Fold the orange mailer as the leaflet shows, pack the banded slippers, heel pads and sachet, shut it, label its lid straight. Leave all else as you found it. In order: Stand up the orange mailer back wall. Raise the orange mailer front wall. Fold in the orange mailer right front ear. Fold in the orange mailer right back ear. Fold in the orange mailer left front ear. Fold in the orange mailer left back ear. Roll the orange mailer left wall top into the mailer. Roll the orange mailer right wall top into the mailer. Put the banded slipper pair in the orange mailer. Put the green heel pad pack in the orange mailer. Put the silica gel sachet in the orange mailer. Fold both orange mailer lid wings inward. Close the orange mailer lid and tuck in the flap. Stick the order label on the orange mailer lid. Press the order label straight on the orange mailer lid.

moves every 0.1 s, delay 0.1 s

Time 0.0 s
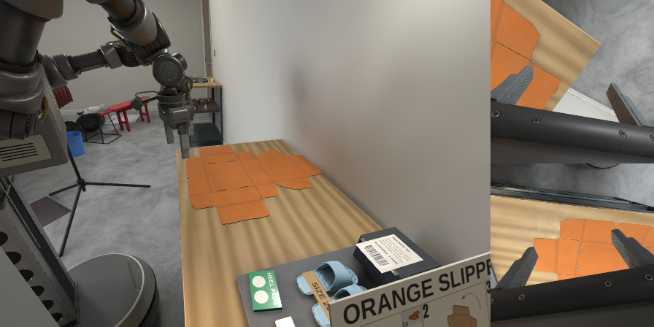C530 R453574397500600500441500581110e438471345 L433599502500600500442500581110e376515519

hold
R500498500 L500498500
R500493500e500493500 L500493500e500493500
R499486500e500485500 L500485500e500485500
R499478500e500479500 L500478500e500478500
R499473500e498476499 L499474500e500476500
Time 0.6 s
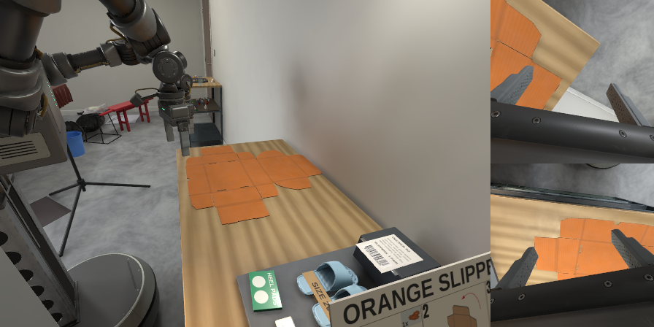C530 R453570397500600500441500581110e438466345 L433595502500600500442500581110e375510519

R500472500e497475499 L499472500e499475500
R500475500e498476500 L500474500e499476500
R500477500e500478500 L500477500e500477500
R500478500e501478500 L500479500e500478500
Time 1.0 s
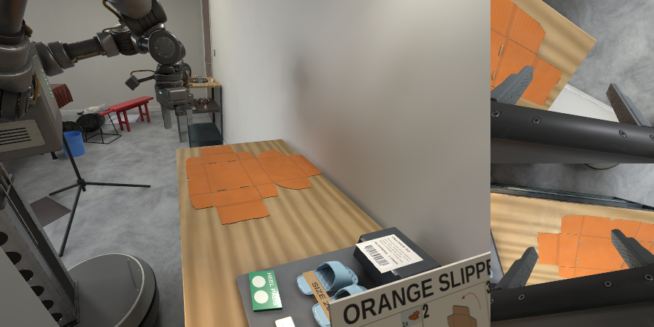C530 R453559397500600500441500581110e437456344 L433584502500600500442500581110e375500519

R500479500e501478500 L500479500e500478500
R500479500e501479501 L499479500e500479500
R500478500e500478500 L499478500e500478500
R500477500e500477500 L500477500e500478500
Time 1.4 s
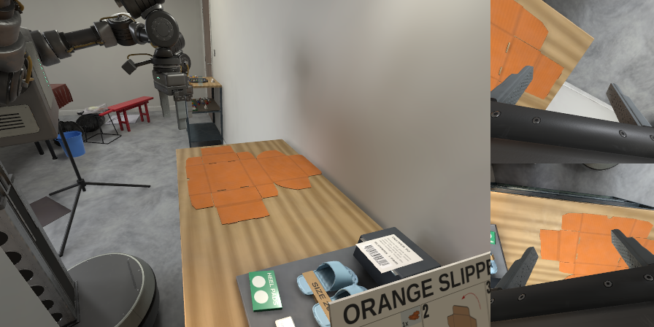C530 R453551397500600500441500581110e437447344 L433576502500600500442500581110e375491519

R499478500e500477500 L500478500e500478500
R499478500e500478500 L500478500e500478500
R500481500e502479501 L500481500e500479500
R500486500e504483502 L500486500e501484501
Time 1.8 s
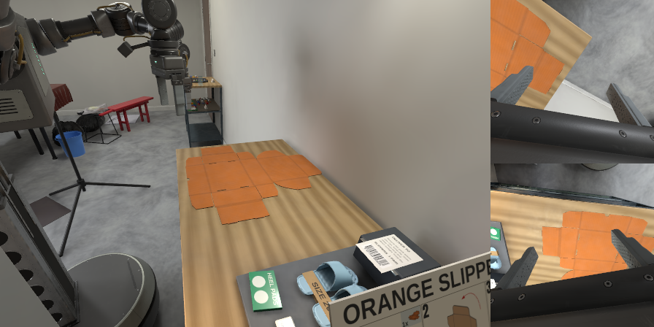C530 R453542397500600500441500581110e437438345 L433567502500600500442500581110e375482519

hold
hold
hold
hold
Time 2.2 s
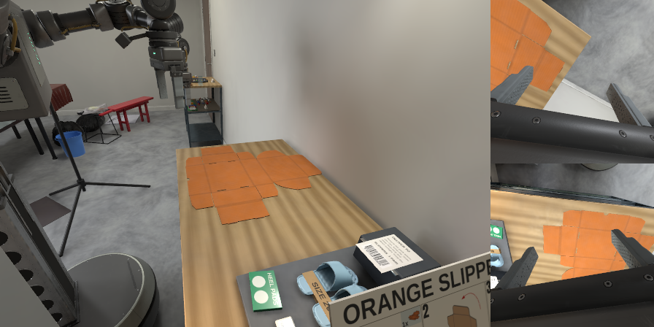C530 R453539397500600499441500581110e438436345 L433565502500600500442500581110e376481519

hold
hold
B504500501
B516500504
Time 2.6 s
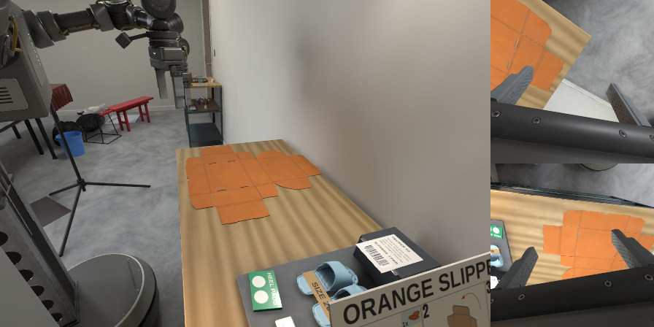C530 R453539397500600500441500581110e439436345 L433564502500600500442500581110e376481520

B531500509
B544501513
B550501515
B552501514
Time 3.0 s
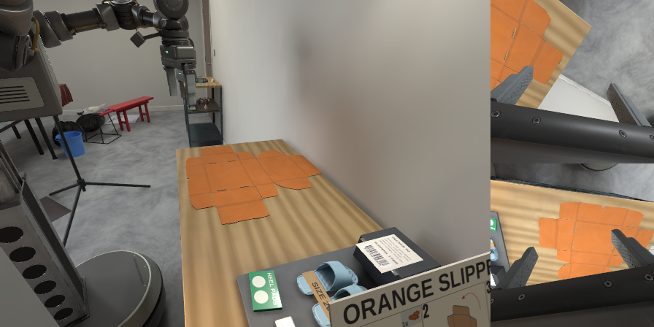C530 R464539409500600500439500579110e454436359 L440564513500600500439500579110e385481531

B544500510
B531500508
B514500504
hold
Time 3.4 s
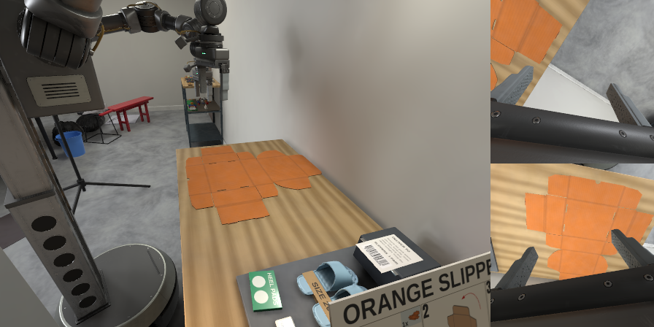C530 R479540425499600499437500578110e466436370 L453566529499600499437500578110e393481541

hold
hold
hold
hold
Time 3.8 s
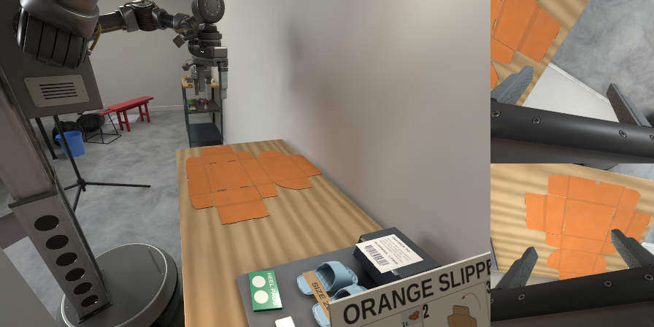C530 R476539422500600500437500578110e465436370 L450564526500600500437500578110e393480540

hold
hold
hold
R511504488508502500460e512524465 L506506488501506495486
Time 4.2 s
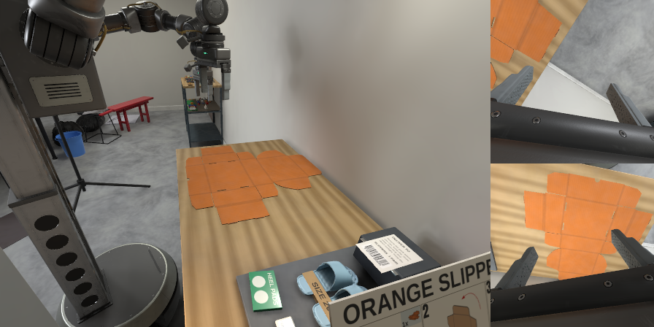C530 R478539424500600499437500578110e466436370 L451565527500600500437500578110e393481541

R527511479515504501460e515544434 L516517479502512490500
R538519469519506500460 L523523472502515488500
R539523465519506498464 L525521469502515488500
R534528466518506495500 L523520471502515487500
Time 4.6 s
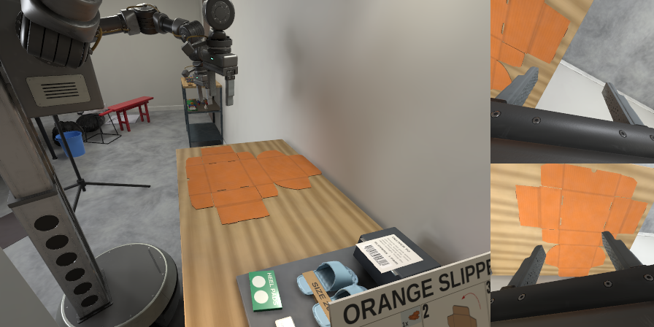C530 R488544415500598519441484580070e470456342 L458571519512599501450505586096e395485540

R527530470515507492500e491567439 L518519474502515487500
R519529478510506491500e490558455 L514516480501513489500
R515527485507506491500 L512513484501510491500
R514526487505505492500e491549474 L512512486501508493500
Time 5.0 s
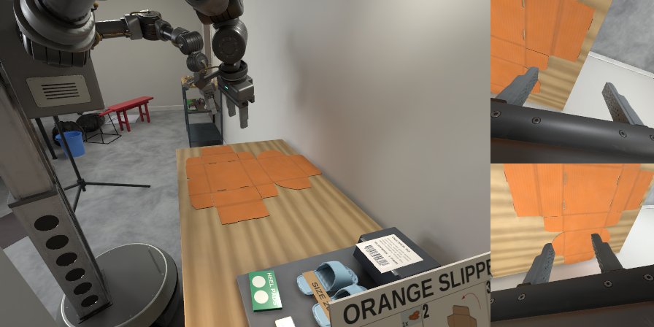C530 R498556404511592538446474580056e466481322 L465578509528596500469509595096e397491539

R515530489504505492500e492541481 L514513484501509493500
R517539490504507489500e492526487 L517515479501512490500
R519548493503509486500e497521494 L518518474501514488500
R520551498502510485500 L519520472502515487500
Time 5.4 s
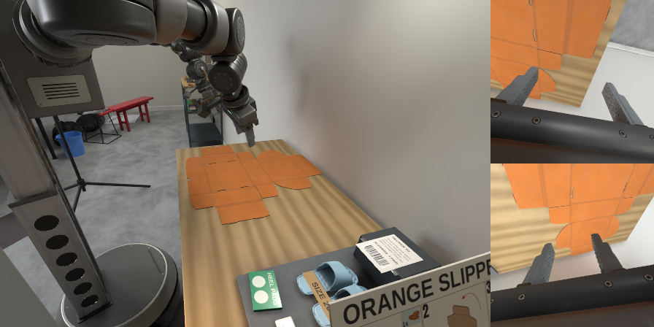C530 R505570400525587542449475582056e464494316 L471584502539592497484510598096e398497537

R521553504500511486500 L520521472502515487500e507519490
R522552509499511488500 L522520472502515487500
R523551513498511489500 L522520470502515487500
R523548517498510490500 L520520469502515487500
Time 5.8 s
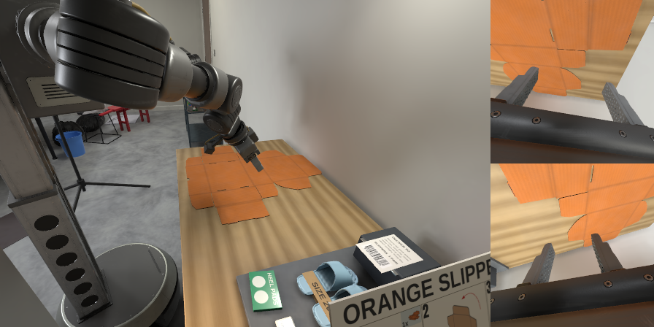C530 R514591402546580538457483589056e466518319 L480592491553584490506508600096e401506533

R523547521498510491500 L519521468502515487500
R524545522497511492500 L519521468502515487500
R520538519497510493500 L517518472501512488500
R512523511 L510511483500507493500
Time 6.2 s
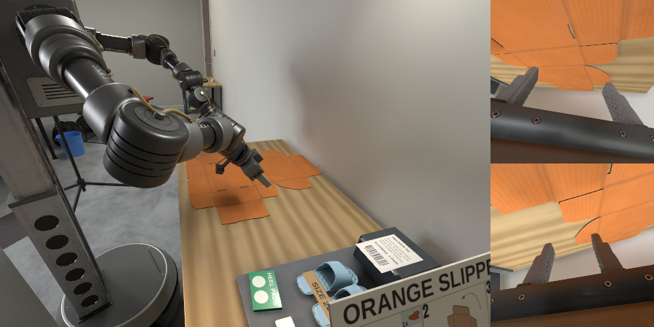C530 R523610411560575528468490594056e464546330 L488601478564574481528501596096e403517526

L503503495500502497500
hold
hold
hold
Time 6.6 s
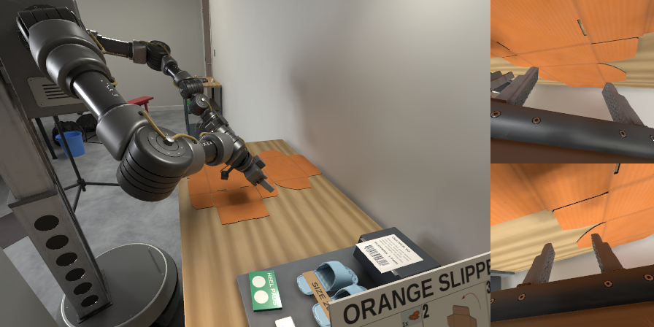C530 R525613413562574525471492595056e464549332 L490602475567571478531500595096e403519526

hold
R501501500 L501500501
R501500501 L501500501
hold
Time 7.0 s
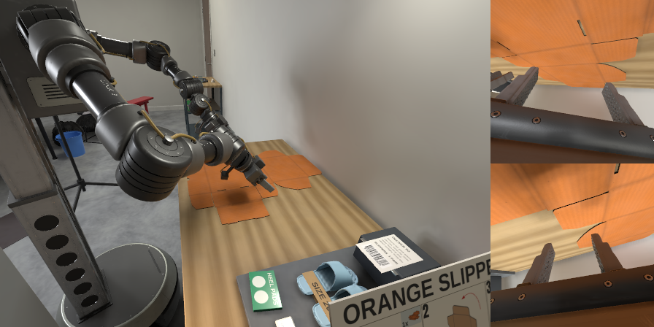C530 R525613413562574525471492595056e464549332 L490602475566572478531500595096e403519526

hold
hold
R501499500 L500519501e496522498
L500537501e493537494
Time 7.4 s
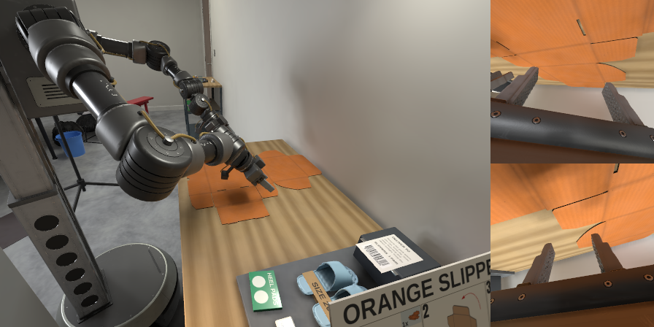C530 R525613413562574525471492595056e464549332 L490603475567571478531500595096e403521526

R501499501 L499548501e492544489
L500543501e492541487
L499532500e493531489
L499521500
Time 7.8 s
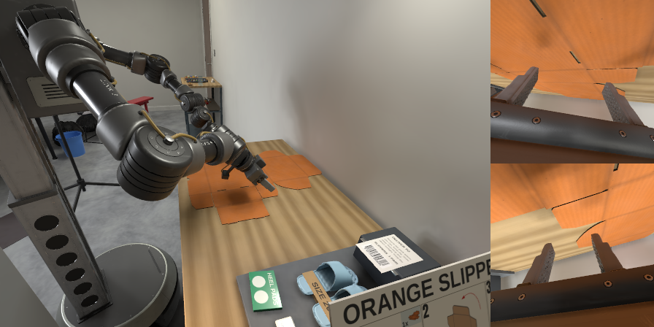C530 R526613413562574525471492595056e464549332 L490620476566572478531500595096e400538521

L500514500
L500513501
L499513501
hold
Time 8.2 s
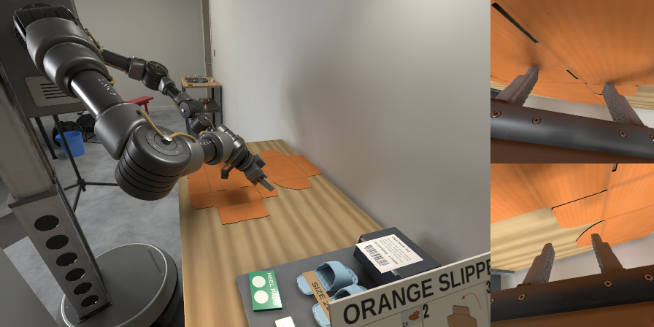C530 R525612413563574525471492595056e464549332 L490623476568570478531500595096e399541520

hold
hold
hold
hold
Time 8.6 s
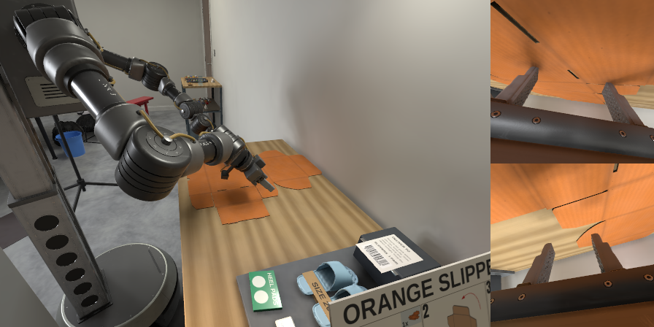C530 R525613413563574525471492595056e464549332 L491623475568570478531500595096e399541520

hold
hold
R502502502
hold
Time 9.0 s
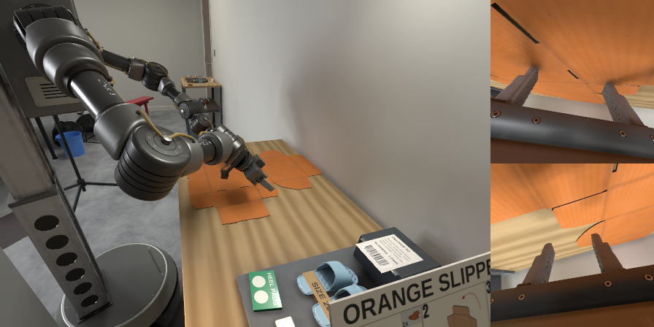C530 R525613413563574525471492595056e464549332 L490623475568569478531500595096e399541520

L498513502
hold
hold
R503512501
R504522503
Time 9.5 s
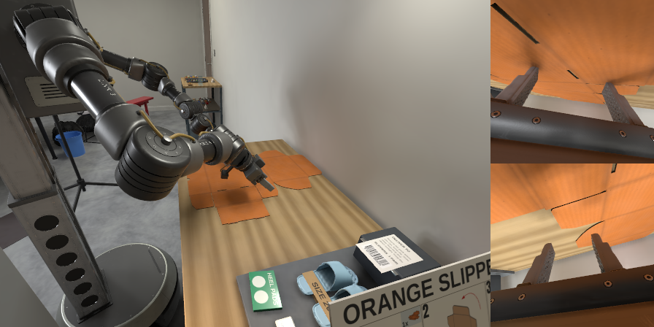C530 R525613413563574525471492595056e464550333 L490623475568569478531500595096e399541520

R504530504
R504527505499500500500
R501518508
R499505512
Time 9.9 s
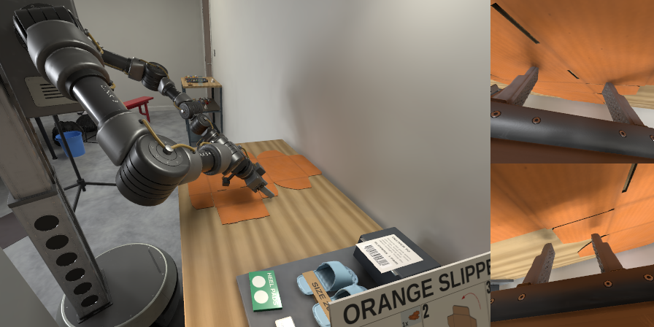C530 R526623415562574525471492595056e462556336 L490623475568569478531500595096e399541520

R498494513
R499485511e507496503
R498478515
R496475520
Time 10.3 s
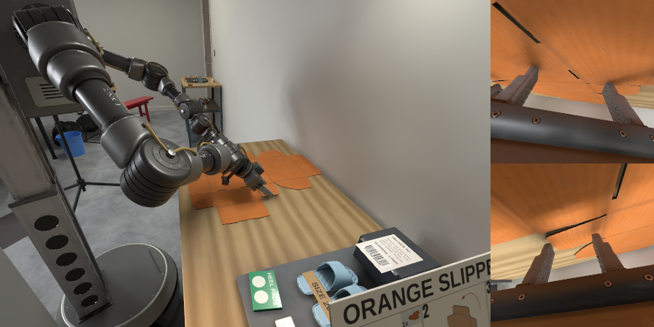C530 R525619417563574523472494596058e463555338 L491623475568570478531500595096e399541520

R493478528 L497513505
R491482534
R489490541
R487498546
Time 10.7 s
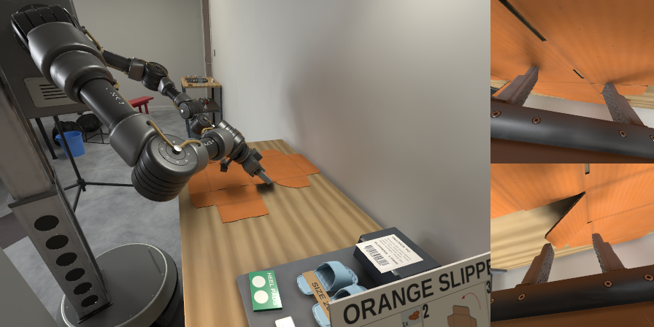C530 R523609425564573523472495596058e466558345 L490623475568570478531500595096e399541520

R486509550e502521536
R488517549503499503500e501518534
R493518536 L499513502
R493524525 L498513499
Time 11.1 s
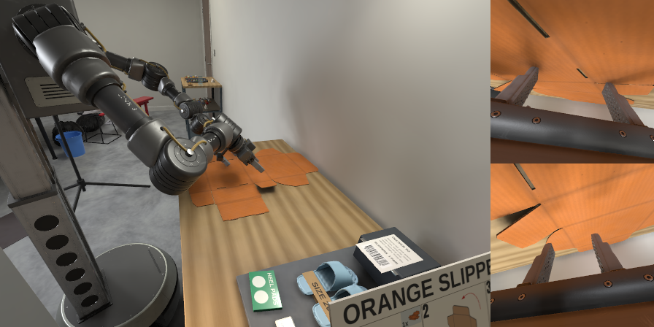C530 R517612444563574525471492595056e467565359 L491623476568569478531500595096e399541520

R496526515 L498513498
R499523510
R501516506
R502505502 L498513504
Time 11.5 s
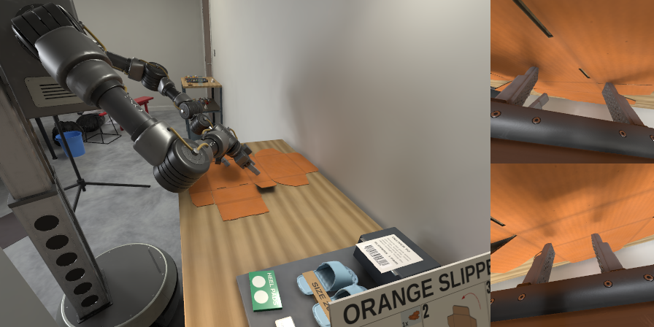C530 R516621449563574525471492595056e467567362 L491623475568570478531500595096e399541520

R505488488498500500500
R509476474496500499500e501492483
R514481467496500499500e501489479
R516493466496500499500e502487478
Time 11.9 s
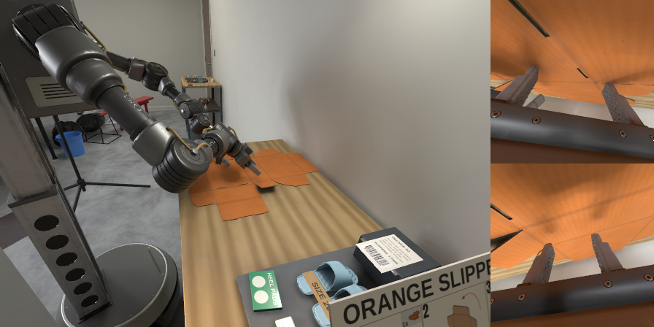C530 R517615443563574523471495596056e467564357 L490623475568570478531500595096e399541520

R516503467496500500500e501486478
R515505470496500500500
R511504481
hold
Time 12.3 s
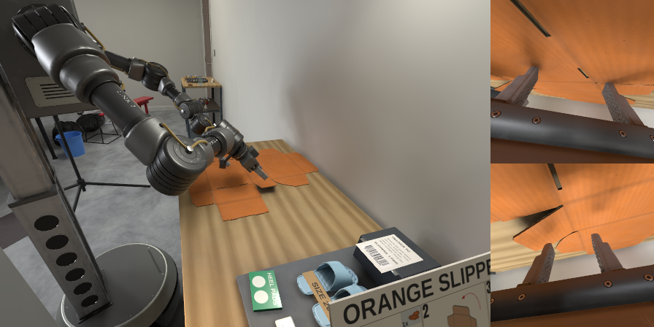C530 R523615431564574519471500596056e467559349 L491623475568570478531500595096e399541520

hold
R502501501500500500460
R502501501500500500460
R502502500500500500460
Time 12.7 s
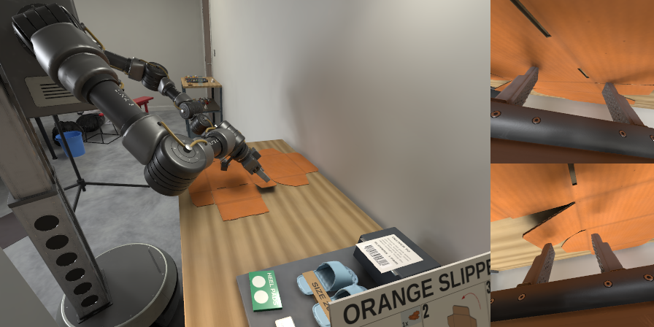C530 R523615430564574519471500596045e467559349 L490623475568570478531500595096e399541520

R502502500500500500463
hold
hold
hold
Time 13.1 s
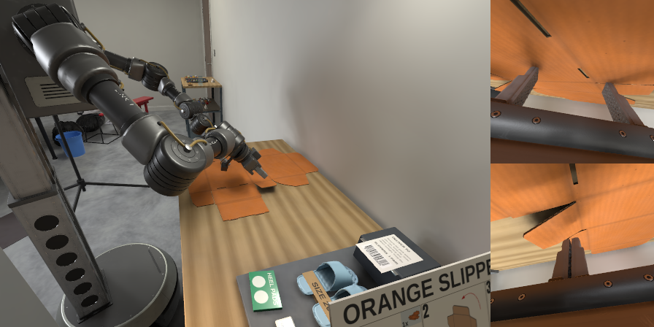C530 R524615430564574519471500596000e467559348 L490623475568570478531500595096e399541520

hold
hold
hold
R502503501
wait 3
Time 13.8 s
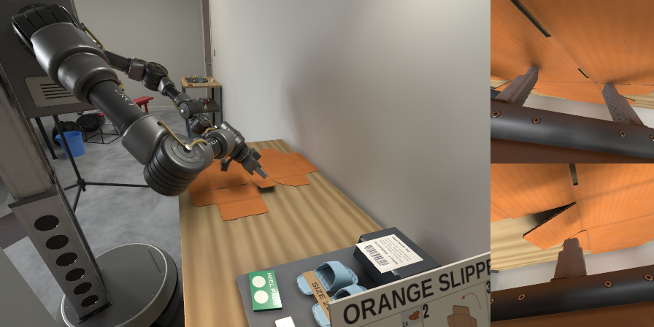C530 R524615430564574519471500596000e467559349 L490623475568570478531500595096e399541520

R504499485502500501540
R506497470504500501540
R508495460505500502540
R508496462505500502540
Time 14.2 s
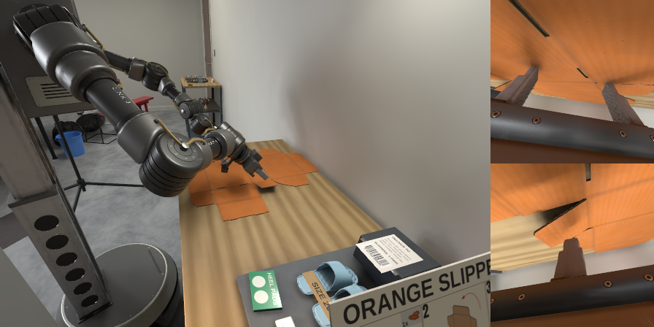C530 R525614422564574522471497596008e466553339 L490623476568569478531500595096e399541520

R506497476503500501540
R504500492501500500527
R502501501
hold
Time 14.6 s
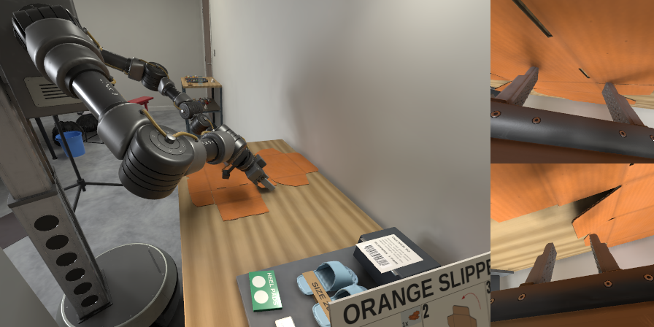C530 R526613414563574525471492595056e465549334 L490623475568570478531500595096e399541520

hold
hold
hold
hold
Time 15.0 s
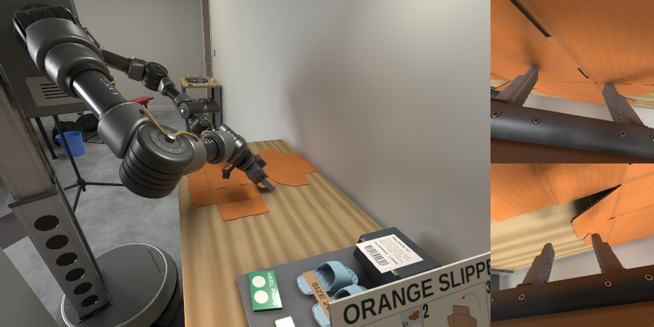C530 R526613414563574525471493595056e465548333 L490623475568570478531500595096e399541520

hold
R501510511500499501500
R500519520500497501500
R500528519
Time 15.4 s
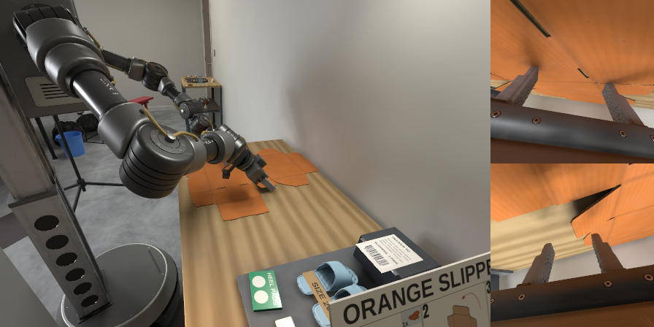C530 R526615416562574525470492595056e465552336 L490623475568570478531500595096e399541520

R500530510
R499521506
R498508507
R498501510e503502505
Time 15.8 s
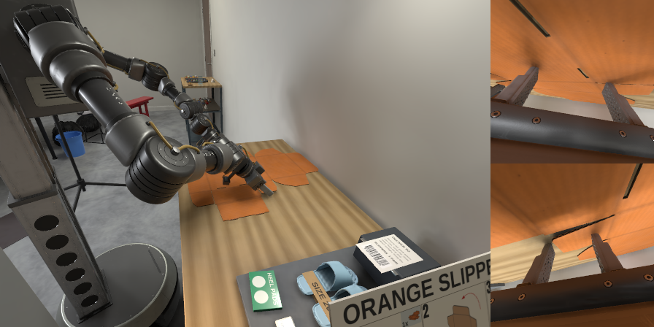C530 R525623420562574526469493595056e463557340 L490623475568570478531500595096e399541520

R498499512
R499492513
R497483517
R495477523
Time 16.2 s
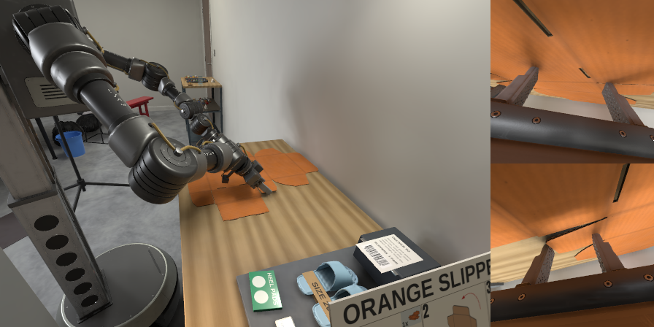C530 R525621423562574525470494595058e465557342 L491623475568570478531500595096e399541520

R492477529
R490481536
R489486541 L498513504
R489494544
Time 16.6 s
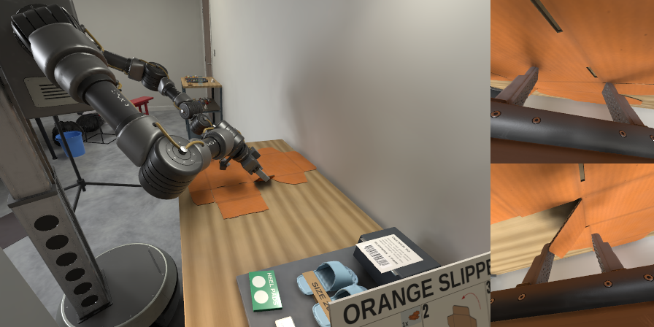C530 R521612433562574526469493595057e467561350 L490623475568570478531500595096e399541520

R489501543e503515535 L499513501
R489514539501500501500
R491524532
R494529523
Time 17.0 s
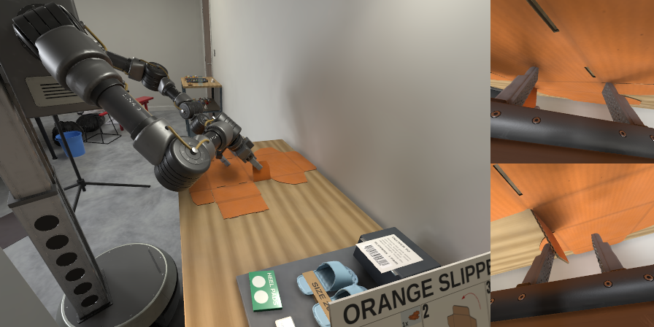C530 R516613450562574526469492595056e467566363 L490623475568570478531500595096e399541520

R497527515
R500518507
R502506500
R506491488499500500500
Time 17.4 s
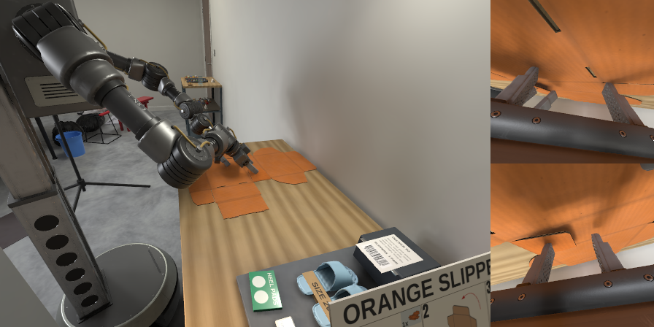C530 R514621454562574526469492595056e467567366 L490623475568570478531500595096e399541520

R511480475497500499500
R515481467496500499500e502490478
R516492466496500499500
R517502467496500500500 L498513502
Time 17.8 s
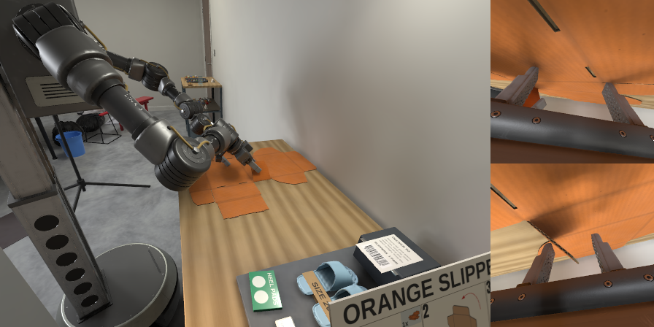C530 R518615445563574524469496595056e468564358 L490623475568570478531500595096e399541520

R516506471496500500500
R512504481
hold
R502502499500500500500
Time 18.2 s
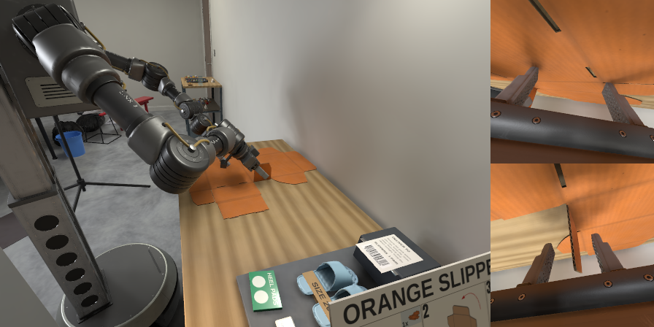C530 R523615435563575521469500595056e468561352 L491623475568570478531500595096e399541520

R501502501500500500460
R501502501500500500460
R502502501500500500460
hold
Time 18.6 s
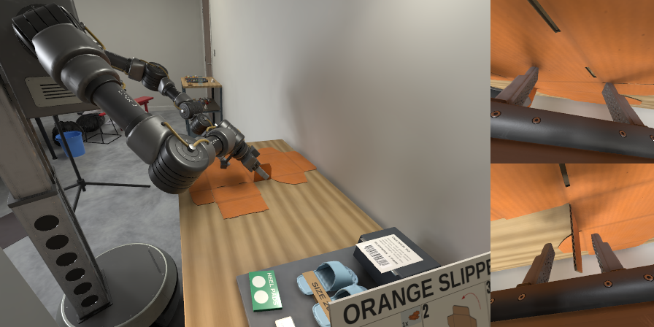C530 R523615435564574521469500595048e468560352 L490623475568570478531500595096e399541520

R502501501500500500460
hold
hold
hold
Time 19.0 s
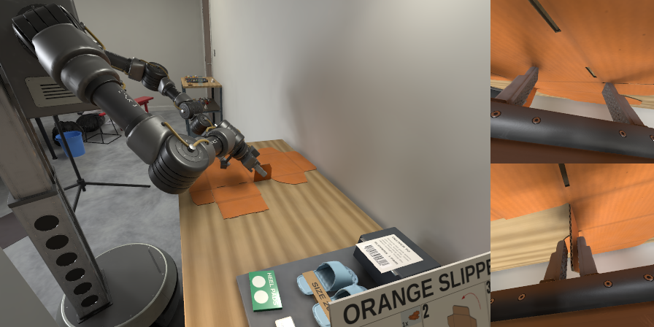C530 R523615435564574521469500595016e468560352 L490623475568570478531500595096e399541520

hold
hold
hold
hold
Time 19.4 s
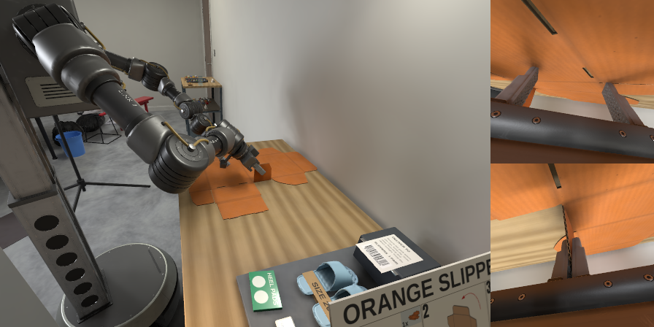C530 R522615436563574522468499595003e468560352 L490623476568569478531500595096e399541520

hold
hold
hold
L491494504501500503460
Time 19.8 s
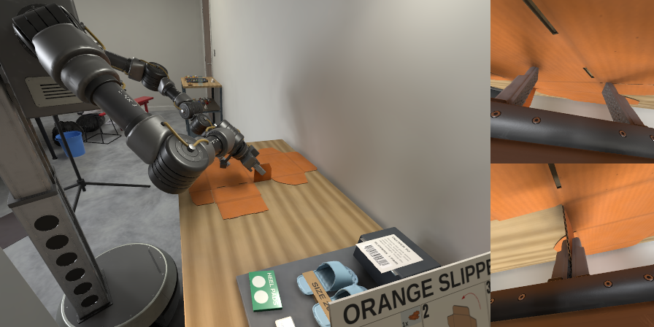C530 R522615436563574523468498595003e468560352 L490623475568569478531500595096e399541520

L481476507e498474530
L469468512e490470544
R499503501499500500500 L454473517e482473550
R494503513499497500500 L445480520e476479550
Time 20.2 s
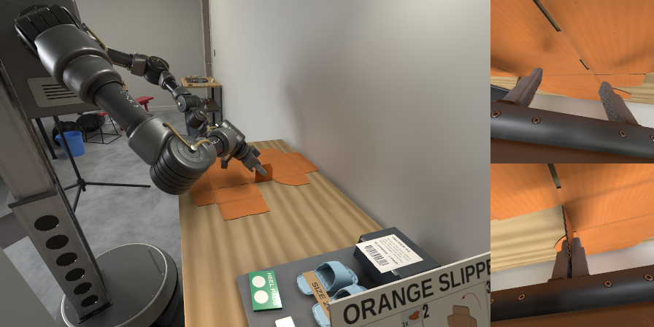C530 R523615435564574522468499595003e468560352 L481615478567571478531500595070e395532535

R489503529499493500500 L447482519
R486503538500491501500 L466488513
R486503539500490501500e504506523 L486495506
R486503538500490501500e504505522
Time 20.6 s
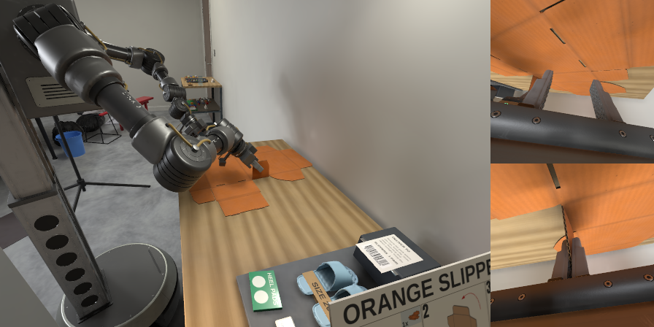C530 R519615445562574526460501592003e469563359 L464609485567571478531500595056e388527547

R486503536500491501500e503505522 L501501498
R484503537500491501500
R483503538500491501500
R483503538500490501500
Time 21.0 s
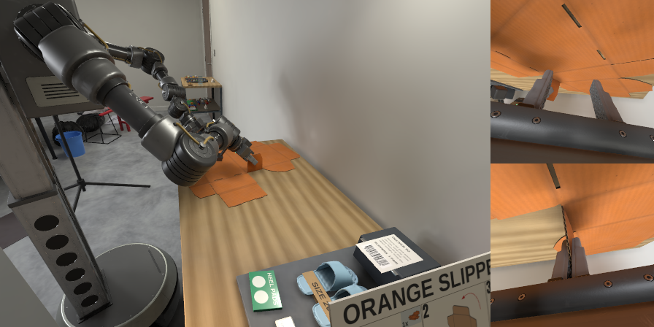C530 R513615460558574534449501586003e470565369 L464609484567571478531500595056e388527547

R484503535500491501530 L500500501
R489503523500494501500
R495502511
hold
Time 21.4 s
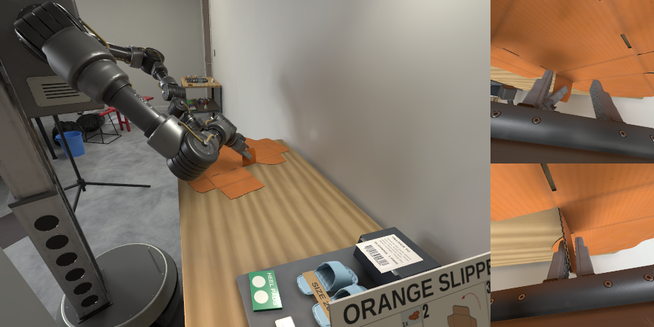C530 R508616471554574539441501581025e469567375 L464609484566571478531500595056e388527547

hold
hold
R499497500
R499478500e503498503
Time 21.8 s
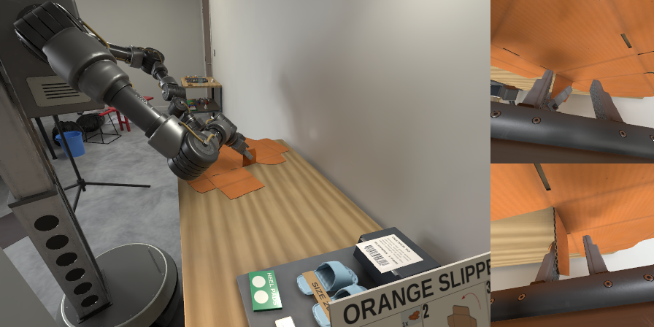C530 R508616471554575539441500581033e469567375 L464609484567571478531500595056e388527547

R498458501501499499500e504497509
R495453503503496495500
R489460506506492491540
R483470507507488489540
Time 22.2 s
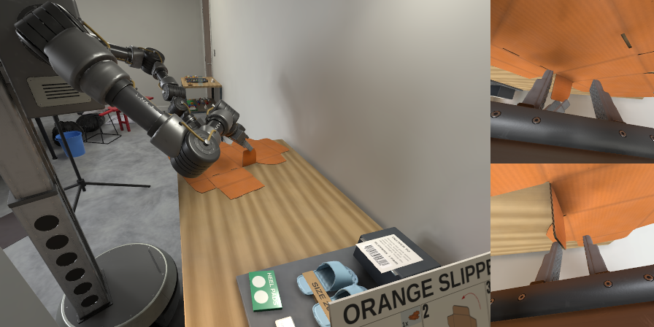C530 R506601472555571543438500579033e471565374 L464609484566571478531500595056e388527547

R480476506507486489540
R478482505506484490540
R477487505505483490540
R477493504503482492528
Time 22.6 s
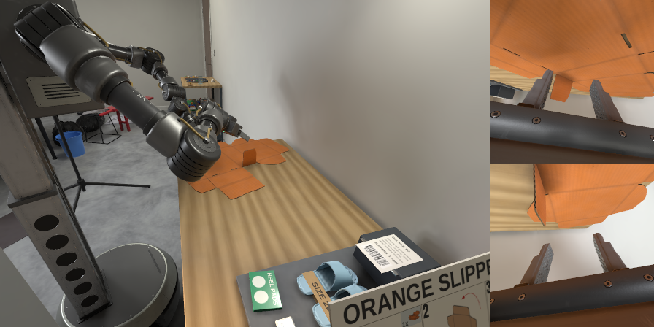C530 R498592474554559560424504565073e472561364 L464609484566571478531500595056e388527547

R477497503501481493500
R478501501499481495500
R478505501498481496500
R479508500498480497500e505488489
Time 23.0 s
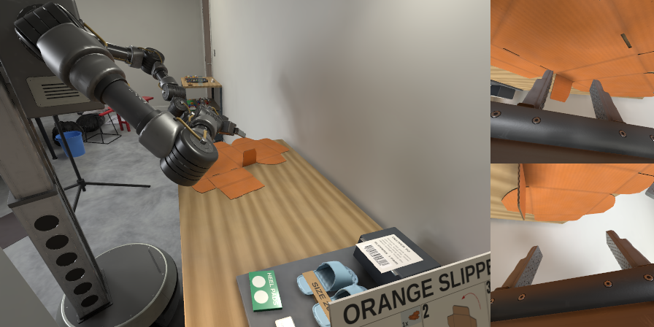C530 R489591475542554573411511543096e472559357 L464609484566571478531500595056e388527547

R479510500497480498500
R481511499496480499500
R481511499496481500500
R482512499495481501500
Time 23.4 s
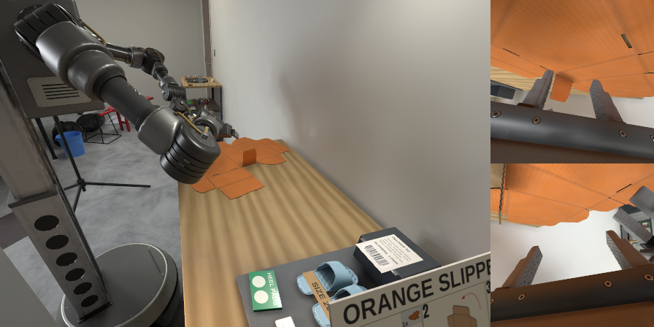C530 R481595475522556580403515517096e474554355 L464609484566571478531500595056e388527547

R483513499495480501500
R484512500495480501500
R484512500495481502500
R485511501494481502500
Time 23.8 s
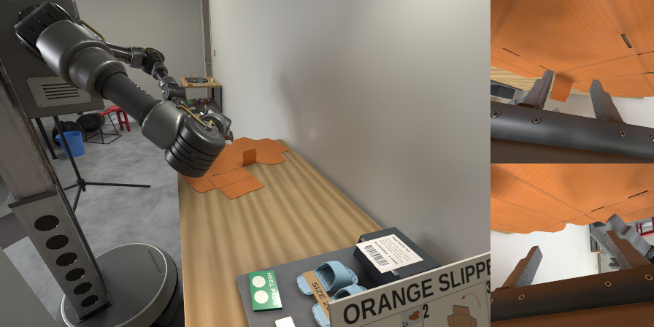C530 R474601474500562579402514489096e477551358 L464609484566571478531500595056e388527547

R487509501494480503500 L497500499501501500504
R488507502494480503500 L485501492505506500500
R489505503494481503500 L472502483510512500500
R490501504495481502500 L464502478513516500500e508489494
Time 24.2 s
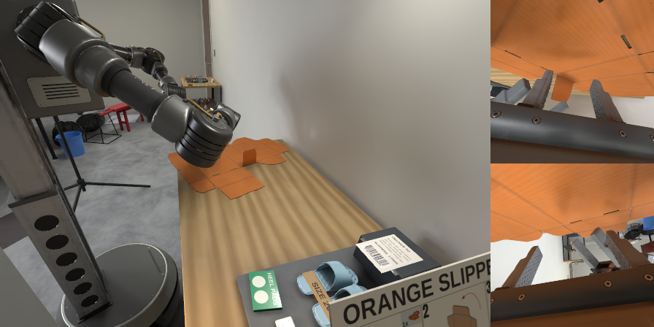C530 R469604475477567570408508462096e481549366 L460609482565572478536496593060e388526547

R492498505495481502500 L463502477514516500500e511488491
R495493508494481502500 L463502478513516501500e511489490
R496490510494482502500 L464503478513516501500e512493486
R498490509496488501500 L464502479513516500500e514491484
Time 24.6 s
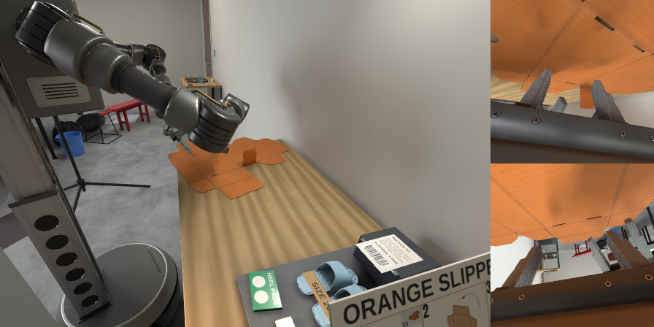C530 R466603477459571557421502439096e486544380 L446610473560577478555480581060e392522543

L463503478513516500500
L463502478513515500500
L465502478513514500500e512507478
L479501486509509500500e506510486
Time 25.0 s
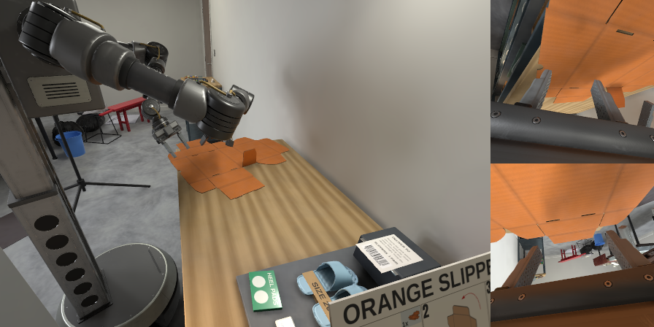C530 R466601479454572552425500434096e487542383 L431611464555581480571467562060e398522535

L492501495e502506494
L499500501500501501500
hold
hold
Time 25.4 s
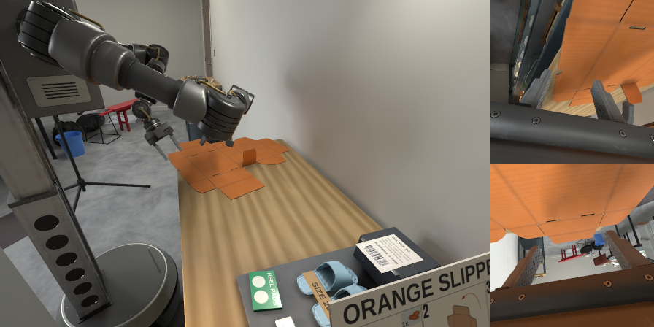C530 R466601479454572552425500434096e487542383 L427611462554582481575464556060e398523534

hold
hold
hold
R499499500 L499500500
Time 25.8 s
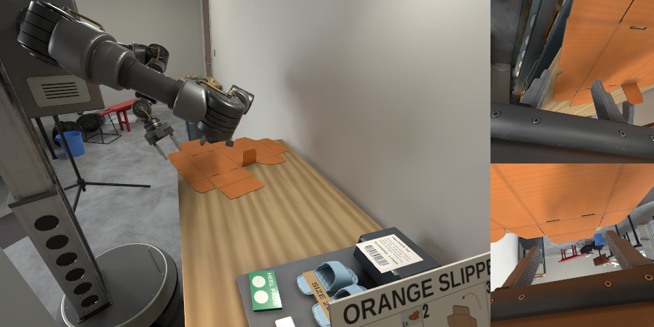C530 R466601478454572552425500434096e487542383 L428611462553582481575464556060e398523534

R498499499 L499500499
hold
hold
hold
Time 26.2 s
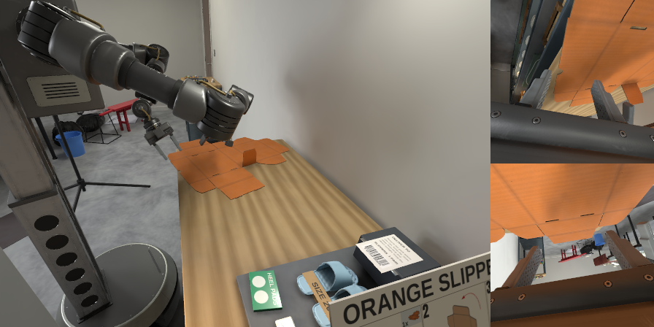C530 R465601478454572552425500434096e487542382 L427611461554582481575464556060e398523533

hold
R505500497500501500500 L500501508501501500500
R510502493500502501500 L500502515501502500500
R509518493 L500502514
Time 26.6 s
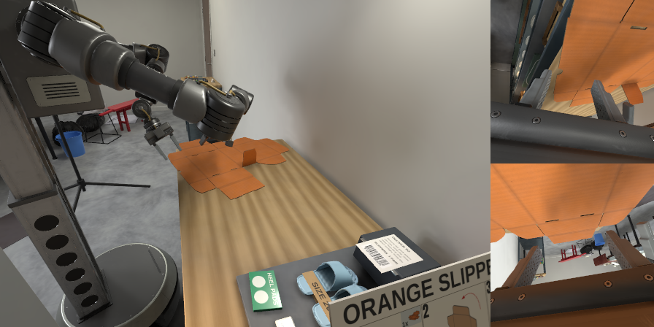C530 R467601477455572552425500434096e487542381 L427612463553582481575464555060e397523536

R504536497
R499546499
R500544500
R500533499
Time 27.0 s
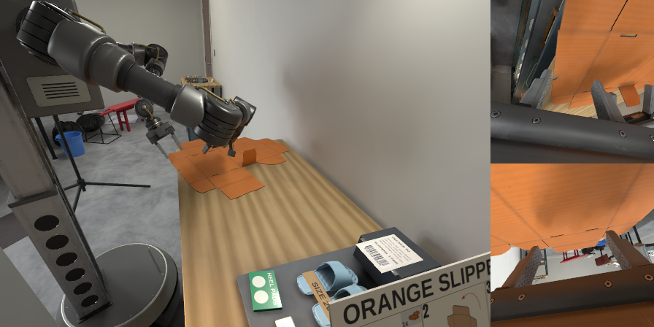C530 R468615476454572553424499435096e483549383 L427612466553582480576464554060e396523538

R500522500
R500514500
R499513500
R499508500
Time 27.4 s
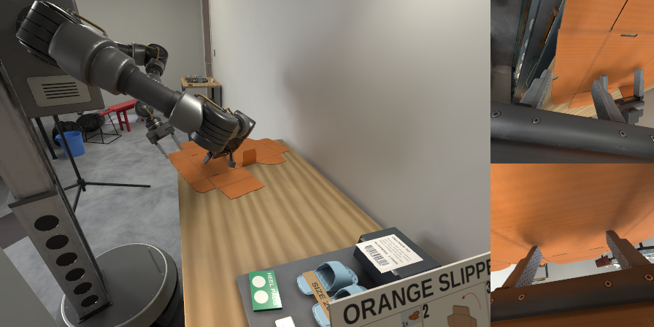C530 R468623476454571553424500435096e482552385 L427612466553582480576464554060e396523538

hold
hold
hold
hold
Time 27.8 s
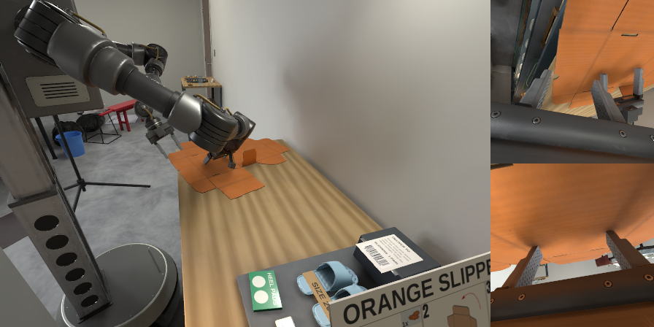C530 R468623476454571554424500435096e482552385 L427612465553582480576464554060e396523538

L501500501
L502500502
hold
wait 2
L502513501
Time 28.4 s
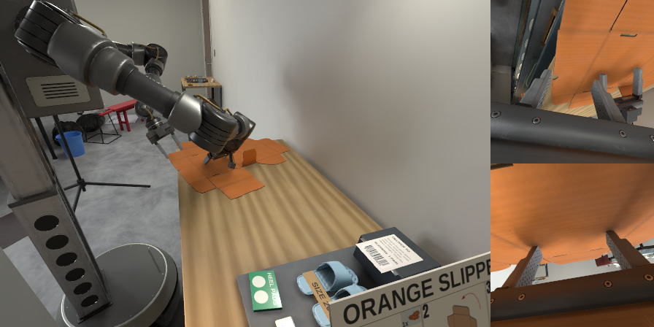C530 R468623476454571554424500435096e482552385 L427612466553582480576464554060e395523538

L503525502e485532508
R499508500 L503533504e481539509
L504530505e480536508
L508520506e483526507
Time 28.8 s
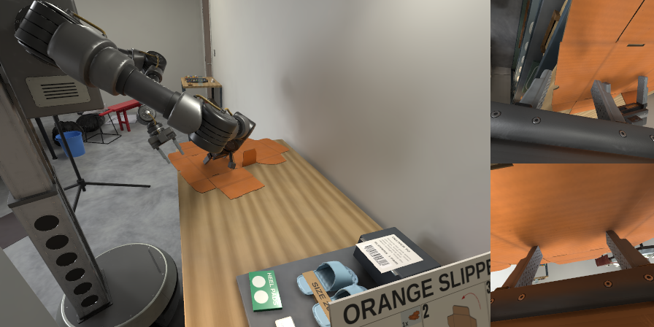C530 R468623476454571554424500435096e482552385 L428621467553582480576464554060e389536541

L511507507e489512507
L510492506e498496505
L507482504e504486504
L511475503499500499500e507479503
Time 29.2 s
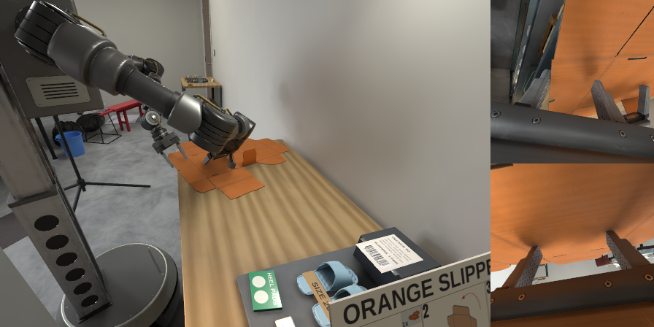C530 R468623476454571554424500435096e482552385 L431623468553583480576464554061e387537543

R499508500499500499500 L518472503498500500500e508476503
L526475502494501504500e506476504
L531483502490500508500e504481504
L532494504487500511500e502488503
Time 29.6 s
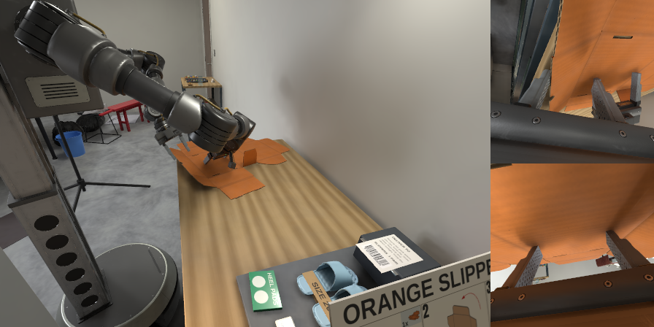C530 R469623476455571554424500435096e482552385 L437613469549583475579470554061e389528544

L527502505487500513500
L517501503488499513500
L507498500490499512460
L501497499494499508460
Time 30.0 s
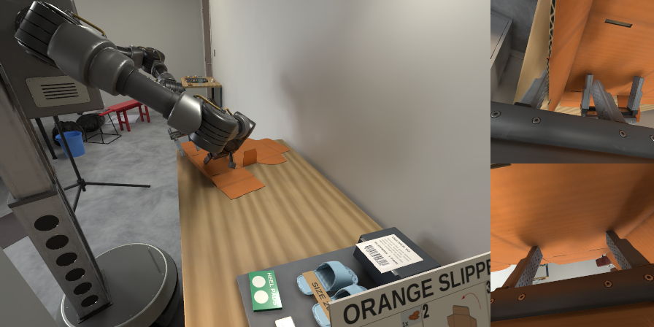C530 R469623476455571554424500435096e482552384 L445613470534585460582494557060e390527545

L501498500498500503460
L501500501500500501460
L502501502500499500468
L502501502500499500500
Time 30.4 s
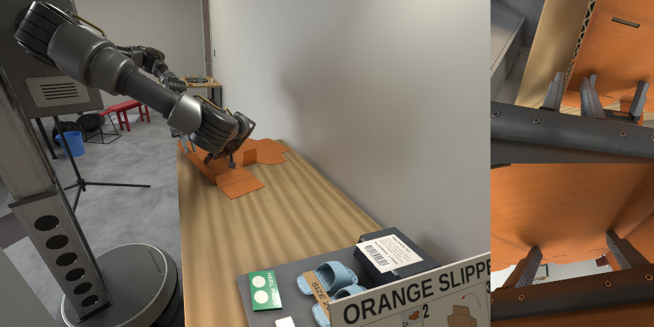C530 R469623476455571554424500435096e482552385 L444612469530585457582500557010e390526545

hold
hold
hold
L500503500
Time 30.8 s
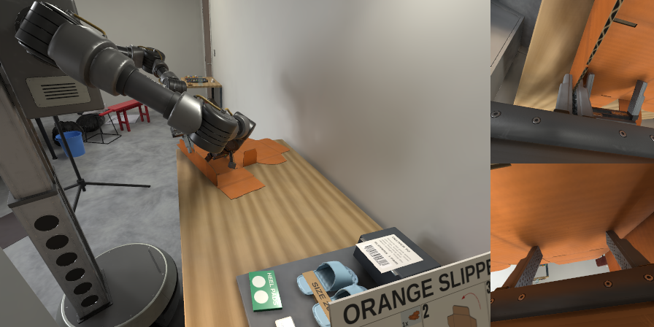C530 R469623476454571554424500435096e482552385 L445612469531585457582499558003e390526545

L500504500
hold
hold
R498486500e505491495
R498463500e510481490
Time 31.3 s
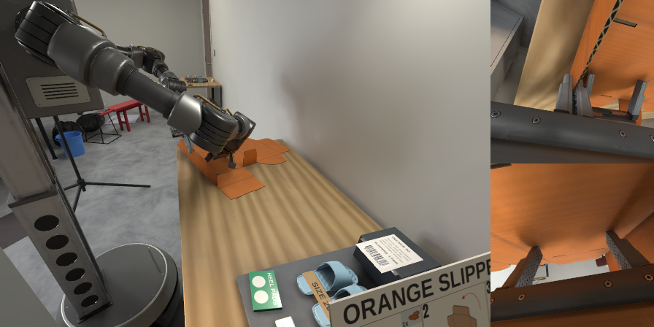C530 R469623476454571553424500435096e482551384 L445612469532585457582498557003e390526545

R500444501
R500444497500501500460
R502457482499506500460
R503472464498512499460
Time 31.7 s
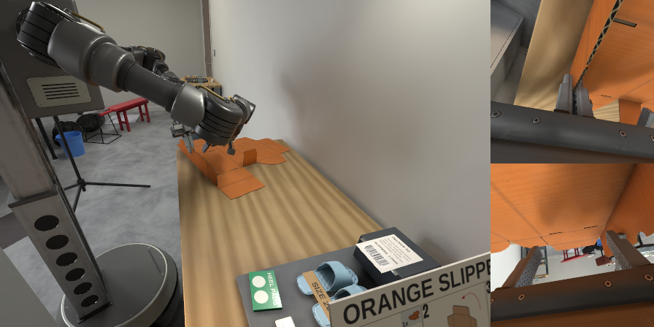C530 R468603475456572553423500436091e486542377 L445612469531585457582499557003e390526545

R503485450497516499460
R503491445497517500460
R502496444497517500460
R502498444497517499460
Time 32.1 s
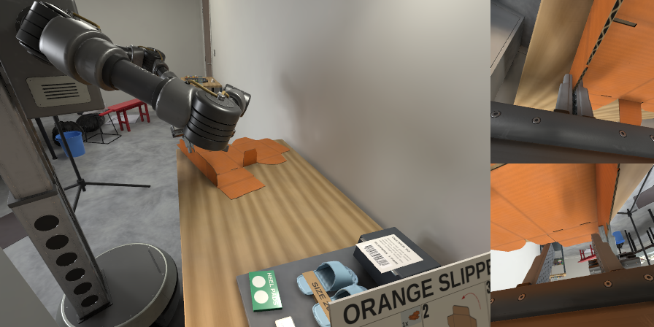C530 R470597456469575559411499455045e482536351 L445612469531585457582499557003e390526545

R501502444497517499462
R502505443498517499500
R503510444498518499500
R503512448498518499500
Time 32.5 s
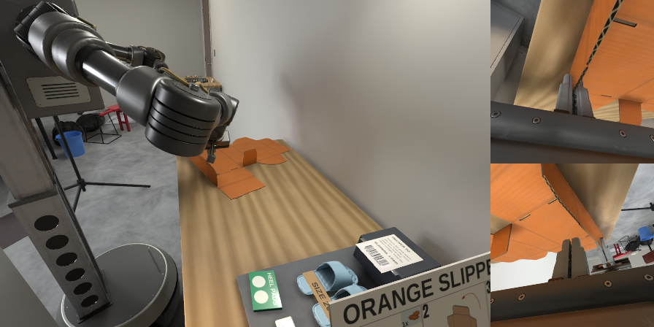C530 R471598433485577562403500477000e473525329 L445612469531585457582499557003e390526545

R502509467498512500500
R501504487
R501501499500500500500
hold
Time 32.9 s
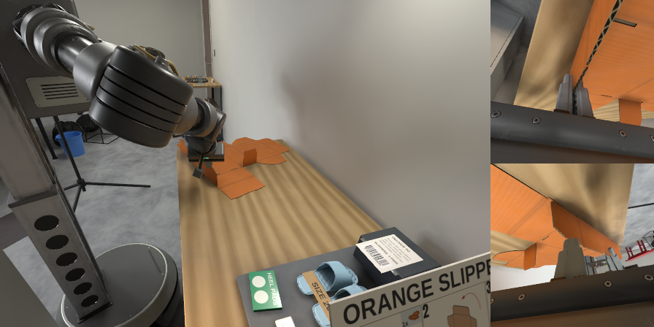C530 R471600421494579561400500491000e469520323 L445612469532585457582499557003e390526545

hold
hold
R500521501
R502539503
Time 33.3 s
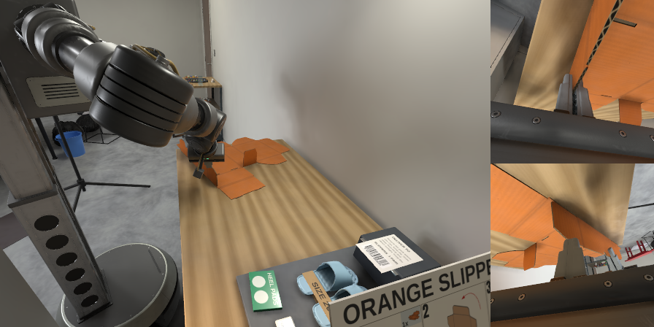C530 R471601422494579562400500491000e469521323 L445612469531585457582499557003e390526545

R509537510e506526516
R519520518
R522508529
R519505536
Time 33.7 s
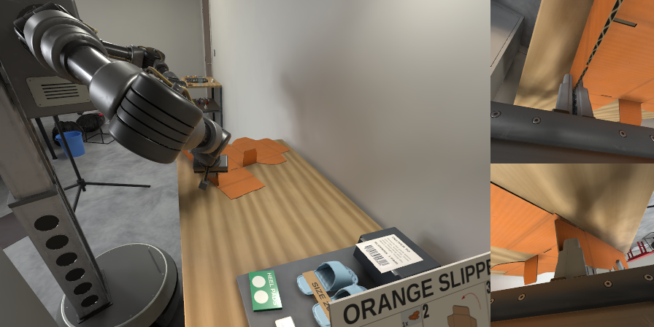C530 R476613426494578562400500491000e472531330 L445612469531585457582499557003e390526545

R514504541
R507504542
R494504540
R481503535
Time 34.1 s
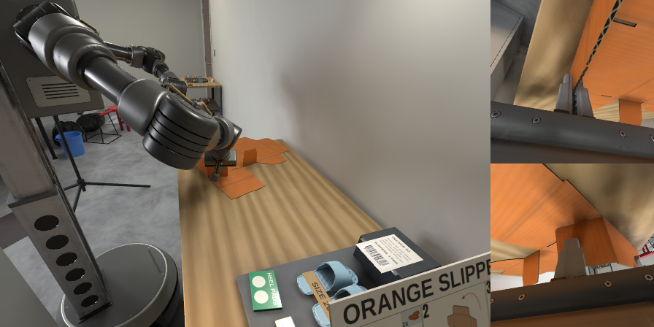C530 R480615442494579562400500491000e476540343 L445612469531585457582499558003e390526545

R472501527
R469498522
R472496518
R476495517
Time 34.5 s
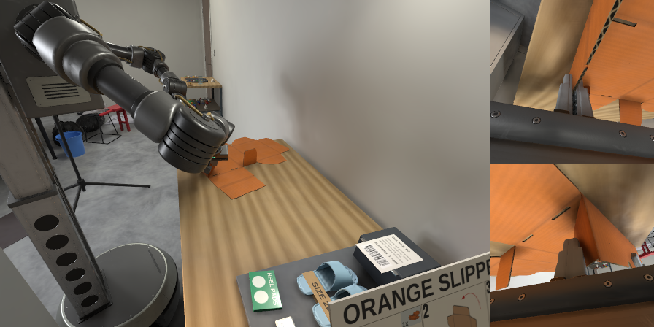C530 R469615453494579561400500491000e477547350 L445612469531585457582499558003e390526545

R479495516
R481496515
R486498510
R493497505
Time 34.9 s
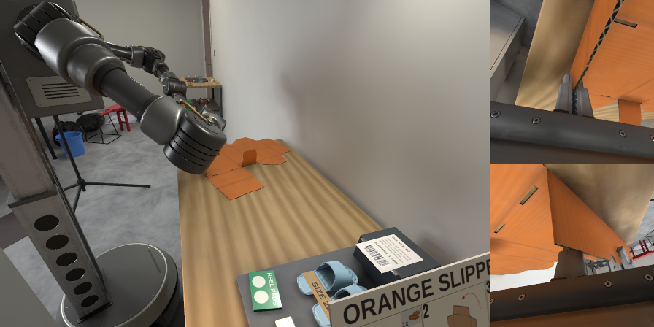C530 R462612459495579562400501491000e477550355 L444612469531585457583499556003e390526545

R502483505e509489506
R511467507500500500540
R523465508498497499540
R531474509496493498540
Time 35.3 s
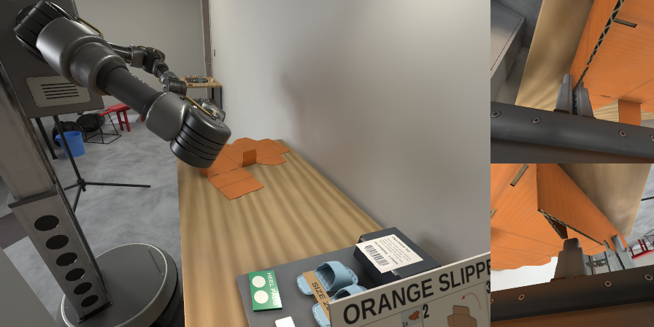C530 R463604461494579562400501490008e482544359 L445612469531585457582499557003e390526545

R539488508494489497540
R544498507493487496540
R546503506492485496540
R547503506492485495540
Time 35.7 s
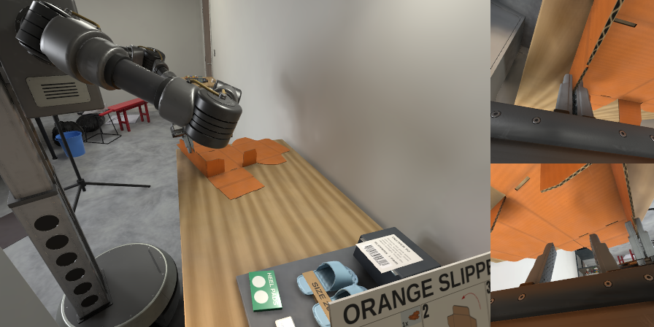C530 R479599465489584554403504475065e487537368 L445612469531585457582499557003e390526545

R547503506492485495528
R547503506492485495500
R547503506492485495500
R544503506493487495500
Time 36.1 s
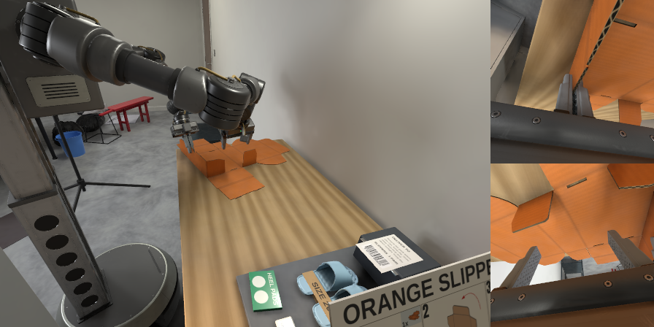C530 R498600467484590542411506454100e491531384 L445612469531585457582499557003e390526545

R530502504495491496500
hold
hold
hold
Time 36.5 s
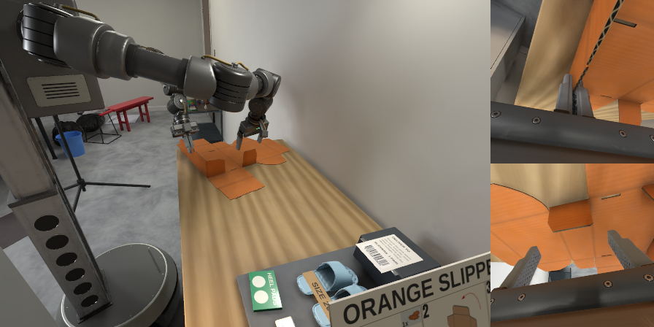C530 R507601469484592535417506444100e492527392 L445612469531585457582499557003e390526545

R501515498500501500500
R501531498
R500541497
R500536497
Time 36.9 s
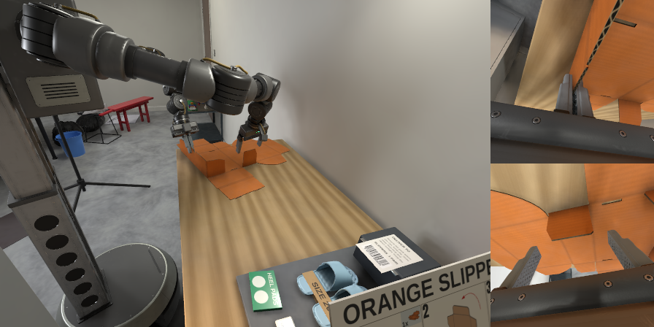C530 R508609468484592535417506445100e490532393 L445612469531585457582499557003e390526545

R495523493
R489506490
R487494486499500501500
R486489484498499502500
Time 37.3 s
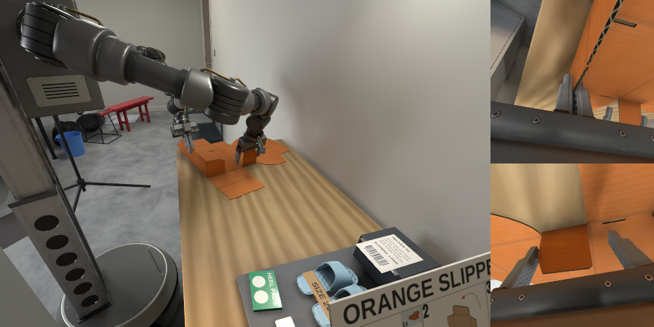C530 R505616465484592535417507445101e489535388 L445612469530585457582500557003e390526545

R484486483498499503500e504489482 L501504501
R481484482497498504500e503490483
R477486481497498504500e501493482
R474489482497498504500
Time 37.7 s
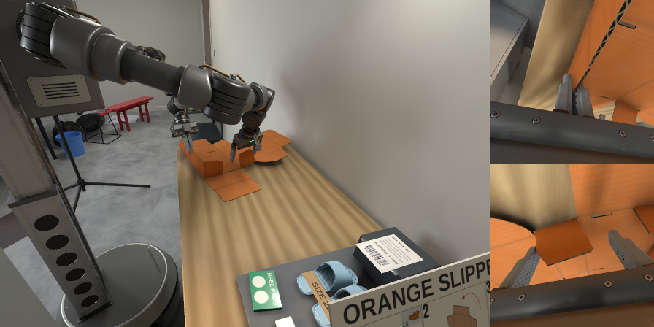C530 R500609459482593533417504444102e491532381 L444612469528585455584501555004e390526545

R472494482
R471499483
R472505483
R475509485
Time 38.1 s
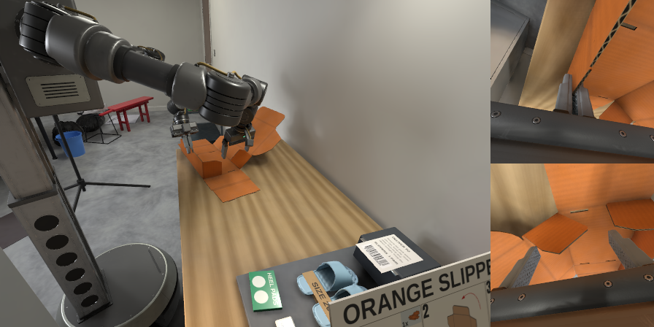C530 R491604454482593533418505443102e490531372 L444612469528585455584501555003e390526544

R479513486
R482515488496499505492
R488515491
hold
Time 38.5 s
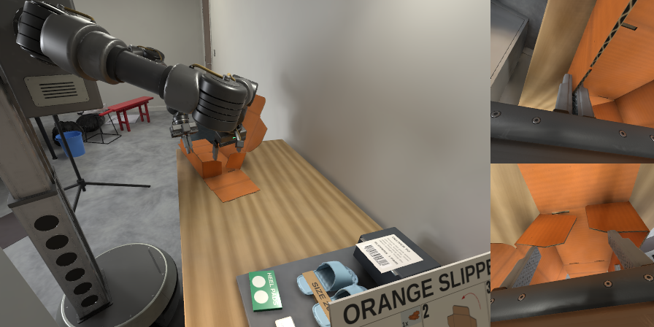C530 R484604449483592534418505443100e489532367 L443612469529585456583500555003e390526544

hold
R500513499497500505493
hold
hold
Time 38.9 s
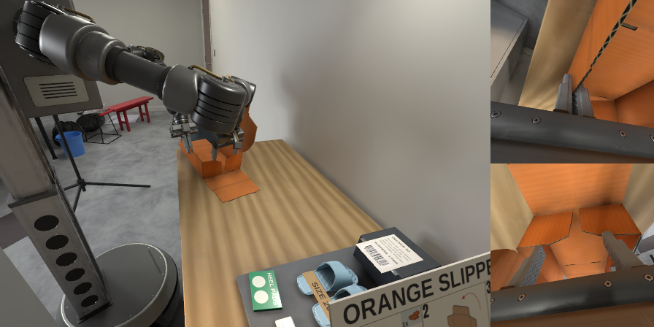C530 R483605449481592533418504443085e488533367 L444612469530585456583500556003e390527544

R501508500
hold
hold
L503501503500498501531
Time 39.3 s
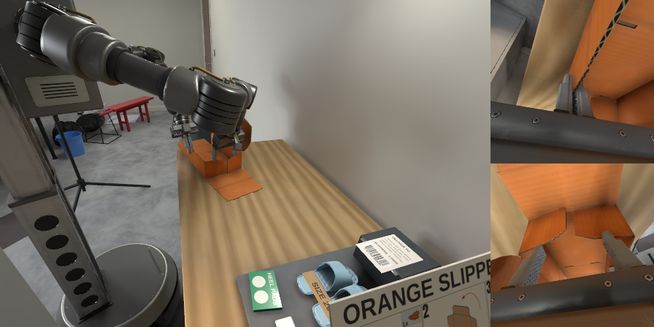C530 R483606448480592533418503443085e488533367 L444612469530585456583499556003e390527544

L503496503
L502477503
L500459503500497500479
L494462509499493498500e492474518
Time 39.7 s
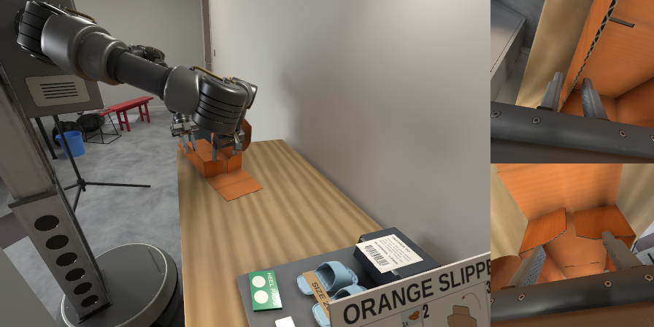C530 R483605448480592532418502443085e489532367 L444606469530585457582500557034e390521546

L487479516498487498500
L480495523497483497500
L478501526497481496500
L477505526496480496500
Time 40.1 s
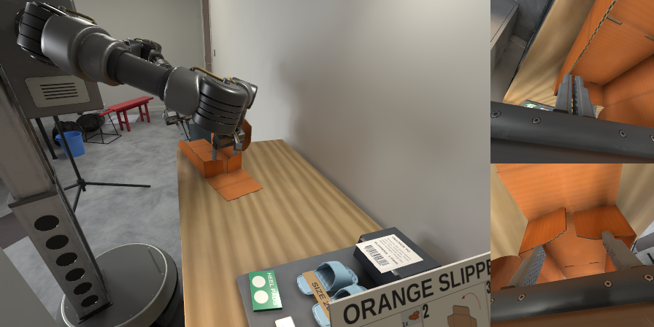C530 R483605448479592532418502443085e489533367 L438598476541582461570498571000e380520557

L478505526496481496500
L478505526497481496500
L477505527497481496500e464516518
L477505526497480496500e462519517
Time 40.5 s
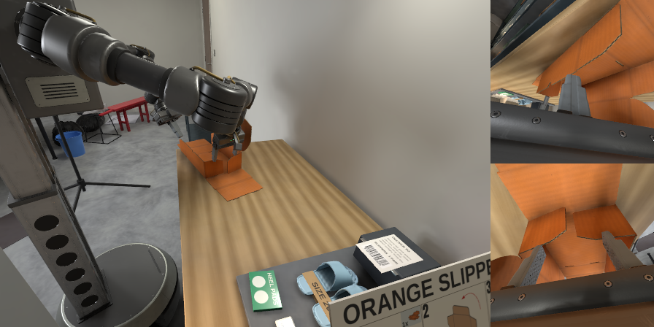C530 R483605448479592532418502443085e489533367 L428600486556578471548498588000e366528565

L478504525497482497500e460520515
L486503517498488498500e472515509
hold
hold
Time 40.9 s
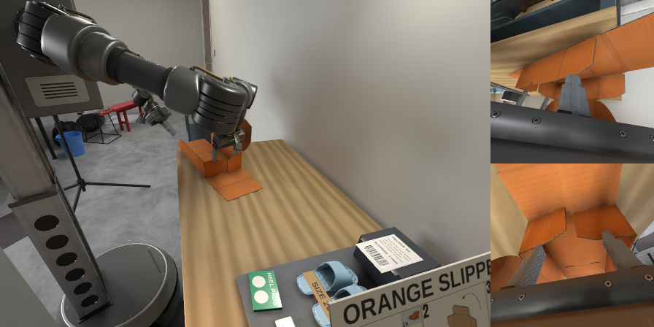C530 R483605448480592532418502443085e489533367 L420601494564574481529500596000e355533569

L503501500
hold
L502514501
L503536502
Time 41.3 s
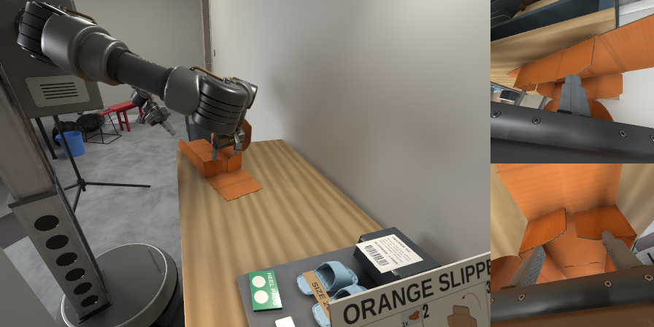C530 R483605448479592532418502443085e489533367 L420601494564574481529499596000e354535569

L511542505
L526528511500499500500e502514493
L540510513500498500500e520497493
L548505510500496500500e529494489
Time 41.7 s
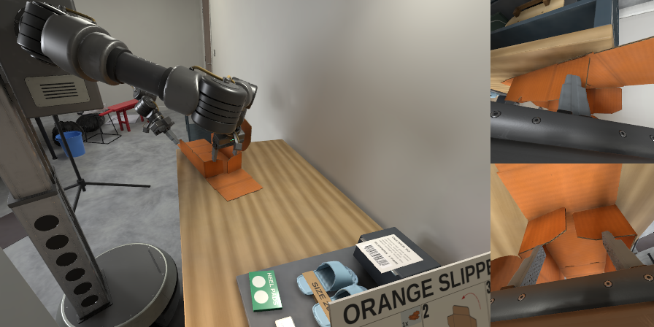C530 R483605448480592532418502443085e489533367 L426613497564574481528500596000e354542566

L546505499500495500500e533500482
L542505483500494500500e538506474
L534503470500494500500e538510469
L530501464500494500500e537510467
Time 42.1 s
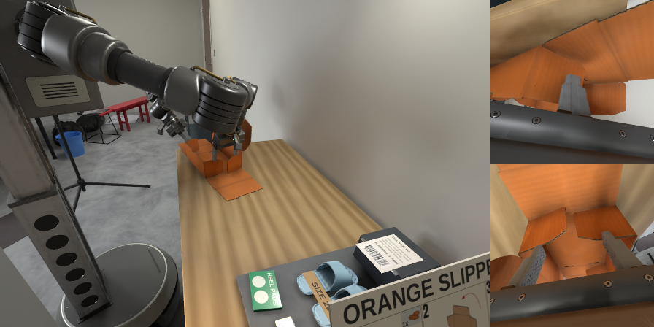C530 R483605448480592532418502443085e489533367 L443615494565574486521500598000e368544557

L527497464500495500500e534507467
L524494466500496500500
L514494470500496500500
L501497472500497501500
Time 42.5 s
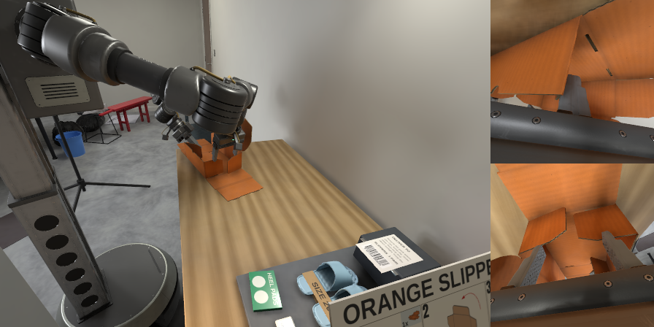C530 R483605449479592532418502443085e489532368 L453613480566574490515500599000e380547545

L494499479500498501500
L496500490500499500500
L503489501e504494500
L511470507e510481503
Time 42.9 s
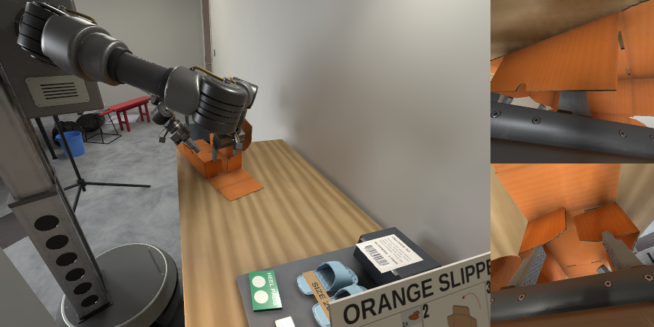C530 R483605448479592532418501443085e489533368 L452612473566574492512500599000e382548541

L515456517499502500500
L511458529498505499500
L504467542497507497500
L497476549496508495500
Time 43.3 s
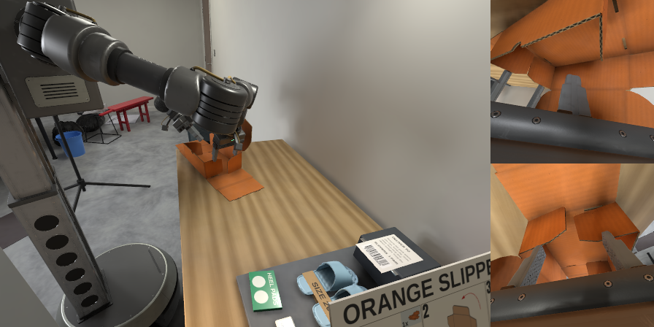C530 R483605448479592532418501443085e489533368 L456596481567573488516501599000e379538551

L495484554497507494500e451489545
L494491557498505493500e448494539
L497499557499503493500
L501508557500502494500
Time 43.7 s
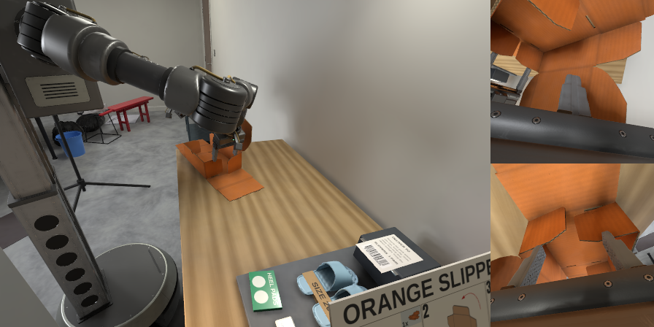C530 R483605448479592532418501443085e489533367 L453590503572567480525503597000e359535566

L510515555501502495500
L519520550501503496500
L520518538e497502500
L512511519500501499500
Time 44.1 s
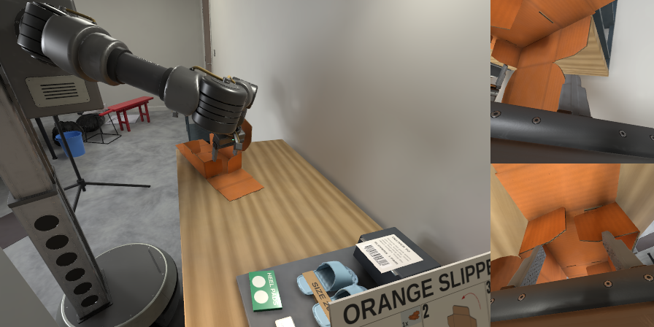C530 R483605448479592532418501443085e489533367 L456596524575562478529500596000e351538569

L505503505
hold
hold
hold
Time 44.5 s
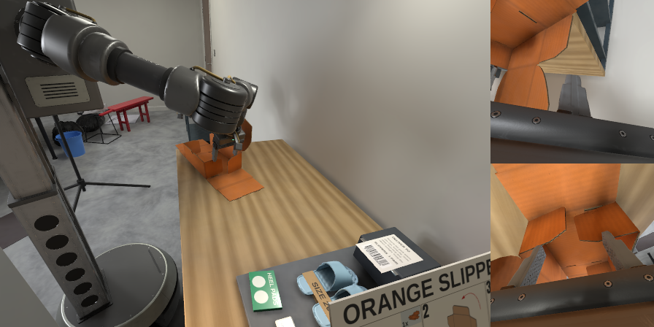C530 R483605448479592532418501443085e489532368 L458597527576562477529500596000e351537569

hold
L502502500
L503502500
hold
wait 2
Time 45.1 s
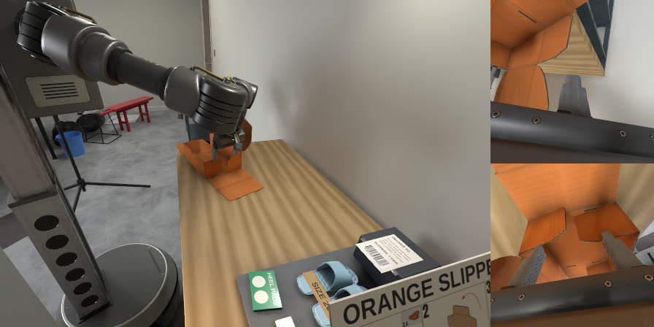C530 R483605448479592532418501443085e489532368 L458597527575562477529500596000e351538569

L508516503500498500500
L515531503500497500500
L522535491
L523528477
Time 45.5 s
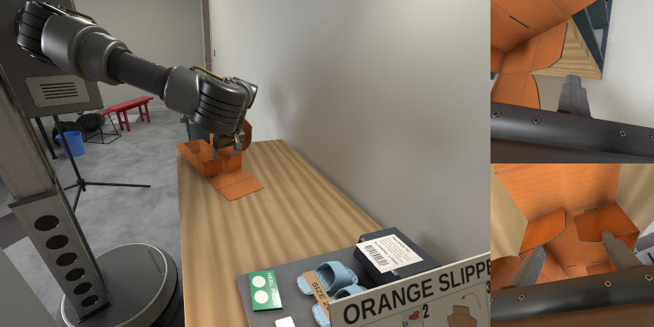C530 R483605448479592532418501443085e489532368 L463606526576562479526500596000e355543564

L505517470500499500500e511514486
L482510471500498501500e493511497
L469509473500496501500e483513502
L469513471500496500500e484519497
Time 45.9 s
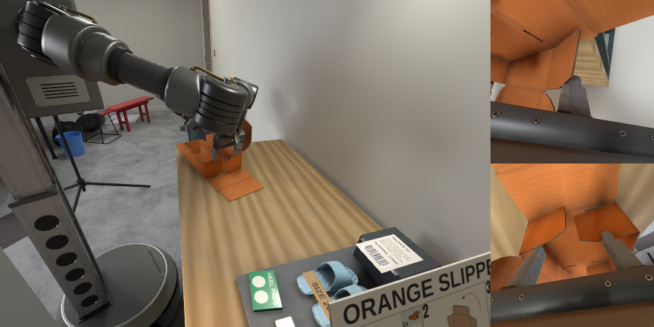C530 R483605448479592532418501443085e489532368 L459611514576562482524500597000e356549561

L482514465500495500500e495522488
L499512461500495500500e509522479
L516509459500495500500e523519472
L527507464500495500500e530515468
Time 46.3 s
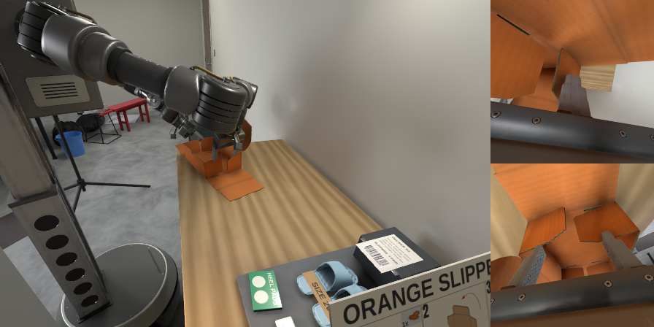C530 R483605448479592532418501443085e489533368 L457615500578562487517499599000e358557554

L533504471500495500500e532510469
L534502479499495501500
L533501489500496501500
L530500498500497500500
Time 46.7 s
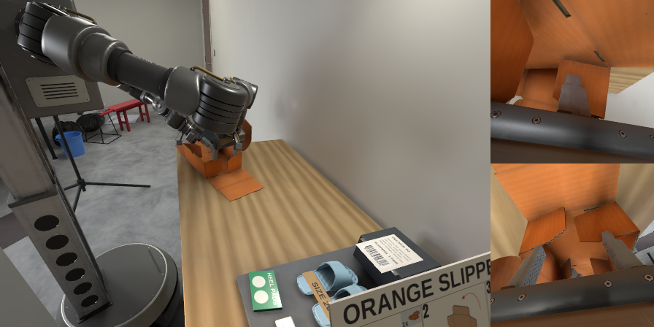C530 R483605448479592532418501443085e489533368 L469616491578562492511500599000e370560543

L519501502500498500500
L507497501
L496480497
L489461494501501500500e499486515
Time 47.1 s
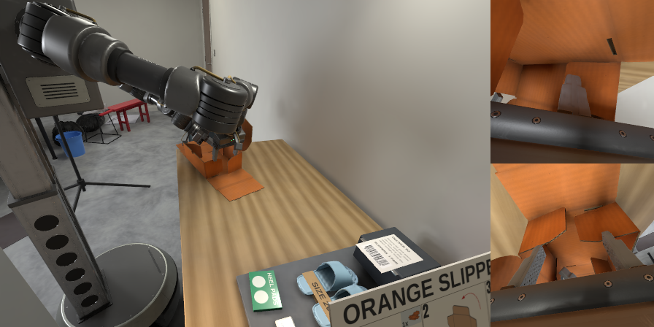C530 R483605449479592532418501443085e489533368 L473613490578562493509500600000e372560541

L485456496504504501500e500479519
L483460501507508503500e502476519
L483468507510511505500e503474519
L482472511512514505500e505469519
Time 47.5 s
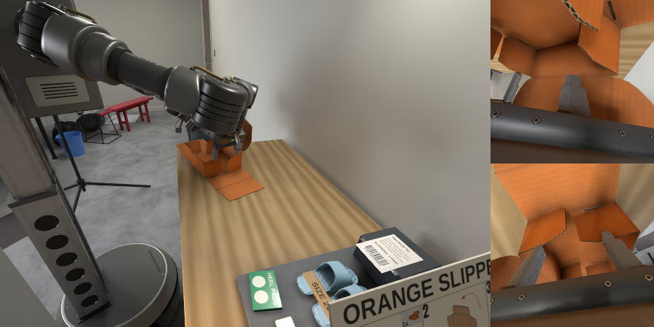C530 R483605449479592532418501443085e489532368 L466597490576565491518492598000e372551549

L482478512513515505500
L482481513513515506500
L482483513512515506500
L482486513512516506500
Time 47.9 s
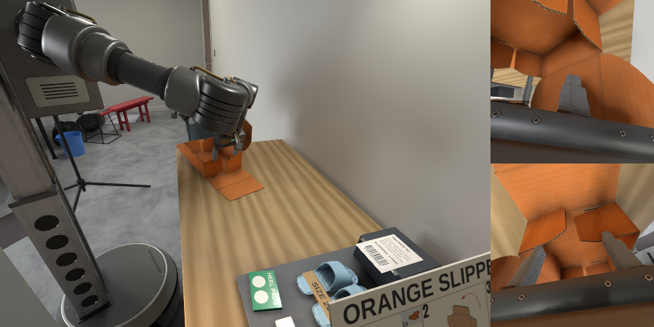C530 R483605449479592532418501443085e489533368 L458588494569571488539477589000e374538555

L482490513512516505500
L482491513512516505500
L482494513512516505500
L482496513512516504500
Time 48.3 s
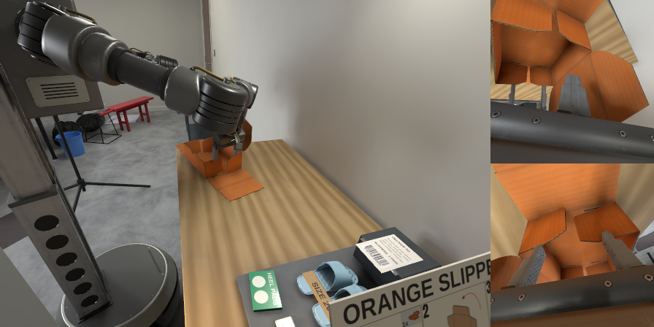C530 R483605449479592532418501443085e489533368 L450584499561578486559467574000e373529560

L483499512511516504500
L483501512511516504500
L484503513511517503500
L484505513511517503500
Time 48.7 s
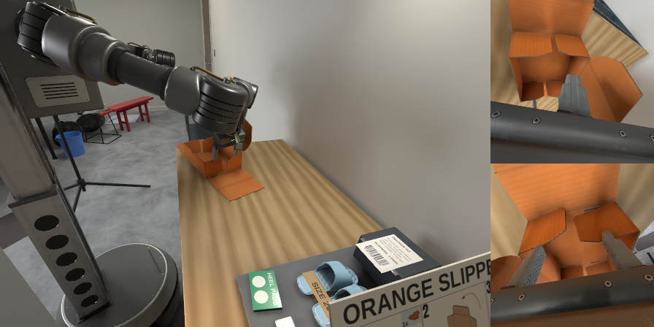C530 R483605449479592532418501443085e489533368 L443584504554583486575460553000e370523564

L485506513511516503500
L485508512511516502500e493492506
L486510513511517502500e491493508
L486511513510517502500
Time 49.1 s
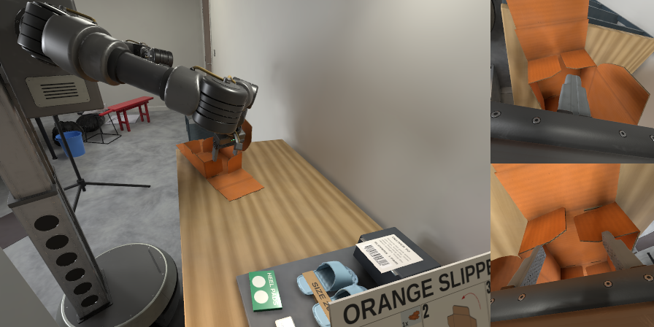C530 R483605449479592532418501443085e489533368 L436586508549586487586456527000e366520567

L487512513510516502500
L488514513511516501500
L489515513511517501500
L490516514511517501500
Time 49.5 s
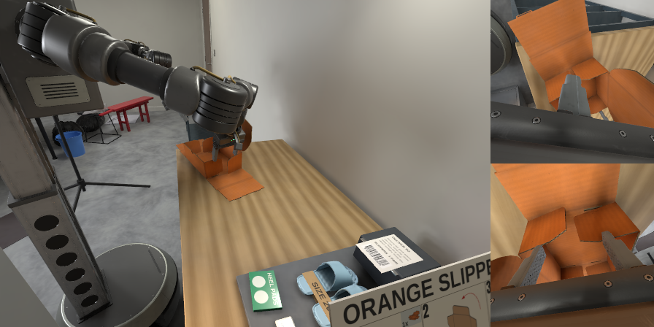C530 R483605449479592532418501443085e489533368 L430591513544589489590456500000e363521569

L491516514511517500500
L492516513511516500500
L493517514511516499500
L494518514511516499500
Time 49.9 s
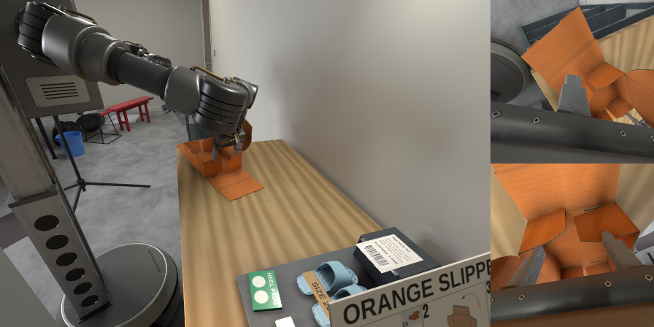C530 R483605449479592532418501443085e489533368 L426598519542590493586458473000e359523570

L495518514511516499500
L497517514512516499500
L498517514512516499500
L500517514512516498500
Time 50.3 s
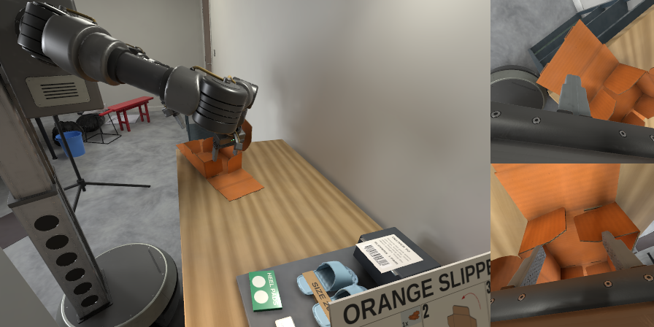C530 R483605449479592532418501443085e489533368 L424605524542591498577463448000e356526571

L501517514512515498500
L502516514512515497500e493504502
L503515514512515497500e492505502
L504514513511514497500
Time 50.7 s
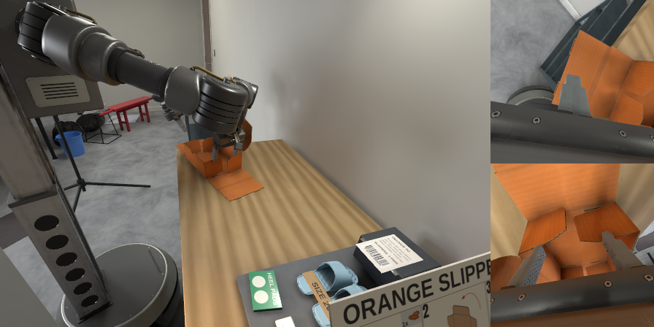C530 R483605449479592532418501443085e489532368 L424611530546589504562471427000e353528572

L503510508508509498500
hold
L502501500500501500500
L501500500
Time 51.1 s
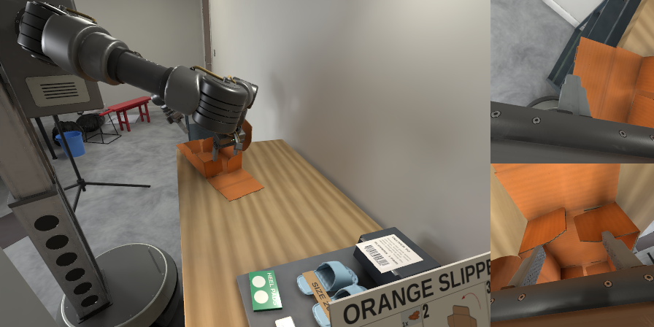C530 R483605449479592532418501443085e489532368 L425613532548588506555476420000e351530572

hold
hold
hold
L502519504
L502535507500501500500
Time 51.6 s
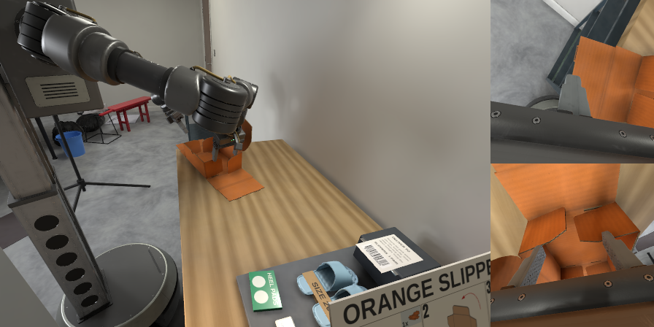C530 R483605449479592532418501443085e489532368 L425613532548588506555475420000e351531571

L501540505
L503530501
L506518494
L508507490
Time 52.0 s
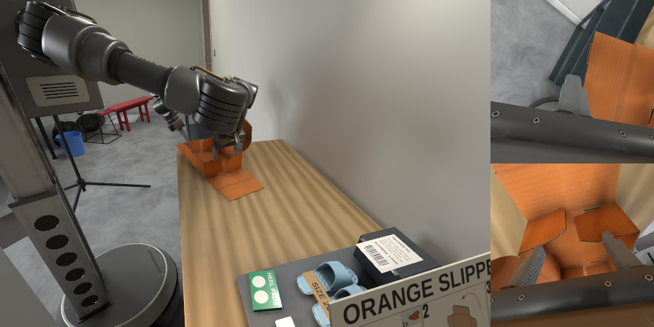C530 R483605449479592532418501443085e489532368 L425627533548588505554475420000e350539569

hold
L503499497
L502493499
L503485499
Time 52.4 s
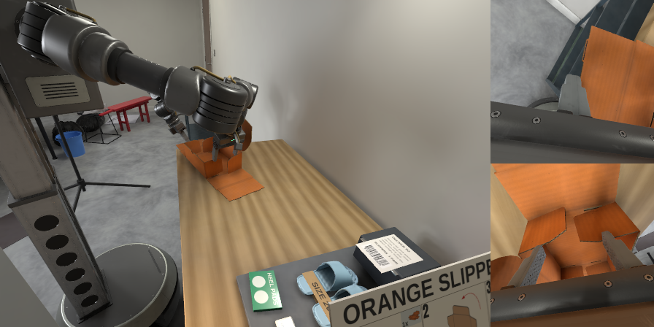C530 R483605449479592532418501443085e489532368 L427627531548588506555475420000e351540568

L504477498499500499500e504484505
L506473496498500498500
L510468493497500496500
L513464490495499495500
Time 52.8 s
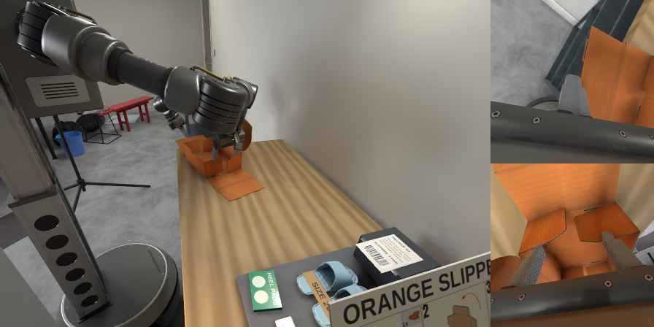C530 R483605449479592532418501443085e489533368 L428618530549587505554473420000e352533570

L518461485494499493500
L522461479494499492500
L527465472494499492500
L530470467494499493500
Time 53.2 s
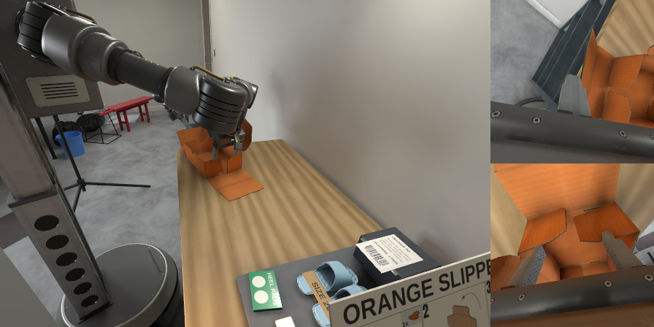C530 R483605449479592532418501443085e489533368 L434602523558582499552463423000e355529570

L533475462495499494500e533494485
L533480460496499495500e537495480
L533486457497499497500e542497474
L530490459e541498471
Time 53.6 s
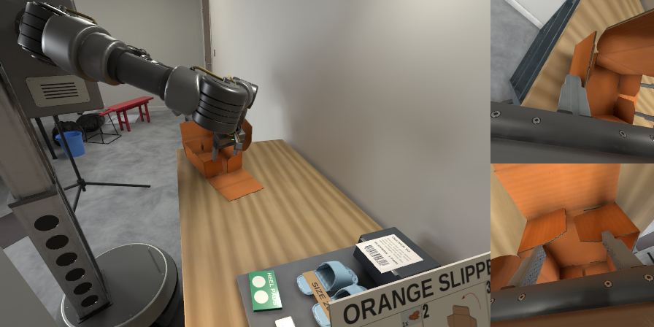C530 R483605449479592532418501443085e489532368 L446593508564577495550454427000e370527563

L520495473e528498479
L509499489
hold
hold
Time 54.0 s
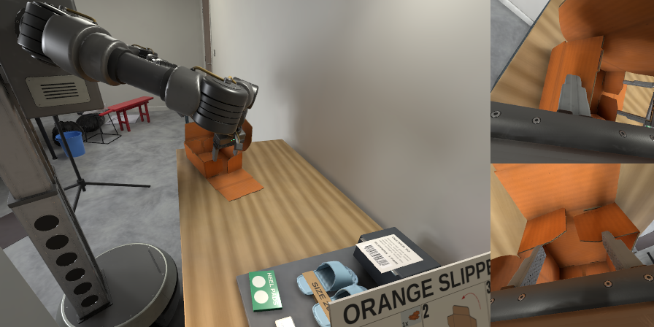C530 R483605449479592532418501443085e489532368 L453591499564576495550453427000e377526558

hold
hold
L507504494500501500510
L512507489500502500533
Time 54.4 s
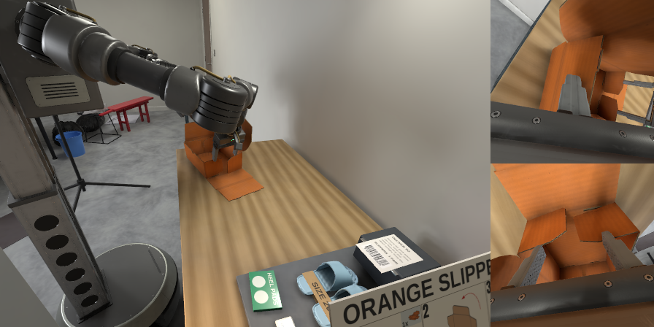C530 R483605449479592532418501443085e489533368 L453591499565576495550453427000e377527557

L511511490502502502500
L508512494505501503539
L505514496507500504500
L505515496508499505522
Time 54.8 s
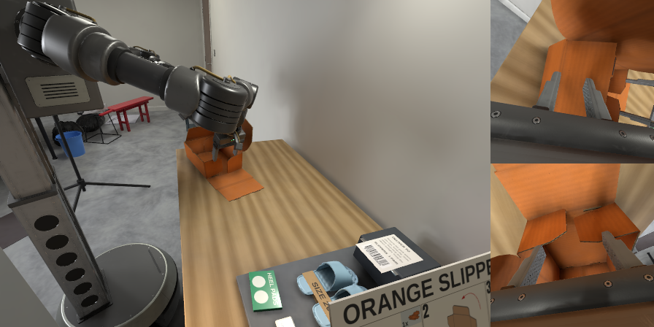C530 R483605448479592532418501443085e489532368 L456595496562578496549457424049e383528552

L505515496509500506500
L505515496509500506500
L505516496509500506500
L505517495509500505497
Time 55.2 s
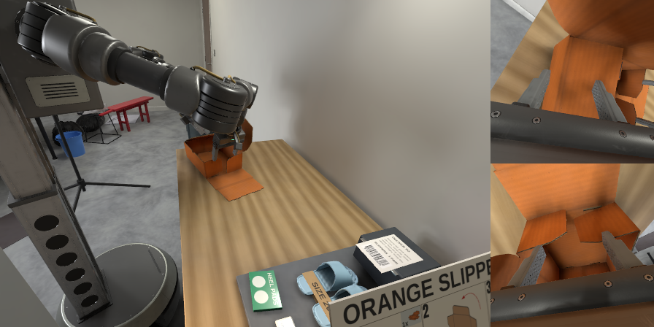C530 R483605449479592532418501443085e489533368 L457600494556582506552470420063e391528543

L505518495509500506500
L504518496508500506496
L503519498508500506500
L502519499507500505497
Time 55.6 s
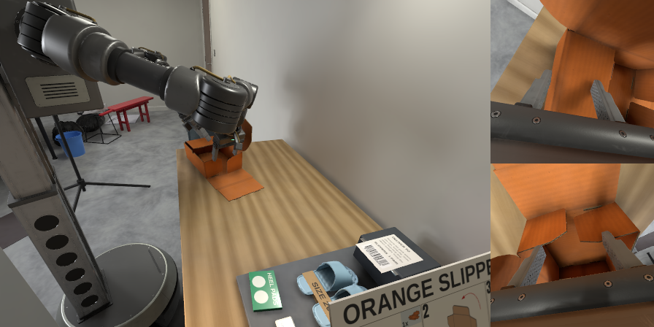C530 R483605449479592532418501443085e489533368 L458607492550585515554483418059e397529533

L501519501507500505500
R500508499498500501491 L500519502507500504496
L500519502507500504500
L500518503506500504494
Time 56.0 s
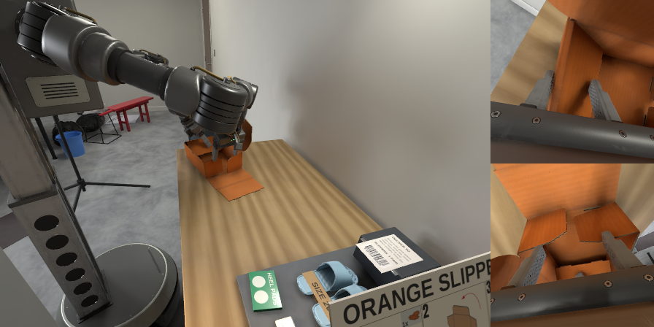C530 R483605449479592532418501443085e489533368 L458614492545586523555494416053e400532526

L500515503504500503500
L499512503502500502485
L497508505
L498505503499500500483
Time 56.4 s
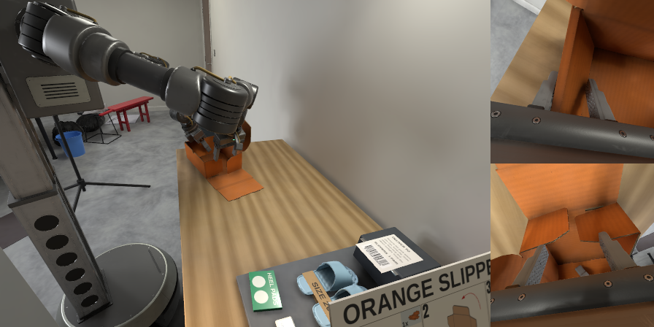C530 R483606449479592532418502443076e489533368 L458618494542586528555500416033e400534524

L498504505
L498503504500500499490
L498503505501500500490
L497503506502501500490
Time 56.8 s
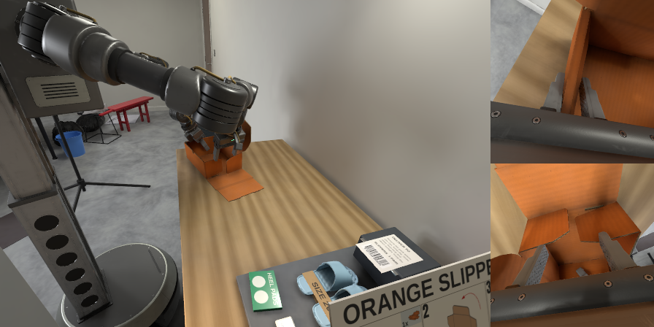C530 R483606449479592532418502443076e489533368 L457618495542587526556498417022e399534526

L498503506502501500490
L498503505502501500490
L499503505502500501491
L499504504503500501491
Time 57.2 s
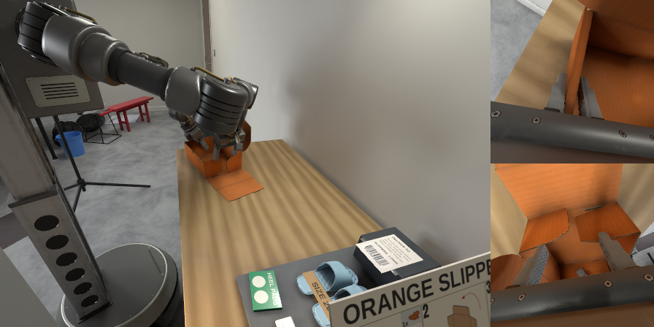C530 R483606449479592533418502443076e489533368 L456618496543587526555497417017e398534528

L499504504503501501492
L500504503502501500493
L500504503502500500493
L500504503502500500493
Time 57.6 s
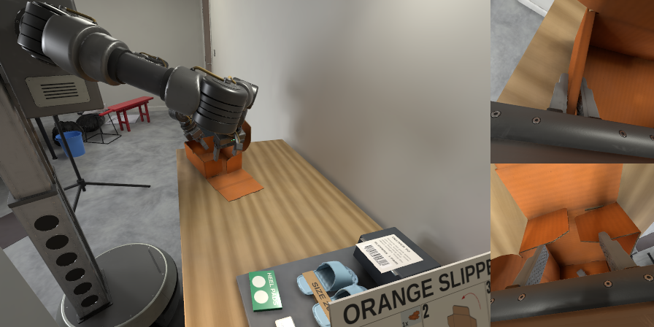C530 R483606449479592532418502443076e489533368 L456618496542587526555498417013e398534527

L500504502502501500494
L501504501501501500495
L501504501501500500495
R499507499498500501500 L501504501501500500495
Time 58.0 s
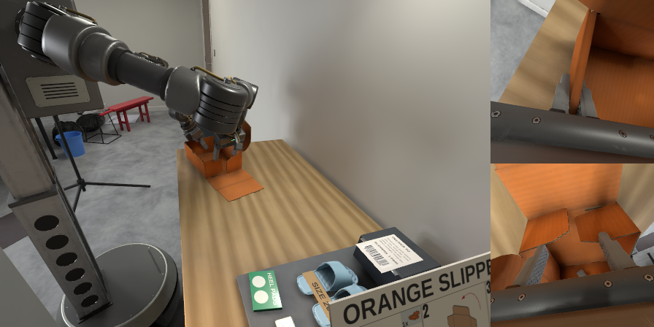C530 R483606449479592532418501443076e489533368 L456618496542587527555499417009e399534527

hold
L501504501
L501505501
L501508501
L501512501500500499510
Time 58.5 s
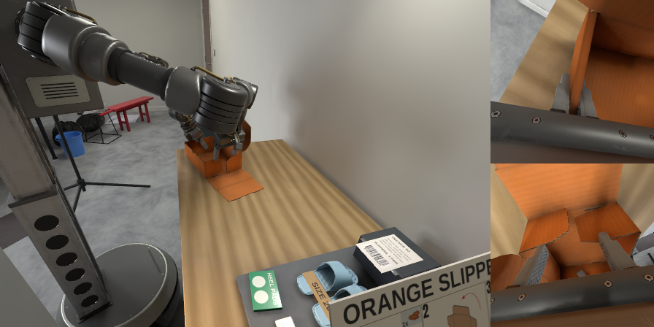C530 R483606449480592532418502443076e489533368 L456618496542587527555500417009e399534527

L501515501500500499504
L501518501
hold
hold
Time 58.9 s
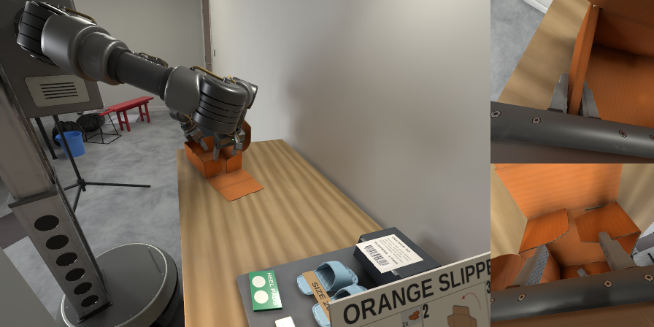C530 R483606449479592532418502443076e489533368 L455620496539589525555499416013e398534527

hold
hold
R500492498 L503508503504500495487
R500477498 L503505503e501501497
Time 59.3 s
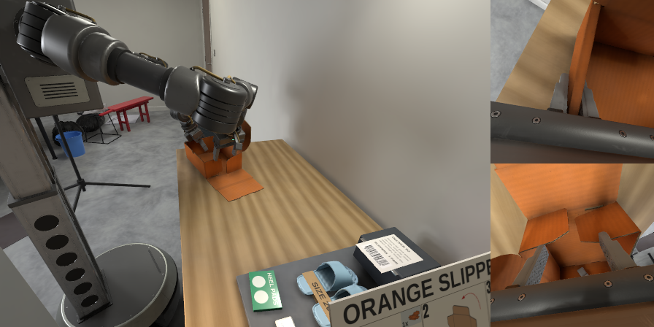C530 R483605448479593531418501443076e489532368 L455620496539589524555499416010e398534527

R501464501e507474499 L503504503
R501465500500499500460e508467498 L503504503504500495500
R505480494500493498460
R510499487501486495460
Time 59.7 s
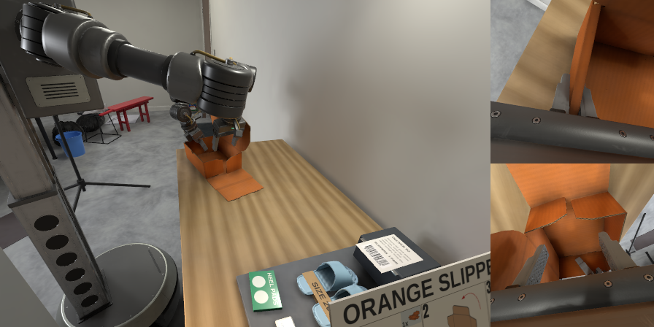C530 R483593447479593531420502440071e491522367 L455620496539589525555500416009e399534527

R512510483502481493460
R513512482502481493460
R512511483502481493460
R511510483502481493472
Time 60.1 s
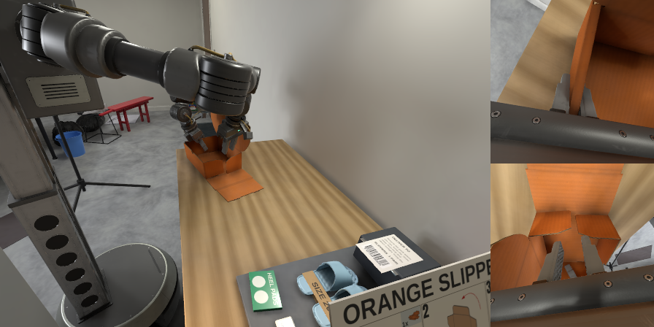C530 R488596440480594528438510422014e490522363 L455620496539589525555500416009e399533527

R512511483501481493500
R513511483501482493500
R512511483502481492500
R512511482502481492500
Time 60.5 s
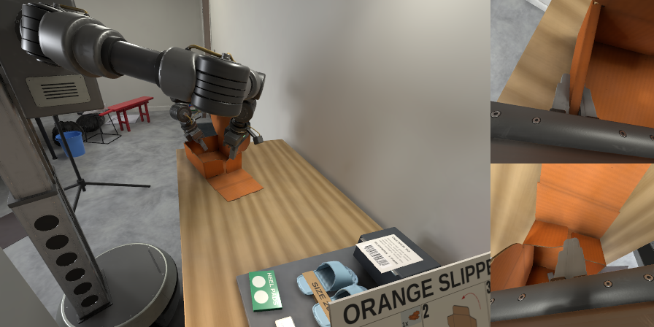C530 R492600433483595526462518409000e489521359 L455620496539589525555500416009e399533527

R512510482502481492500
R512510484502481493500
R512510484502481493500
R512511484502482493500
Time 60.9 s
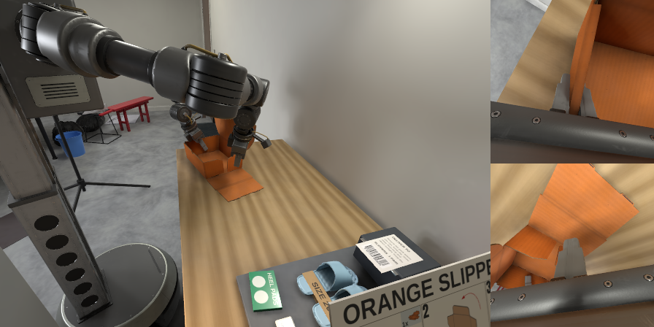C530 R497604426486596524490523403000e488521355 L455620496539589525555500416009e399533527

R512511483501482493500
R512511483501481493500
R512510483502481492500
R512510483502481492500
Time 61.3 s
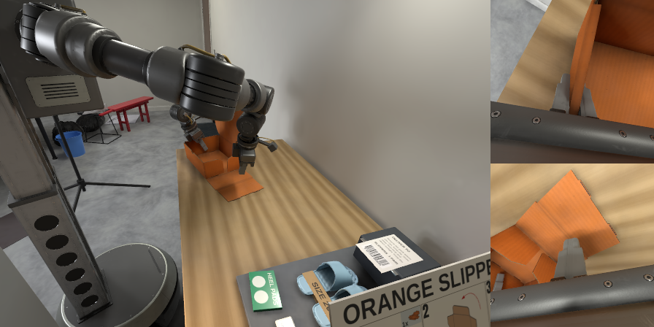C530 R502608419489597524518525405000e487521351 L455620496539589525555500416009e399533527

R512510483502482493500
R512510484502481493500e498496493
R512511483502481493500
R512510484502482493500
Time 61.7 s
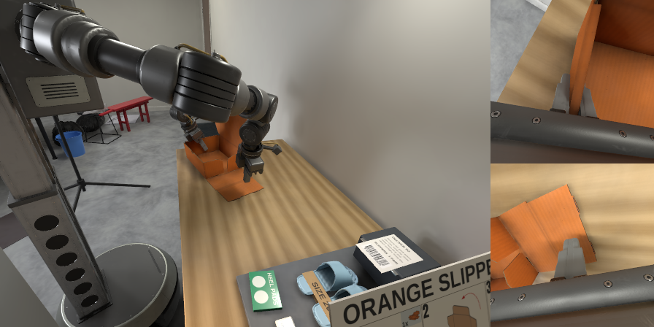C530 R506612412493597524544525414000e485520347 L455620496539589525555500416009e399533527

R508506490501489495500
hold
hold
hold
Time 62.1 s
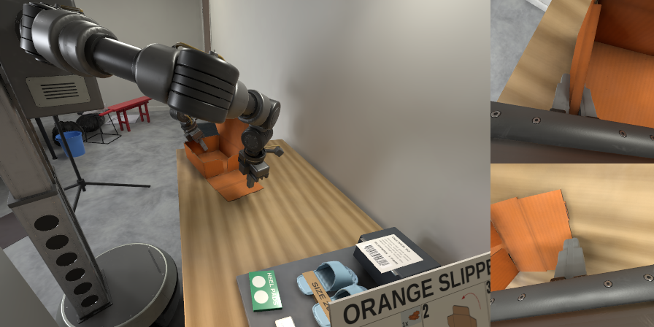C530 R508614410494597525554524419000e484520345 L455620496539589525555500416009e399533527

hold
R501501501
R501501502
R502501502
hold
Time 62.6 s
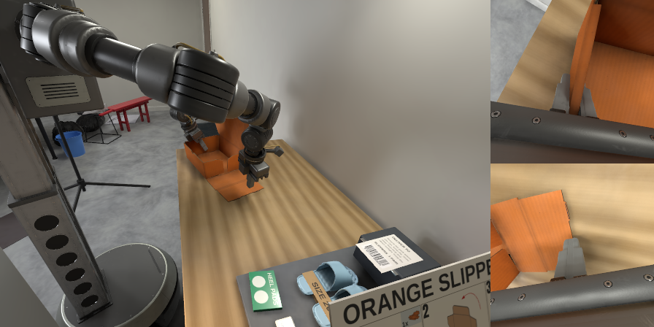C530 R508614410495597525554524419000e485520346 L455620496539589525555500416009e399533527

hold
hold
R501513496 L503505503500500494500
R502525493 L502505504497499492500
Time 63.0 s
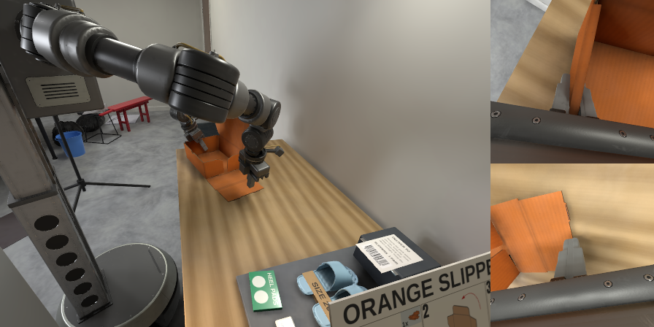C530 R509615410495597525553524419000e485520346 L455620496539589524555499416009e398533528

R501530495
R500524502
R496514507 L503505502502500495500
R494506509
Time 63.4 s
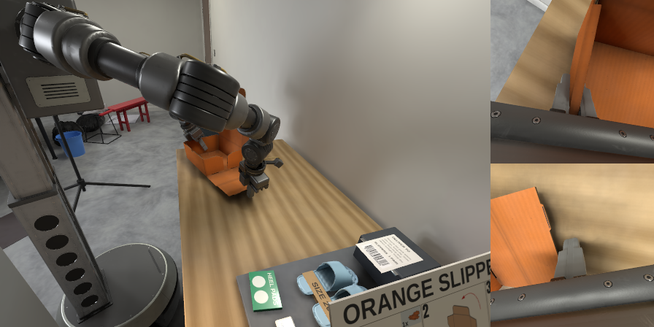C530 R508624409494597524553524419000e485525348 L455620496541589521555494417009e397534531

R496501508
R499499505
R501493502
R500486502
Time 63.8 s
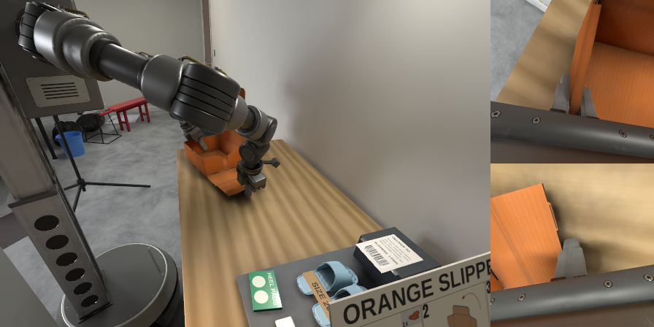C530 R507624411495597525554524419000e485525349 L455620496541589521555494417009e397534531

R500478503502501500500 L503505502504500496500
R498473505504501499500
R498468510508502496500 L503505502505500497500
R497466515512504494500 L504505502505500497500
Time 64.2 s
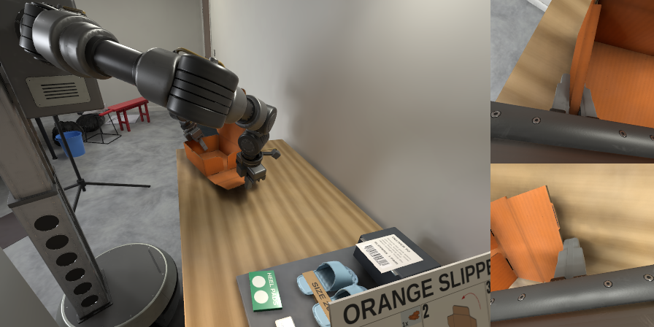C530 R506613413497595530553527419000e483521343 L455620496541589522555496417009e397534530

R494465521515505492500 L504505502506500497500
R490465527517505492500 L504505501505500497500
R486468535517506492500
R483473541516506493500 L504505502503501496500
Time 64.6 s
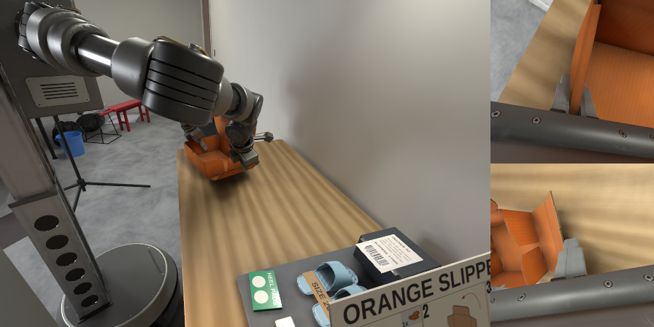C530 R502599423511586550551538423000e478517334 L455620496538589526556500417009e399534527

R479480545513506494500
R477485545510505495500e507509513 L503505502
R475489546506503498500e514510524
R477491542503501499500
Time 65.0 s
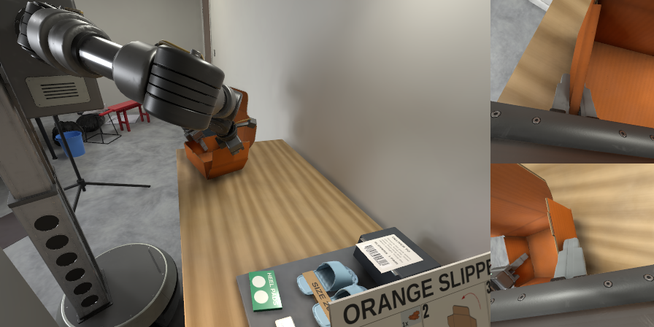C530 R492592440520577560548546425000e481520338 L455620496538589525555500417009e399534527

R485496528
R495499511
hold
hold
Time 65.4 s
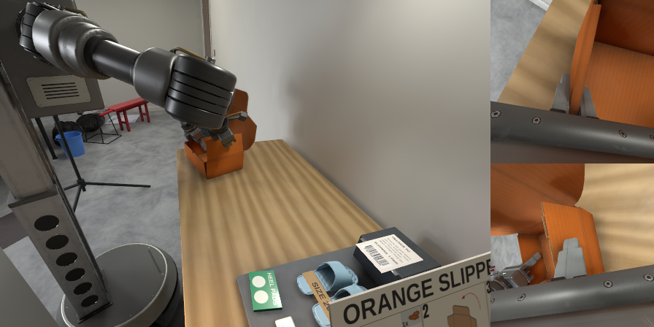C530 R488590447520577561548546426000e483522344 L455620496538589525555500417009e399534527

hold
hold
R496504509500499500510
R492508514500499500533
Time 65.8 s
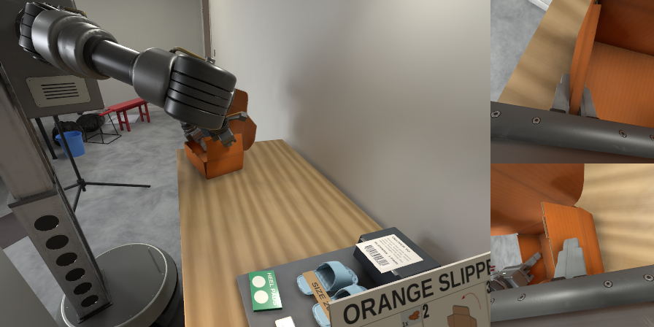C530 R488591448520577561549546426000e484522344 L455620496538589525555500417009e399534527

R492511514497499499500
R497513508495500497540
R498513506493500496537
R498514505492500495534
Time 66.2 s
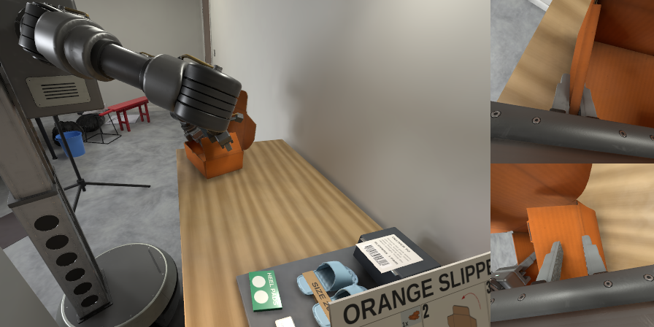C530 R486596451522579557550540424045e486526352 L455620496539589525555499417009e398534527

R498514506492500495500
R498515506492500495500
R497516506491500495500
R497516506491500494497
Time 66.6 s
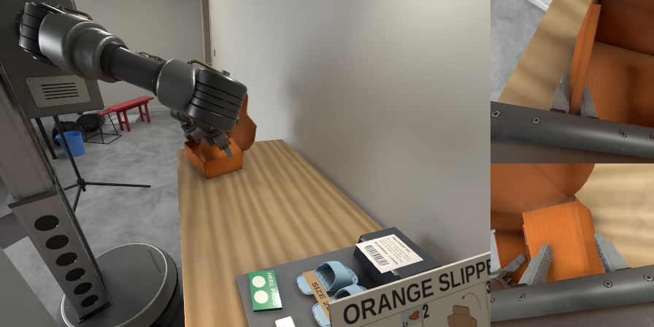C530 R484601453528583548553528420064e489529362 L455620496538589525555500417009e399534527

R498517505491499494500 L503505502503500495500
R498518504491500495500
R499518503491500496500
R500518502492500496495
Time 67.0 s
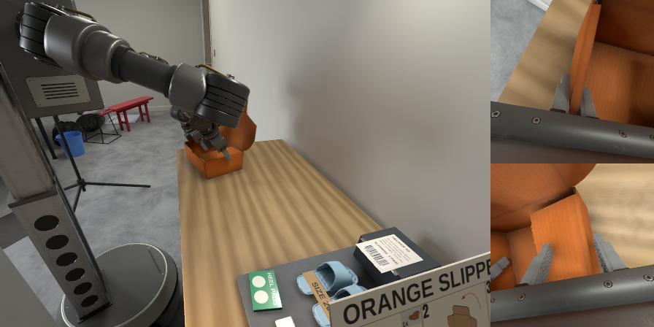C530 R483607455535586538555515418061e490532374 L455620496538589525555500417009e399534527

R501519501493500496500e501506523
R501519499493500496496
R502518498493500496500
R502519499493500496495 L503504502
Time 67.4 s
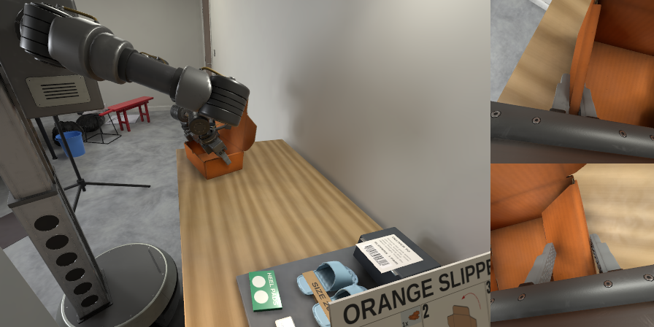C530 R483614455540587531555504417052e490535383 L455620496538589525555500417009e399534527

R503517498
R503514498498500499485
R504508496
R502504497501500501490
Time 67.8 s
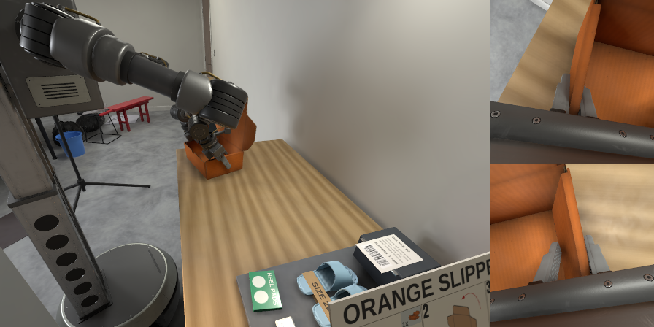C530 R485618453542587527555499417034e489537385 L455620496538589526555500417009e399534527

R503504496500500500490
R503503496500500500490
R503503496500499500490
R504502495500499499490
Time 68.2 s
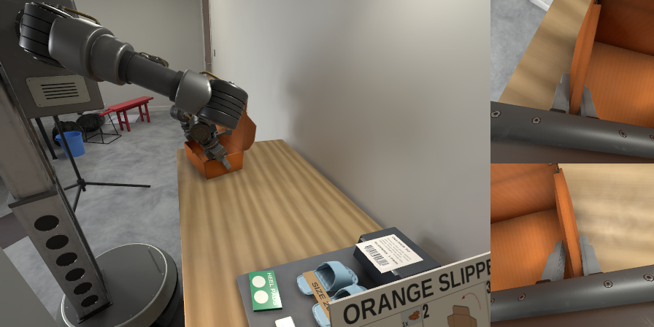C530 R485618452541587527555500416021e489536381 L455620496538589525555500417009e399534527

R503502496500499499490
R503503497499500499491
R503504499499500499492
R502504499499499498493
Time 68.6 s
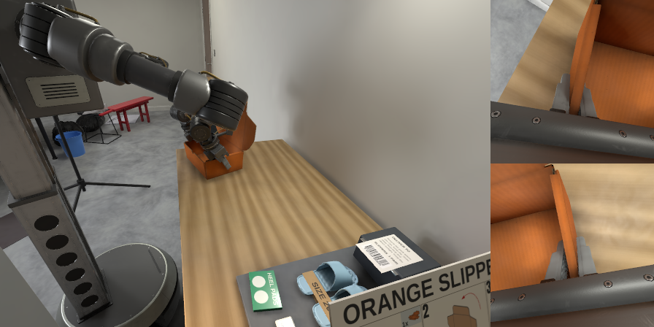C530 R486618451541587527555501416013e489536380 L455620496538589525555500417009e399534527

R502503500500499498494
R501503500500499499495
R501504501500499499495
hold
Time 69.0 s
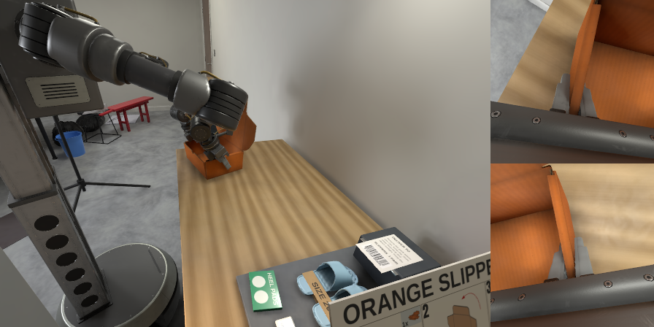C530 R486618450541587527555500416009e489536380 L455620496538589525555500417009e399534527

hold
R501508501
R501512501500500499510
R501515501501500499504
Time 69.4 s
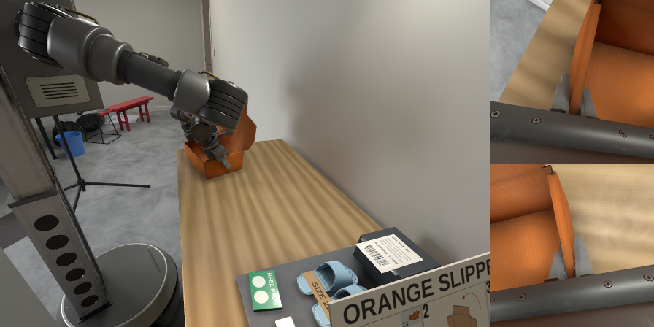C530 R486618450541587526555499416009e489536381 L455620496538589525555500417009e399534527

R501517501
hold
hold
hold
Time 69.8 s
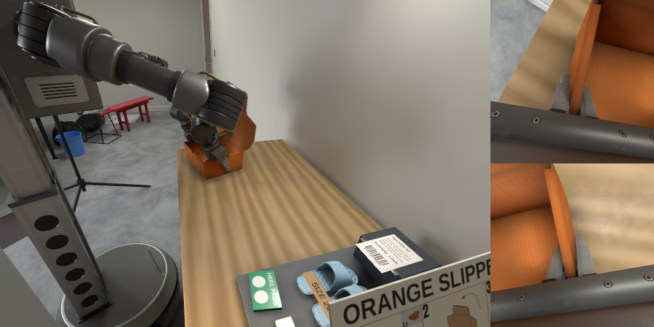C530 R485620450538589525555500416013e489537381 L455620496538589525555500417009e399534527

R503511502
hold
hold
R504505502503499495487 L504503502503500495525
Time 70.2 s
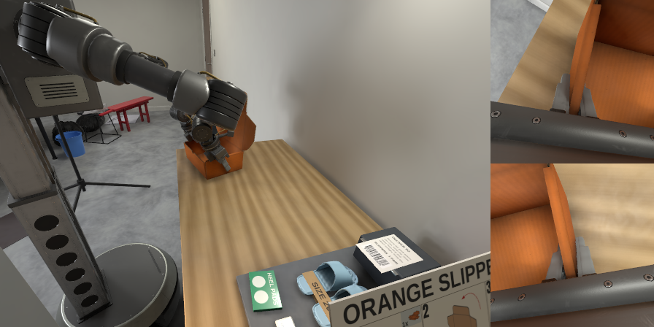C530 R485620450538589525555500416013e489537381 L455620496539589525555500417009e399534527

R504501502 L504499502
R504500502 L504479502
R503501502503500495500 L503458502e506472507
L501446505501502497500e506460511
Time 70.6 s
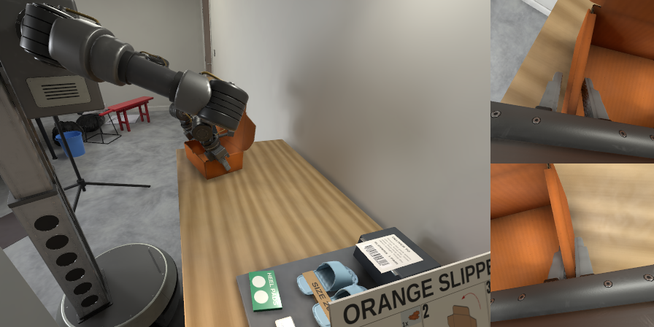C530 R486620450539589525555500417009e489536381 L456612497541587527555500417034e400529528

L498450511500504497500
L494470528498509495500
L489490543497514494500
L483502553496518493500
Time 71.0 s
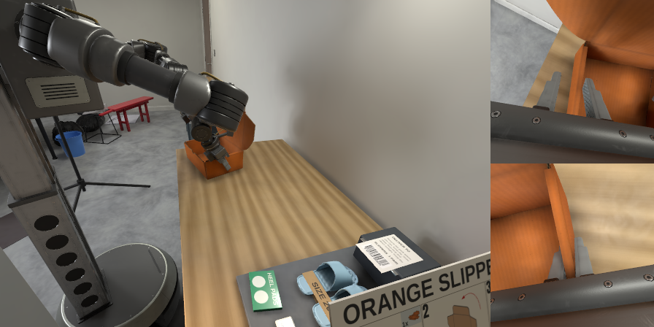C530 R486619450539588526555500416009e489537381 L453598506549585520545495411034e392520544

L478504552497519493500
L473503549498520493500
L469502545499520494500
L463504541500519496500e423500541
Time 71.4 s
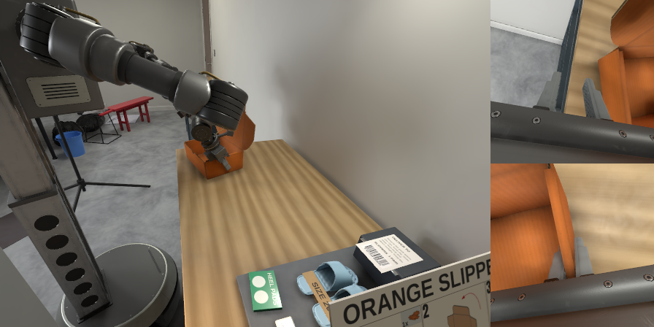C530 R486619450540588526555500417009e489536380 L442599525559580503519490402034e362522569

L457504536501519497500e427497531
L452502530503518497500e430496523
L449501525504517497500
L447499522506516496500
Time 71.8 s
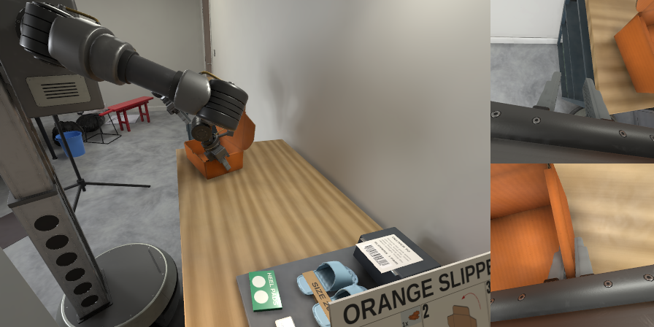C530 R486619450539588526555500417009e489536380 L423600538562578491494493400034e333520579

L451497519506514496500
L469497513504509497500
L489499505
hold
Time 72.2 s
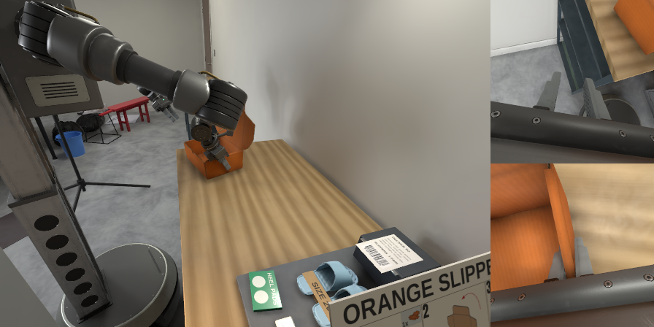C530 R486619450540588526556499417009e489536380 L409599543564576487481500402034e315519580

hold
hold
hold
hold
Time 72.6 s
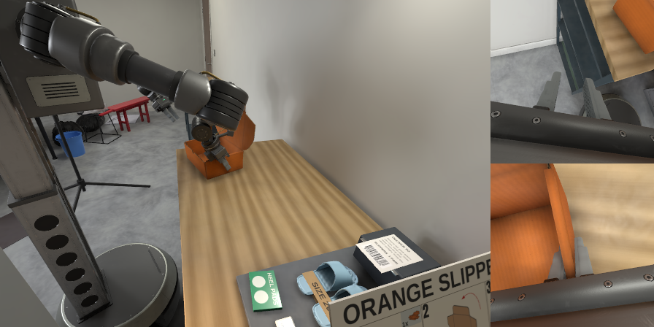C530 R486619450540588526555499417009e489536380 L409599543564576487481500402034e315519580

L499500501
hold
hold
hold
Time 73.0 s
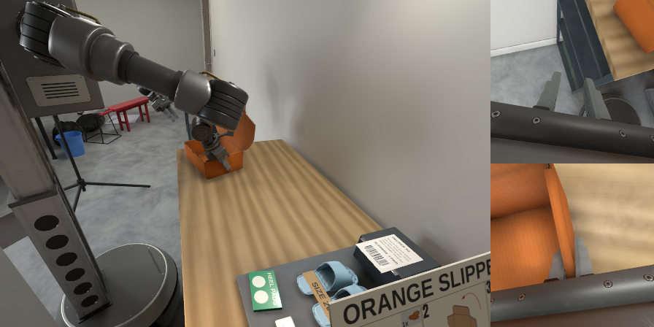C530 R486619450539588526555500417009e489536380 L409599543564576487481499402034e314519580

hold
L501501500
R508503498
R520502491502502497500
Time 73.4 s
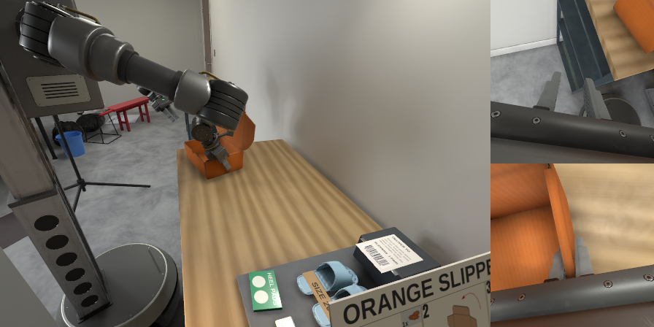C530 R486619450539588526555500417009e489536380 L409599543564576487481499402034e315519580

R531502484502503496500
R535503481502503497500
R536503480501503497500
R536503481501502497500
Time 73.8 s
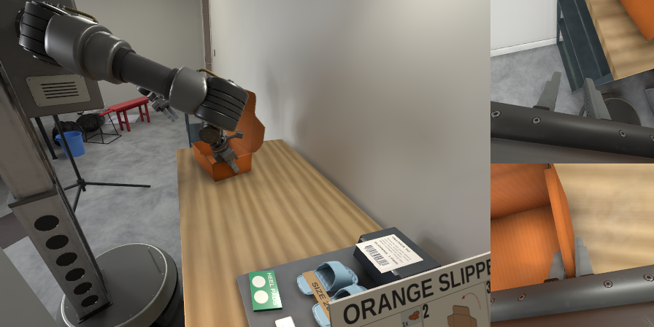C530 R498619444540588524551500414009e489533371 L409599543564576487481500402034e314519580

R536502481501502496500
R536502480502503496500
R535502480502503496500
R536503480501503497500e498493484
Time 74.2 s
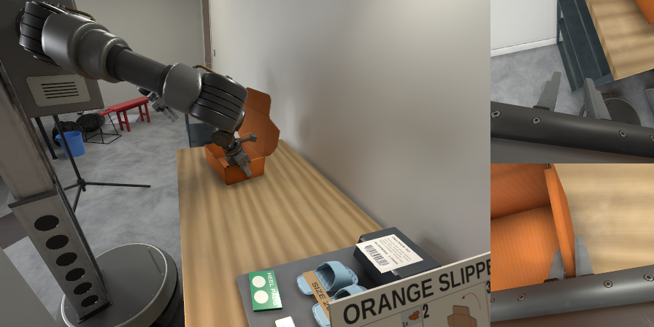C530 R511619437542588522547500412009e488531364 L409599543564576487481499402034e314519580

R536503480501502497500
R536503480501502497500
R536503480501503497500
R536503480501503497500
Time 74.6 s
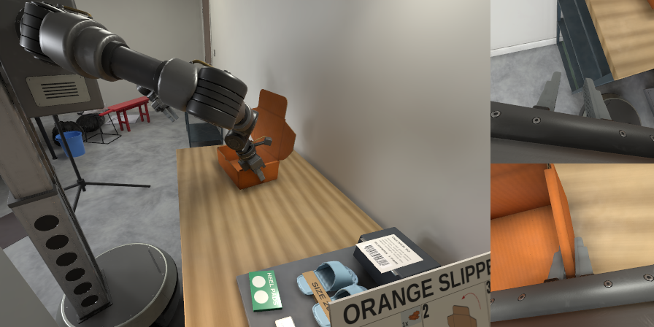C530 R524619430543588521543500410009e488528360 L409599543564576487481499402034e315519580

R535503480501503497500
R535503480501502497500
R536503480501503496500
R536503480501503496500
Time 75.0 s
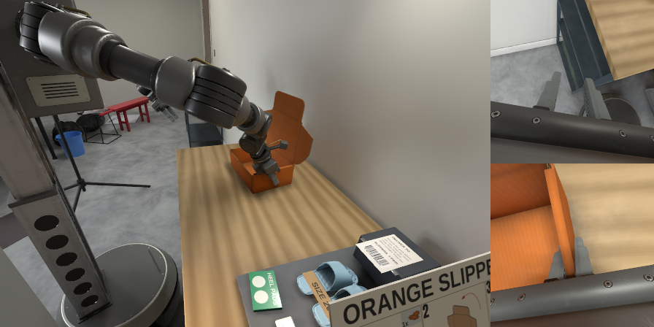C530 R536619423543588519539500408009e488527358 L409599543564576487481499402034e315519580

R536503480501503497500
R536503480501502497500
R529503483500502497500
R517503490
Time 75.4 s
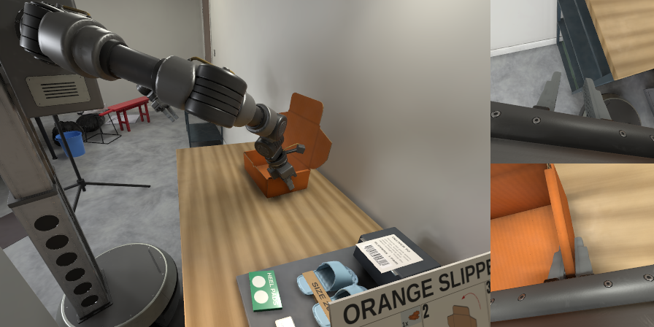C530 R548619416544588517536500407009e488527359 L409599543564576487481499402034e315519580

hold
hold
hold
R503503499501500497525
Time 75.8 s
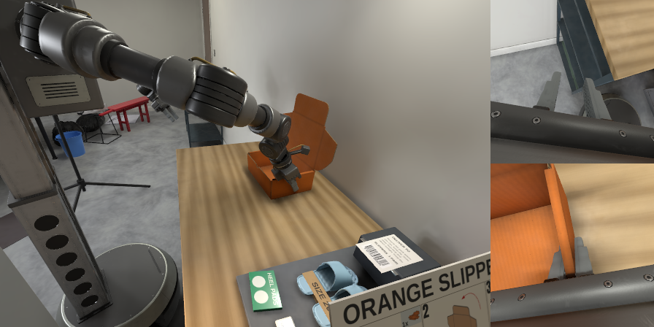C530 R550619415545588516535500406009e488527359 L409599543564576487481499402034e315519580

hold
hold
hold
hold
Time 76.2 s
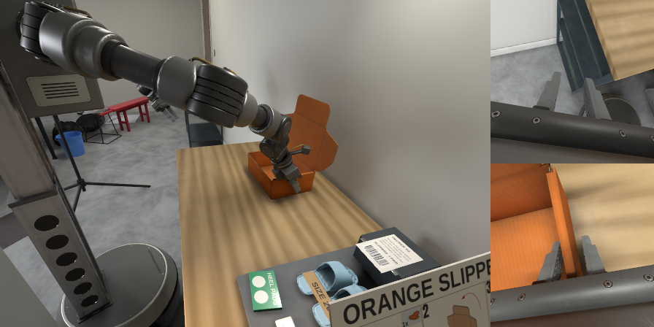C530 R550619415545588517535500406034e488527359 L409599543564576487481499402034e314519580

hold
R501492499
R501472499
R502452499
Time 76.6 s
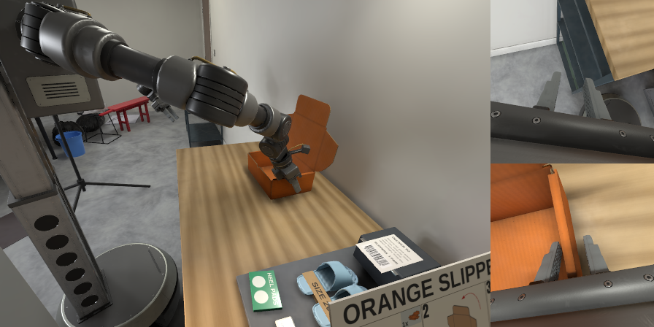C530 R550615415546587517535499406034e488525357 L409599543563576487481499402034e315519580

R500443500e501471486
R499454500
R500475500
hold
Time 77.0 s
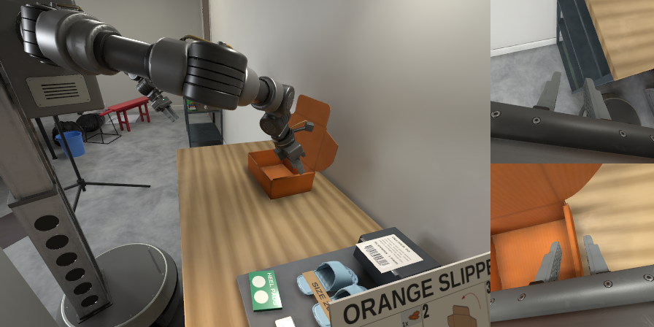C530 R550597415547587517535500406034e488516353 L409599543564576487481499402034e314519580

hold
hold
hold
hold
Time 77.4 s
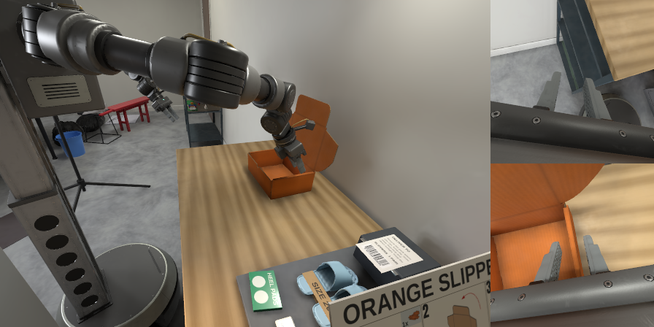C530 R551598415547587517535500406034e488516353 L409599543563576487481499402034e314519580

R498499501
R498499500
hold
hold
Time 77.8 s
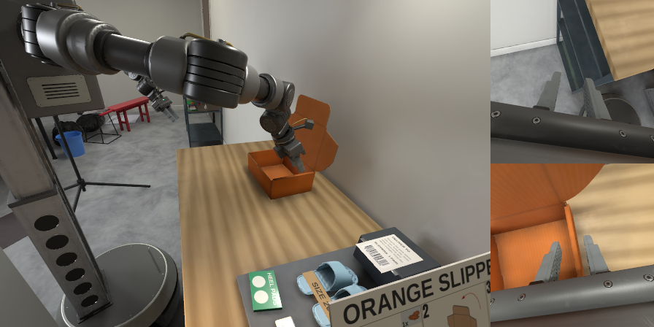C530 R550597415547587517535500406034e488516352 L409599543563576487481499402034e314519580

hold
hold
B502500493
B506500480
R501501499 B510500462
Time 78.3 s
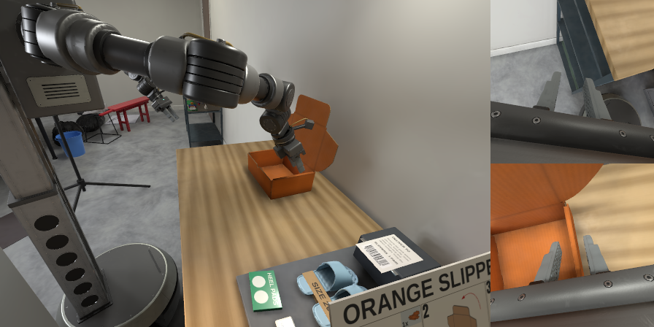C530 R550597413547587517534500406034e487516350 L411599543563576486480499402034e319519582

R502502498 L503500499 B514499448
R502502497 B517499436
L503500498 B518499431
R499500499 B518499431
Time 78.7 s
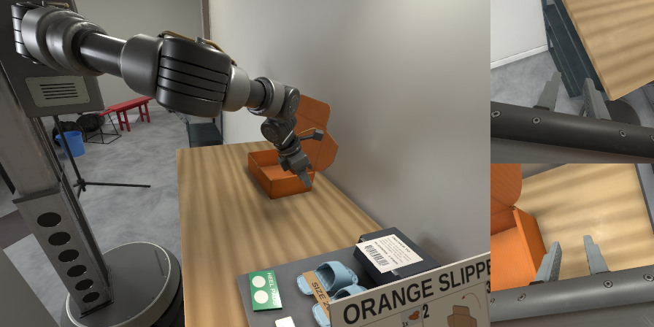C530 R551597383549587509518500402034e477516330 L434599534560576476464499407034e352519588

B518499435
R499499500 B516499443
L499500501 B512499455
R500500501 B507500472
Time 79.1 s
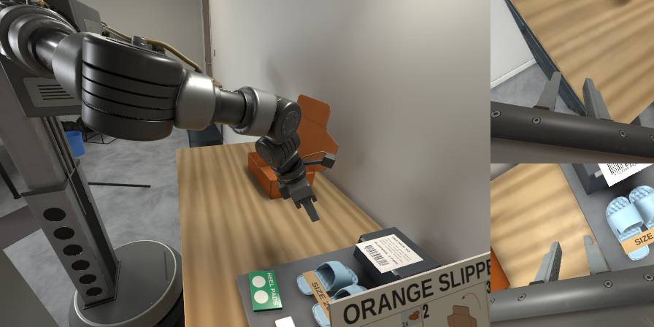C530 R545597350550587500500500400034e464516312 L459599520555576466448499415034e385519588

R499499502 L498499501
R499498503 L496499502
R499498503
hold
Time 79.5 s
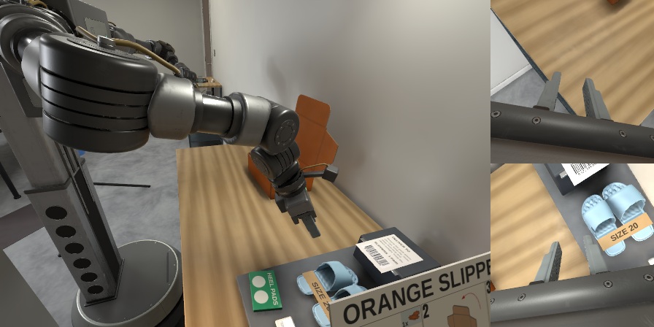C530 R544597345550587498497500400034e463516311 L462599517554576464445500416034e388519588

hold
hold
hold
hold
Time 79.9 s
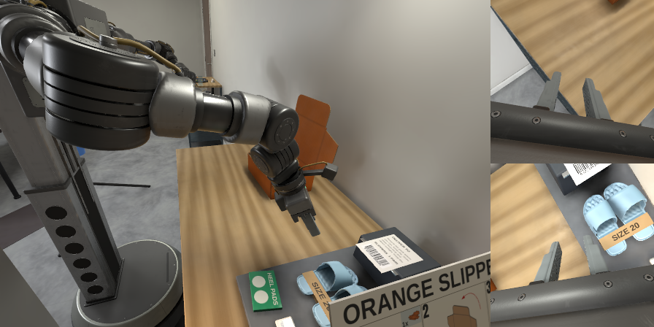C530 R544598345550587498497500400034e463516311 L462599517554576464445499416034e388519588

hold
hold
L501500500
R502499501500500498500 L500500500
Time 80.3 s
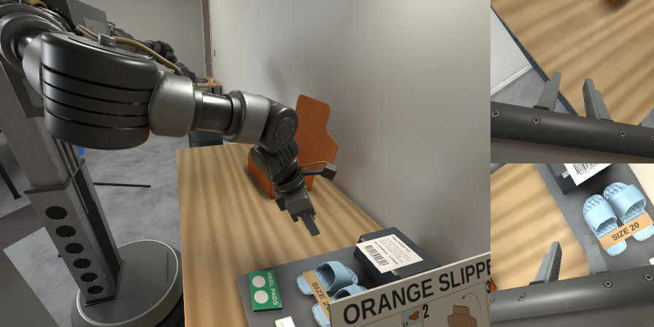C530 R544597346550587498497500400034e463516311 L462599517554576464445499416034e388519588

R507492509498501492500
R511484516497503485500 L499500500
R514479521496504481500
R514478520496504480532
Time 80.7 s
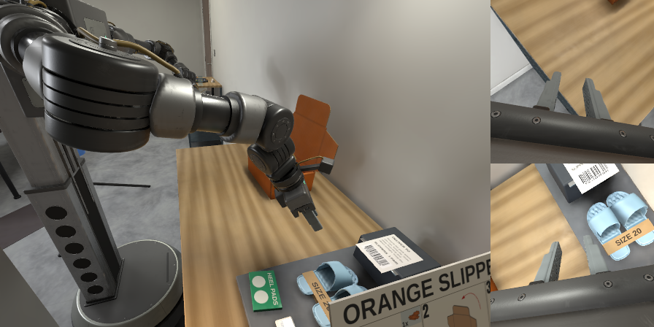C530 R547593350561579495494498400034e463517311 L462599517554576464445500416034e388519588

R514479519497504481500
R513480516497504481500
R513479514497505481500
R511479511496506481500
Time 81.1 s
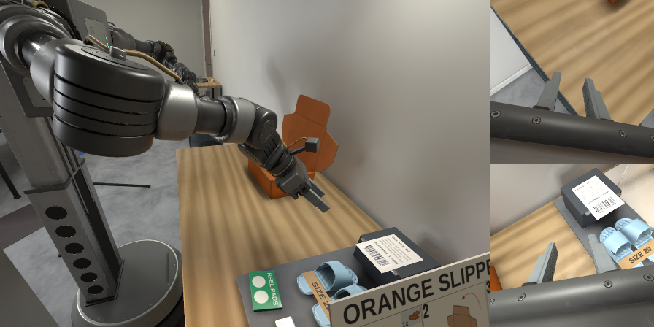C530 R553585357579560488488495401061e464520313 L462599517554576464445499416034e388519588

R510478508496507481500
R509479504497508481500
R508480498498510482500
R505482490498512484500
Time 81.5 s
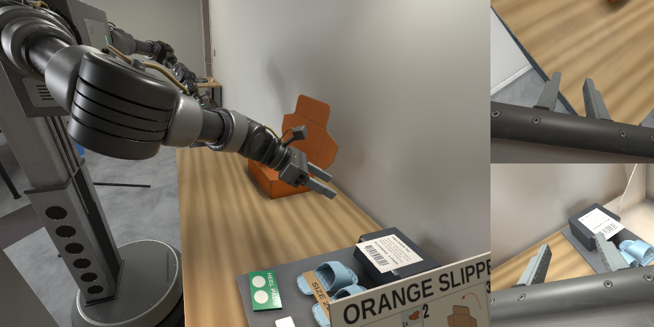C530 R557577360590537477476496403066e468520317 L462599517554576464445499416034e388519588

R503485481499514487500
R501488473501516490500
R498495467504518495500
R496502464506518499500
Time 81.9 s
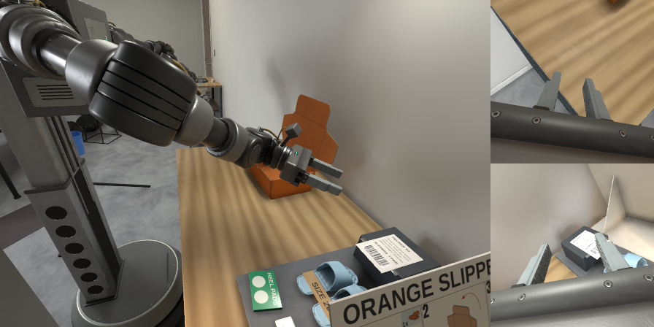C530 R558571351588523458457501410066e470521320 L462599517554576464445499416034e388519588

R496508464508517502500
R496510467508515504500
R497511473509514506500
R497511477510513507500
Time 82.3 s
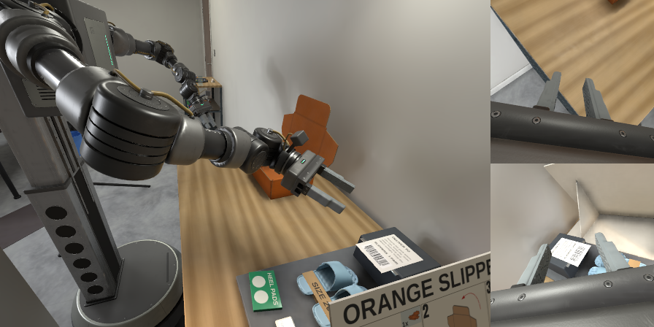C530 R556574338576531443438508422066e463535317 L462599517554576464445499416034e388519588

R498513479511513508500
R498514481512513509500
R499515484513512509500
R499516486513512510500
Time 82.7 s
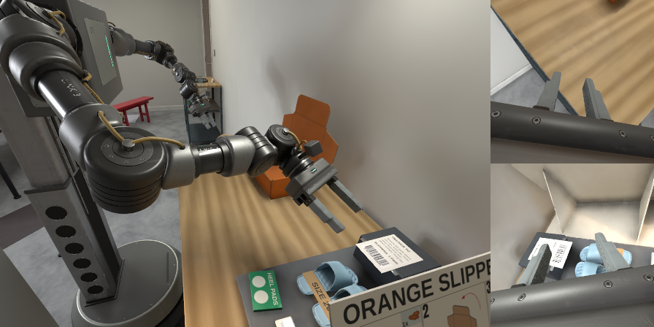C530 R556580330560549437424510436066e458551323 L462599517554576464445499416034e388519588

R500516490513511510500
R500516493513511510500
R501515496514511510500
R502514498514510509500
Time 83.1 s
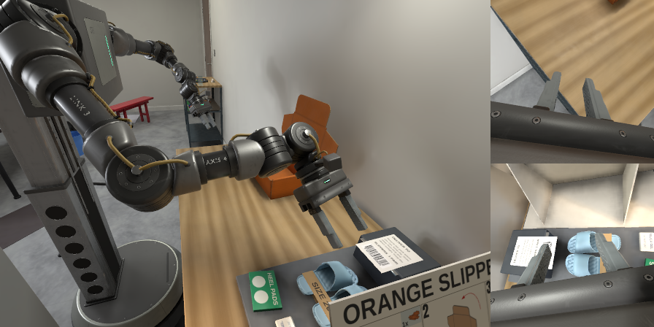C530 R556587326542568439414509451066e461558335 L462599517554576464445499416034e388519588

R503515501514509510500
R503515503514509510500
R503515505515509510500
R503515506515509510500
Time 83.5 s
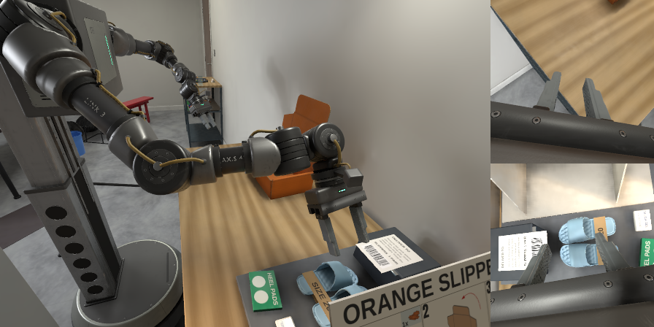C530 R557593326523584450407504464066e469555346 L462599517554576464445500416034e388519588

R503510505510506507500
hold
R500500501501500501500
hold
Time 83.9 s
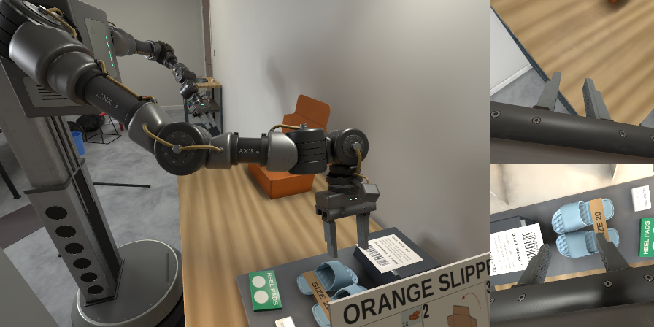C530 R558597328513590459404500471066e473550350 L462599517554576464445499416034e388519588

hold
R499518500
R499534499
R498540499
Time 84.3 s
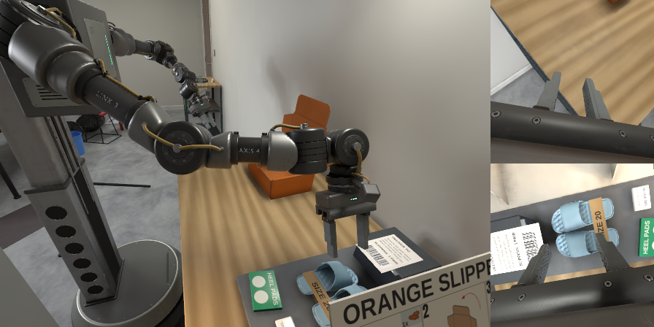C530 R557601328512591460405500470066e473550351 L462599517554576464445499416034e388519588

R500532499
R500527500
R500523500
R500514501
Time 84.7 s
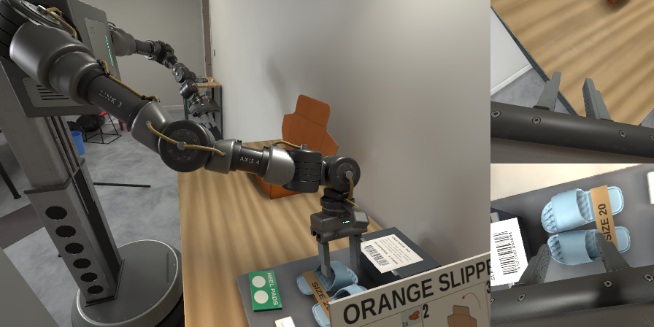C530 R557614327512591460404500470066e475549354 L462599517554576464445499416034e388519588

R500506501
hold
R499500499500500500494
hold
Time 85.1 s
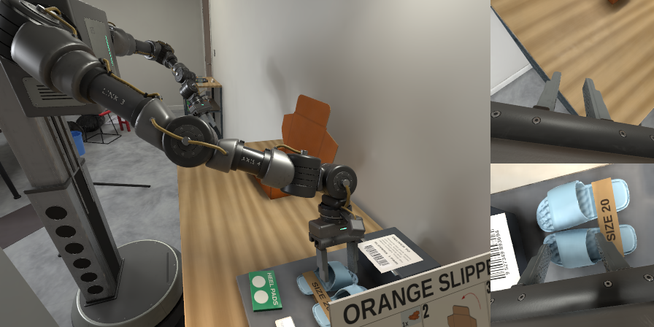C530 R557617328512591460405500470066e475549354 L462599517554576464445499416034e388519588

hold
hold
R500500500500500500494
hold
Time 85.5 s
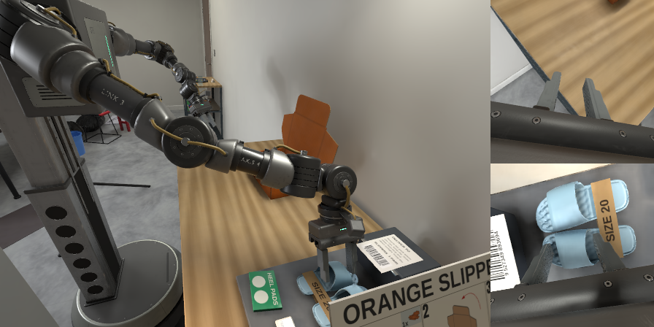C530 R557617328512591460405500470055e475549354 L462599517554576464445499416034e388519588

R500499500500500500494
hold
R500500500500500500494
hold
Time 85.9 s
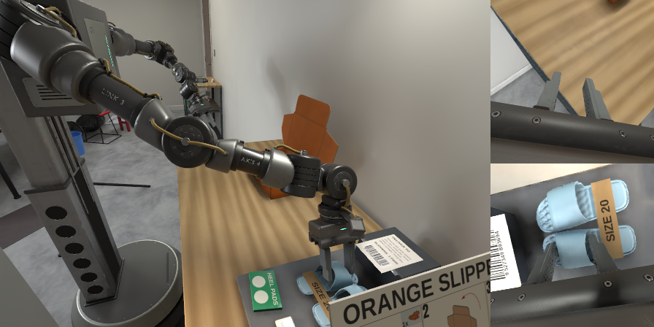C530 R557616328512591460405500470043e475549354 L462599517554576464445499416034e388519588

R500500500500500500494
hold
R500499500500500500494
R500493500
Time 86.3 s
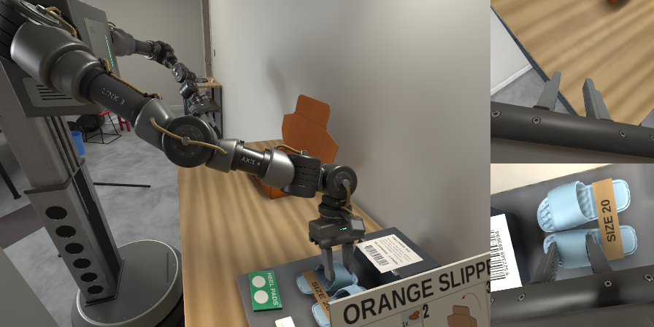C530 R557617328512591460405500470039e475549354 L462599517554576464445499416034e388519588

R500484500
R500467500
R500456500
R499465500
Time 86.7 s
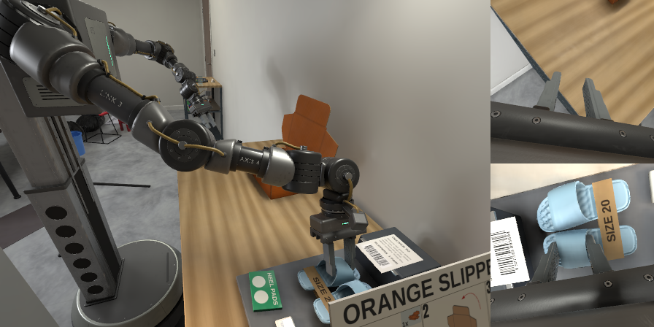C530 R558608328513591460405500470039e473550351 L462599517554576464445499416034e388519588

R499485500
hold
hold
hold
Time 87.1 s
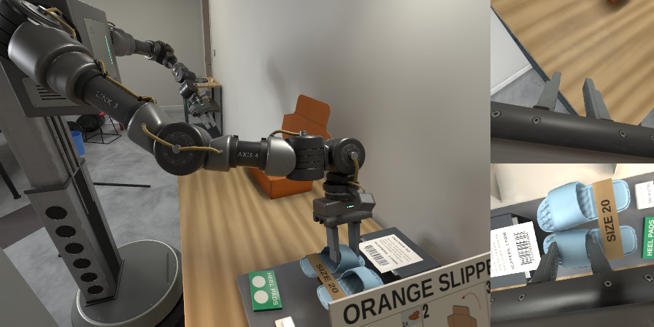C530 R557602328512591460405500470039e473550350 L462599517554576464445499416034e388519588

hold
hold
hold
R500500499
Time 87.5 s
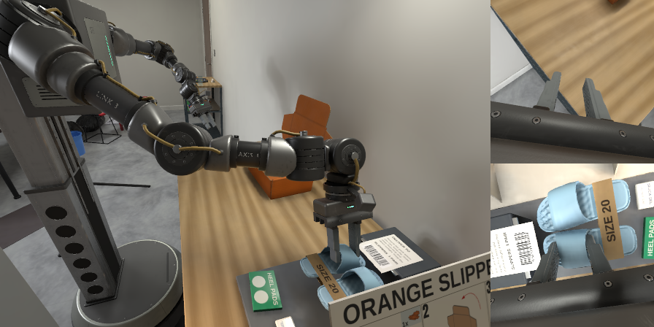C530 R557602328512591460405500470039e473550350 L462599517554576464445499416034e388519588

hold
hold
hold
R496494519500493500500
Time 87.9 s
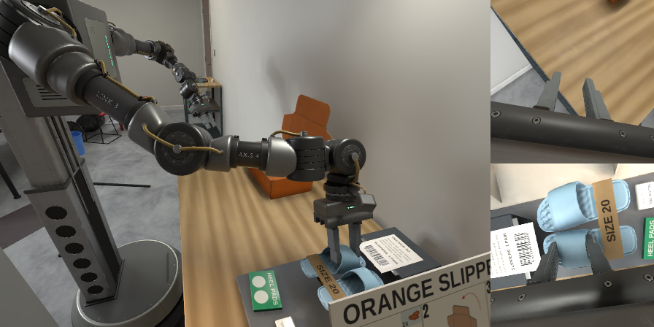C530 R557602327512591460405500470039e473550350 L462599517554576464445499416034e388519588

R493488538500485500500
R490485550500481500500
R490485550500480500500
R491488550500480500500
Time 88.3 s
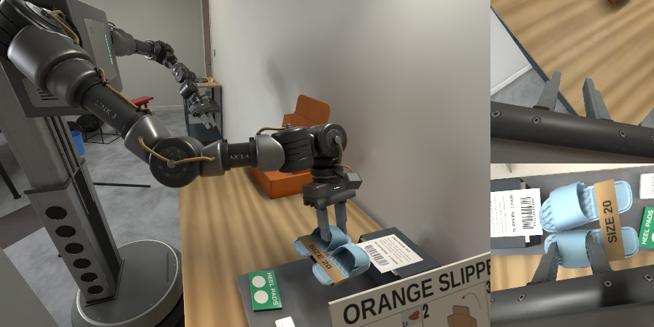C530 R554596344521591463413500450039e467560354 L462599517554576464445499416034e388519588

R490490550500480500504
R490490549500480500500
R490491549501480500500
R490492549500481500500e491515525
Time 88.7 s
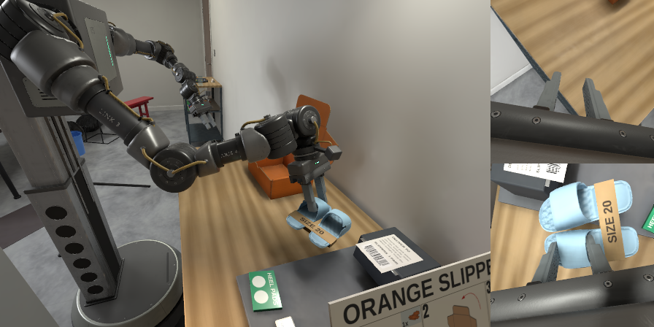C530 R549592364531590471431500428039e463568363 L462599517554576464445499416034e388519588

R490493550500481500500e491513525
R490495550500481501500e491511525
R490496550500481501500e492509528
R489497549500481500500
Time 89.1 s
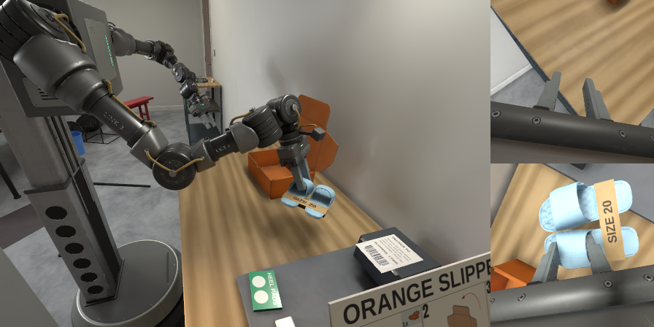C530 R545590384537591480452500412039e459573373 L462599517554576464445499416034e388519588

R489497549500480500500
R489499549501480500500
R489500549501481500500
R489502550500481500500
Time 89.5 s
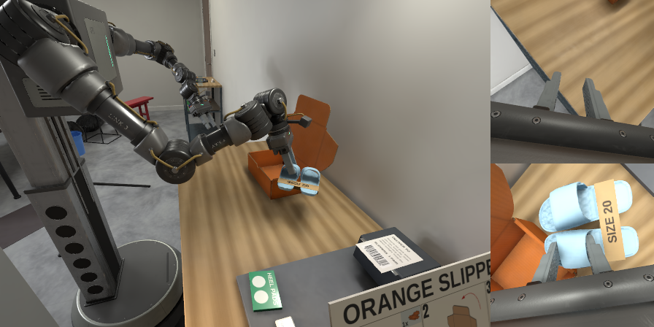C530 R540590404541591491478500402039e456575385 L462599517554576464445499416034e388519588

R489502550500481500500
R489504549500481500500
R489505549500481500500
R489506549500481500500
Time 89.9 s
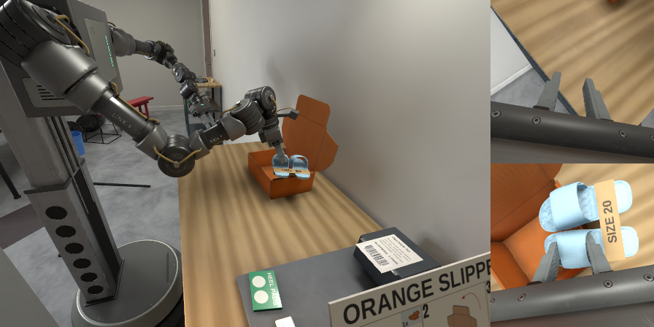C530 R536591424542591501504500400039e453576394 L462599517554576464445499416034e388519588

R488506550501480500500
R488508550501480500500
R488508546500482500500
R492506530500488500500
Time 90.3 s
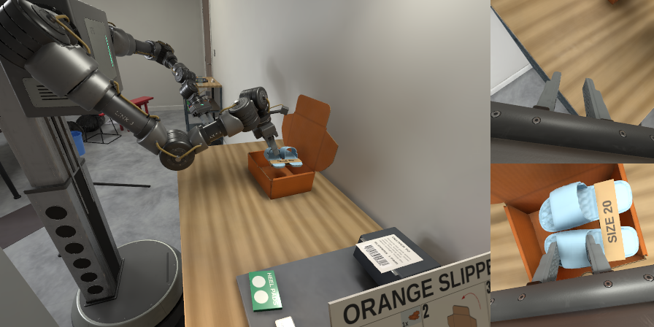C530 R531594443540591513531499405039e451575402 L462599517554576464445499416034e388519588

hold
R500500500
hold
hold
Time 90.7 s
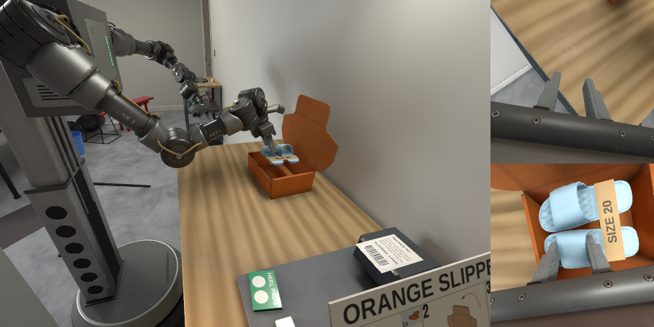C530 R530595446540591515535500406039e450575403 L462599517554576464445499416034e388519588

hold
R500514500
R500529499
R500539498
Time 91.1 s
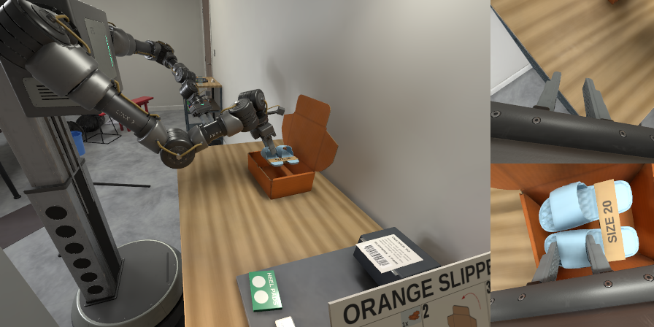C530 R530600447539591514535500406039e451576400 L462599518554576464445499416034e388519588

R500536499
R500534500
R499530500
R499523500e498503490
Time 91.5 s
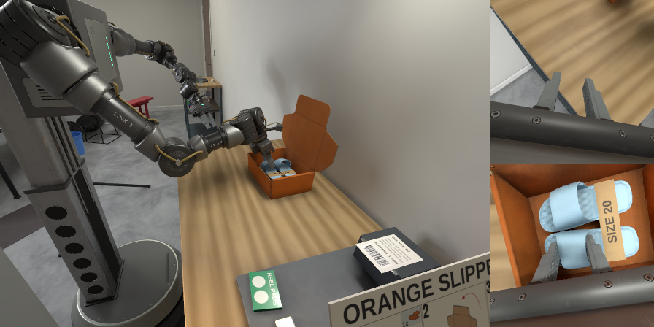C530 R530614446539591515535500406039e452577392 L462599517554576464445499416034e388519588

R500516499500500500516
R500507500
R500502499
hold
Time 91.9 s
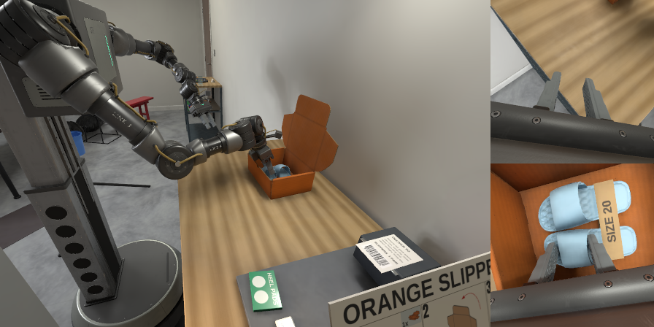C530 R530619446539591515535500406055e451578390 L462599517554576464445499416034e388519588

hold
hold
R500476501
R500454500501500499500
R500446498501502495500
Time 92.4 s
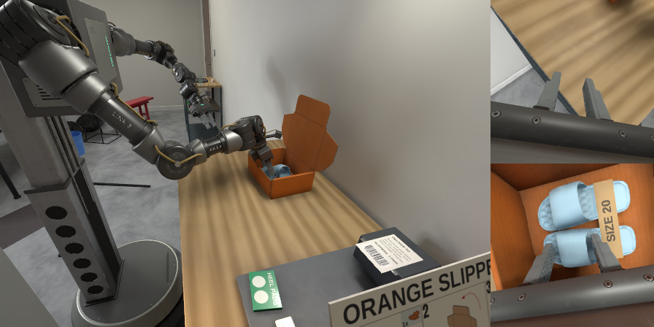C530 R530613446540591515535500406055e451577394 L462599517554576464445499416034e388519588

R498456493501504492500
R498466488501506487500
R499473484502508483532
R499478483502508481500
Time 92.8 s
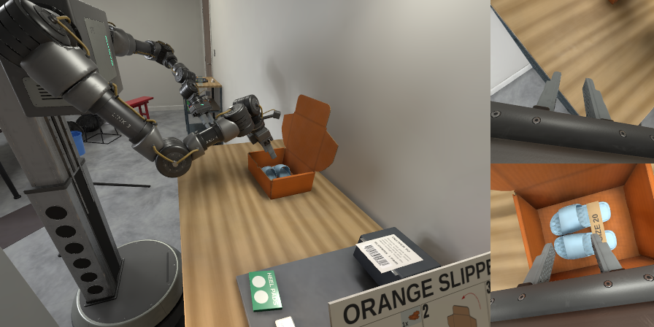C530 R529596443553584514529497404055e449580388 L462599518554576464445499416034e388519588

R498478483503508481500
R498477482505507481500
R498478482507506482500
R500481481507505485500
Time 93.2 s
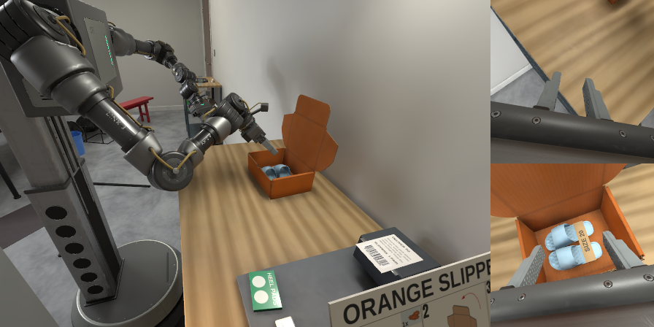C530 R528587436574566511517497402087e459571361 L462599517554576464445499416034e388519588

R501484481507505487500
R502486482507504489500
R502488481507503491500
R502491481508502493500
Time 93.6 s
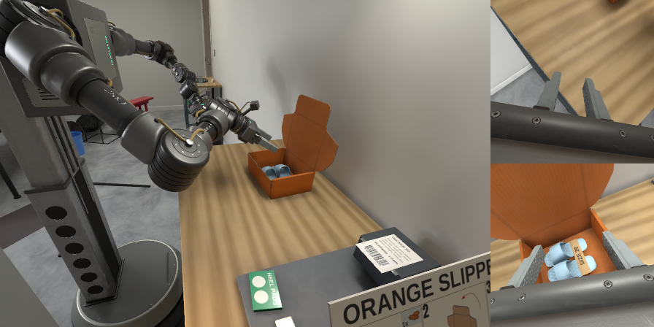C530 R529581428585551512511504401087e473547344 L462599517554576464445499416034e388519588

R502492481508502494500
R503494474509503496500
R505497463513503498500e504453479
R508500454516503502500e491467464
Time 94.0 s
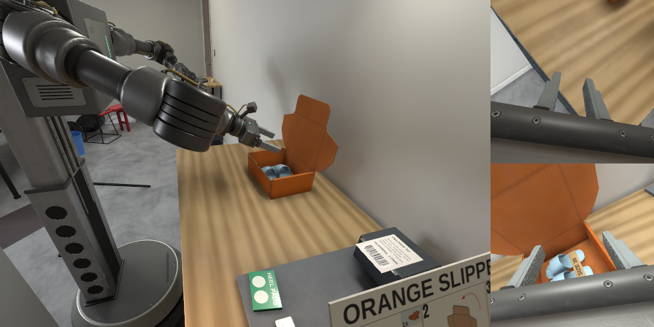C530 R530577419589542514508517402087e479523338 L462599517554576464445499416034e388519588

R509505451517503507500e477486452
R508509453516503511500
R506512455514504514500
R505513460512504516500
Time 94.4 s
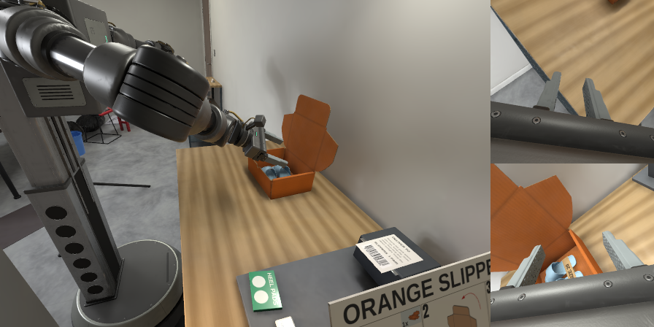C530 R534579400586547521500539408087e470519320 L462599517554576464445500416034e388519588

R504514462511505517500
R503514464510506517500
R501514464509507518500
R499514464508507519500e492486490
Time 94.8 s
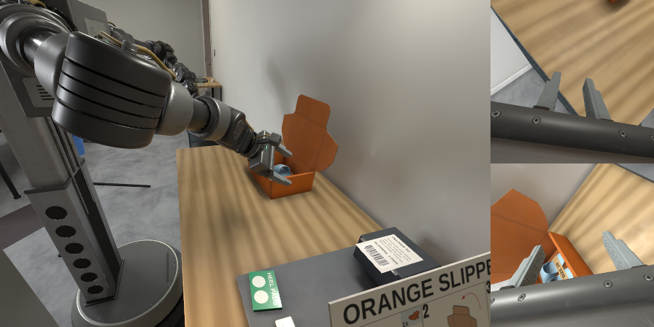C530 R536585385574563523483551415087e463515311 L462599517554576464445499416034e388519588

R498513466507508518500
R497512467506509517500
R495512468506509517500
R494511467505509517500
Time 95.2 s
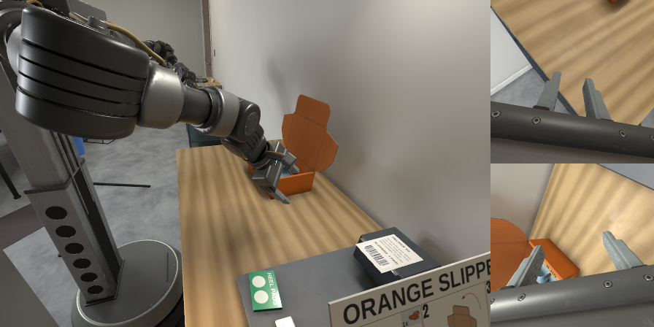C530 R535590371559578522461552424087e461511308 L462599517554576464445499416034e388519588

R493511468505510517500
R492511467504512517500
R491510468504512517500
R490509468504512517500
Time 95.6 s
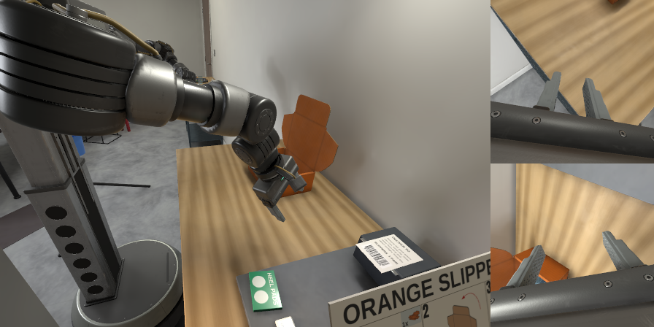C530 R532595358543588520439544435087e459510306 L462599517554576464445499416034e388519588

R489509469504513516500
R488508469503514515500
R487508469502514514500
R486507469502514514500
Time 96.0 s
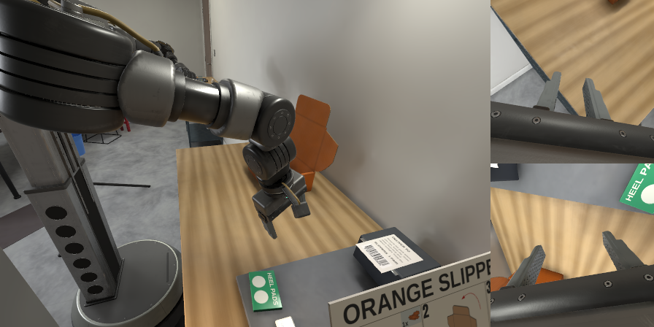C530 R528598345526595518419532450087e459510306 L462599517554576464445499416034e388519588

R484506469502515514500
R483505469502516514500
R483505469501516513500
R482504469501516513500
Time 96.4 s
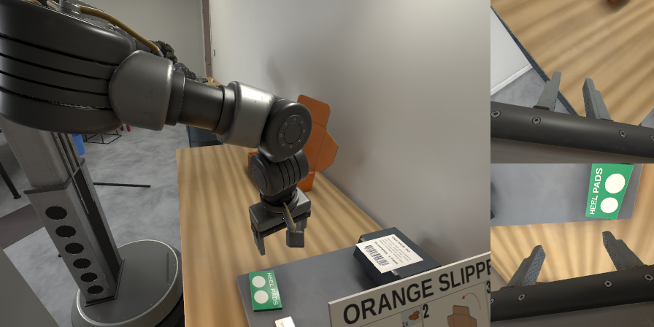C530 R522600333511598517406516469087e459510306 L462599517554576464445499416034e388519588

R482504470501516513500
R485503474501514511500
R491502486500508506500
R497500495e502497500
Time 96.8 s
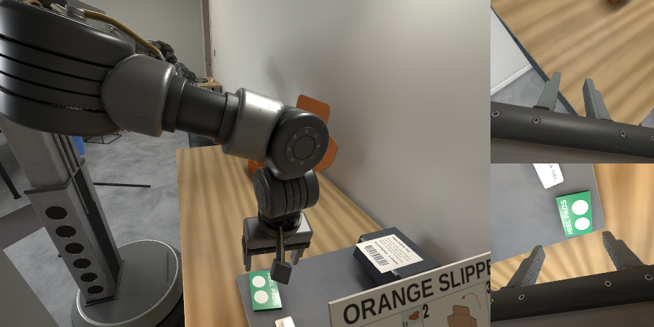C530 R515602322499598518401501490087e460511307 L462599517554576464445499416034e388519588

Re502497500
hold
hold
hold
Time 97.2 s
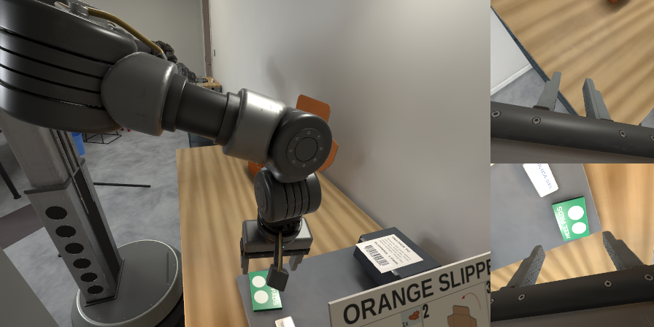C530 R515602321498598517400500490087e460510307 L462599517554576464445499416034e388519588

hold
hold
R500500500
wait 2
R499518501
R497534501
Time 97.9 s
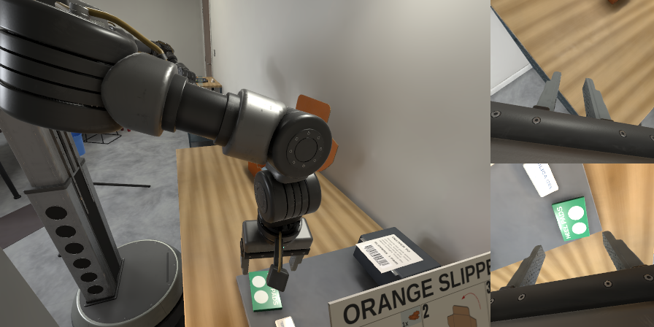C530 R515602321499598517401500490087e460511307 L462599517554576464445499416034e388519588

R496540501
R499533501
R500528501
R500523501
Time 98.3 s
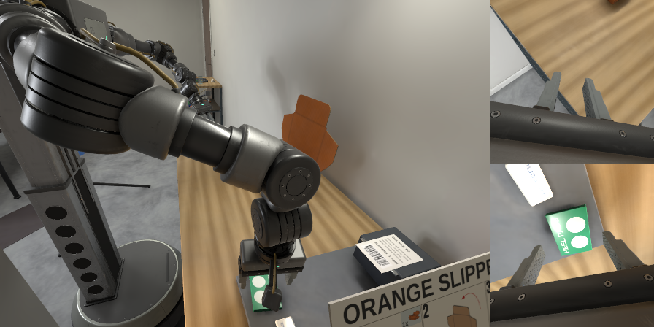C530 R515617322498598517401500490087e462518310 L462599517554576464445499416034e388519588

R499514500
hold
R500500500
R500500500500500500497
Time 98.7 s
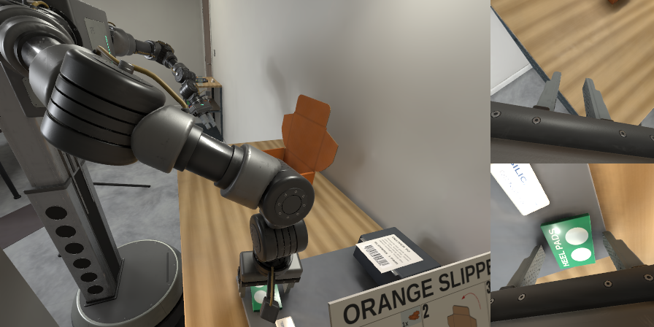C530 R514622322498598517401500490087e463520311 L462599517554576464445499416034e388519588

hold
hold
R500500500500500500497
hold
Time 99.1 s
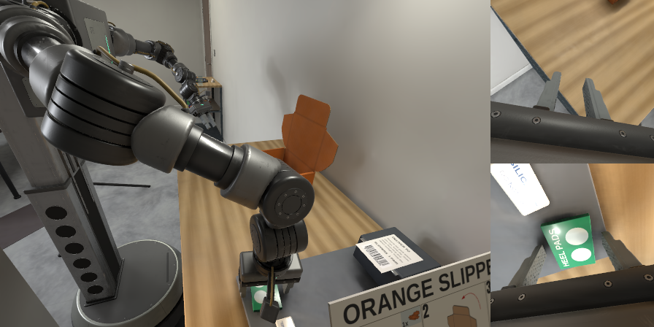C530 R514622322498599517401500490081e463521312 L462599517554576464445499416034e388519588

R500500500500500500497
hold
R500500500500500500497
hold
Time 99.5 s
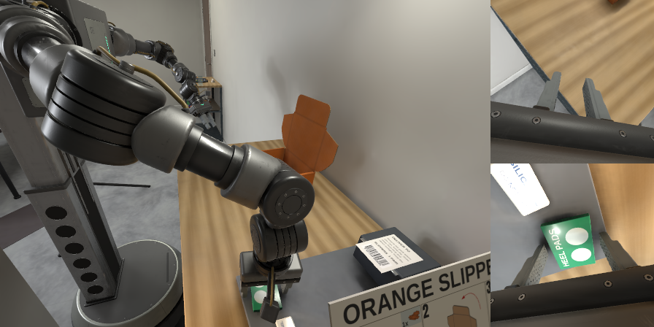C530 R514622322498598517401500490075e463521312 L462599517554576464445499416034e388519588

R500500500500500500497
hold
R500500500500500500497
hold
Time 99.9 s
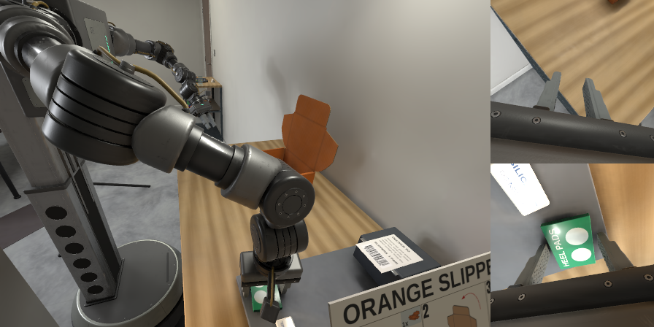C530 R514622322498598517401500490069e463521312 L462599517554576464445499416034e388519588

R500500500500500500497
hold
R500500500500500500497
hold
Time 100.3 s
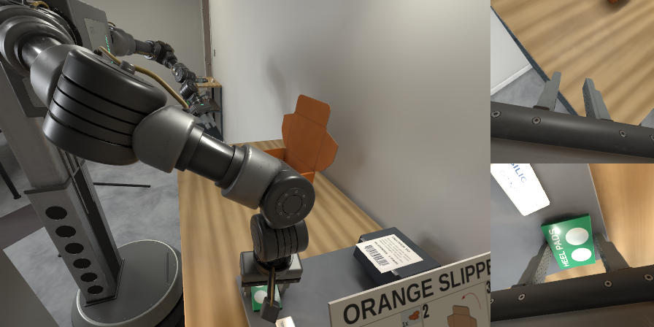C530 R514622322498598517401500490063e463521312 L462599517554576464445499416034e388519588

R500500500500500500497
hold
R499500500500500500497
hold
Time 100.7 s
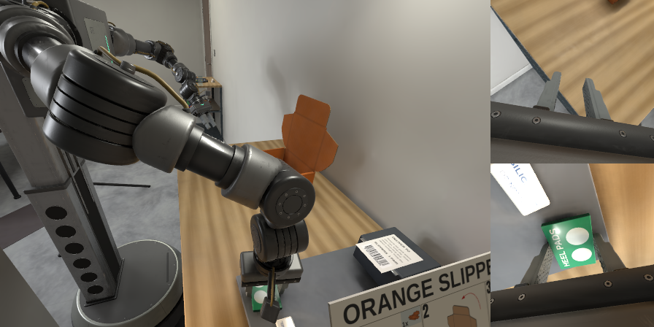C530 R514622322498598517401500490060e463521312 L462599517554576464445499416034e388519588

hold
R500499500
R500493500
R500484500
R500467500
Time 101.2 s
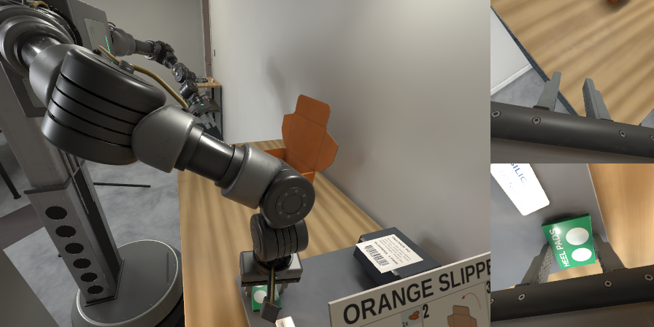C530 R514620322498599517400500490059e462519311 L462599517554576464445499416034e388519588

R500455500
R500465500
R499485500
hold
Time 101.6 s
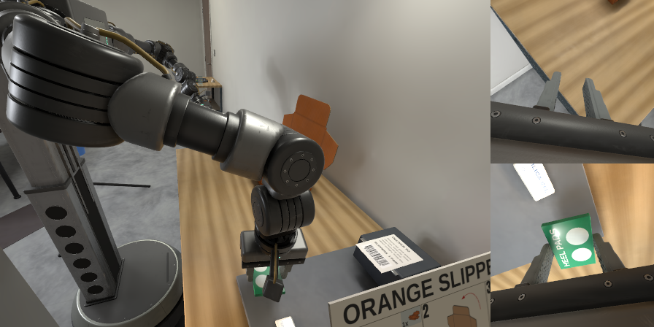C530 R514607322498599517401500490059e460513307 L462599517554576464445500416034e388519588

R501501500
hold
R503496511500504500500
R507489531500511500500e504493504
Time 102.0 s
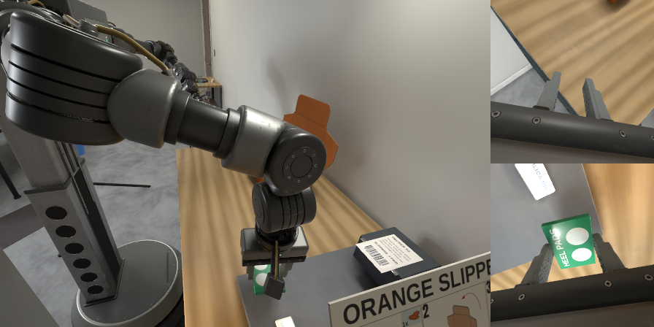C530 R514607322498598517400500490059e460513307 L462599517554576464445499416034e388519588

R513484548500516499500
R515483554500518500500
R514486553500518500500
R514487553501518500500
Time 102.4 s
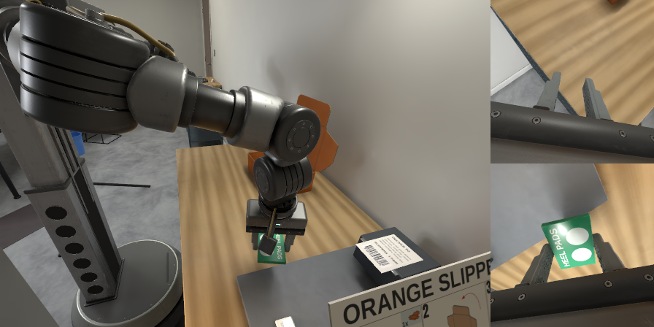C530 R519601340502599517401500512059e464511312 L462599517554576464445499416034e388519587

R514489554501519500500
R514490554500519500500
R514491555500519500500
R514493555500519500500e523500532
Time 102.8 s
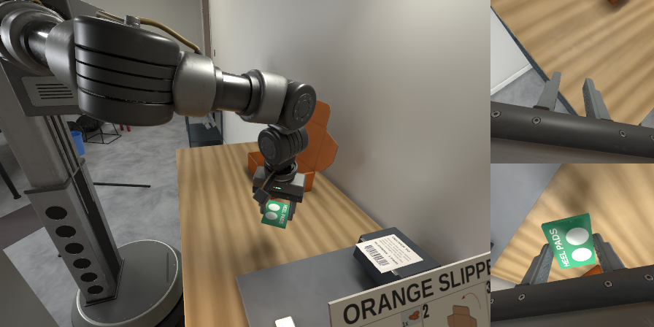C530 R524597362507599516407500537059e472512321 L462599517554576464445500416034e388519587

R515495555501519500500
R515496554500519500500
R514498554500519500500
R514501553500519500500
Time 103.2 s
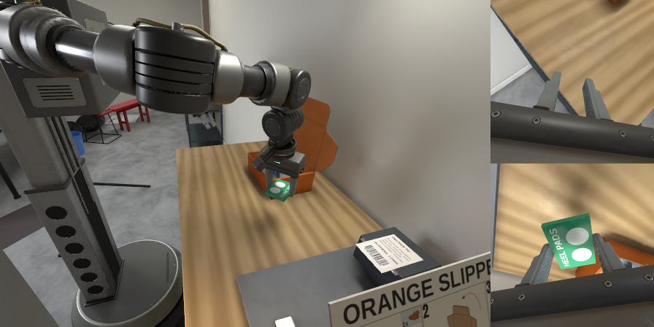C530 R530595384511599514420500560059e481513337 L462599517554576464445499416034e388519588

R514502555501519500500
R514503554500519500500
R514505554500519500500
R514507554500519499500
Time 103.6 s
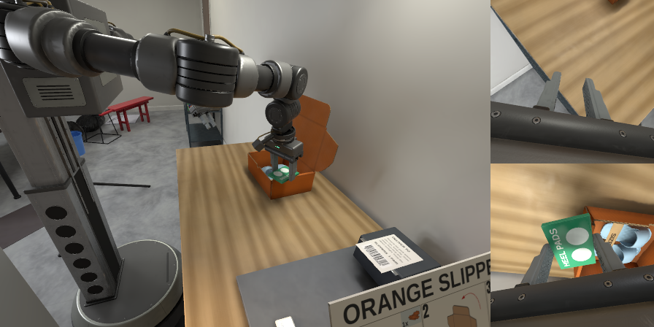C530 R536596405513599510439500579059e487516358 L462599517554576464445499416034e388519588

R514508554500519499500
R514510553500518500500
R510508541500514500500
R505505522
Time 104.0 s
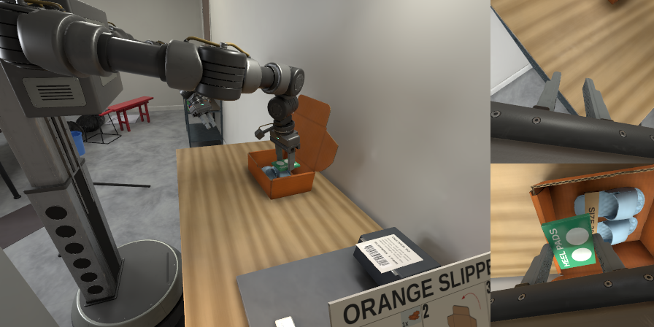C530 R541600427515599507461500592059e488518384 L462599517554576464445500416034e388519588

R502501505500502499500
hold
hold
hold
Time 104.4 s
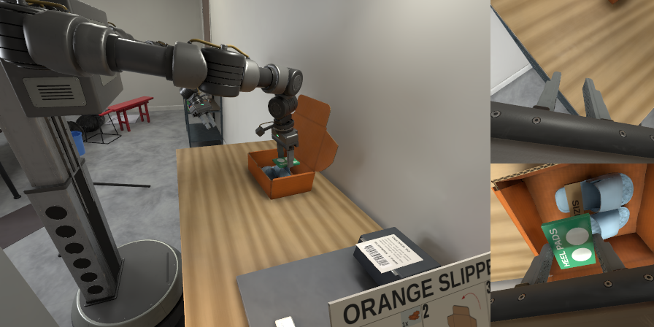C530 R542600430516598506465500594059e487518386 L462599517554576464445500416034e388519588

hold
R500499502
R500499501
R500499500500501500500
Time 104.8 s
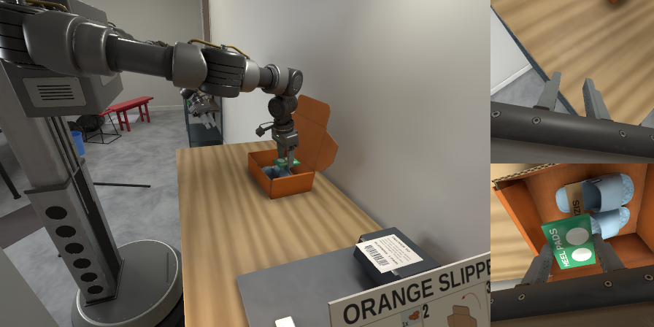C530 R542600431516598506465500594059e487518387 L462599518554576464445499416034e388519588

R500500500
hold
hold
R499517500
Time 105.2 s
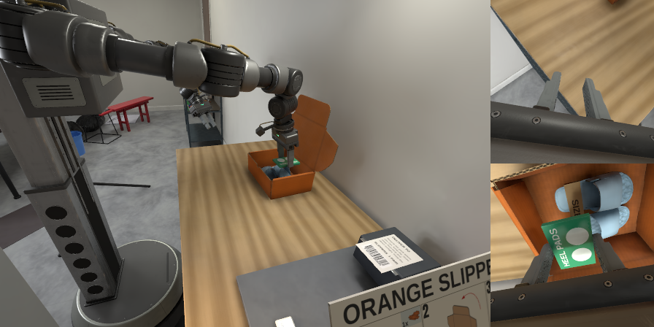C530 R542600431516598506466500594059e487518387 L462599517554576464445499416034e388519588

R499534500
R499545499
R501540500
R500532500
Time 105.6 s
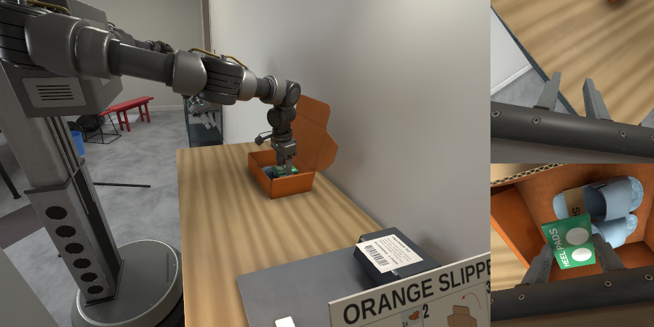C530 R541613431516599506466500594059e485527392 L462599517554576464445499416034e388519588

R500521501500500499515
R500510500
hold
hold
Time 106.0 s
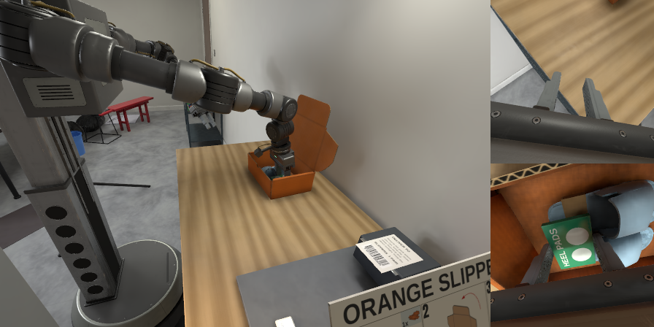C530 R542621431517598506466500594066e483531395 L462599517554576464445499416034e388519588

hold
hold
hold
hold
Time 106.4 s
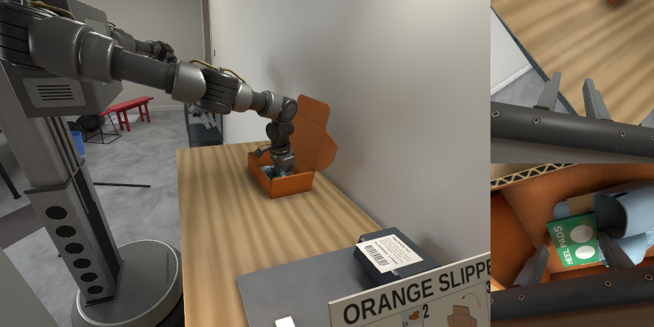C530 R542621430517598506466500594074e483530394 L462599517554576464445499416034e388519588

hold
hold
R500500499
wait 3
R500476499e508483489
R501454498500499500500e512470479
R506444490499497499500e511463473
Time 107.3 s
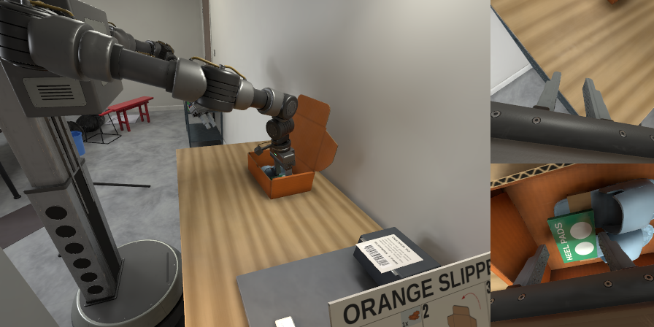C530 R542612430517598506465500594074e486525390 L462599517554576464445499416034e388519588

R509453480498494497497e510471473
R517467465495489495500
R523478453493485493500
R524487445492482494497
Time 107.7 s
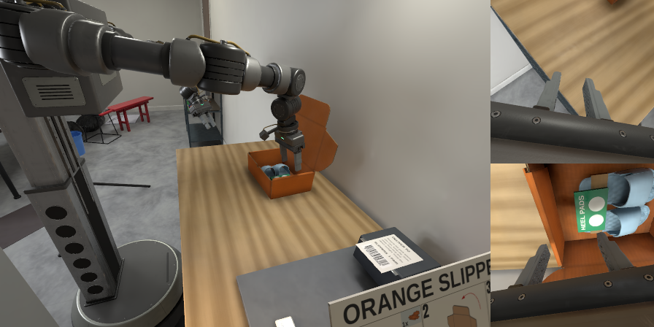C530 R548598418523597503453508588071e488515378 L462599517554576464445499416034e388519588

R521490442492482495500
R515493442491482497497
R510494441490482498500
R505496441490482500497
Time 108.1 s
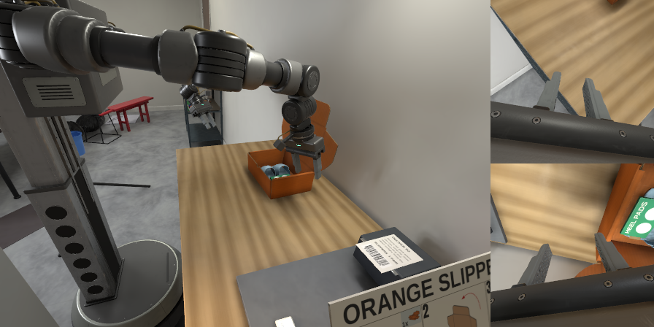C530 R555595395527596498433521571065e488511364 L462599517554576464445499416034e388519588

R502498439489482501500e495490468
R498501440489482502500e495490470
R494503440489483504500
R490503441489483505500
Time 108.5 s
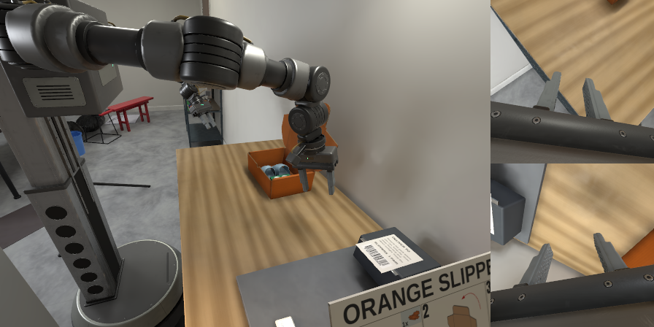C530 R555595371526596490417528549062e486508351 L462599517554576464445499416034e388520588

R488503442489484506500
R484505443489484507500
R482506443490484507500
R479507444490484508500
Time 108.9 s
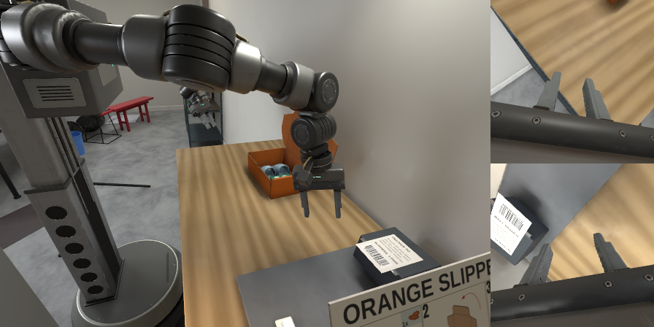C530 R549597348521596481406525524062e483507340 L462599517554576464445499416034e388520588

R477507445489484508500
R474506445489484509500e488496476
R472506446490484509500e486495474
R470505446490484509500e483499471
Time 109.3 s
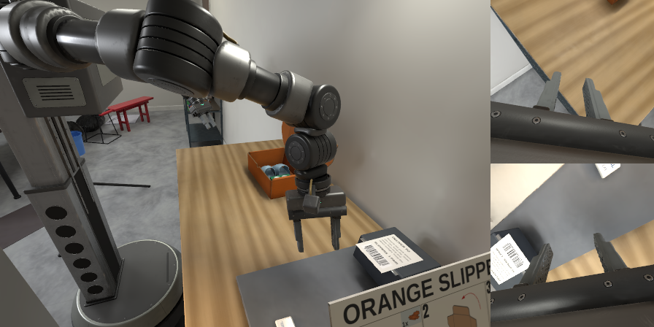C530 R540599326515595472401516499062e478505330 L462599517554576464445499416034e388519588

R468506446489484509500
R467504448489485508500
R468504452490487508500
R478502469494492505500
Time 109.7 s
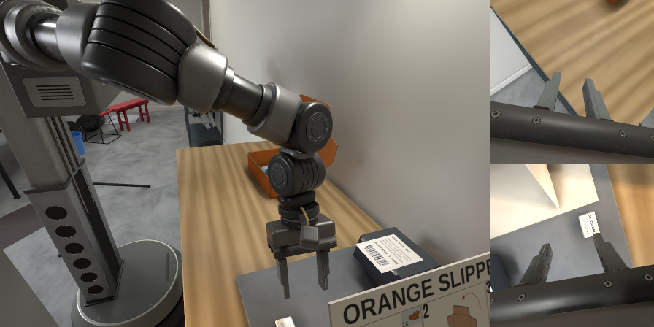C530 R527601304512591461403503477062e470505318 L462599517554576464445499416034e388519588

hold
hold
hold
hold
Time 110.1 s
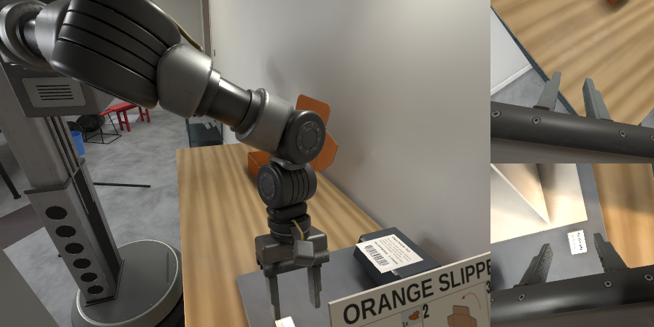C530 R525602301511591459403500474062e468505316 L462599517554576464445499416034e388519588

hold
R498518499500499500500
R497534500
R497540501
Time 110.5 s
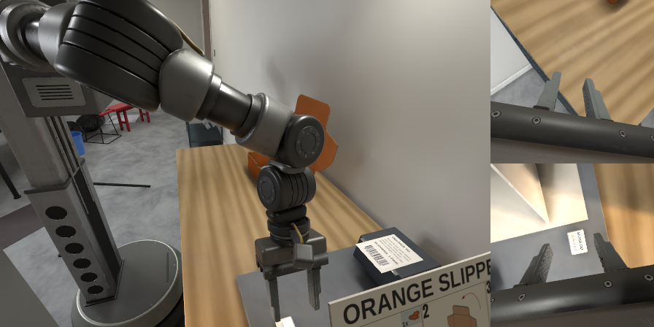C530 R524608301511591459404500473062e469509317 L461599517554576464445500416034e388519588

R499533501
R499528500
R498523500
R499514500
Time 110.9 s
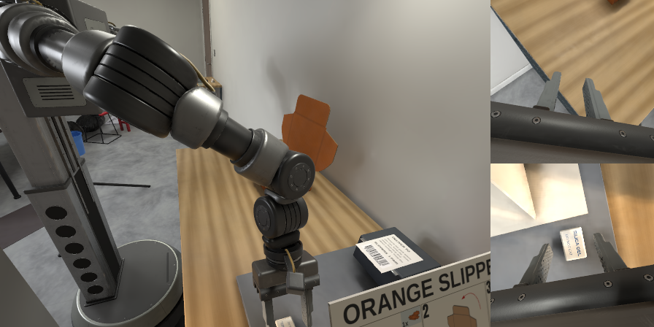C530 R524620301511591459404500473062e471517321 L462599517554576464445499416034e388519588

hold
R500501500
R500500500500499500497
hold
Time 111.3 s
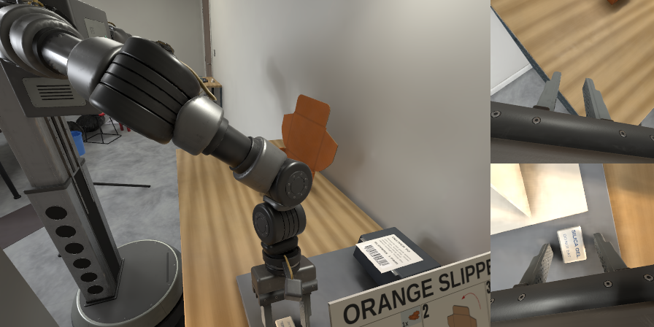C530 R524622301512591459404500473062e471518321 L462599517554576464445499416034e388519588

R500500500500500500496
R500500500500501500497
hold
R500500500500500500497
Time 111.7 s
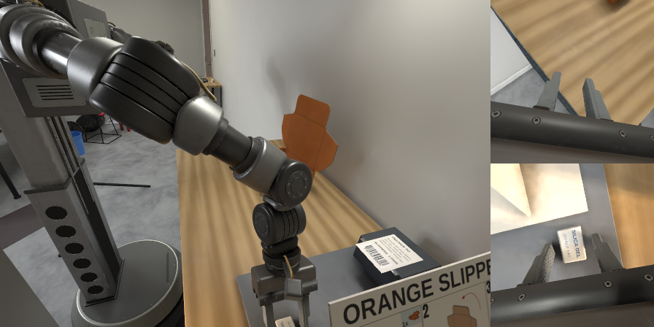C530 R524622301511591459404500473056e471518321 L462599517554576464445499416034e388519588

hold
R500500500500500500497
hold
R500500500500500500497
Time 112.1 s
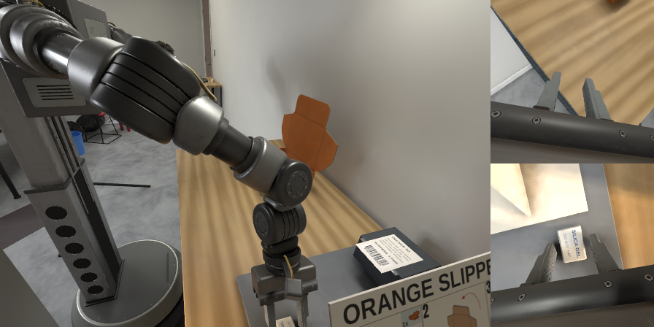C530 R524622301511591459404500473050e471518321 L462599517554576464445499416034e388519588

hold
R500500500500500500497
hold
R500500500500500500497
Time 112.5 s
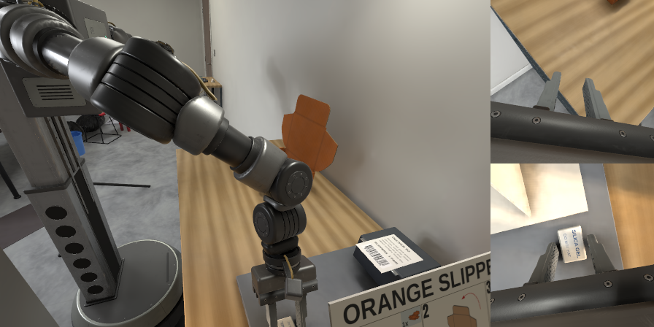C530 R524622301511591459404500473044e471518321 L462599517554576464445499416034e388519588

hold
R500500500500500500497
hold
R499500500500500500497
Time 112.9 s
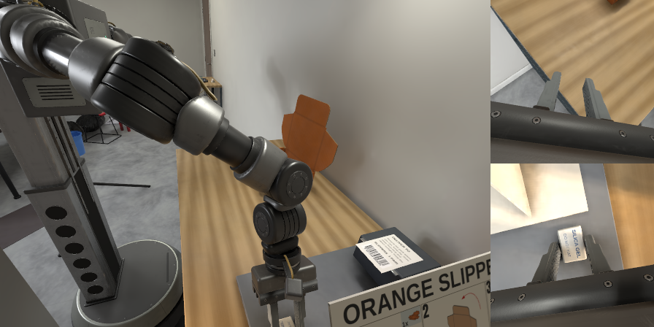C530 R524622301511591459404500473038e471518322 L462599517554576464445499416034e388519588

hold
R500500500500500500497
hold
R500500500
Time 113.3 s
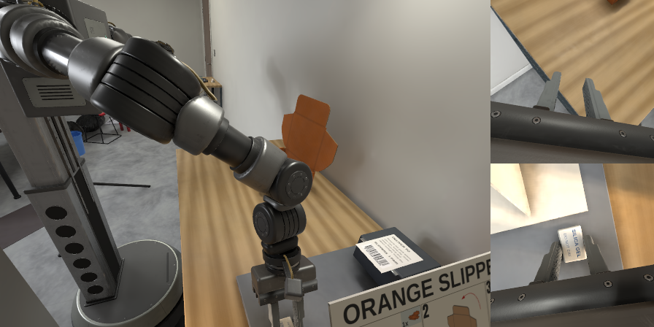C530 R524622301511591459404500473034e471518321 L462599517554576464445499416034e388519588

R500499500
R500493500
R500484500
R500467500
R499456500
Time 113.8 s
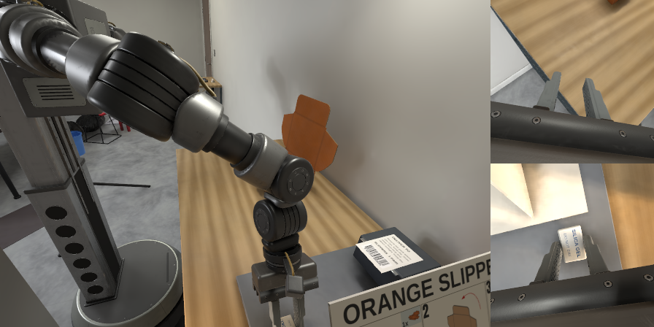C530 R524617301511591459404500473034e470514319 L462599517554576464445499416034e388519588

R500465499
hold
R500499500
hold
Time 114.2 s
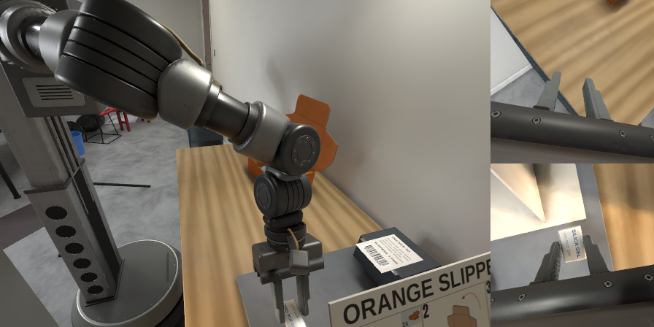C530 R524606301511591459404500473034e468509316 L461599517554576464445499416034e388519588

hold
R503494521500492500500
R506487541500485500500
R509484553500481500500
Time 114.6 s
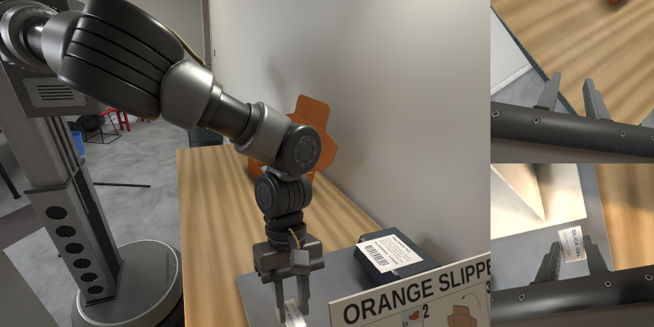C530 R525605306514591460406500467034e469507316 L462599517554576464445500416034e388519588

R510486553500480500500 L500500501
R510488554500480500500e511489512
R509489553500480500500e511489515
R509490553500480500500e512491517
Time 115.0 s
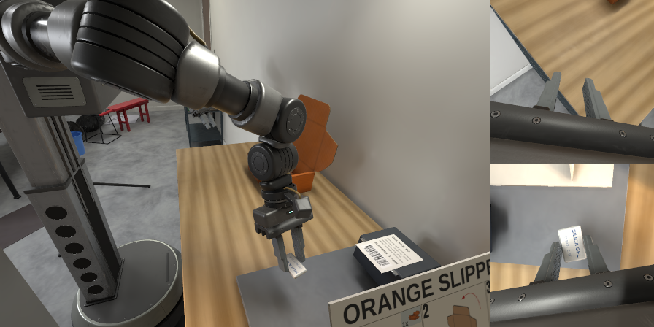C530 R528600328524591465418500443034e472503321 L462599517554576464445499416034e388519588

R508491553500480500500e512494517
R508492553500481500500e512495519
R509493554501481500500e512496520
R508495553501481500500e512496521
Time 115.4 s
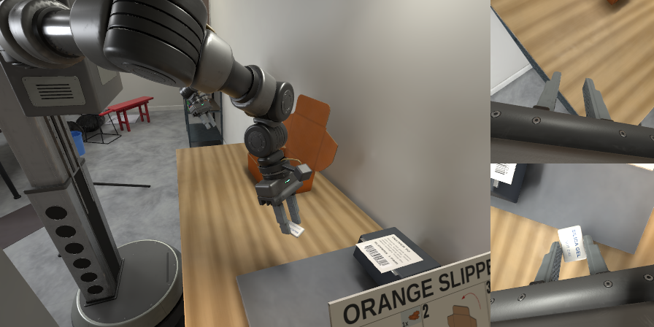C530 R531596349533590473437500422034e477501329 L462599517554576464445500416034e388519588

R508496553500480500500e512497523
R508496553500480500500e513497525
R508498554500480500500e512499526
R508499553500481500500e511499527
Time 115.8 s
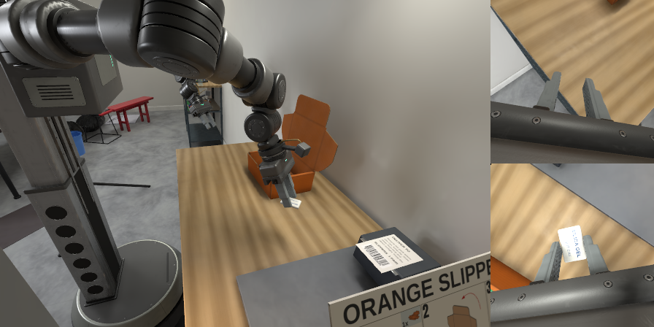C530 R534594371539591483461500408034e482499339 L462599517554576464445499416034e388519588

R507501553500480500500e511502527
R508501554501480500500e510502527
R507502553501481500500e510502529
R507504553500481500500
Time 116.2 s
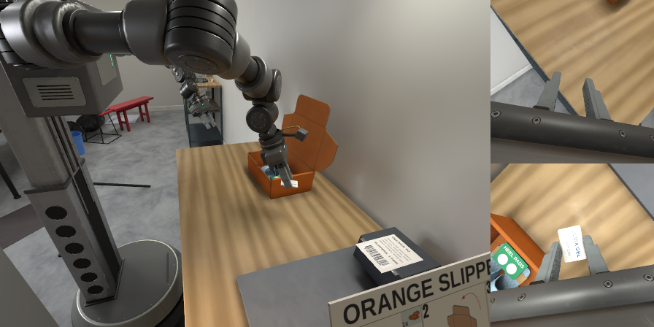C530 R537595392542591494487500401034e486500351 L462599517554576464445499416034e388519588

R507504553500480500500
R507506554500480500500
R507507554501480500500
R506508554501480500500
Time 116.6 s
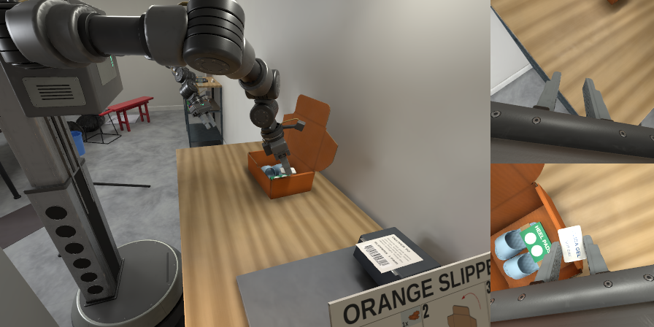C530 R540597414541591506514500401034e489503364 L462599517554576464445499416034e388519588

R506508550500482499500
R503505532500488499500
R501502513
hold
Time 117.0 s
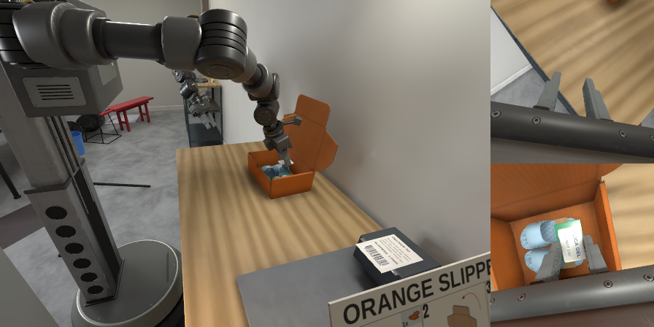C530 R541600431540591514535499406034e489505373 L462599518554576464445499416034e388519588

hold
R500500498
hold
R500503500
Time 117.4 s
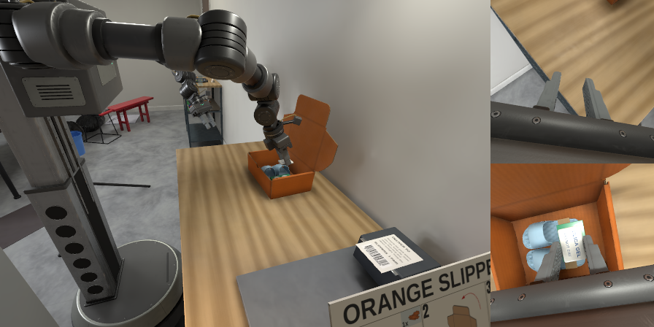C530 R542600430540591515535500406034e489506373 L462599517554576464445500416034e388519588

R500516500e500508505
R500531500
R499539500
R500536500
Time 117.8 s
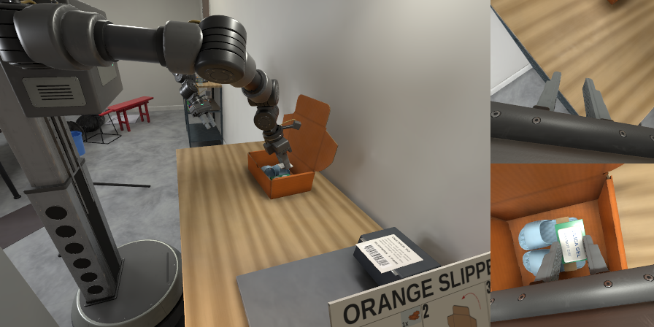C530 R541608430540591515535500406034e489512376 L462599517554576464445499416034e388519588

R500528500
R499518500500500500516
R499509500
hold
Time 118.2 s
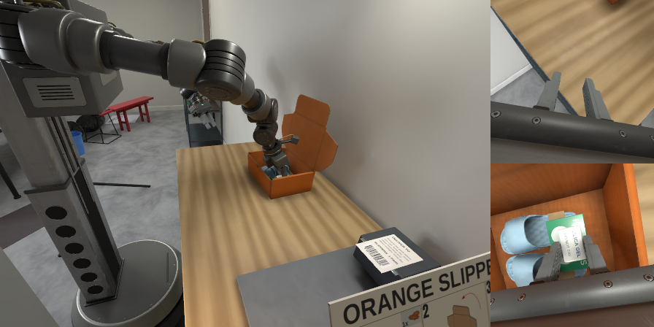C530 R541618430540591515535500406034e488518378 L462599517554576464445499416034e388519588

hold
hold
hold
R500486500 L514500495505498495500
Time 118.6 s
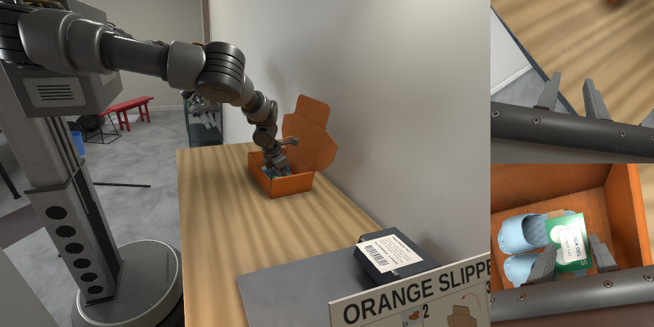C530 R542619430540591515535500406050e488518378 L462599517554576464445499416034e388519588

R500473500 L529500491510496489536
R501465500 L537500487512495486500
R500467499 L538501487512494486500
R502468496501499500500 L538501486511494485500
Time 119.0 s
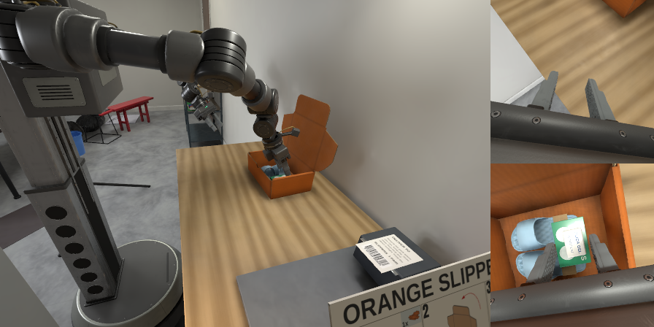C530 R542607430540591515535500406050e489510374 L475599513568571479452520415056e399526582

R503471492502497499521e500477483 L536502486511493485500e526526476
R507475485503494498500 L535504483510492485500
R511478480504491497500 L537505480508490485500
R514480477504490497500 L538507476505488486500
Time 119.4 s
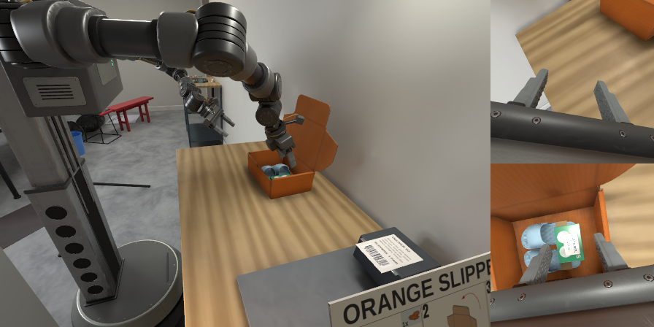C530 R544596425541589521542502409071e489502365 L490601507582557496467540414070e409537571

R516479477504489497500 L541505472501487488500
R515479480504489497500 L542498471495487493500
R517478481505490496500 L543490472489489498500
R517479484505491495500 L541480476485492503500
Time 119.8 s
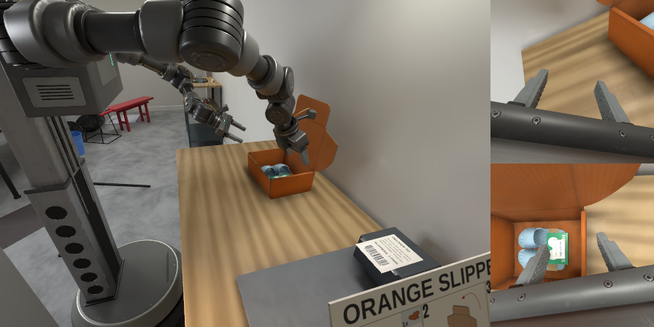C530 R551588417541585532555505416071e487499353 L507600496587549508486538409070e420548554

R519479484505491495500 L539473479483494506500
R519479485505491494500 L538468485484496508500
R520480486506492494500 L539465487485498510500
R521482487506493493500 L538464489486499510500
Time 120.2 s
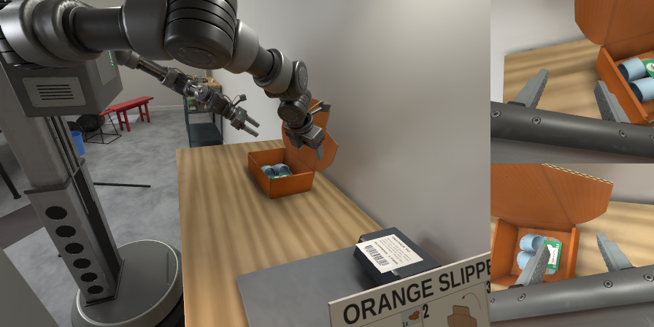C530 R558579411543579543565507424071e484498345 L522589489581558501490516402070e424554543

R522483488507493493500 L538462489486500510500
R521483490507494493500 L536463490487501510500
R519484491507495493500 L534464492488501509500
R512489495504497495500 L521476494493501506500
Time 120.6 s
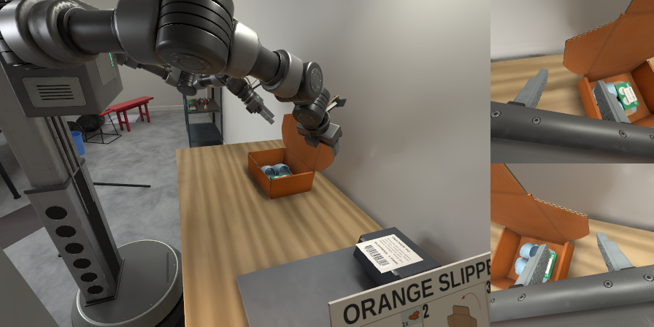C530 R567573407545571554572507431071e483500341 L537574485573568489489496401070e436544531

hold
hold
hold
hold
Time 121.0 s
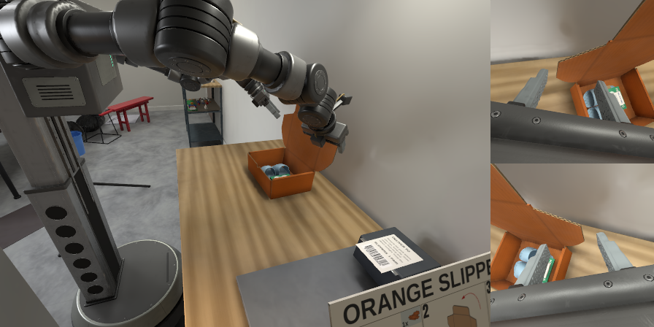C530 R568572406546569556573506432071e483500341 L539571485571569487488493401070e438541529

L500500500
hold
R500501500 L500499499
hold
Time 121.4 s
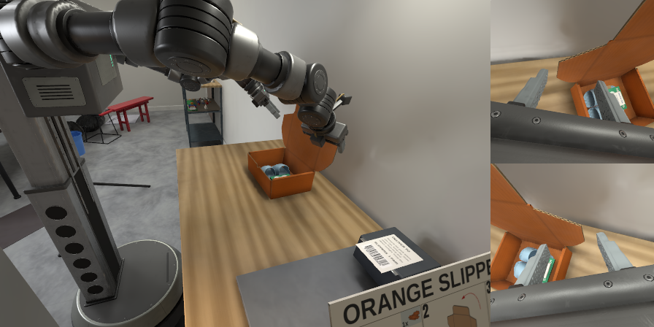C530 R568572406546569556573507432071e483500341 L540572485571569487488493401070e438541529

hold
hold
hold
R505508507 L509509498
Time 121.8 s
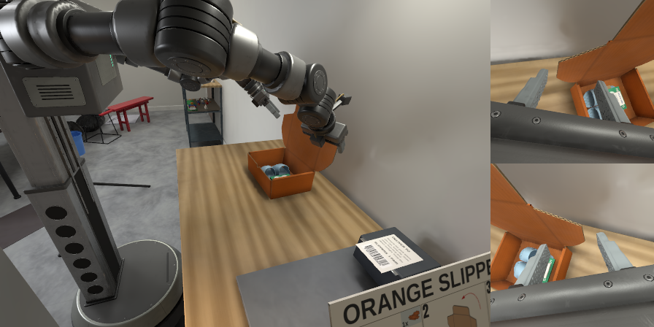C530 R568572406546569556573507432071e483500341 L539571485571569487488493401070e439541529

R510515516 L518518496
R514521522501499500500 L524523495
R514520521 L524522495
R508515518500500500500 L518514492
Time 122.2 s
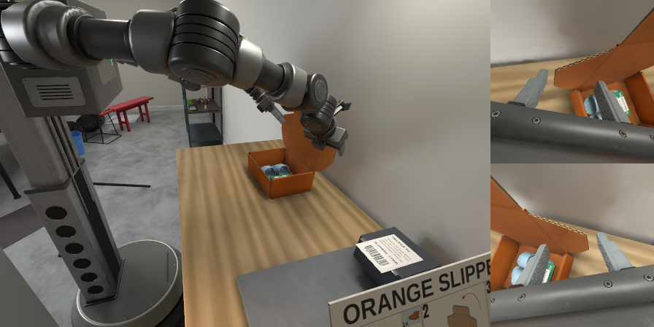C530 R573579414545569557573507432071e486507351 L548579483571569487488493401070e441539522

R503507515 L509506489
R499502508 L496499487
L485497488500499500482
R499499500 L481497489500496500500e492517503
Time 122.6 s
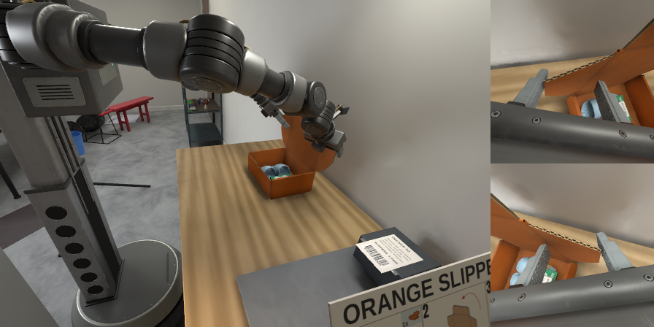C530 R573581418546569556573507432071e487509355 L547580479571569487489494401070e442540519

L483497489500491500464
L486496486501487500500
L489495483502483500470
L492497482503481501500
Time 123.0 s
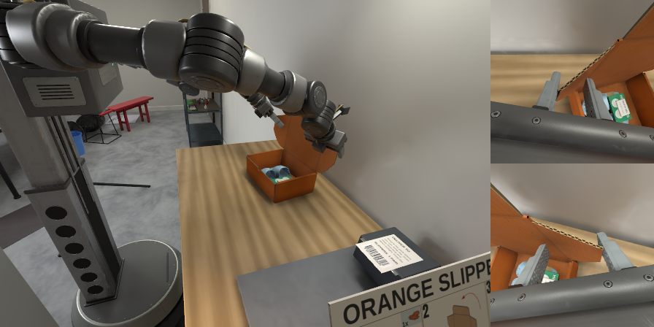C530 R574581417546569556573506432071e487509355 L541579475572570501505495400021e440545516

L495499485503479501490
L498499486503479501484
L499499487503481501500
R500500500 L500499492502488501500
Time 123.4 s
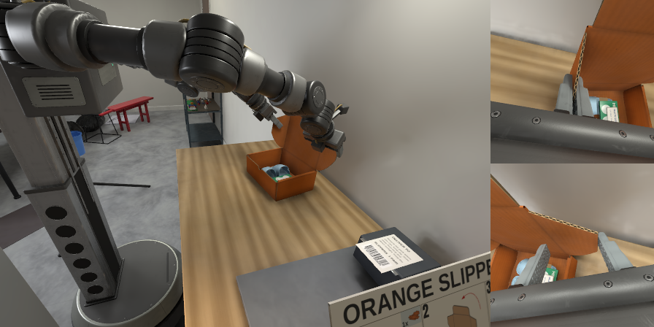C530 R574581417546569556573507432071e487509355 L540579469567570523533499406002e443542503

hold
R499500503 L500500499500499500500
R497499504 L500500499
R489498502
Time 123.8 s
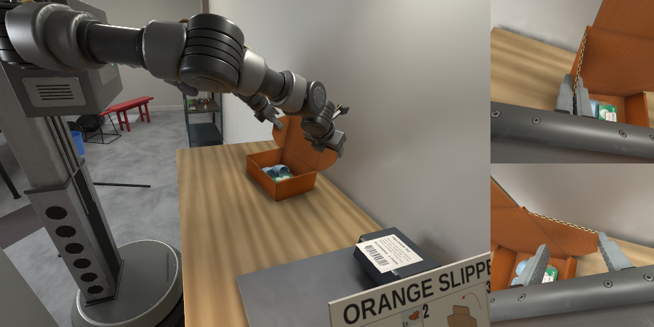C530 R574581418546569556573506432071e487508355 L540579469566570527538500408002e444541500

R481497500501500501481
R477496500500503500500
R477496501500507500462 L500499497
R479495505499512500500e496488487
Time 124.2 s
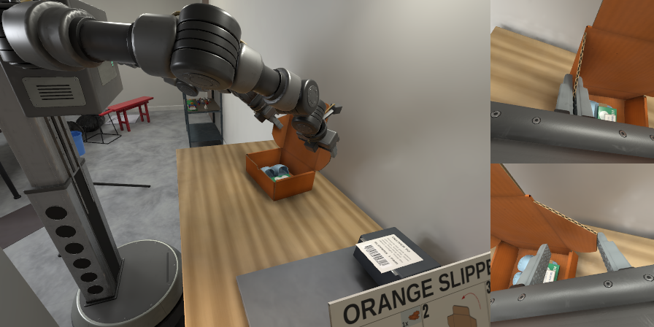C530 R566580416550569552569506427053e485505347 L540579469566570528539500408002e444541500

R483496507499516499463e499489496 Le500500500
R486497507498519499500
R487498508497520499476
R489498510497520499500
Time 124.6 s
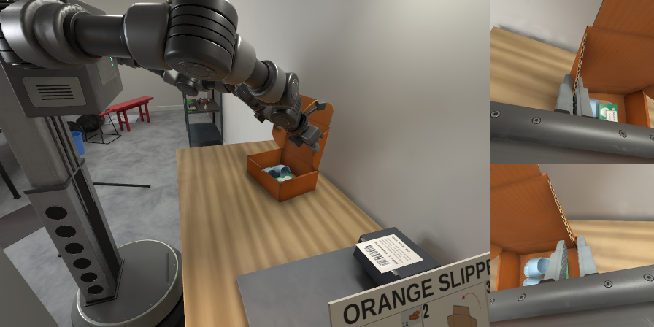C530 R560579418562570536549502413004e485502347 L540579468566570527537500407002e444541500

R491498511498519499500
R495498507499513499500
hold
R499499500
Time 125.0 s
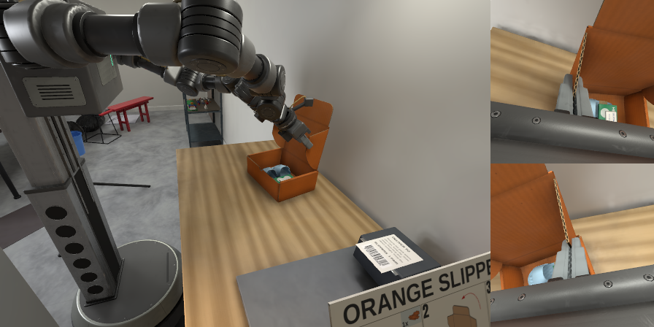C530 R558579421568570522532499405002e487501354 L540579468567570526537499407002e444541500

hold
hold
hold
hold
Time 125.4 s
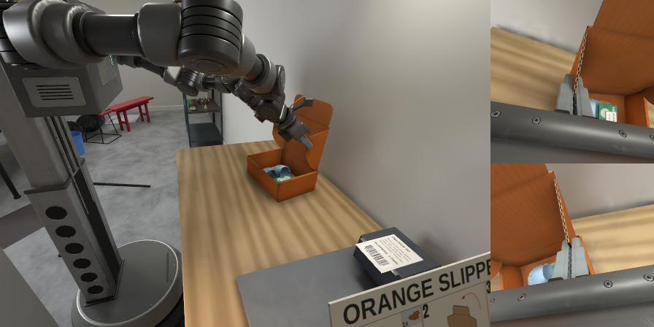C530 R558579421568570523533499405002e487501354 L540579468567570526537500407002e444541500

hold
hold
R499498501 L499500501
hold
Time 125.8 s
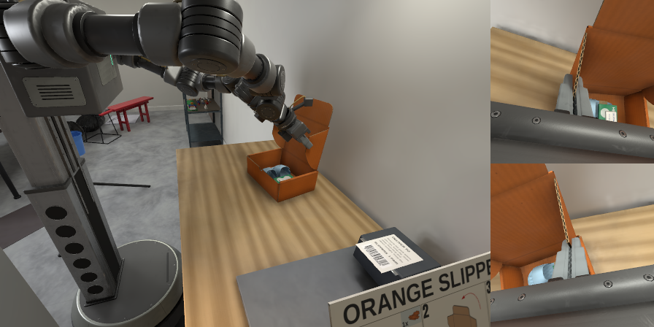C530 R558579421568570523533499405002e487501354 L540579468567570526537499407002e444541500

hold
hold
hold
hold
R490502496501500501506 L495503498503500494506
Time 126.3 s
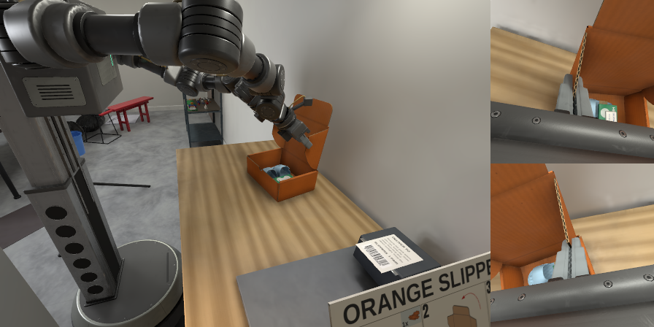C530 R558579421568570523533499405002e487501354 L540579468566570526537499407002e443541501

R480507493 L489507496505500488500
R473512491 L484511494507500484500
R474514492500500501506 L482513495506500484500
R477517493 L484517496505500485506
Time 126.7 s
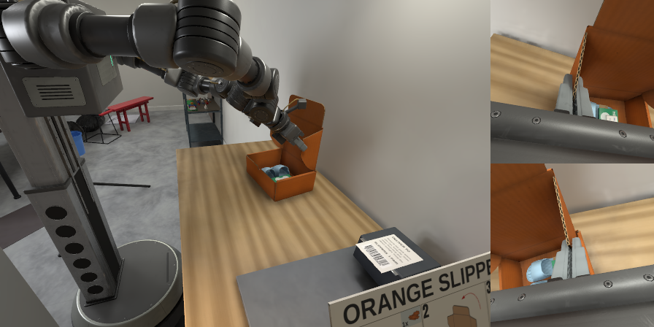C530 R550582418568569523532500405003e485503348 L536581466577556530537500407003e442544508

R479520494 L485520496505500486500
R482524495 L487521497505500486500
R485527496e499510498 L489523497505500486500
R489529497 L491523498505499485500
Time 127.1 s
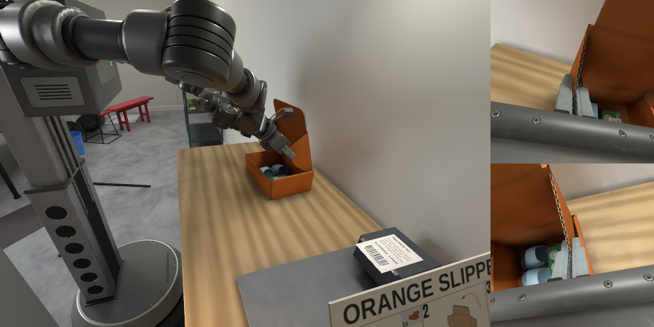C530 R542589415568569524532501405003e484507345 L529586464587535534536499407003e444540507

R491528497 L491521498504500486500
R495519497 L494514498502500491500
R498509499498501501506
hold
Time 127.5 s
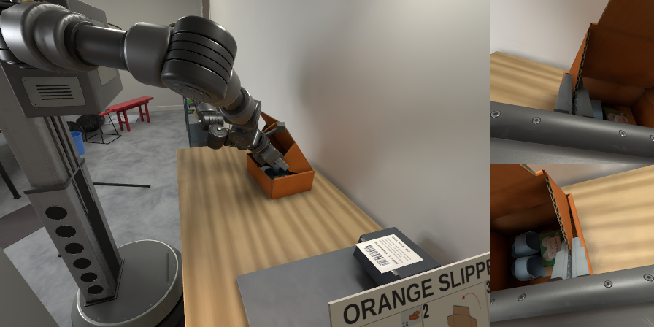C530 R538597414567570524533501406003e484511344 L526592463592518536537499407003e444540500

R501500501
hold
hold
hold
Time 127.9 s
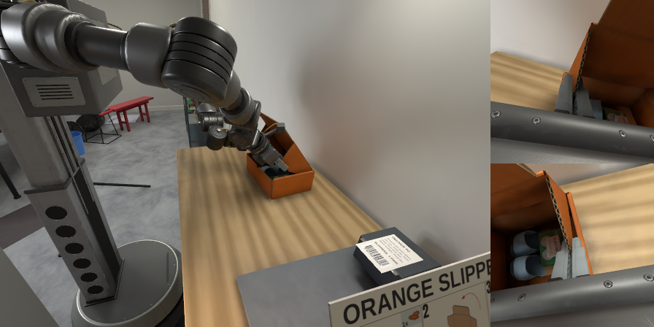C530 R538597414567570524532501405003e484511345 L526592463592518536537499407003e444540500

R501501500499500500490 L500502500499500501512
R501501501
hold
hold
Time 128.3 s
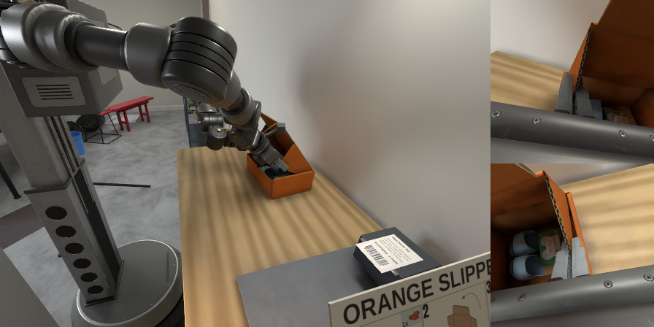C530 R538598414567571524533501406003e484511345 L526593463591518536537499407014e444540500

R501500500 L500499500500500500500
L500499500
L499501500
L497505499
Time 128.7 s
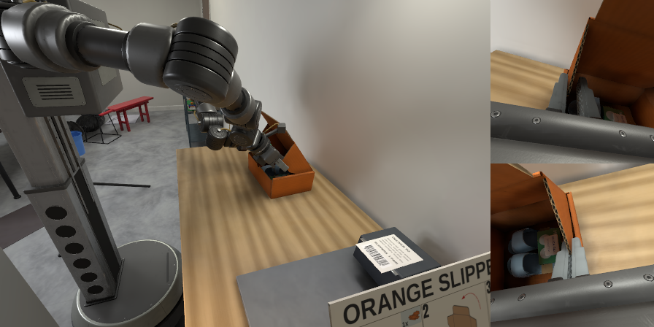C530 R539598414567571524533500406002e484511345 L526593463591519536537499407015e444540500

L495507498
L494508498
L495506498
hold
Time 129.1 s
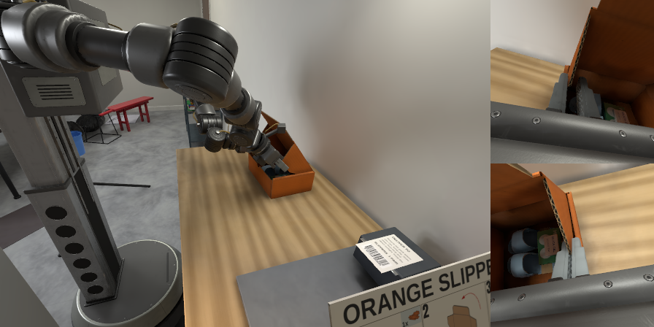C530 R539598414567571524533500406002e484511345 L524596463591519536537499407015e443542499

hold
L500500500500500500485
hold
hold
hold
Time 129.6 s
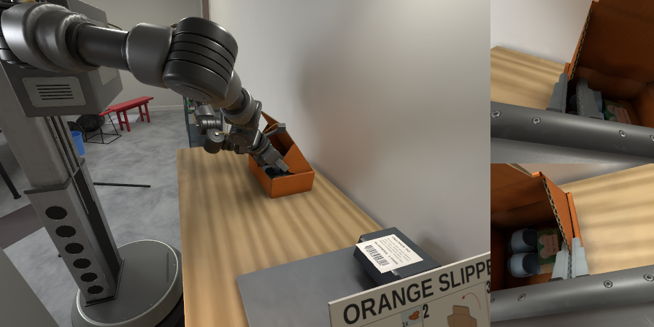C530 R539598414567571523533500405002e484511345 L524596462591518536537499407005e443542499

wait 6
R500501500
hold
hold
R500501500499501500524
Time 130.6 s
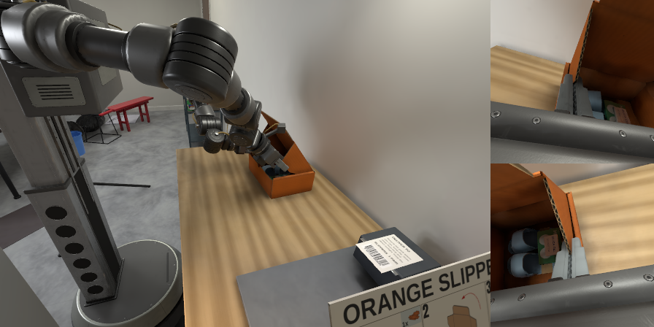C530 R539598414567570524533500405002e484511345 L524596462592518536537498407002e443542499

hold
hold
R501500500500500500500
hold
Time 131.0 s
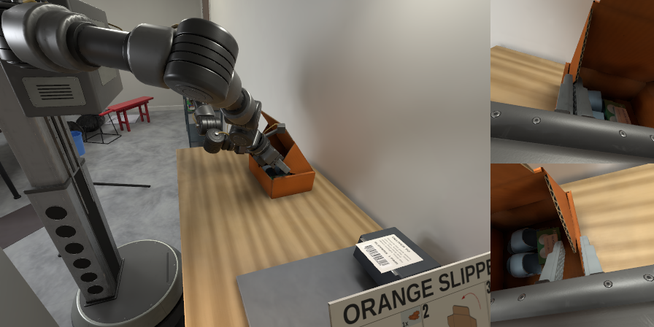C530 R539598414567571523532500405026e484511345 L524596462592519536537499407002e443542499

hold
hold
hold
R489497496500499500500
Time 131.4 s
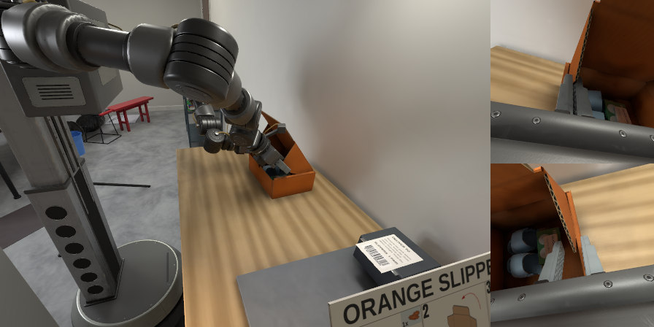C530 R539598414567571523532500405026e484511345 L524596462592519536537499407002e443542499

R470492490501498498500
R459479487502495495500
R462463490504492491500
R471451500505490489474e481485463
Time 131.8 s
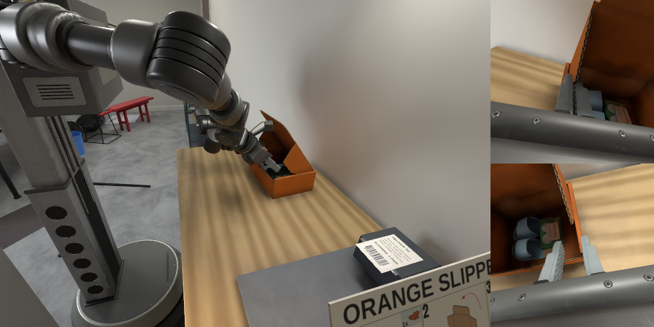C530 R526590410570565529538500408026e479509333 L524596462591519536537499407002e443542499

R477449509504491491500
R484448520503493494500
R489449529
R493451534e518450541
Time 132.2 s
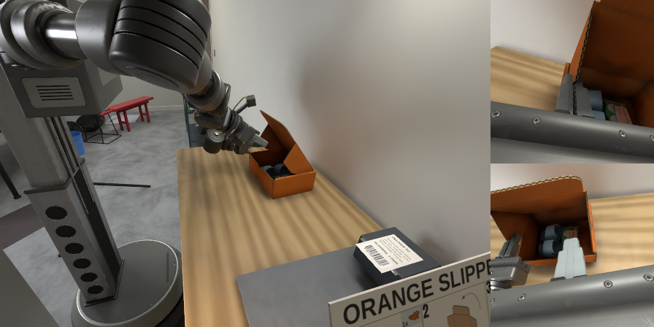C530 R518570416572557539547501412000e477499329 L524596462591519536537499407002e443542499

R495452536e518442554
R497462528e511452546
R499479515e505473527
Re501491509
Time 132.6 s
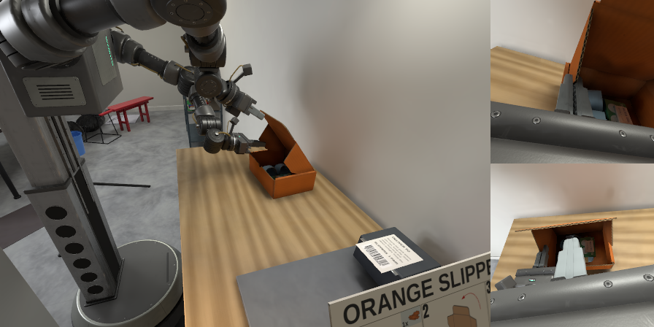C530 R516555427572557539547500412000e482482345 L524596463591519536537499407002e443542499

hold
hold
hold
L499500501
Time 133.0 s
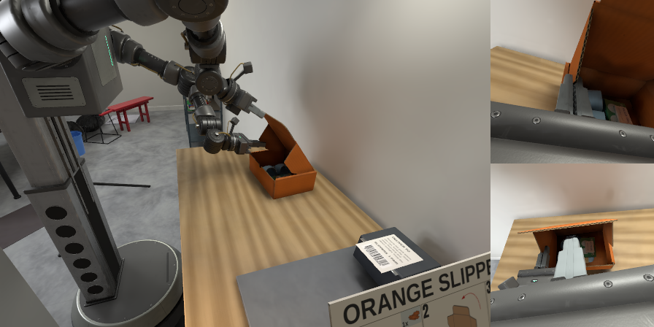C530 R517555427572557539547501412000e482481346 L524596462591519536537499407002e443542499

R499499502
L499500501
R499500500
hold
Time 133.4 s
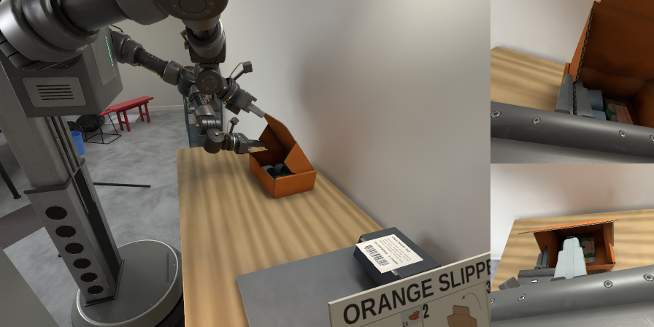C530 R517555427572557539547501412000e482481346 L524596463591518536537499407002e443542500

R499500501
hold
R503500502
R519503510500499500500
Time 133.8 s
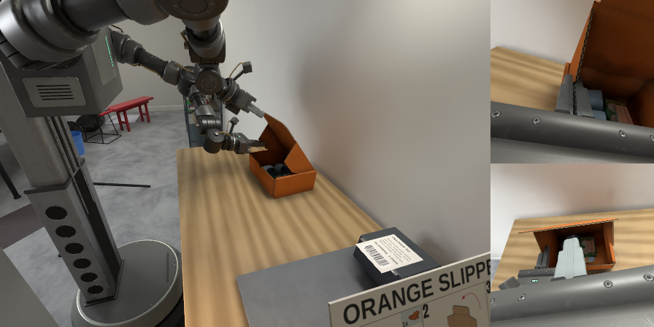C530 R517555427572557539547500412000e482481346 L524596463591519536537499407002e443542500

R534507519500498500500
R532513519500497500500
R517518513e505518505
R498525505500498500500e504518502
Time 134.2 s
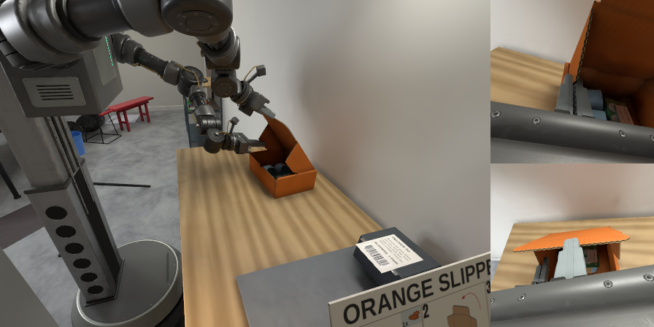C530 R527559433571557540549500413000e484487348 L524596464590518538539501408002e443542499

R488532502e505523502
R488538503e504530500
R494541506e505533503
R503539510e504532506
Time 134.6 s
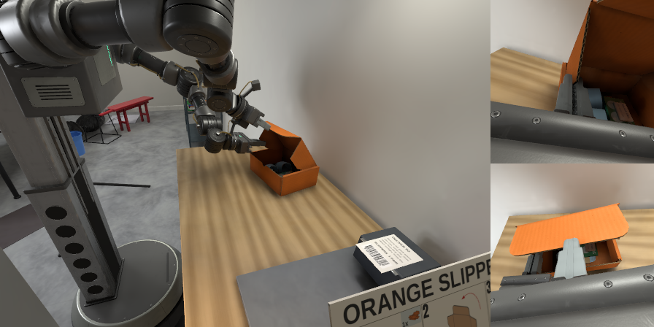C530 R523571432571557540549499413000e485497348 L524596465590518540540499408003e443543500

R509537512e505528510
R514533512
R518529511e502527507
R524519511e500526506
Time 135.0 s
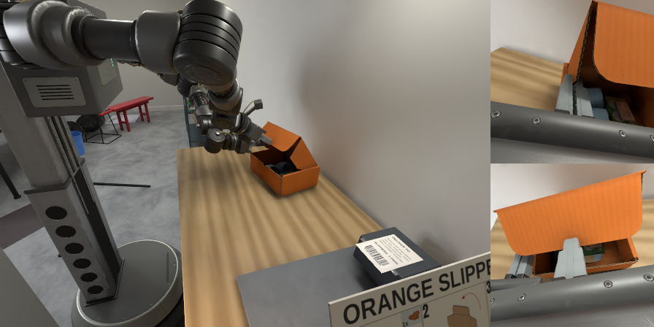C530 R528585437571558541550500413000e486508352 L524596464591518538539499408002e443542499

R524507510 L498501496
R504490502
R481475493
R477459491
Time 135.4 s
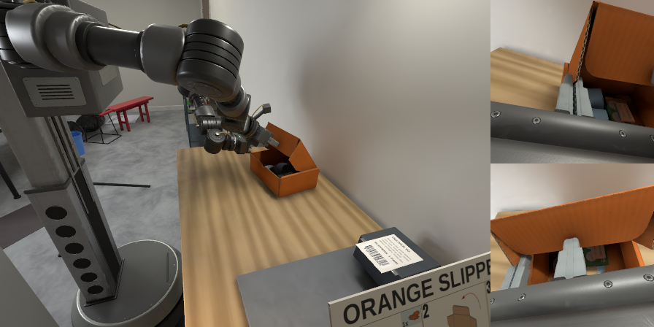C530 R530583437571558541550500414000e486509351 L524596463591518537538500408002e443542499

R488450495500500500540e497464492
R498455500497497500540
R501469504494493501540
R500485506491489503540
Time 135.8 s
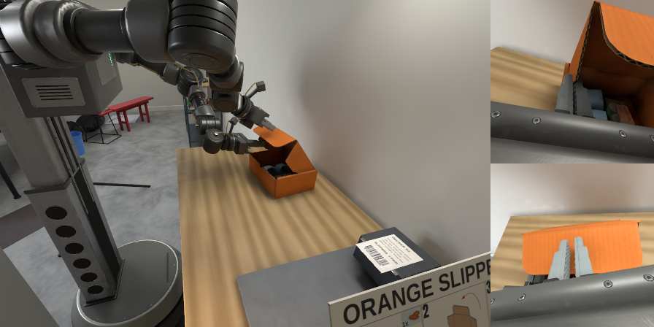C530 R527566437569559542554497416024e485496348 L523596462592518536537499407002e443542499

R500495504489486503540
R499500502487485503540
R500501502487485503540
R499501503487484504540
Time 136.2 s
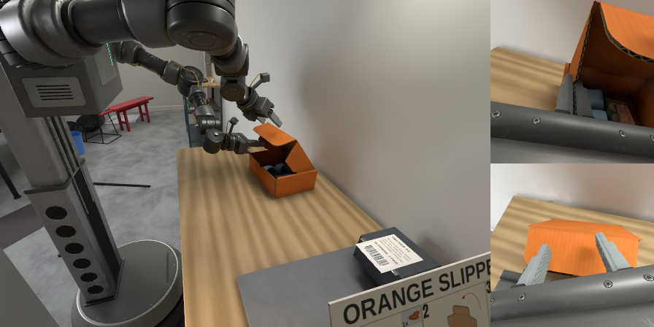C530 R526565438557569544570487430081e485490350 L523596462591518536537499407002e443542499

R499502504488484503500
R499502503488484503500
R500503503487485503500
R500502502487485503500e501484517
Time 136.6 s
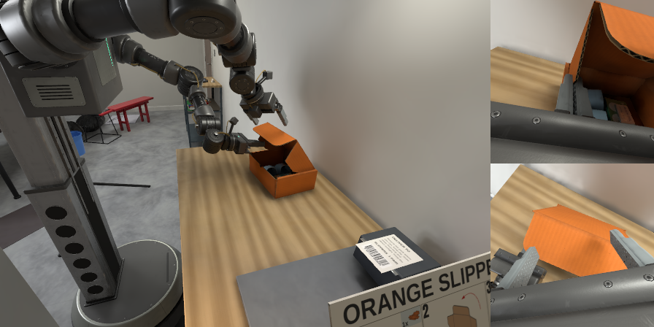C530 R526566439545578543584480450107e485486353 L523596462591518536537499407002e443542499

R499503503487485503500
R500502503488485503500
R500504503487485504500
R501503502487484504500
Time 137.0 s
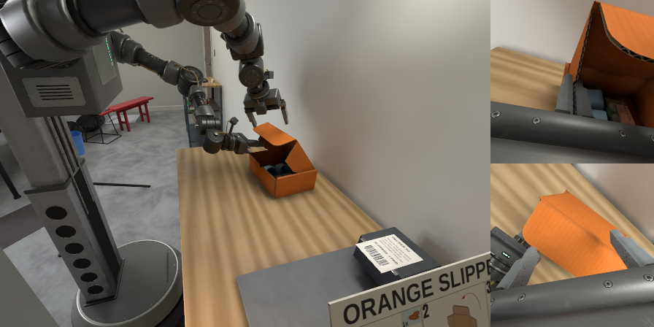C530 R526567440533587537593477473107e485481361 L523596463592518536537499407002e443542499

R500503502487484503500
R500503502488485503500
R500502502488485503500
R500502501487485503500
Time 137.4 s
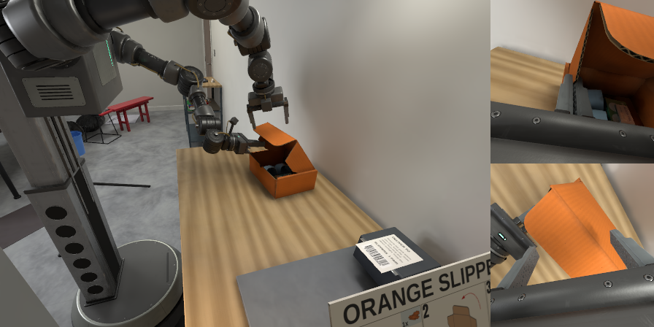C530 R526568441522594527598478497107e486478371 L523596462591518536537499407002e443542499

R500502502487484503500
R501502502487485503500e499499531
R501502502488485503500
R501503501488485503500e498502532
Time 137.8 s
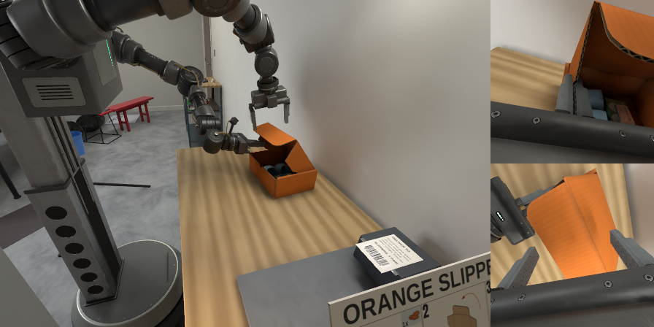C530 R526569441513598514596484522107e485476384 L523596463592518536537499407002e443542499

R501502500488486503500e498506530
R500501501492490502500
hold
hold
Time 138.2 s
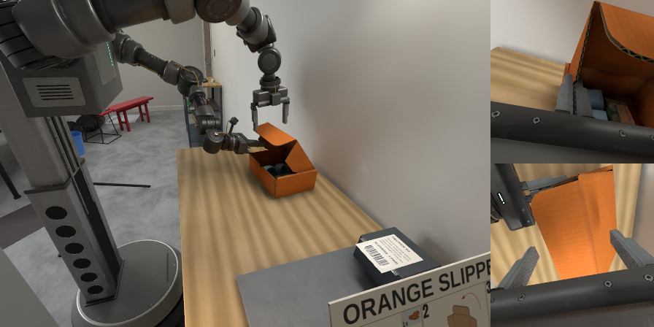C530 R526569442509599504592490537107e484478392 L523596463592518536537499407002e443542499

hold
hold
R501500500
R501501499
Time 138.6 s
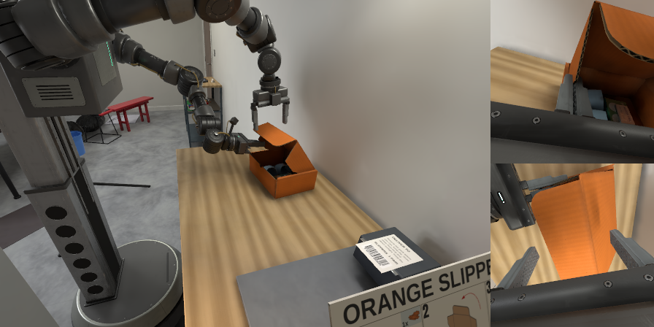C530 R526569441510599504592489537107e484478392 L523596462591518536537499407002e443542499

hold
R501501499
hold
hold
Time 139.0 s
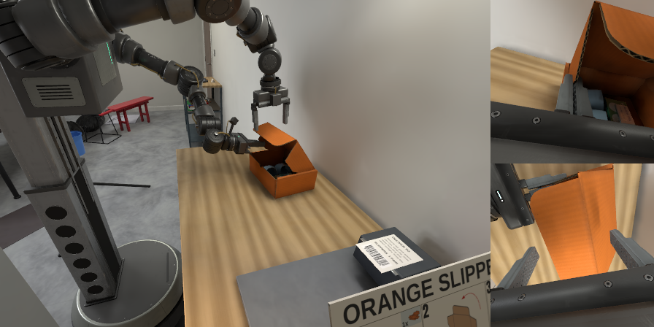C530 R526570441510599504592489537107e484478392 L523596462591518536537499407002e443542499

hold
R503502500498499504500
R505505499496498508500e499513521
R504515500497498507500e502523518
R501525500 L501501501499500500524
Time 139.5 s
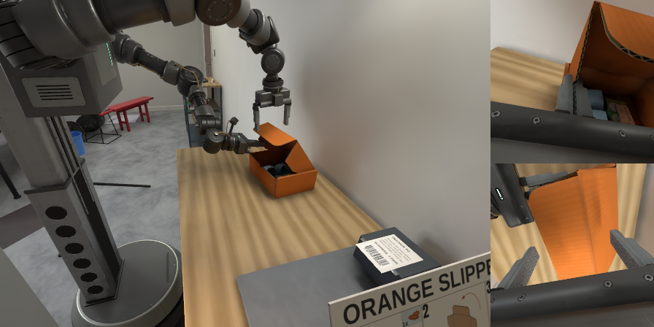C530 R528571441503600501592497539107e484483397 L523596462591518536537499407002e443542499

R500528500
R501522499
R500513500
L496499500
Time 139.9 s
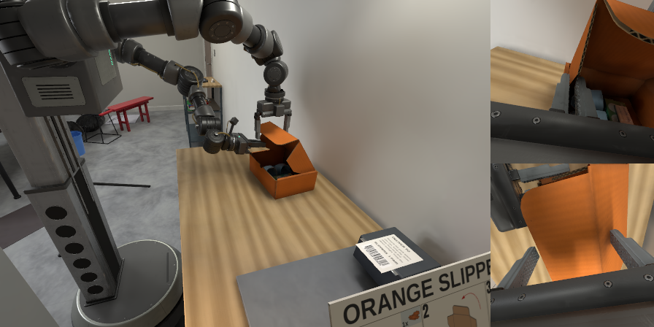C530 R528580441502600501592498539107e485489398 L524596463591518536537499407024e443542499

L477497495
L460494493499501500474
L463496501495501500500
L478498511490501500500
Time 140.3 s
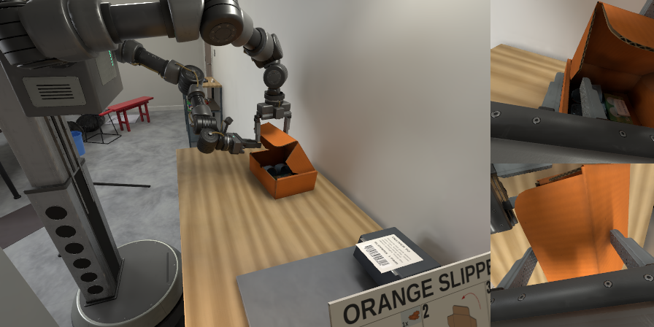C530 R528581441502600501592497539107e485489398 L514595461592519535536497407026e444540503

L494501514485501500500
L503502509482501500500
L507502505481501501500
L507501503480502501500
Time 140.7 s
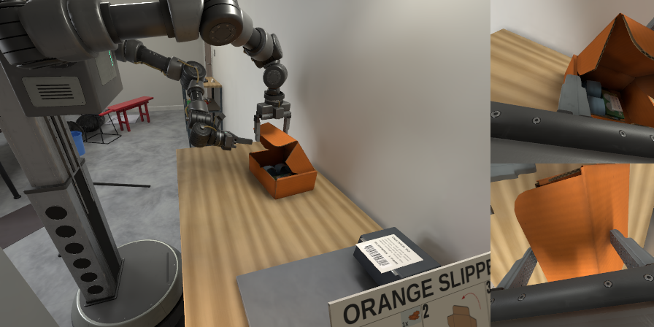C530 R528581441502600501592498539107e485489398 L511595465592526529535478409000e444538512

L507501504480503501500
L508501504480502500500
L508501504480502500500e494505520
L507501503480502500500
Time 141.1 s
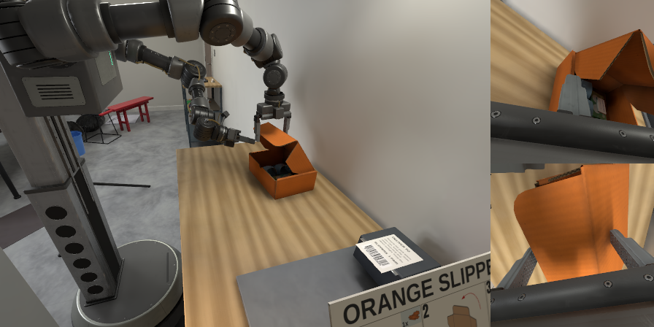C530 R528581441502600501592498539107e485489398 L514596467593533518533454418000e442538520

L507501504480502500500
L508501504480502500500
L508500504480503501500
L507500504480503501500
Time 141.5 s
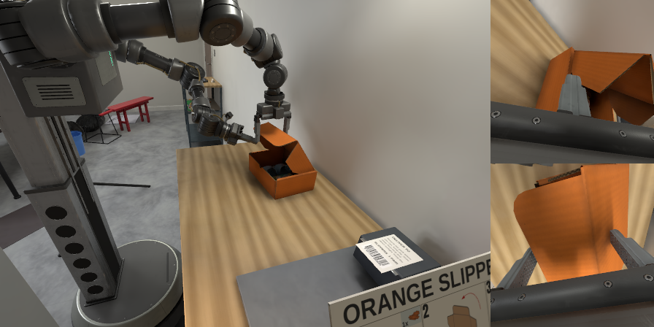C530 R528581441502600501592498539107e485489398 L518596468593536506531432433000e438542528

L507500504480502500500
L508500503480502500500
L508500503480502500500
L507499504480502501500
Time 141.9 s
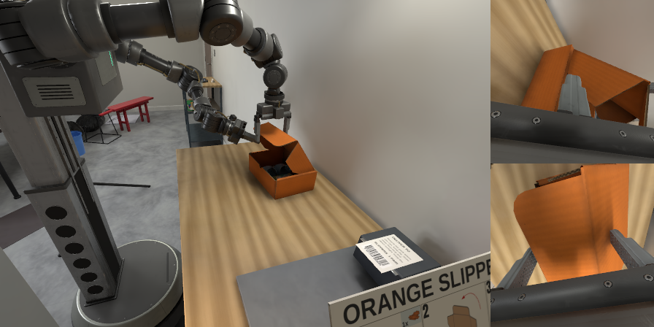C530 R528581441502600501592498539107e485489398 L521596469593536493529416453000e434546535

L507500504480502501500
L507499504480502500500
L507500502480503500500
L508501501481502500500
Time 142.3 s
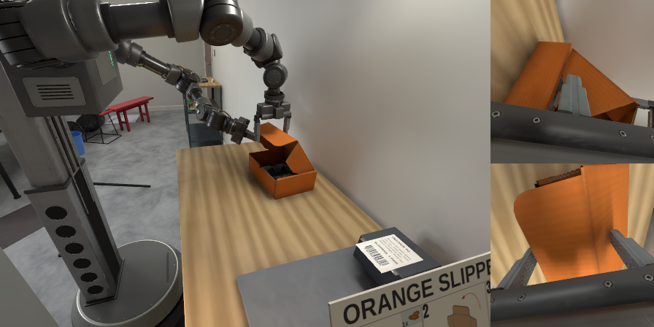C530 R528581441502600501592498539107e485489398 L524596471592533480528407478000e429550539

L514509496487502500500
R499501499 L519516491494501500500
R495506497 L515520491e506508477
R490511495 L507518495
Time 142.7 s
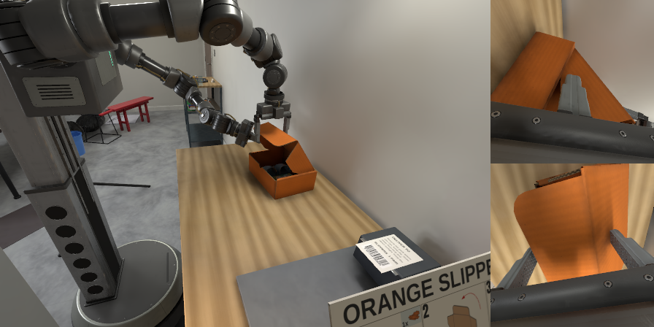C530 R528581441502600501592497539107e486489397 L530600469592529473528404492000e430554533

R486515494 L501511499
R487514495500500500460 L499507501
R497512499502500494460
R507507503505500488460
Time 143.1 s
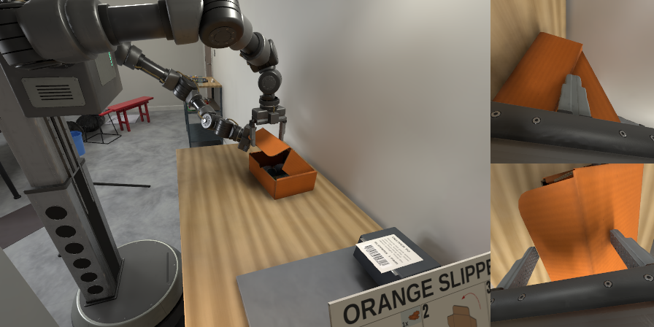C530 R523586439504600501592496539107e487491392 L531603469592528473527404493000e430555531

R513504505507500485500
R512505504506500486490
R510508504505499488490
R513505505505499488490
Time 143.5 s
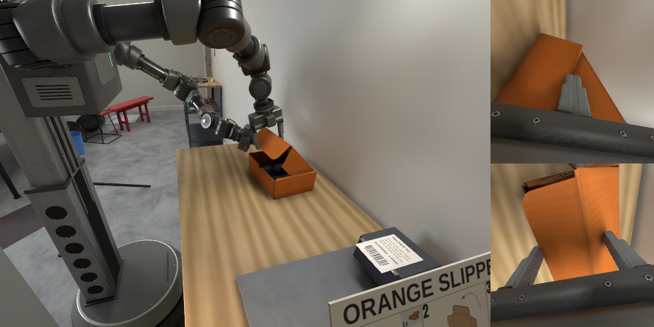C530 R527587441527596511588471537089e488492383 L530603469592528474527404493000e430555531

R510503503503499492490
R504502501501500497460
R500503499500500501490
R496506498498499504490
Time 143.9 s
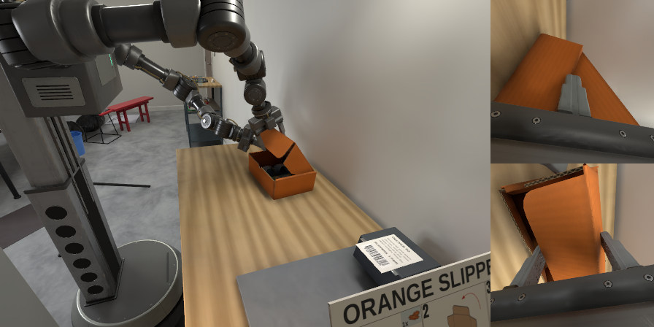C530 R532587442540590516584457534077e489492380 L530603469592528473527404493000e430555531

R495507498498498505490
R496506498497498505490
R497506499497498505490
R496506498497498506490
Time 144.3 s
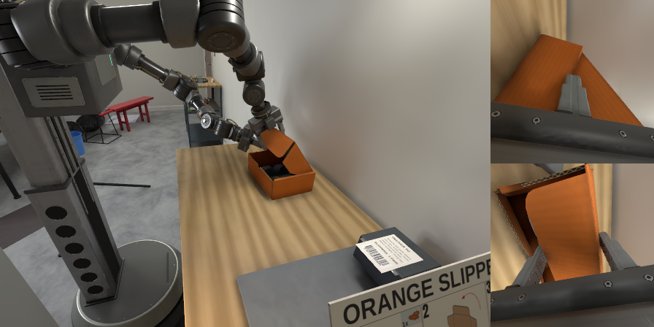C530 R531587442541590517583456533076e489493380 L530603469592528473527404493000e430555531

R496506498497498506490
R495506498497498506490
hold
hold
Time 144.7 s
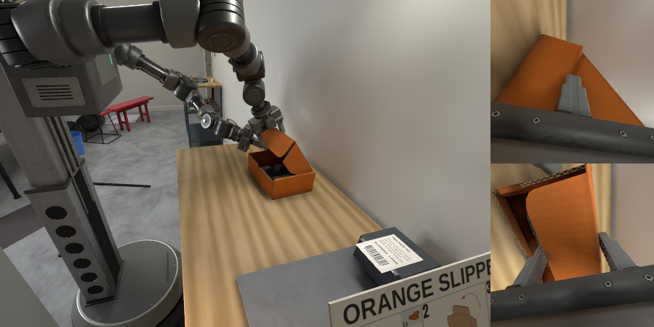C530 R532586442541589518583455533075e489493379 L530603469592528473527404493000e430555531

R494510497498499501506
R493513497501500495500
R492515496502501491500
R494513497502501492533
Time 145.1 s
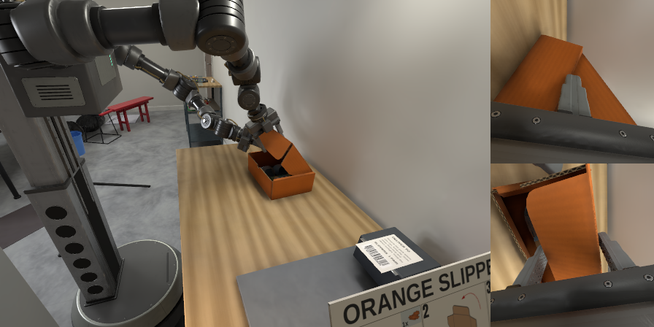C530 R530589442550584520578446530075e489495377 L530603468592528473527404493000e430555531

R490511495499501500500
R487508495497500509500
R489503496494500515500
R492498497493500517500
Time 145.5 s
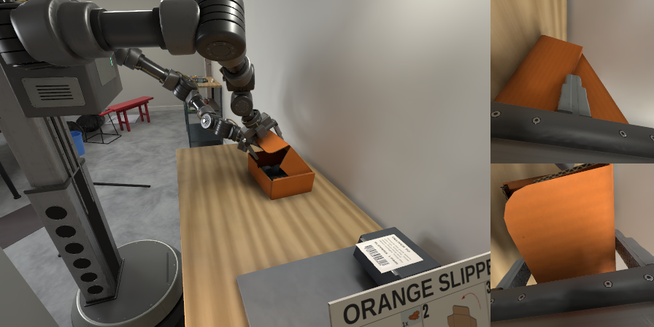C530 R525592440545588518582452531108e489496377 L530603468592528473527404493000e430555531

R495495498493500517500
R496495498494500517500
R496495498494500517500
R495495498494500517500
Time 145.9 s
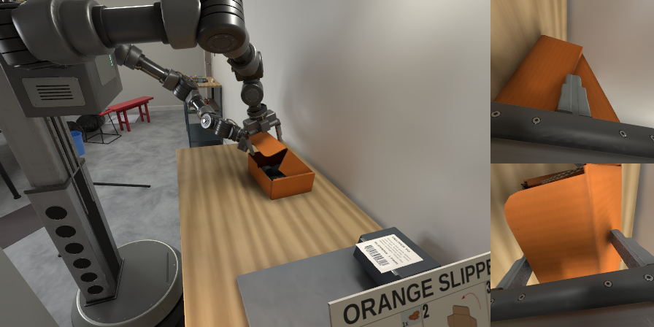C530 R523589439523597509590475535108e488493383 L530603468592528473527404493000e430555531

R495494498494500517500
R495494498494500517500
R496494498493500517500
R496495498494500515500
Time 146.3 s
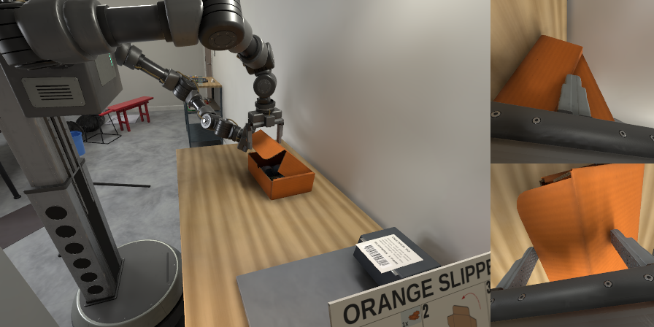C530 R521586438500600500593500536108e487492393 L530603468592528473527404493000e430555531

R497497499496500510500
hold
hold
hold
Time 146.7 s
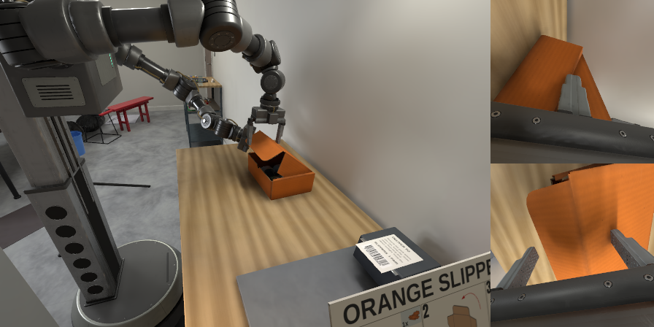C530 R520585438492600497593509535108e486493399 L530603468592528473527404493000e430555531

R500502500500500501484
R501503500500501501470
R503503501500501500500
R506503502500501499472
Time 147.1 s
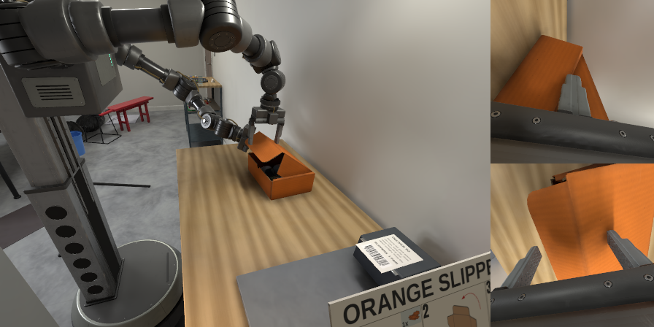C530 R521586438492600497593509535084e486493399 L530603468592528473527404493000e430555531

R508502503500500499500
R509503503500500498491
R508504502502500495500
R505505501503500492500
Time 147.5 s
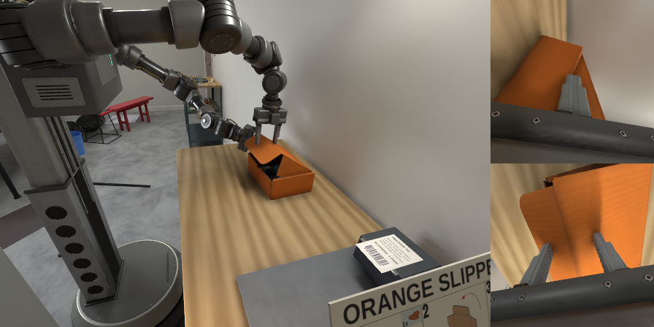C530 R523586439495600498594505535062e485494400 L530603468592528473527404493000e430555531

R504504500504500490500
R504504500504500489490
R505505501505500487500
R506506502505500485490
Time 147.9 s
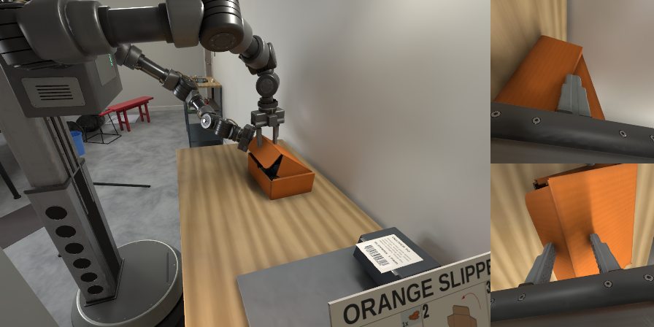C530 R524588440511599504593489534052e487493390 L530603468592528473527404493000e430555531

R507505503506500484489
R507504503506500485500
R507502503505500487500e501500486
R507502503504500489500e500498491
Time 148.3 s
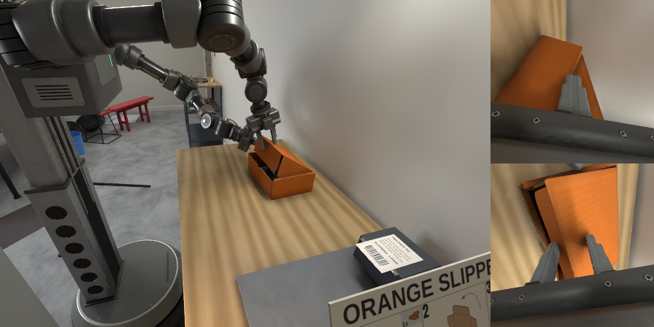C530 R526588440531594511589467533042e488493382 L530603469592528473527404493000e430555531

R506501502503500493500e500498494
Re500500496
R503501501
hold
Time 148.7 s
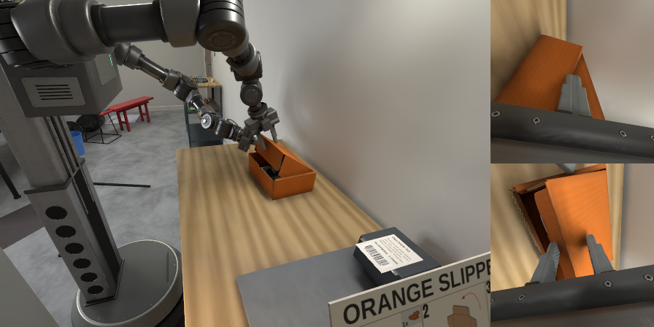C530 R527588441536592514586461532042e488492381 L531603469592528474527404493000e430555531

hold
R501507500501499494497
R499513498503499490500
R497517497504499489500
R496517496504499491496
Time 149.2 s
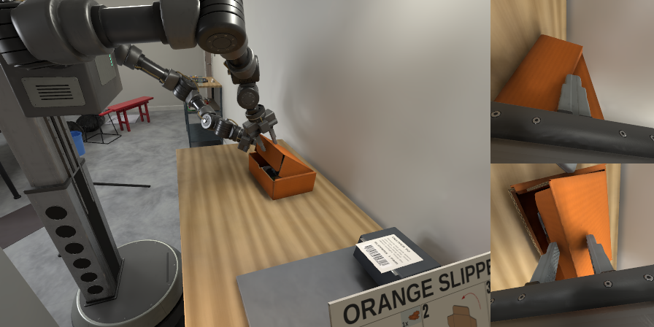C530 R526591440544588517582453531040e489495378 L531603469592528473527404493000e430555531

R496518496503499493500
R495518496501500497533
R494515496497500504500
R493513496495500512540
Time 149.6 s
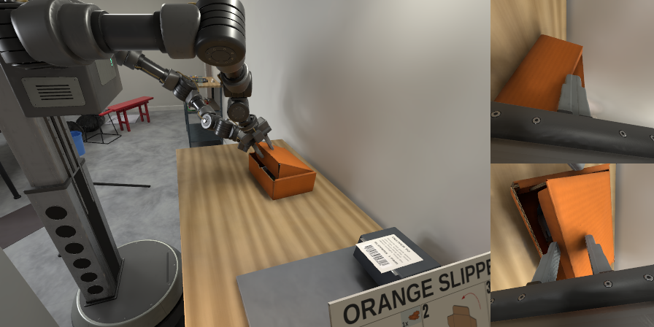C530 R524597439551584521578445530044e489500376 L531603469592528473527404493000e430555531

R493510497494500516531
R492510497494500517500
R492511496493500517500
R492514496493500517500
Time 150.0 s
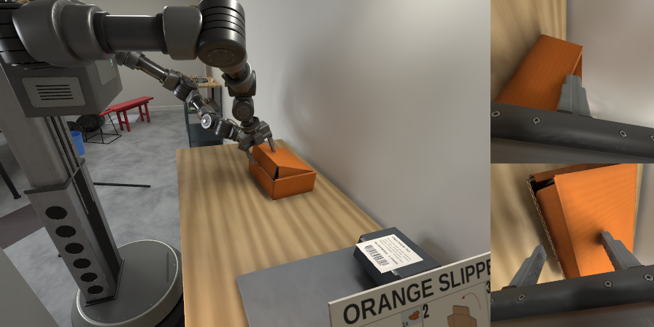C530 R521601438533594513587465534083e489500380 L531603469592528473527404493000e430555531

R493517497494500515500
R495519498495500513500 L498503502
R497514499497500508500 L492489507
R499503500 L484474514
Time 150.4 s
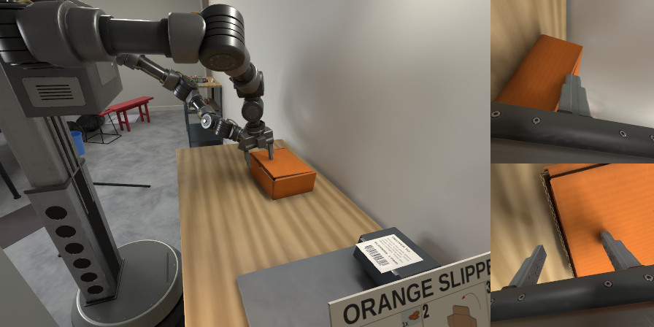C530 R518607437514599506592485536083e489504386 L530603469592528473527404493000e429554533

R498486499 L475464520
R496469498 L470468521
R496456498 L478479514
R495458498 L491491505
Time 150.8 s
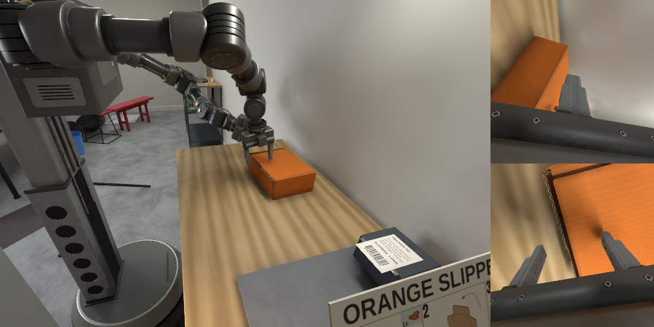C530 R517599436513599505592486536083e489497384 L520591476592529474528404492000e425548548

R498473499
R500491499
hold
L500500501
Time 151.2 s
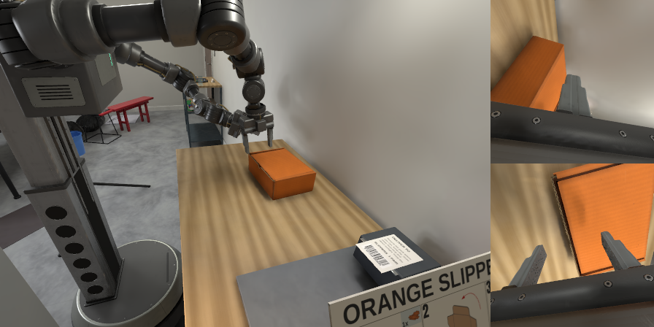C530 R516590436513599505592486536083e488492382 L520590476592529474528404492000e425548548

hold
R499499500
hold
R499499500 L500500499
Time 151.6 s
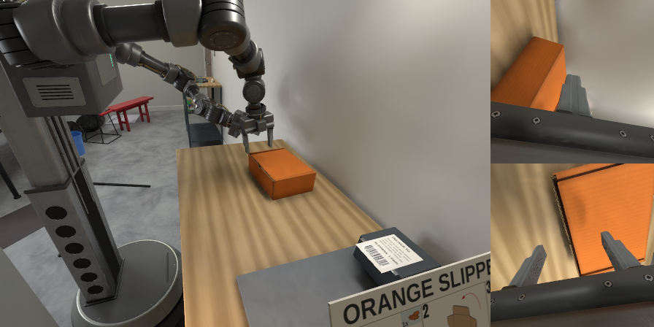C530 R516590436513599505592486536083e488492382 L519590476592529474528404492000e425548548

L501500499
hold
hold
hold
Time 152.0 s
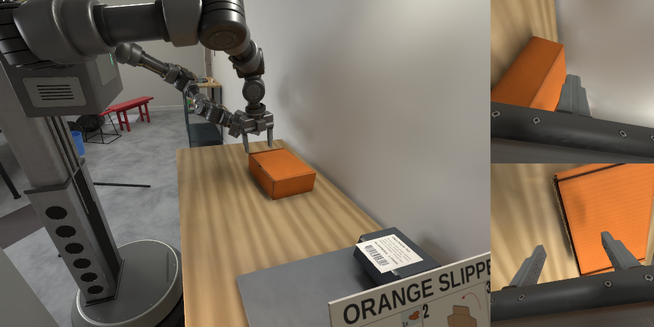C530 R516590436513599505592486536083e488492382 L520590476592529474528404492000e425548548

B500500495
B500500481
R500500499 L500500499 B500500464
R500500497 L500500497 B500500453
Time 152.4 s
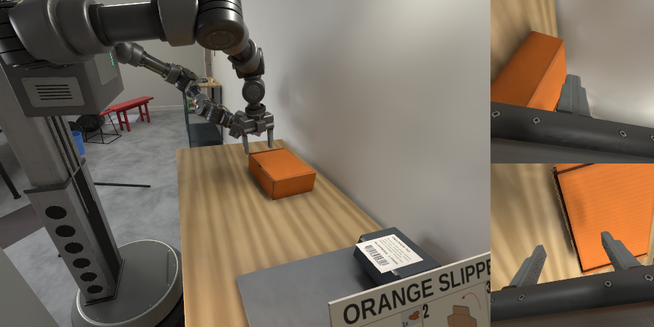C530 R516590429513599504594486531083e486492376 L522590469590529469528404491000e431548544

L500500495500500500500 B500500456
B500500469
L499500502
R500499505 L499500506e501496502
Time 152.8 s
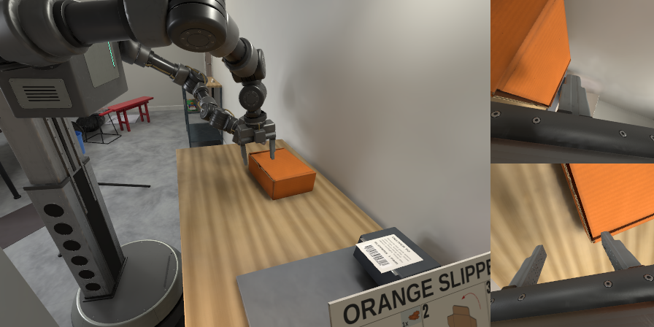C530 R515590412513599504596486522083e480492363 L524590451587529461527404488000e441548537

hold
hold
hold
hold
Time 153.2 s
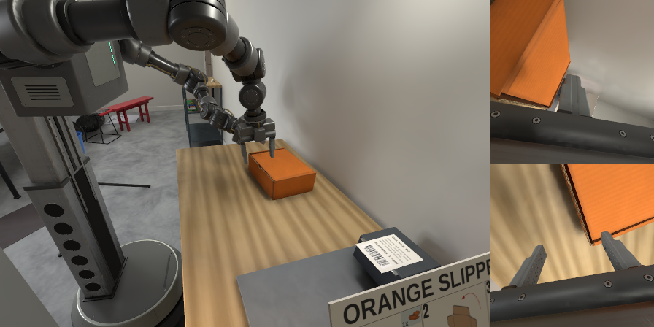C530 R515590414513599503596486523083e480492365 L524590453587529461527404488000e441547537

hold
hold
R512500481501500493462
R524500460502501486500
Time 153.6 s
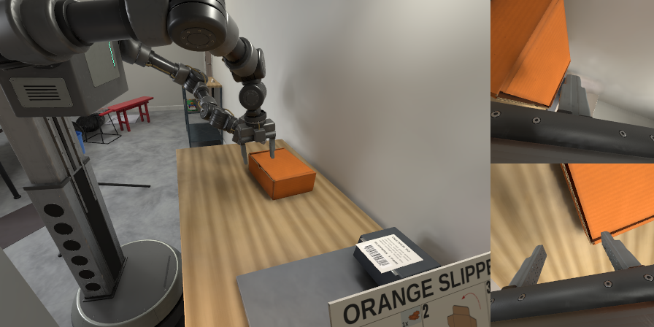C530 R517590412516599504596483523082e480492362 L524590454587529461527404489000e441547537

R531499446502501482500
R531499445502501482500
R531499447502501482500
R530499449502501482500e482516446
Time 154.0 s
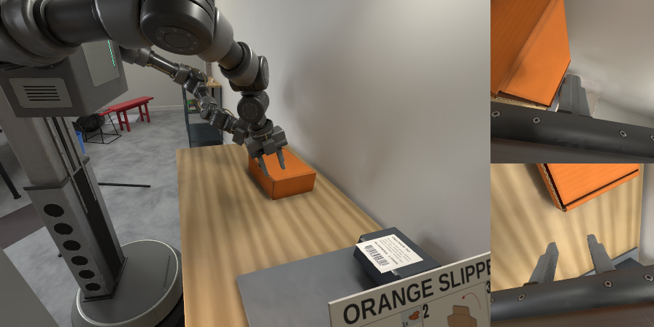C530 R529590391540591507589460521045e476493342 L524590453587529461527404488000e441547537

R530498449502501481500e479518447
R530498447502501481500e477518451
R530498447502501481500e476517457
R529499448502501482500e477517463
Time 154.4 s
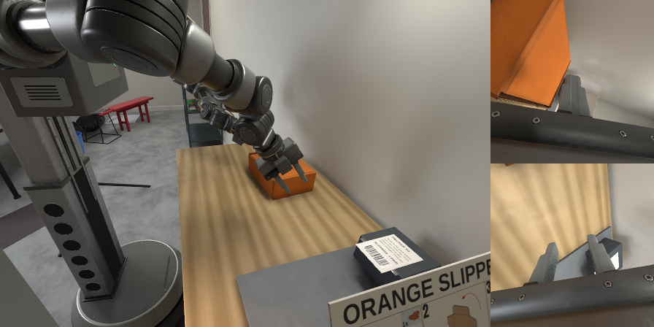C530 R542589370562578509576438518045e467500322 L524590453587529461527404488000e441547537

R530497449502501482500
R529497450502500482500
R529497449503500481500
R529497448503500481500
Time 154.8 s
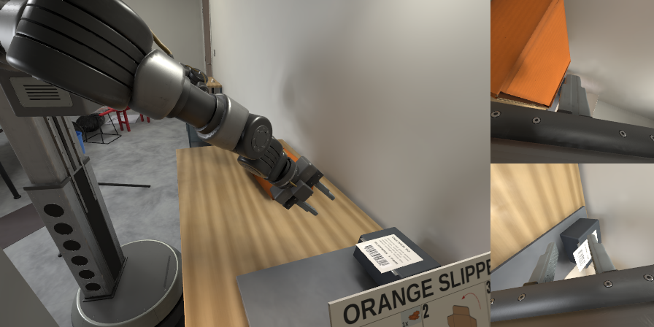C530 R554588350579560510559420515045e459507311 L524590453587529461527404488000e441547537

R529497448502501481500
R527496451502501482500
R517497470501500488500
R507498490
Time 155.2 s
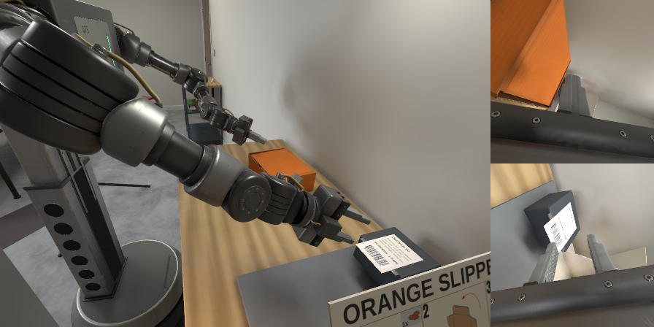C530 R564587331590541510540409512045e456517308 L524590453587529461527404488000e441547537

hold
hold
hold
hold
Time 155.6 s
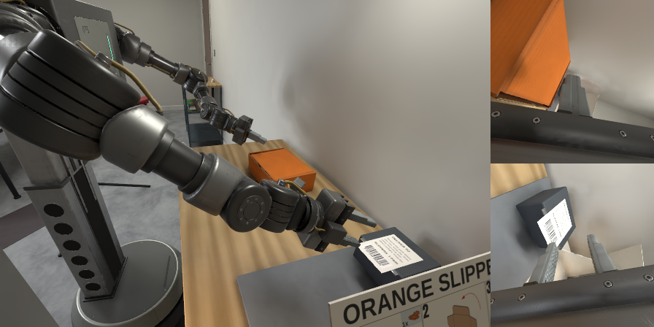C530 R565587331591540511539409512045e456517309 L524590453587529461527404488000e441547537

hold
R500501501
R500501501
hold
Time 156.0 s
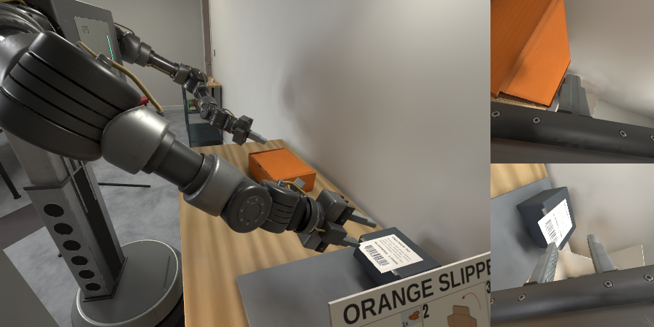C530 R565587331591540511539409512045e456517309 L524590453587529461527404488000e441547537

hold
R505514499
R510528498
R514533500501500500500
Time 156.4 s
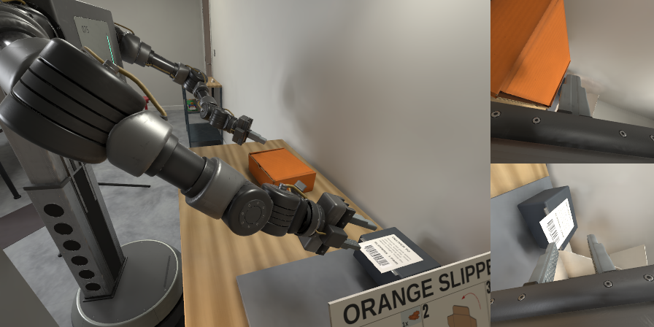C530 R566593331591540511539409512045e458522312 L524590453587529461527404488000e441547537

R516527500
R517518502
R517511502
R511504502
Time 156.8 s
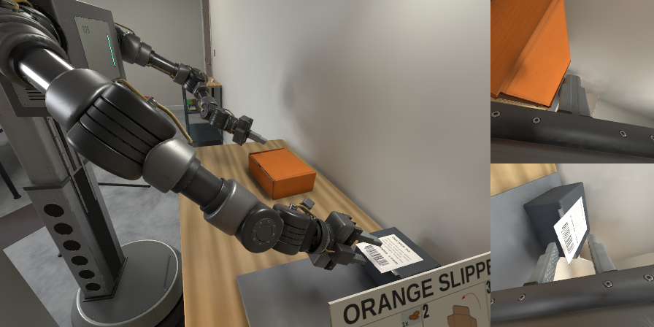C530 R574601331591540511539409511045e462532322 L524590453587529461527404488000e441547537

hold
R501499499
R500500499500500499460
R500500500500500500460
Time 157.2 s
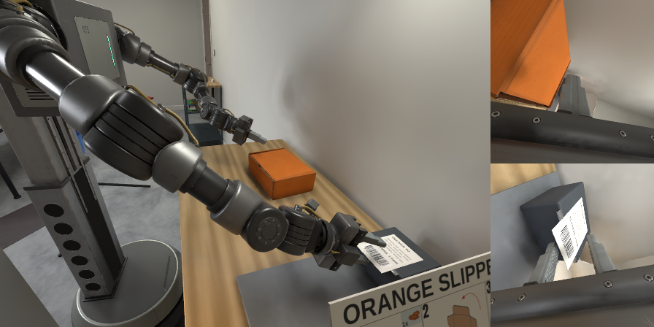C530 R575601331591540511539408511045e463534324 L524590453587529461527404488000e441547537

R500500501500500500460
R500499501500500500460
R499500501500500500472
hold
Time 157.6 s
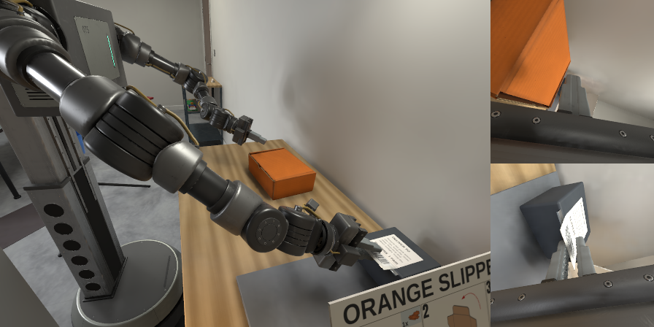C530 R575602332591540511539409511000e463534324 L524590453587529461527404488000e441547537

hold
R500499500
R499498499
R496493499
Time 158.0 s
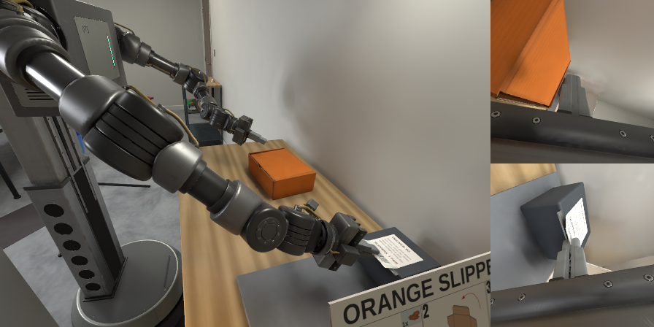C530 R575601332591540511539409511000e463533324 L524590453587529461527404488000e441547537

R492486497
R489474496
R489463496
R490454497e490459473
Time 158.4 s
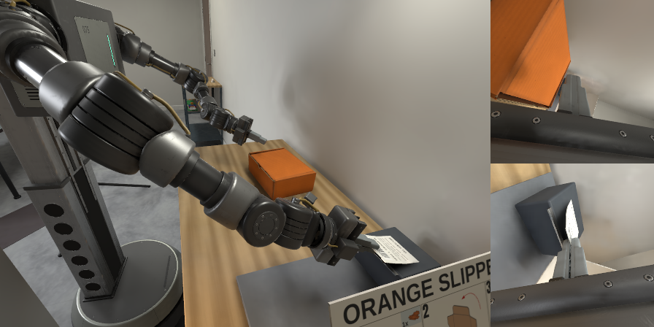C530 R571592330591540511539409511000e460524315 L524590453587529461527404488000e441547537

R491453498e490461476
R494468499
R497487500
hold
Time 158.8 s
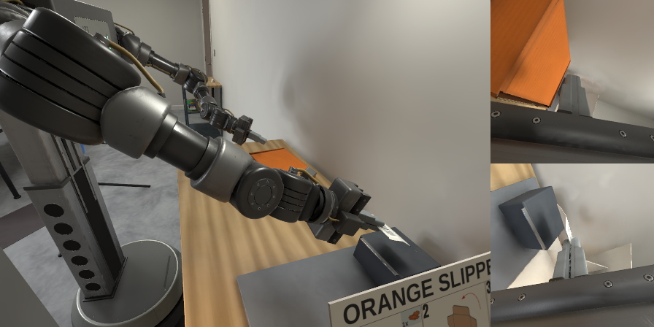C530 R568579330591540511539409511000e457513309 L524590453587529461527404488000e441547537

hold
hold
R493500523500499500500 L506495507501501503500
R486500546501499501500 L511491513502502507500
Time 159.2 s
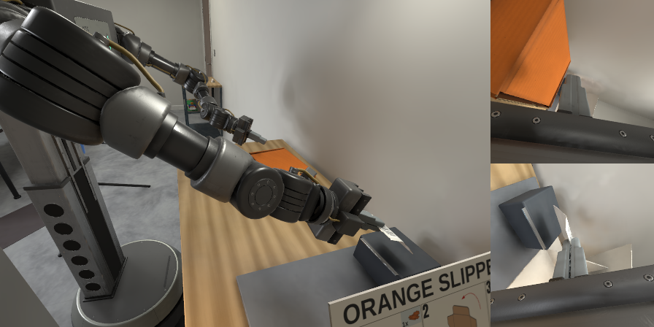C530 R568580332591540511539409511000e457513309 L525590453587531461528405488000e441546538

R483500560501499502500 L517488516502502509500
R483501559501499502500 L518491513503502510500
R483501559 L520492509504501509500
R482502558501499501500e514496517 L521493504504501509500
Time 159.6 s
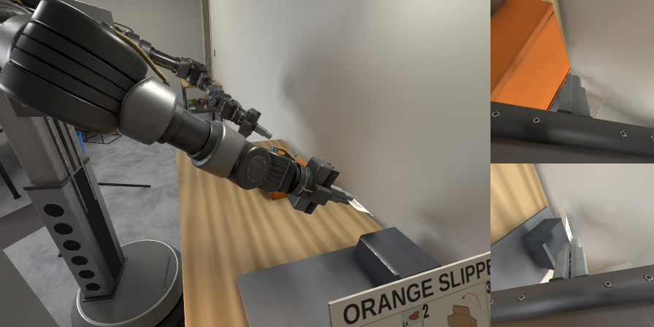C530 R561580356590542513541409511000e460511312 L532586459581542460539409483000e444537541

R482502557500499502500e515498519 L521496500505500509500
R482501558e516500522 L522496498505499509500
R482501558499499501500e516502524 L520499496505499509500
R482501559499498501500 L519500494505499509500
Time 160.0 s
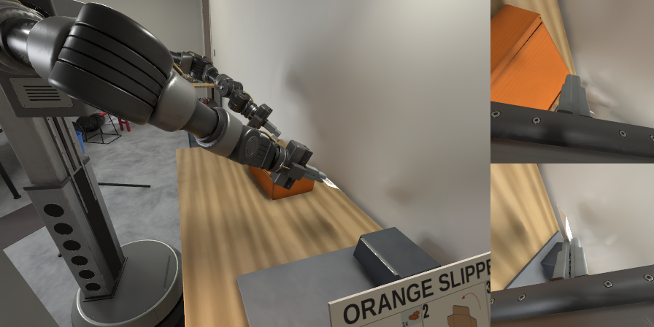C530 R553580379589544514542410511000e466511321 L541584459576554463550416478000e450530533

R482502558 L516503492505498509500
R482502557499499502500 L514503491505498508500
R481502558499499502500 L510505490505498508500
R481502557499498501500 L505507491505499509500
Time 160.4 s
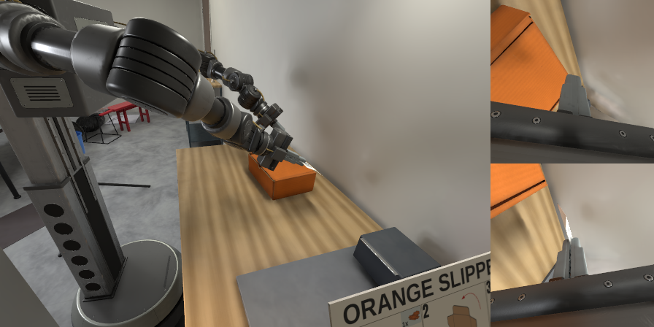C530 R545581401588546515544411514000e473513333 L547586455569565469560424474000e456526521

R481502558 L497509491505499509500
R481502558499498500500 L492509493504500508500
R481502558499498500500 L492507496503500505500
R483503554499498500500
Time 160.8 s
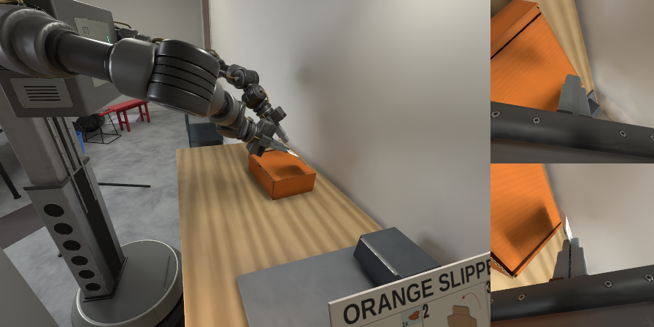C530 R537582424587546517544411516000e477519349 L545589452562574473568432471000e458524514

R489502536
R495501514
hold
hold
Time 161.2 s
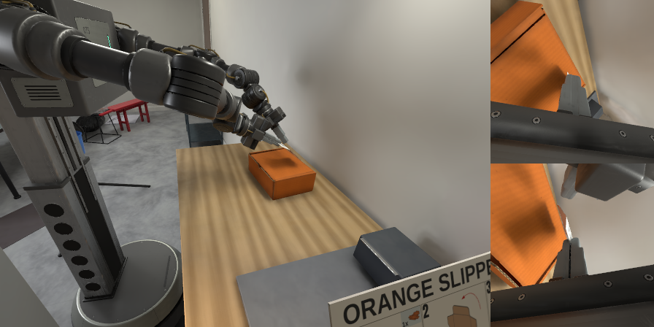C530 R534583434587546517543411517000e478523357 L545589453562574473568433470000e458524513

hold
hold
hold
R500499501 L500501501
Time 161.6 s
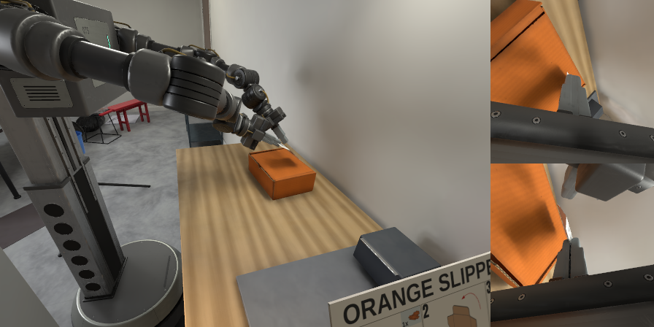C530 R534583434587546517543411517000e478523357 L545589453562574473568433470000e458524513

hold
R500499500
hold
hold
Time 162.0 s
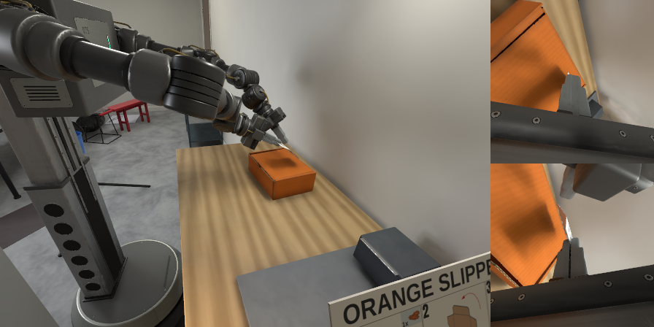C530 R534582434587546518543411517000e478523357 L545590452562574473568433470000e458524513

hold
R498510499
R496520498500499500500
R494525498
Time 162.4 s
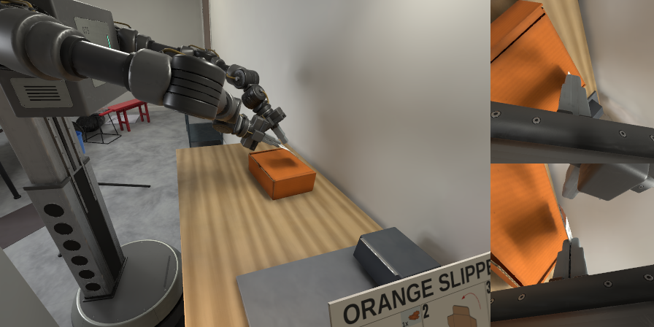C530 R534586433587546518543412517000e478523358 L545590453562574473568433470000e458524513

R494523498
R494522498
R494521498 L501502499
R494521498 L503513490
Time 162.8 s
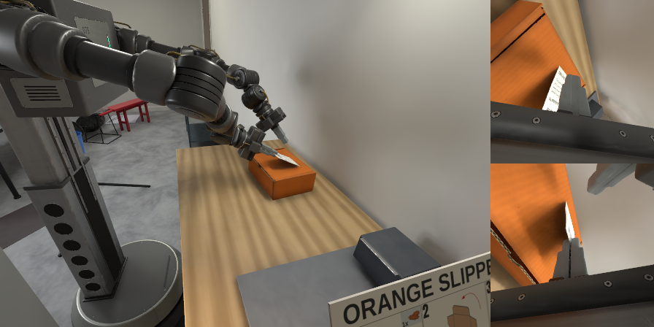C530 R532595433587546518543411517000e478524361 L545590453562574473568433470000e458524513

R494520498 L506525481
R497513498 L507529478
R499505499500500500513 L506527483
R500500499 L503522491
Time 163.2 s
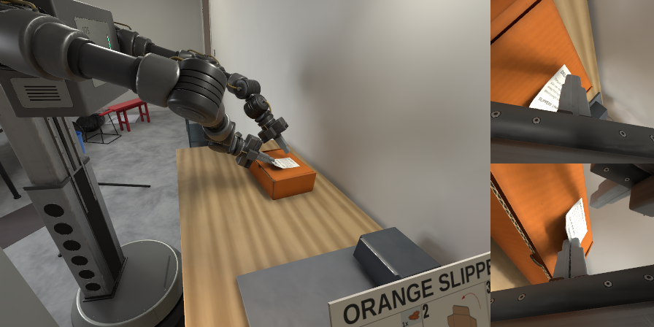C530 R530601432587546518543411517000e478525363 L548600445562574473568433470000e457530501

R498499500 L500517497
R490498498 L499509500
R481496495e499499490
R474490491 L499506501
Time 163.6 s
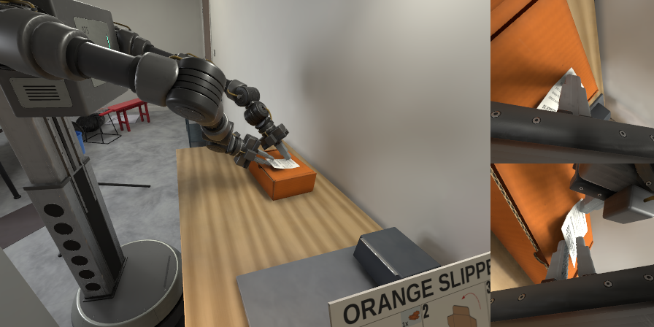C530 R526600431587546518543411517013e478525361 L548603444563573473567432471000e456533498

R469482490500500501531
R465473489
R463467489 L498505499
R463466489 L490498487
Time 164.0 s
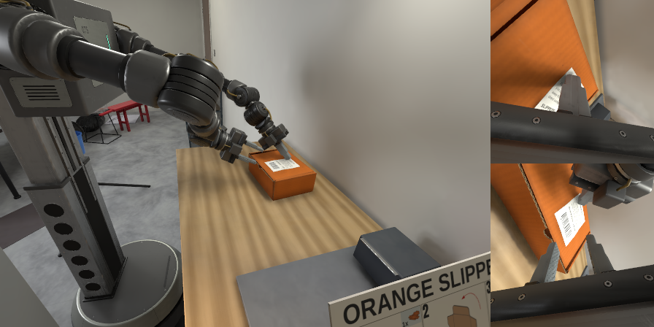C530 R512590427587547518544412517044e476524351 L548603444563573473567432471000e456533498

R466467489e486518469 L482493475500500502500e503494498
R478478492e491511481 L481498472
R490489496e497502494 L483506480
Re501499501 L477502485
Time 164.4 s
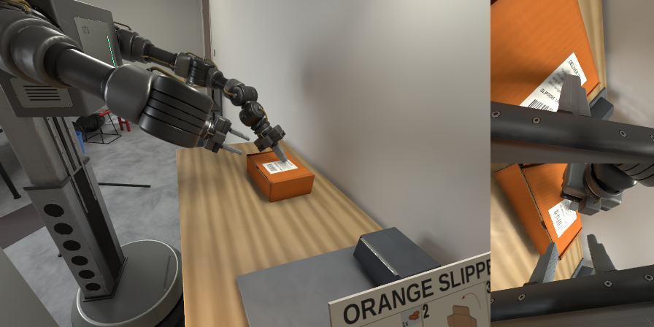C530 R503581423587547518544412517044e472530342 L541603435562574473568433470000e456532497

R501500502 L471491489
L474498491
L484507496500500500540
L489492505500500500540
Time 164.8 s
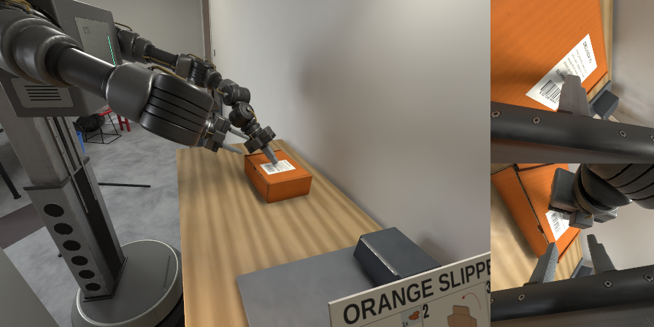C530 R503581424587547518544412518044e473529342 L532604431562574473568433471000e456534501

L491464514500500500540
L494447515500500501540e507469526
Re500501501 L497444509500500500531e508465513
L499462502
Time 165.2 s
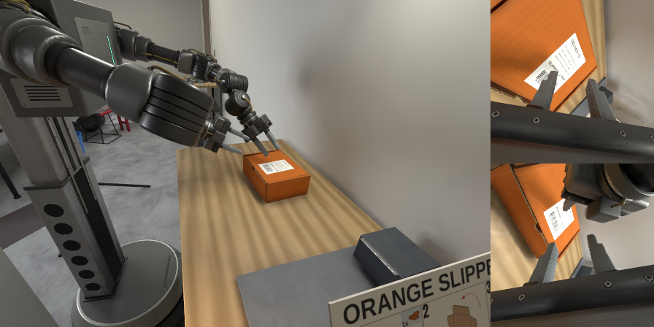C530 R503581424587546518544412517044e473529343 L529587436562574473568433471058e458524510

L500483499
hold
hold
hold
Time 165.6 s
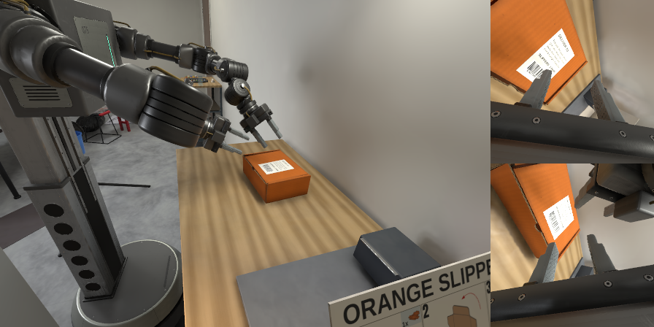C530 R503581423587547518544412517044e473529342 L529582435562574473568433471060e458522510

hold
hold
R499500500 L499499499
R499500500
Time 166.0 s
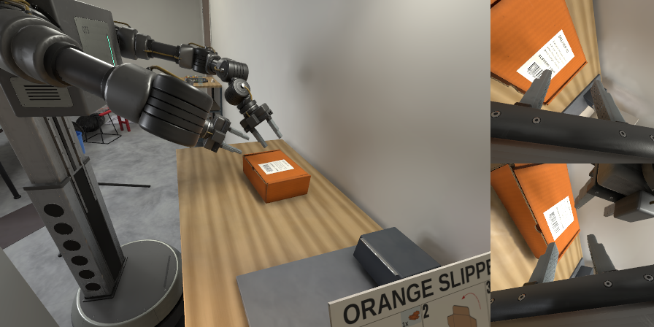C530 R503581423587546518544412517044e473529343 L529582435562574473568433471060e458522510

hold
L500500500
hold
hold
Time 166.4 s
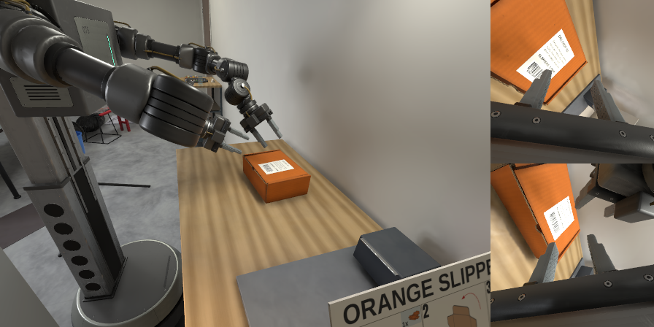C530 R503581424587546518544412517044e473530343 L529582435562574473568433471060e458522510

R496498488 L498509495500500500460
R493496477 L497518491500500500460
R491493470 L495525488500500501460
R492494471 L495524488500501500460
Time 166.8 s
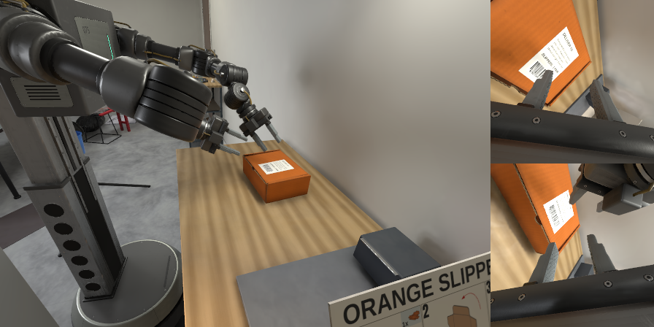C530 R500579416587546519544412517044e473524338 L528588432561574473568433471042e458525507

R494496481 L495524488500501500460
L495524489500500500473
L496523490500500500500
L496522492
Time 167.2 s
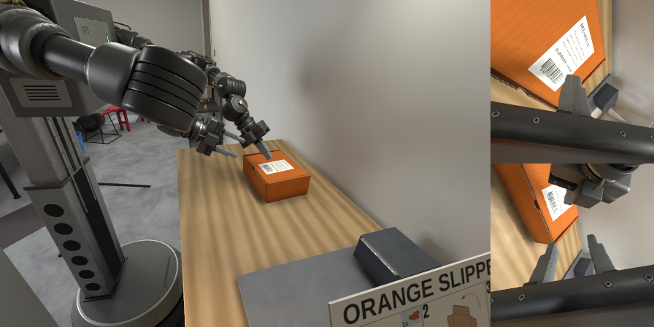C530 R499578412587546519544412517044e472520335 L527598428561574473568433470000e457531502

L496521494
R500500499 L495519497
L498511500
L498502502
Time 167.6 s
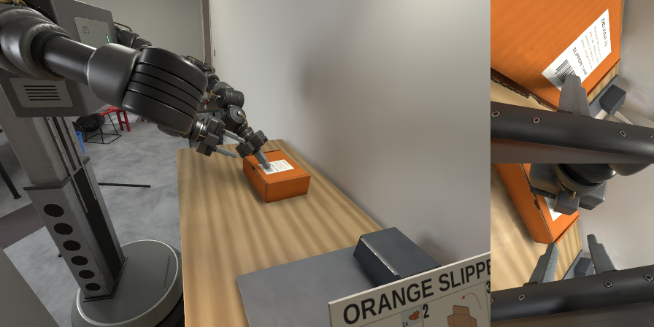C530 R499578411587546518544412517044e472520335 L525604426562574473568433470000e455535501

L495490508
L493475514500500501540
L494462516500500500540e506477524
L494458514500500500540
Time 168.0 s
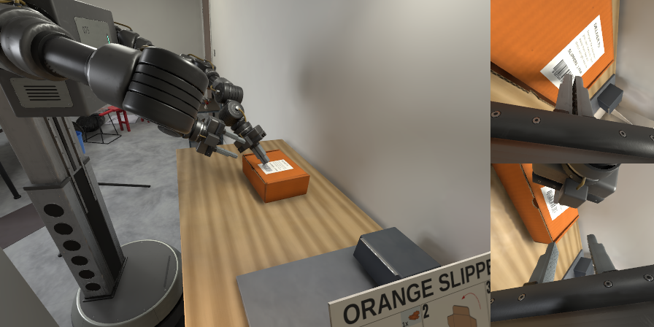C530 R499579411587547518544412517044e472520335 L523596430561574473568433470017e456531507

L495457512500500500540
L496460509500500500528
L498474506
hold
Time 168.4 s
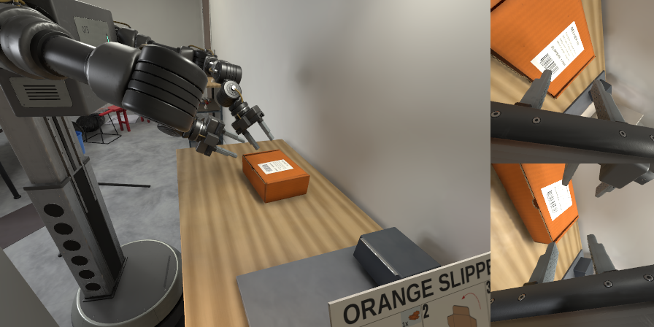C530 R499578411587547518544412517044e472520335 L522581434562574473567432470060e458523513

L500498501
hold
hold
hold
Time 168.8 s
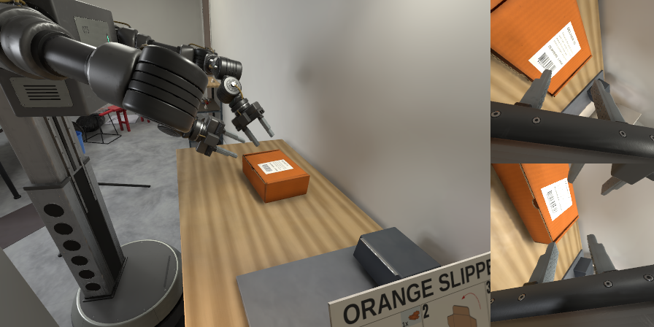C530 R499579411587547518544412517044e472520335 L522581434562574473568433470060e458523513

hold
L500501499
R500500499
hold
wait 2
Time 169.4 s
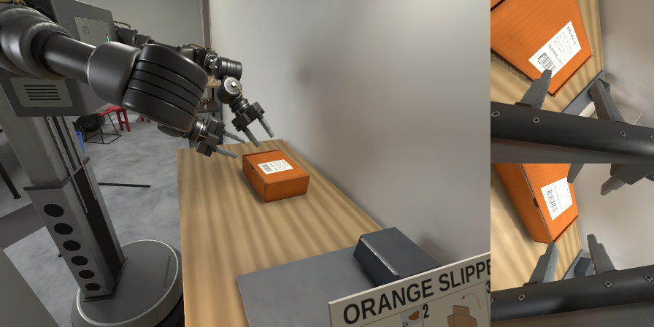C530 R499579411587547518544412517044e472519335 L522581434562574473568433470060e458523512

hold
hold
hold
hold
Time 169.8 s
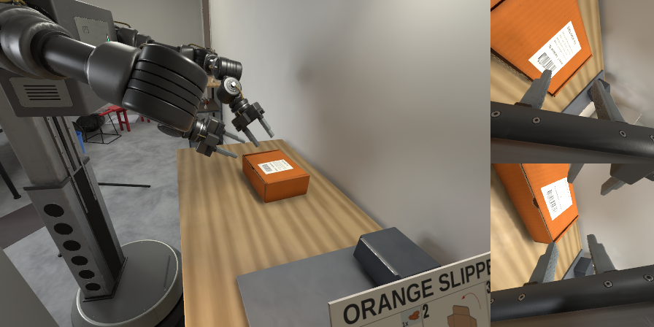C530 R499579411587547518544412517044e472519335 L522581434562574473568433470060e458523512

hold
hold
hold
hold
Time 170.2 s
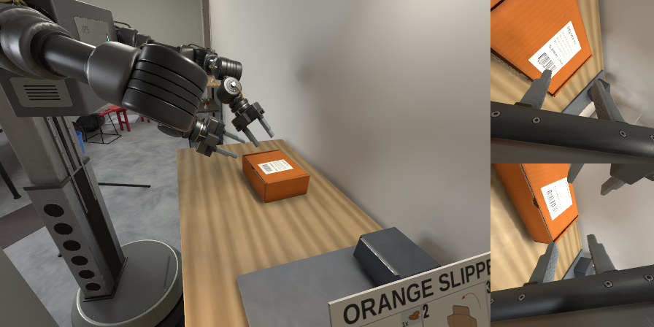C530 R499579411587547518544412517044e472519335 L522581434562574473568433470060e458523512

done
